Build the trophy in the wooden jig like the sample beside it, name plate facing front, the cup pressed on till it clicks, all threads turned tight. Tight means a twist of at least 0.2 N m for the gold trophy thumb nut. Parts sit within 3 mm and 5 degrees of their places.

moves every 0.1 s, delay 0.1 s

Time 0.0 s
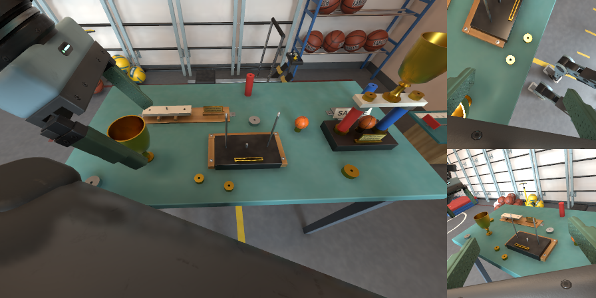C555 R579526265434512574575502566110e624582179 L469546292541591507521498402110e382536303 E519554

hold
B500498505
B501494518
B503487534
B505481550
B506477561
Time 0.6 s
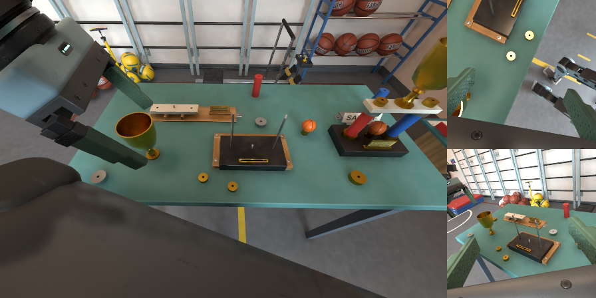C555 R579526265434512574575502566110e625582179 L469546292541591507521498402110e383536303 E519554

B506476567
B506476567
B506477563
B505480554
B503485541
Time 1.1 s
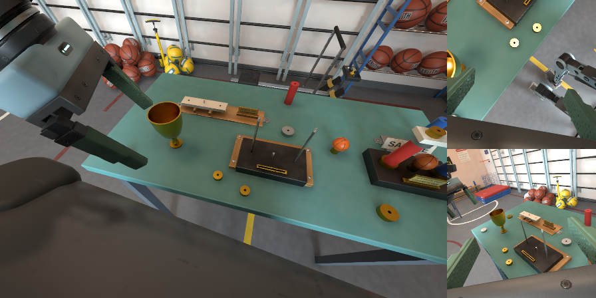C555 R579526265434512574575502566110e624582179 L469546292541591507521498402110e382536303 E519554

B502491524
hold
hold
hold
hold
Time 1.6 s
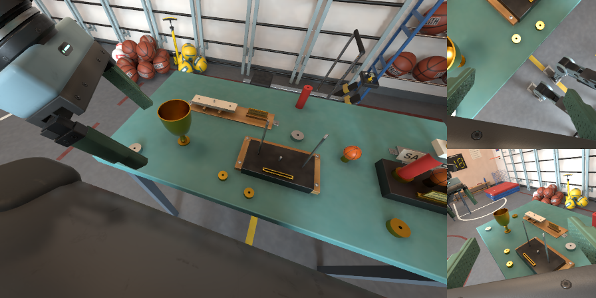C555 R579526265434512574575502566110e624582179 L469546292541591507521498402110e383536303 E519554

hold
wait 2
E499500
E486495
E459485
E429475
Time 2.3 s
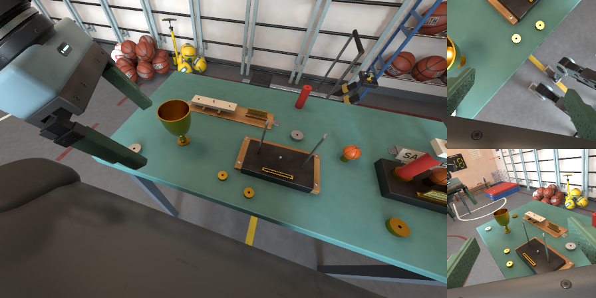C554 R578526267432512573573502568110e626582183 L468547291541591508523498403110e380536300 E517554

E412469
E416471
E442480
hold
hold
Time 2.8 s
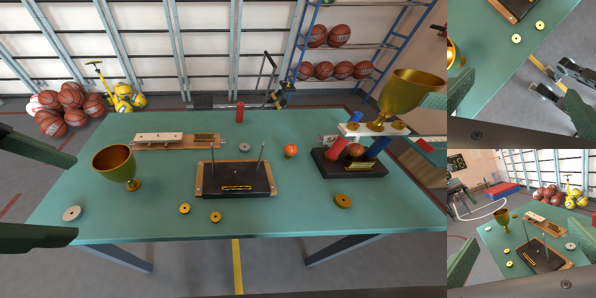C546 R559529293409512541541502591110e635585233 L447549272535591523559498419110e363539247 E495546

hold
hold
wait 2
R506501503499500499500 L496498504501499500500
R513503506498500496500 L491494510501497499500
R522510510497501493500 L482489519502495498500
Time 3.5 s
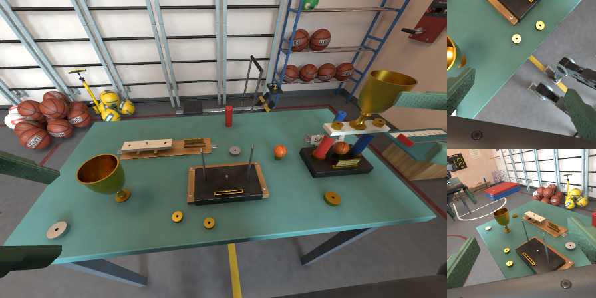C546 R561530295409514539540502592110e635584235 L445548274534591525562498421110e363539244 E494546

R529520514496502490460 L474486527504493498500
R527534513495502488460 L468485533505490497500
R521546510494501486463 L464487537506489497460
R516553507494501486500 L462494539506488497460
R514555506494502487500 L462502539507487497460
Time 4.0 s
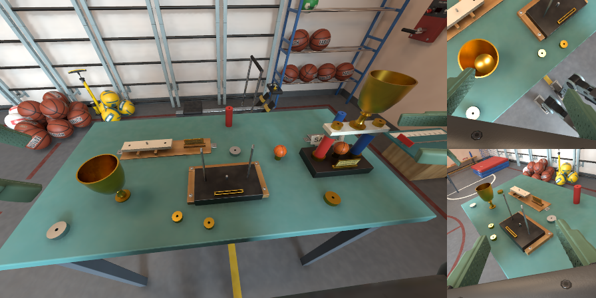C546 R573549300416537539543502590066e635586230 L428542291533586538574501433094e359541235 E494546

R512555505494502488500 L464512538507487497471
R512555504494502488500 L466520536507487496500
R512555504494501487500 L469528534507488496500
R512554505495501487500 L471534530507488497500
R508551505495502488500 L475539527506489497500
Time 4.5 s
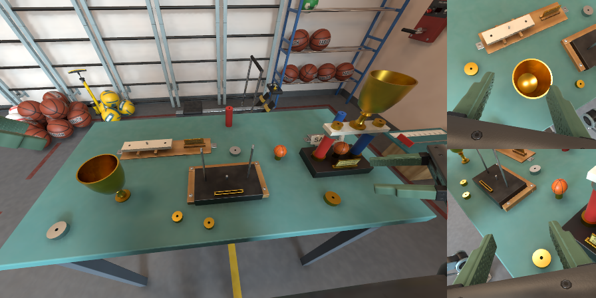C546 R579576302426557536545501589066e632591221 L411552308529579554587503450065e356545222 E494546

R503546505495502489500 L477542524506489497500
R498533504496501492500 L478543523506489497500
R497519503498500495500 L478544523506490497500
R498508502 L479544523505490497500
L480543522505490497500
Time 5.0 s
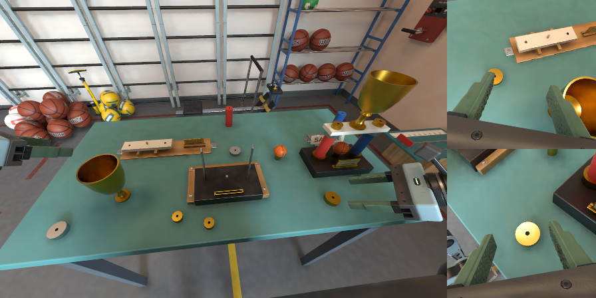C546 R579594304436569533546500589066e632590219 L398574321521572567595503468065e355547215 E494546

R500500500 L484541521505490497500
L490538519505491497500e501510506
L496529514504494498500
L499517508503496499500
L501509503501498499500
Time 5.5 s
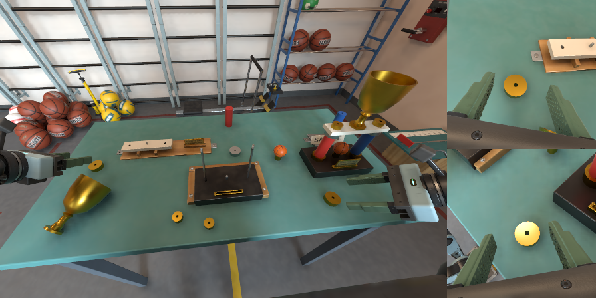C546 R579595304436569533546500589066e632590219 L392593330513565574598501482065e356552217 E494546

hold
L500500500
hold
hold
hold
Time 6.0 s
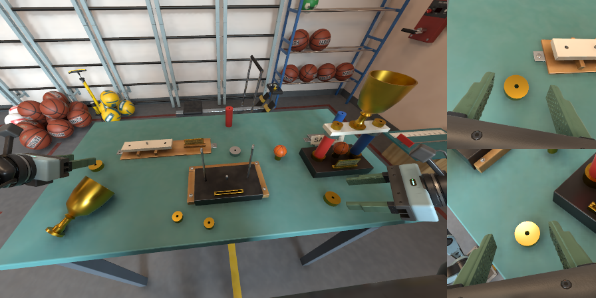C546 R579595304436569533546500589066e632590219 L392595330512565575599500484065e356553218 E494546

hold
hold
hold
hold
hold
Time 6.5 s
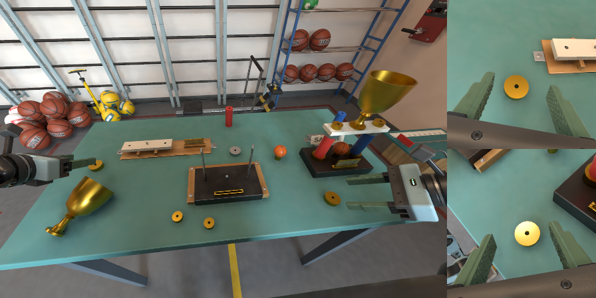C546 R579595304436569533546500589066e632590219 L392595330512565575599500484065e356553218 E494546

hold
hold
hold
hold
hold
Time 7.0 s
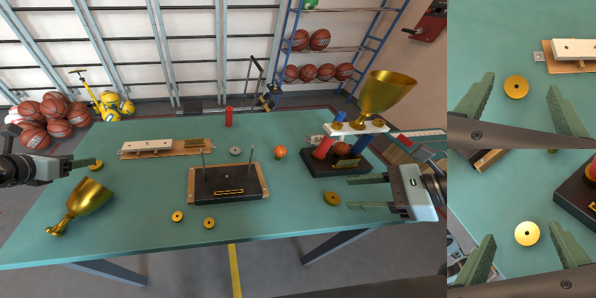C546 R579595304436569533546500589066e632590219 L392595330512565575599500484065e356553218 E494546

hold
L500504502
L500508505
L501515510
L501520513
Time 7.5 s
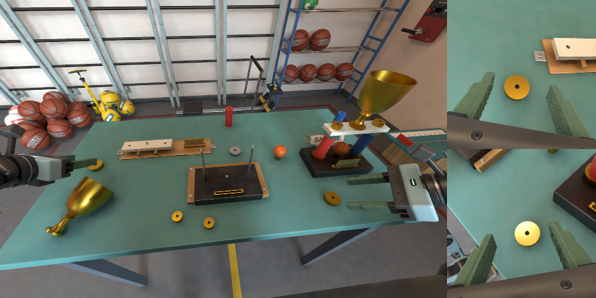C546 R579595304436569533546500589066e632590219 L392598332513565575599500483065e357555220 E494546

L501521511
L501519508
L501514505
L500511502
hold
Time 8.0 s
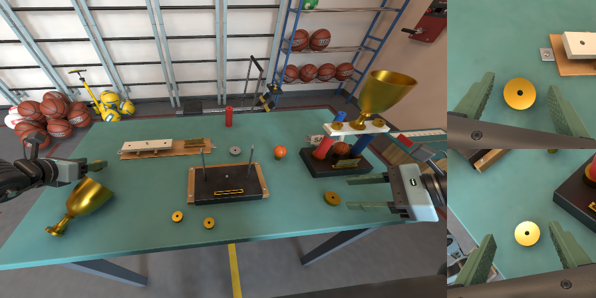C546 R579595304436569533546500589066e632590219 L392606336513565575599500483065e358560224 E494546

L500503501
hold
L500499500500500500460
L500499500500500500460
L500499500500500500460
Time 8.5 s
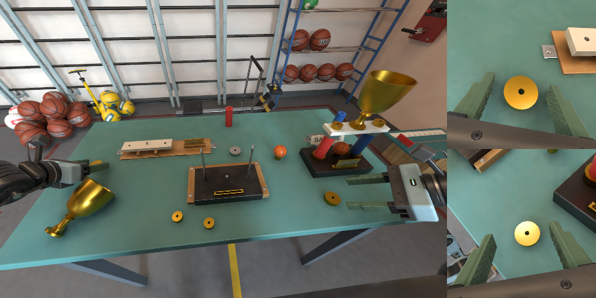C546 R579595304436569533546500589066e632590219 L393607336513565575599500483044e358561224 E494546

L500500500500500500460
L500500500500500500490
L500500500500500500490
L500499500500500500490
L500494500
L502486501
L509474504500501500500
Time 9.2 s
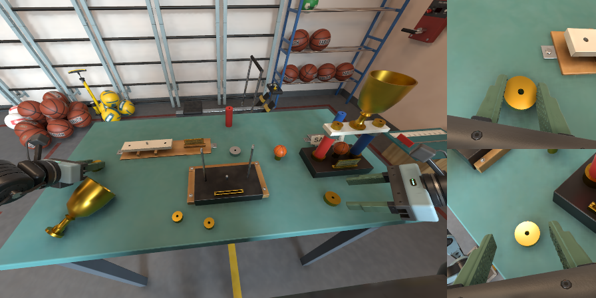C546 R579595304436569533546500589066e632590219 L393606336513565575599500483036e358560224 E494546

L517464508500503500500
L524458511500505500500
L527456512500505500500e505495523
L529456513500505500500
L531456512500506500500
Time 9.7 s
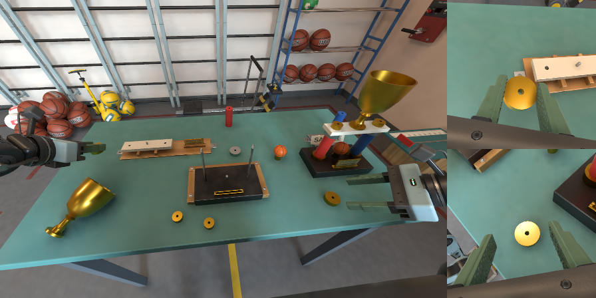C546 R579595304436569533546500589066e632590219 L403585342517565574597500477036e360558234 E494546

L534458510500506500500
L537461507500506500500
L542466502501506500500
L547472497500506500500
L550479492500506500500e514494526
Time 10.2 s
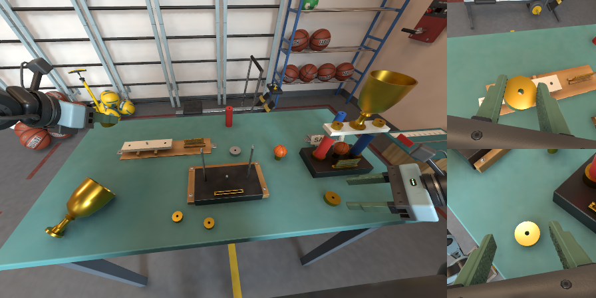C546 R579595304436569533546500589066e632590219 L424565345525565572594500466036e367556250 E494546

L551486488500506500500e514495524
L552493483500506499500e515499522
L552497481500506499500e517501522
L551499480500505500500e519501523
L551500479500505500500e521501524
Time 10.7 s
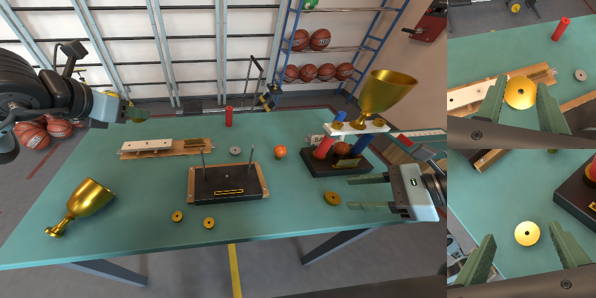C546 R579594304436569533546500589066e632590219 L451559338533565569590500457036e375555262 E494546

L552501479500506500500e524501525
L551500479500506500500e526500525
L551500479500505500500
L550500479499505500500
L544502482499505500500
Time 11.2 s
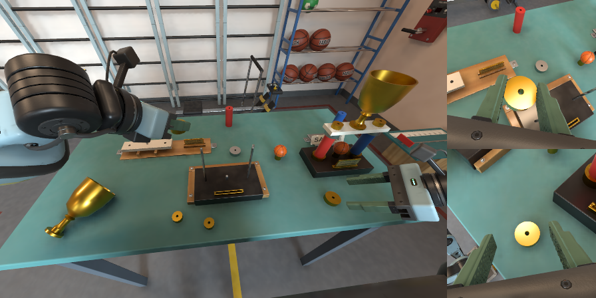C546 R579594304436569533546500589066e632590219 L479559327539565565586501448036e390555276 E494546

L535503486500504499500
L522508491
L510511495500501500500
L502508499
hold
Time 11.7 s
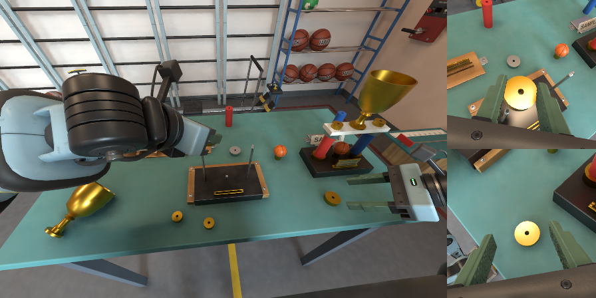C546 R579594304436569533546500589066e632590219 L492563321542565563583500444036e398557281 E494546

hold
L500500500
L499500499
L496501498
L493502496
L489503495501500500500
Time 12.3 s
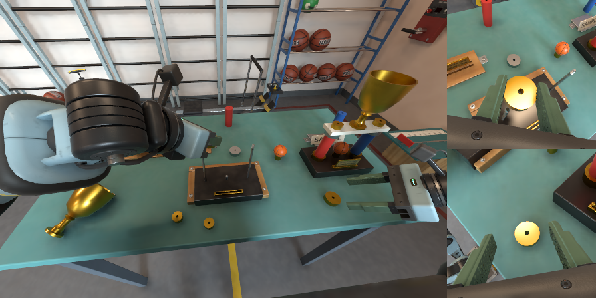C546 R579594304436569533546500589066e632590219 L490563321542565563583500444036e396558280 E494546

L488504494
L492506496
L497507498
L499507500
L500506501
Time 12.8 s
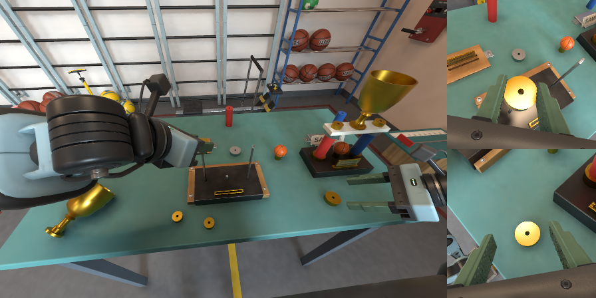C546 R579594304436569533546500589066e632590219 L487566319542565563583500444036e392560277 E494546

L500504500
hold
hold
hold
L500506500e498501498
L500515501e497506496
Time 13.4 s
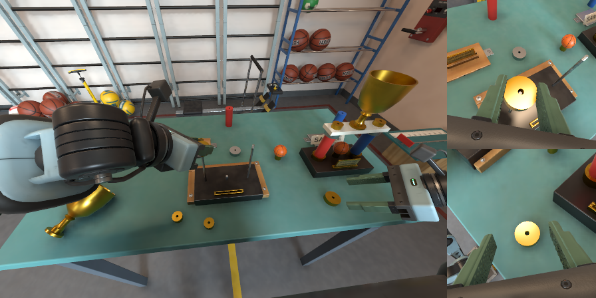C546 R579594304436569533546500589066e632590219 L487568319542565563583501444036e392561276 E494546

L500528501e495517492
L500538500e495524489
L500544501e495526487
L500545501e496525486
L499541501e497522487
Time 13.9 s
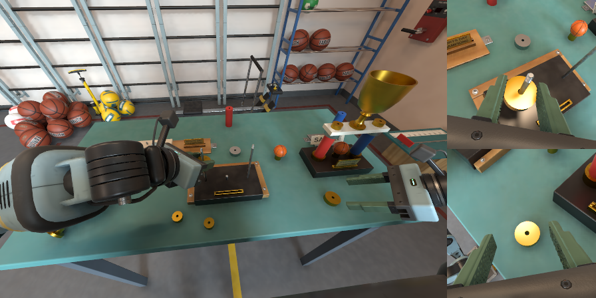C546 R579595304436569533546500589066e632590219 L487588319543565563583501444036e390573271 E494546

L499535501e497518488
L500525501e499513492
L500515501e499507495
hold
L500502501
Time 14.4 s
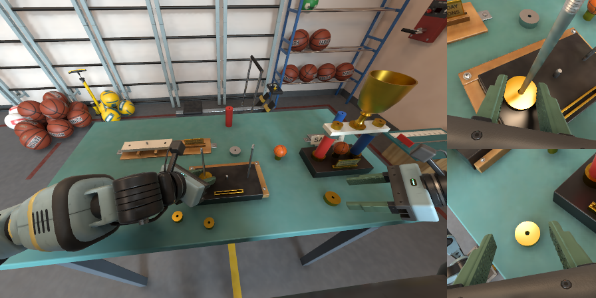C546 R579595304436569534546500589066e632590219 L487600319543564563583500444036e389578267 E494546

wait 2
R498504502
R496508504
R493513506500501500500
R491518508
R492519507
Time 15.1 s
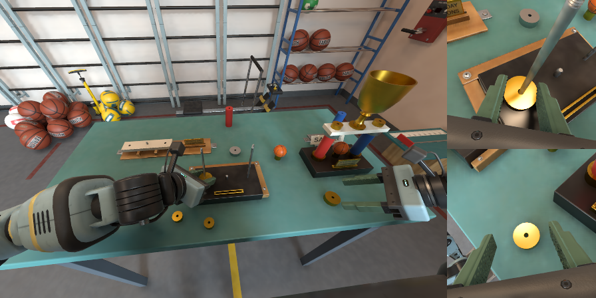C546 R577599306437570534547500588066e631592220 L487600319543565563583500444036e389578267 E494546

R494517505
R496514503
R498511502
hold
hold
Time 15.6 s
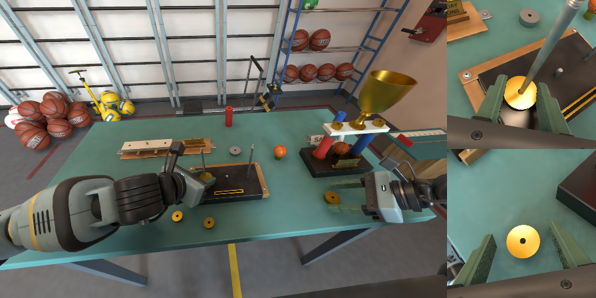C546 R575607308437570534547500588066e630593220 L487600319543565563583500444036e389578267 E494546

R500500500
R500500500500500500460 L500502501500500500520
R500500501500500500460
R500500501500500500460
R500500500500500500460
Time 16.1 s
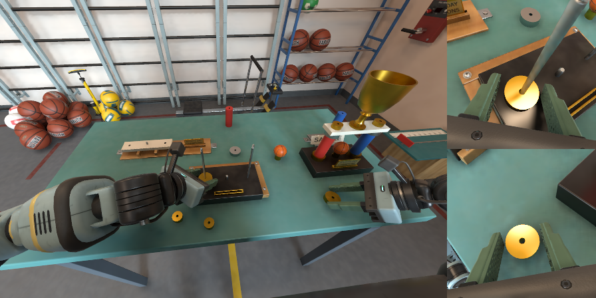C546 R575607308437570534547500588039e630593219 L487600319543565563583500444056e389578266 E494546

R500500499500500500490
R500500500500500500490
R500497500500500500490 L499498498
R499491500 L496494495
R494480501 L493486491
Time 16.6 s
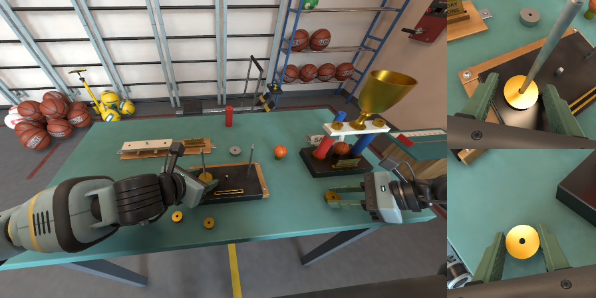C546 R574604308437570534547500588038e630593220 L486598317543565563583500444056e389578266 E494546

R486469503 L492478488
R478462505500501500500 L493475491499498500500
R473459508500502500500 L497477499498496500500
R471457509500502500500 L504477511496493501500
R470457510e515457540 L511475522494490502500e528481531
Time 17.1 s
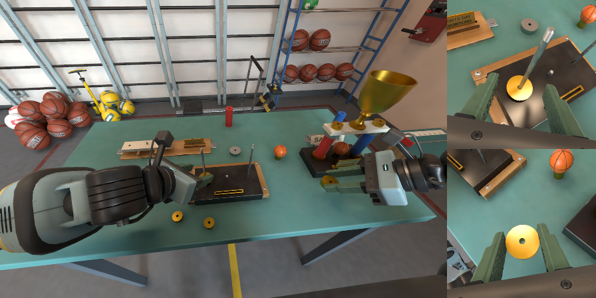C546 R561583312438570536549500587038e637582236 L485586318537567564587499450056e390572270 E494546

R473461509500501501500e516445534 L513473527494489502538e532478531
R478468507500502501500e508460528 L512477525494490501500e529480525
R480472505e493492531 L510481522495491501500
R479473505500501501500e480515540 L507483523495491501500
R473473506500502500500e469522551 L502487528494489501500
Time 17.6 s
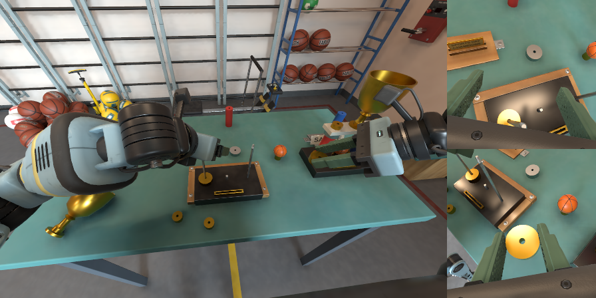C546 R550567315438570537551500586038e636569255 L490575330525574562594497466094e405562283 E494546

R466473507501502500500e464512556 L497492531493487502500
R457476508501502500500e465497555 L488500534493486502500
R452482509 L478509535492486502500
R449489510500502501500 L470518534492486502500
R448495512500502501500 L467523532493486502500
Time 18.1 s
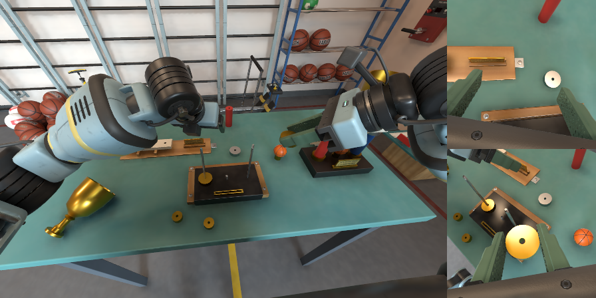C546 R524557320440570539555500584038e615570283 L480578349505584554600498494094e412557287 E494546

R453499511501502501500 L471528527493487501500
R462502509 L478530521494488501500
R476506505 L487526513496491501500
R489510502 L495518507497494501500
R497509500 L499509503
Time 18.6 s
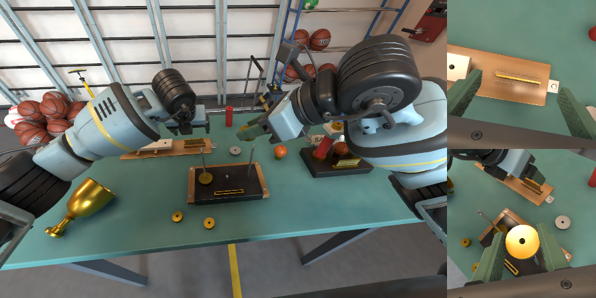C546 R510559323440569540556500583038e601571292 L471590357496588547599500510094e414561287 E494546

hold
R500500500
hold
hold
R504502500
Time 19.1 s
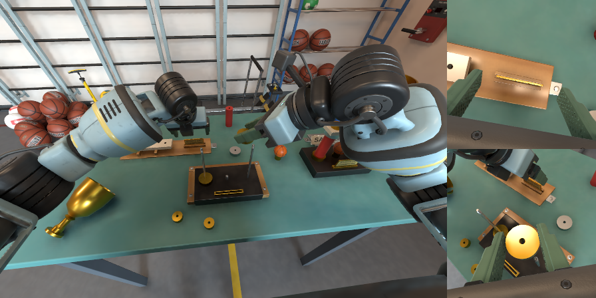C546 R510560323440569540556500583038e601572292 L471591358495588547599500511094e414561287 E494546

R507504499
R511506499499500499500
R513508499
R510509499
R504509499
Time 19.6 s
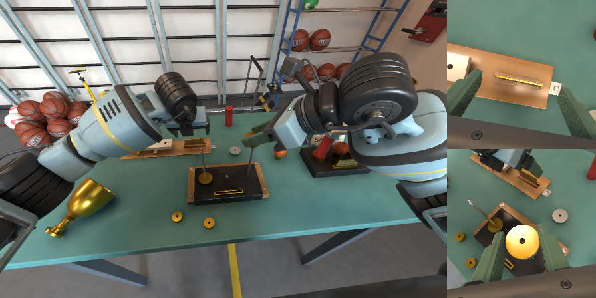C546 R515564322441570540556500583038e606574288 L471591358495588547599500511094e414561287 E494546

R501507500
R500507500
hold
hold
hold
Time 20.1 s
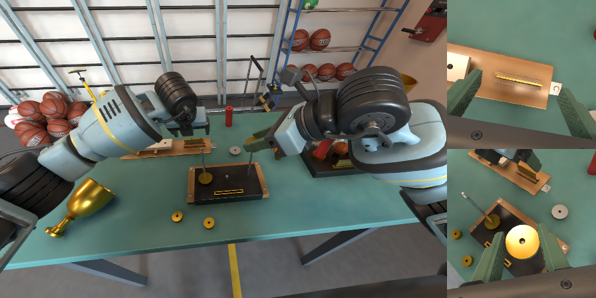C546 R515567322441570540556500583038e607575287 L471591358495588547599500511094e414561287 E494546

R500507500
R500515500
R500528500
R500538500
R500544500
R500544500
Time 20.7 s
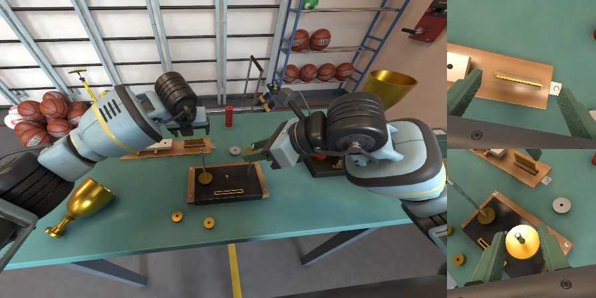C546 R515583322441570540556500583038e610584279 L471591358495588547599500511094e414561287 E494546

R500540500
R500534500
R500524500
R500515500
hold
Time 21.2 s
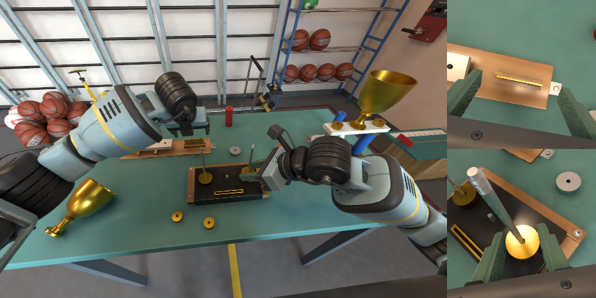C546 R515599322441570540556500583038e612590272 L471591358495588547599500511094e414561287 E494546

R500502500
hold
hold
L500506504
L500512508
L499520510
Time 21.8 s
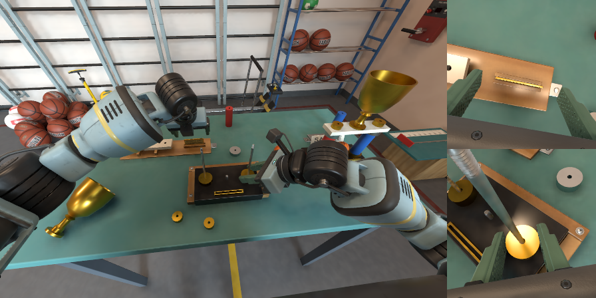C546 R515599322441570540556500583038e612590272 L471594360495588547599500511094e415562287 E494546

R500500500500500501500 L499523510
L499521507
L500515504
L500509501
hold
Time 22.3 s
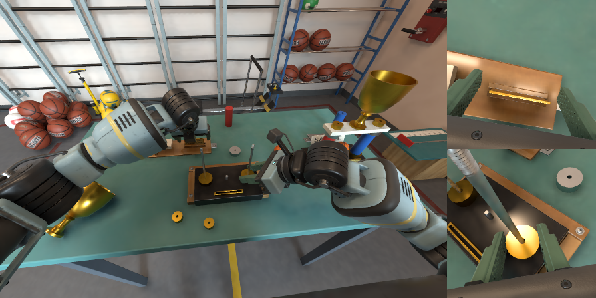C546 R515599322441570540556500583038e613591271 L471603362495588546599500511094e416566286 E494546

hold
R500500500500500500517 L500499500500500500460
L500500500500500500460
L500500500500500500460
L500500500500500500460
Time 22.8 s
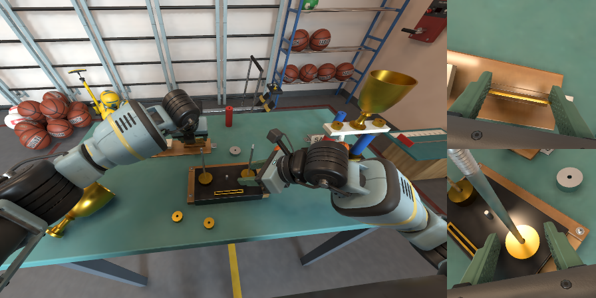C546 R515599322441570540556500583055e613591271 L471603362495588547599500511069e416566286 E494546

R500499499 L500499500500500500490
R503495498 L500493500500500500490
R507489495 L501486499500500500490
R514481491 L507477495
R519477489500501500500 L516471489
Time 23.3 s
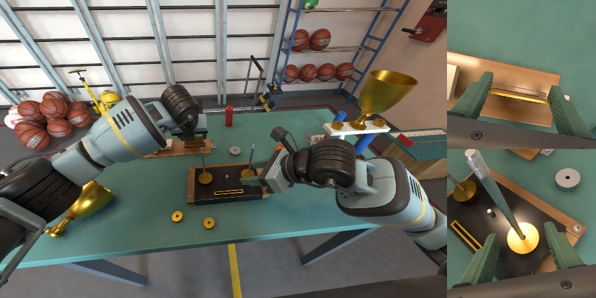C546 R518594320441570540556500583055e616588271 L472597361495588547599500511069e417563287 E494546

R520481494500503499500 L526468482
R519488502500506499500 L533470476
R519493511499508500500 L536471472
R521495518499510500500 L534471469
R525496519500512500500 L530470465e514475506
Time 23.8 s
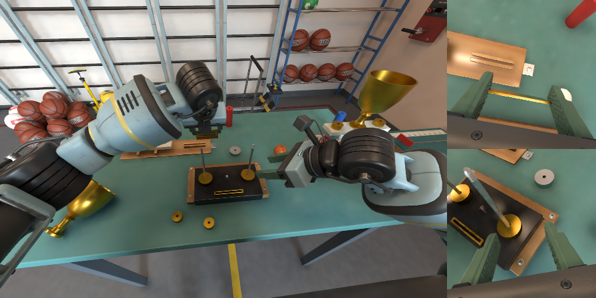C546 R529588323446570546565501576055e622582268 L488581349495588547599500511069e425557290 E494546

R530495516500514500512 L525471461e506464505
R532495514499517499500 L520471458e502456503
R530495514499519499500 L515473455e499454500
R522496514500519500500 L511476454e500453498
R515497513500519500500e495501508 L509483455e500454495
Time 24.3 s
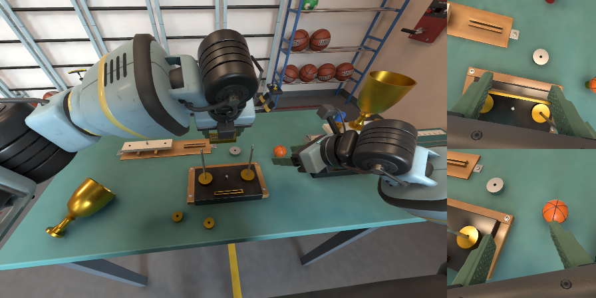C546 R545585331465571561587501549067e626579265 L499565324495588547599500511069e426534291 E494546

R509498511499519499500 L508498462
R507499512500519499500e491501511 L506512472499500500500e502481497
R504510513499518499500e482512513 L503535484e501500500
R503514515499516500500 L501545494
R501516512499512500500 L501551498
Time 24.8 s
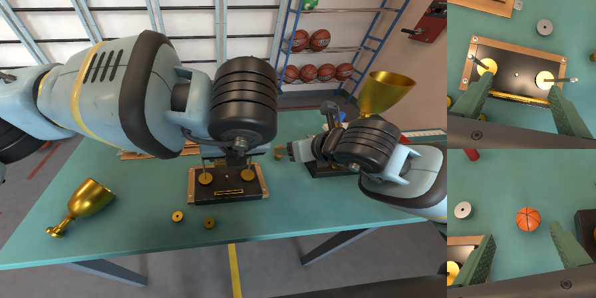C546 R547588338485572567598501521067e618583272 L501577314494588547599500511069e427530291 E494546

R501510509500508499500 L500545500
R500506504 L500533499
L500520500
L500509500
L500503500
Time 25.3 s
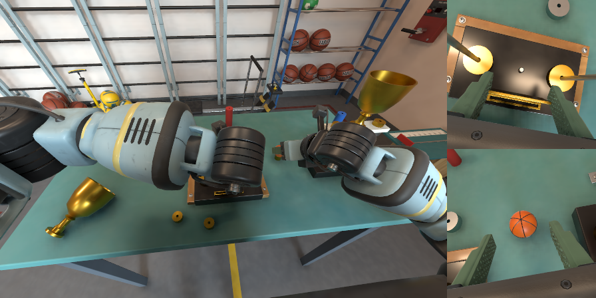C546 R548591340490573568599500514067e615585273 L501593314495588547599500511069e427539292 E494546

hold
hold
L500500497500500499500
L500501494500500498500
L500502493500500498500
L500503495
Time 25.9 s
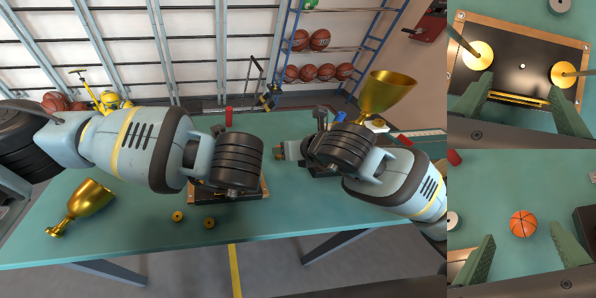C546 R548591340490573568599500515067e616585273 L501593312497588547599498511069e426540292 E494546

L500505497500500499500
L500505499
L500503500
L501501499
L501501498
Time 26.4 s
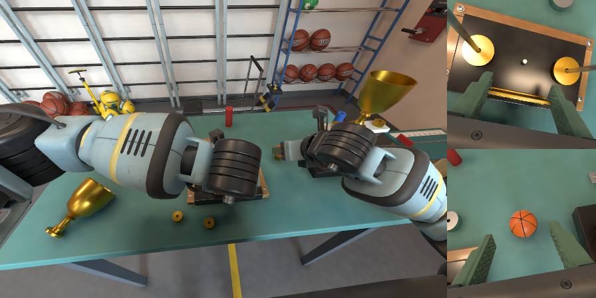C546 R548591340490573568599500515067e616585273 L502595311497588547599497511069e426541292 E494546

hold
L500502498
hold
L498501499
L497501500500500501500
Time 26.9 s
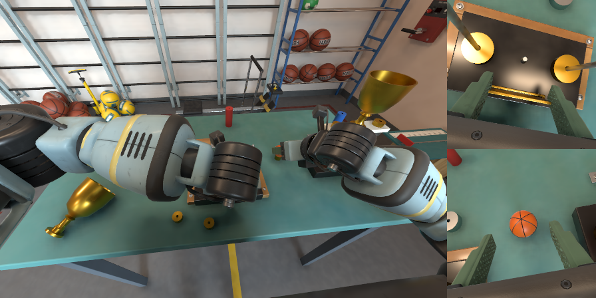C546 R548591340490573568599500515067e616585273 L501595310498588547599497511069e426541292 E494546

L497501500500500502500
L498501501500500503500
L498502501499500503500
L499503501499500503500
L500504501
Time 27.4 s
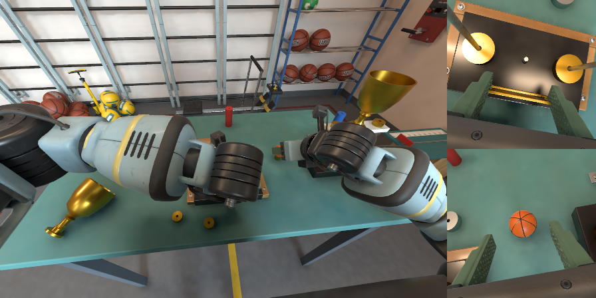C546 R547591340490573568599500515067e615585273 L501596310495588546599500511069e427541292 E494546

L500504501
hold
L500501500
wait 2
R500503503
R500507506
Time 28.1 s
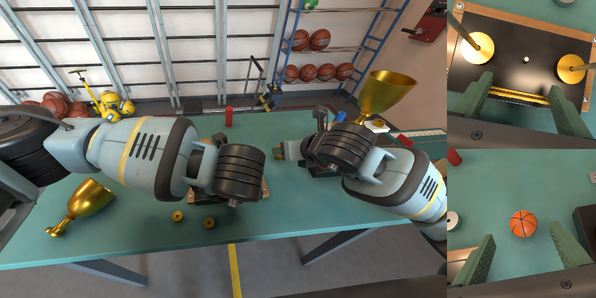C546 R548592341490573568599500515067e616585273 L501597311494588546599501511069e428541292 E494546

R500513510
R499517513
R499517513
R499514512
R499511509500500501500
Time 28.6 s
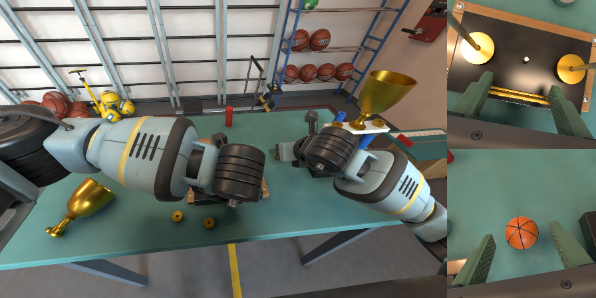C546 R547600347490573568599500514067e614588272 L501597311494588546599501511069e428541292 E494546

R499508507
R499504503
R500502501
hold
R500500500500500500460 L500501500500500500517
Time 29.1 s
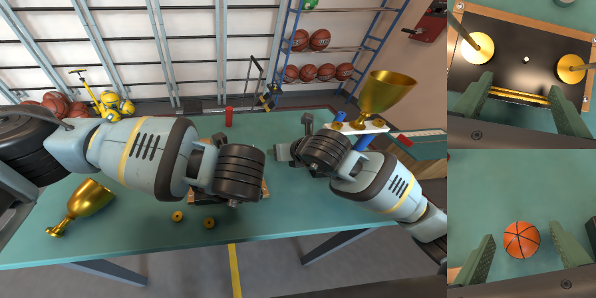C546 R547602348490573568599500515067e613589272 L501597311494588546599501511069e428541292 E494546

R500499500500500500460
R500499500500500500460
R500500500500500500460
R500500500500500500460
hold
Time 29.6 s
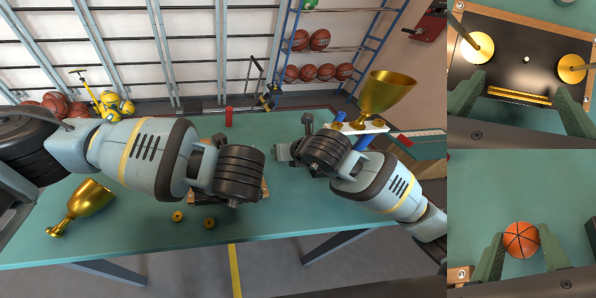C546 R547602348490573568599500515040e613589272 L501597311494588546599501511086e428542292 E494546

L500499500
L500494498
L501488495e502489500
L502477492
L505469493501501500500
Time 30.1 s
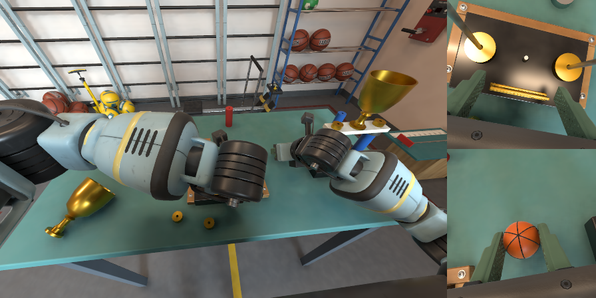C546 R547601348490573568599500515040e613589272 L502591308494588546599501511086e428537292 E494546

L512466504503503500500
L519468517504506500500
L523471530505508499500
L525473537506509498500
L522477543507509498500
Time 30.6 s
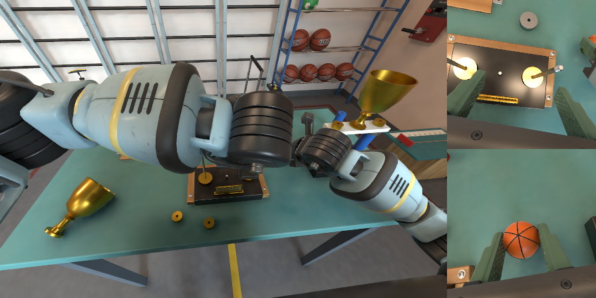C546 R547601348490573568599500515040e613589272 L511575319501585553600499500086e434529291 E494546

L517480547508509498472
L509487551508510498500
R500499500 L503492553508510498500e494502500
R500494500 L497497554507509498500e491505500
R499485500 L494500554507509498500e492510501
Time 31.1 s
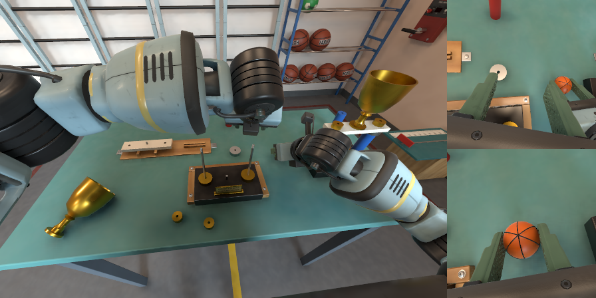C546 R547601348490573568599500515040e613589272 L516568346513577562598498482058e434529292 E494546

R495472498500499500500 L489506552508509498500e488515501
R490460495500498500500 L484511549508509498500e486517501
R486451494501497500500 L478516545508509497500e481518500
R484449493500496499500 L473522539507510497500
R483448492500495499500e491465528 L469526534507509498500
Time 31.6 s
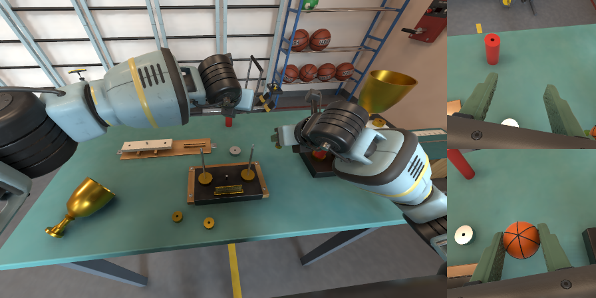C546 R540577345486573567598500520040e608581283 L505576372529567568593497464058e426538292 E494546

R481449491500495500500e498452527 L470530530507509499500
R475455488500495500500e496449525 L478530527507508498500
R467463484500495500500e488452524 L488528525507507498500
R458476480500495500500e481459522 L497520519505506499500
R453490477499495501500e476468519 L502513512
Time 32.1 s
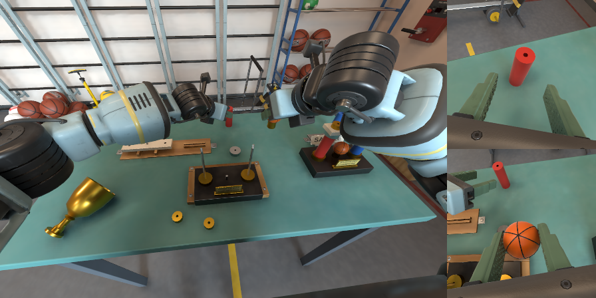C546 R526558338481572567596499527040e603556296 L497589384539560570588500452058e422549291 E494546

R452505477499495501500e472481516 L502505506501501500500
R454517478500495500500e468498514
R459530481500495500500e471514510
R466539484500495501500e477522504
R474542488500496501500
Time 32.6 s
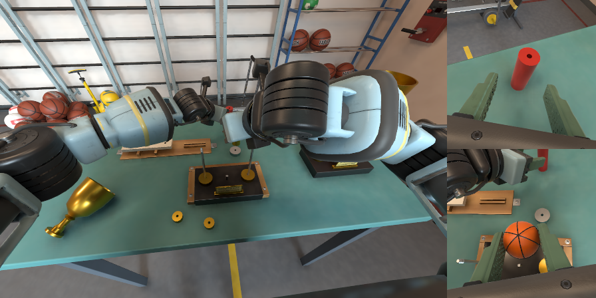C546 R503569327476573564593500536040e588557302 L498590385539559570587500451058e423550291 E494546

R479539490500496500500
R487530493
R495519497
R499509499
R500503500
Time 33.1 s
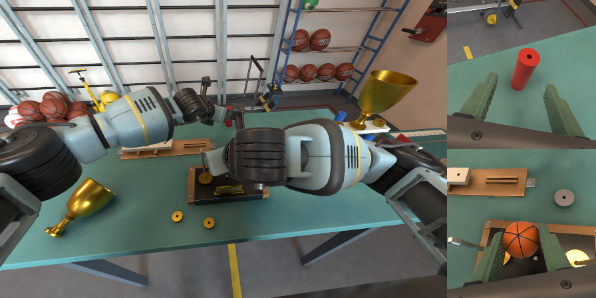C546 R497583324473573563592500539040e584565301 L498590385539559570587500451058e423550291 E494546

hold
hold
R503503498
R506507495
R509511493
R509513492
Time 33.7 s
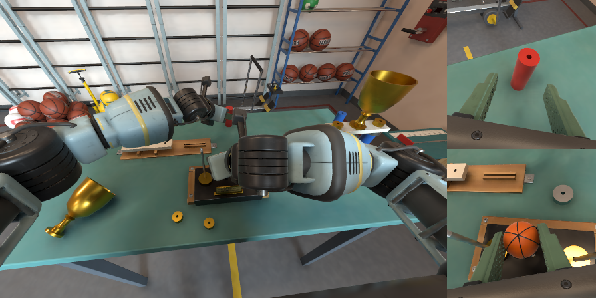C546 R500586322473573563592500539040e587567300 L498590385539559570587500451058e423550291 E494546

R506512494
R503510498
R501509499
R500507500
hold
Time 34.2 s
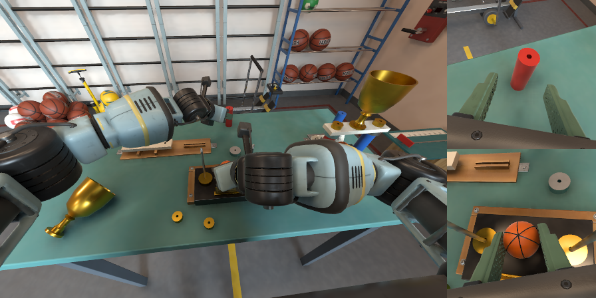C546 R501591321474573564592500539040e589570298 L498590385539559570587500451058e423550291 E494546

R500501500
hold
hold
R500502500
R500505500
R500507500
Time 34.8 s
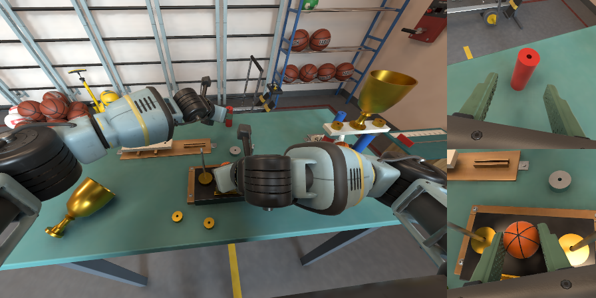C546 R501592321473573563592500539040e589571298 L498590385539559570587500451058e423550291 E494546

R500507500
hold
hold
hold
R500502500499500500518
hold
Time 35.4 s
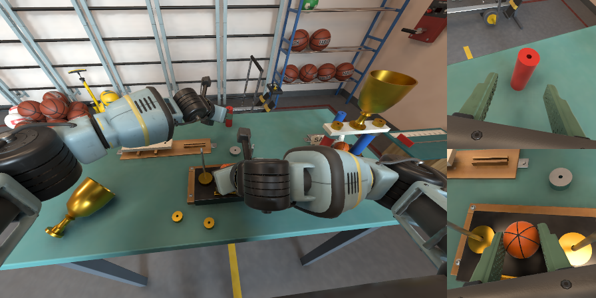C546 R501594321473572564592500539041e590572297 L498590385539559570587500451058e423550291 E494546

hold
hold
R501497498
R502492494
R504484490e500489504
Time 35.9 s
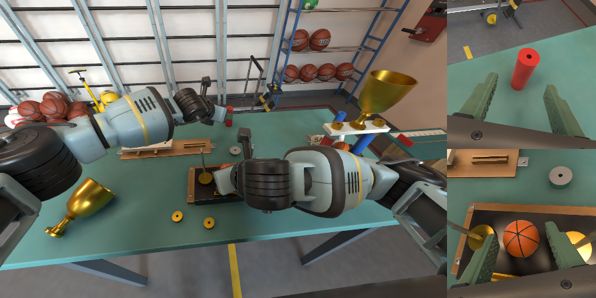C546 R501592319473573563592500539058e590571297 L498590385539559570587500451058e423550291 E494546

R506475487e499482506
R504469490e499472509
R499468498e496469510
R495464508e492471509
R492458516500499500500e489472508 L500501500
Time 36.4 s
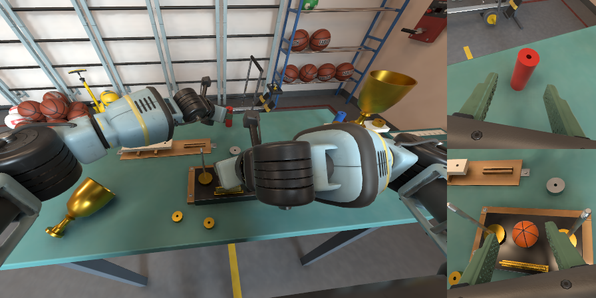C546 R502577318473573563592500539058e588558302 L498590385539559570587500451058e423550291 E494546

R490452521501499500500
R490451522
R491450522501499500500
R493450522
R500450519500499500500
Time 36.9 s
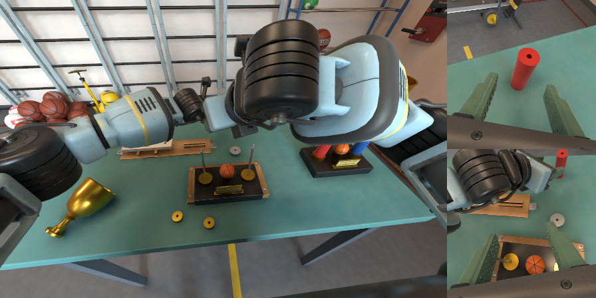C546 R497550329472572563591500540058e582543305 L498590385539559570587500451058e423550291 E494546

R510450514500499500500e507466497
R522454508501499500500e521465492
R534460501501499500500e531473488
R543469494501499500500
R548478488e544491481
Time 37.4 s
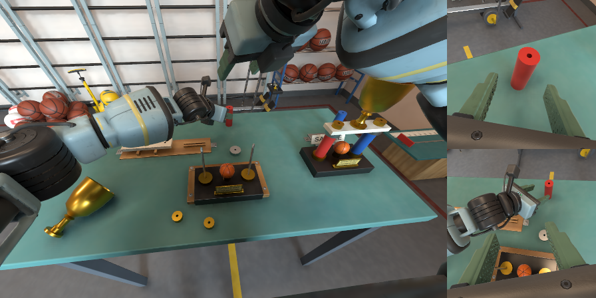C546 R513527331470571563590500543058e592528301 L498590385539559571587500451058e423550291 E494546

R550487485500499500500e549492475 L500503500500500500500
R551487484e548495472
R551489483
R551490483500499500500
R550489483
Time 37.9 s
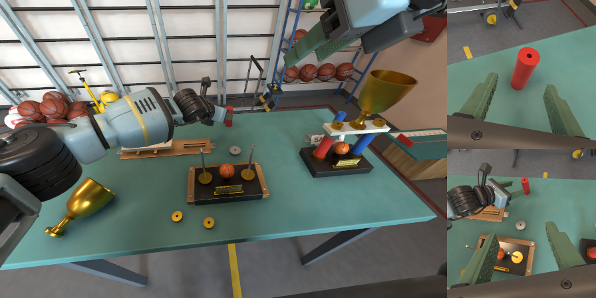C546 R540520323469571563590500544058e617527286 L498590385539559571587500451058e423550291 E494546

R550490483
R549490484
R546490485500499500500
R537492488
R525495492
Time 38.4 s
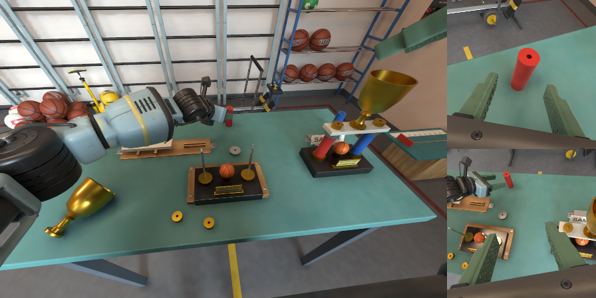C546 R562515315467570563589500545058e633531269 L498590385539559571587500451058e423550291 E494546

R513497496 L500500500
R505499498
hold
hold
hold
L502503503
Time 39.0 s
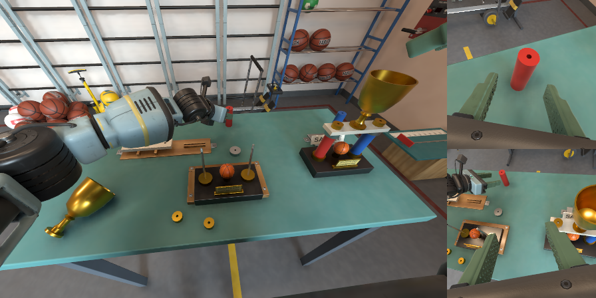C546 R566514314468570563589500545058e635532266 L498590385539559571587500451058e423550291 E494546

L505506507
L509511512
L511513517
L511513517
L509511515
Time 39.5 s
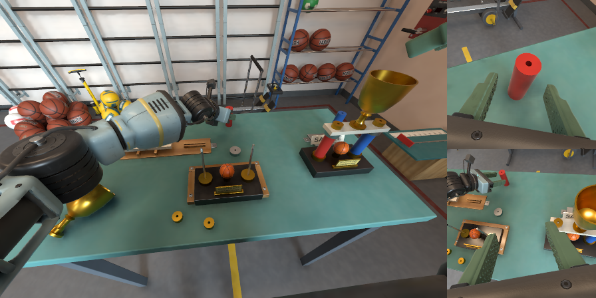C546 R566514314468571563589500545058e635532266 L503596393540559570587500451058e434553292 E494546

L507509511
L505506509
L503503505
hold
hold
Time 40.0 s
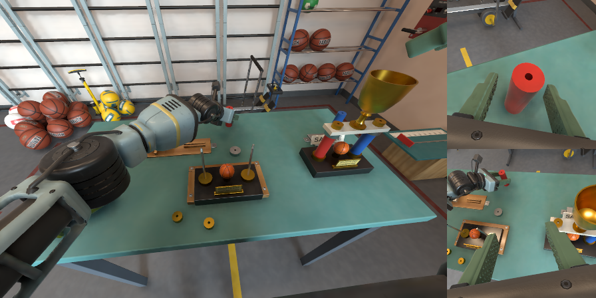C546 R566514314468570563589500545058e635532266 L505598396540559571587500451058e443556291 E494546

L499500500500500500460
L499500500500500500460
L500500500500500500460
L500500500500500500465
hold
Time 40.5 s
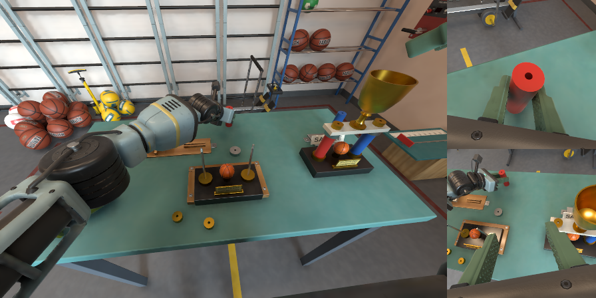C546 R566514314468570563589500545058e635532266 L504598396540559571587500451027e443556292 E494546

hold
L500499500
L500494499
L499487497
L496479487500502500500
L494474475500503500500
L491472466500504500500
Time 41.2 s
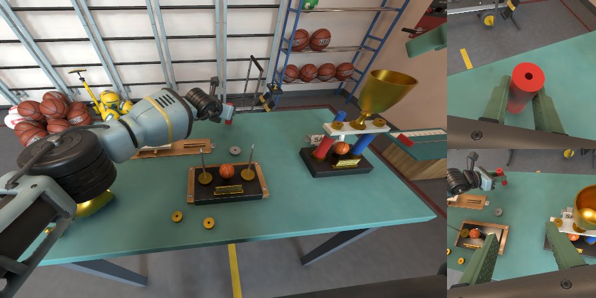C546 R566514314468570563589500545058e635532266 L503590390541559570586501449027e432551292 E494546

L490473460500504500500
L489473457500504500500e455481492
L489473455500505500500e457481489
L489472454499505500500e460483487
L489473454499505500500e464485486
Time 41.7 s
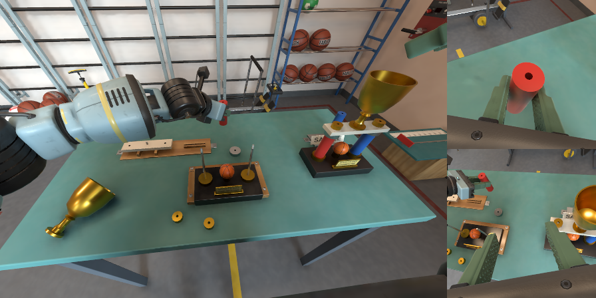C546 R566514314468571563589500545058e635532266 L497575365546559566582500442027e409542287 E494546

L489472454500505500500e467483485
L488472454500505500500
L488472454500505500500
L488472454500505500500
L489472454500505500500e475482481
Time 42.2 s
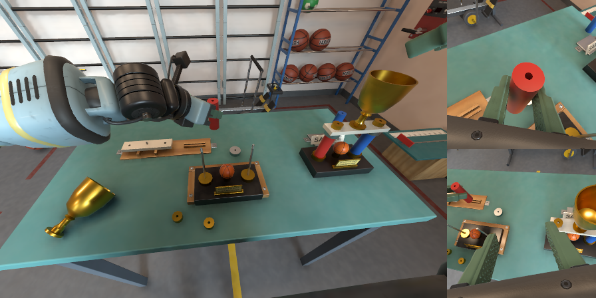C546 R566514314468570563589500545058e635532266 L491560341552558562577500436027e392534278 E494546

L489473455499505500500
L491477461499504500500
L492485469500503501500
R500500501 L495495480500502500500
L497504490
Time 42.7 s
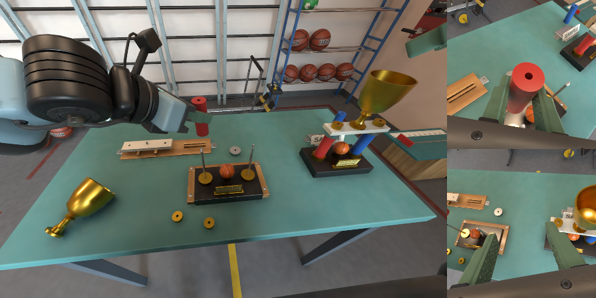C546 R566514314468570563589500545058e635532266 L487552325555559559573500432027e383528270 E494546

L500507496
hold
hold
hold
L500501496
L500503492500500501500
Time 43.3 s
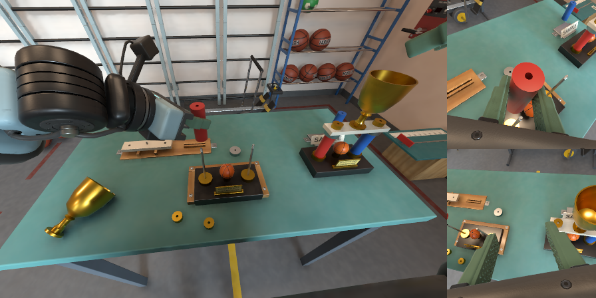C546 R566514314468570563589500545058e635532266 L487554324555559559573500432027e383530270 E494546

L500505489e498498498
L500506488e497498497
L500507491
L500508496
L500507500
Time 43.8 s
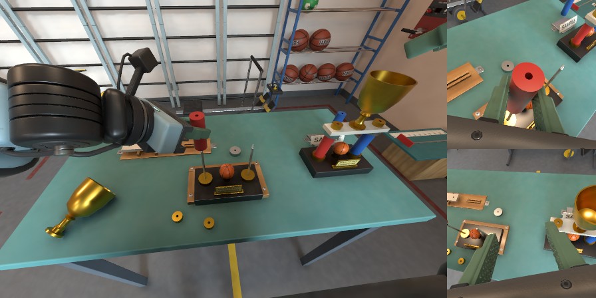C546 R566514314468571563589500545058e635532266 L487557319555559559573500432027e382530269 E494546

L500506500
L500504500
hold
hold
hold
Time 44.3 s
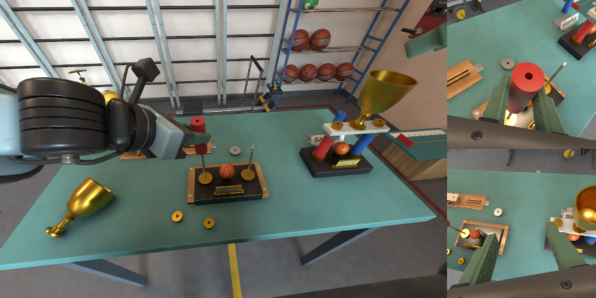C546 R566514314468570563589500545058e635532266 L487559319555559559573500432027e382531269 E494546

L500506500
L500513500
L500524500
L500534500e500521502
L500540500e499524501
L500541500e501525501
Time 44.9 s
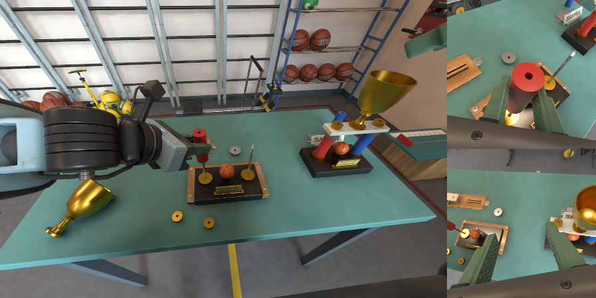C546 R566514314468571563589500545058e635532266 L487571319555559559573500432027e381540270 E494546

L500536501e501524500
L500531501e502520500
L500521501
L500513501
L500506501
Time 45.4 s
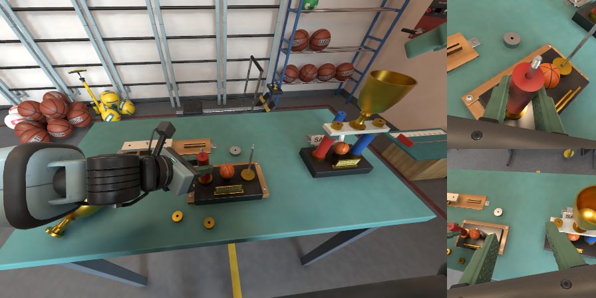C546 R566514314468571563589500545058e635532266 L487587319555559559573500431027e382550270 E494546

hold
hold
L500501501500500500519
hold
hold
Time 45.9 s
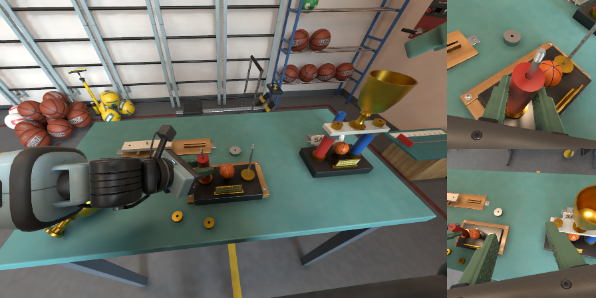C546 R566514314468571563589500545058e635532266 L487588319555559559573500431046e381550270 E494546

hold
R502500502 L498497497
R506500506 L495493494
R514500514501499500500 L491486491
R523499524502498501500 L487478487
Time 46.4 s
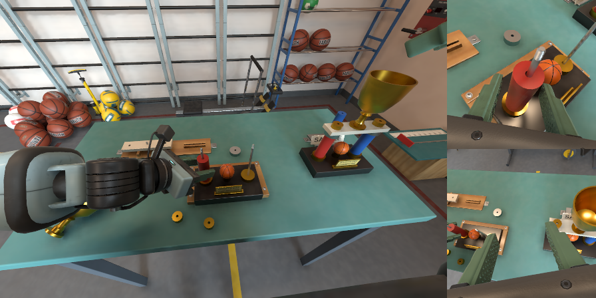C546 R569514317467570563589500546058e636533265 L485585317555559559573500431046e379548268 E494546

R531499531502497502500 L488474488
R535499536502497502500 L492474495e491479492
R537499538502498501500e503504493 L496475501
R537499539502498501500 L497475504499501500500
R537499538503498501500 L490478505500502500500
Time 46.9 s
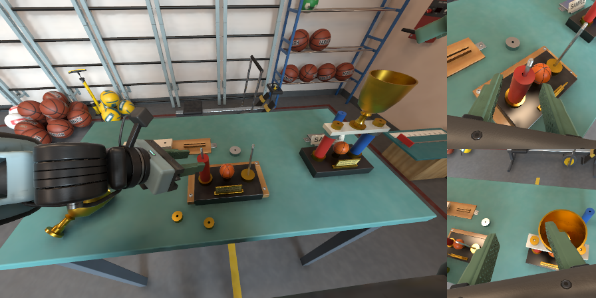C546 R587514336462567564587501550058e638536261 L481571315556559558573500431046e375539264 E494546

R536500538503497502500 L477485505500502500500
R536498538503497502500 L465491507500502500500
R536499539503498501500 L455496512500502500500
R536502539503498501500 L450499517500502500500
R536506538503498502500 L448500519500503500500
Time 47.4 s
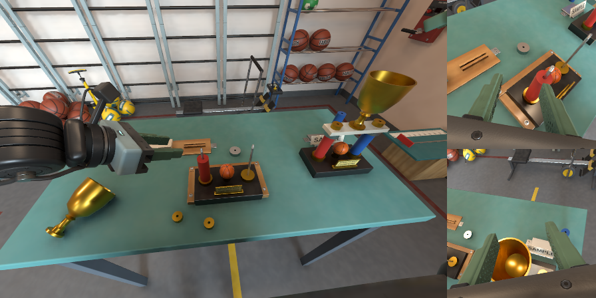C546 R607515357457563565584501555058e634537269 L462567320558559556570500429046e365537248 E494546

R534513536503497502500 L450500519e486500471
R531522533503497502500 L454500518500502501500e490501478
R526532528503497502500 L464500515501502501500
R520541522503497502500 L476501510
R513546515504497502500 L487499506500501500500
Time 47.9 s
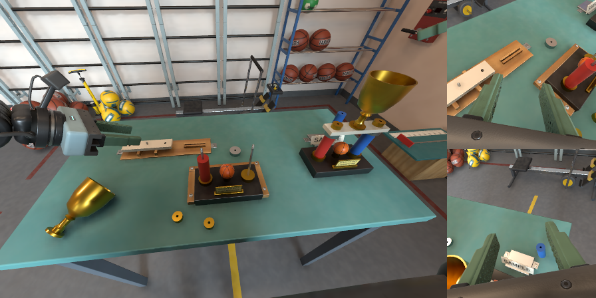C546 R621526372451558565581502559058e629539275 L441567327559559554567500426046e360539237 E494546

R507551508503497502500 L495500502
R503552503503497501500
R500553501503497501500
R499553500502497502500
R499553500502497502500 L500500500
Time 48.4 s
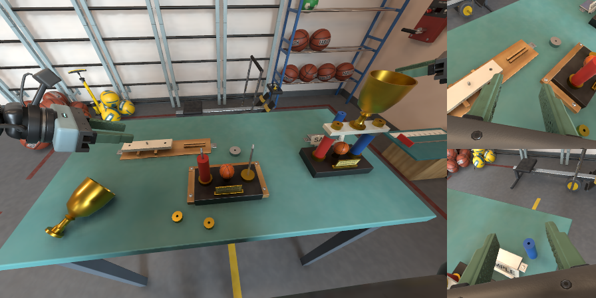C546 R624554375446553565577500564058e633552269 L439567328560559554567500426046e360539237 E494546

R499552500502498502500
R499553500502498502500
R497550502502497502500
R493545507502497502500
R491534510502498501500
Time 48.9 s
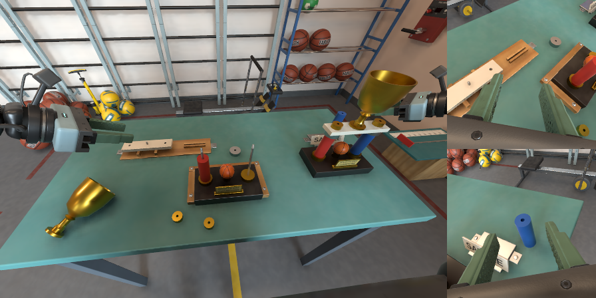C546 R623581375441548564574501567058e631564267 L439567328560559554567500426046e360539237 E494546

R491523509
R494511506
R497504502500500500500
hold
hold
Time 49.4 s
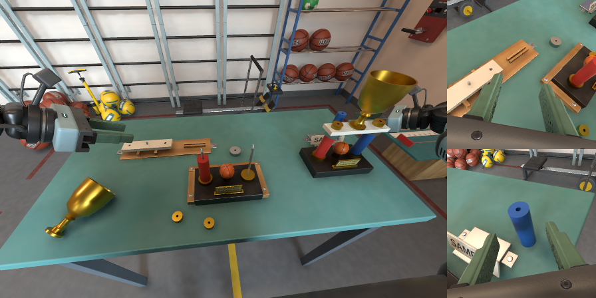C546 R619590379440547564573500568058e629567270 L439567328560559554567500426046e360539237 E494546

hold
R498502503
R495505507
R490510511
R488513514
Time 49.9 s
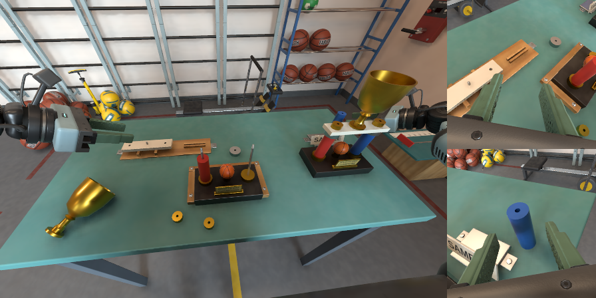C546 R617592381440547564573500568058e627568272 L439567328560559554567500426046e360539237 E494546

R488512515
R489510513
R491509510
R493506507
hold
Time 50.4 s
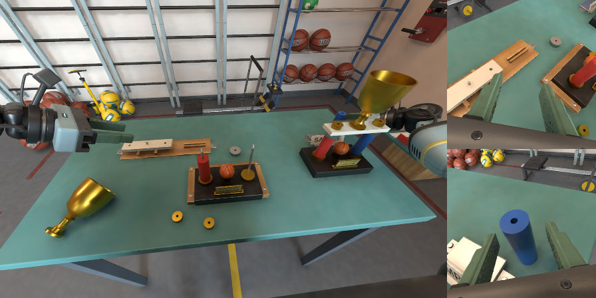C546 R612598387440547564573500568058e620569279 L439567328560559554567500426046e360539237 E494546

R499501501
hold
R500500500501500500460
R500500500501500500460
R501500500500500500460
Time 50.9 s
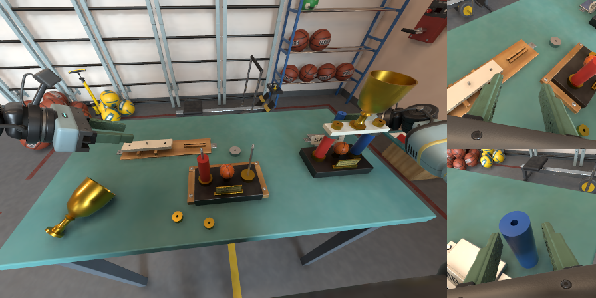C546 R612598387440547565573500568035e620569279 L439567328560559554567500426046e360539237 E494546

R500500500500500500464
hold
hold
R501496500
R501490500
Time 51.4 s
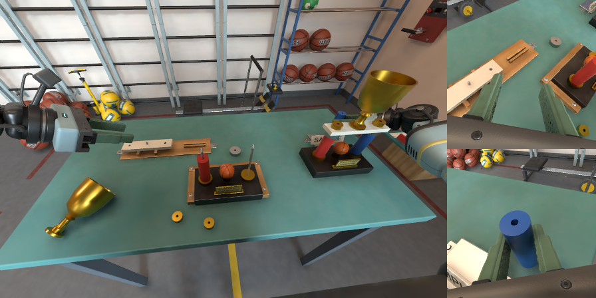C546 R612597387440547565573500568028e620569279 L439567328560559554567500426046e360539237 E494546

R499478500500499500500
R496465500
R494455501500498500500
R492449501500497500500
R491447501500497500500
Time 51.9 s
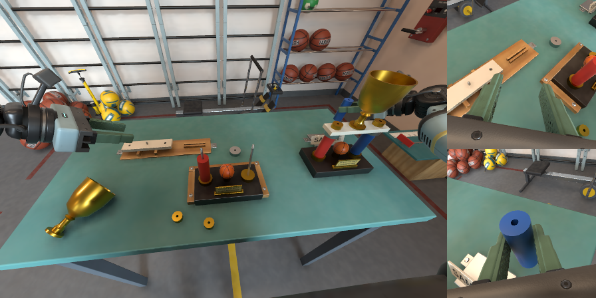C546 R609578388438547563571500570028e622562280 L439567328560559554567500426046e360539237 E494546

R492446501500497500500
R492446502
R491445502500498500500
R491446501500497500500
R492446501500497500500
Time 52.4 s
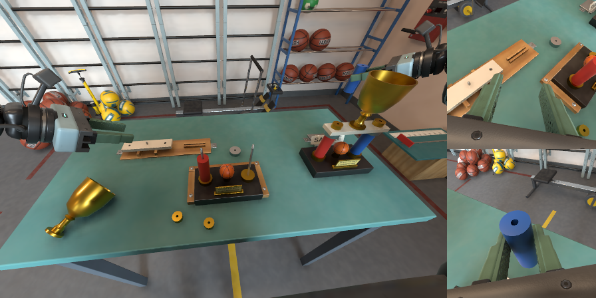C546 R604546389434547559567500574028e619547286 L439567328560559554567500426046e360539237 E494546

R491446501500497500500
R489446498500497500500
R485448492500497500500
R481452485500497500500
R477459477500497500500
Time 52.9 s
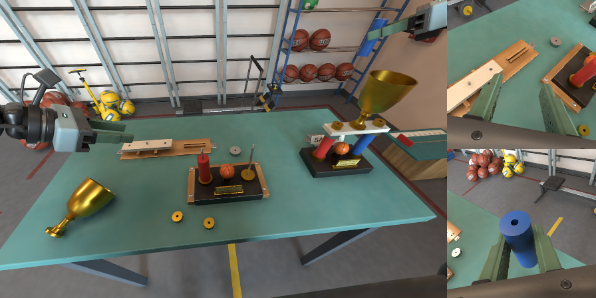C546 R596519384431547555563500578028e613530290 L439567328560559554567500426046e360539237 E494546

R474468470500497500500
R471477464500496500500
R468486459500496500500e524514480
R467493456500496500500
R467499454500496501500
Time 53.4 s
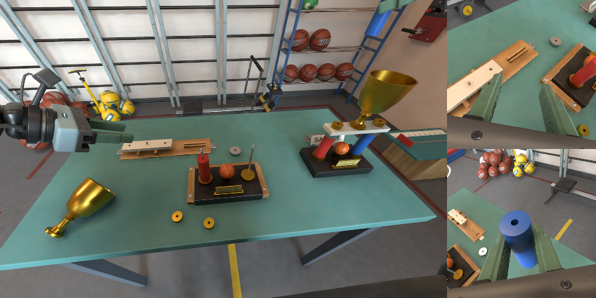C546 R580509364429547552558499581028e624536281 L439567328560559554567500426046e360539237 E494546

R467501454500496501500
R467501454
R467501454499497500500
R468501454499496500500
R467502455500496501500
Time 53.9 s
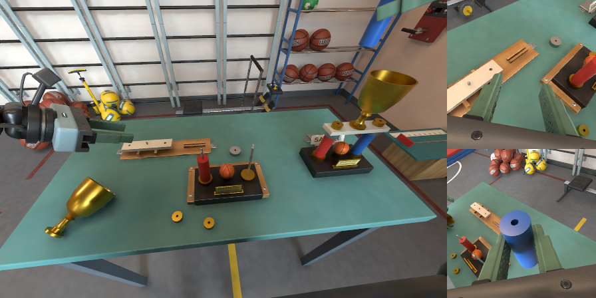C546 R565509342426547548555500584028e633540270 L439567328560559554567500426046e360539237 E494546

R466504457500496501500
R463509460500496500500
R461516466500496500500e504500493
R459524475499496500500
R460531485499496501500
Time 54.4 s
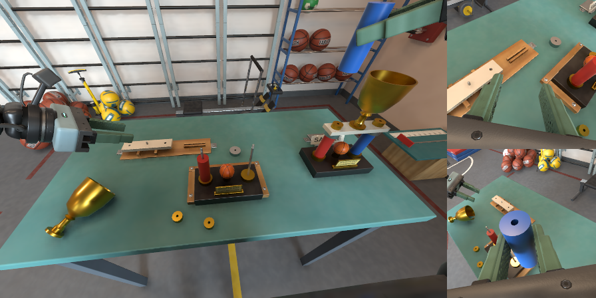C546 R545516323423547544549500587028e635541266 L439567329560559554567500426046e360539237 E494546

R461537495500496501500
R464540504500497500500
R467542509500497500500
R469542512500497500500
R471541512500497500500
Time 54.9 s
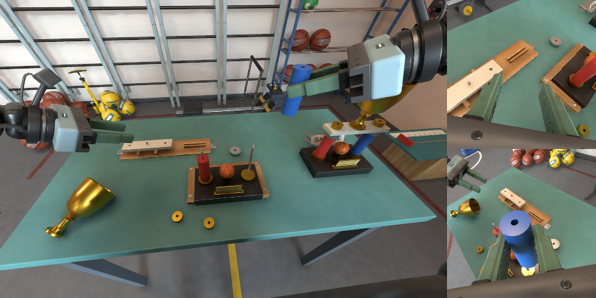C546 R526537324421547539544500590028e630549274 L439567328560559554567500426046e360539237 E494546

R473539511500498500500
R479533509500498501500e490514509
R489524505
R497514501
hold
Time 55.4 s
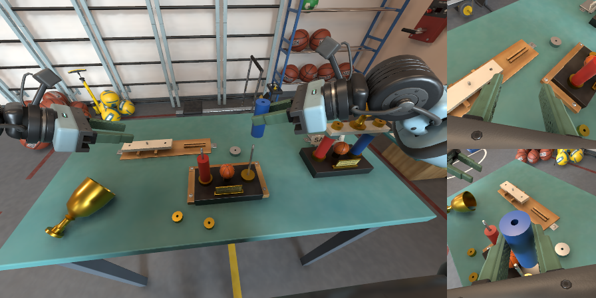C546 R517553328419546536541500591028e626556277 L439567328560559554567500426046e360539237 E494546

R501501500
hold
hold
R498500496
R496500492
R495502488
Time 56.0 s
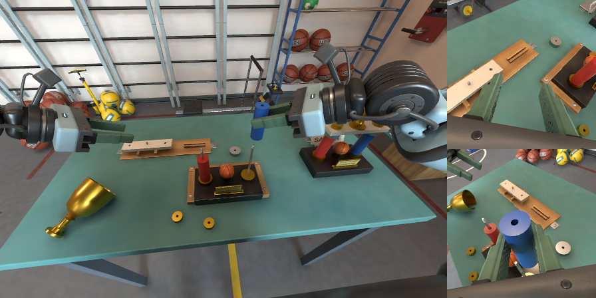C546 R516553326419546537541500591028e626556277 L439567328560559554567500426046e360539237 E494546

R495503487
R496505491
R498507496
R499508499
R500506500
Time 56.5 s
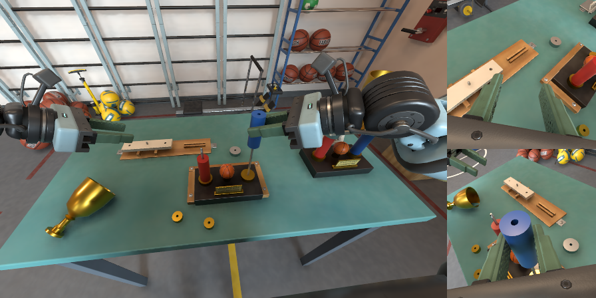C546 R515556323419547537541500591028e626558276 L439567328560559554567500426046e360539237 E494546

R500503500
hold
hold
hold
R500506500
R500513500
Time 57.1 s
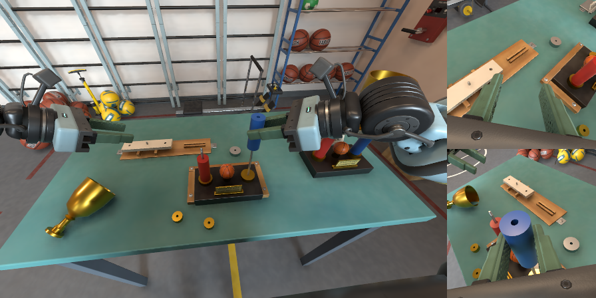C546 R515559323419547536541500591028e627558276 L439567328560559554567500426046e360539237 E494546

R500525500
R500534500
R500540500e504513490
R500540500e503512491
R501536500
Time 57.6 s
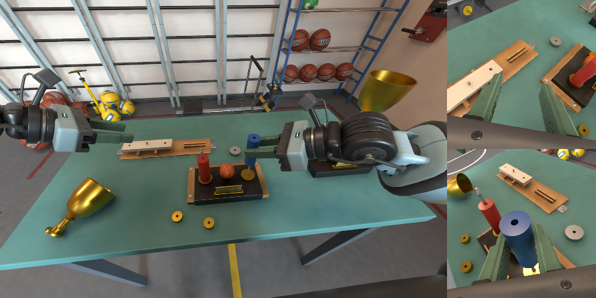C546 R515576323419547536541500591028e628565272 L439567328560559554567500426046e360539237 E494546

R500530500
R500521500
R500512500
R500506500
hold
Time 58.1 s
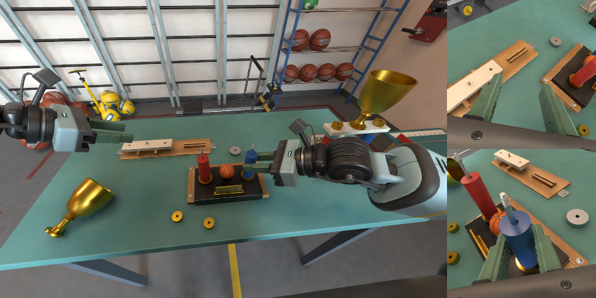C546 R515586323419547537541500591028e628569269 L439567328560559554567500426046e360539237 E494546

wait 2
E507502
E527507
E557516
E590525
E619534
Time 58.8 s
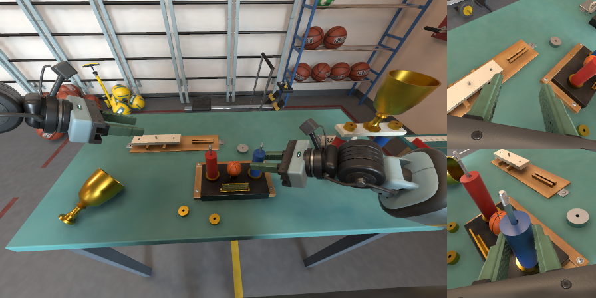C549 R532585319428547551558500582028e633568245 L458566339569559541552500414046e364538264 E505549

E640540
E651543
E650542
E638539
E616533
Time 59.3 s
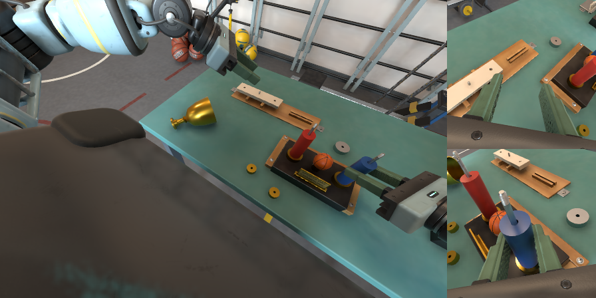C560 R581582281477547585597500526028e612564159 L537562343580559488485500401046e416534346 E545560

E585524
hold
hold
hold
hold
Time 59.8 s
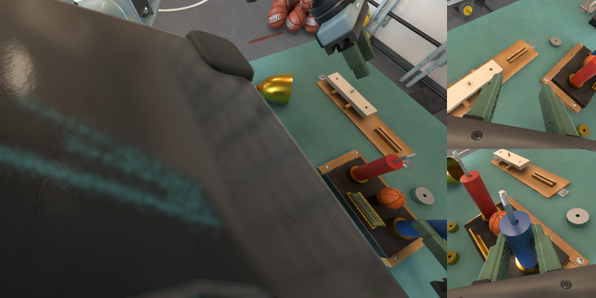C566 R592580250509547588599500490028e578563126 L574560324570559460451500413046e462533370 E566566

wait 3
E498500
E483495
E457488
E424478
E392470
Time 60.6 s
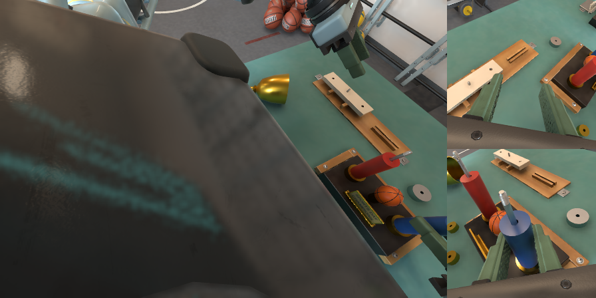C565 R590580259501547588600500499028e588563133 L565561330573559467459500409046e449533366 E560564

E367463
E352458
E348457
E356459
E374464
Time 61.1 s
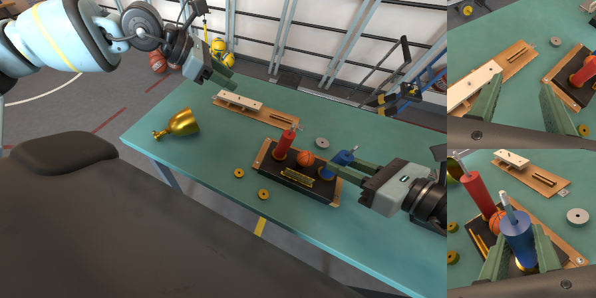C552 R546584313437547562571500571028e634567223 L477565345575559530537500407046e371537287 E514551

E402472
E437482
hold
hold
hold
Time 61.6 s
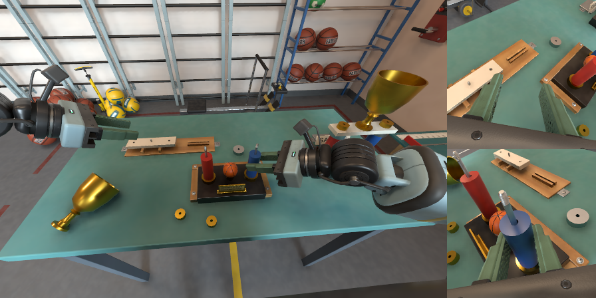C546 R515586322420547537542500591028e629569268 L439567329560559553566500425046e360539238 E494546

hold
hold
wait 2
Re502492502
Re503484504
Re504480504
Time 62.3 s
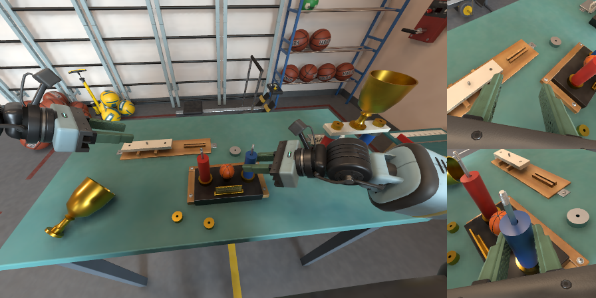C546 R515586323420547537541500591028e629565270 L439567328560559554567500426046e360539237 E494546

Re503480504
Re503480504
Re502481504
Re501482504
Re501482504
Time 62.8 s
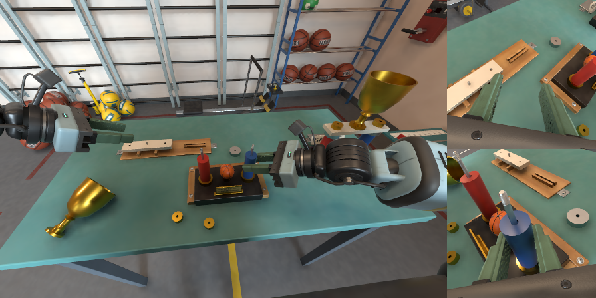C546 R515586323420547537541500591028e630556273 L439567329560559554567500426046e360539237 E494546

Re500482504
Re499482504
Re499483504
Re498484504
Re498483504
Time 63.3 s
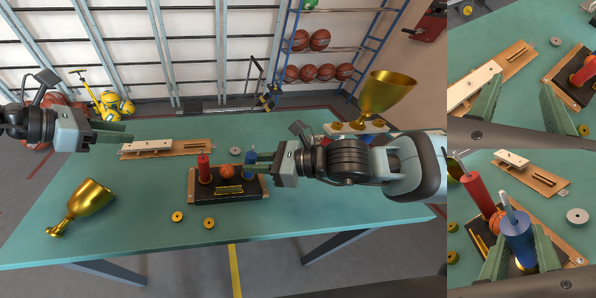C546 R515586323420547537541500591028e630546274 L439567328560559554567500426046e360539237 E494546

Re498487503
R500501500
hold
hold
hold
R500501500500500500518
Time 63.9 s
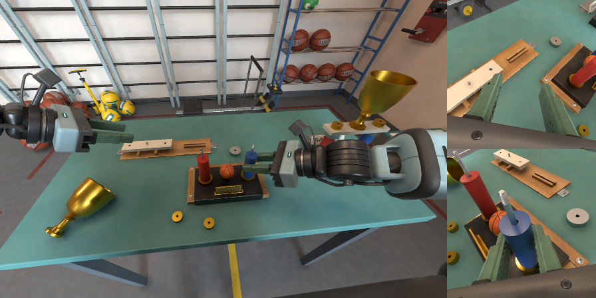C546 R515586323419546537541499591028e629543275 L439567328560559554567500426046e360539237 E494546

hold
hold
hold
R502498499 L498499498
R506494497 L493499496499498500500
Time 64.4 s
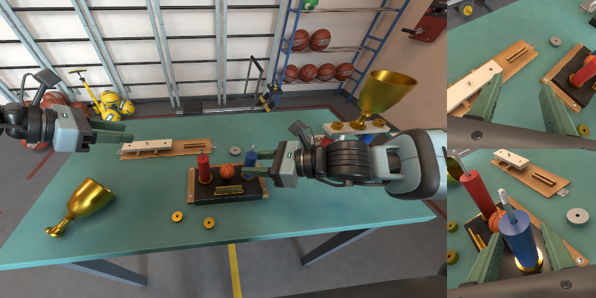C546 R515586323419546537541499591046e629543275 L438567328560559554567500426046e360539237 E494546

R513488495 L484497491498496501500
R522480494e514476479 L472495484498494502500
R527474500498502498500e514473476 L463493478497492502500e494499480
R529471514495506495500e509476481 L458492475496491502500e491502459
R525472526493509492500 L455493473496490502500e493503457
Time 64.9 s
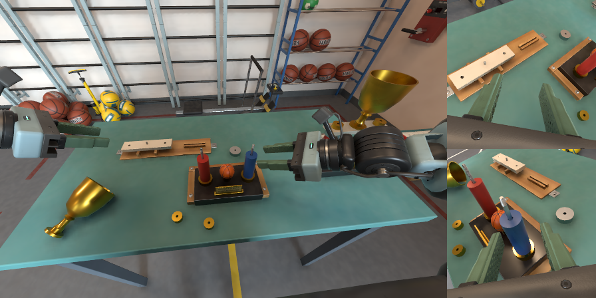C546 R527575323423550539545501589046e635533265 L423563319551564557575498434046e356539222 E494546

R518473534492510491500 L453493473495490502500
R505480536491510490520 L453494473494490502540
R488486536492511490500 L454492473495490502540
R472493533492511490500 L454492473495490502540
R462499530493511491500e448468542 L453493473495490502540e503508468
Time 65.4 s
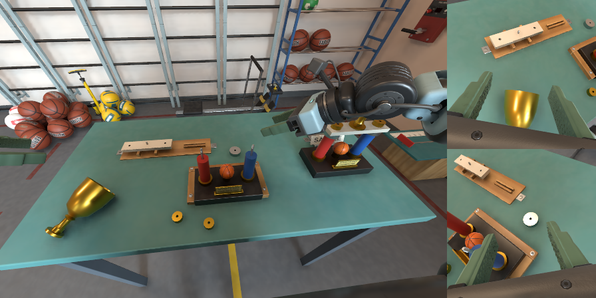C546 R525565342440568543561505579066e623520277 L398560304538570560587496450085e355542200 E494546

R461506527493511491500e445473538 L453493473495491502500e504509472
R467515523493511491500e447481532 L454492473496491502500e505508475
R476527516493511491500 L454492473495490503500e505506477
R488540509493510491500 L455492473495490503500e504505480
R497548504493510492500 L455492473495490502500e505505483
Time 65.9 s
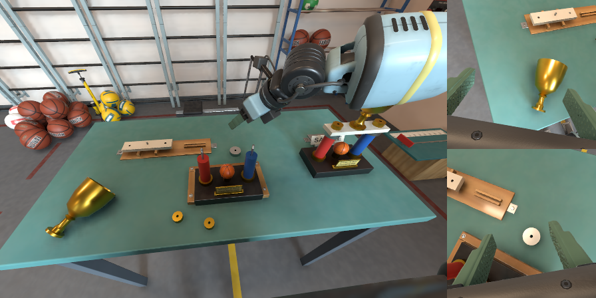C546 R510576352461582542576503565066e598512293 L374555289525577559594496466110e358546187 E494546

R501549503493509492500 L454492472495490502500
R500540503495507494500 L453491472495490503500
R499528502496505496500 L454492472495489503500
R500515501498503497500 L454492472495489502500e503501492
R500506500 L454492472496490502500e502501496
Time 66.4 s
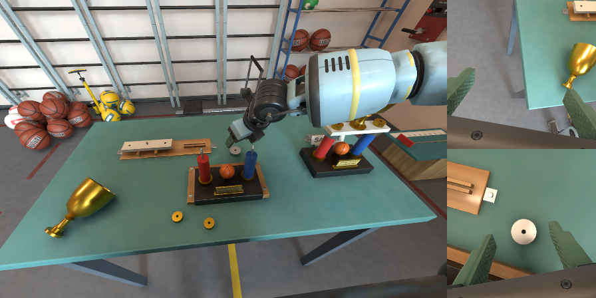C546 R510594353475589538583500555066e588517299 L349551274511583555599497485110e360546180 E494546

L455492473496491502500e500501498
R500500500 L459493475496491502500
L467494480496492502500
L477496486497495502500
L487498493498497501500
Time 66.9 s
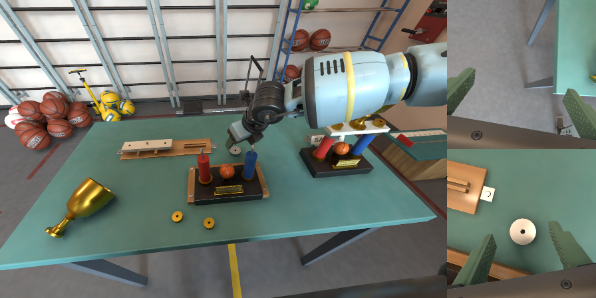C546 R510595353475589538584500555066e588517299 L330548262501586551600499500110e360546180 E494546

hold
L499500500
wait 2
R498506502
R496513505
R495520506
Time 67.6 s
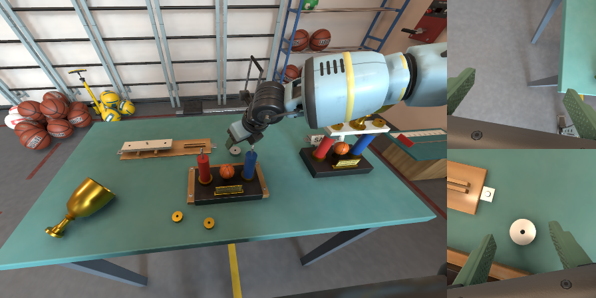C546 R509598354475589538583500555066e586519300 L329547261500587550600500501110e360545180 E494546

R496522506
R497521504e491509505
R498515503
R499508501
hold
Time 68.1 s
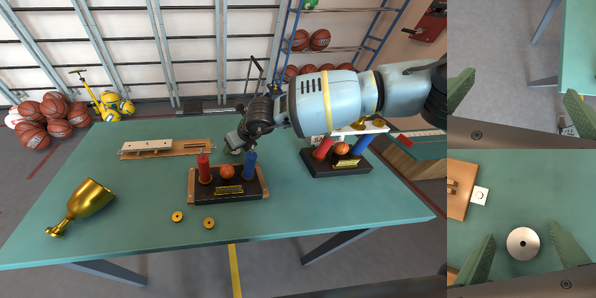C546 R508607356475589538583500555066e583523302 L329548261500587550600500501110e360545180 E494546

R500500500
R500500500500500500460
R500500500500500500460
R500500500500500500460
R500500500500500500460
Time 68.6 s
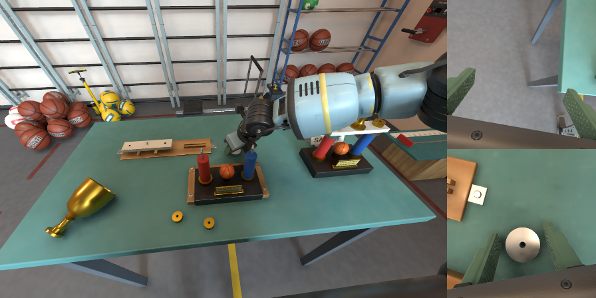C546 R508607356475589538583500555038e583523302 L329548261500587550600500501110e360545180 E494546

R500500500500500500490
R500500500500500500490
R500499500500500500490
R500493500
R500485498
R502472493
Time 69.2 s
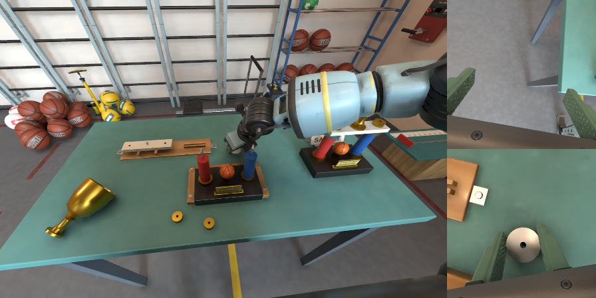C546 R508602355475589538583500555037e583522302 L329548261500587550600500501110e360545180 E494546

R503461487
R504453481500499500500e515473486
R505451478e515470483
R505450477e515472482
R504450477499499500500e517481484
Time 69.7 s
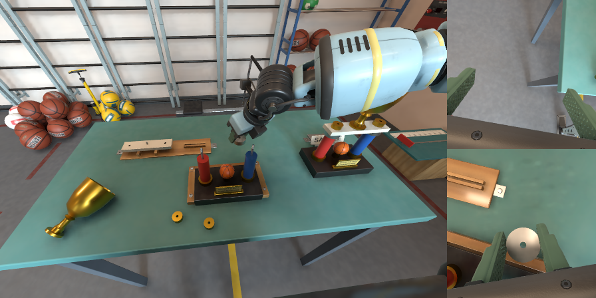C546 R510577345475589538583500556037e591508294 L329547261500587550600500501110e360545180 E494546

R505452475e519488485
R506455472500499500500e519493487
R508467463e520498488
R509479455500499500500e522505490
R509493456e520510493
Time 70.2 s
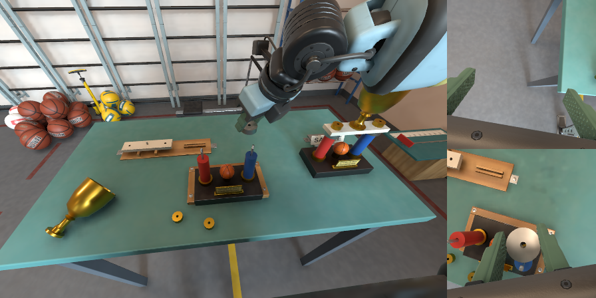C546 R514559325474589538582500557037e603505287 L329547261500587550600500501110e360545180 E494546

R508501464e515512497
R504508477e508510500
R501512489
R500509497
hold
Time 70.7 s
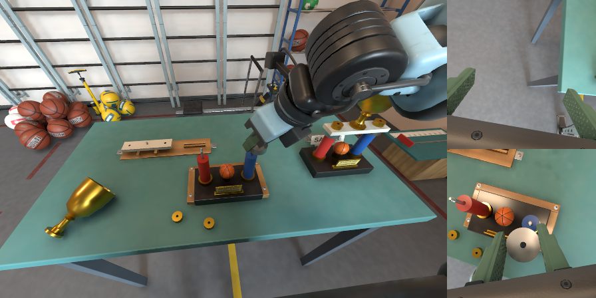C546 R516562317474589537582500557037e607509287 L329547261500587550600500501110e360545180 E494546

hold
R499501505
R499502510
R498503515
R497503516501500500500
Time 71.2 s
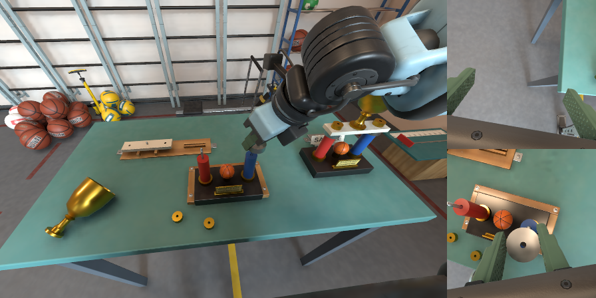C546 R516563320474589537582500557037e606511288 L329547261500587550600500501110e360545180 E494546

R498505512
R499507505
R500508501
R500506500
R500504500
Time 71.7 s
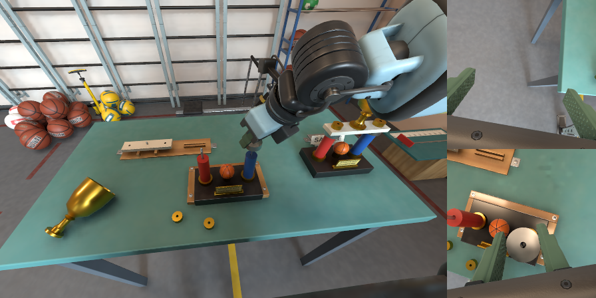C546 R515566324474589538582500557037e605513289 L329547261500587550600500501110e360545180 E494546

hold
hold
hold
R500503500
R500508500
R500513500
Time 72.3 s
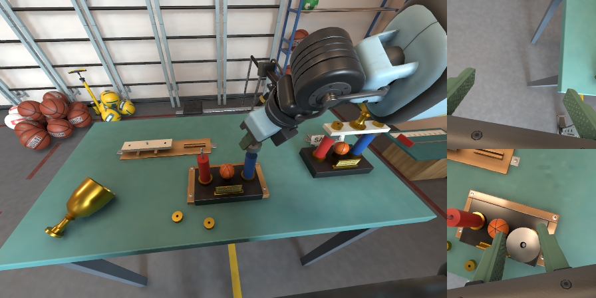C546 R515569324474589538582500557037e605514290 L329547261500587550600500501110e360545180 E494546

R500516500
R500514500
R500509500e499501501
R500504500
hold
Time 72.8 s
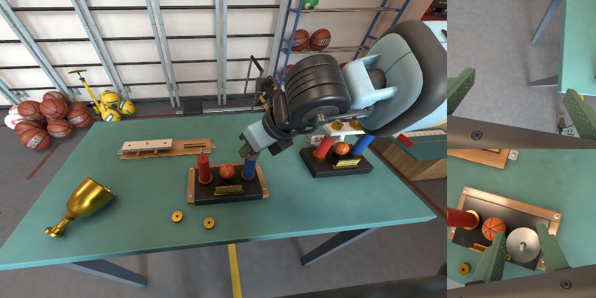C546 R515574324474589538582500557037e605516291 L329547261500587550600500501110e360545180 E494546

hold
R500501500500500500518
hold
hold
hold
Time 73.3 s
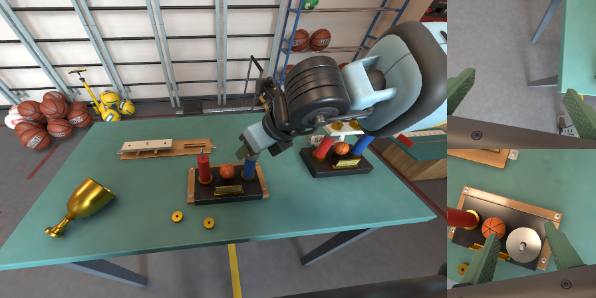C546 R515575324474589538582500557055e605516291 L329547261500587550600500501110e360545180 E494546

R501497499 L503500501
R502492497 L508501503501500500500
R505483494 L516503507503500500500
R508474491 L526505512504500500500e503506491
R515467487501499501500 L536506516505500500460e504508492
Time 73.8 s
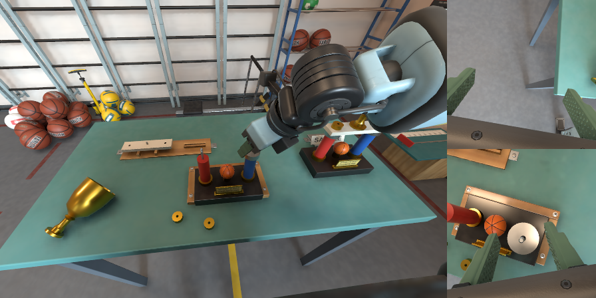C546 R517568321474589538582500557055e607513288 L335549264500585553600500501110e361546177 E494546

R524466484503498502500 L542507519507500500460e504507492
R532468483504497503500 L546508520507500500464e504507493
R536471484505496504500e540516468 L547507520507500500500
R538473486505496504500e540523466 L546507520507500500500
R538473487505496504500e537526465 L546509521507500500500
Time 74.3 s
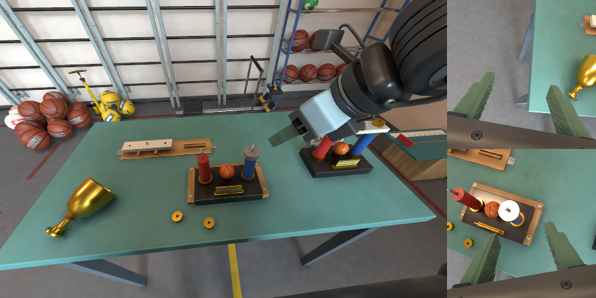C546 R536549312465583543578500562055e626517272 L361553276498577564600501502066e363550174 E494546

R537471488505496505500 L543508520507500499500
R537472487505496504500 L539506518506500499500
R537474485505496504500 L531505514505500500500
R538475483505496504500 L521504509
R536477482505496504500 L511502504502500500500
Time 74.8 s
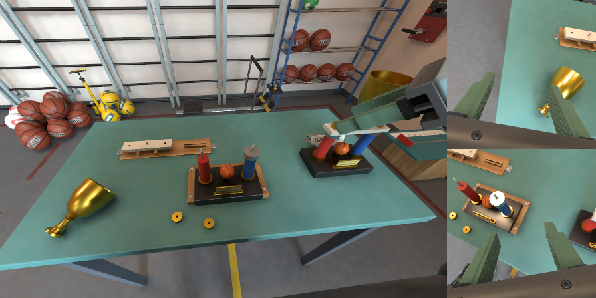C546 R554536305456576548574500568055e641529251 L377556283498571570600500502066e362548176 E494546

R532480481504496504500
R524485485503497503500 L500500500
R516490491502498502500
R509495496
hold
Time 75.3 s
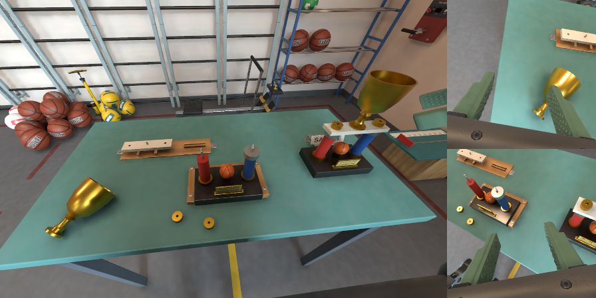C546 R566529298450571550570500571055e646536238 L378556284498570571600500502066e362548176 E494546

hold
R499500500
hold
B497502502
B487508510
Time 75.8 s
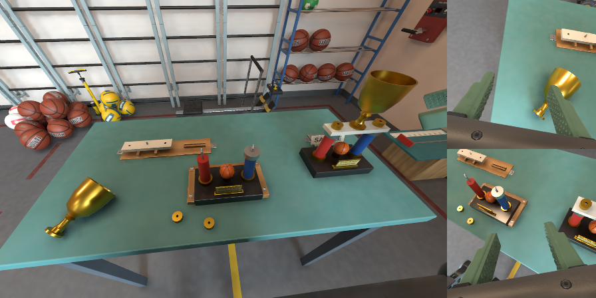C546 R566529298450571549570500571055e646536238 L378556284498571571600500502066e362548177 E494546

B473516521
R498498495501500500500 B461522530
B453527535
B451528537
B454526535
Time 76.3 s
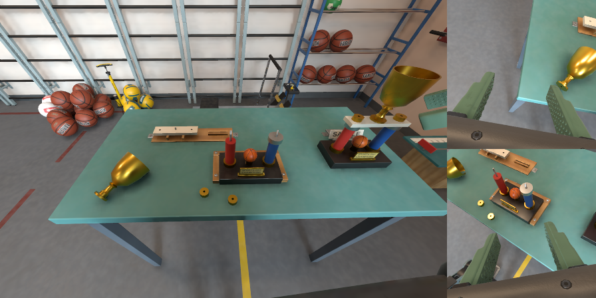C546 R566529298450571550570500571055e646537238 L378556284498570571600500502066e362548177 E494546

B462522530
B473515521
B488507510
B499502504
B504502507
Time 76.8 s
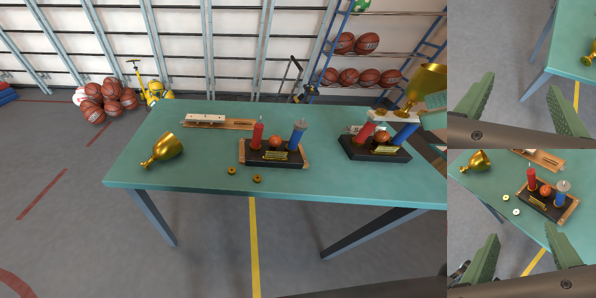C546 R566529298450570550570500571055e646537238 L378556284498570571600500502066e362549177 E494545

B506506515
B507510523
B508513529
B510516536
B512519542
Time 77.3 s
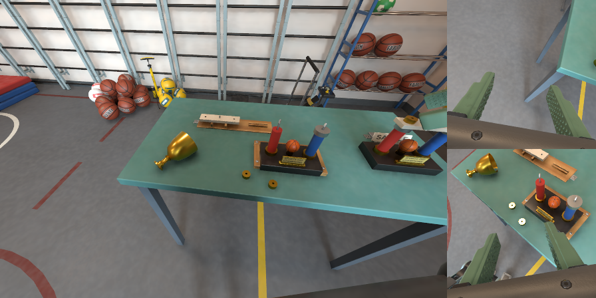C546 R566529298449570550570500571055e646537238 L378556284498570571600500502066e362548176 E494546

B513522548
B515524554
B516526560
B518528564
B519530568
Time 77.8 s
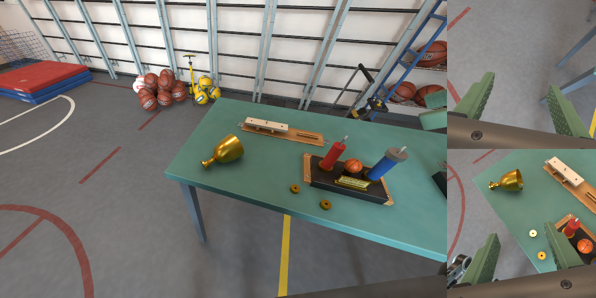C546 R566529298449571550570500571055e645537238 L378556284498570571600500502066e362548176 E494546

B520532573
B520534577
B521536579
B522537581
B523538584
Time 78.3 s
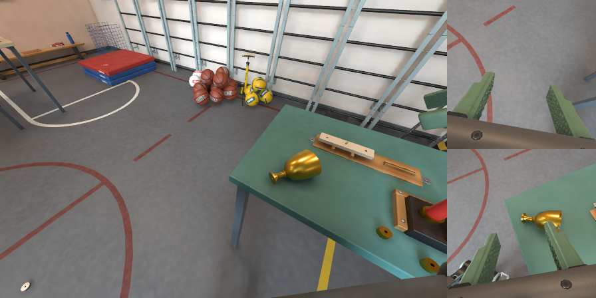C546 R566529298449571550570500571055e646537238 L378556284498570571600500502066e362548176 E494546

B523538585
B523538586
B522538586
B522538586
B523538584
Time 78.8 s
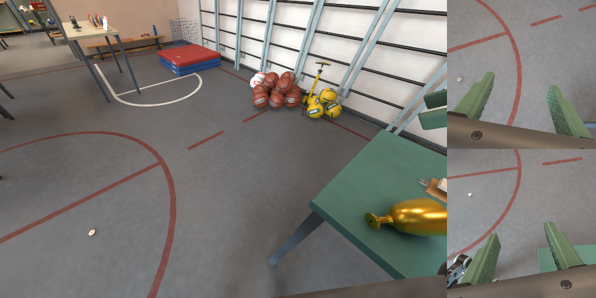C546 R566529298449571550570500571055e649537232 L378556284498570571600500502066e363548180 E494546

B523537583
B522536581
B521535578
B520534575
B519532571
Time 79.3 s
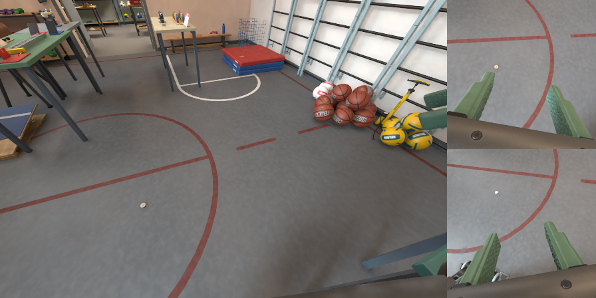C546 R566529298450571550570500571055e649537233 L378556284498570571600500502066e363548179 E494546

B518530567
B517527562
B516525557
B515523552
B513520546
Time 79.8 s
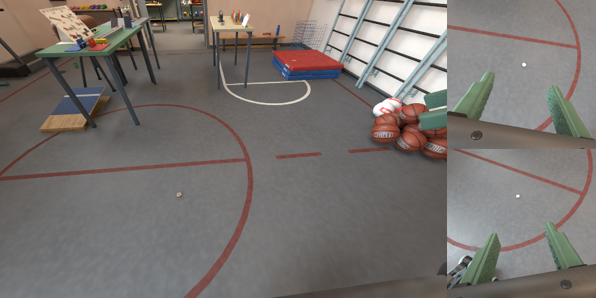C546 R566529298450571550570500571055e646537238 L378556284498570571600500502066e362548176 E494546

B511517540
B510514533
B508512527
B506509520
B504505513
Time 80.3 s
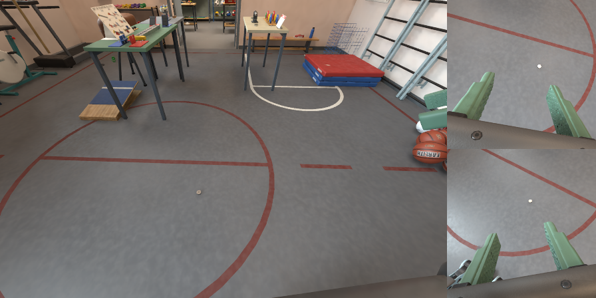C546 R566529298450571550570500571055e646537238 L378556284498570571600500502066e362548176 E494546

B502502506
hold
hold
hold
hold
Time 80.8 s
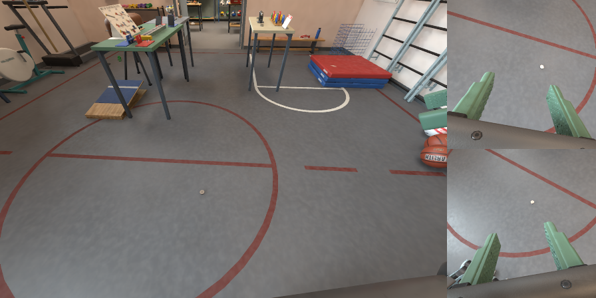C546 R566529298450571550570500571055e646537238 L378556284498570571600500502066e362548176 E494546

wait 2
B501500500
B505498500
B512495500
B520491500
B527488500
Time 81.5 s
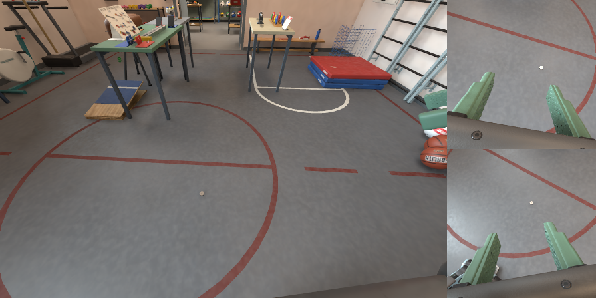C546 R566529298450570550570500571055e646537238 L378556284498570571600500502066e362549177 E494546

B534485499
B540482499
B545480500
B550478500
B555476499
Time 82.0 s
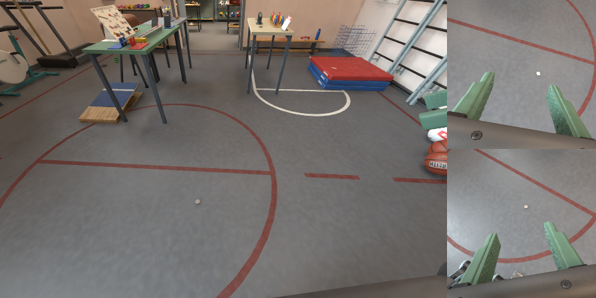C546 R566529298450571550570500571055e646537238 L378556284498570571600500502066e362548177 E494546

B559474499
B562473500
B564472500
B565471499
B566470499
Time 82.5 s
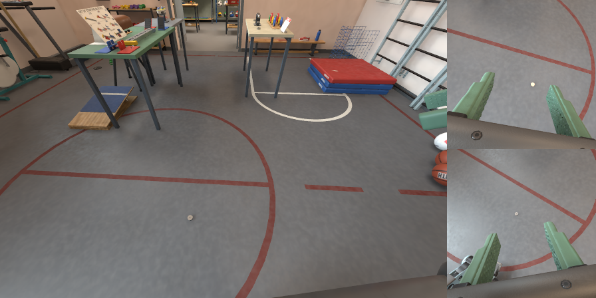C546 R566529298450571550570500571055e646537238 L378556284498570571600500502066e362548176 E494546

B566470499
B566471499
B564472499
B561473500
B558475500
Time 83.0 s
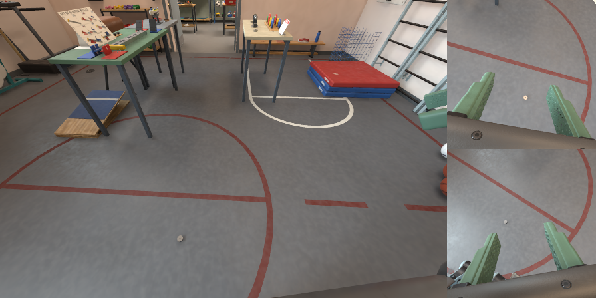C546 R566529298450571550570500571055e646537238 L378556284498571571600500502066e362548176 E494546

B554477499
B549478499
B544480500
B538483500
B532486500
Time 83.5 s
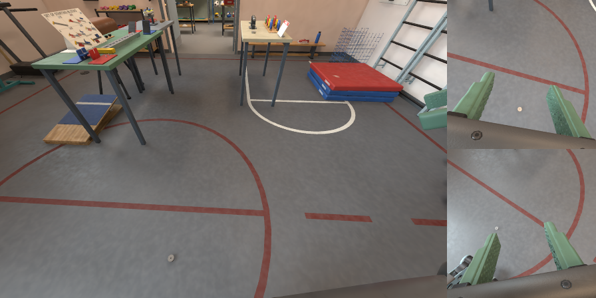C546 R566529298449571550570500571055e645537236 L378556284498571571600500502066e361548174 E494546

B525489499
B518492500
B511495500
hold
hold
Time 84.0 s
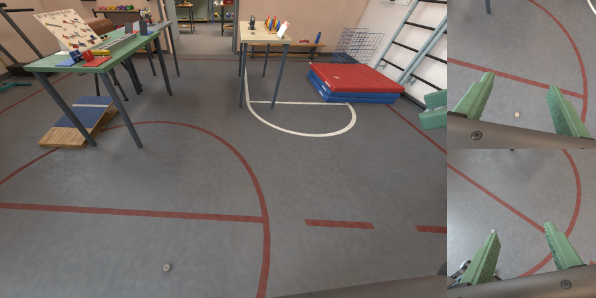C546 R566529298449571550570500571055e645537237 L378556284498571571600500502066e362548176 E494546

hold
hold
hold
hold
hold
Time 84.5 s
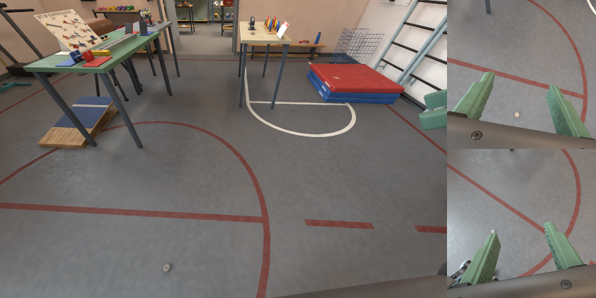C546 R566529298450571550570500571055e646537238 L378556284498570571600500502066e362548176 E494546

hold
R500501500 L500501500
R500504501e500504501 L500504500e501497497
R500508501e500508501 L500508500e502496495
R500512500e500512502 L500512500e502499495
R500514500e500515501 L500514500500500500500e503502496
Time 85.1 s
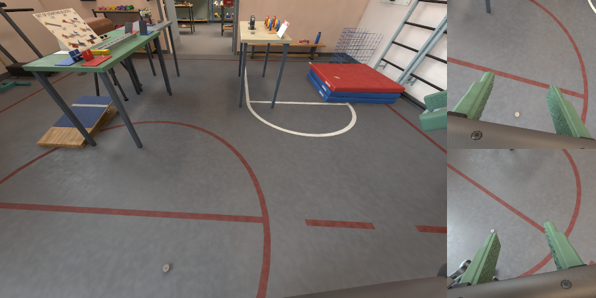C546 R566529298450571550570500571055e646537237 L378556283498571571600500502066e363544174 E494546

R500518500e500518502 L501518500e503506496
R500520500e500520501 L501520501e503508496
R500524500499500500500e500521499 L500524500e504507495
R500524500e501520497 L500524500500500500500e505505494
R500520500e500518498 L500520500e504506496
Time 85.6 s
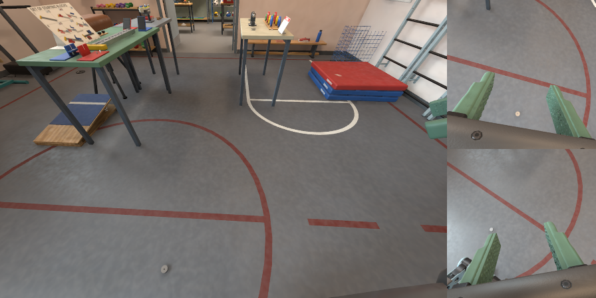C546 R566531295450571549570501571055e646537234 L379558280498571570600500502066e365537168 E494546

R500517500e500516499 L500517500e504508498
R500516500e500515499 L500516500e503508498
R500515500e500514499 L500515500e503508498
R500514500e500513499 L500514500e503508499
R500514500e500513498 L500514500e503508499
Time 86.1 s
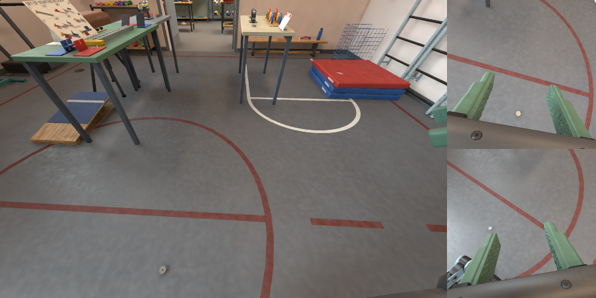C546 R567531293450571549570501571055e647536231 L379558278498571571600500503066e367533164 E494546

R500515500e500513498 L500514500e503509499
R500516500e500514498 L500516500e503509499
R500516501e500514498 L500516500e504509499
R500517501e500516499 L500517501e504510499
R500520500e500520500 L500520501e504512499
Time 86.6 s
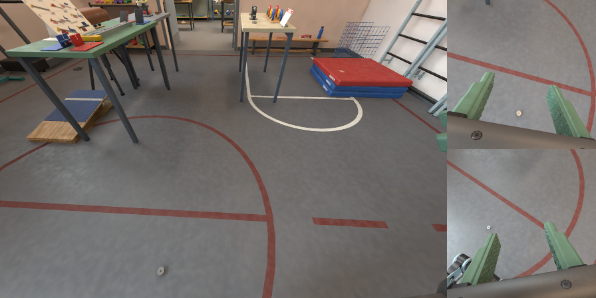C546 R567531291450571549570501571055e647536228 L379558276498571571600500503066e369530161 E494546

R500520500e500520499 L500521500e504513499
R500518500e500517498 L500519500e504511499
R500517500e500516499 L500517500e504510499
R500517500e500516500 L500516500e504511500
R500516501e500516500 L500516500e504511500
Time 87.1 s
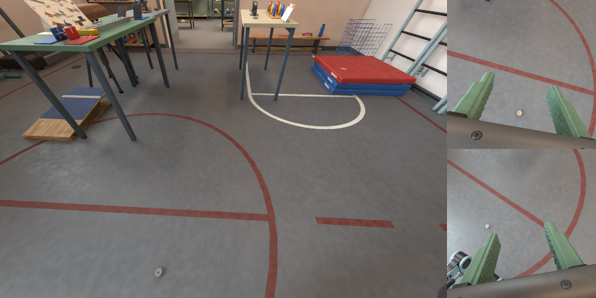C546 R567531288450571549570501571055e647535224 L379558273498571571600500503066e371526158 E494546

R500516501e500515499 L500516500e505511501
R500518500e499517499 L500518500e505512500
R500518500e499517499 L500518500e505512500
R500516500e499516499 L500517500499501500500e505512500
R500520500e499518498 L500519500e506514501
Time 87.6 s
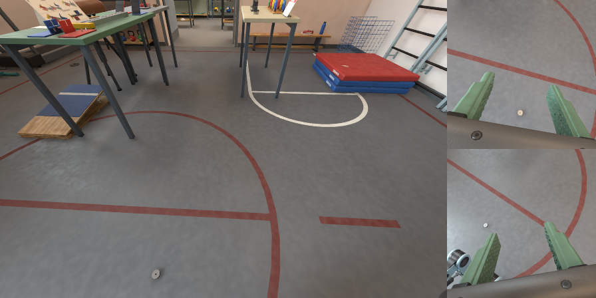C546 R568529284450571549570501571055e648532220 L380556269499571570600500502066e374520154 E494546

R500521500e499522500 L500521501500500500500e507516500
R500522501e499522500 L501522501e507517499
R500521501e499521500 L500521500e507517499
R500521500e499519497 L500520500e507516500
R500520500e499519497 L500519500e507516500
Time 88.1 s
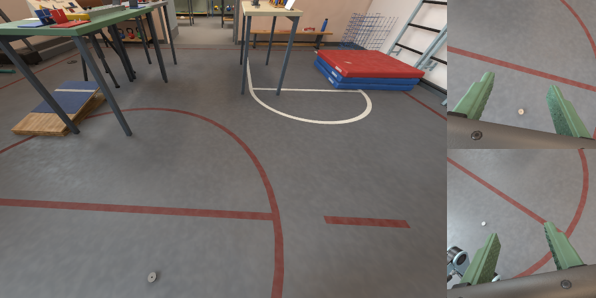C546 R568527280450571549570500571055e648531215 L380554265498571570600500502066e379517149 E494546

R500519500e499519499 L500519500e507516500
R500519500e498518498 L500519500e508516500
R500519499e498519497 L500519500e508517500
R500519499e498519498 L500519500e508518500
R500519500e498519496 L500520500e508518500
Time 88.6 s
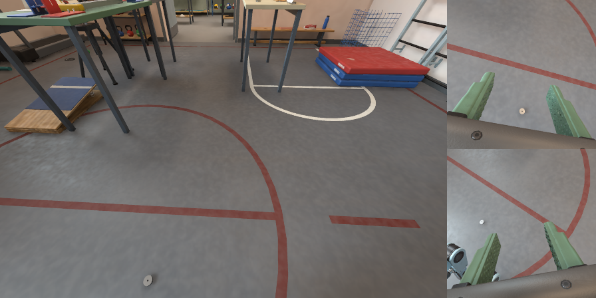C546 R569525275450571549570500571055e647529209 L381552260498571570600500502066e383513145 E494546

R500520500e498519496 L500520500e508518500
R500521499e498519494 L500520499e509518499
R500521499e497518492 L500520499e509517499
R500520499e497517491 L500521499e509516499
R500519499e497516492 L500519500e508515500
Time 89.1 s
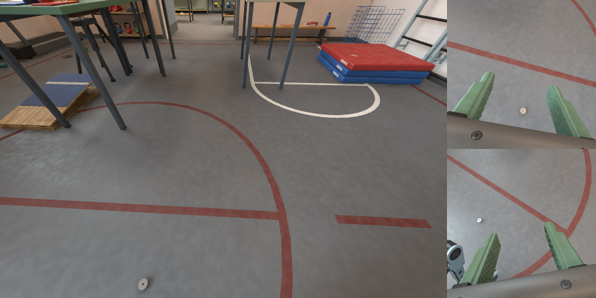C546 R569523270449571549570500571055e646525201 L382550255498571570600500502066e388509140 E494546

R500516499e497515494 L500516500501500500500e508515500
R500513499e497513495 L500513500e509508500
R501510500 L500510499e512491502
R500507500 L500507500e513479504
R500504500e498499492 L500504500e510481504
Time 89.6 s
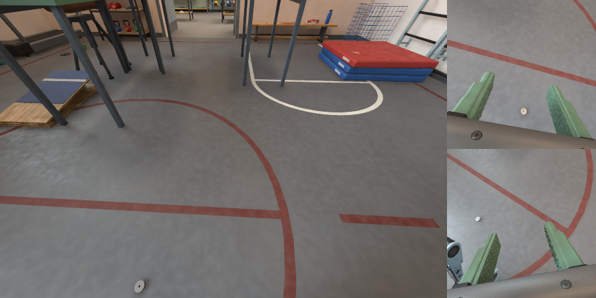C546 R569522268449571549570500571055e645524197 L382550254498570571600500502066e394502139 E494546

R500502500 Le505491502
hold
hold
L500502506e491503506
L501504515e481504513
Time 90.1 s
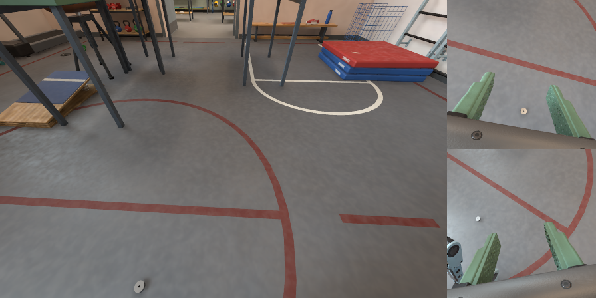C546 R569523268449571549570500571055e645524195 L382550256498570571600500502066e394500140 E494546

L501507529500501500500e468503527
L502508541e462495541
L503511549500501500500e462489553
L504512553500501500500
L504512554500501499500
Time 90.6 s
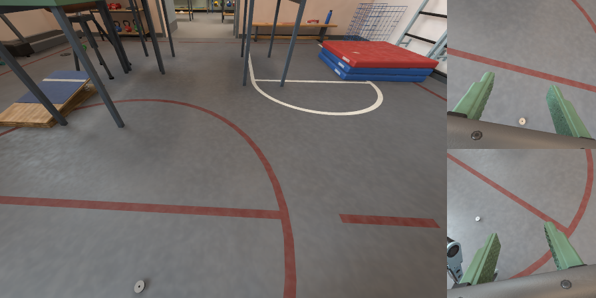C546 R569523268449571549570500571055e645524195 L382555276499571570600500500066e375498163 E494546

L504512554501501499500
L503515553501501500500
L502518550e469547552
L501518538500501500500
L500516525
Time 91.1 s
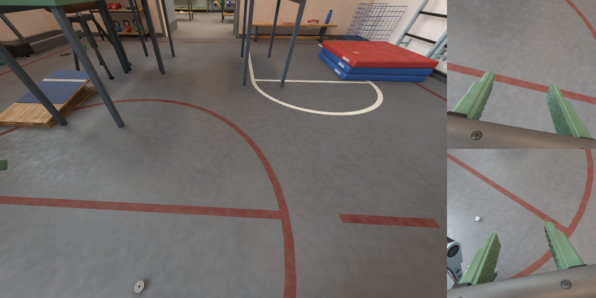C546 R569523268450571549570500571055e645523195 L384564302501571570600499498066e359515191 E494546

R500500500501500500500 L500515518501501501500
R500500500 L500515517e492557519
L499521517e496573520
L498535518500501500500e502571518
L500548516
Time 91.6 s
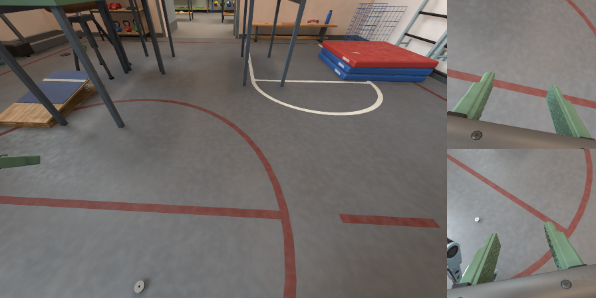C546 R569523268450570550570500571055e645524195 L384575312502571570600500496066e356546201 E494546

L500554508500501500500
L499555499
L498554492500501500500
L499554488500502500500
L499554486
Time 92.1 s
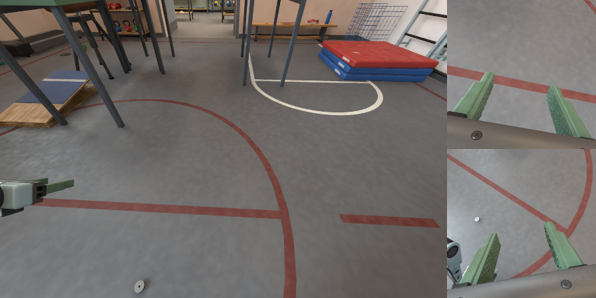C546 R569523268449570550570500571055e645524195 L384607310504571570600500493066e359557199 E494546

L499553485e504514489
L500552483500501500500e505515490
L502552482
L505552480500501500500
L507551478
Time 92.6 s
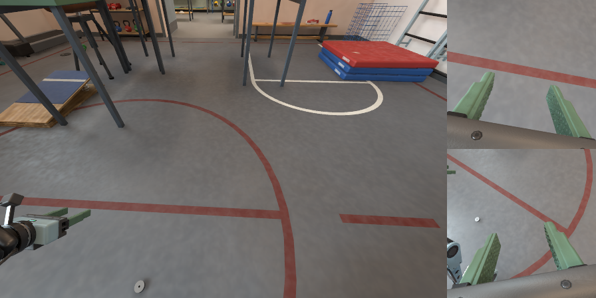C546 R569523268449570550570500571055e645524195 L385633301506571570600500492066e362568193 E494546

L508549476500501500500
L510548475500501500500
L512547474500501500500e524533477
L514546472500501500500e531537473
L515544470e536536471
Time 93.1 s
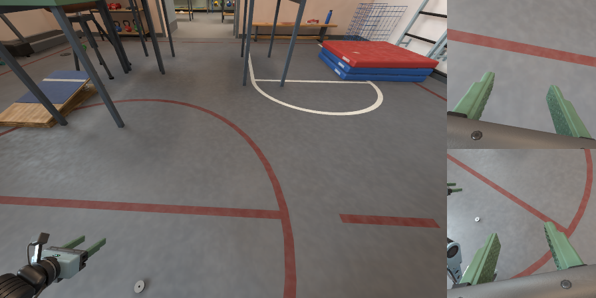C546 R569523268449570550570500571055e645524195 L391658288508571570599500489066e374585181 E494546

L517543469500501500500e538533472
L518542469e538528474
L519542469500501500500e538524478
L519542468e535519481
L519542468500501501500e528514487
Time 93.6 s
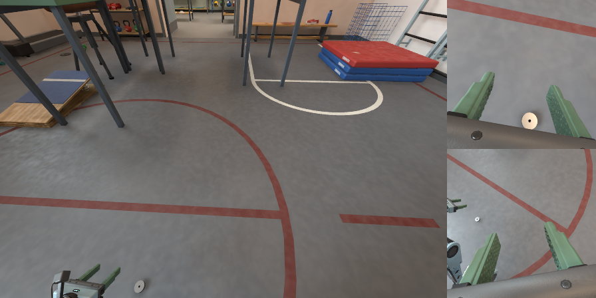C546 R569523268449570550570500571055e645524195 L402683269509571570599500487066e394599169 E494546

L519542469e521511493
L518543474499501500500e514510502
L515544485
L511540495500501500500
L506528501
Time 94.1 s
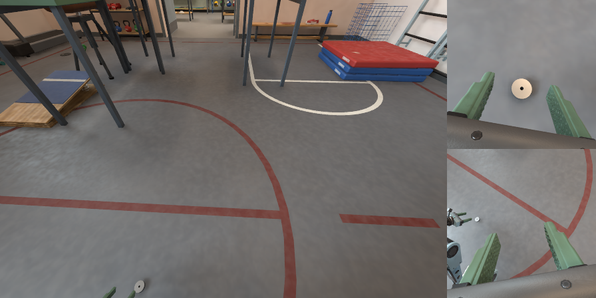C546 R569523268450570550570500571055e645524195 L411705260510571570599500485066e401605173 E494546

L501516503
L500507503
hold
hold
L501504501
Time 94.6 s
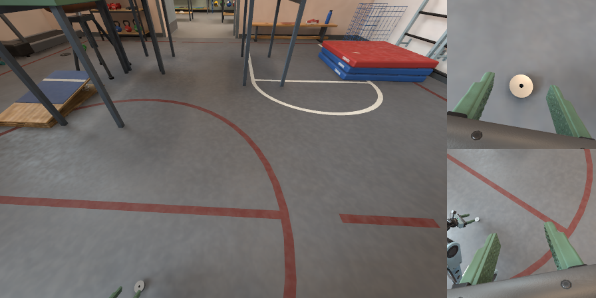C546 R569523268450570550570500571055e645524195 L411708261510571570599500485066e400607177 E494546

L503510504
L505519509
L507524512
L506525511
L504522508
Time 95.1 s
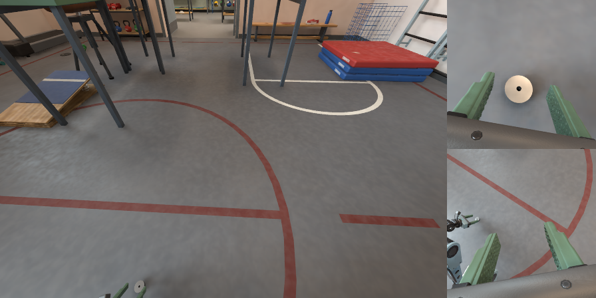C546 R569523268450570550570500571055e645524195 L413719266510571570599500485066e403611190 E494546

L501517505
L501512503
L501507501
hold
L500500500
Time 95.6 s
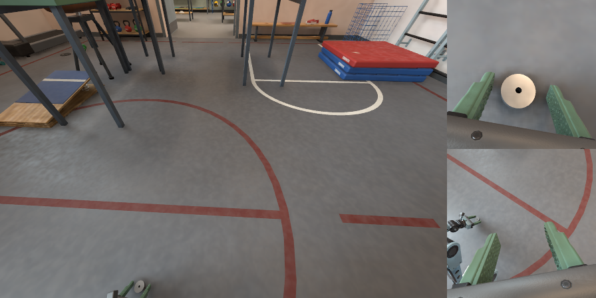C546 R569523268450570550570500571055e645524195 L413723267510571570599500485066e406613198 E494546

L500499500500500499460
L500500500500500499460
L500500501500500500460
L500500500500500500460
L500500499500500500490
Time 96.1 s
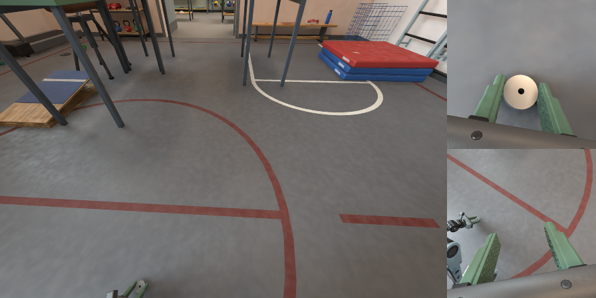C546 R569523268450570550570500571055e645524195 L413723267511571570599500485039e406613198 E494546

L500500500500500500490
L500499500500500500490
L500494500
L499487500
L497474503
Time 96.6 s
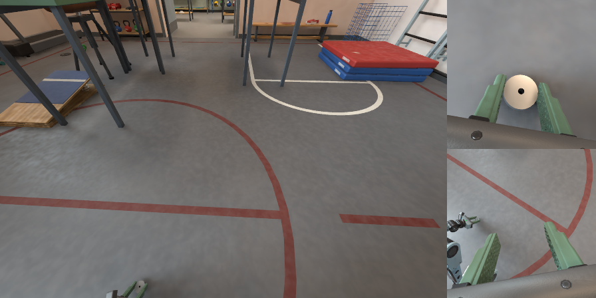C546 R569523268450570550570500571055e645524195 L413720267511571570599500485039e404612195 E494546

L494463507500501500500
L490455511
L488451515501502500500
L487449517501502501500
L488449518501502500500e487487484
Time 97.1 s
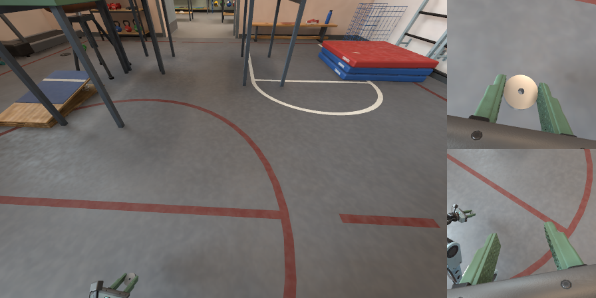C546 R569523268450570550570500571055e645524195 L408697273512571569599500483039e399606178 E494546

L488450517500502500500e483486490
L488450517e481485494
L489451517500502500500e483486496
L489450517e481485500
L491450516501502499500
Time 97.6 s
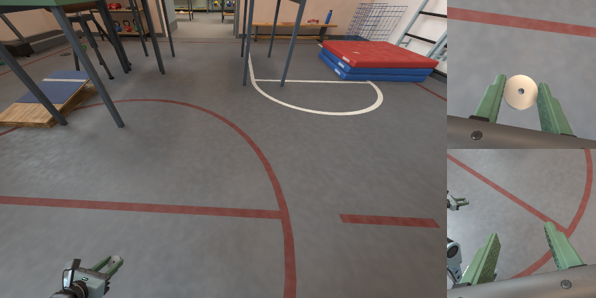C546 R569523268450570550570500571055e645524195 L401668283514571569598500480039e389598175 E494546

L492449516
L494449516500502500500
L496448515
L497448514500502500500
L499448513
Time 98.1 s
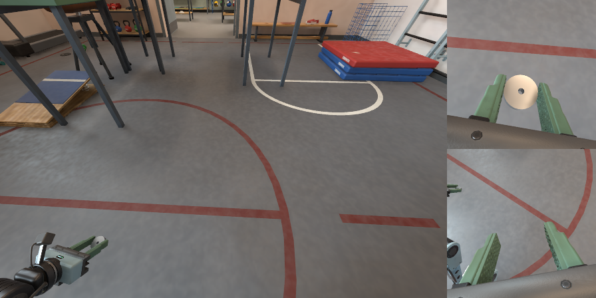C546 R569523268450570550570500571055e645524195 L398640291516571568597500477039e379590177 E494546

L501448513501502500500e481482512
L502448512
L504448511500502500500
L506447511
L508448510500502500500
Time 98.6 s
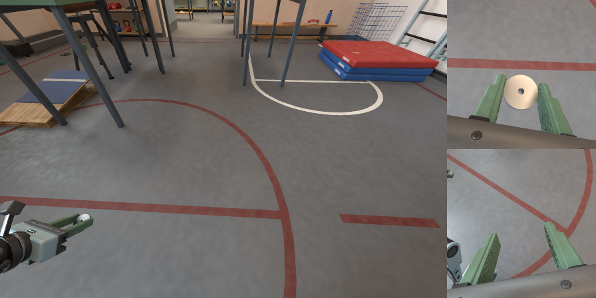C546 R569523268450570550570500571055e645524195 L400615297518571568597500475039e370581185 E494546

L509448510
L510448509500502499500
L510448509500502499500
L510449509500502500500
L510449509
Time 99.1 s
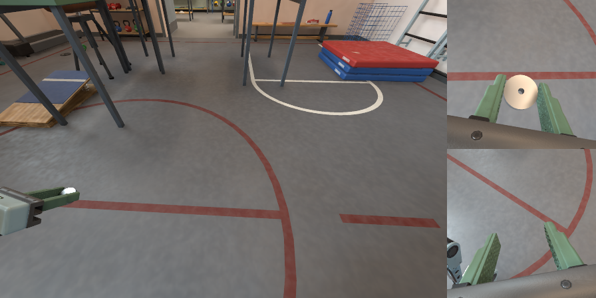C546 R569523268450570550570500571055e645524195 L405584302520571568596500472039e363570197 E494546

L511449509500502500500
L510450508e497488531
L509450508e504500538
L510450509501502499500e506498541
L510452509e504487538
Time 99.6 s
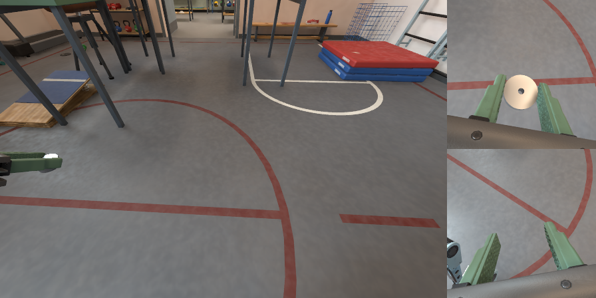C546 R569523268450570550570500571055e645524195 L410558307522571567595500469039e362563216 E494546

L508455507500501500500e504483535
L506465506500501500500
L504477504
L502489502
hold
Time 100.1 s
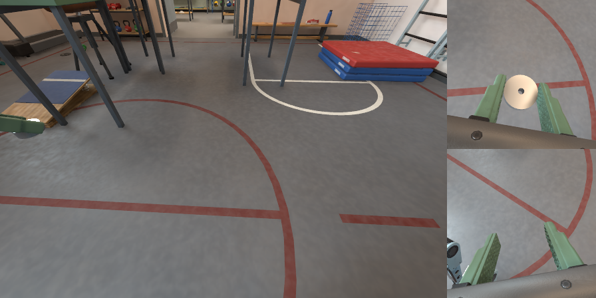C546 R569523268450570550570500571055e645524195 L413545309523571567595500468039e364557228 E494546

hold
hold
R500499500 L500499500
R500497500e499495498 L500496500e500497500
R500493500e499490497 L500493500e500493500
R500489499e499487497 L500489500e500490500
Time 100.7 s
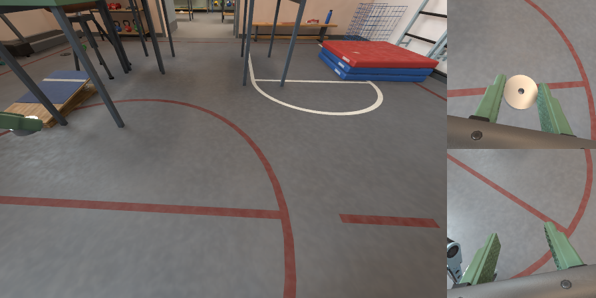C546 R569522268450570550570500571055e645523195 L413544309523571567595500468039e364558229 E494546

R500486499e500485498 L500486500e501487500
R500483500e500482499 L501483499e501484500
R500479500e501479500 L500479499e502482500
R500476499e501477500 L500476499501500500500e502479500
R500473499e501476502 L500472500e502477501
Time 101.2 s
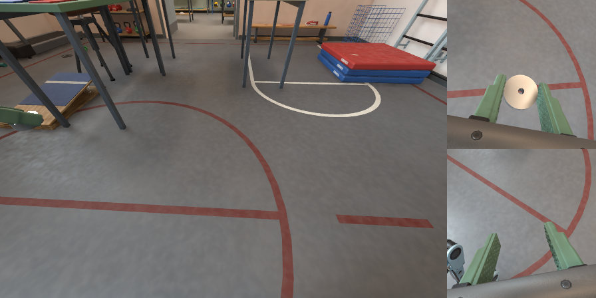C546 R569520270450570550570500571055e644521196 L413542311523571567595500468039e364556231 E494546

R500477499e502478501 L500476500e502478500
R500479500e502478500 L500478500e503478498
R500478499e502476498 L500477499e502477497
R500479499e501476497 L500479499e502478496
R500480500e501477498 L500480500e502479496
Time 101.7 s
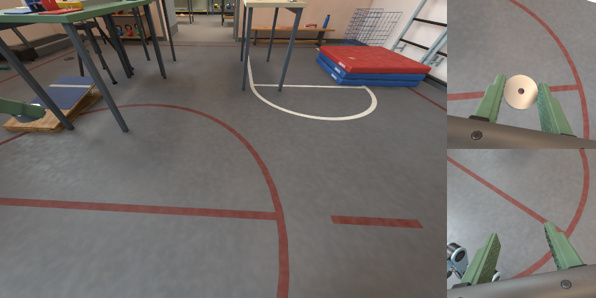C546 R569520274450571550570500571055e645521201 L412542316523570567595500468039e365557235 E494546

R500479500e502478499 L500479500e502478497
R500479500501500500500e502478499 L500479500e502478496
R500479500e502477499 L500479500e502478496
R500480500e502477498 L500480500e502478495
R500479500e502476499 L500479500e502477496
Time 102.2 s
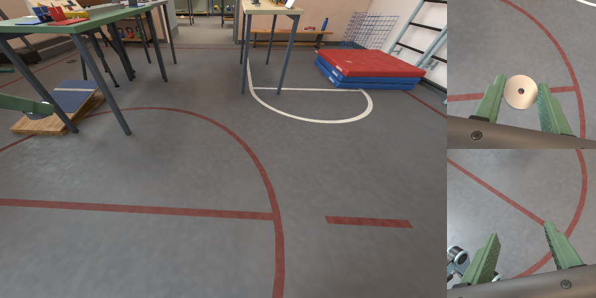C546 R568522279450570550570499571055e645521205 L412543320523570567595500468039e366557237 E494546

R500479500e502476499 L500478500e502477495
R500478500e502475499 L500478500e502476496
R500479500e501476499 L500479500e502477495
R500478500e501477500 L500478500e502477496
R500479500e501478501 L500479500e502478497
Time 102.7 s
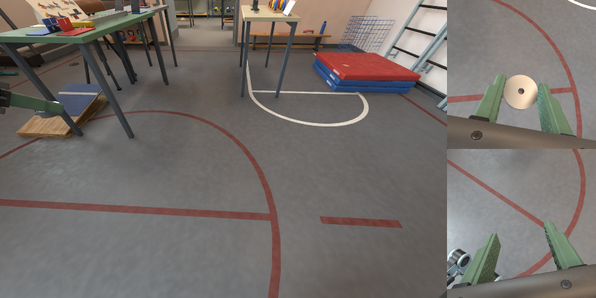C546 R568524284450570550570499571055e645523210 L411546325523570567595500468039e366560241 E494546

R500480501e501479501 L500480500e502479497
R499480501e501479501 L500481501e502479497
R499480500e501479501 L500480501e502479497
R500479500e501479501 L500478500e502478497
R500477500e501479502 L500477500e502477498
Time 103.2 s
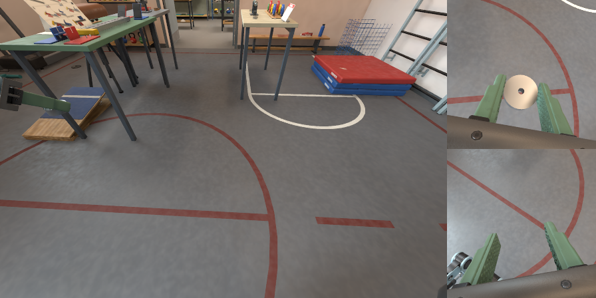C546 R567526288450570550570499571055e646524215 L411547329523570567595500468039e367561243 E494546

R500478500e501480502 L500479500e501478498
R500480500e501482502 L500481500e501480498
R500481501e501482502 L500481500e501481498
R500481501e501482502 L500481500e502481499
R500480500e501482502 L500480500e502480499
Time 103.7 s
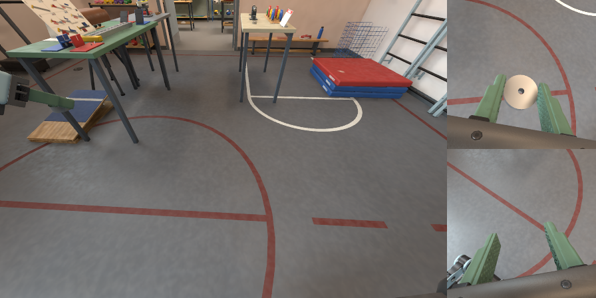C546 R567526291450570550570499571055e646524219 L410547332523570567595500468039e367559245 E494546

R500479500e501481502 L499479500e501479499
R500481500e500481501 L499480500e501479498
R500480500e500481502 L500479500e501479499
R500479500e500481502 L500478500e501479500
R500481500e500482501 L500481500e501481499
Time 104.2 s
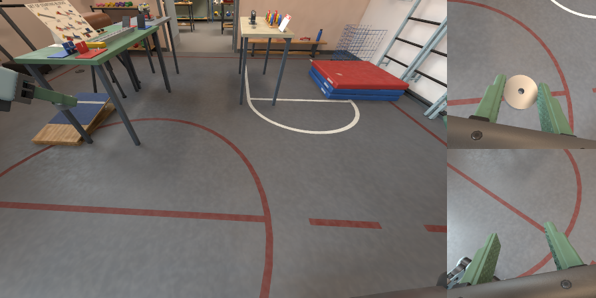C546 R566526294450570550570499571055e646525222 L410547335523570567595500468039e368559248 E494546

R500481500e500482501 L500481500e501481499
R500481501e500481501 L500481501e501481499
R500481501e500481500 L500481500e501480499
R500481500e500481499 L501482500e501481498
R500481499e500480499 L500481500e501480498
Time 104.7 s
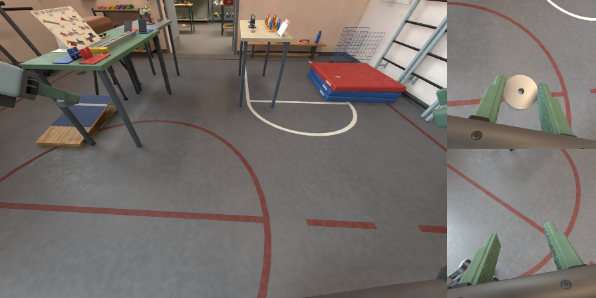C546 R566526297450570550570499571055e645525225 L410547338523570567595500468039e368559250 E494546

R500480500e500478498 L500480500e501479498
R500481500e500478498 L500481500e501480497
R500484500e501480499 L500484500e501480496
R500488500e501484500 L500488500e500482494
R500492501e501488500 L500492500e500487496
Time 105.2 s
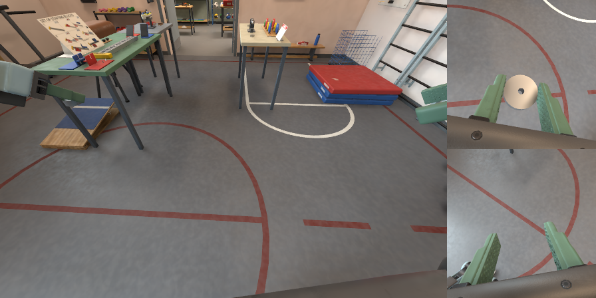C546 R566530302450570550570499571055e645527229 L409551343523570567595500468039e368561253 E494546

R499495501499500500500e500492500 L500496500e501493498
Re500496500 L500498501e501497500
hold
L500499500
L500498499500500500500
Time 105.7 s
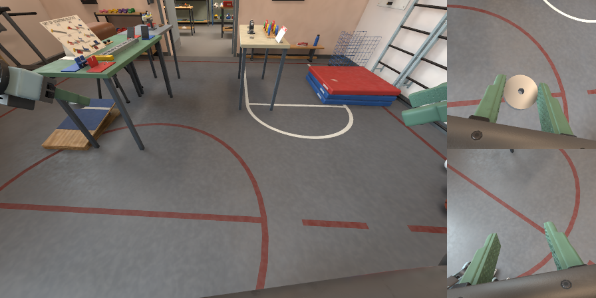C546 R565530302450571550570500571055e645526230 L409552343523571567595500468039e368561253 E494546

hold
hold
B497500498
B492499495
B485498491
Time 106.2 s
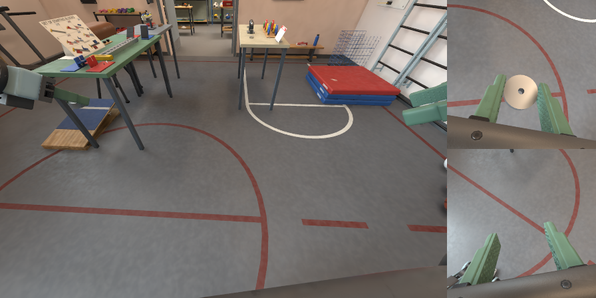C546 R565530302450571550570500571055e645526230 L409552343523571567595500468039e368561252 E494546

L501498498500500500500 B477497487
B470496482
B464496478
B459495475
B453495472
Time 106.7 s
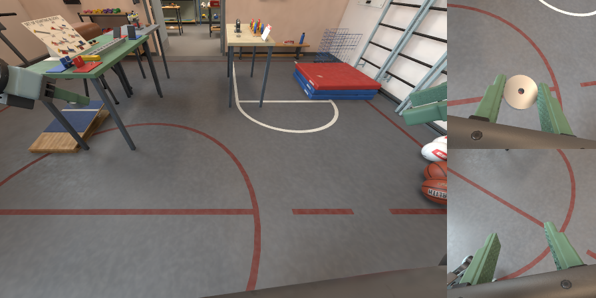C546 R565530302450571550570500571055e645526230 L409552343523571567595500468039e368561253 E494546

B448494469
B443494466
B439493463
B435493460
B432493459
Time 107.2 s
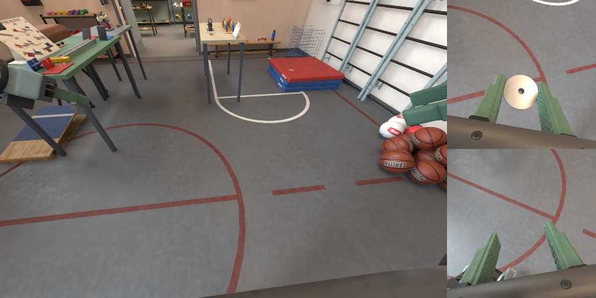C546 R565530302450571550570500571055e644526235 L409552343523571567595500468039e366561254 E494546

B430493458
B428493457
B427493456
B426493455
B427493455
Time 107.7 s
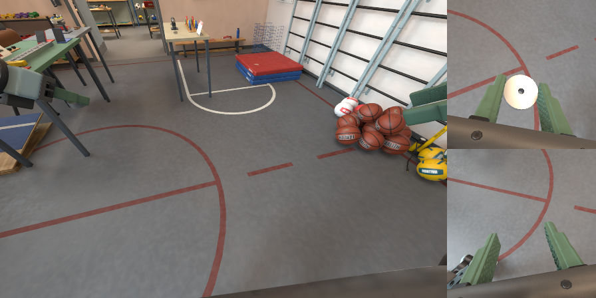C546 R565530302450571550570500571055e645526230 L409552343523571567595500468039e368561253 E494546

B428493456
B430493458
B432493459
B435494461
B439494463
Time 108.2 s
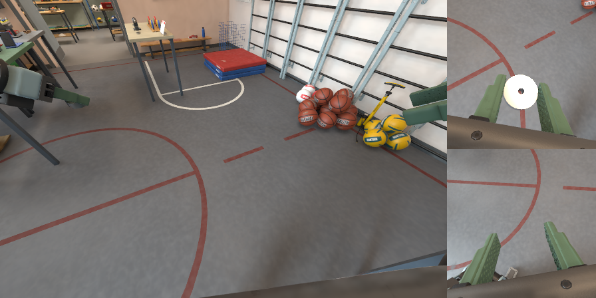C546 R565530302450571550570500571055e645526230 L409552343523571567595500468039e368561253 E494546

B443494466
B448494468
L500500501 B453495471
B459495475
B464495479
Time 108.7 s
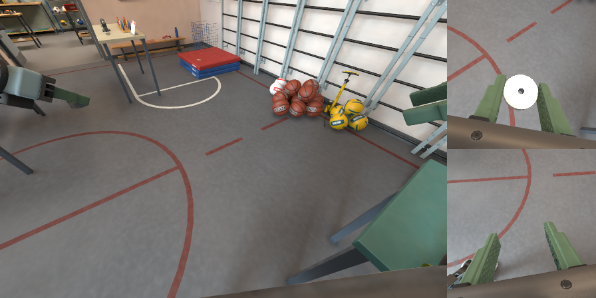C546 R565530302450571550570500571055e644526233 L409552343523571567595500468039e367561254 E494546

B471496483
B478497486
B485498490
B491499495
B497499498
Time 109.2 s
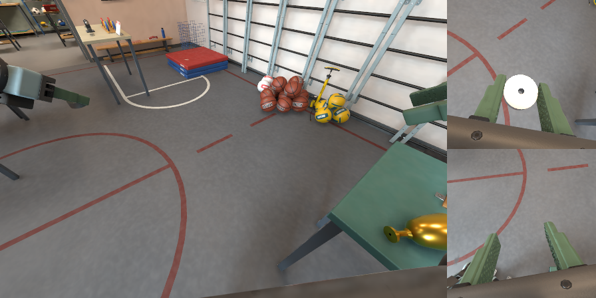C546 R565530302450571550570500571055e645526230 L409552343523571567595500468039e368561253 E494546

B500498496
B500494492
B499491487
B498487482
R502500499 B498484477
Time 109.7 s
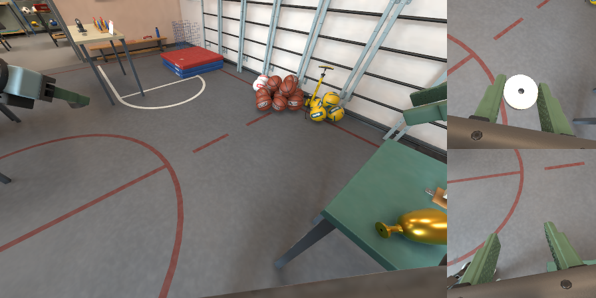C546 R565530302450571550570500571055e644526231 L409552343523571567595500468039e367561252 E494546

B498481472
B497478468
B496476465
B496473461
B496471458
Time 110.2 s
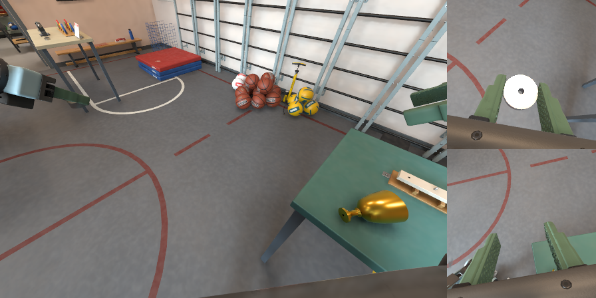C546 R566530302450571550570500571055e643526232 L409552343523571567595500468039e366561251 E494546

B496469454
B496467452
B495465449
B495463447
B495462445
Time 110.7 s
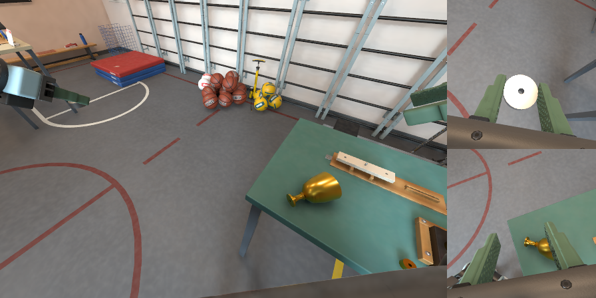C546 R566530302450571550570500571055e645526230 L409552343523571567595500468039e368561253 E494546

B494462444
B494461443
B494460442
B494460442
B494461442
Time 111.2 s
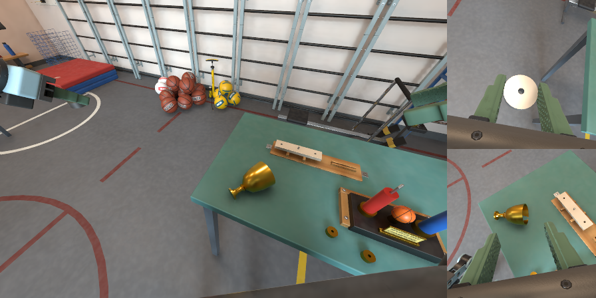C546 R566530302450571550570500571055e645526230 L409552343523571567595500468039e368561253 E494546

B495461443
B495462445
B495463446
B495464448
B495466450
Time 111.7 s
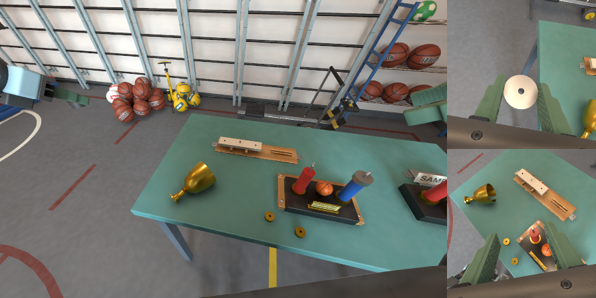C546 R565530302450571550570500571055e643526232 L409552343523571567595500468039e365561250 E494546

B495468453
B496469455
B496471458
B497474462
B497477466
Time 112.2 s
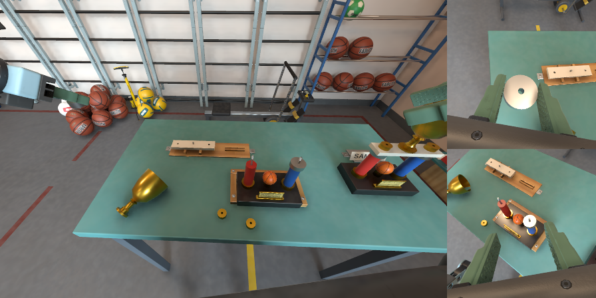C546 R565530302450571550570500571055e643526232 L409552343523571567595500468039e366561251 E494546

B497480471
B498483475
B499486479
B499488483
B499491488
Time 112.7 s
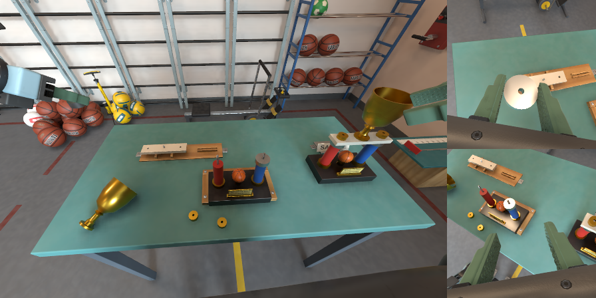C546 R565530302450571550570500571055e644526230 L409552343523571567595500468039e367561252 E494546

B499495493
hold
hold
hold
hold
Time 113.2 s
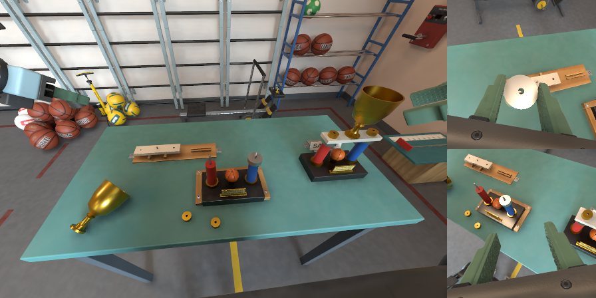C546 R566530302450571550570500571055e645526230 L409552343523571567595500468039e368561253 E494546

hold
hold
hold
L501494500
L505489499
L515491497
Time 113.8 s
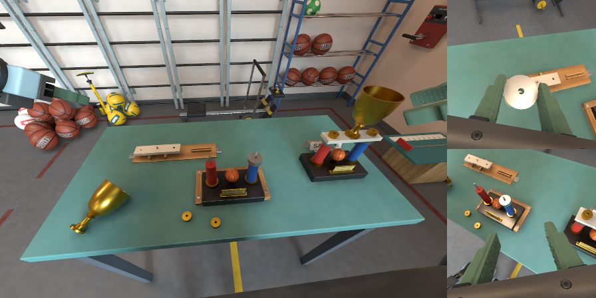C546 R566530302450571550570500571055e645526230 L409550343523571567595500468039e369560254 E494546

L527498495500501500500
L539506493
L547512491500502500500
L552515490
L553514490500502500500
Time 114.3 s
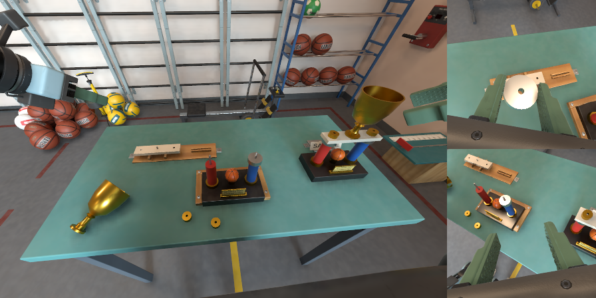C546 R566530302450571550570500571055e645526230 L431553340524571567594500466039e374562261 E494546

L553514490500502499500
L553515490499502499500
L553515491499502500500
L553514491500502500500
L553514490500502500500
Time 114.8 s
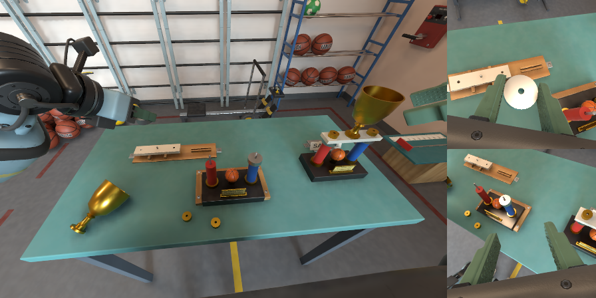C546 R566530302450571550570500571055e645526230 L459561335526571565593500463039e387567273 E494546

L552515490500502500500
L552514490500502500500
L552514491
L547514492500501500500
L539515493500502499500
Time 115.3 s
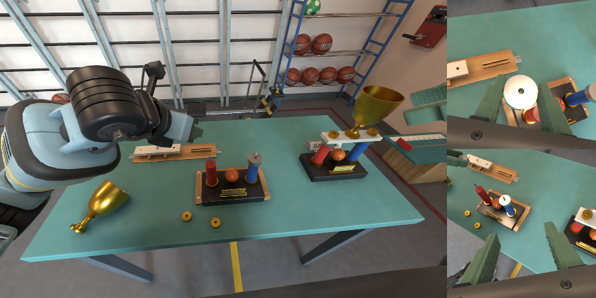C546 R566530302450571550570500571055e645526230 L484568330528571565592500460039e407570283 E494546

L524515495
L510514497
L502508499500500500500
L500503500
hold
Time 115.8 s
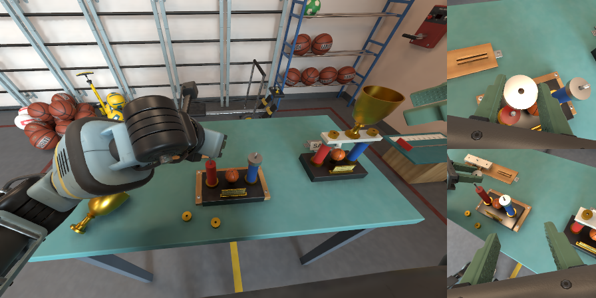C546 R566530302450571550570500571055e645526230 L493574328529571565591500459039e411574284 E494546

hold
L498501496
L496502492
L494503489500500501500
L494504488
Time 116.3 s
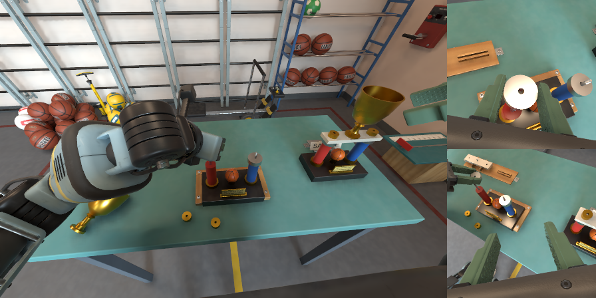C546 R566530302450571550570500571055e645526230 L492575326529571565591500459039e409574283 E494546

L496506492
L498508497
L499508499
L500507499
L500504500
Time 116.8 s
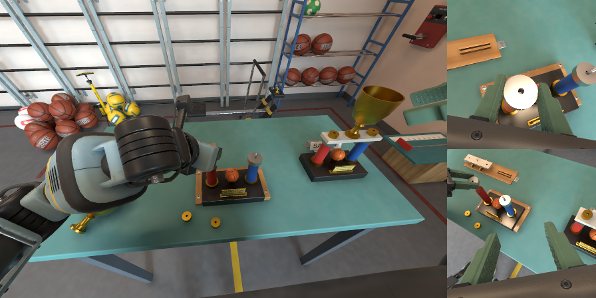C546 R566530302450571550570500571055e645526230 L491579323528571564591500459039e408577281 E494546

hold
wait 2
L500504500
L500509500
L500513500
L500515500
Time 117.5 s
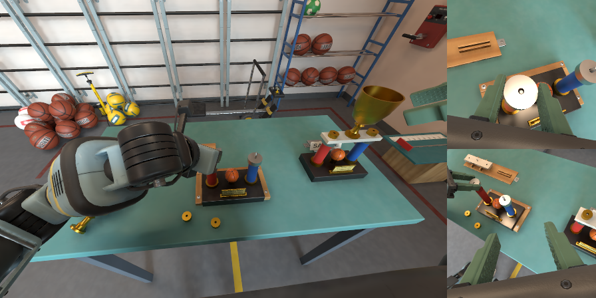C546 R566530302450571550570500571055e645526230 L491581323529571564591500459039e407579280 E494546

L500514500
L500510500
hold
hold
hold
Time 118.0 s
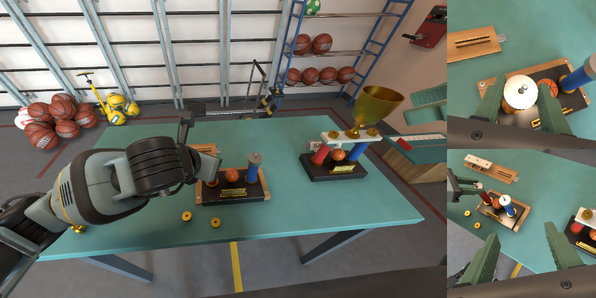C546 R566530302450571550570500571055e645526230 L491586323529571565591501459039e406581278 E494546

L500502500500500500517
hold
hold
hold
L499497498
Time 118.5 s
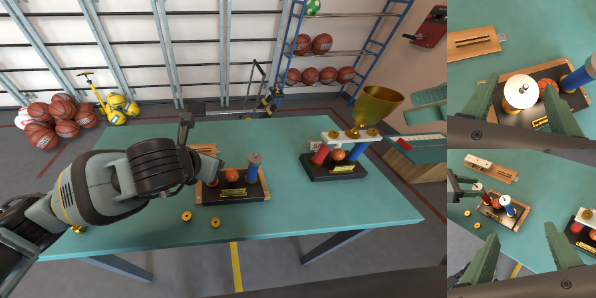C546 R566530302450571550570500571055e645526230 L491586323529571565591501459056e406581278 E494546

L498493495
L495486491
L490479486
L484478487500502500500
L479483493500506500500
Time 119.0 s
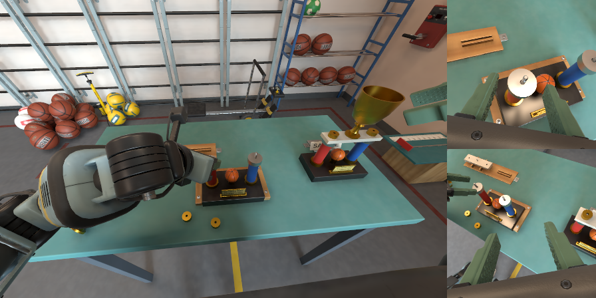C546 R566530302450571550570500571055e645526230 L485578318530570564590500457056e403578279 E494546

L470490500500510499500
L461496506501513499500
L455499509501515499500
L453500511501516499500
L454501513501516499510
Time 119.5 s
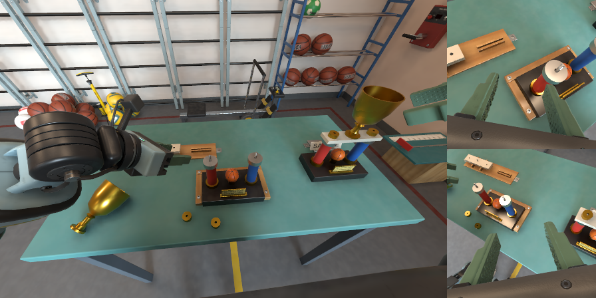C546 R566530302450571550570500571055e645527230 L463576322547569555576499435056e380575262 E494546

L455504517501516499500
L458507522502517499500
L462511526502518498500
L466514530501518498500
L470517533501517499500
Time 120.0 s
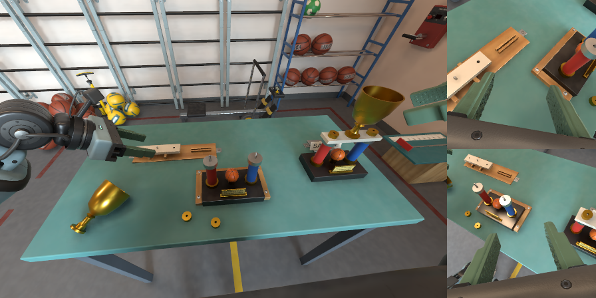C546 R566530302450571550570500571055e645526230 L443581335564567538552498415066e371573251 E494546

L475519536502516500500
L477521538502516499500
L480521536501515499500
L482519533501513500500
L484519530501512500500
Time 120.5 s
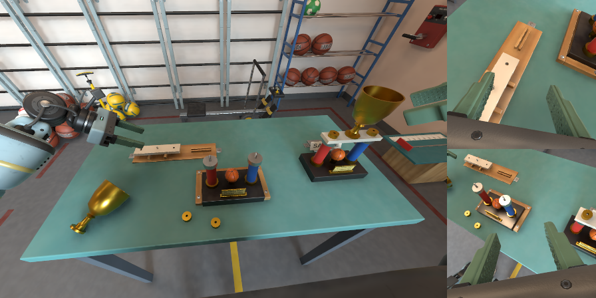C546 R566530302450571550570500571055e645526230 L432591351573565522529499404066e382574265 E494546

L490522524501512500500
L496526518501512500500
L501523511501509500500
L503517504501506500500
L502510501500503501500
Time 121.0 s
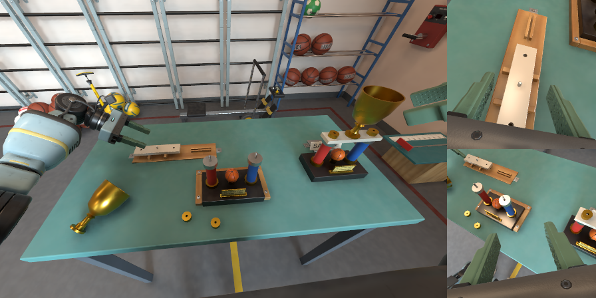C546 R566530302450571550570500571055e645526230 L430601359577563508511500401066e396570278 E494546

hold
hold
hold
L504505500
L509510500
L514517500500501500500
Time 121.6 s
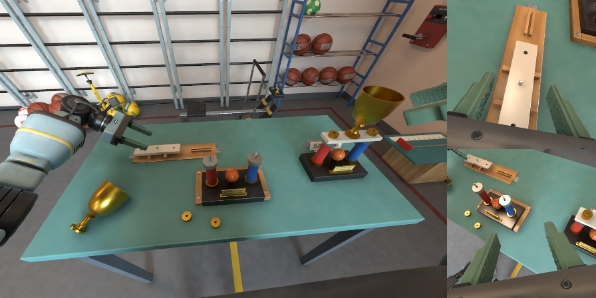C546 R566530302450571550570500571055e645526230 L432604360577564508510500401066e397571279 E494546

L515521500
L512520500
L506515500
L502509500
hold
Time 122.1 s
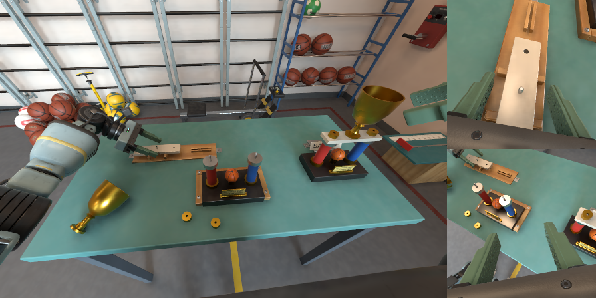C546 R566530302450571550570500571055e645526230 L437613360577564507509500400066e400574279 E494546

hold
L500499500500500500460
L500500500500500500460
L500500500500500500460
L500500500500500500460
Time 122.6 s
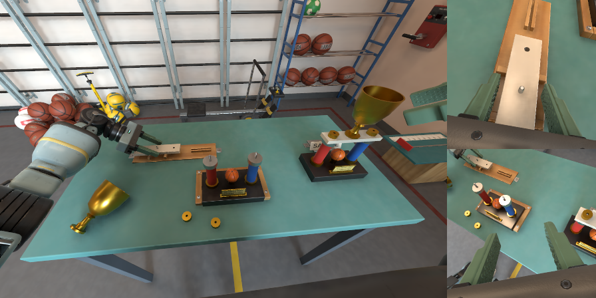C546 R566530302450571550570500571055e645526230 L437613360577564507509500400041e400574279 E494546

L500500500500500500490
L500500500500500500490
L500499500500500500490
L500493500
L503486499
L512477495
L523472490
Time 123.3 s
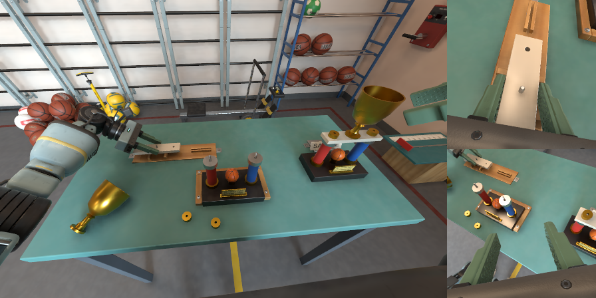C546 R566530302450571550570500571055e645526230 L439608359576564507509500400040e398574277 E494546

L533471485500500499500
L540473482
L544476480
L545475481
L545476481
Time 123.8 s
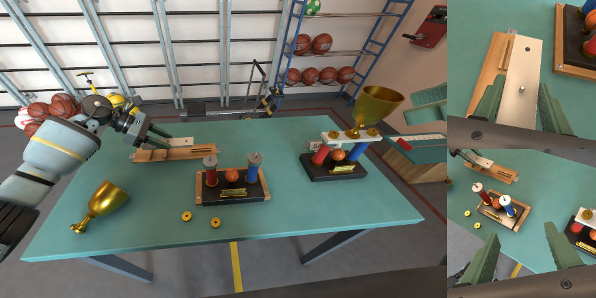C546 R566530302450571550570500571055e645526230 L460594350577564507510500400040e395577274 E494546

L544475480
L544475480
L544475481
L544476481
L544475481500499499500
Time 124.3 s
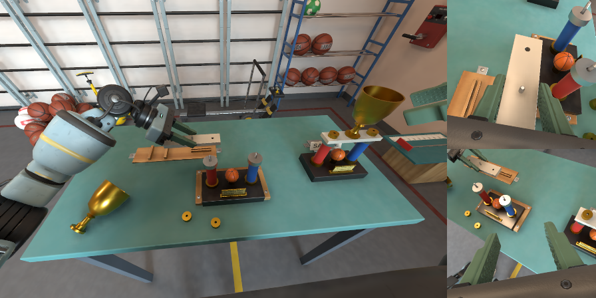C546 R566530302450571550570500571055e645526230 L484582340577564507510500400040e400576278 E494546

L544476481
L542477481500500500500
L535482484
L527488488
L516499493
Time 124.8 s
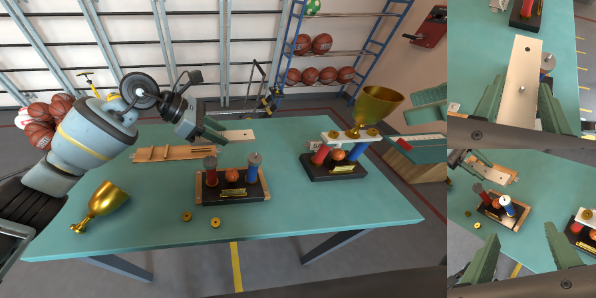C546 R566530302450571550570500571055e645526230 L504572331577564508510500401040e408572284 E494546

L507505497
L502506499
hold
hold
hold
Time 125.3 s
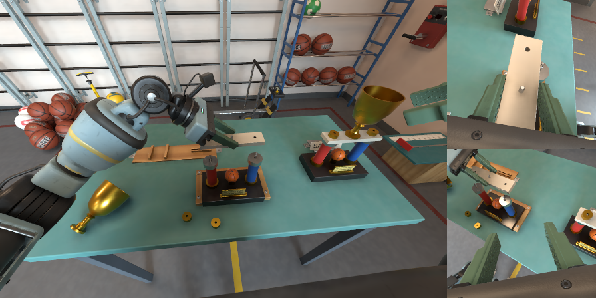C546 R566530302450571550570500571055e645526230 L506574330577564508510500401040e409573284 E494546

L500501495
L501502490
L501504485
L502505482500501500500
L501506487
L501507494
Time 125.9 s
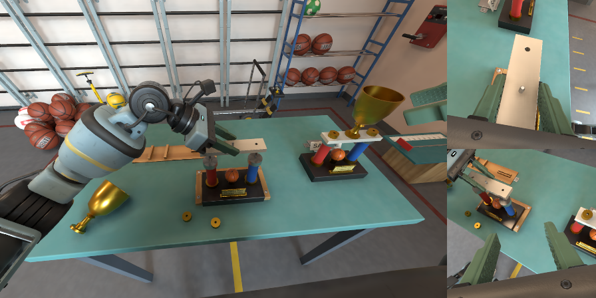C546 R566530302450571550570500571055e645526230 L507576324577564508510500400040e407576282 E494546

L500507499
L500506500
L500504500
hold
hold
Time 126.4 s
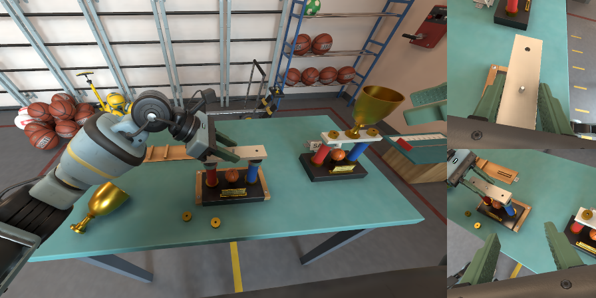C546 R566530302450571550570500571055e645526230 L507579323577564507509500400040e407577281 E494546

hold
L499504500
L499508500
L500509500
L500508501
hold
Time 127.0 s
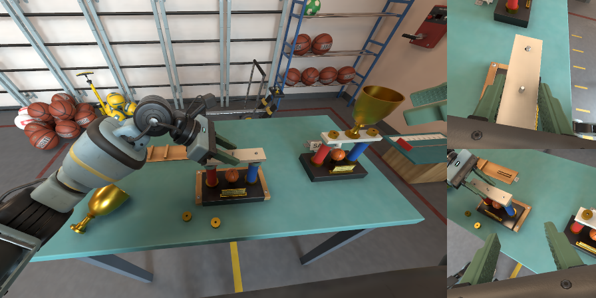C546 R566530302450571550570500571055e645526230 L507583323577564507509500400040e407579280 E494546

hold
hold
L500502501500500500517
hold
hold
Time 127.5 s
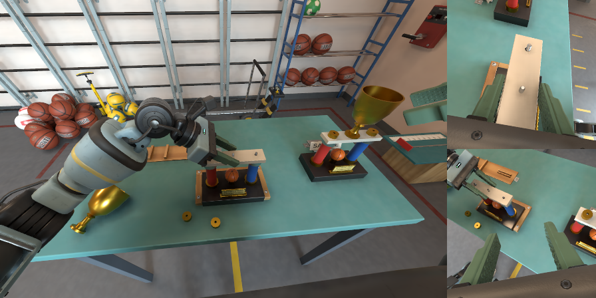C546 R566530302450571550570500571055e645526230 L507583323577564507509500400056e407579279 E494546

hold
L500499499
L496495499
L491490499
L484483497
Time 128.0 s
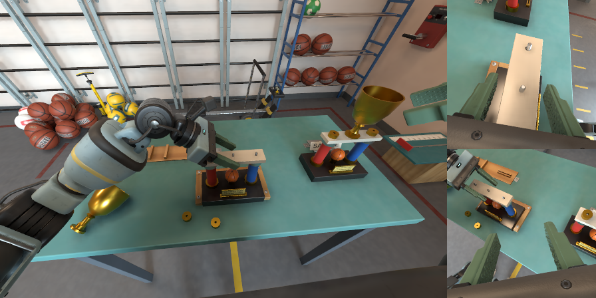C546 R566530302450571550570500571055e645526230 L506582323577564507509500400057e405579279 E494546

L479478495
L481481494499498501500
L485487493497495503500
L486490491495492506500
L485490489494489508500
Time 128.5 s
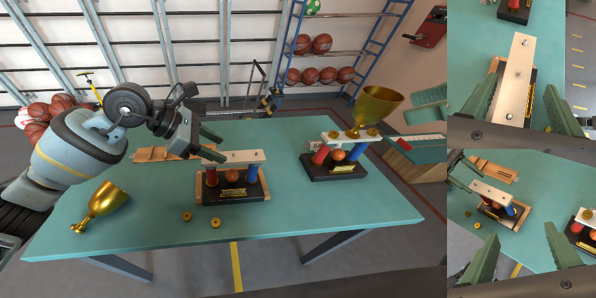C546 R566530302450571550570500571055e645526230 L496572320573567510516497401057e398573278 E494546

L484492486493487509500
L484494484493486509497e493487500
L484498485492486509500
L485503486492486509500
L486509487492486510500
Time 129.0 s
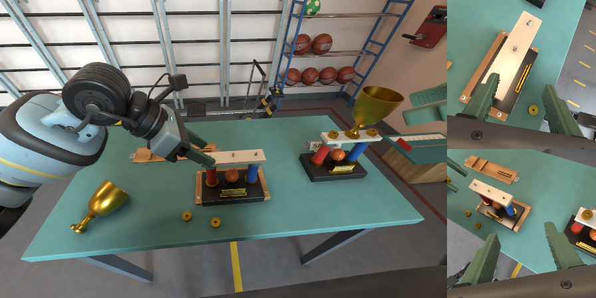C546 R566530302450571550570500571055e645527230 L488570313559579517540490409054e394566278 E494546

L487514488492486510500
L488519489492487510500
L489523490492487509500
L490524490492486509500
L490525490492486509500
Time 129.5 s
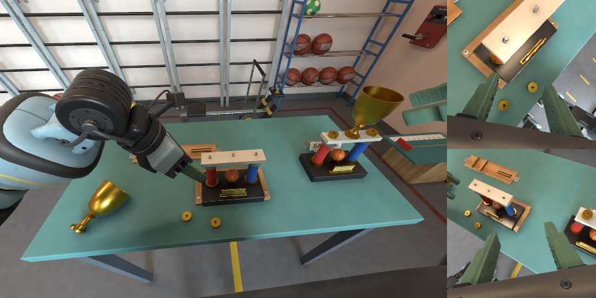C546 R565530302450571550570500571055e645527230 L482579307540590518563487424054e393565278 E494546

L490524490492486510500
L489525490492486510500
L490524490492486510500
L490524490492486509500e502498502
L491524491493486509500e499491503
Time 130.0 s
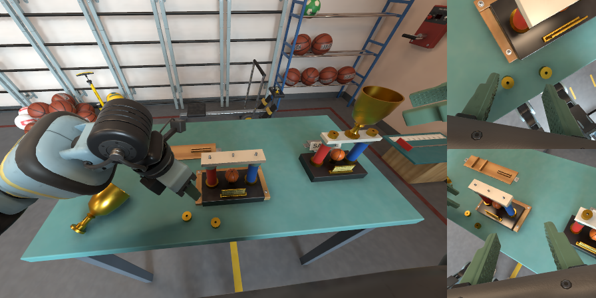C546 R566530302450571550570500571055e645527230 L476594300517598511585491448054e395566279 E494546

L492524493493487509500e502489505
L494523494493487509500e505491506
L496521496493488508500e508497505
L498515498495492506500
L499510499497495503500
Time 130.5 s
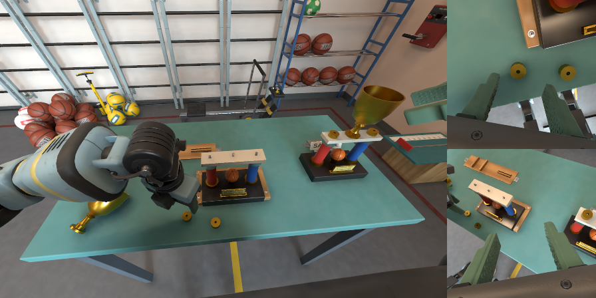C546 R566530302450571550570500571055e645526230 L473604298502600502594499467054e397563281 E494546

L500505499
hold
L500500500
hold
L500501500
L500504500
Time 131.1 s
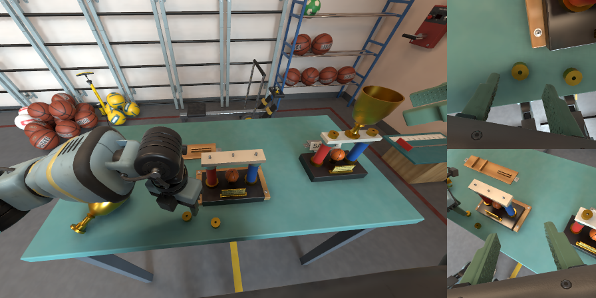C546 R566530302450571550570500571055e645527230 L473606298500600500595500470054e398564281 E494546

L499509500499500501500
L499516501
L499520501500500500500
L499521500
L500519500
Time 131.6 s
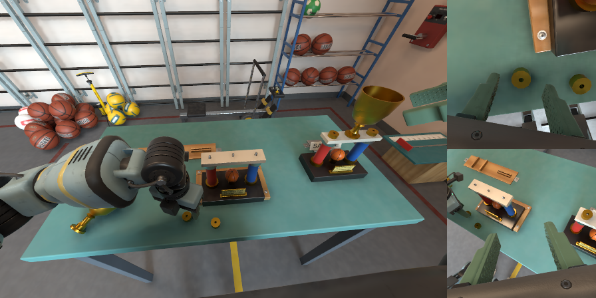C546 R566530302450571550570500571055e645527230 L472616298500600500595500470054e398568280 E494546

L500515500
L500511500
L500506500
hold
hold
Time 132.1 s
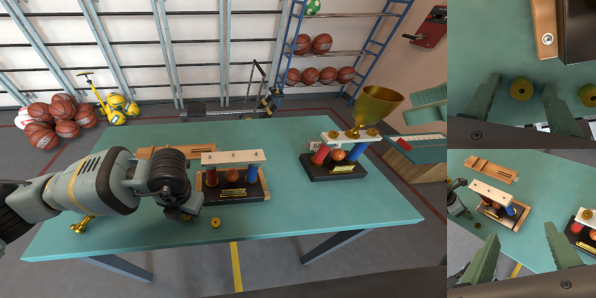C546 R566530302450571550570500571055e645527230 L472620298500600500595500470054e398570279 E494546

L500500500500500500460
L500500500500500500460
L500500500500500500460
L500500500500500500461
hold
hold
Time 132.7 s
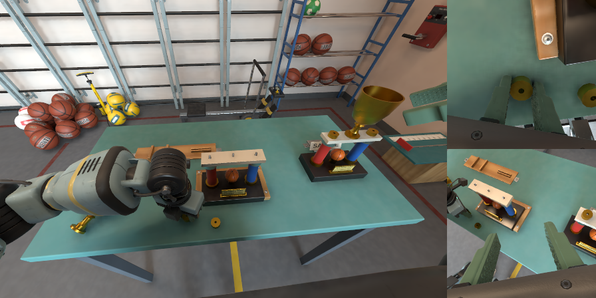C546 R566530302450571550570500571055e645527230 L472620298500600500595500470026e398570279 E494546

L500496500
L500490500
L502479502
L504467505500498500500
L507456508500497500500e508468514
L509451510500497500500e509459515
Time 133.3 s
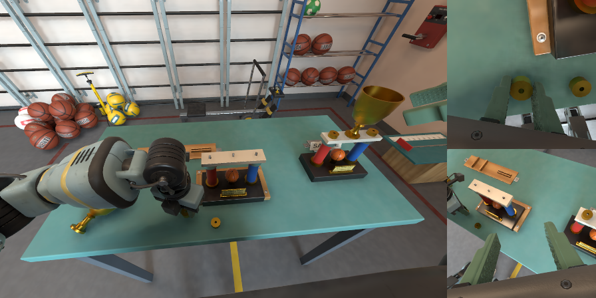C546 R566530302450571550570500571055e645527230 L473609299500600500596500472026e399562283 E494546

L510448511500497500500e511453514
L511448511499497500500e511452511
L511448512499497500500e511448507
L510448512500497500500e513452504
L513454515500497500500e515456502
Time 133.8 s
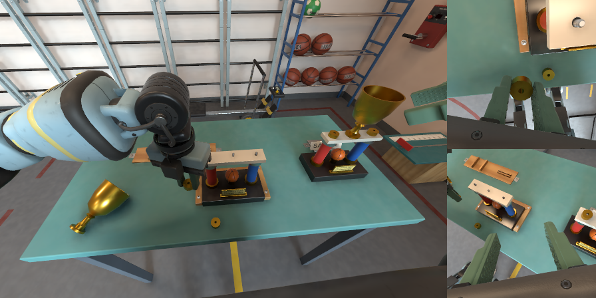C546 R566530302450571550570500571055e645527230 L479578306500600500598500478026e405537288 E494546

L518465520500497500500e523467504
L521479525500497500500
L522494527500497500500
L518505522
L511510512501499500500
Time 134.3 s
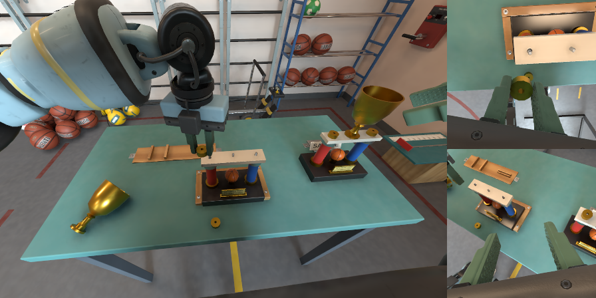C546 R566530302450571550570500571055e645527230 L488568317500600499599500483026e419528291 E494546

L504510504
hold
hold
hold
L499504503
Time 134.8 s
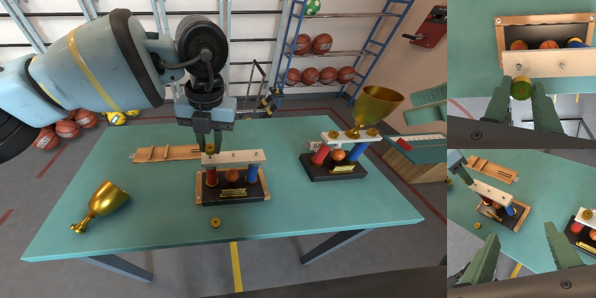C546 R566530302450571550570500571055e645527230 L490572319500600500599500483026e420529291 E494546

L498509505
L497513507
L497514508
L498512505
L499510502
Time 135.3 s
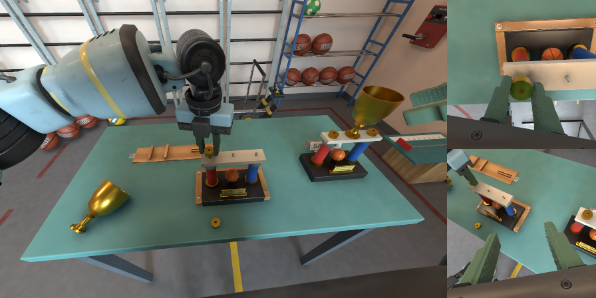C546 R566530302450571550570500571055e645527230 L489578322500600500599500483026e419533292 E494546

L500508500
L500508500
L500509500
hold
hold
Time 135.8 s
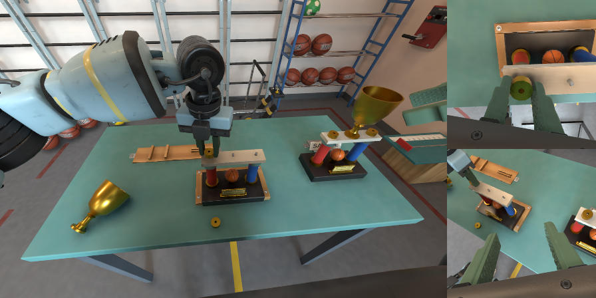C546 R565530302450571550570500571055e645527231 L489578323500600500599500483026e419533292 E494546

L500505500
L500503500
L501502501
L501502502
L500502502
L499502501
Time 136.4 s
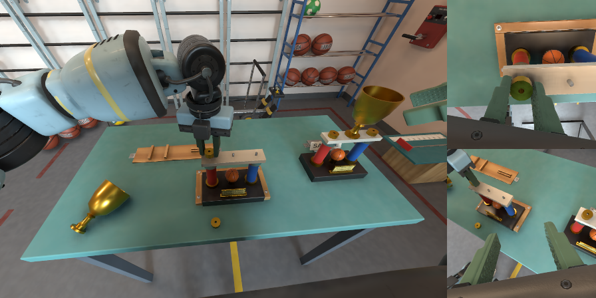C546 R566530302450571550570500571055e645527230 L489578323500600500599500483026e419533292 E494546

L498502500
hold
L498502499
L498502498
L499502497
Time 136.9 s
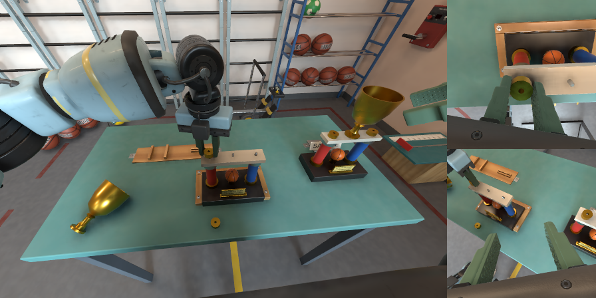C546 R566530302450571550570500571055e645527230 L489578322500600500599500483026e418533292 E494546

L501502498
L502502498
L503502499
L503502500
L503502501
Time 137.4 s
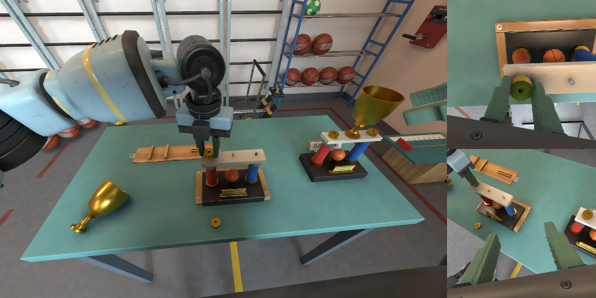C546 R565530302450571550570500571055e645527230 L489579322499600500599501483026e419533292 E494546

hold
L501499502
L500499503
hold
L499499503
L498500503
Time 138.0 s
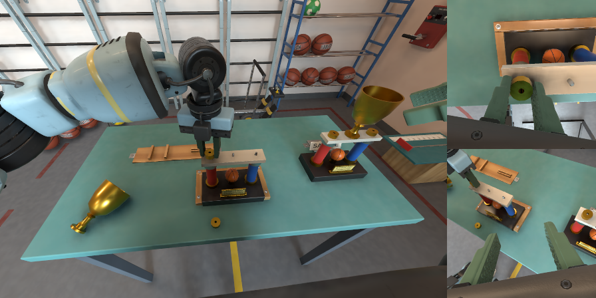C546 R566530302450571550570500571055e645527230 L489579322500600499599500483026e419533292 E494546

L499502502
L499504501
L499505501
L500503501
hold
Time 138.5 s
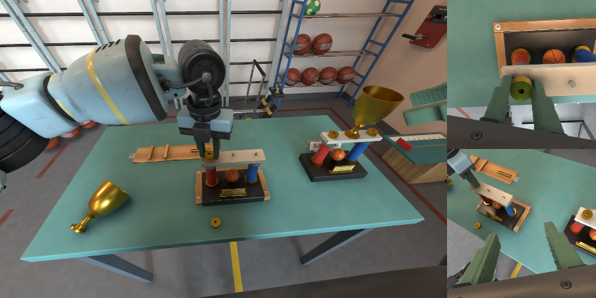C546 R566530302450571550570500571055e645527230 L489580322500600500599500483026e419534292 E494546

hold
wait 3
L499503501501522500500
L499503501501544500500
L499502501501554500500
L499502502501555500500
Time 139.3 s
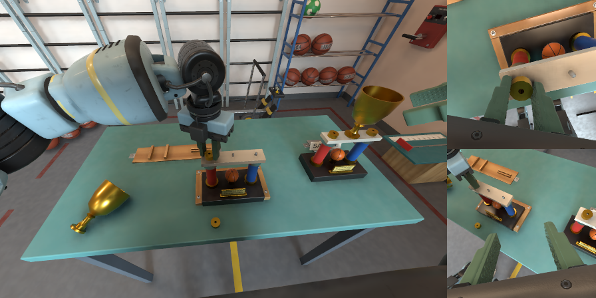C546 R565530302450571550570500571055e645527230 L489580322500600500584500446026e419535292 E494546

L499502502501555500500
L499502502501554500500
L498502502501555500500
L498502502501555500500
L498502503501555500500
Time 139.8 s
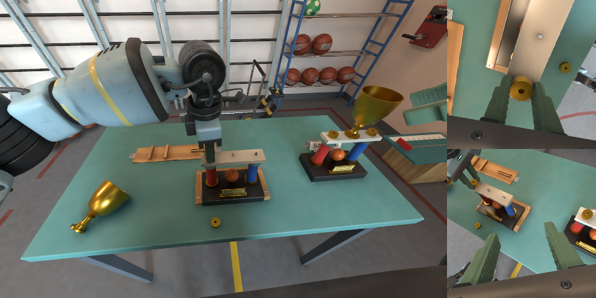C546 R565530302450571550570500571055e645527231 L489580322500600499489499401026e419537292 E494546

L498502503501555500500e500498500
L498502503502555500500
L498502503502555500500
L498502504502555500500
L499502504501554500500
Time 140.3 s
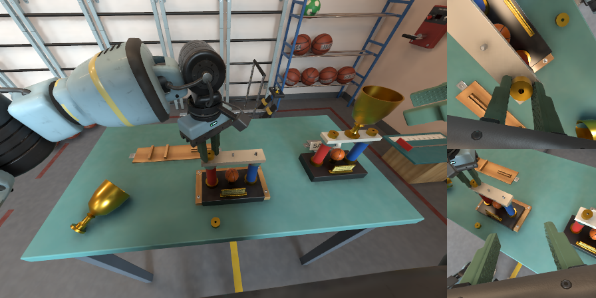C546 R566530302450571550570500571055e645527231 L489580322499600499410499456026e419537292 E494546

L499502504501554500500
L499502504502555499500
L499502504501555499500
L500502504501555499500
L500502504501555499500
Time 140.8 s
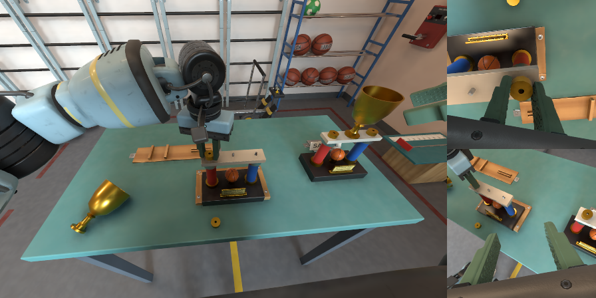C546 R566530302450571550570500571055e645527231 L489580322499600499409499543026e420538293 E494546

L500502504501551499500
L500502504501533499500
hold
hold
hold
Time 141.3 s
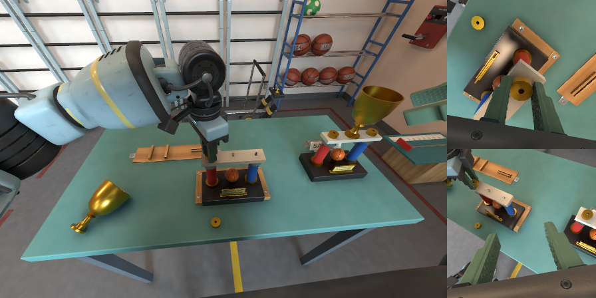C546 R566530302450571550570500571055e645527231 L489580322499600499449500586026e420539293 E494546

L500502503501500499513
hold
hold
hold
L501498499
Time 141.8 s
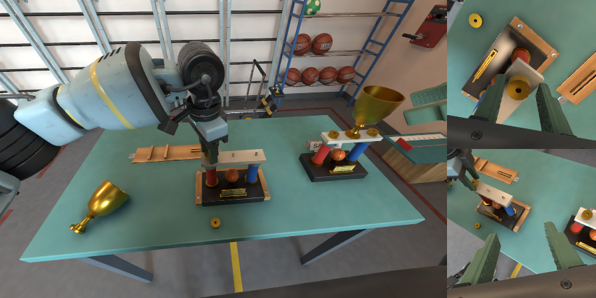C546 R566530302450571550570500571055e645527230 L489581322500600500449500586039e419539292 E494546

L501497498
L500497498500488500500
L500499499499467500500
L500500500499452500500
L500500500499448500500
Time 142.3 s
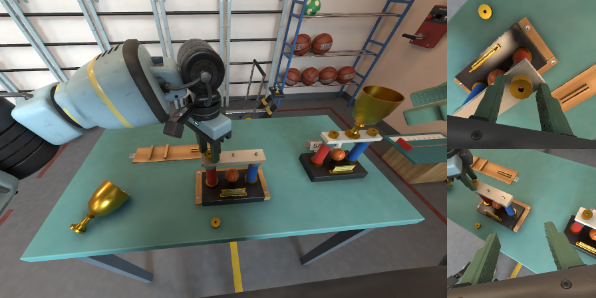C546 R566530302450571550570500571055e645527230 L489580322500600500413500550039e419539292 E494546

L500500500499447500500
L500500500499446500500e498495499
L500500500500446500500
L500500500500447500500
L500501500499447500500
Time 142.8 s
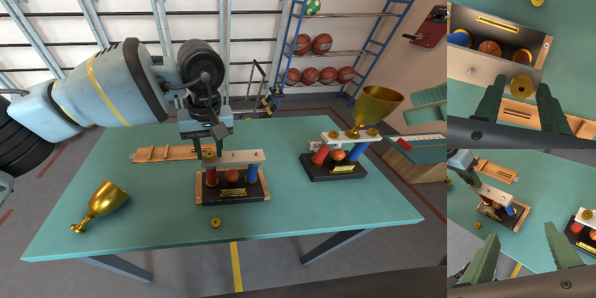C546 R566530302450571550570500571055e645527230 L489580322500600500410500456039e419537292 E494546

L500500500499447500500
L500500500499447500500
L500500500499447500500
L500500500499447500500
L500500500500447500500
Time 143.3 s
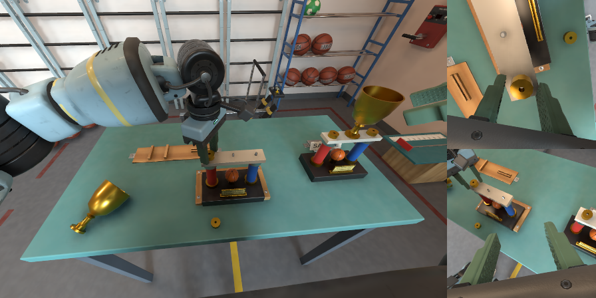C546 R566530302450571550570500571055e645527230 L489580322500600499477499403039e419536292 E494546

L500500500500447500500
L500500500499446500500
L500500500499446500500e499493499
L500500500499447500500
L500500500499447500500
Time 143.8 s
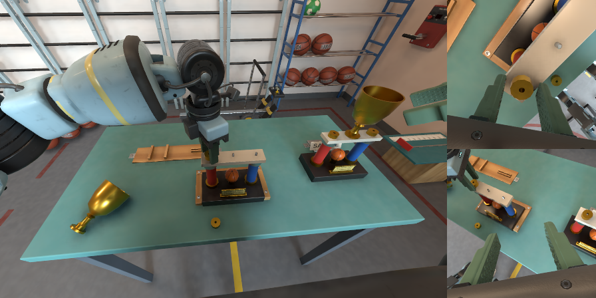C546 R565530302450571550570500571055e645527230 L489580322500600500575500434039e418534292 E494546

L500500500499447500500
L500500500499447500500
L500500500499447500500
L500500500499447501500
L500500500499447501500
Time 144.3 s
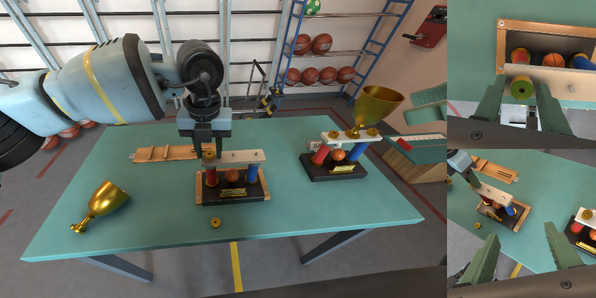C546 R566530302450571550570500571055e645527230 L489580322500600500597500526039e418532291 E494546

L501500499500447500500
L500500500500446500500
L500500500499446500500
L500500500499447500500
L500500500499459500500
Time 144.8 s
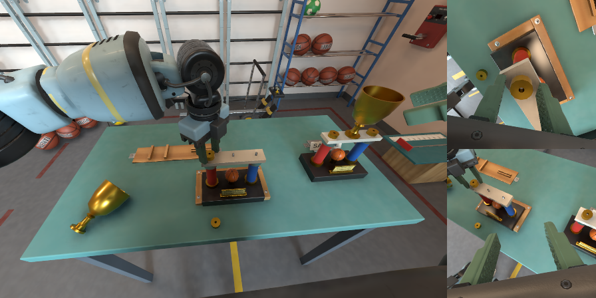C546 R566530302450571550570500571055e645527230 L489580322500600500541500591039e418530291 E494546

L500500500500479500500
hold
hold
L500500500499501500461
hold
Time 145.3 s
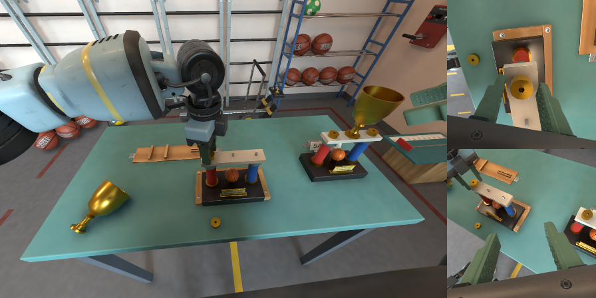C546 R566530302450571550570500571055e645527230 L489580322500600500524500597035e418530291 E494546

L500500500500500500500
hold
L500500500500512500500
L500500500501533500500
L500500500501547500500
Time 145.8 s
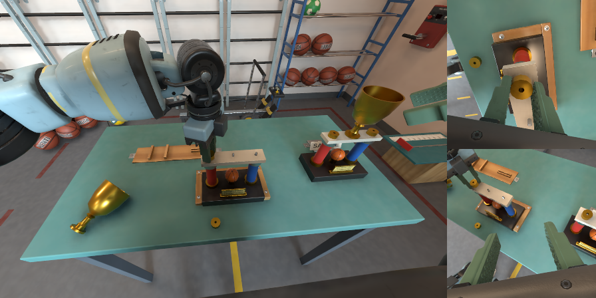C546 R566530302450571550570500571055e645527230 L489580322500600500545500590026e418531291 E494546

L500500500501552500500
L500500500501553499500
L500500500501554499500e499501500
L500500500502554499500
L500500500502553499500
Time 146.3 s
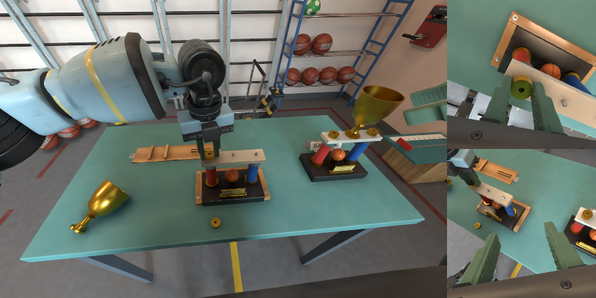C546 R566530302450571550570500571055e645527230 L489580322499600499599501513026e419532291 E494546

L500500500501553499500
L500500500501553499500
L500500500501553499500
L500500500501554499500
L500500500500554500500
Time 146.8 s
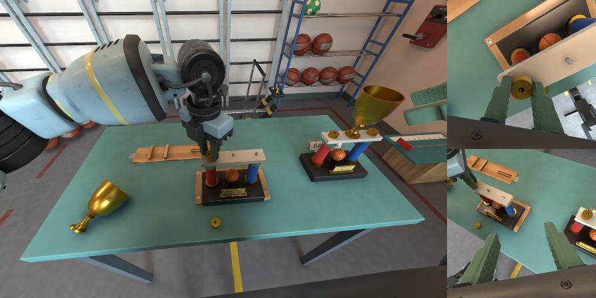C546 R566530302450571550570500571055e645527230 L489580322500600500558500419026e419535292 E494546

L500500500501553500500
L500500500501553500500
L500500500501553500500
L500500500501553500500
L500500500501554500500
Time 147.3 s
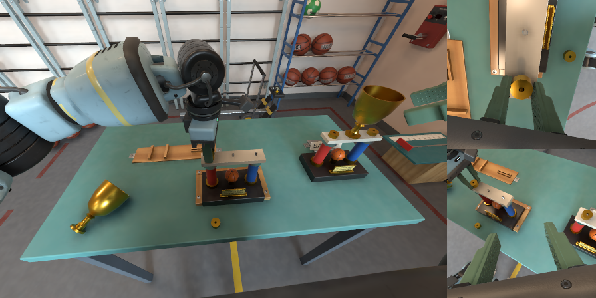C546 R566530302450571550570500571055e645527230 L489580322500600499466499406026e419537292 E494546

L500500500501554500500e498499499
L500500500501553499500
L500500500501553499500
L500500500502553499500
L500500500502553499500
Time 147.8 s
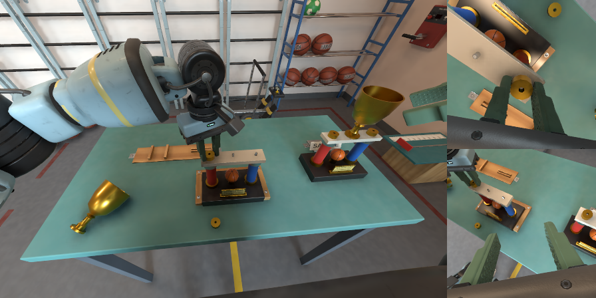C546 R565530302450571550570500571055e645527230 L489580322500600500406499467026e419537292 E494546

L500500500501554499500
L500500500501554499500
L500500501501553499500
L500500501501553499500
L500500500501553500500
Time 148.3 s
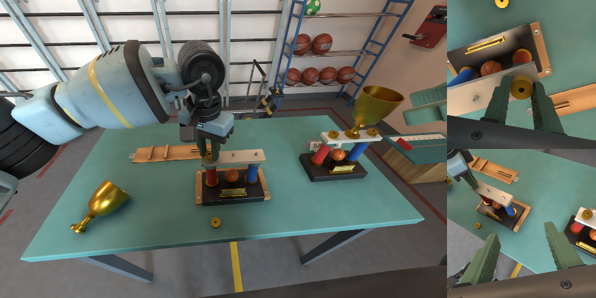C546 R565530302450571550570500571055e645527230 L489580322500600500427500568026e419539292 E494546

L500500500501542500500
L500500500500521500500
hold
hold
L500500500500500500513
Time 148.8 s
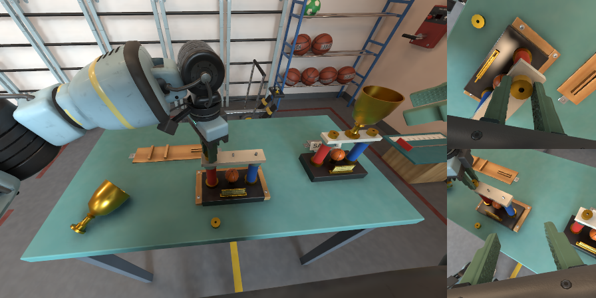C546 R566530302450571550570500571055e645527230 L489580322500600500448500586026e419539292 E494546

hold
hold
hold
L500500500500496500500
L500500500500478500500
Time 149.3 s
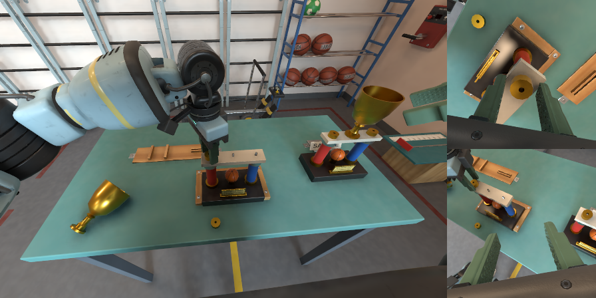C546 R566530302450571550570500571055e645527230 L489580322500600500444500583039e419539292 E494546

L500500500500459500500
L500500500499449500500
L500500500499447500500e498495499
L500500500499447500500
L500499500499447500500
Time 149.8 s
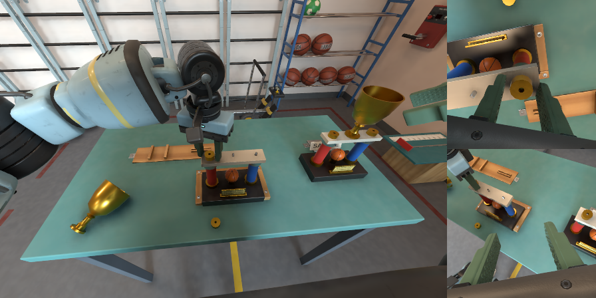C546 R566530302450571550570500571055e645527230 L489580322500600500400500504039e419538292 E494546

L500500500499446500500
L500500500500446500500
L500500500500447500500
L500500500499447500500
L500500500499447500500
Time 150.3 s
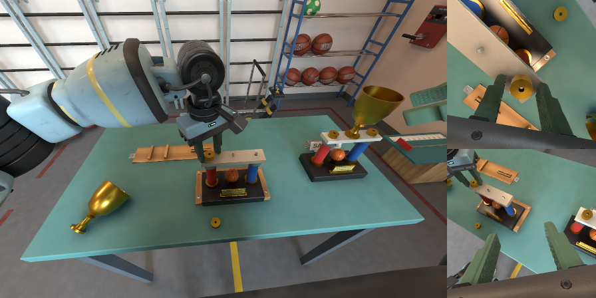C546 R566530302450571550570500571055e645527230 L489580322500600500434500425039e419537292 E494546

L500500500499447500500
L500500500499447500500
L500500500499447500500
L500500500500447500500
L500500500500446500500e498494499
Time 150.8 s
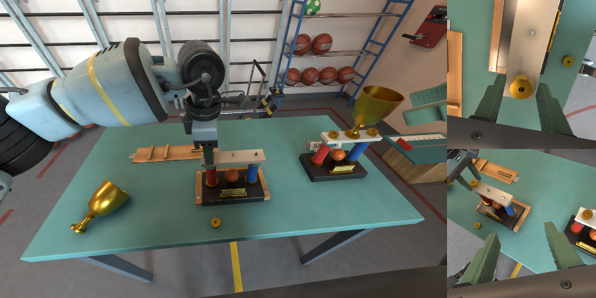C546 R565530302450571550570500571055e645527230 L489580322500600500535500406039e419536292 E494546

L500500500499446500500
L500500500499447500500
L500500500499447500500
L500500500499447500500
L500500500500447500500
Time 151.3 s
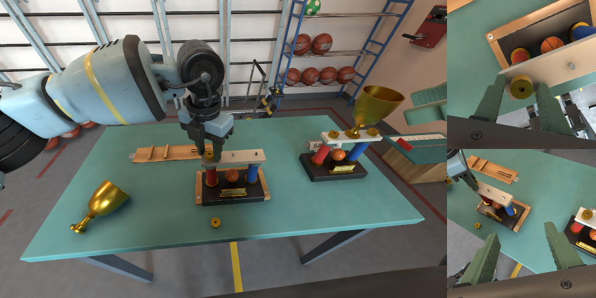C546 R566530302450571550570500571055e645527230 L489580322500600500595500468039e418534292 E494546

L500500500500447500500
L500500500499447500500
L500500500499446500500
L501500500499446500500
L501500500499447500500
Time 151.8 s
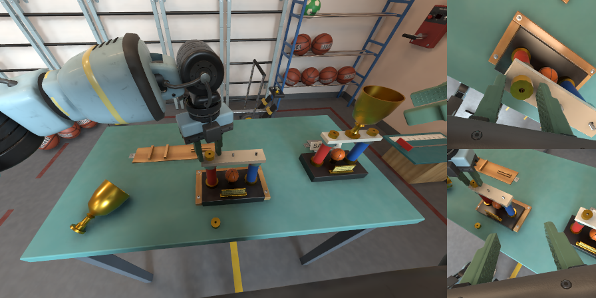C546 R566530302450571550570500571055e645527230 L489580322500600500579500561039e418532291 E494546

L500500500499447500500e501492499
L500500500499451500500
L500499500499469500500
L500501500499488500500
L500500500
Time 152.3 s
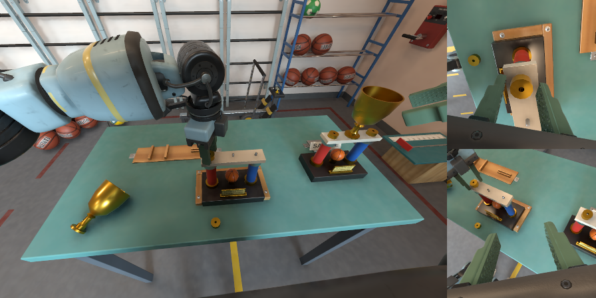C546 R565531302450571550570500571055e645527230 L489580322500600500524500597039e418530291 E494546

L500500500500500500461
hold
hold
L500500500
L500500500500504500500
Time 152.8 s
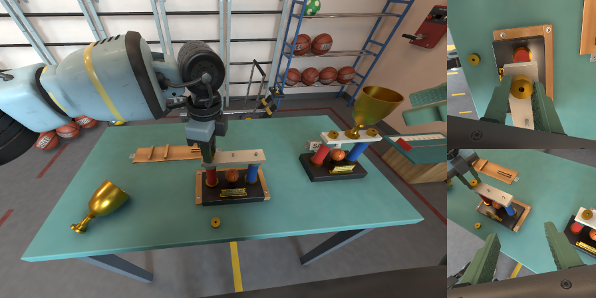C546 R565530302450571550570500571055e645527230 L489580322500600500524500597026e418530291 E494546

L500500500501522500500
L500500500501542500500
L500500500501551500500
L500500500501553500500
L500500500502553499500
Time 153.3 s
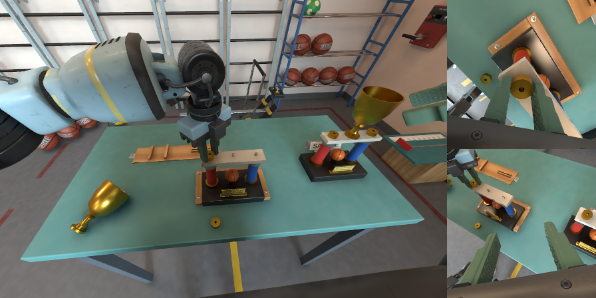C546 R565530302450571550570500571055e645527230 L489580322499600499581501559026e419532291 E494546

L500500500502553499500
L500500500501553499500
L500500500501554499500
L500500500501554499500
L500500500501553499500
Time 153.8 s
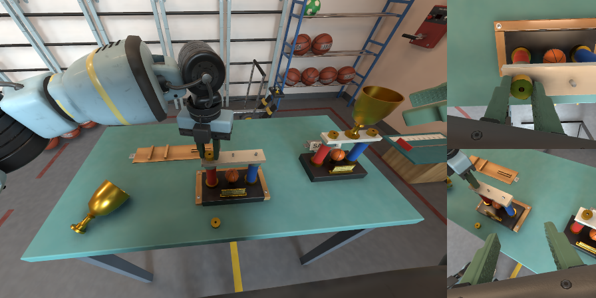C546 R566530302450571550570500571055e645527230 L489580322499600500594500465026e419534292 E494546

L500500500501553499500
L500500500501553499500
L500500500501553500500
L500500500501554500500
L500500500501554500500
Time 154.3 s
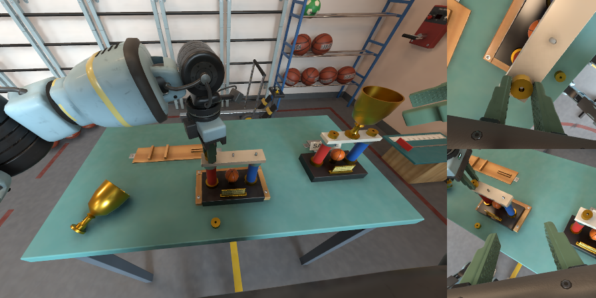C546 R565530302450571550570500571055e645527230 L489580322500600500523500403026e419537292 E494546

L500500500501553500500e500499500
L500500500501553500500
L500500500501553500500
L500500500501554500500
L500500500502554499500
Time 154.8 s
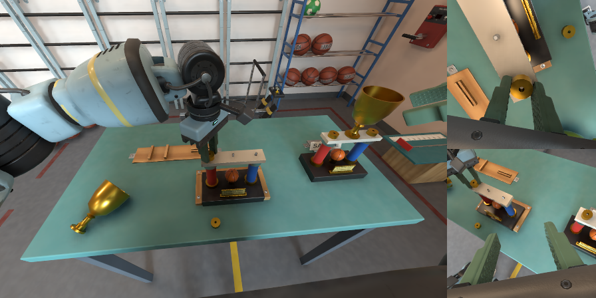C546 R565530302450571550570500571055e645527230 L489580322499600499425499434026e419537292 E494546

L500500500502553499500
L500500500501553499500
L500500500501553500500
L500500500501553499500
L500500500501553499500
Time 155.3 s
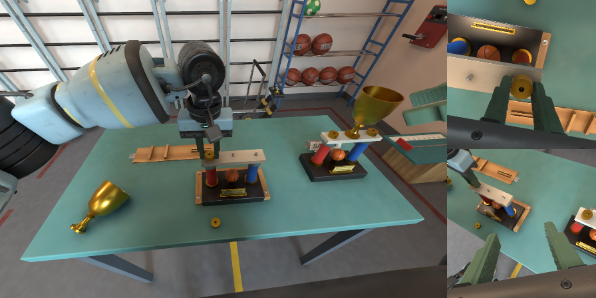C546 R566530302450571550570500571055e645527230 L489580322500600500403500525026e419538292 E494546

L500500500501554499500
L500500500501554499500
L500500500501550500500
L499500500500531500500
L499500500500512500500
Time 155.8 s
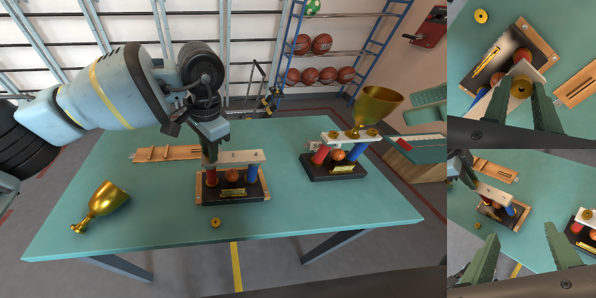C546 R565530302450571550570500571055e645527230 L489580322500600500448500585026e419540292 E494546

hold
hold
L499500500500499500513
hold
hold
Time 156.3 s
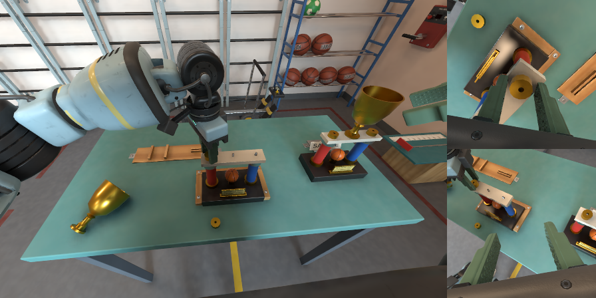C546 R566530302450571550570500571055e645527230 L489580322500600500448500586039e419540292 E494546

hold
L501500500500497500500
L501500500500478500500
L500500500499458500500
L500499500499449500500e500495500
L500500500499447500500
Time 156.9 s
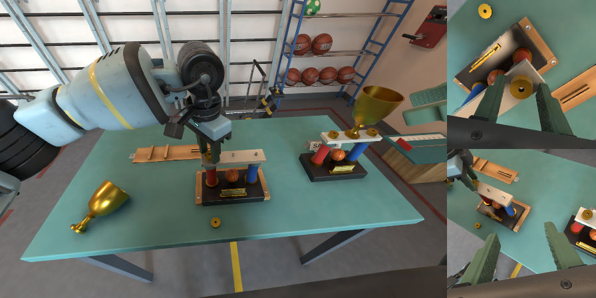C546 R565530302450571550570500571055e645527230 L489580322500600500419500558039e419539292 E494546

L500500500499447500500
L500500500499447500500
L500500500499447500500
L500500500499447500500
L500500500499447500500
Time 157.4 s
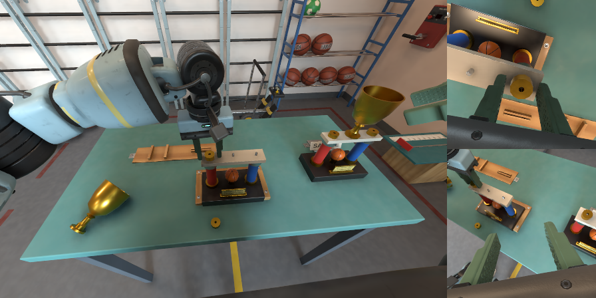C546 R566530302450571550570500571055e645527230 L489580322500600500410500456039e419538292 E494546

L500500500499446501500
L500500500499446501500
L500500500500447500500
L500500500500447500500
L500500500499447500500e499494499
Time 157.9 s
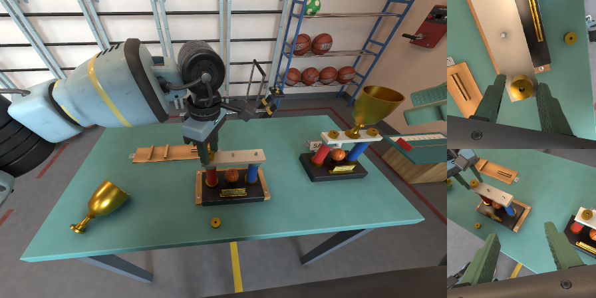C546 R566530302450571550570500571055e645527230 L489580322500600500487500401039e419537292 E494546

L500500500499447500500
L500500500500447500500
L500500500499447500500
L500499500499447500500
L500500500499446500500
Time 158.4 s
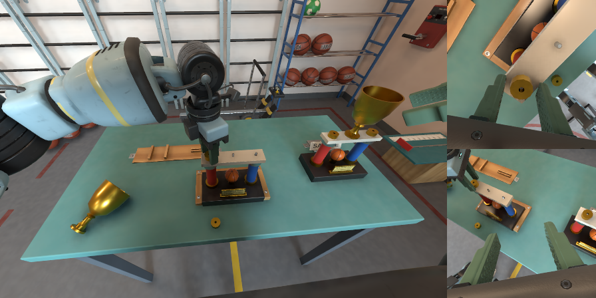C546 R565530302450571550570500571055e645527230 L489580322500600500575500434039e419535292 E494546

L500500500500447500500
L500500500500447500500
L500500500499447500500
L500500500499447500500
L500500500499446500500
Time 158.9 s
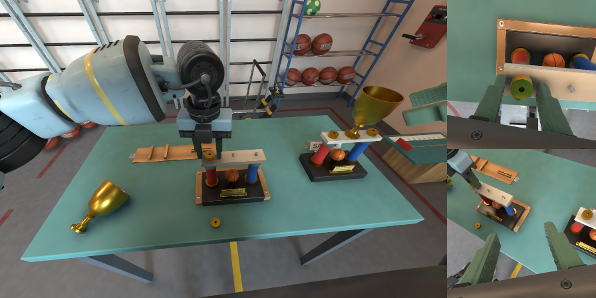C546 R565530302450571550570500571055e645527230 L489580322500600500599500516039e418533292 E494546

L501500500499446500500e500493499
L500500500499447500500
L500500500499447500500
L500500500499450500500
L500500500499469500500
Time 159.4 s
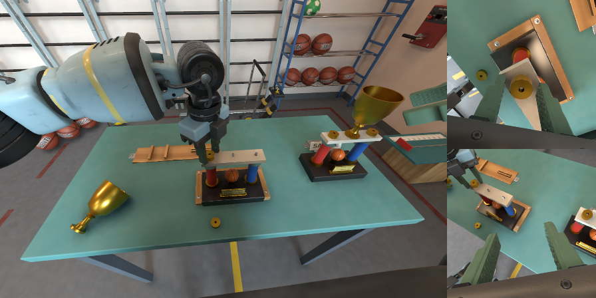C546 R566530302450571550570500571055e645527230 L489580322500600500534500594039e418531291 E494546

L500500500500489500500
L500500500500498500500
L500500500500500500461
hold
hold
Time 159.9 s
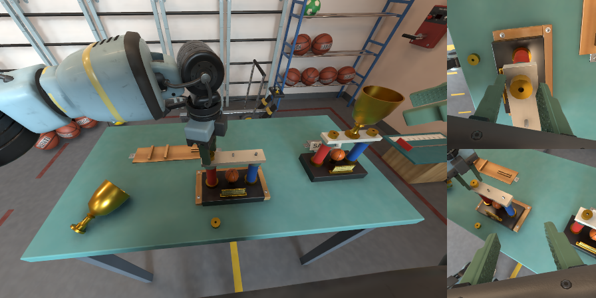C546 R566530302450571550570500571055e645527230 L489580322500600500524500597027e418530291 E494546

hold
L501500500500504500500
L501500500500522500500
L500500500501541500500
L500500500501551500500
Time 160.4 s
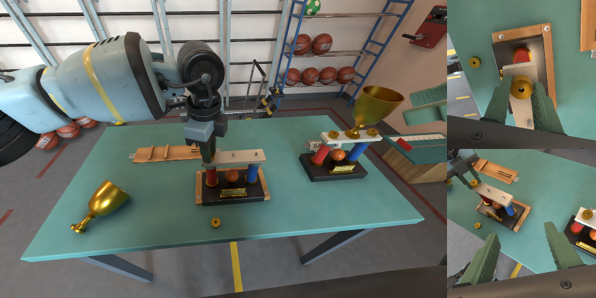C546 R566530302450571550570500571055e645527230 L489580322500600500544500590026e419531291 E494546

L500500500501553500500
L500500500501553500500
L500500500502553499500
L500500500501554499500
L500500500501554499500
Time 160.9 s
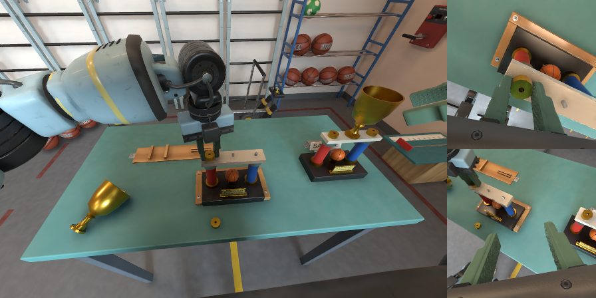C546 R565530302450571550570500571055e645527230 L489580322499600500599501514026e419534292 E494546

L500500500501553499500
L500500500501553499500
L500500500501553499500
L500500500501554499500e499500500
L500500500501554500500
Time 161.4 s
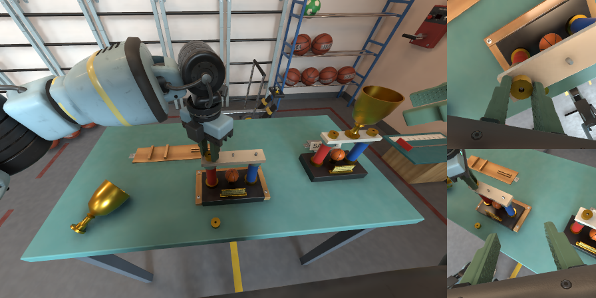C546 R565530302450571550570500571055e645527230 L489580322500600500559500419026e419535292 E494546

L500500500501553500500
L500500500501553500500
L499500500501553500500
L499500500501553500500
L500500500501553500500
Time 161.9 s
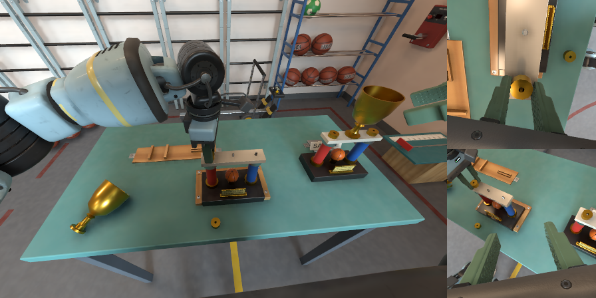C546 R566530302450571550570500571055e645527230 L489580322500600499475499403026e419537292 E494546

L500500500502554500500
L500500500502554499500
L500500500501553499500
L500500501501553500500
L500500501501553499500
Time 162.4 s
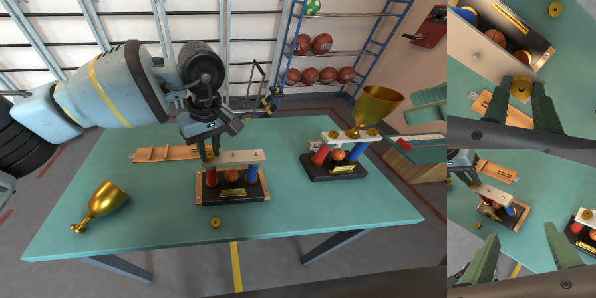C546 R566530302450571550570500571055e645527230 L489580322500600499406499467026e419538292 E494546

L500500501501553499500
L500500501501554499500
L500500501501554499500
L500500501501553499500e497498499
L500500501501549499500
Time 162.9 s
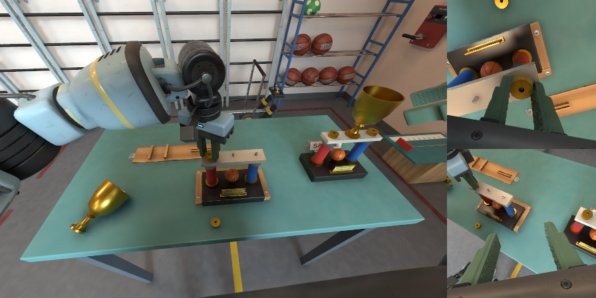C546 R566530302450571550570500571055e645527230 L489580322499600499420500561026e419539292 E494546

L500500500501532499500
hold
hold
L500500500500500500500
hold
L500500500500500500513
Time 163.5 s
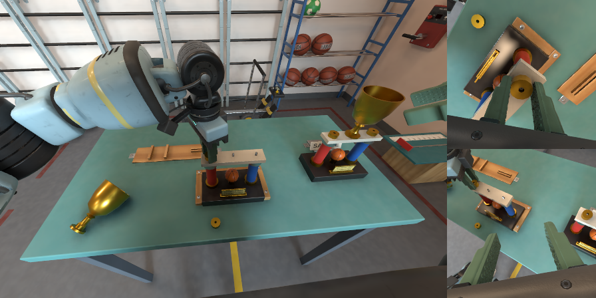C546 R566530302450571550570500571055e645527230 L489580322500600500449500586026e419539292 E494546

hold
hold
hold
L500500500500496500500
L500500500500478500500
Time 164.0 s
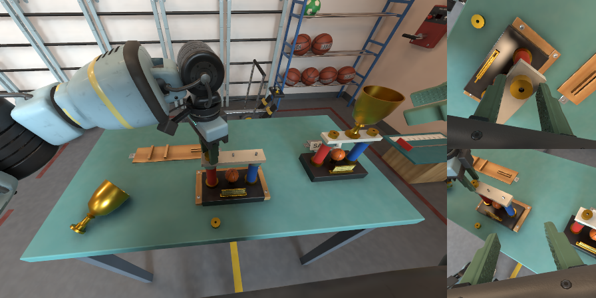C546 R566530302450571550570500571055e645527230 L489580322500600500447500585039e419539292 E494546

L500500500499459500500
L500499500499449500500
L500500501499447500500
L500500500499447500500
L500500500499447500500
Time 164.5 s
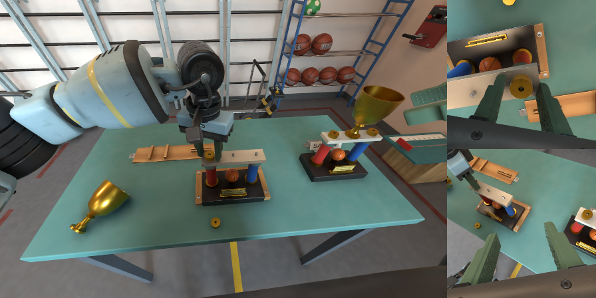C546 R566530302450571550570500571055e645527230 L489580322500600500400500504039e419538292 E494546

L500500500500446500500
L500500500499446500500
L500500500499447500500
L500500500499447500500
L500500500499447500500
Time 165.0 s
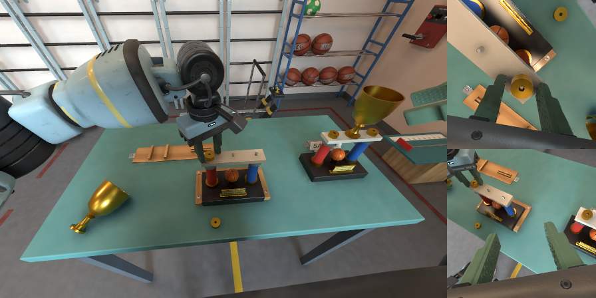C546 R566530302450571550570500571055e645527230 L489580322500600500442500419039e419537292 E494546

L500500500499447500500
L500500500499447500500e499494499
L500500500499447500500
L500499500499446500500
L500501500499446501500
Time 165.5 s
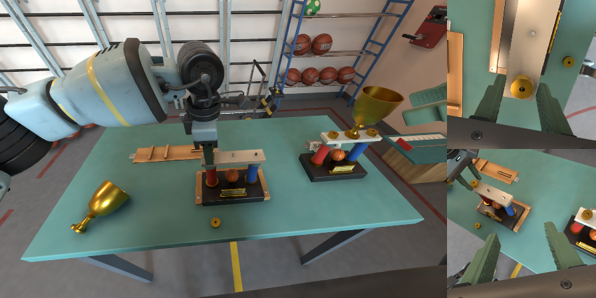C546 R565531302450571550570500571055e645527231 L489580322500600500536499407039e419536292 E494546

L500500500500447501500
L500500499500447500500
L500499500499447500500
L500500500499447500500
L500500500499447500500
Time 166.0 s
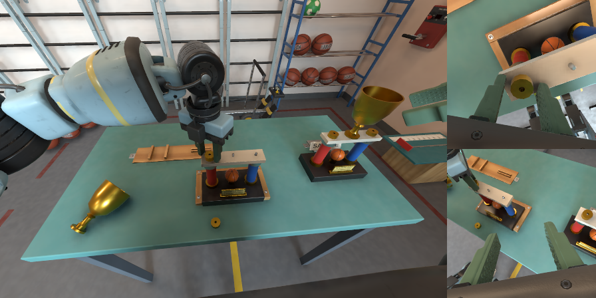C546 R565530302450571550570500571055e645527230 L489580322500600500595500468039e419535292 E494546

L500500500500447500500
L500500500500447500500
L500500500499447500500
L500500500499446500500e499494499
L500500500499446500500
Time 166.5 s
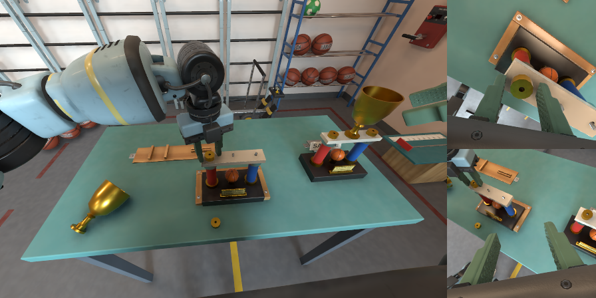C546 R565530302450571550570500571055e645527230 L489580322500600500579500561039e418533291 E494546

L500500500499447500500
L500500500499451500500
L500500500500469500500
L501500500500488500500
hold
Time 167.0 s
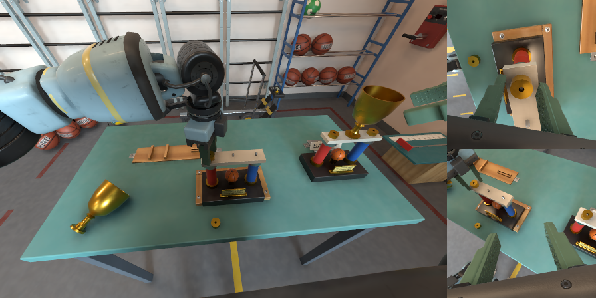C546 R566530302450571550570500571055e645527230 L489580322500600500524500597039e418531291 E494546

L500500500500500500461
hold
hold
hold
L500500500500504500500
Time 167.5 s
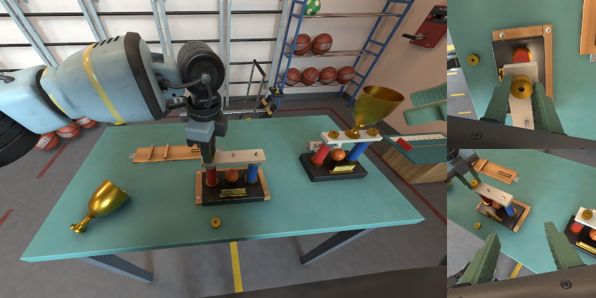C546 R566530302450571550570500571055e645527230 L489580322500600500524500597026e418531291 E494546

L500500500500523500500
L500500500500544500500
L500500500501554500500
L500500500501555500500
L500500500501556500500
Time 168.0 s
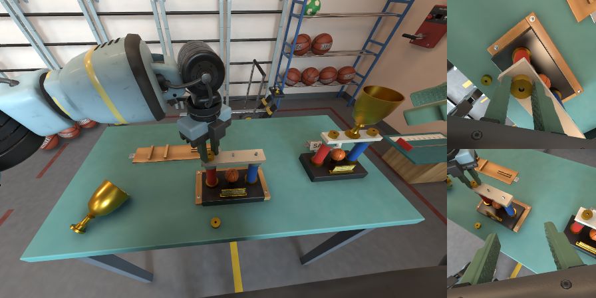C546 R566530302450571550570500571055e645527230 L489580322500600499583501556026e419533292 E494546

L500500500501556499500
L500500500501556499500
L500500500501556499500e497500499
L500500500501556499500
L500500500501556499500
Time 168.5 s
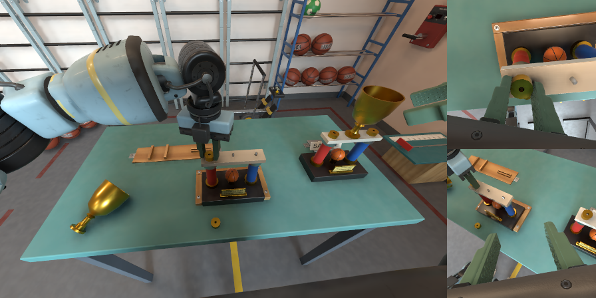C546 R566530302450571550570500571055e645527230 L489580322499600500586500449026e419534292 E494546

L500500500501556499500
L500500500501556499500
L500500500501556499500
L500500500501556500500
L500500500501556500500
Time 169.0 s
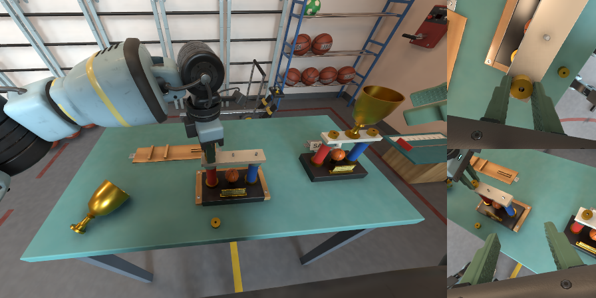C546 R566530302450571550570500571055e645527230 L489580322500600500500500400026e419536292 E494546

L500500500501556500500
L500500500501556500500
L500500500501556500500
L500500500501556500500
L500500500502556499500
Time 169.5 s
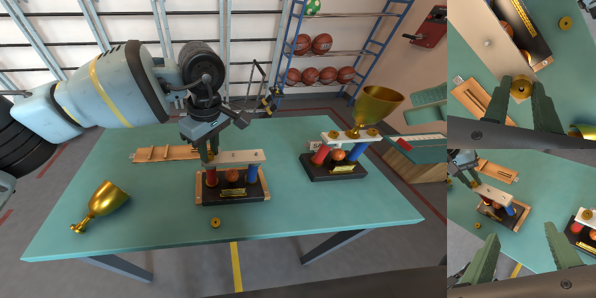C546 R566530302450571550570500571055e645527230 L489580322499600499420499440026e419538292 E494546

L500500500501556499500
L500500500501556499500
L500500500501556499500
L500500500501552499500e499498500
L500500500501534500500
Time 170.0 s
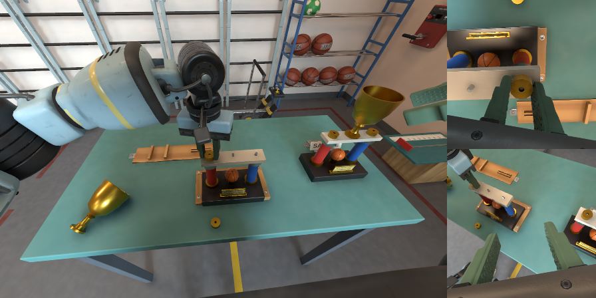C546 R566530302450571550570500571055e645527230 L489580322500600500406500535025e419538292 E494546

hold
hold
hold
L500500500500512500500
L500500500500522500500
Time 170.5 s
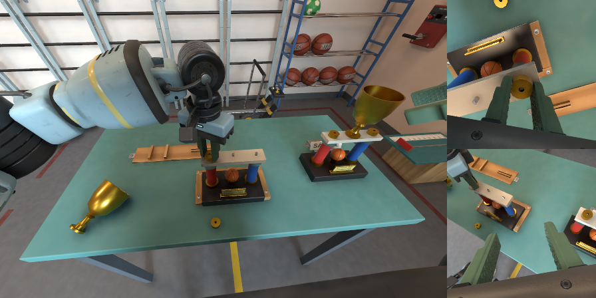C546 R566530302450571550570500571055e645526230 L489580322500600500416500555024e419538292 E494546

L500500500500517500500
L500500500500507500500
hold
hold
L500500500500502499519
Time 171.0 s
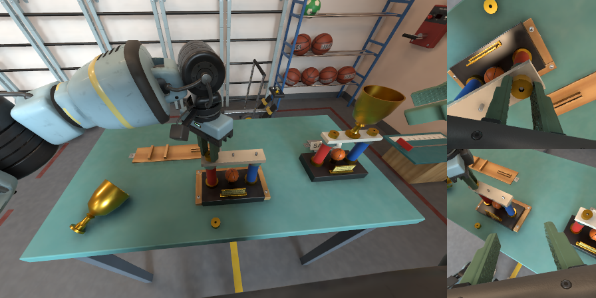C546 R566530302450571550570500571055e645526230 L489580322500600500422500562025e419538292 E494546

hold
L499500500500501500500
hold
L500499500500489500500
L500500500499469500500
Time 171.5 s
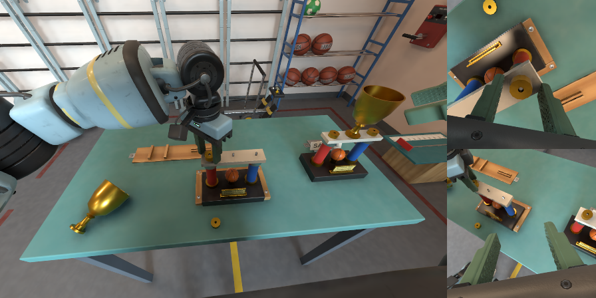C546 R566530302450571550570500571055e645527230 L489580322500600500419500559043e419538292 E494546

L500500500499456500500
L500500500499451500500
L501500500500451500500
L500500500499451500500
L500500500499451500500
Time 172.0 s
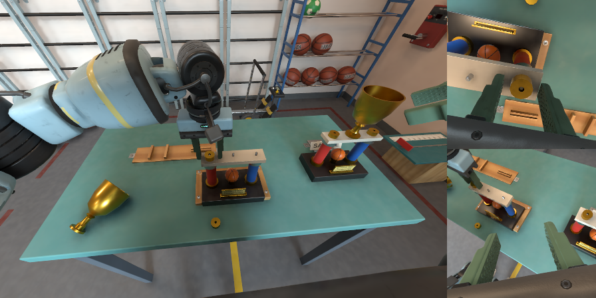C546 R566530302450571550570500571055e645527230 L489580322500600500405500468043e419538292 E494546

L500500500499450500500
L500497500500461500500
L500490500500481500500
L500485499500495500500
L500484496500499500500
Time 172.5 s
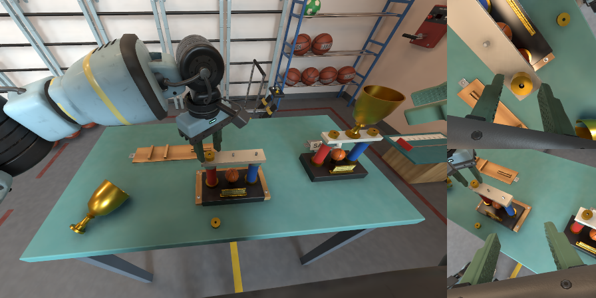C546 R566530302450571550570500571055e645526230 L489576322500600500429500430043e419535292 E494546

L501487493500496500500
L501492490500491500500
L501497486499487500500
L502499481499484500500
L503499477500482500500
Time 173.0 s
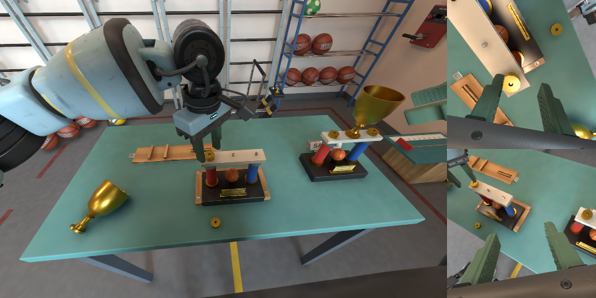C546 R566530302450571550570500571055e645527230 L490573314500600500446500416043e418533291 E494546

L503500476500481500500
L502501478499481500511
L502503479499481500500
L502505481500481500500e499496499
L502509484500481500500
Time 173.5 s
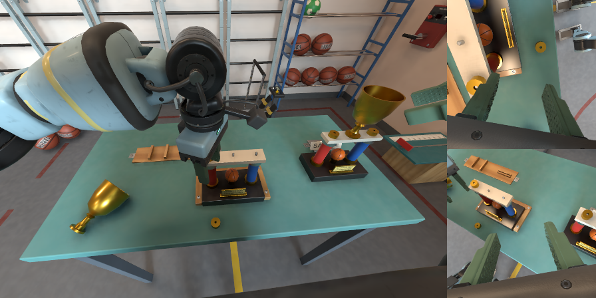C546 R566530302450571550570500571055e645527230 L491574303500600501478501402054e416532291 E494546

L501513487499481500500
L501518490499482500500
L501520492499482500500
L501522493500481500500
L501522494500481500500
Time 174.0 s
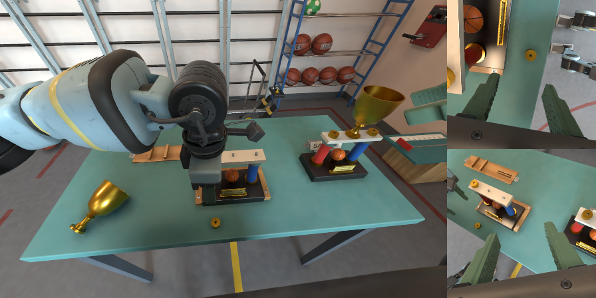C546 R566530302450571550570500571055e645527230 L492584298500600500513500401054e415536291 E494546

L501522494500481500500
L501522494499481500500
L501523494499482500500
L501522496500482500500
L501523496500481500500
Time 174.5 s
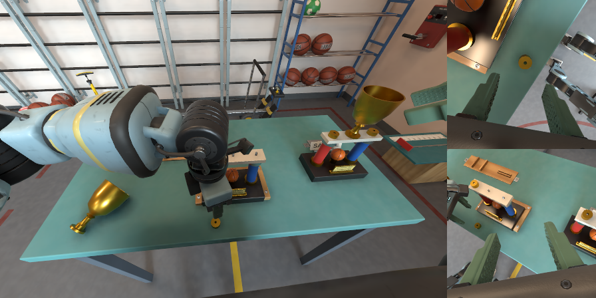C546 R566530302450571550570500571055e645527230 L492596295500600500546500411054e415542291 E494546

L501522497500482500500
L500521498500483500500
L500516499500486500500
L500511499500491500500
L500505500500495500500
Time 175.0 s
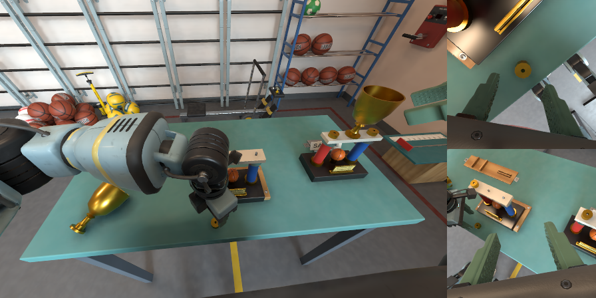C546 R566530302450571550570500571055e645527230 L492605294500600500566500425054e415547291 E494546

L500502500
hold
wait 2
L500504500
L500510500
L501517499e501506500
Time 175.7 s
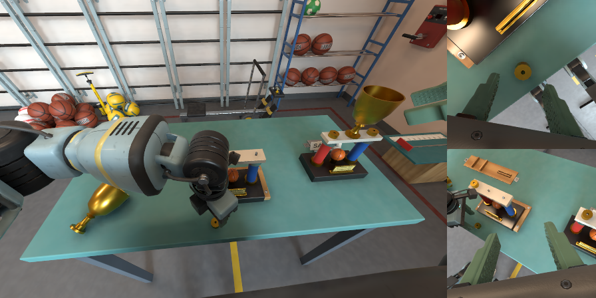C546 R566530302450571550570500571055e645527230 L492607294500600500567500426054e415549291 E494546

L501522499
L501522499
L500519499
L500515499
L500511500
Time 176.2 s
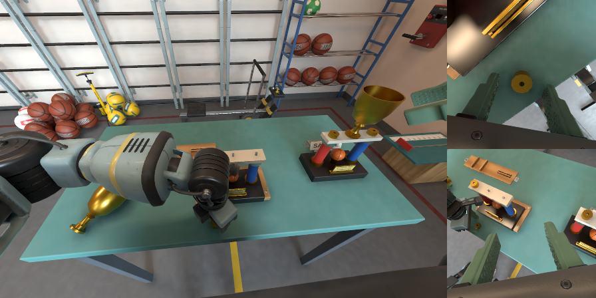C546 R566530302450571550570500571055e645527230 L493618293500600500567500426054e416554291 E494546

L500506500
hold
hold
L500500500500500500460
L500500500500500500460
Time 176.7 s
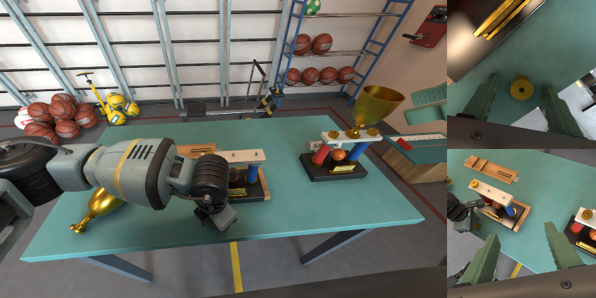C546 R566530302450571550570500571055e645527230 L493619293500600500567500426053e416555291 E494546

L500500501500500500460
L500500500500500500461
L500500500
hold
L500499500
L500494500
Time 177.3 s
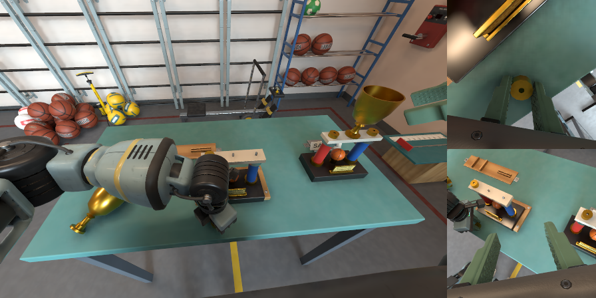C546 R566530302450571550570500571055e645527230 L493619293500600500567500425025e416555291 E494546

L501487501
L504475504500496500500
L507465507500492500500
L511457511500489500500
L513454514500487500500
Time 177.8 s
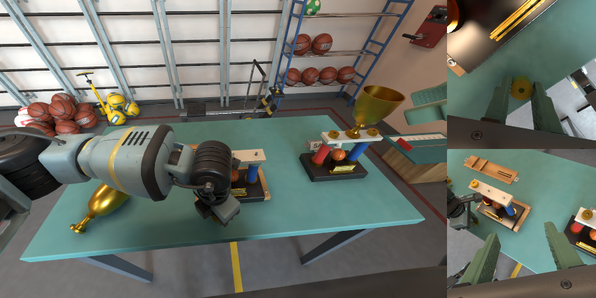C546 R566530302450571550570500571055e645527230 L495607296500600500572500431025e418547292 E494546

L514453515499485500500
L514453514499485500500
L514453514500485500500
L515453515500485500500e519471500
L517456518500485500500e522472499
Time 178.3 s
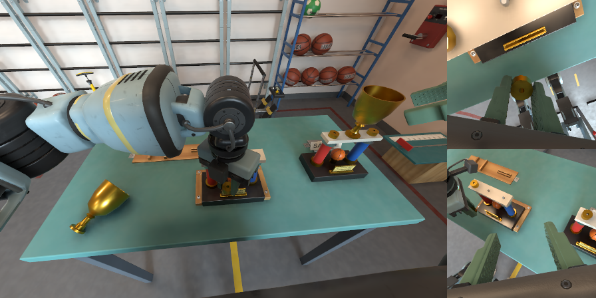C546 R566530302450571550570500571055e645527230 L503579305500600500590500456025e427534293 E494546

L521462522500485500500e526475498
L527475528500484500500
L532488532500485500500
L529499529500487500500
L522504523501490500500
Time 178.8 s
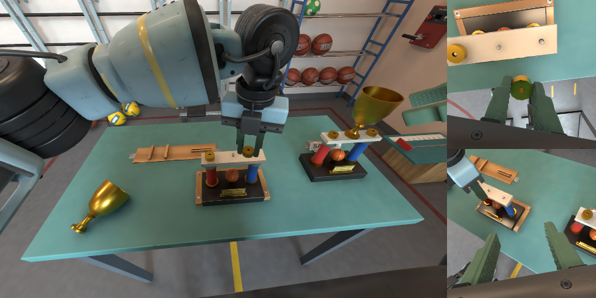C546 R565531302450571550570500571055e645527230 L517568319500600499598500482025e446526292 E494546

L512509515501494500500
L505511507
L502508502
hold
hold
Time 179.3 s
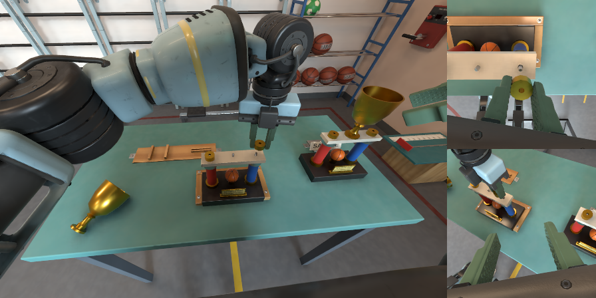C546 R566530302450571550570500571055e645527230 L521572323500600500599500487025e451528292 E494546

hold
L499504502
L498509504
L498513505
L498514505
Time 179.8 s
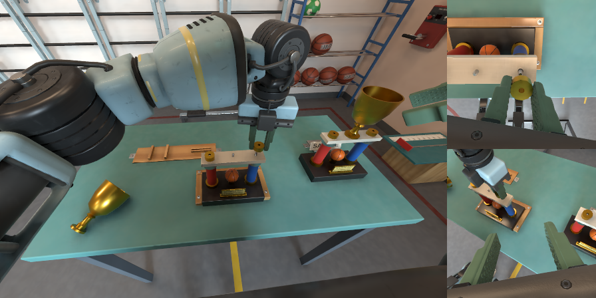C546 R565530302450571550570500571055e645527231 L520576325500600500599500487025e450529293 E494546

L499513503
L500510501
L500508500501500500500
L500506500
L500504501
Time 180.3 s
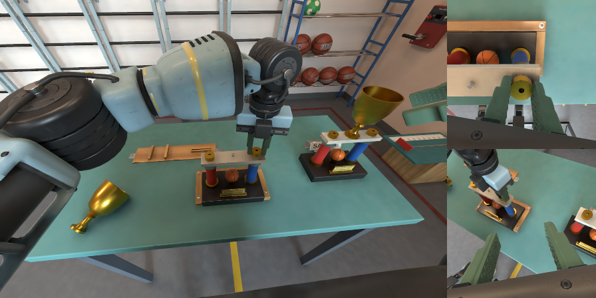C546 R565530302450571550570500571055e645527231 L520580325500600501599500487025e450532293 E494546

hold
hold
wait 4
L500502500500522500500
L500502501500545500500
L500502501500555500500
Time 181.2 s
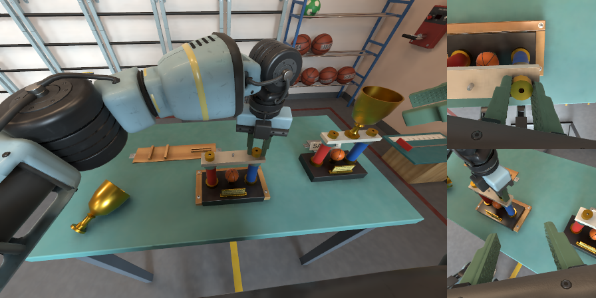C546 R565530302450571550570500571055e645527231 L520580325500600500590500457025e450533293 E494546

L499502501501555500500
L499502501501555500500
L499502501501555500500
L499502501501555500500
L499502501501555500500
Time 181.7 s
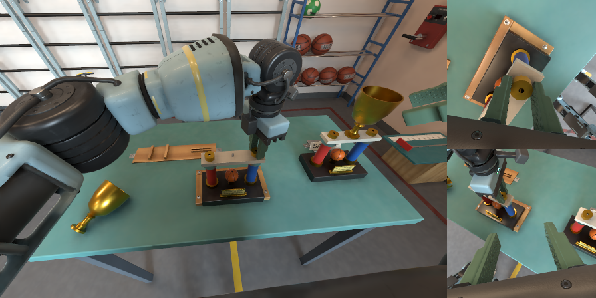C546 R565530302450571550570500571055e645527231 L520580325500600500522500403025e450534293 E494546

L499502501501555500500
L499502501501556500500
L499502501501556500500
L499502501501555500500
L499502501502555500500
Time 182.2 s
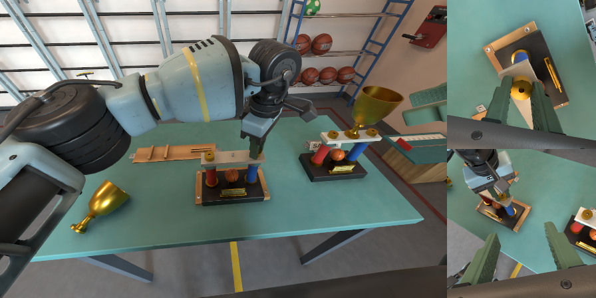C546 R565530302450571550570500571055e645527231 L520580325500600500423499437024e450535293 E494546

L499502502502555499500
L499501502501555499500
L499501502501555500500
L500501502501555500500
L500501502501555499500
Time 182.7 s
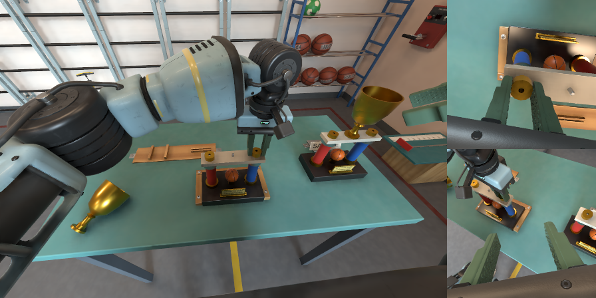C546 R565530302450571550570500571055e645527231 L520580325499600500402499522024e451535293 E494546

L500501502501556499500
L500501502501552499500
L500501502501533499500
hold
hold
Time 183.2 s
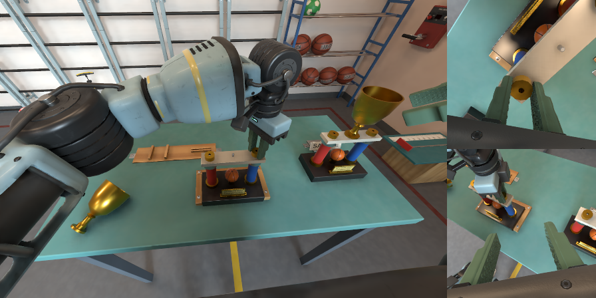C546 R566530302450571550570500571055e645527231 L520580325499600500447500585024e451536294 E494546

hold
L500501501501501500515
hold
L500501501
hold
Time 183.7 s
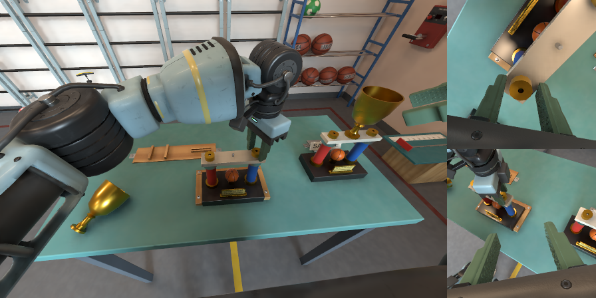C546 R565530302450571550570500571055e645527230 L520581325499600500448499585039e450536293 E494546

L500499500
L500498499500499499500
L500498499499487499500
L500499500499467500500
L500499500499453500500
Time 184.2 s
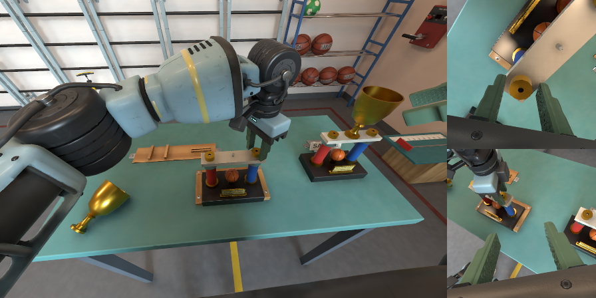C546 R566530302450571550570500571055e645527231 L520580325500600500430500571039e450535293 E494546

L500500500499448500500
L500500500499447500500
L500500500499446501500
L500500500499446501500
L500500500499447500500
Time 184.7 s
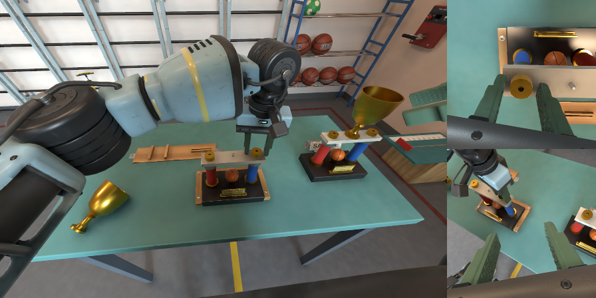C546 R565530302450571550570500571055e645527231 L520580325500600500402500482039e450535293 E494546

L500500500499447500500
L500500500499447500500
L500500500499447500500
L500500500499447500500
L500500500499447501500
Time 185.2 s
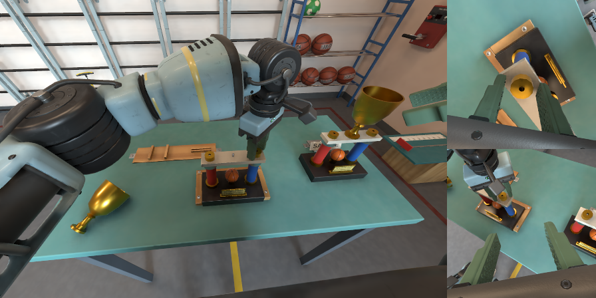C546 R565530302450571550570500571055e645527231 L520580325500600500451500413039e450534293 E494546

L500500500499446501500
L501500500500446500500
L500500500500447500500
L500500500499447500500
L500500500499447500500
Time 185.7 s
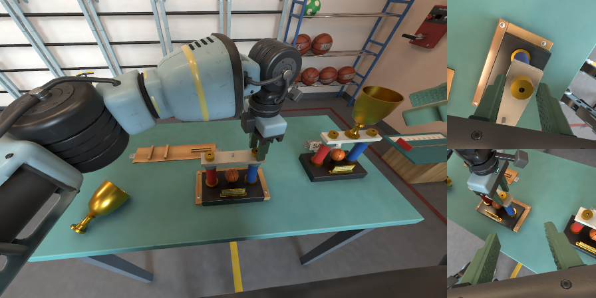C546 R565530302450571550570500571055e645527231 L520580325500600500545500411039e450533293 E494546

L500500500499447501500
L500500500499447501500
L500500499499447500500
L500500500499446500500
L500500500499446500500
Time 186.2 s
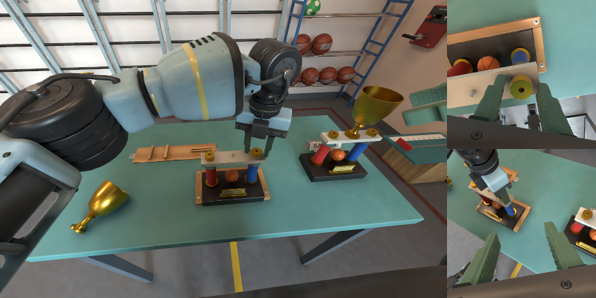C546 R565530302450571550570500571055e645527231 L520580325500600500599500488039e450532293 E494546

L500500500499447501500
L500501500499447501500
L500500500499447500500
L500500500500447500500
L500500500500447501500
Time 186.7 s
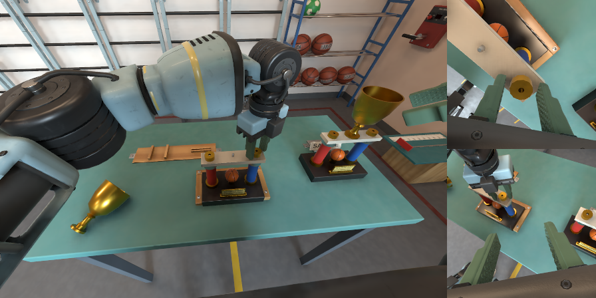C546 R565530302450571550570500571055e645527231 L520580325500600500565500576039e450531293 E494546

L501500500499458500500
L500500500499479500500
hold
hold
L501500500500500500461
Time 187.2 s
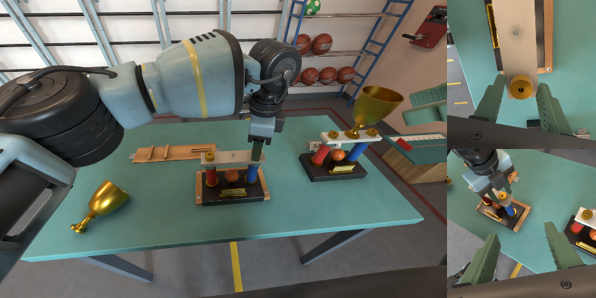C546 R566530302450571550570500571055e645527231 L520580325500600500522500597039e450530293 E494546

hold
L500500500
hold
L500500500500512500500
L500500500501533500500
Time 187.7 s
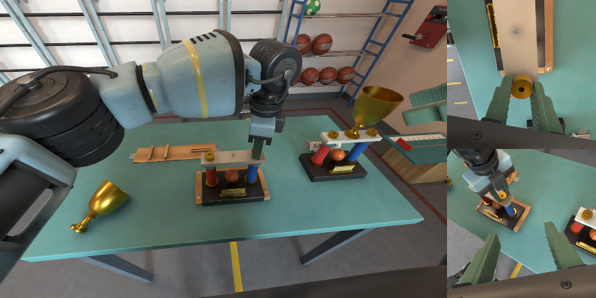C546 R565530302450571550570500571055e645527231 L520580325500600500528500596024e450530293 E494546

L500500500501548499500
L500500500501553499500
L500500500501553499500
L500500501502553499500
L500500501502553499500
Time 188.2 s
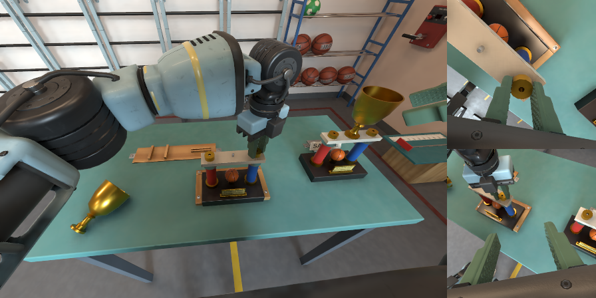C546 R565530302450571550570500571055e645527231 L520580325499600499590501543024e450532293 E494546

L500500501501553499500
L500500501501554499500
L500500501501554499500
L500500501501553498500
L500500501501553498500
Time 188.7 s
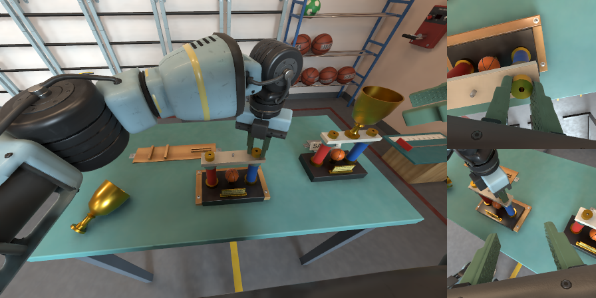C546 R565530302450571550570500571055e645527231 L520580325499600500586501449024e450533293 E494546

L500500501501553499500
L500500501501553499500
L500500501501553499500
L500500500501554499500
L500500500501554499500
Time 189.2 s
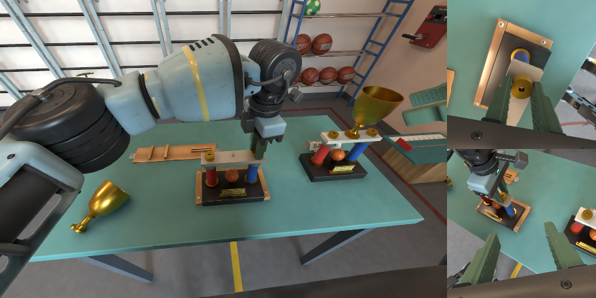C546 R565530302450571550570500571055e645527231 L520580325500600500506500400024e450534293 E494546

L500500500501553499500
L500500500501553499500
L500500500501553499500
L500500500502554499500
L500500500502554499500
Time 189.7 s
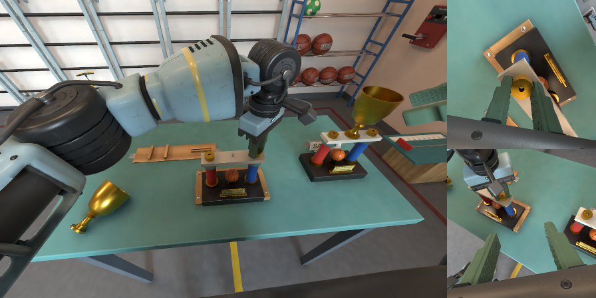C546 R565530302450571550570500571055e645527230 L520580325500600499420499440024e450535293 E494546

L500500500501553499500
L500500500501553499500
L500500500501553499500
L500500500501554499500
L500500500501554499500
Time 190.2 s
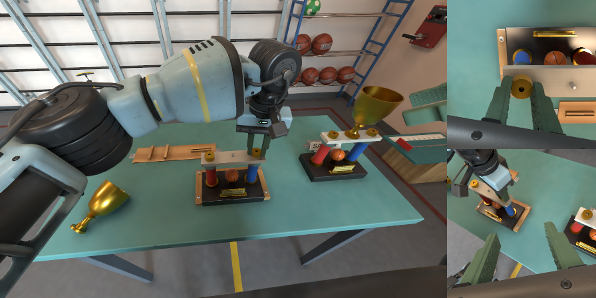C546 R565530302450571550570500571055e645527230 L520580325499600499406500533024e451535293 E494546

L500500500501553499500
L499500500501541499500
L499500500501521499500
hold
hold
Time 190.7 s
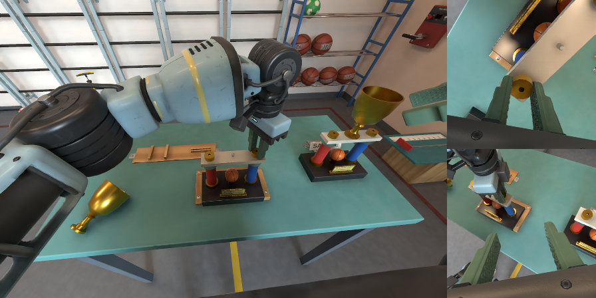C546 R565531302450571550570500571055e645527230 L520580325500600500447500585024e450536293 E494546

L499500500500500500515
hold
L500500500500499500500
hold
L501500500500496500500
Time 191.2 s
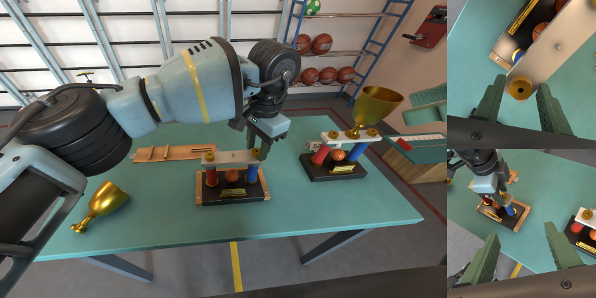C546 R566530302450571550570500571055e645527231 L520580325500600500447500585039e450536293 E494546

L500499500500478500500
L500499500499458500500
L500500500499449500500
L500501500499447500500
L500500500499447500500
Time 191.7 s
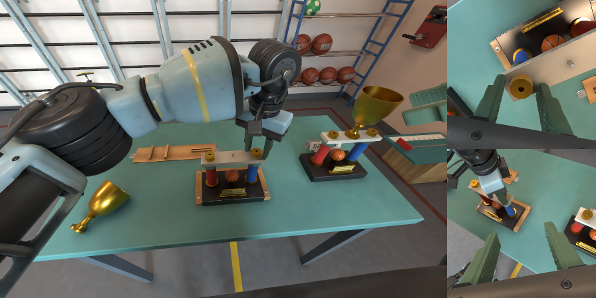C546 R565530302450571550570500571055e645527231 L520580325500600500408500540039e450535293 E494546

L499500500499447500500
L500500500499447501500
L500500500499447501500
L500500500499446500500
L500500500500446500500
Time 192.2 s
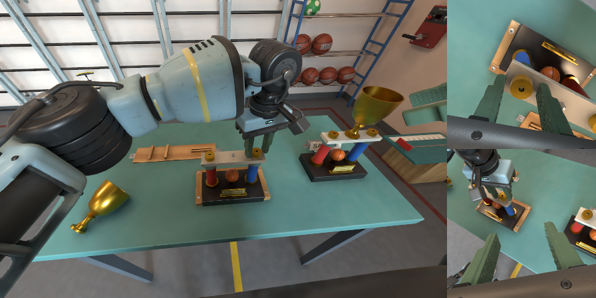C546 R565530302450571550570500571055e645527231 L520580325500600500422500438039e450535293 E494546

L500500500499447500500
L500500500499447500500
L500500500499447500500
L500500500499447500500
L500500500499447500500
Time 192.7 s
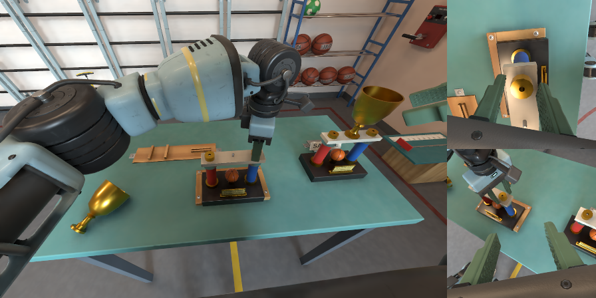C546 R565530302450571550570500571055e645527231 L520580325500600500498500400039e450534293 E494546

L500500500499447501500
L500500500499447501500
L500500500500446500500
L500500500500446500500
L500500500499447500500
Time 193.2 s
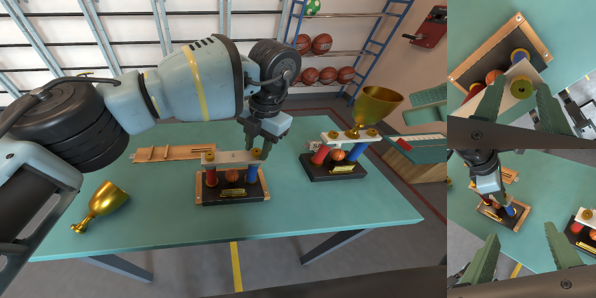C546 R565530302450571550570500571055e645527231 L520580325500600500582500443039e450533293 E494546

L500500500499447500500
L500500500499447501500
L500500500499447501500
L501500500499447500500
L500500500499447500500
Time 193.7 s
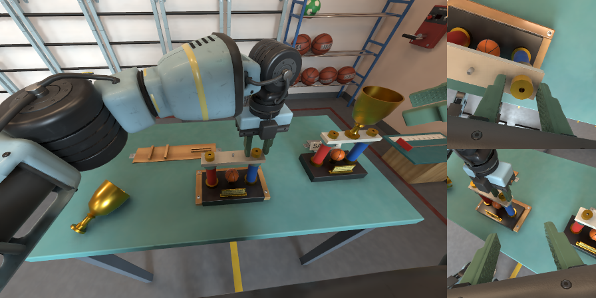C546 R565530302450571550570500571055e645527231 L520580325500600500589500545039e450532293 E494546

L500500500499447500500
L500500500499446500500
L500500500499450500500
L500500500500469501500
L500500500500488501500
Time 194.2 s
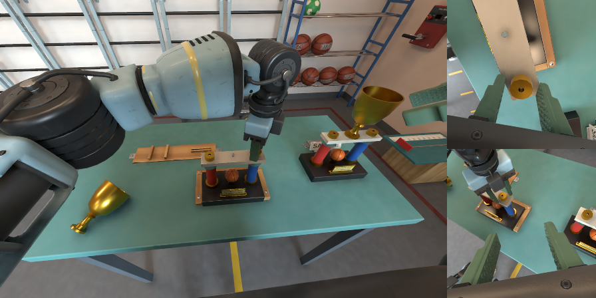C546 R565530302450571550570500571055e645527231 L520580325500600500527500596039e450531293 E494546

L500500500500498500500
L500500500500500500461
hold
hold
hold
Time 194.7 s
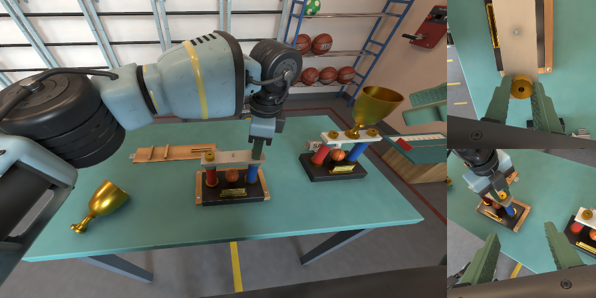C546 R566530302450571550570500571055e645527231 L520580325500600500522500598024e450531293 E494546

L500500500500504500500
L500500500500522500500
L500500500500542499500
L500500500501551499500
L500500500501553499500
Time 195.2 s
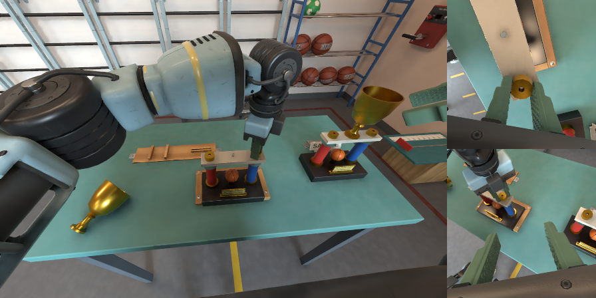C546 R565530302450571550570500571055e645527231 L520580325500600500567500574024e450531293 E494546

L500500500501553499500
L500500500501553499500
L500500500502554499500
L500500501502554499500
L500500501501553499500
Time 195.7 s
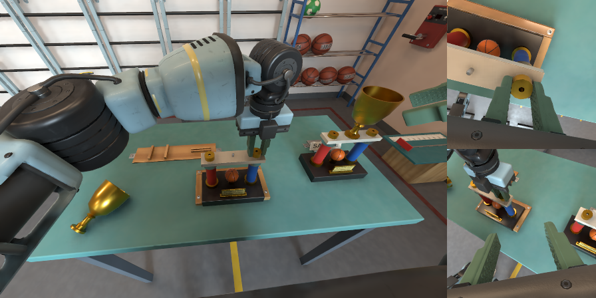C546 R565530302450571550570500571055e645527231 L520580325499600500600501495024e450533293 E494546

L500500501501553499500
L500500500501553499500
L500500500501553499500
L500500500501553499500
L500500500501554499500
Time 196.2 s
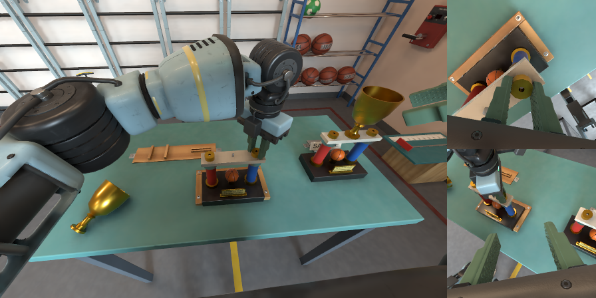C546 R565530302450571550570500571055e645527230 L520580325499600500544500410024e450534293 E494546

L500500500501554499500
L500500500501553499500
L500500500501553499500
L500500500501553500500
L500500500501554500500
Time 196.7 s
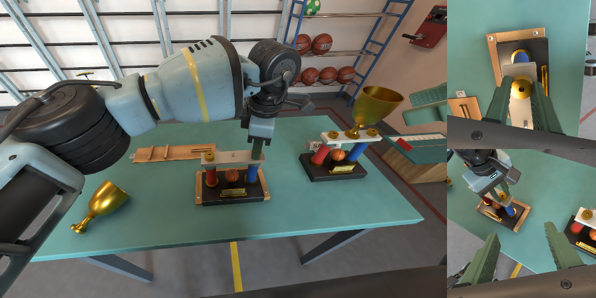C546 R565530302450571550570500571055e645527230 L520580325500600500458500409024e450535293 E494546

L500500500501554500500
L500500500501553499500
L500500500501553499500
L500500500501554499500
L500500500501554499500
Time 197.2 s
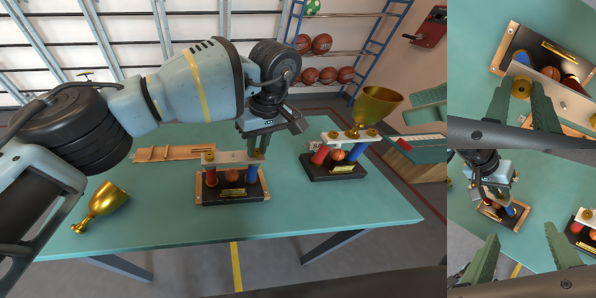C546 R565530302450571550570500571055e645527230 L520580325499600499400499495024e451535293 E494546

L500500500501553499500
L500500500501553499500
L500500500501553498500
L500499500501550499500
L500499500501532499500
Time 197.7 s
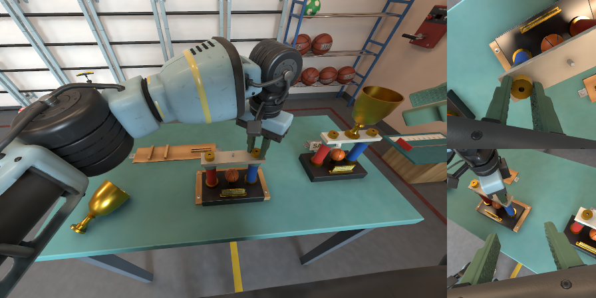C546 R565530302450571550570500571055e645527231 L520580325500600500432500573024e450536293 E494546

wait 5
L499499500
hold
hold
L499498500500500500515
hold
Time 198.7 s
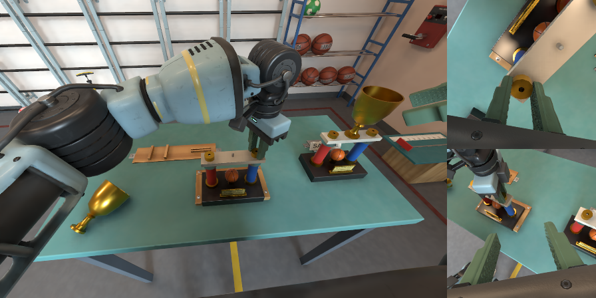C546 R565530302450571550570500571055e645527230 L520580325500600500447500585032e450536293 E494546

L500499500
hold
L501501500500489500500
L500501500499468500500
L500500500499452500500
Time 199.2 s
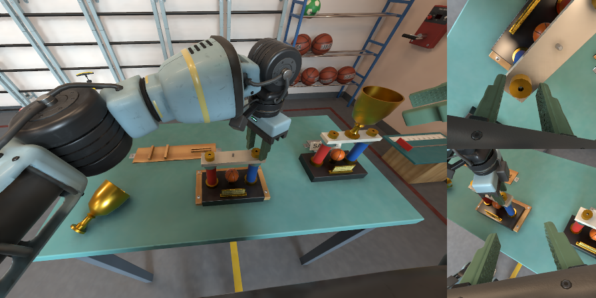C546 R565530302450571550570500571055e645527231 L520580325500600500430500572039e450536293 E494546

L500500500499447500500
L500500500499447500500
L500500500499447500500
L500500500499447501500
L500500500499447501500
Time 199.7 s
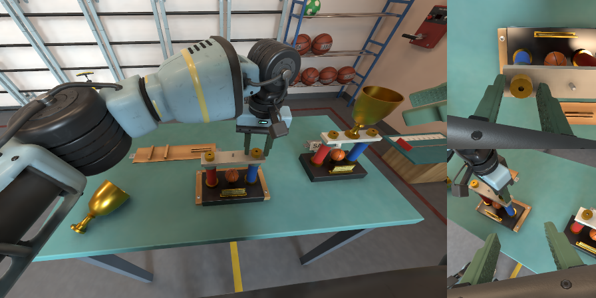C546 R565530302450571550570500571055e645527231 L520580325500600500400500492039e450535293 E494546

L500500500500446500500
L500500500500446500500
L499500500499447500500
L500500500499447500500
L500500500499447500500
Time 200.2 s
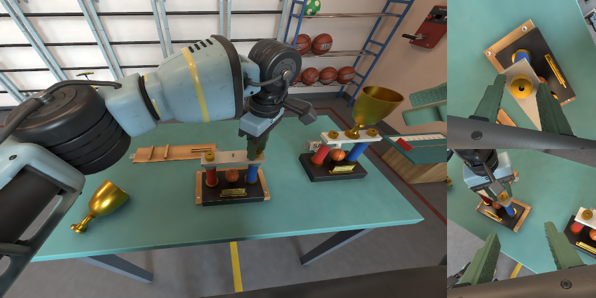C546 R565530302450571550570500571055e645527231 L520580325500600500460500408039e450535293 E494546

L501500500499447500500
L500500500499447500500
L500500500499447500500
L500500500499446500500
L500500500499446501500
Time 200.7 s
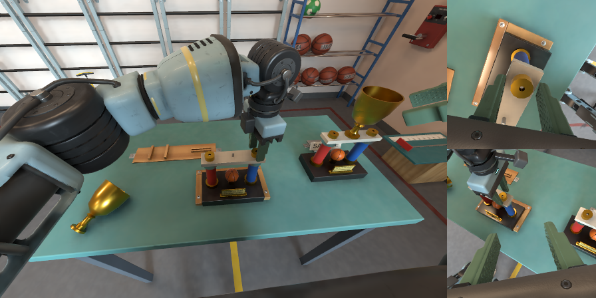C546 R565530302450571550570500571055e645527231 L520580325500600500545500411039e450534293 E494546

L500500500499447501500
L500500500499447500500
L500500500499447500500
L500500500499447501500
L500500500499447501500
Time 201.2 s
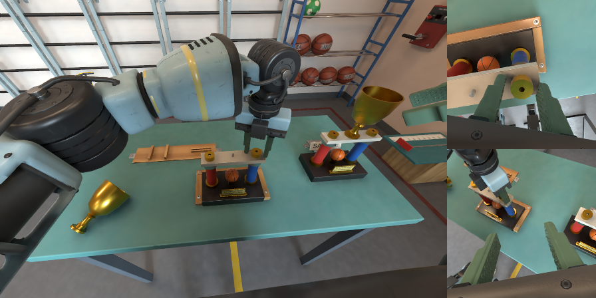C546 R566530302450571550570500571055e645527231 L520580325500600500600500498039e450533293 E494546

L500500500500447500500
L500500500500447500500
L500500500499446500500
L500500500499446500500
L500500500499447500500
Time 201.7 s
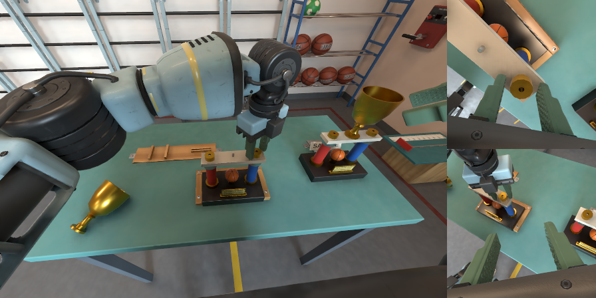C546 R566530302450571550570500571055e645527231 L520580325500600500565500576039e450531293 E494546

L500500500499459500500
L500500500499479500500
hold
hold
L500500500500501500461
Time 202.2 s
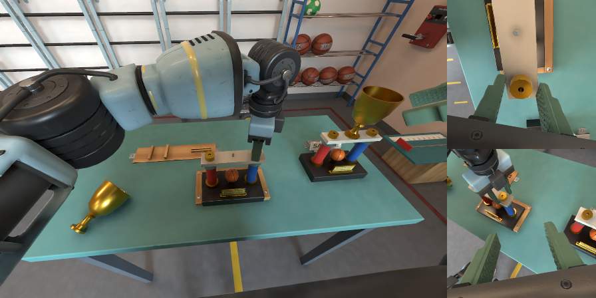C546 R565530302450571550570500571055e645527231 L520580325500600500522500598039e450531293 E494546

hold
hold
hold
L500500500501511500500
L500500500501532500500
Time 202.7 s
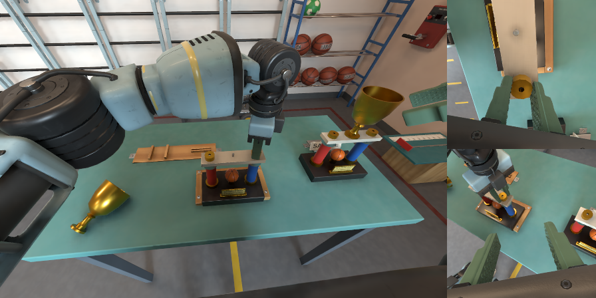C546 R565530302450571550570500571055e645527231 L520580325500600500524500597024e450531293 E494546

L500500500501548500500
L500500500501553500500
L500500500501553500500
L500499500502553499500
L500499500502554499500
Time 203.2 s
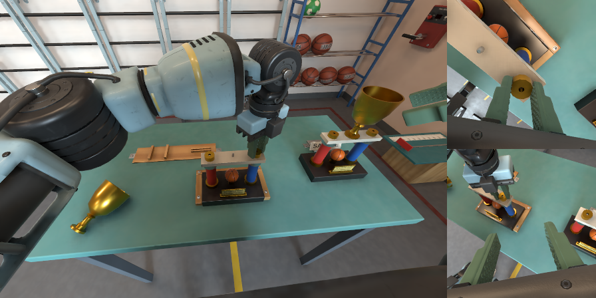C546 R565530302450571550570500571055e645527230 L520580325499600500594501534024e450532293 E494546

L500500500501554499500
L500499500501553499500
L500499500501553499500
L500499500501553499500
L499499500501553499500
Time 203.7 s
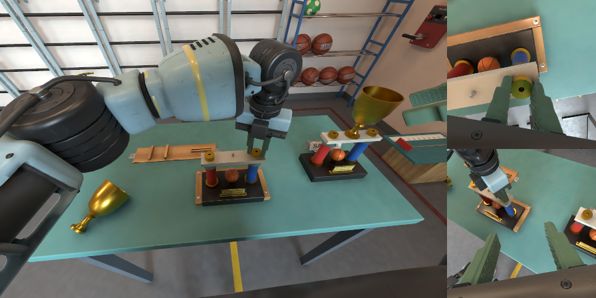C546 R565530302450571550570500571055e645527230 L520580325499600500581500441024e450533293 E494546

L499499500501554499500
L499499500501554499500
L499499500501553499500
L499499500501553500500
L499499500501553500500
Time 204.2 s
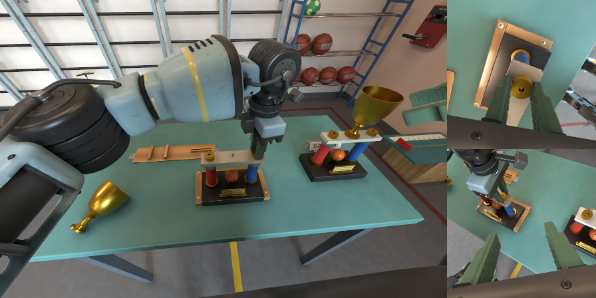C546 R565530302450571550570500571055e645527230 L520580325500600500495500400024e450534293 E494546

L499499500501553500500
L499499501501553500500
L499499501501553500500
L499499501502553499500
L499499501502554499500
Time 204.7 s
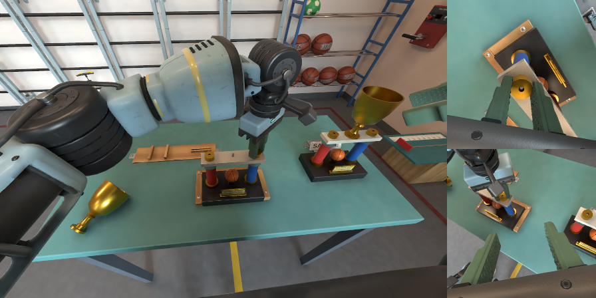C546 R565530302450571550570500571055e645527231 L520580325500600499415499448024e450535293 E494546

L499499501502554499500
L499499501501553499500
L499499501501553499500
L500499501501553499500
L500499501501553499500
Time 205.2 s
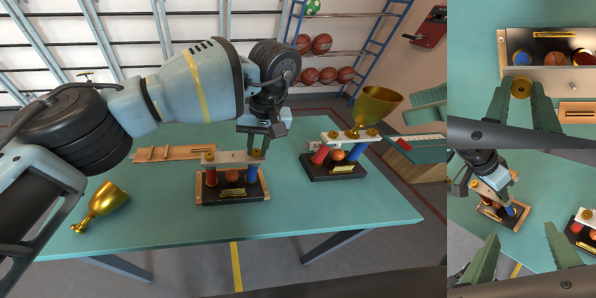C546 R565530302450571550570500571055e645527231 L520580325500600499406500533024e450536293 E494546

L500499501501553499500
L500499501501542499500
L500499501501521499500
hold
hold
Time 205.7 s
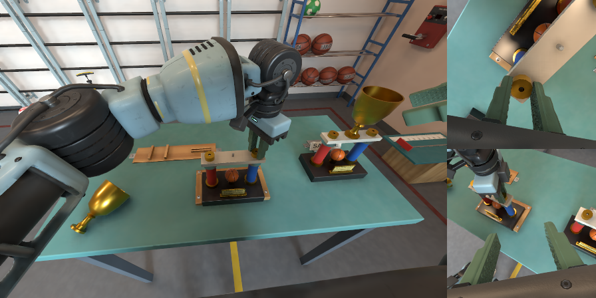C546 R565530302450571550570500571055e645527231 L520580325500600500447500585024e450536293 E494546

L500499501500500499515
hold
hold
hold
L500501499500496500500
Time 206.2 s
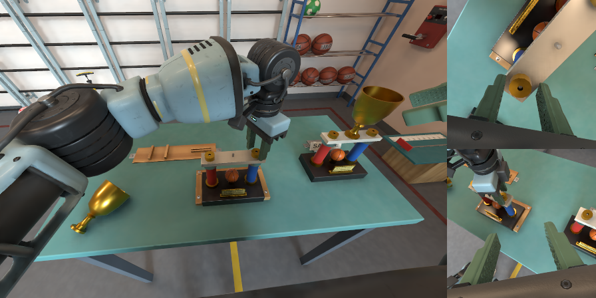C546 R566530302450571550570500571055e645527231 L520580325500600500447501585039e450536293 E494546

L500501499500478501500
L500500500500458501500
L500499500499449500500
L500500500499447500500
L500500500499447500500
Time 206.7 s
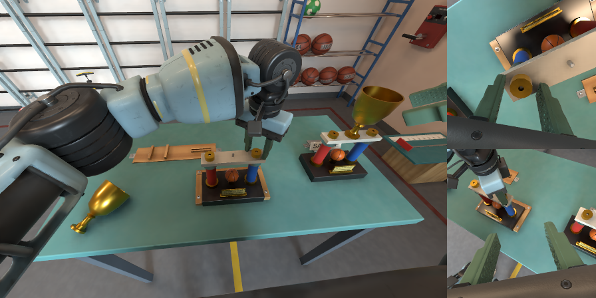C546 R565530302450571550570500571055e645527231 L520580325500600500405500531039e450536293 E494546

L500500500499447500500
L500500500499446500500
L500500500499446501500
L500500500499447501500
L500500500500447500500
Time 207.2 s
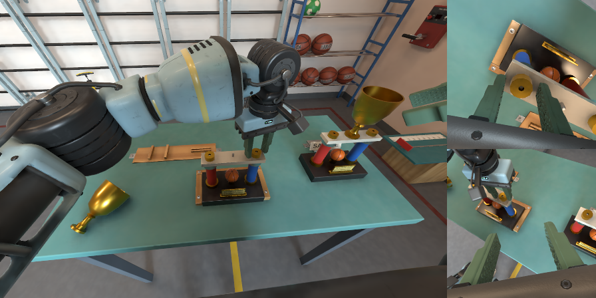C546 R565530302450571550570500571055e645527231 L520580325500600500422500438039e450535293 E494546

L500500500500447500500
L500500500499447500500
L500500500499447500500
L500500500499447500500
L500500500499446500500
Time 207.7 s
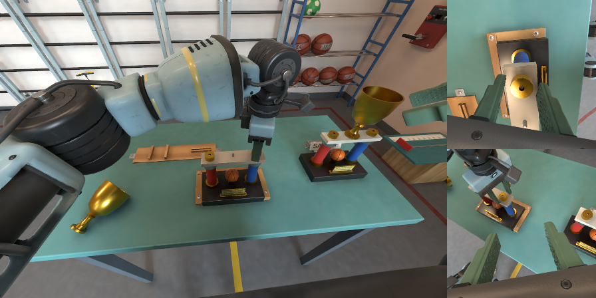C546 R565530302450571550570500571055e645527231 L520580325500600500498500400039e450534293 E494546

L500500500499446500500
L500500500499447500500
L500500500499447501500
L500500500499447501500
L500500500499447500500
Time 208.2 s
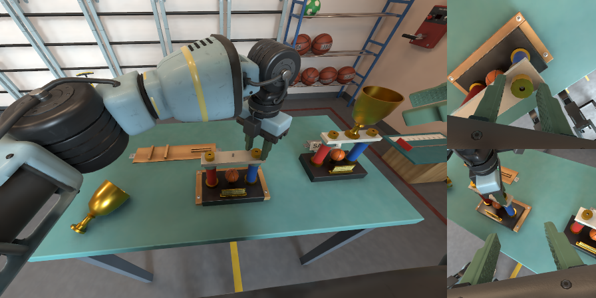C546 R566530302450571550570500571055e645527231 L520580325500600500582500443039e450533293 E494546

L500500500499447500500
L500500500499447500500
L500500500499447501500
L500500500499446501500
L501500500499446500500
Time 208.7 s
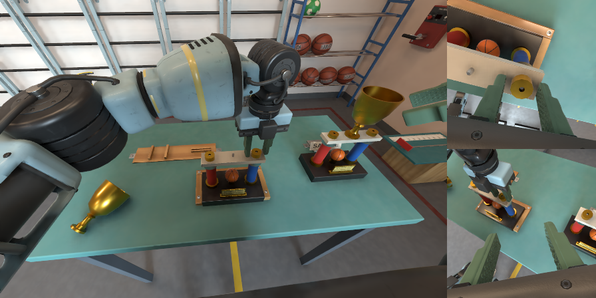C546 R565530302450571550570500571055e645527231 L520580325500600500593500536039e450532293 E494546

L500500500500447500500
L500500500499447501500
L500500500499450501500
L500500500499469500500
L500500500500489500500
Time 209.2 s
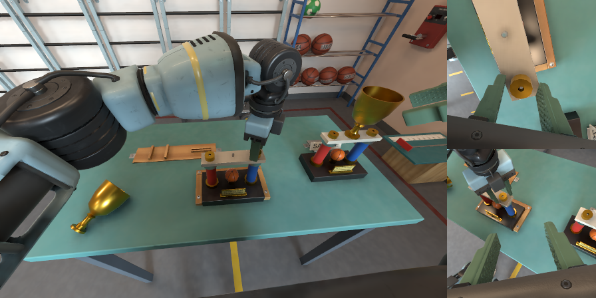C546 R565530302450571550570500571055e645527231 L520580325500600500524500597039e450531293 E494546

L500500500500498500500
L500500500500500500461
hold
hold
hold
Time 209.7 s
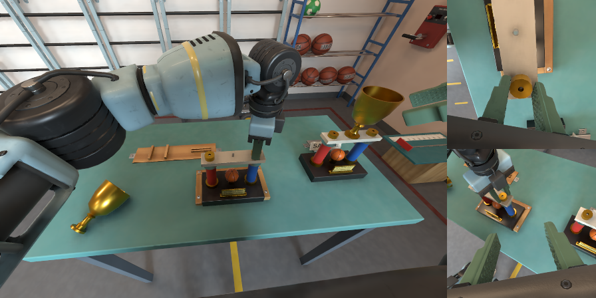C546 R565530302450571550570500571055e645527231 L520580325500600500523500597024e450531293 E494546

L500500500500504500500
L500500500501523500500
L500500500501543500500
L500500500501553499500
L500500500501555499500
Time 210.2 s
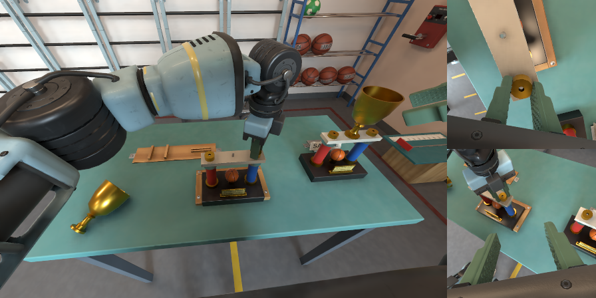C546 R565530302450571550570500571055e645527230 L520580325500600499561501580024e450532293 E494546

L500500500501556499500
L500500500502556499500
L500500500502556499500
L500500500501556499500
L500500500501556499500
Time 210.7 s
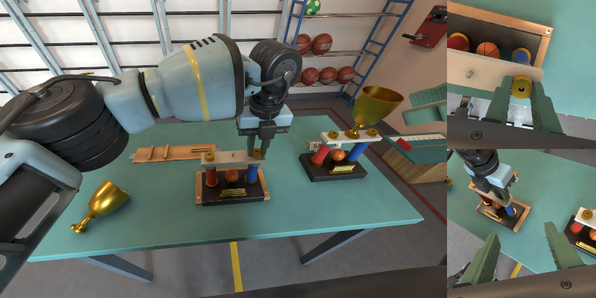C546 R565530302450571550570500571055e645527230 L520580325499600500598501479024e450533293 E494546

L500500500501556499500
L500500500501556499500
L500500500501555499500
L499500500501555499500
L499499500501556499500
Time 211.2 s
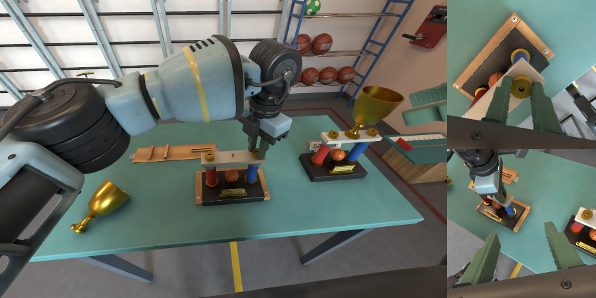C546 R565530302450571550570500571055e645527230 L520580325500600500543500410024e450534293 E494546

L499499500501556500500
L499500500501556500500
L499499500501556500500
L499499501501556500500
L499499501501555500500
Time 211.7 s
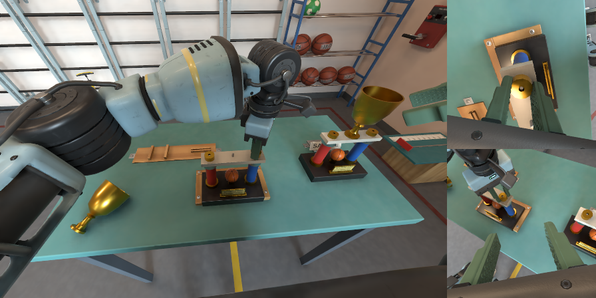C546 R565530302450571550570500571055e645527230 L520580325500600499444499417024e450535293 E494546

L499499501502555499500
L499499501502556499500
L499499501502556499500
L499499501501556499500
L499499501501552499500
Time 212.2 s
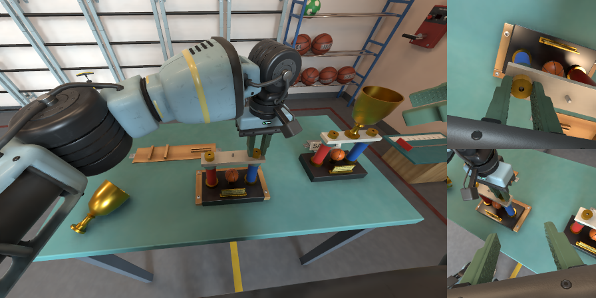C546 R565530302450571550570500571055e645527231 L520580325500600500400500504024e450536293 E494546

L500499501501534499500
hold
L499499500500504500500
hold
L499499500500502500519
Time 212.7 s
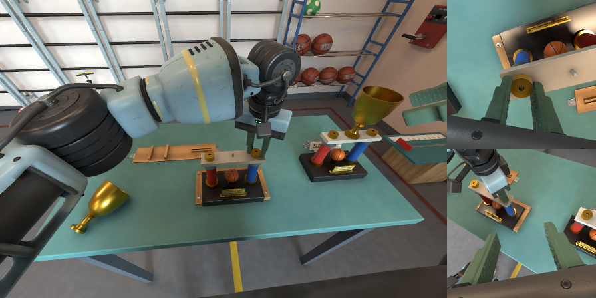C546 R565530302450571550570500571055e645527231 L520580325500600500409500541024e450536293 E494546

hold
hold
hold
L501500500500497500500
L500500500500478500500
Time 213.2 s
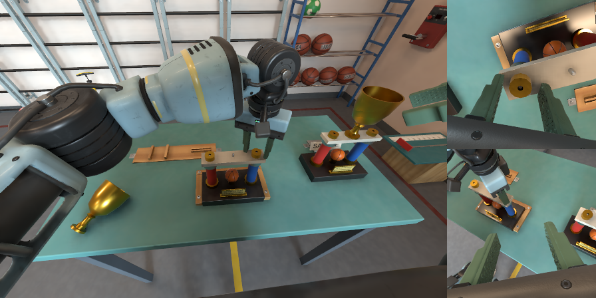C546 R565530302450571550570500571055e645527231 L520580325500600500409500541043e450536293 E494546

L500500500499457500500
L500500500499446500500
L500500500499444501500
L500500500499444501500
L500499500499448500500
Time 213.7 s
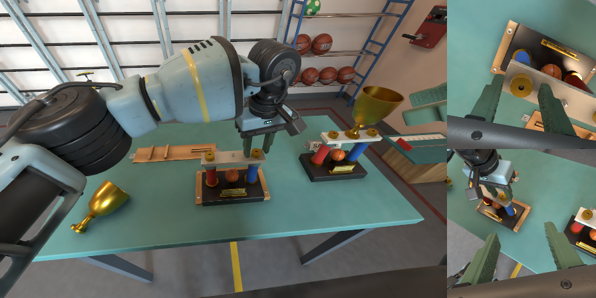C546 R565530302450571550570500571055e645527231 L520580325500600500417500444043e450535293 E494546

L499494499500467500500
L498488499500488500500
L495485497500497500500
L489485494500496500500
L480489488500491501500
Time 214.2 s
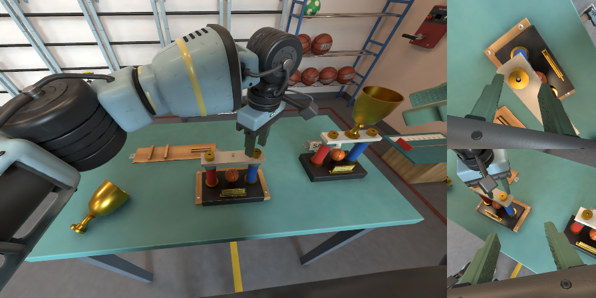C546 R565531302450571550570500571055e645527231 L516574323500600500433500425043e447532293 E494546

L470494483499487502500
L463498479499484502500
L460499477499482502500e456496498
L458500476499481502500e456485494
L458500476499481503500e456485491
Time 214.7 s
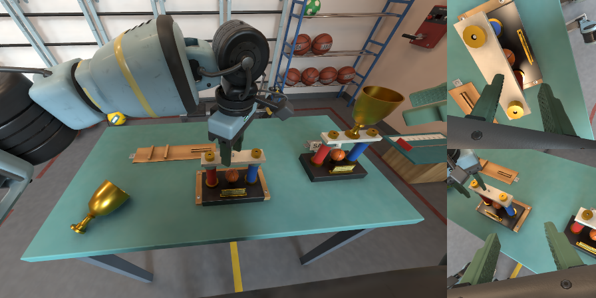C546 R565530302450571550570500571055e645527230 L499573313497600499457498410043e427528292 E494546

L458500476499482503500e459491490
L458501477499482502507
L458503480499481502500
L457504482499481502500
L457505484499482502500
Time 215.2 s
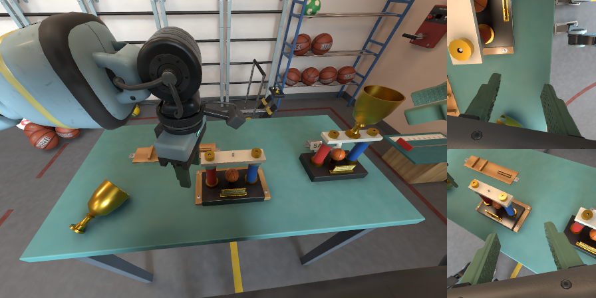C546 R566530302450571550570500571055e645527230 L474573300494600497493496400050e404526285 E494546

L457506486499482502500
L457508489499482503500
L456510491499482503500e466503477
L456511493499481503500
L456511495500481502500
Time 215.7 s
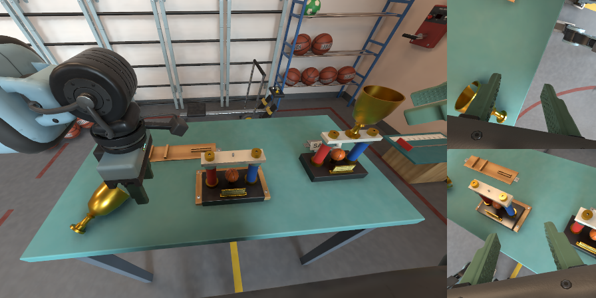C546 R566530302450571550570500571055e645527230 L453578295492599493524496403050e385529273 E494546

L456513498500482502500
L456514500500482502500
L455516501499482502500
L455516502499482502500e476509470
L455516502500481503500e480506471
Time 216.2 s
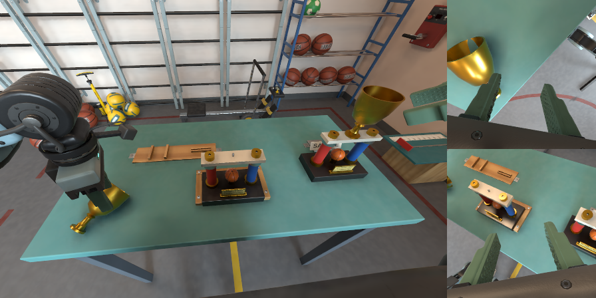C546 R566530302450571550570500571055e645527230 L426586294491599489558496419050e369535257 E494546

L456515502500481503500
L456515502500482502500
L458518502500482502500
L467521501500483502500
L478524500499485502500
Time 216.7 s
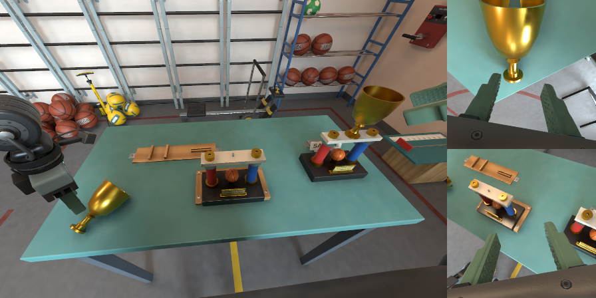C546 R566530302450571550570500571055e645527231 L407595295491599486580499440050e361540243 E494546

L489520499500489502500
L496514499500493501500
L499508499
L500503500
hold
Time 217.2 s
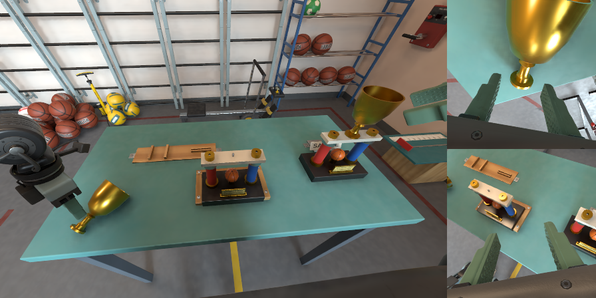C546 R566530302450571550570500571055e645527230 L404602294492599485586500450050e361542242 E494546

hold
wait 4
L501505499
L501511498
L500519497499499501500
L500525496
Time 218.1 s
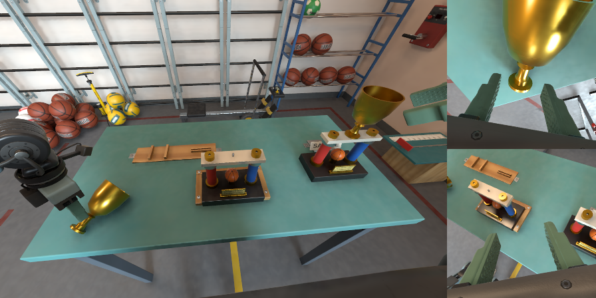C546 R566530302450571550570500571055e645527230 L404606293491598484587500450050e361544242 E494546

L500525496e500505500
L500521497e500503500
L500516498
L499512499
L499507499
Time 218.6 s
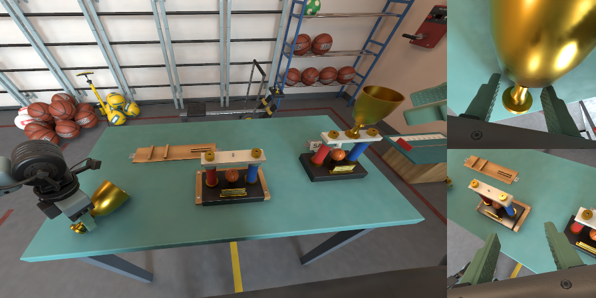C546 R566530302450571550570500571055e645527230 L404617292491598484587500450050e361546242 E494546

hold
hold
L500500500500500500460
L500500500500500500460
L500500500500500500460
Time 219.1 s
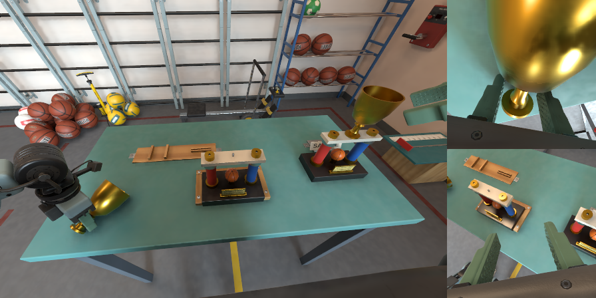C546 R566530302450571550570500571055e645527230 L404617292491598484587500450026e361547242 E494546

hold
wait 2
L500499500
L500494500
L501486500
L502475501
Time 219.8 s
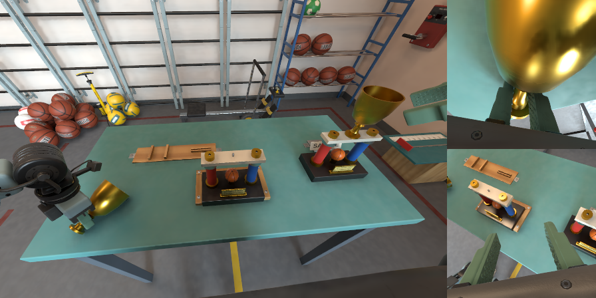C546 R566530302450571550570500571055e645527230 L404616291491598484587500450019e361546242 E494546

L504467502
L508463503
L512463504
L514469505502501498500
L516474506505502495500e500489500
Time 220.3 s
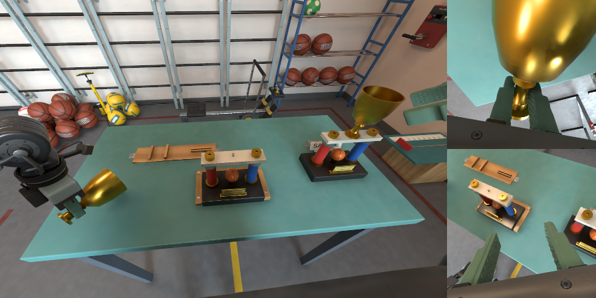C546 R566530302450571550570500571055e645527230 L409597293492599485587500450018e362541244 E494546

L521475508508504491500
L526473511511505489500
L532474513512505488500
L537475514512505487500
L540477515512506487500
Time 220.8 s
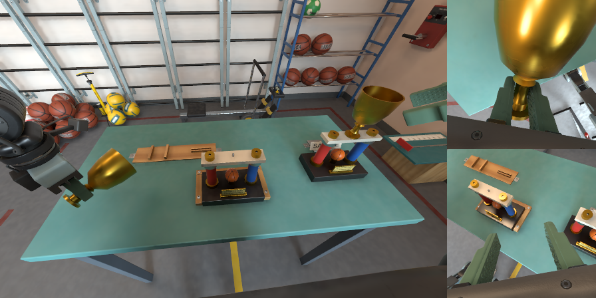C546 R566530302450571550570500571055e645527231 L422585299508600502582495443017e362537245 E494546

L541478515512506487500
L541479516513505487500e505494509
L542479516513505487500
L542481516513505487500
L543483516512505487500
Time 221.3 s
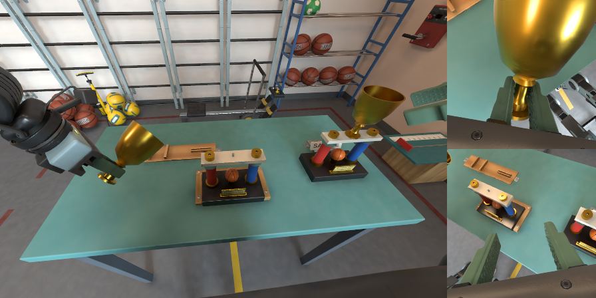C546 R566530302450571550570500571055e645527230 L444573307531592522574491433017e365535251 E494546

L543485516512505487500
L543486516513505487500
L544488515513506487500e510505516
L544490516512506487500e511505517
L544493516512505487500
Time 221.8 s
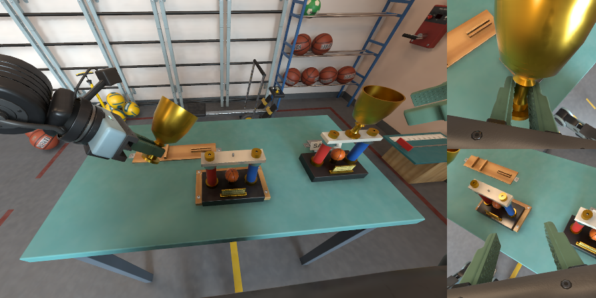C546 R566530302450571550570500571055e645527230 L467566316554576537564491424017e371537260 E494546

L545495516513505487500
L545495516513505487500
L544495516513505487500
L544496516512505487500e522519521
L542497515512505488500e523521520
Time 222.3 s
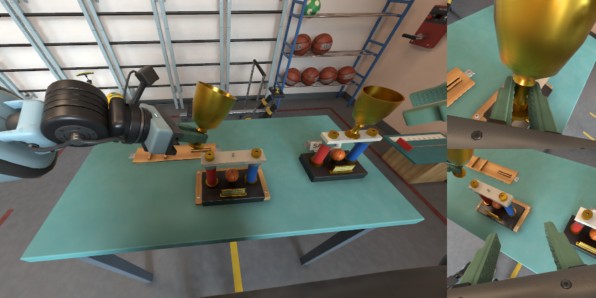C546 R565530302450571550570500571055e645527231 L491563325573551545555496417017e381546272 E494546

L534499512510504490500e520522515
L524502509508503492500e515521510
L513507506505501495500e509516505
L506512502
L502507501
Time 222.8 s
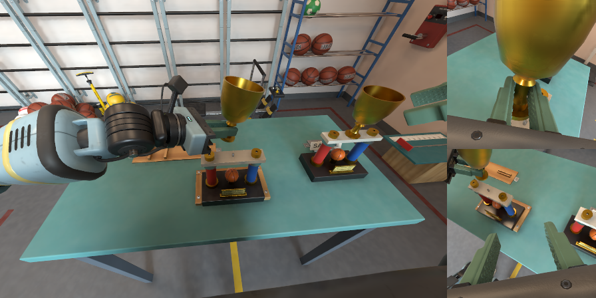C546 R566530302450571550570500571055e645527230 L505565329582534547550500413017e388555277 E494546

hold
hold
hold
hold
L500499499500502500500
L500499498500505499500
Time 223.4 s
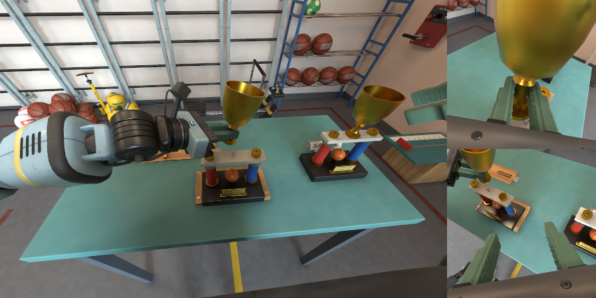C546 R566530302450571550570500571055e645527230 L506566329582534546549500413017e389555277 E494546

L499499497500509499500
L499498495500511499500e495481498
L499497496500512498500e497490498
L499497496501512498500
L498498496501512498500
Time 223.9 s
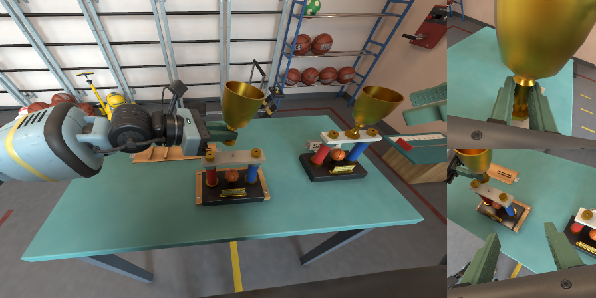C546 R565531303450571550570500571055e645527231 L505566328590532529531499405017e387551276 E494546

L498497495501514498500
L498497493500517498500
L498497492500519497500
L498497492501519497500
L498498493501519497500
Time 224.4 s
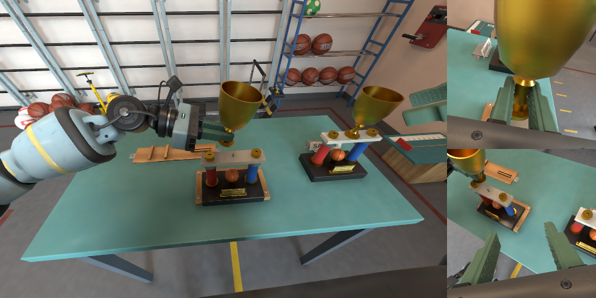C546 R565530302450571550570500571055e645527231 L504564324596528500501499400017e392564277 E494546

L497498493501518497500
L497500492500518497500
L497500492498518496500
L497500492497518495500
L497501492497517494500
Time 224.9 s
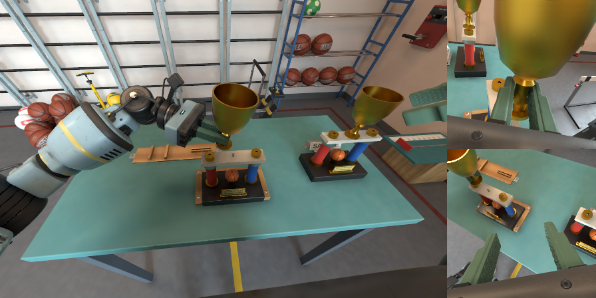C546 R565530302450571550570500571055e645527231 L502564320592521468467499406017e402570281 E494546

L496501491498517494500
L496502491498517495500
L496502492497517495500
L497503494497517495500
L497504495498514496500
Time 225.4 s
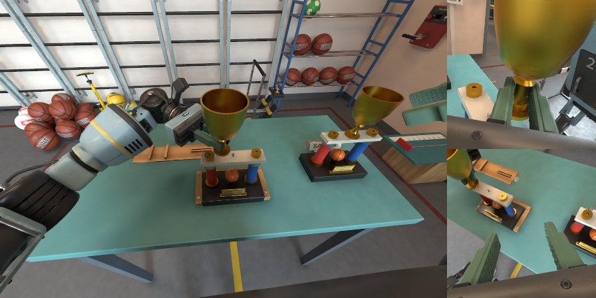C546 R566530302450571550570500571055e645527231 L500565316577508437437500422017e414572286 E494546

L498504496499510497500
L498507497499506498500
L499511498
L500510499
hold
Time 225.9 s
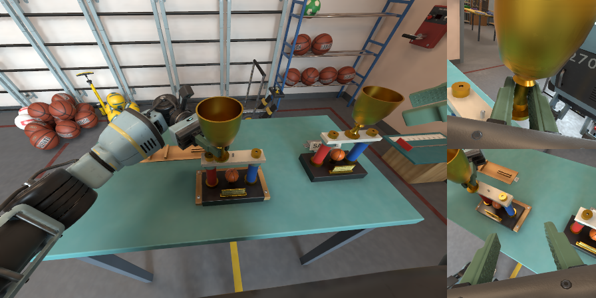C546 R566530302450571550570500571055e645527231 L499569314573506432431500427017e419573287 E494546

hold
hold
L505500504
L510502509
L516503514499500501500
L518504516
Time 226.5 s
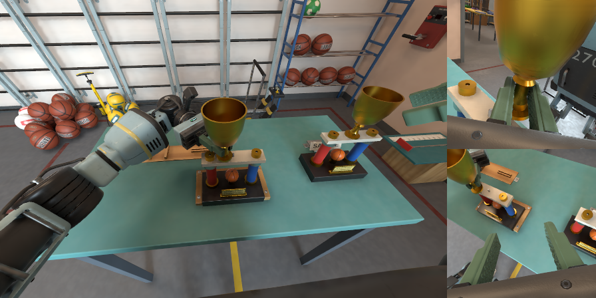C546 R565530302450571550570500571055e645527231 L503570318573506432432500427017e425572289 E494546

L514505511499500500500
L508507506
L503509502
L501508501
L500505500
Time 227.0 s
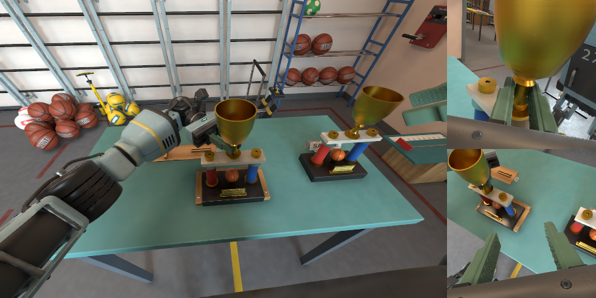C546 R566530302450571550570500571055e645527231 L507574321573506432432499427017e432570290 E494546

hold
hold
hold
L500502500
L500505500
L500508500
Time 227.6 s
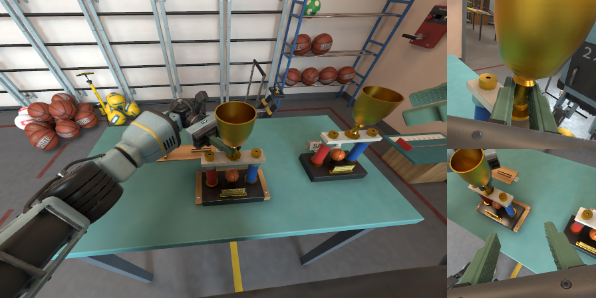C546 R565530302450571550570500571055e645527231 L507575321573505432432499427017e432571290 E494546

L500510500
L500513500
L500515500
hold
L500516500501500503500
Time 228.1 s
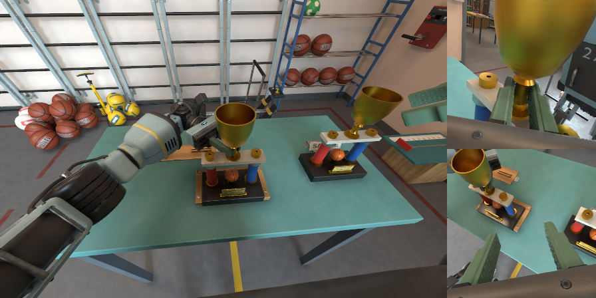C546 R565531303450571550570500571055e645527231 L507575322573503432432500427017e434571290 E494546

hold
hold
L501518500
L501521500
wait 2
L500518500
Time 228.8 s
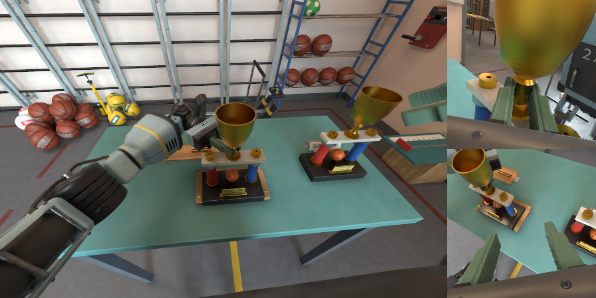C546 R565531303450571550570500571055e645527231 L507575322573502432432500427017e434572290 E494546

L500514500
L500509500
L500504500
L500500500
L500497500
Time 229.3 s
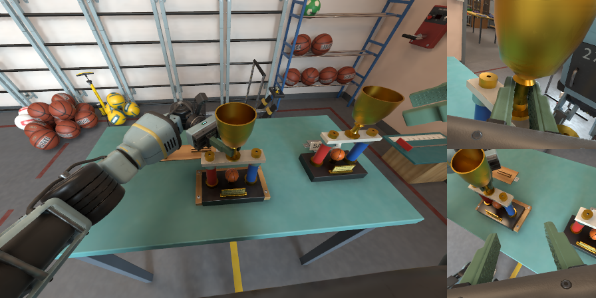C546 R566530302450571550570500571055e645527231 L507575321573505432432499427017e433571290 E494546

L500496500
hold
hold
L500496500500500500525
hold
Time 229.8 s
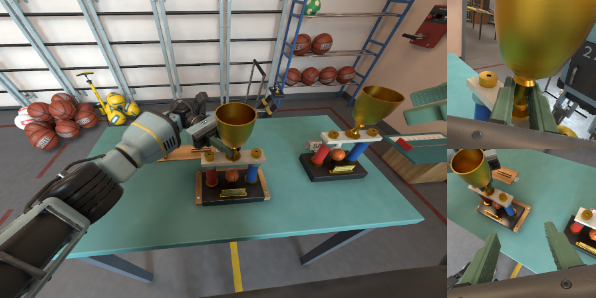C546 R566530302450571550570500571055e645527230 L507575321573506432432499427018e432571290 E494546

hold
hold
hold
hold
L498502502500499500500
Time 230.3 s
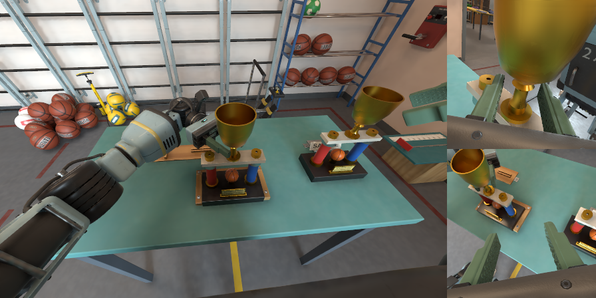C546 R565530302450571550570500571055e645527231 L507574321573506432432499427042e432570290 E494546

L493501507501498501500
L486500512503497502500
L480498515504495503500
L478497513505493505500
L478496508504492507500e465493497
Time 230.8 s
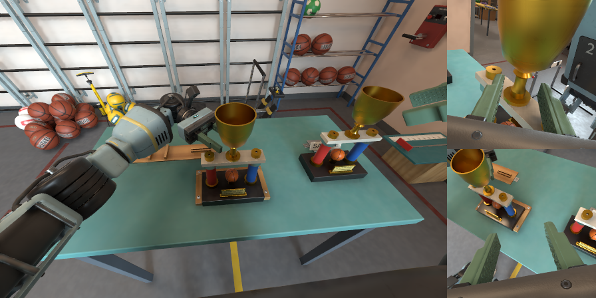C546 R565530302450571550570500571055e645527231 L499573327577513438437500422042e426568290 E494546

L475494501504490509500e453494492
L469491496505488510500
L466488493506487511500
L465489492505486512500
L465489492505486512500
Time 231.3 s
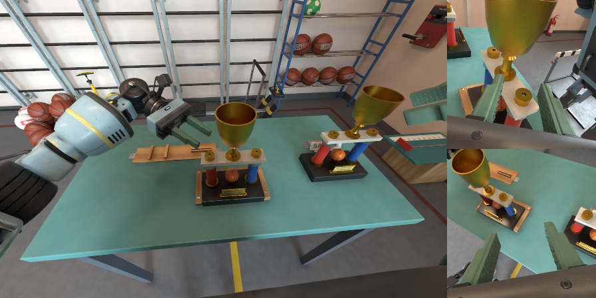C546 R566530302450571550570500571055e645527231 L483568325584534458457497410042e399563282 E494546

L464489493506486512500
L465489493506487511500
L467490493505488511500
L474492495504490509500
L482494497502493506500
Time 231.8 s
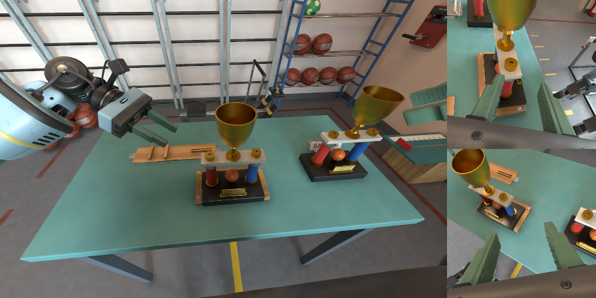C546 R565530302450571550570500571055e645527231 L466563322583554482479500402042e380555269 E494546

L490497498501496503500
hold
hold
hold
hold
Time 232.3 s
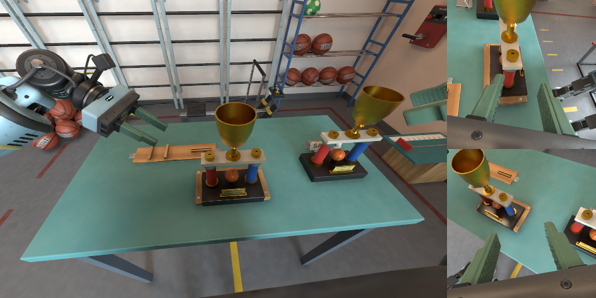C546 R566530302450571550570500571055e645527231 L463562321582556486483500401042e377554267 E494546

hold
hold
hold
hold
hold
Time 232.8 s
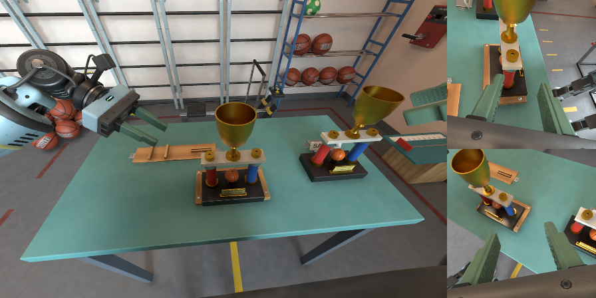C546 R566530302450571550570500571055e645527231 L463562321582556486483500401042e377554267 E494546

done
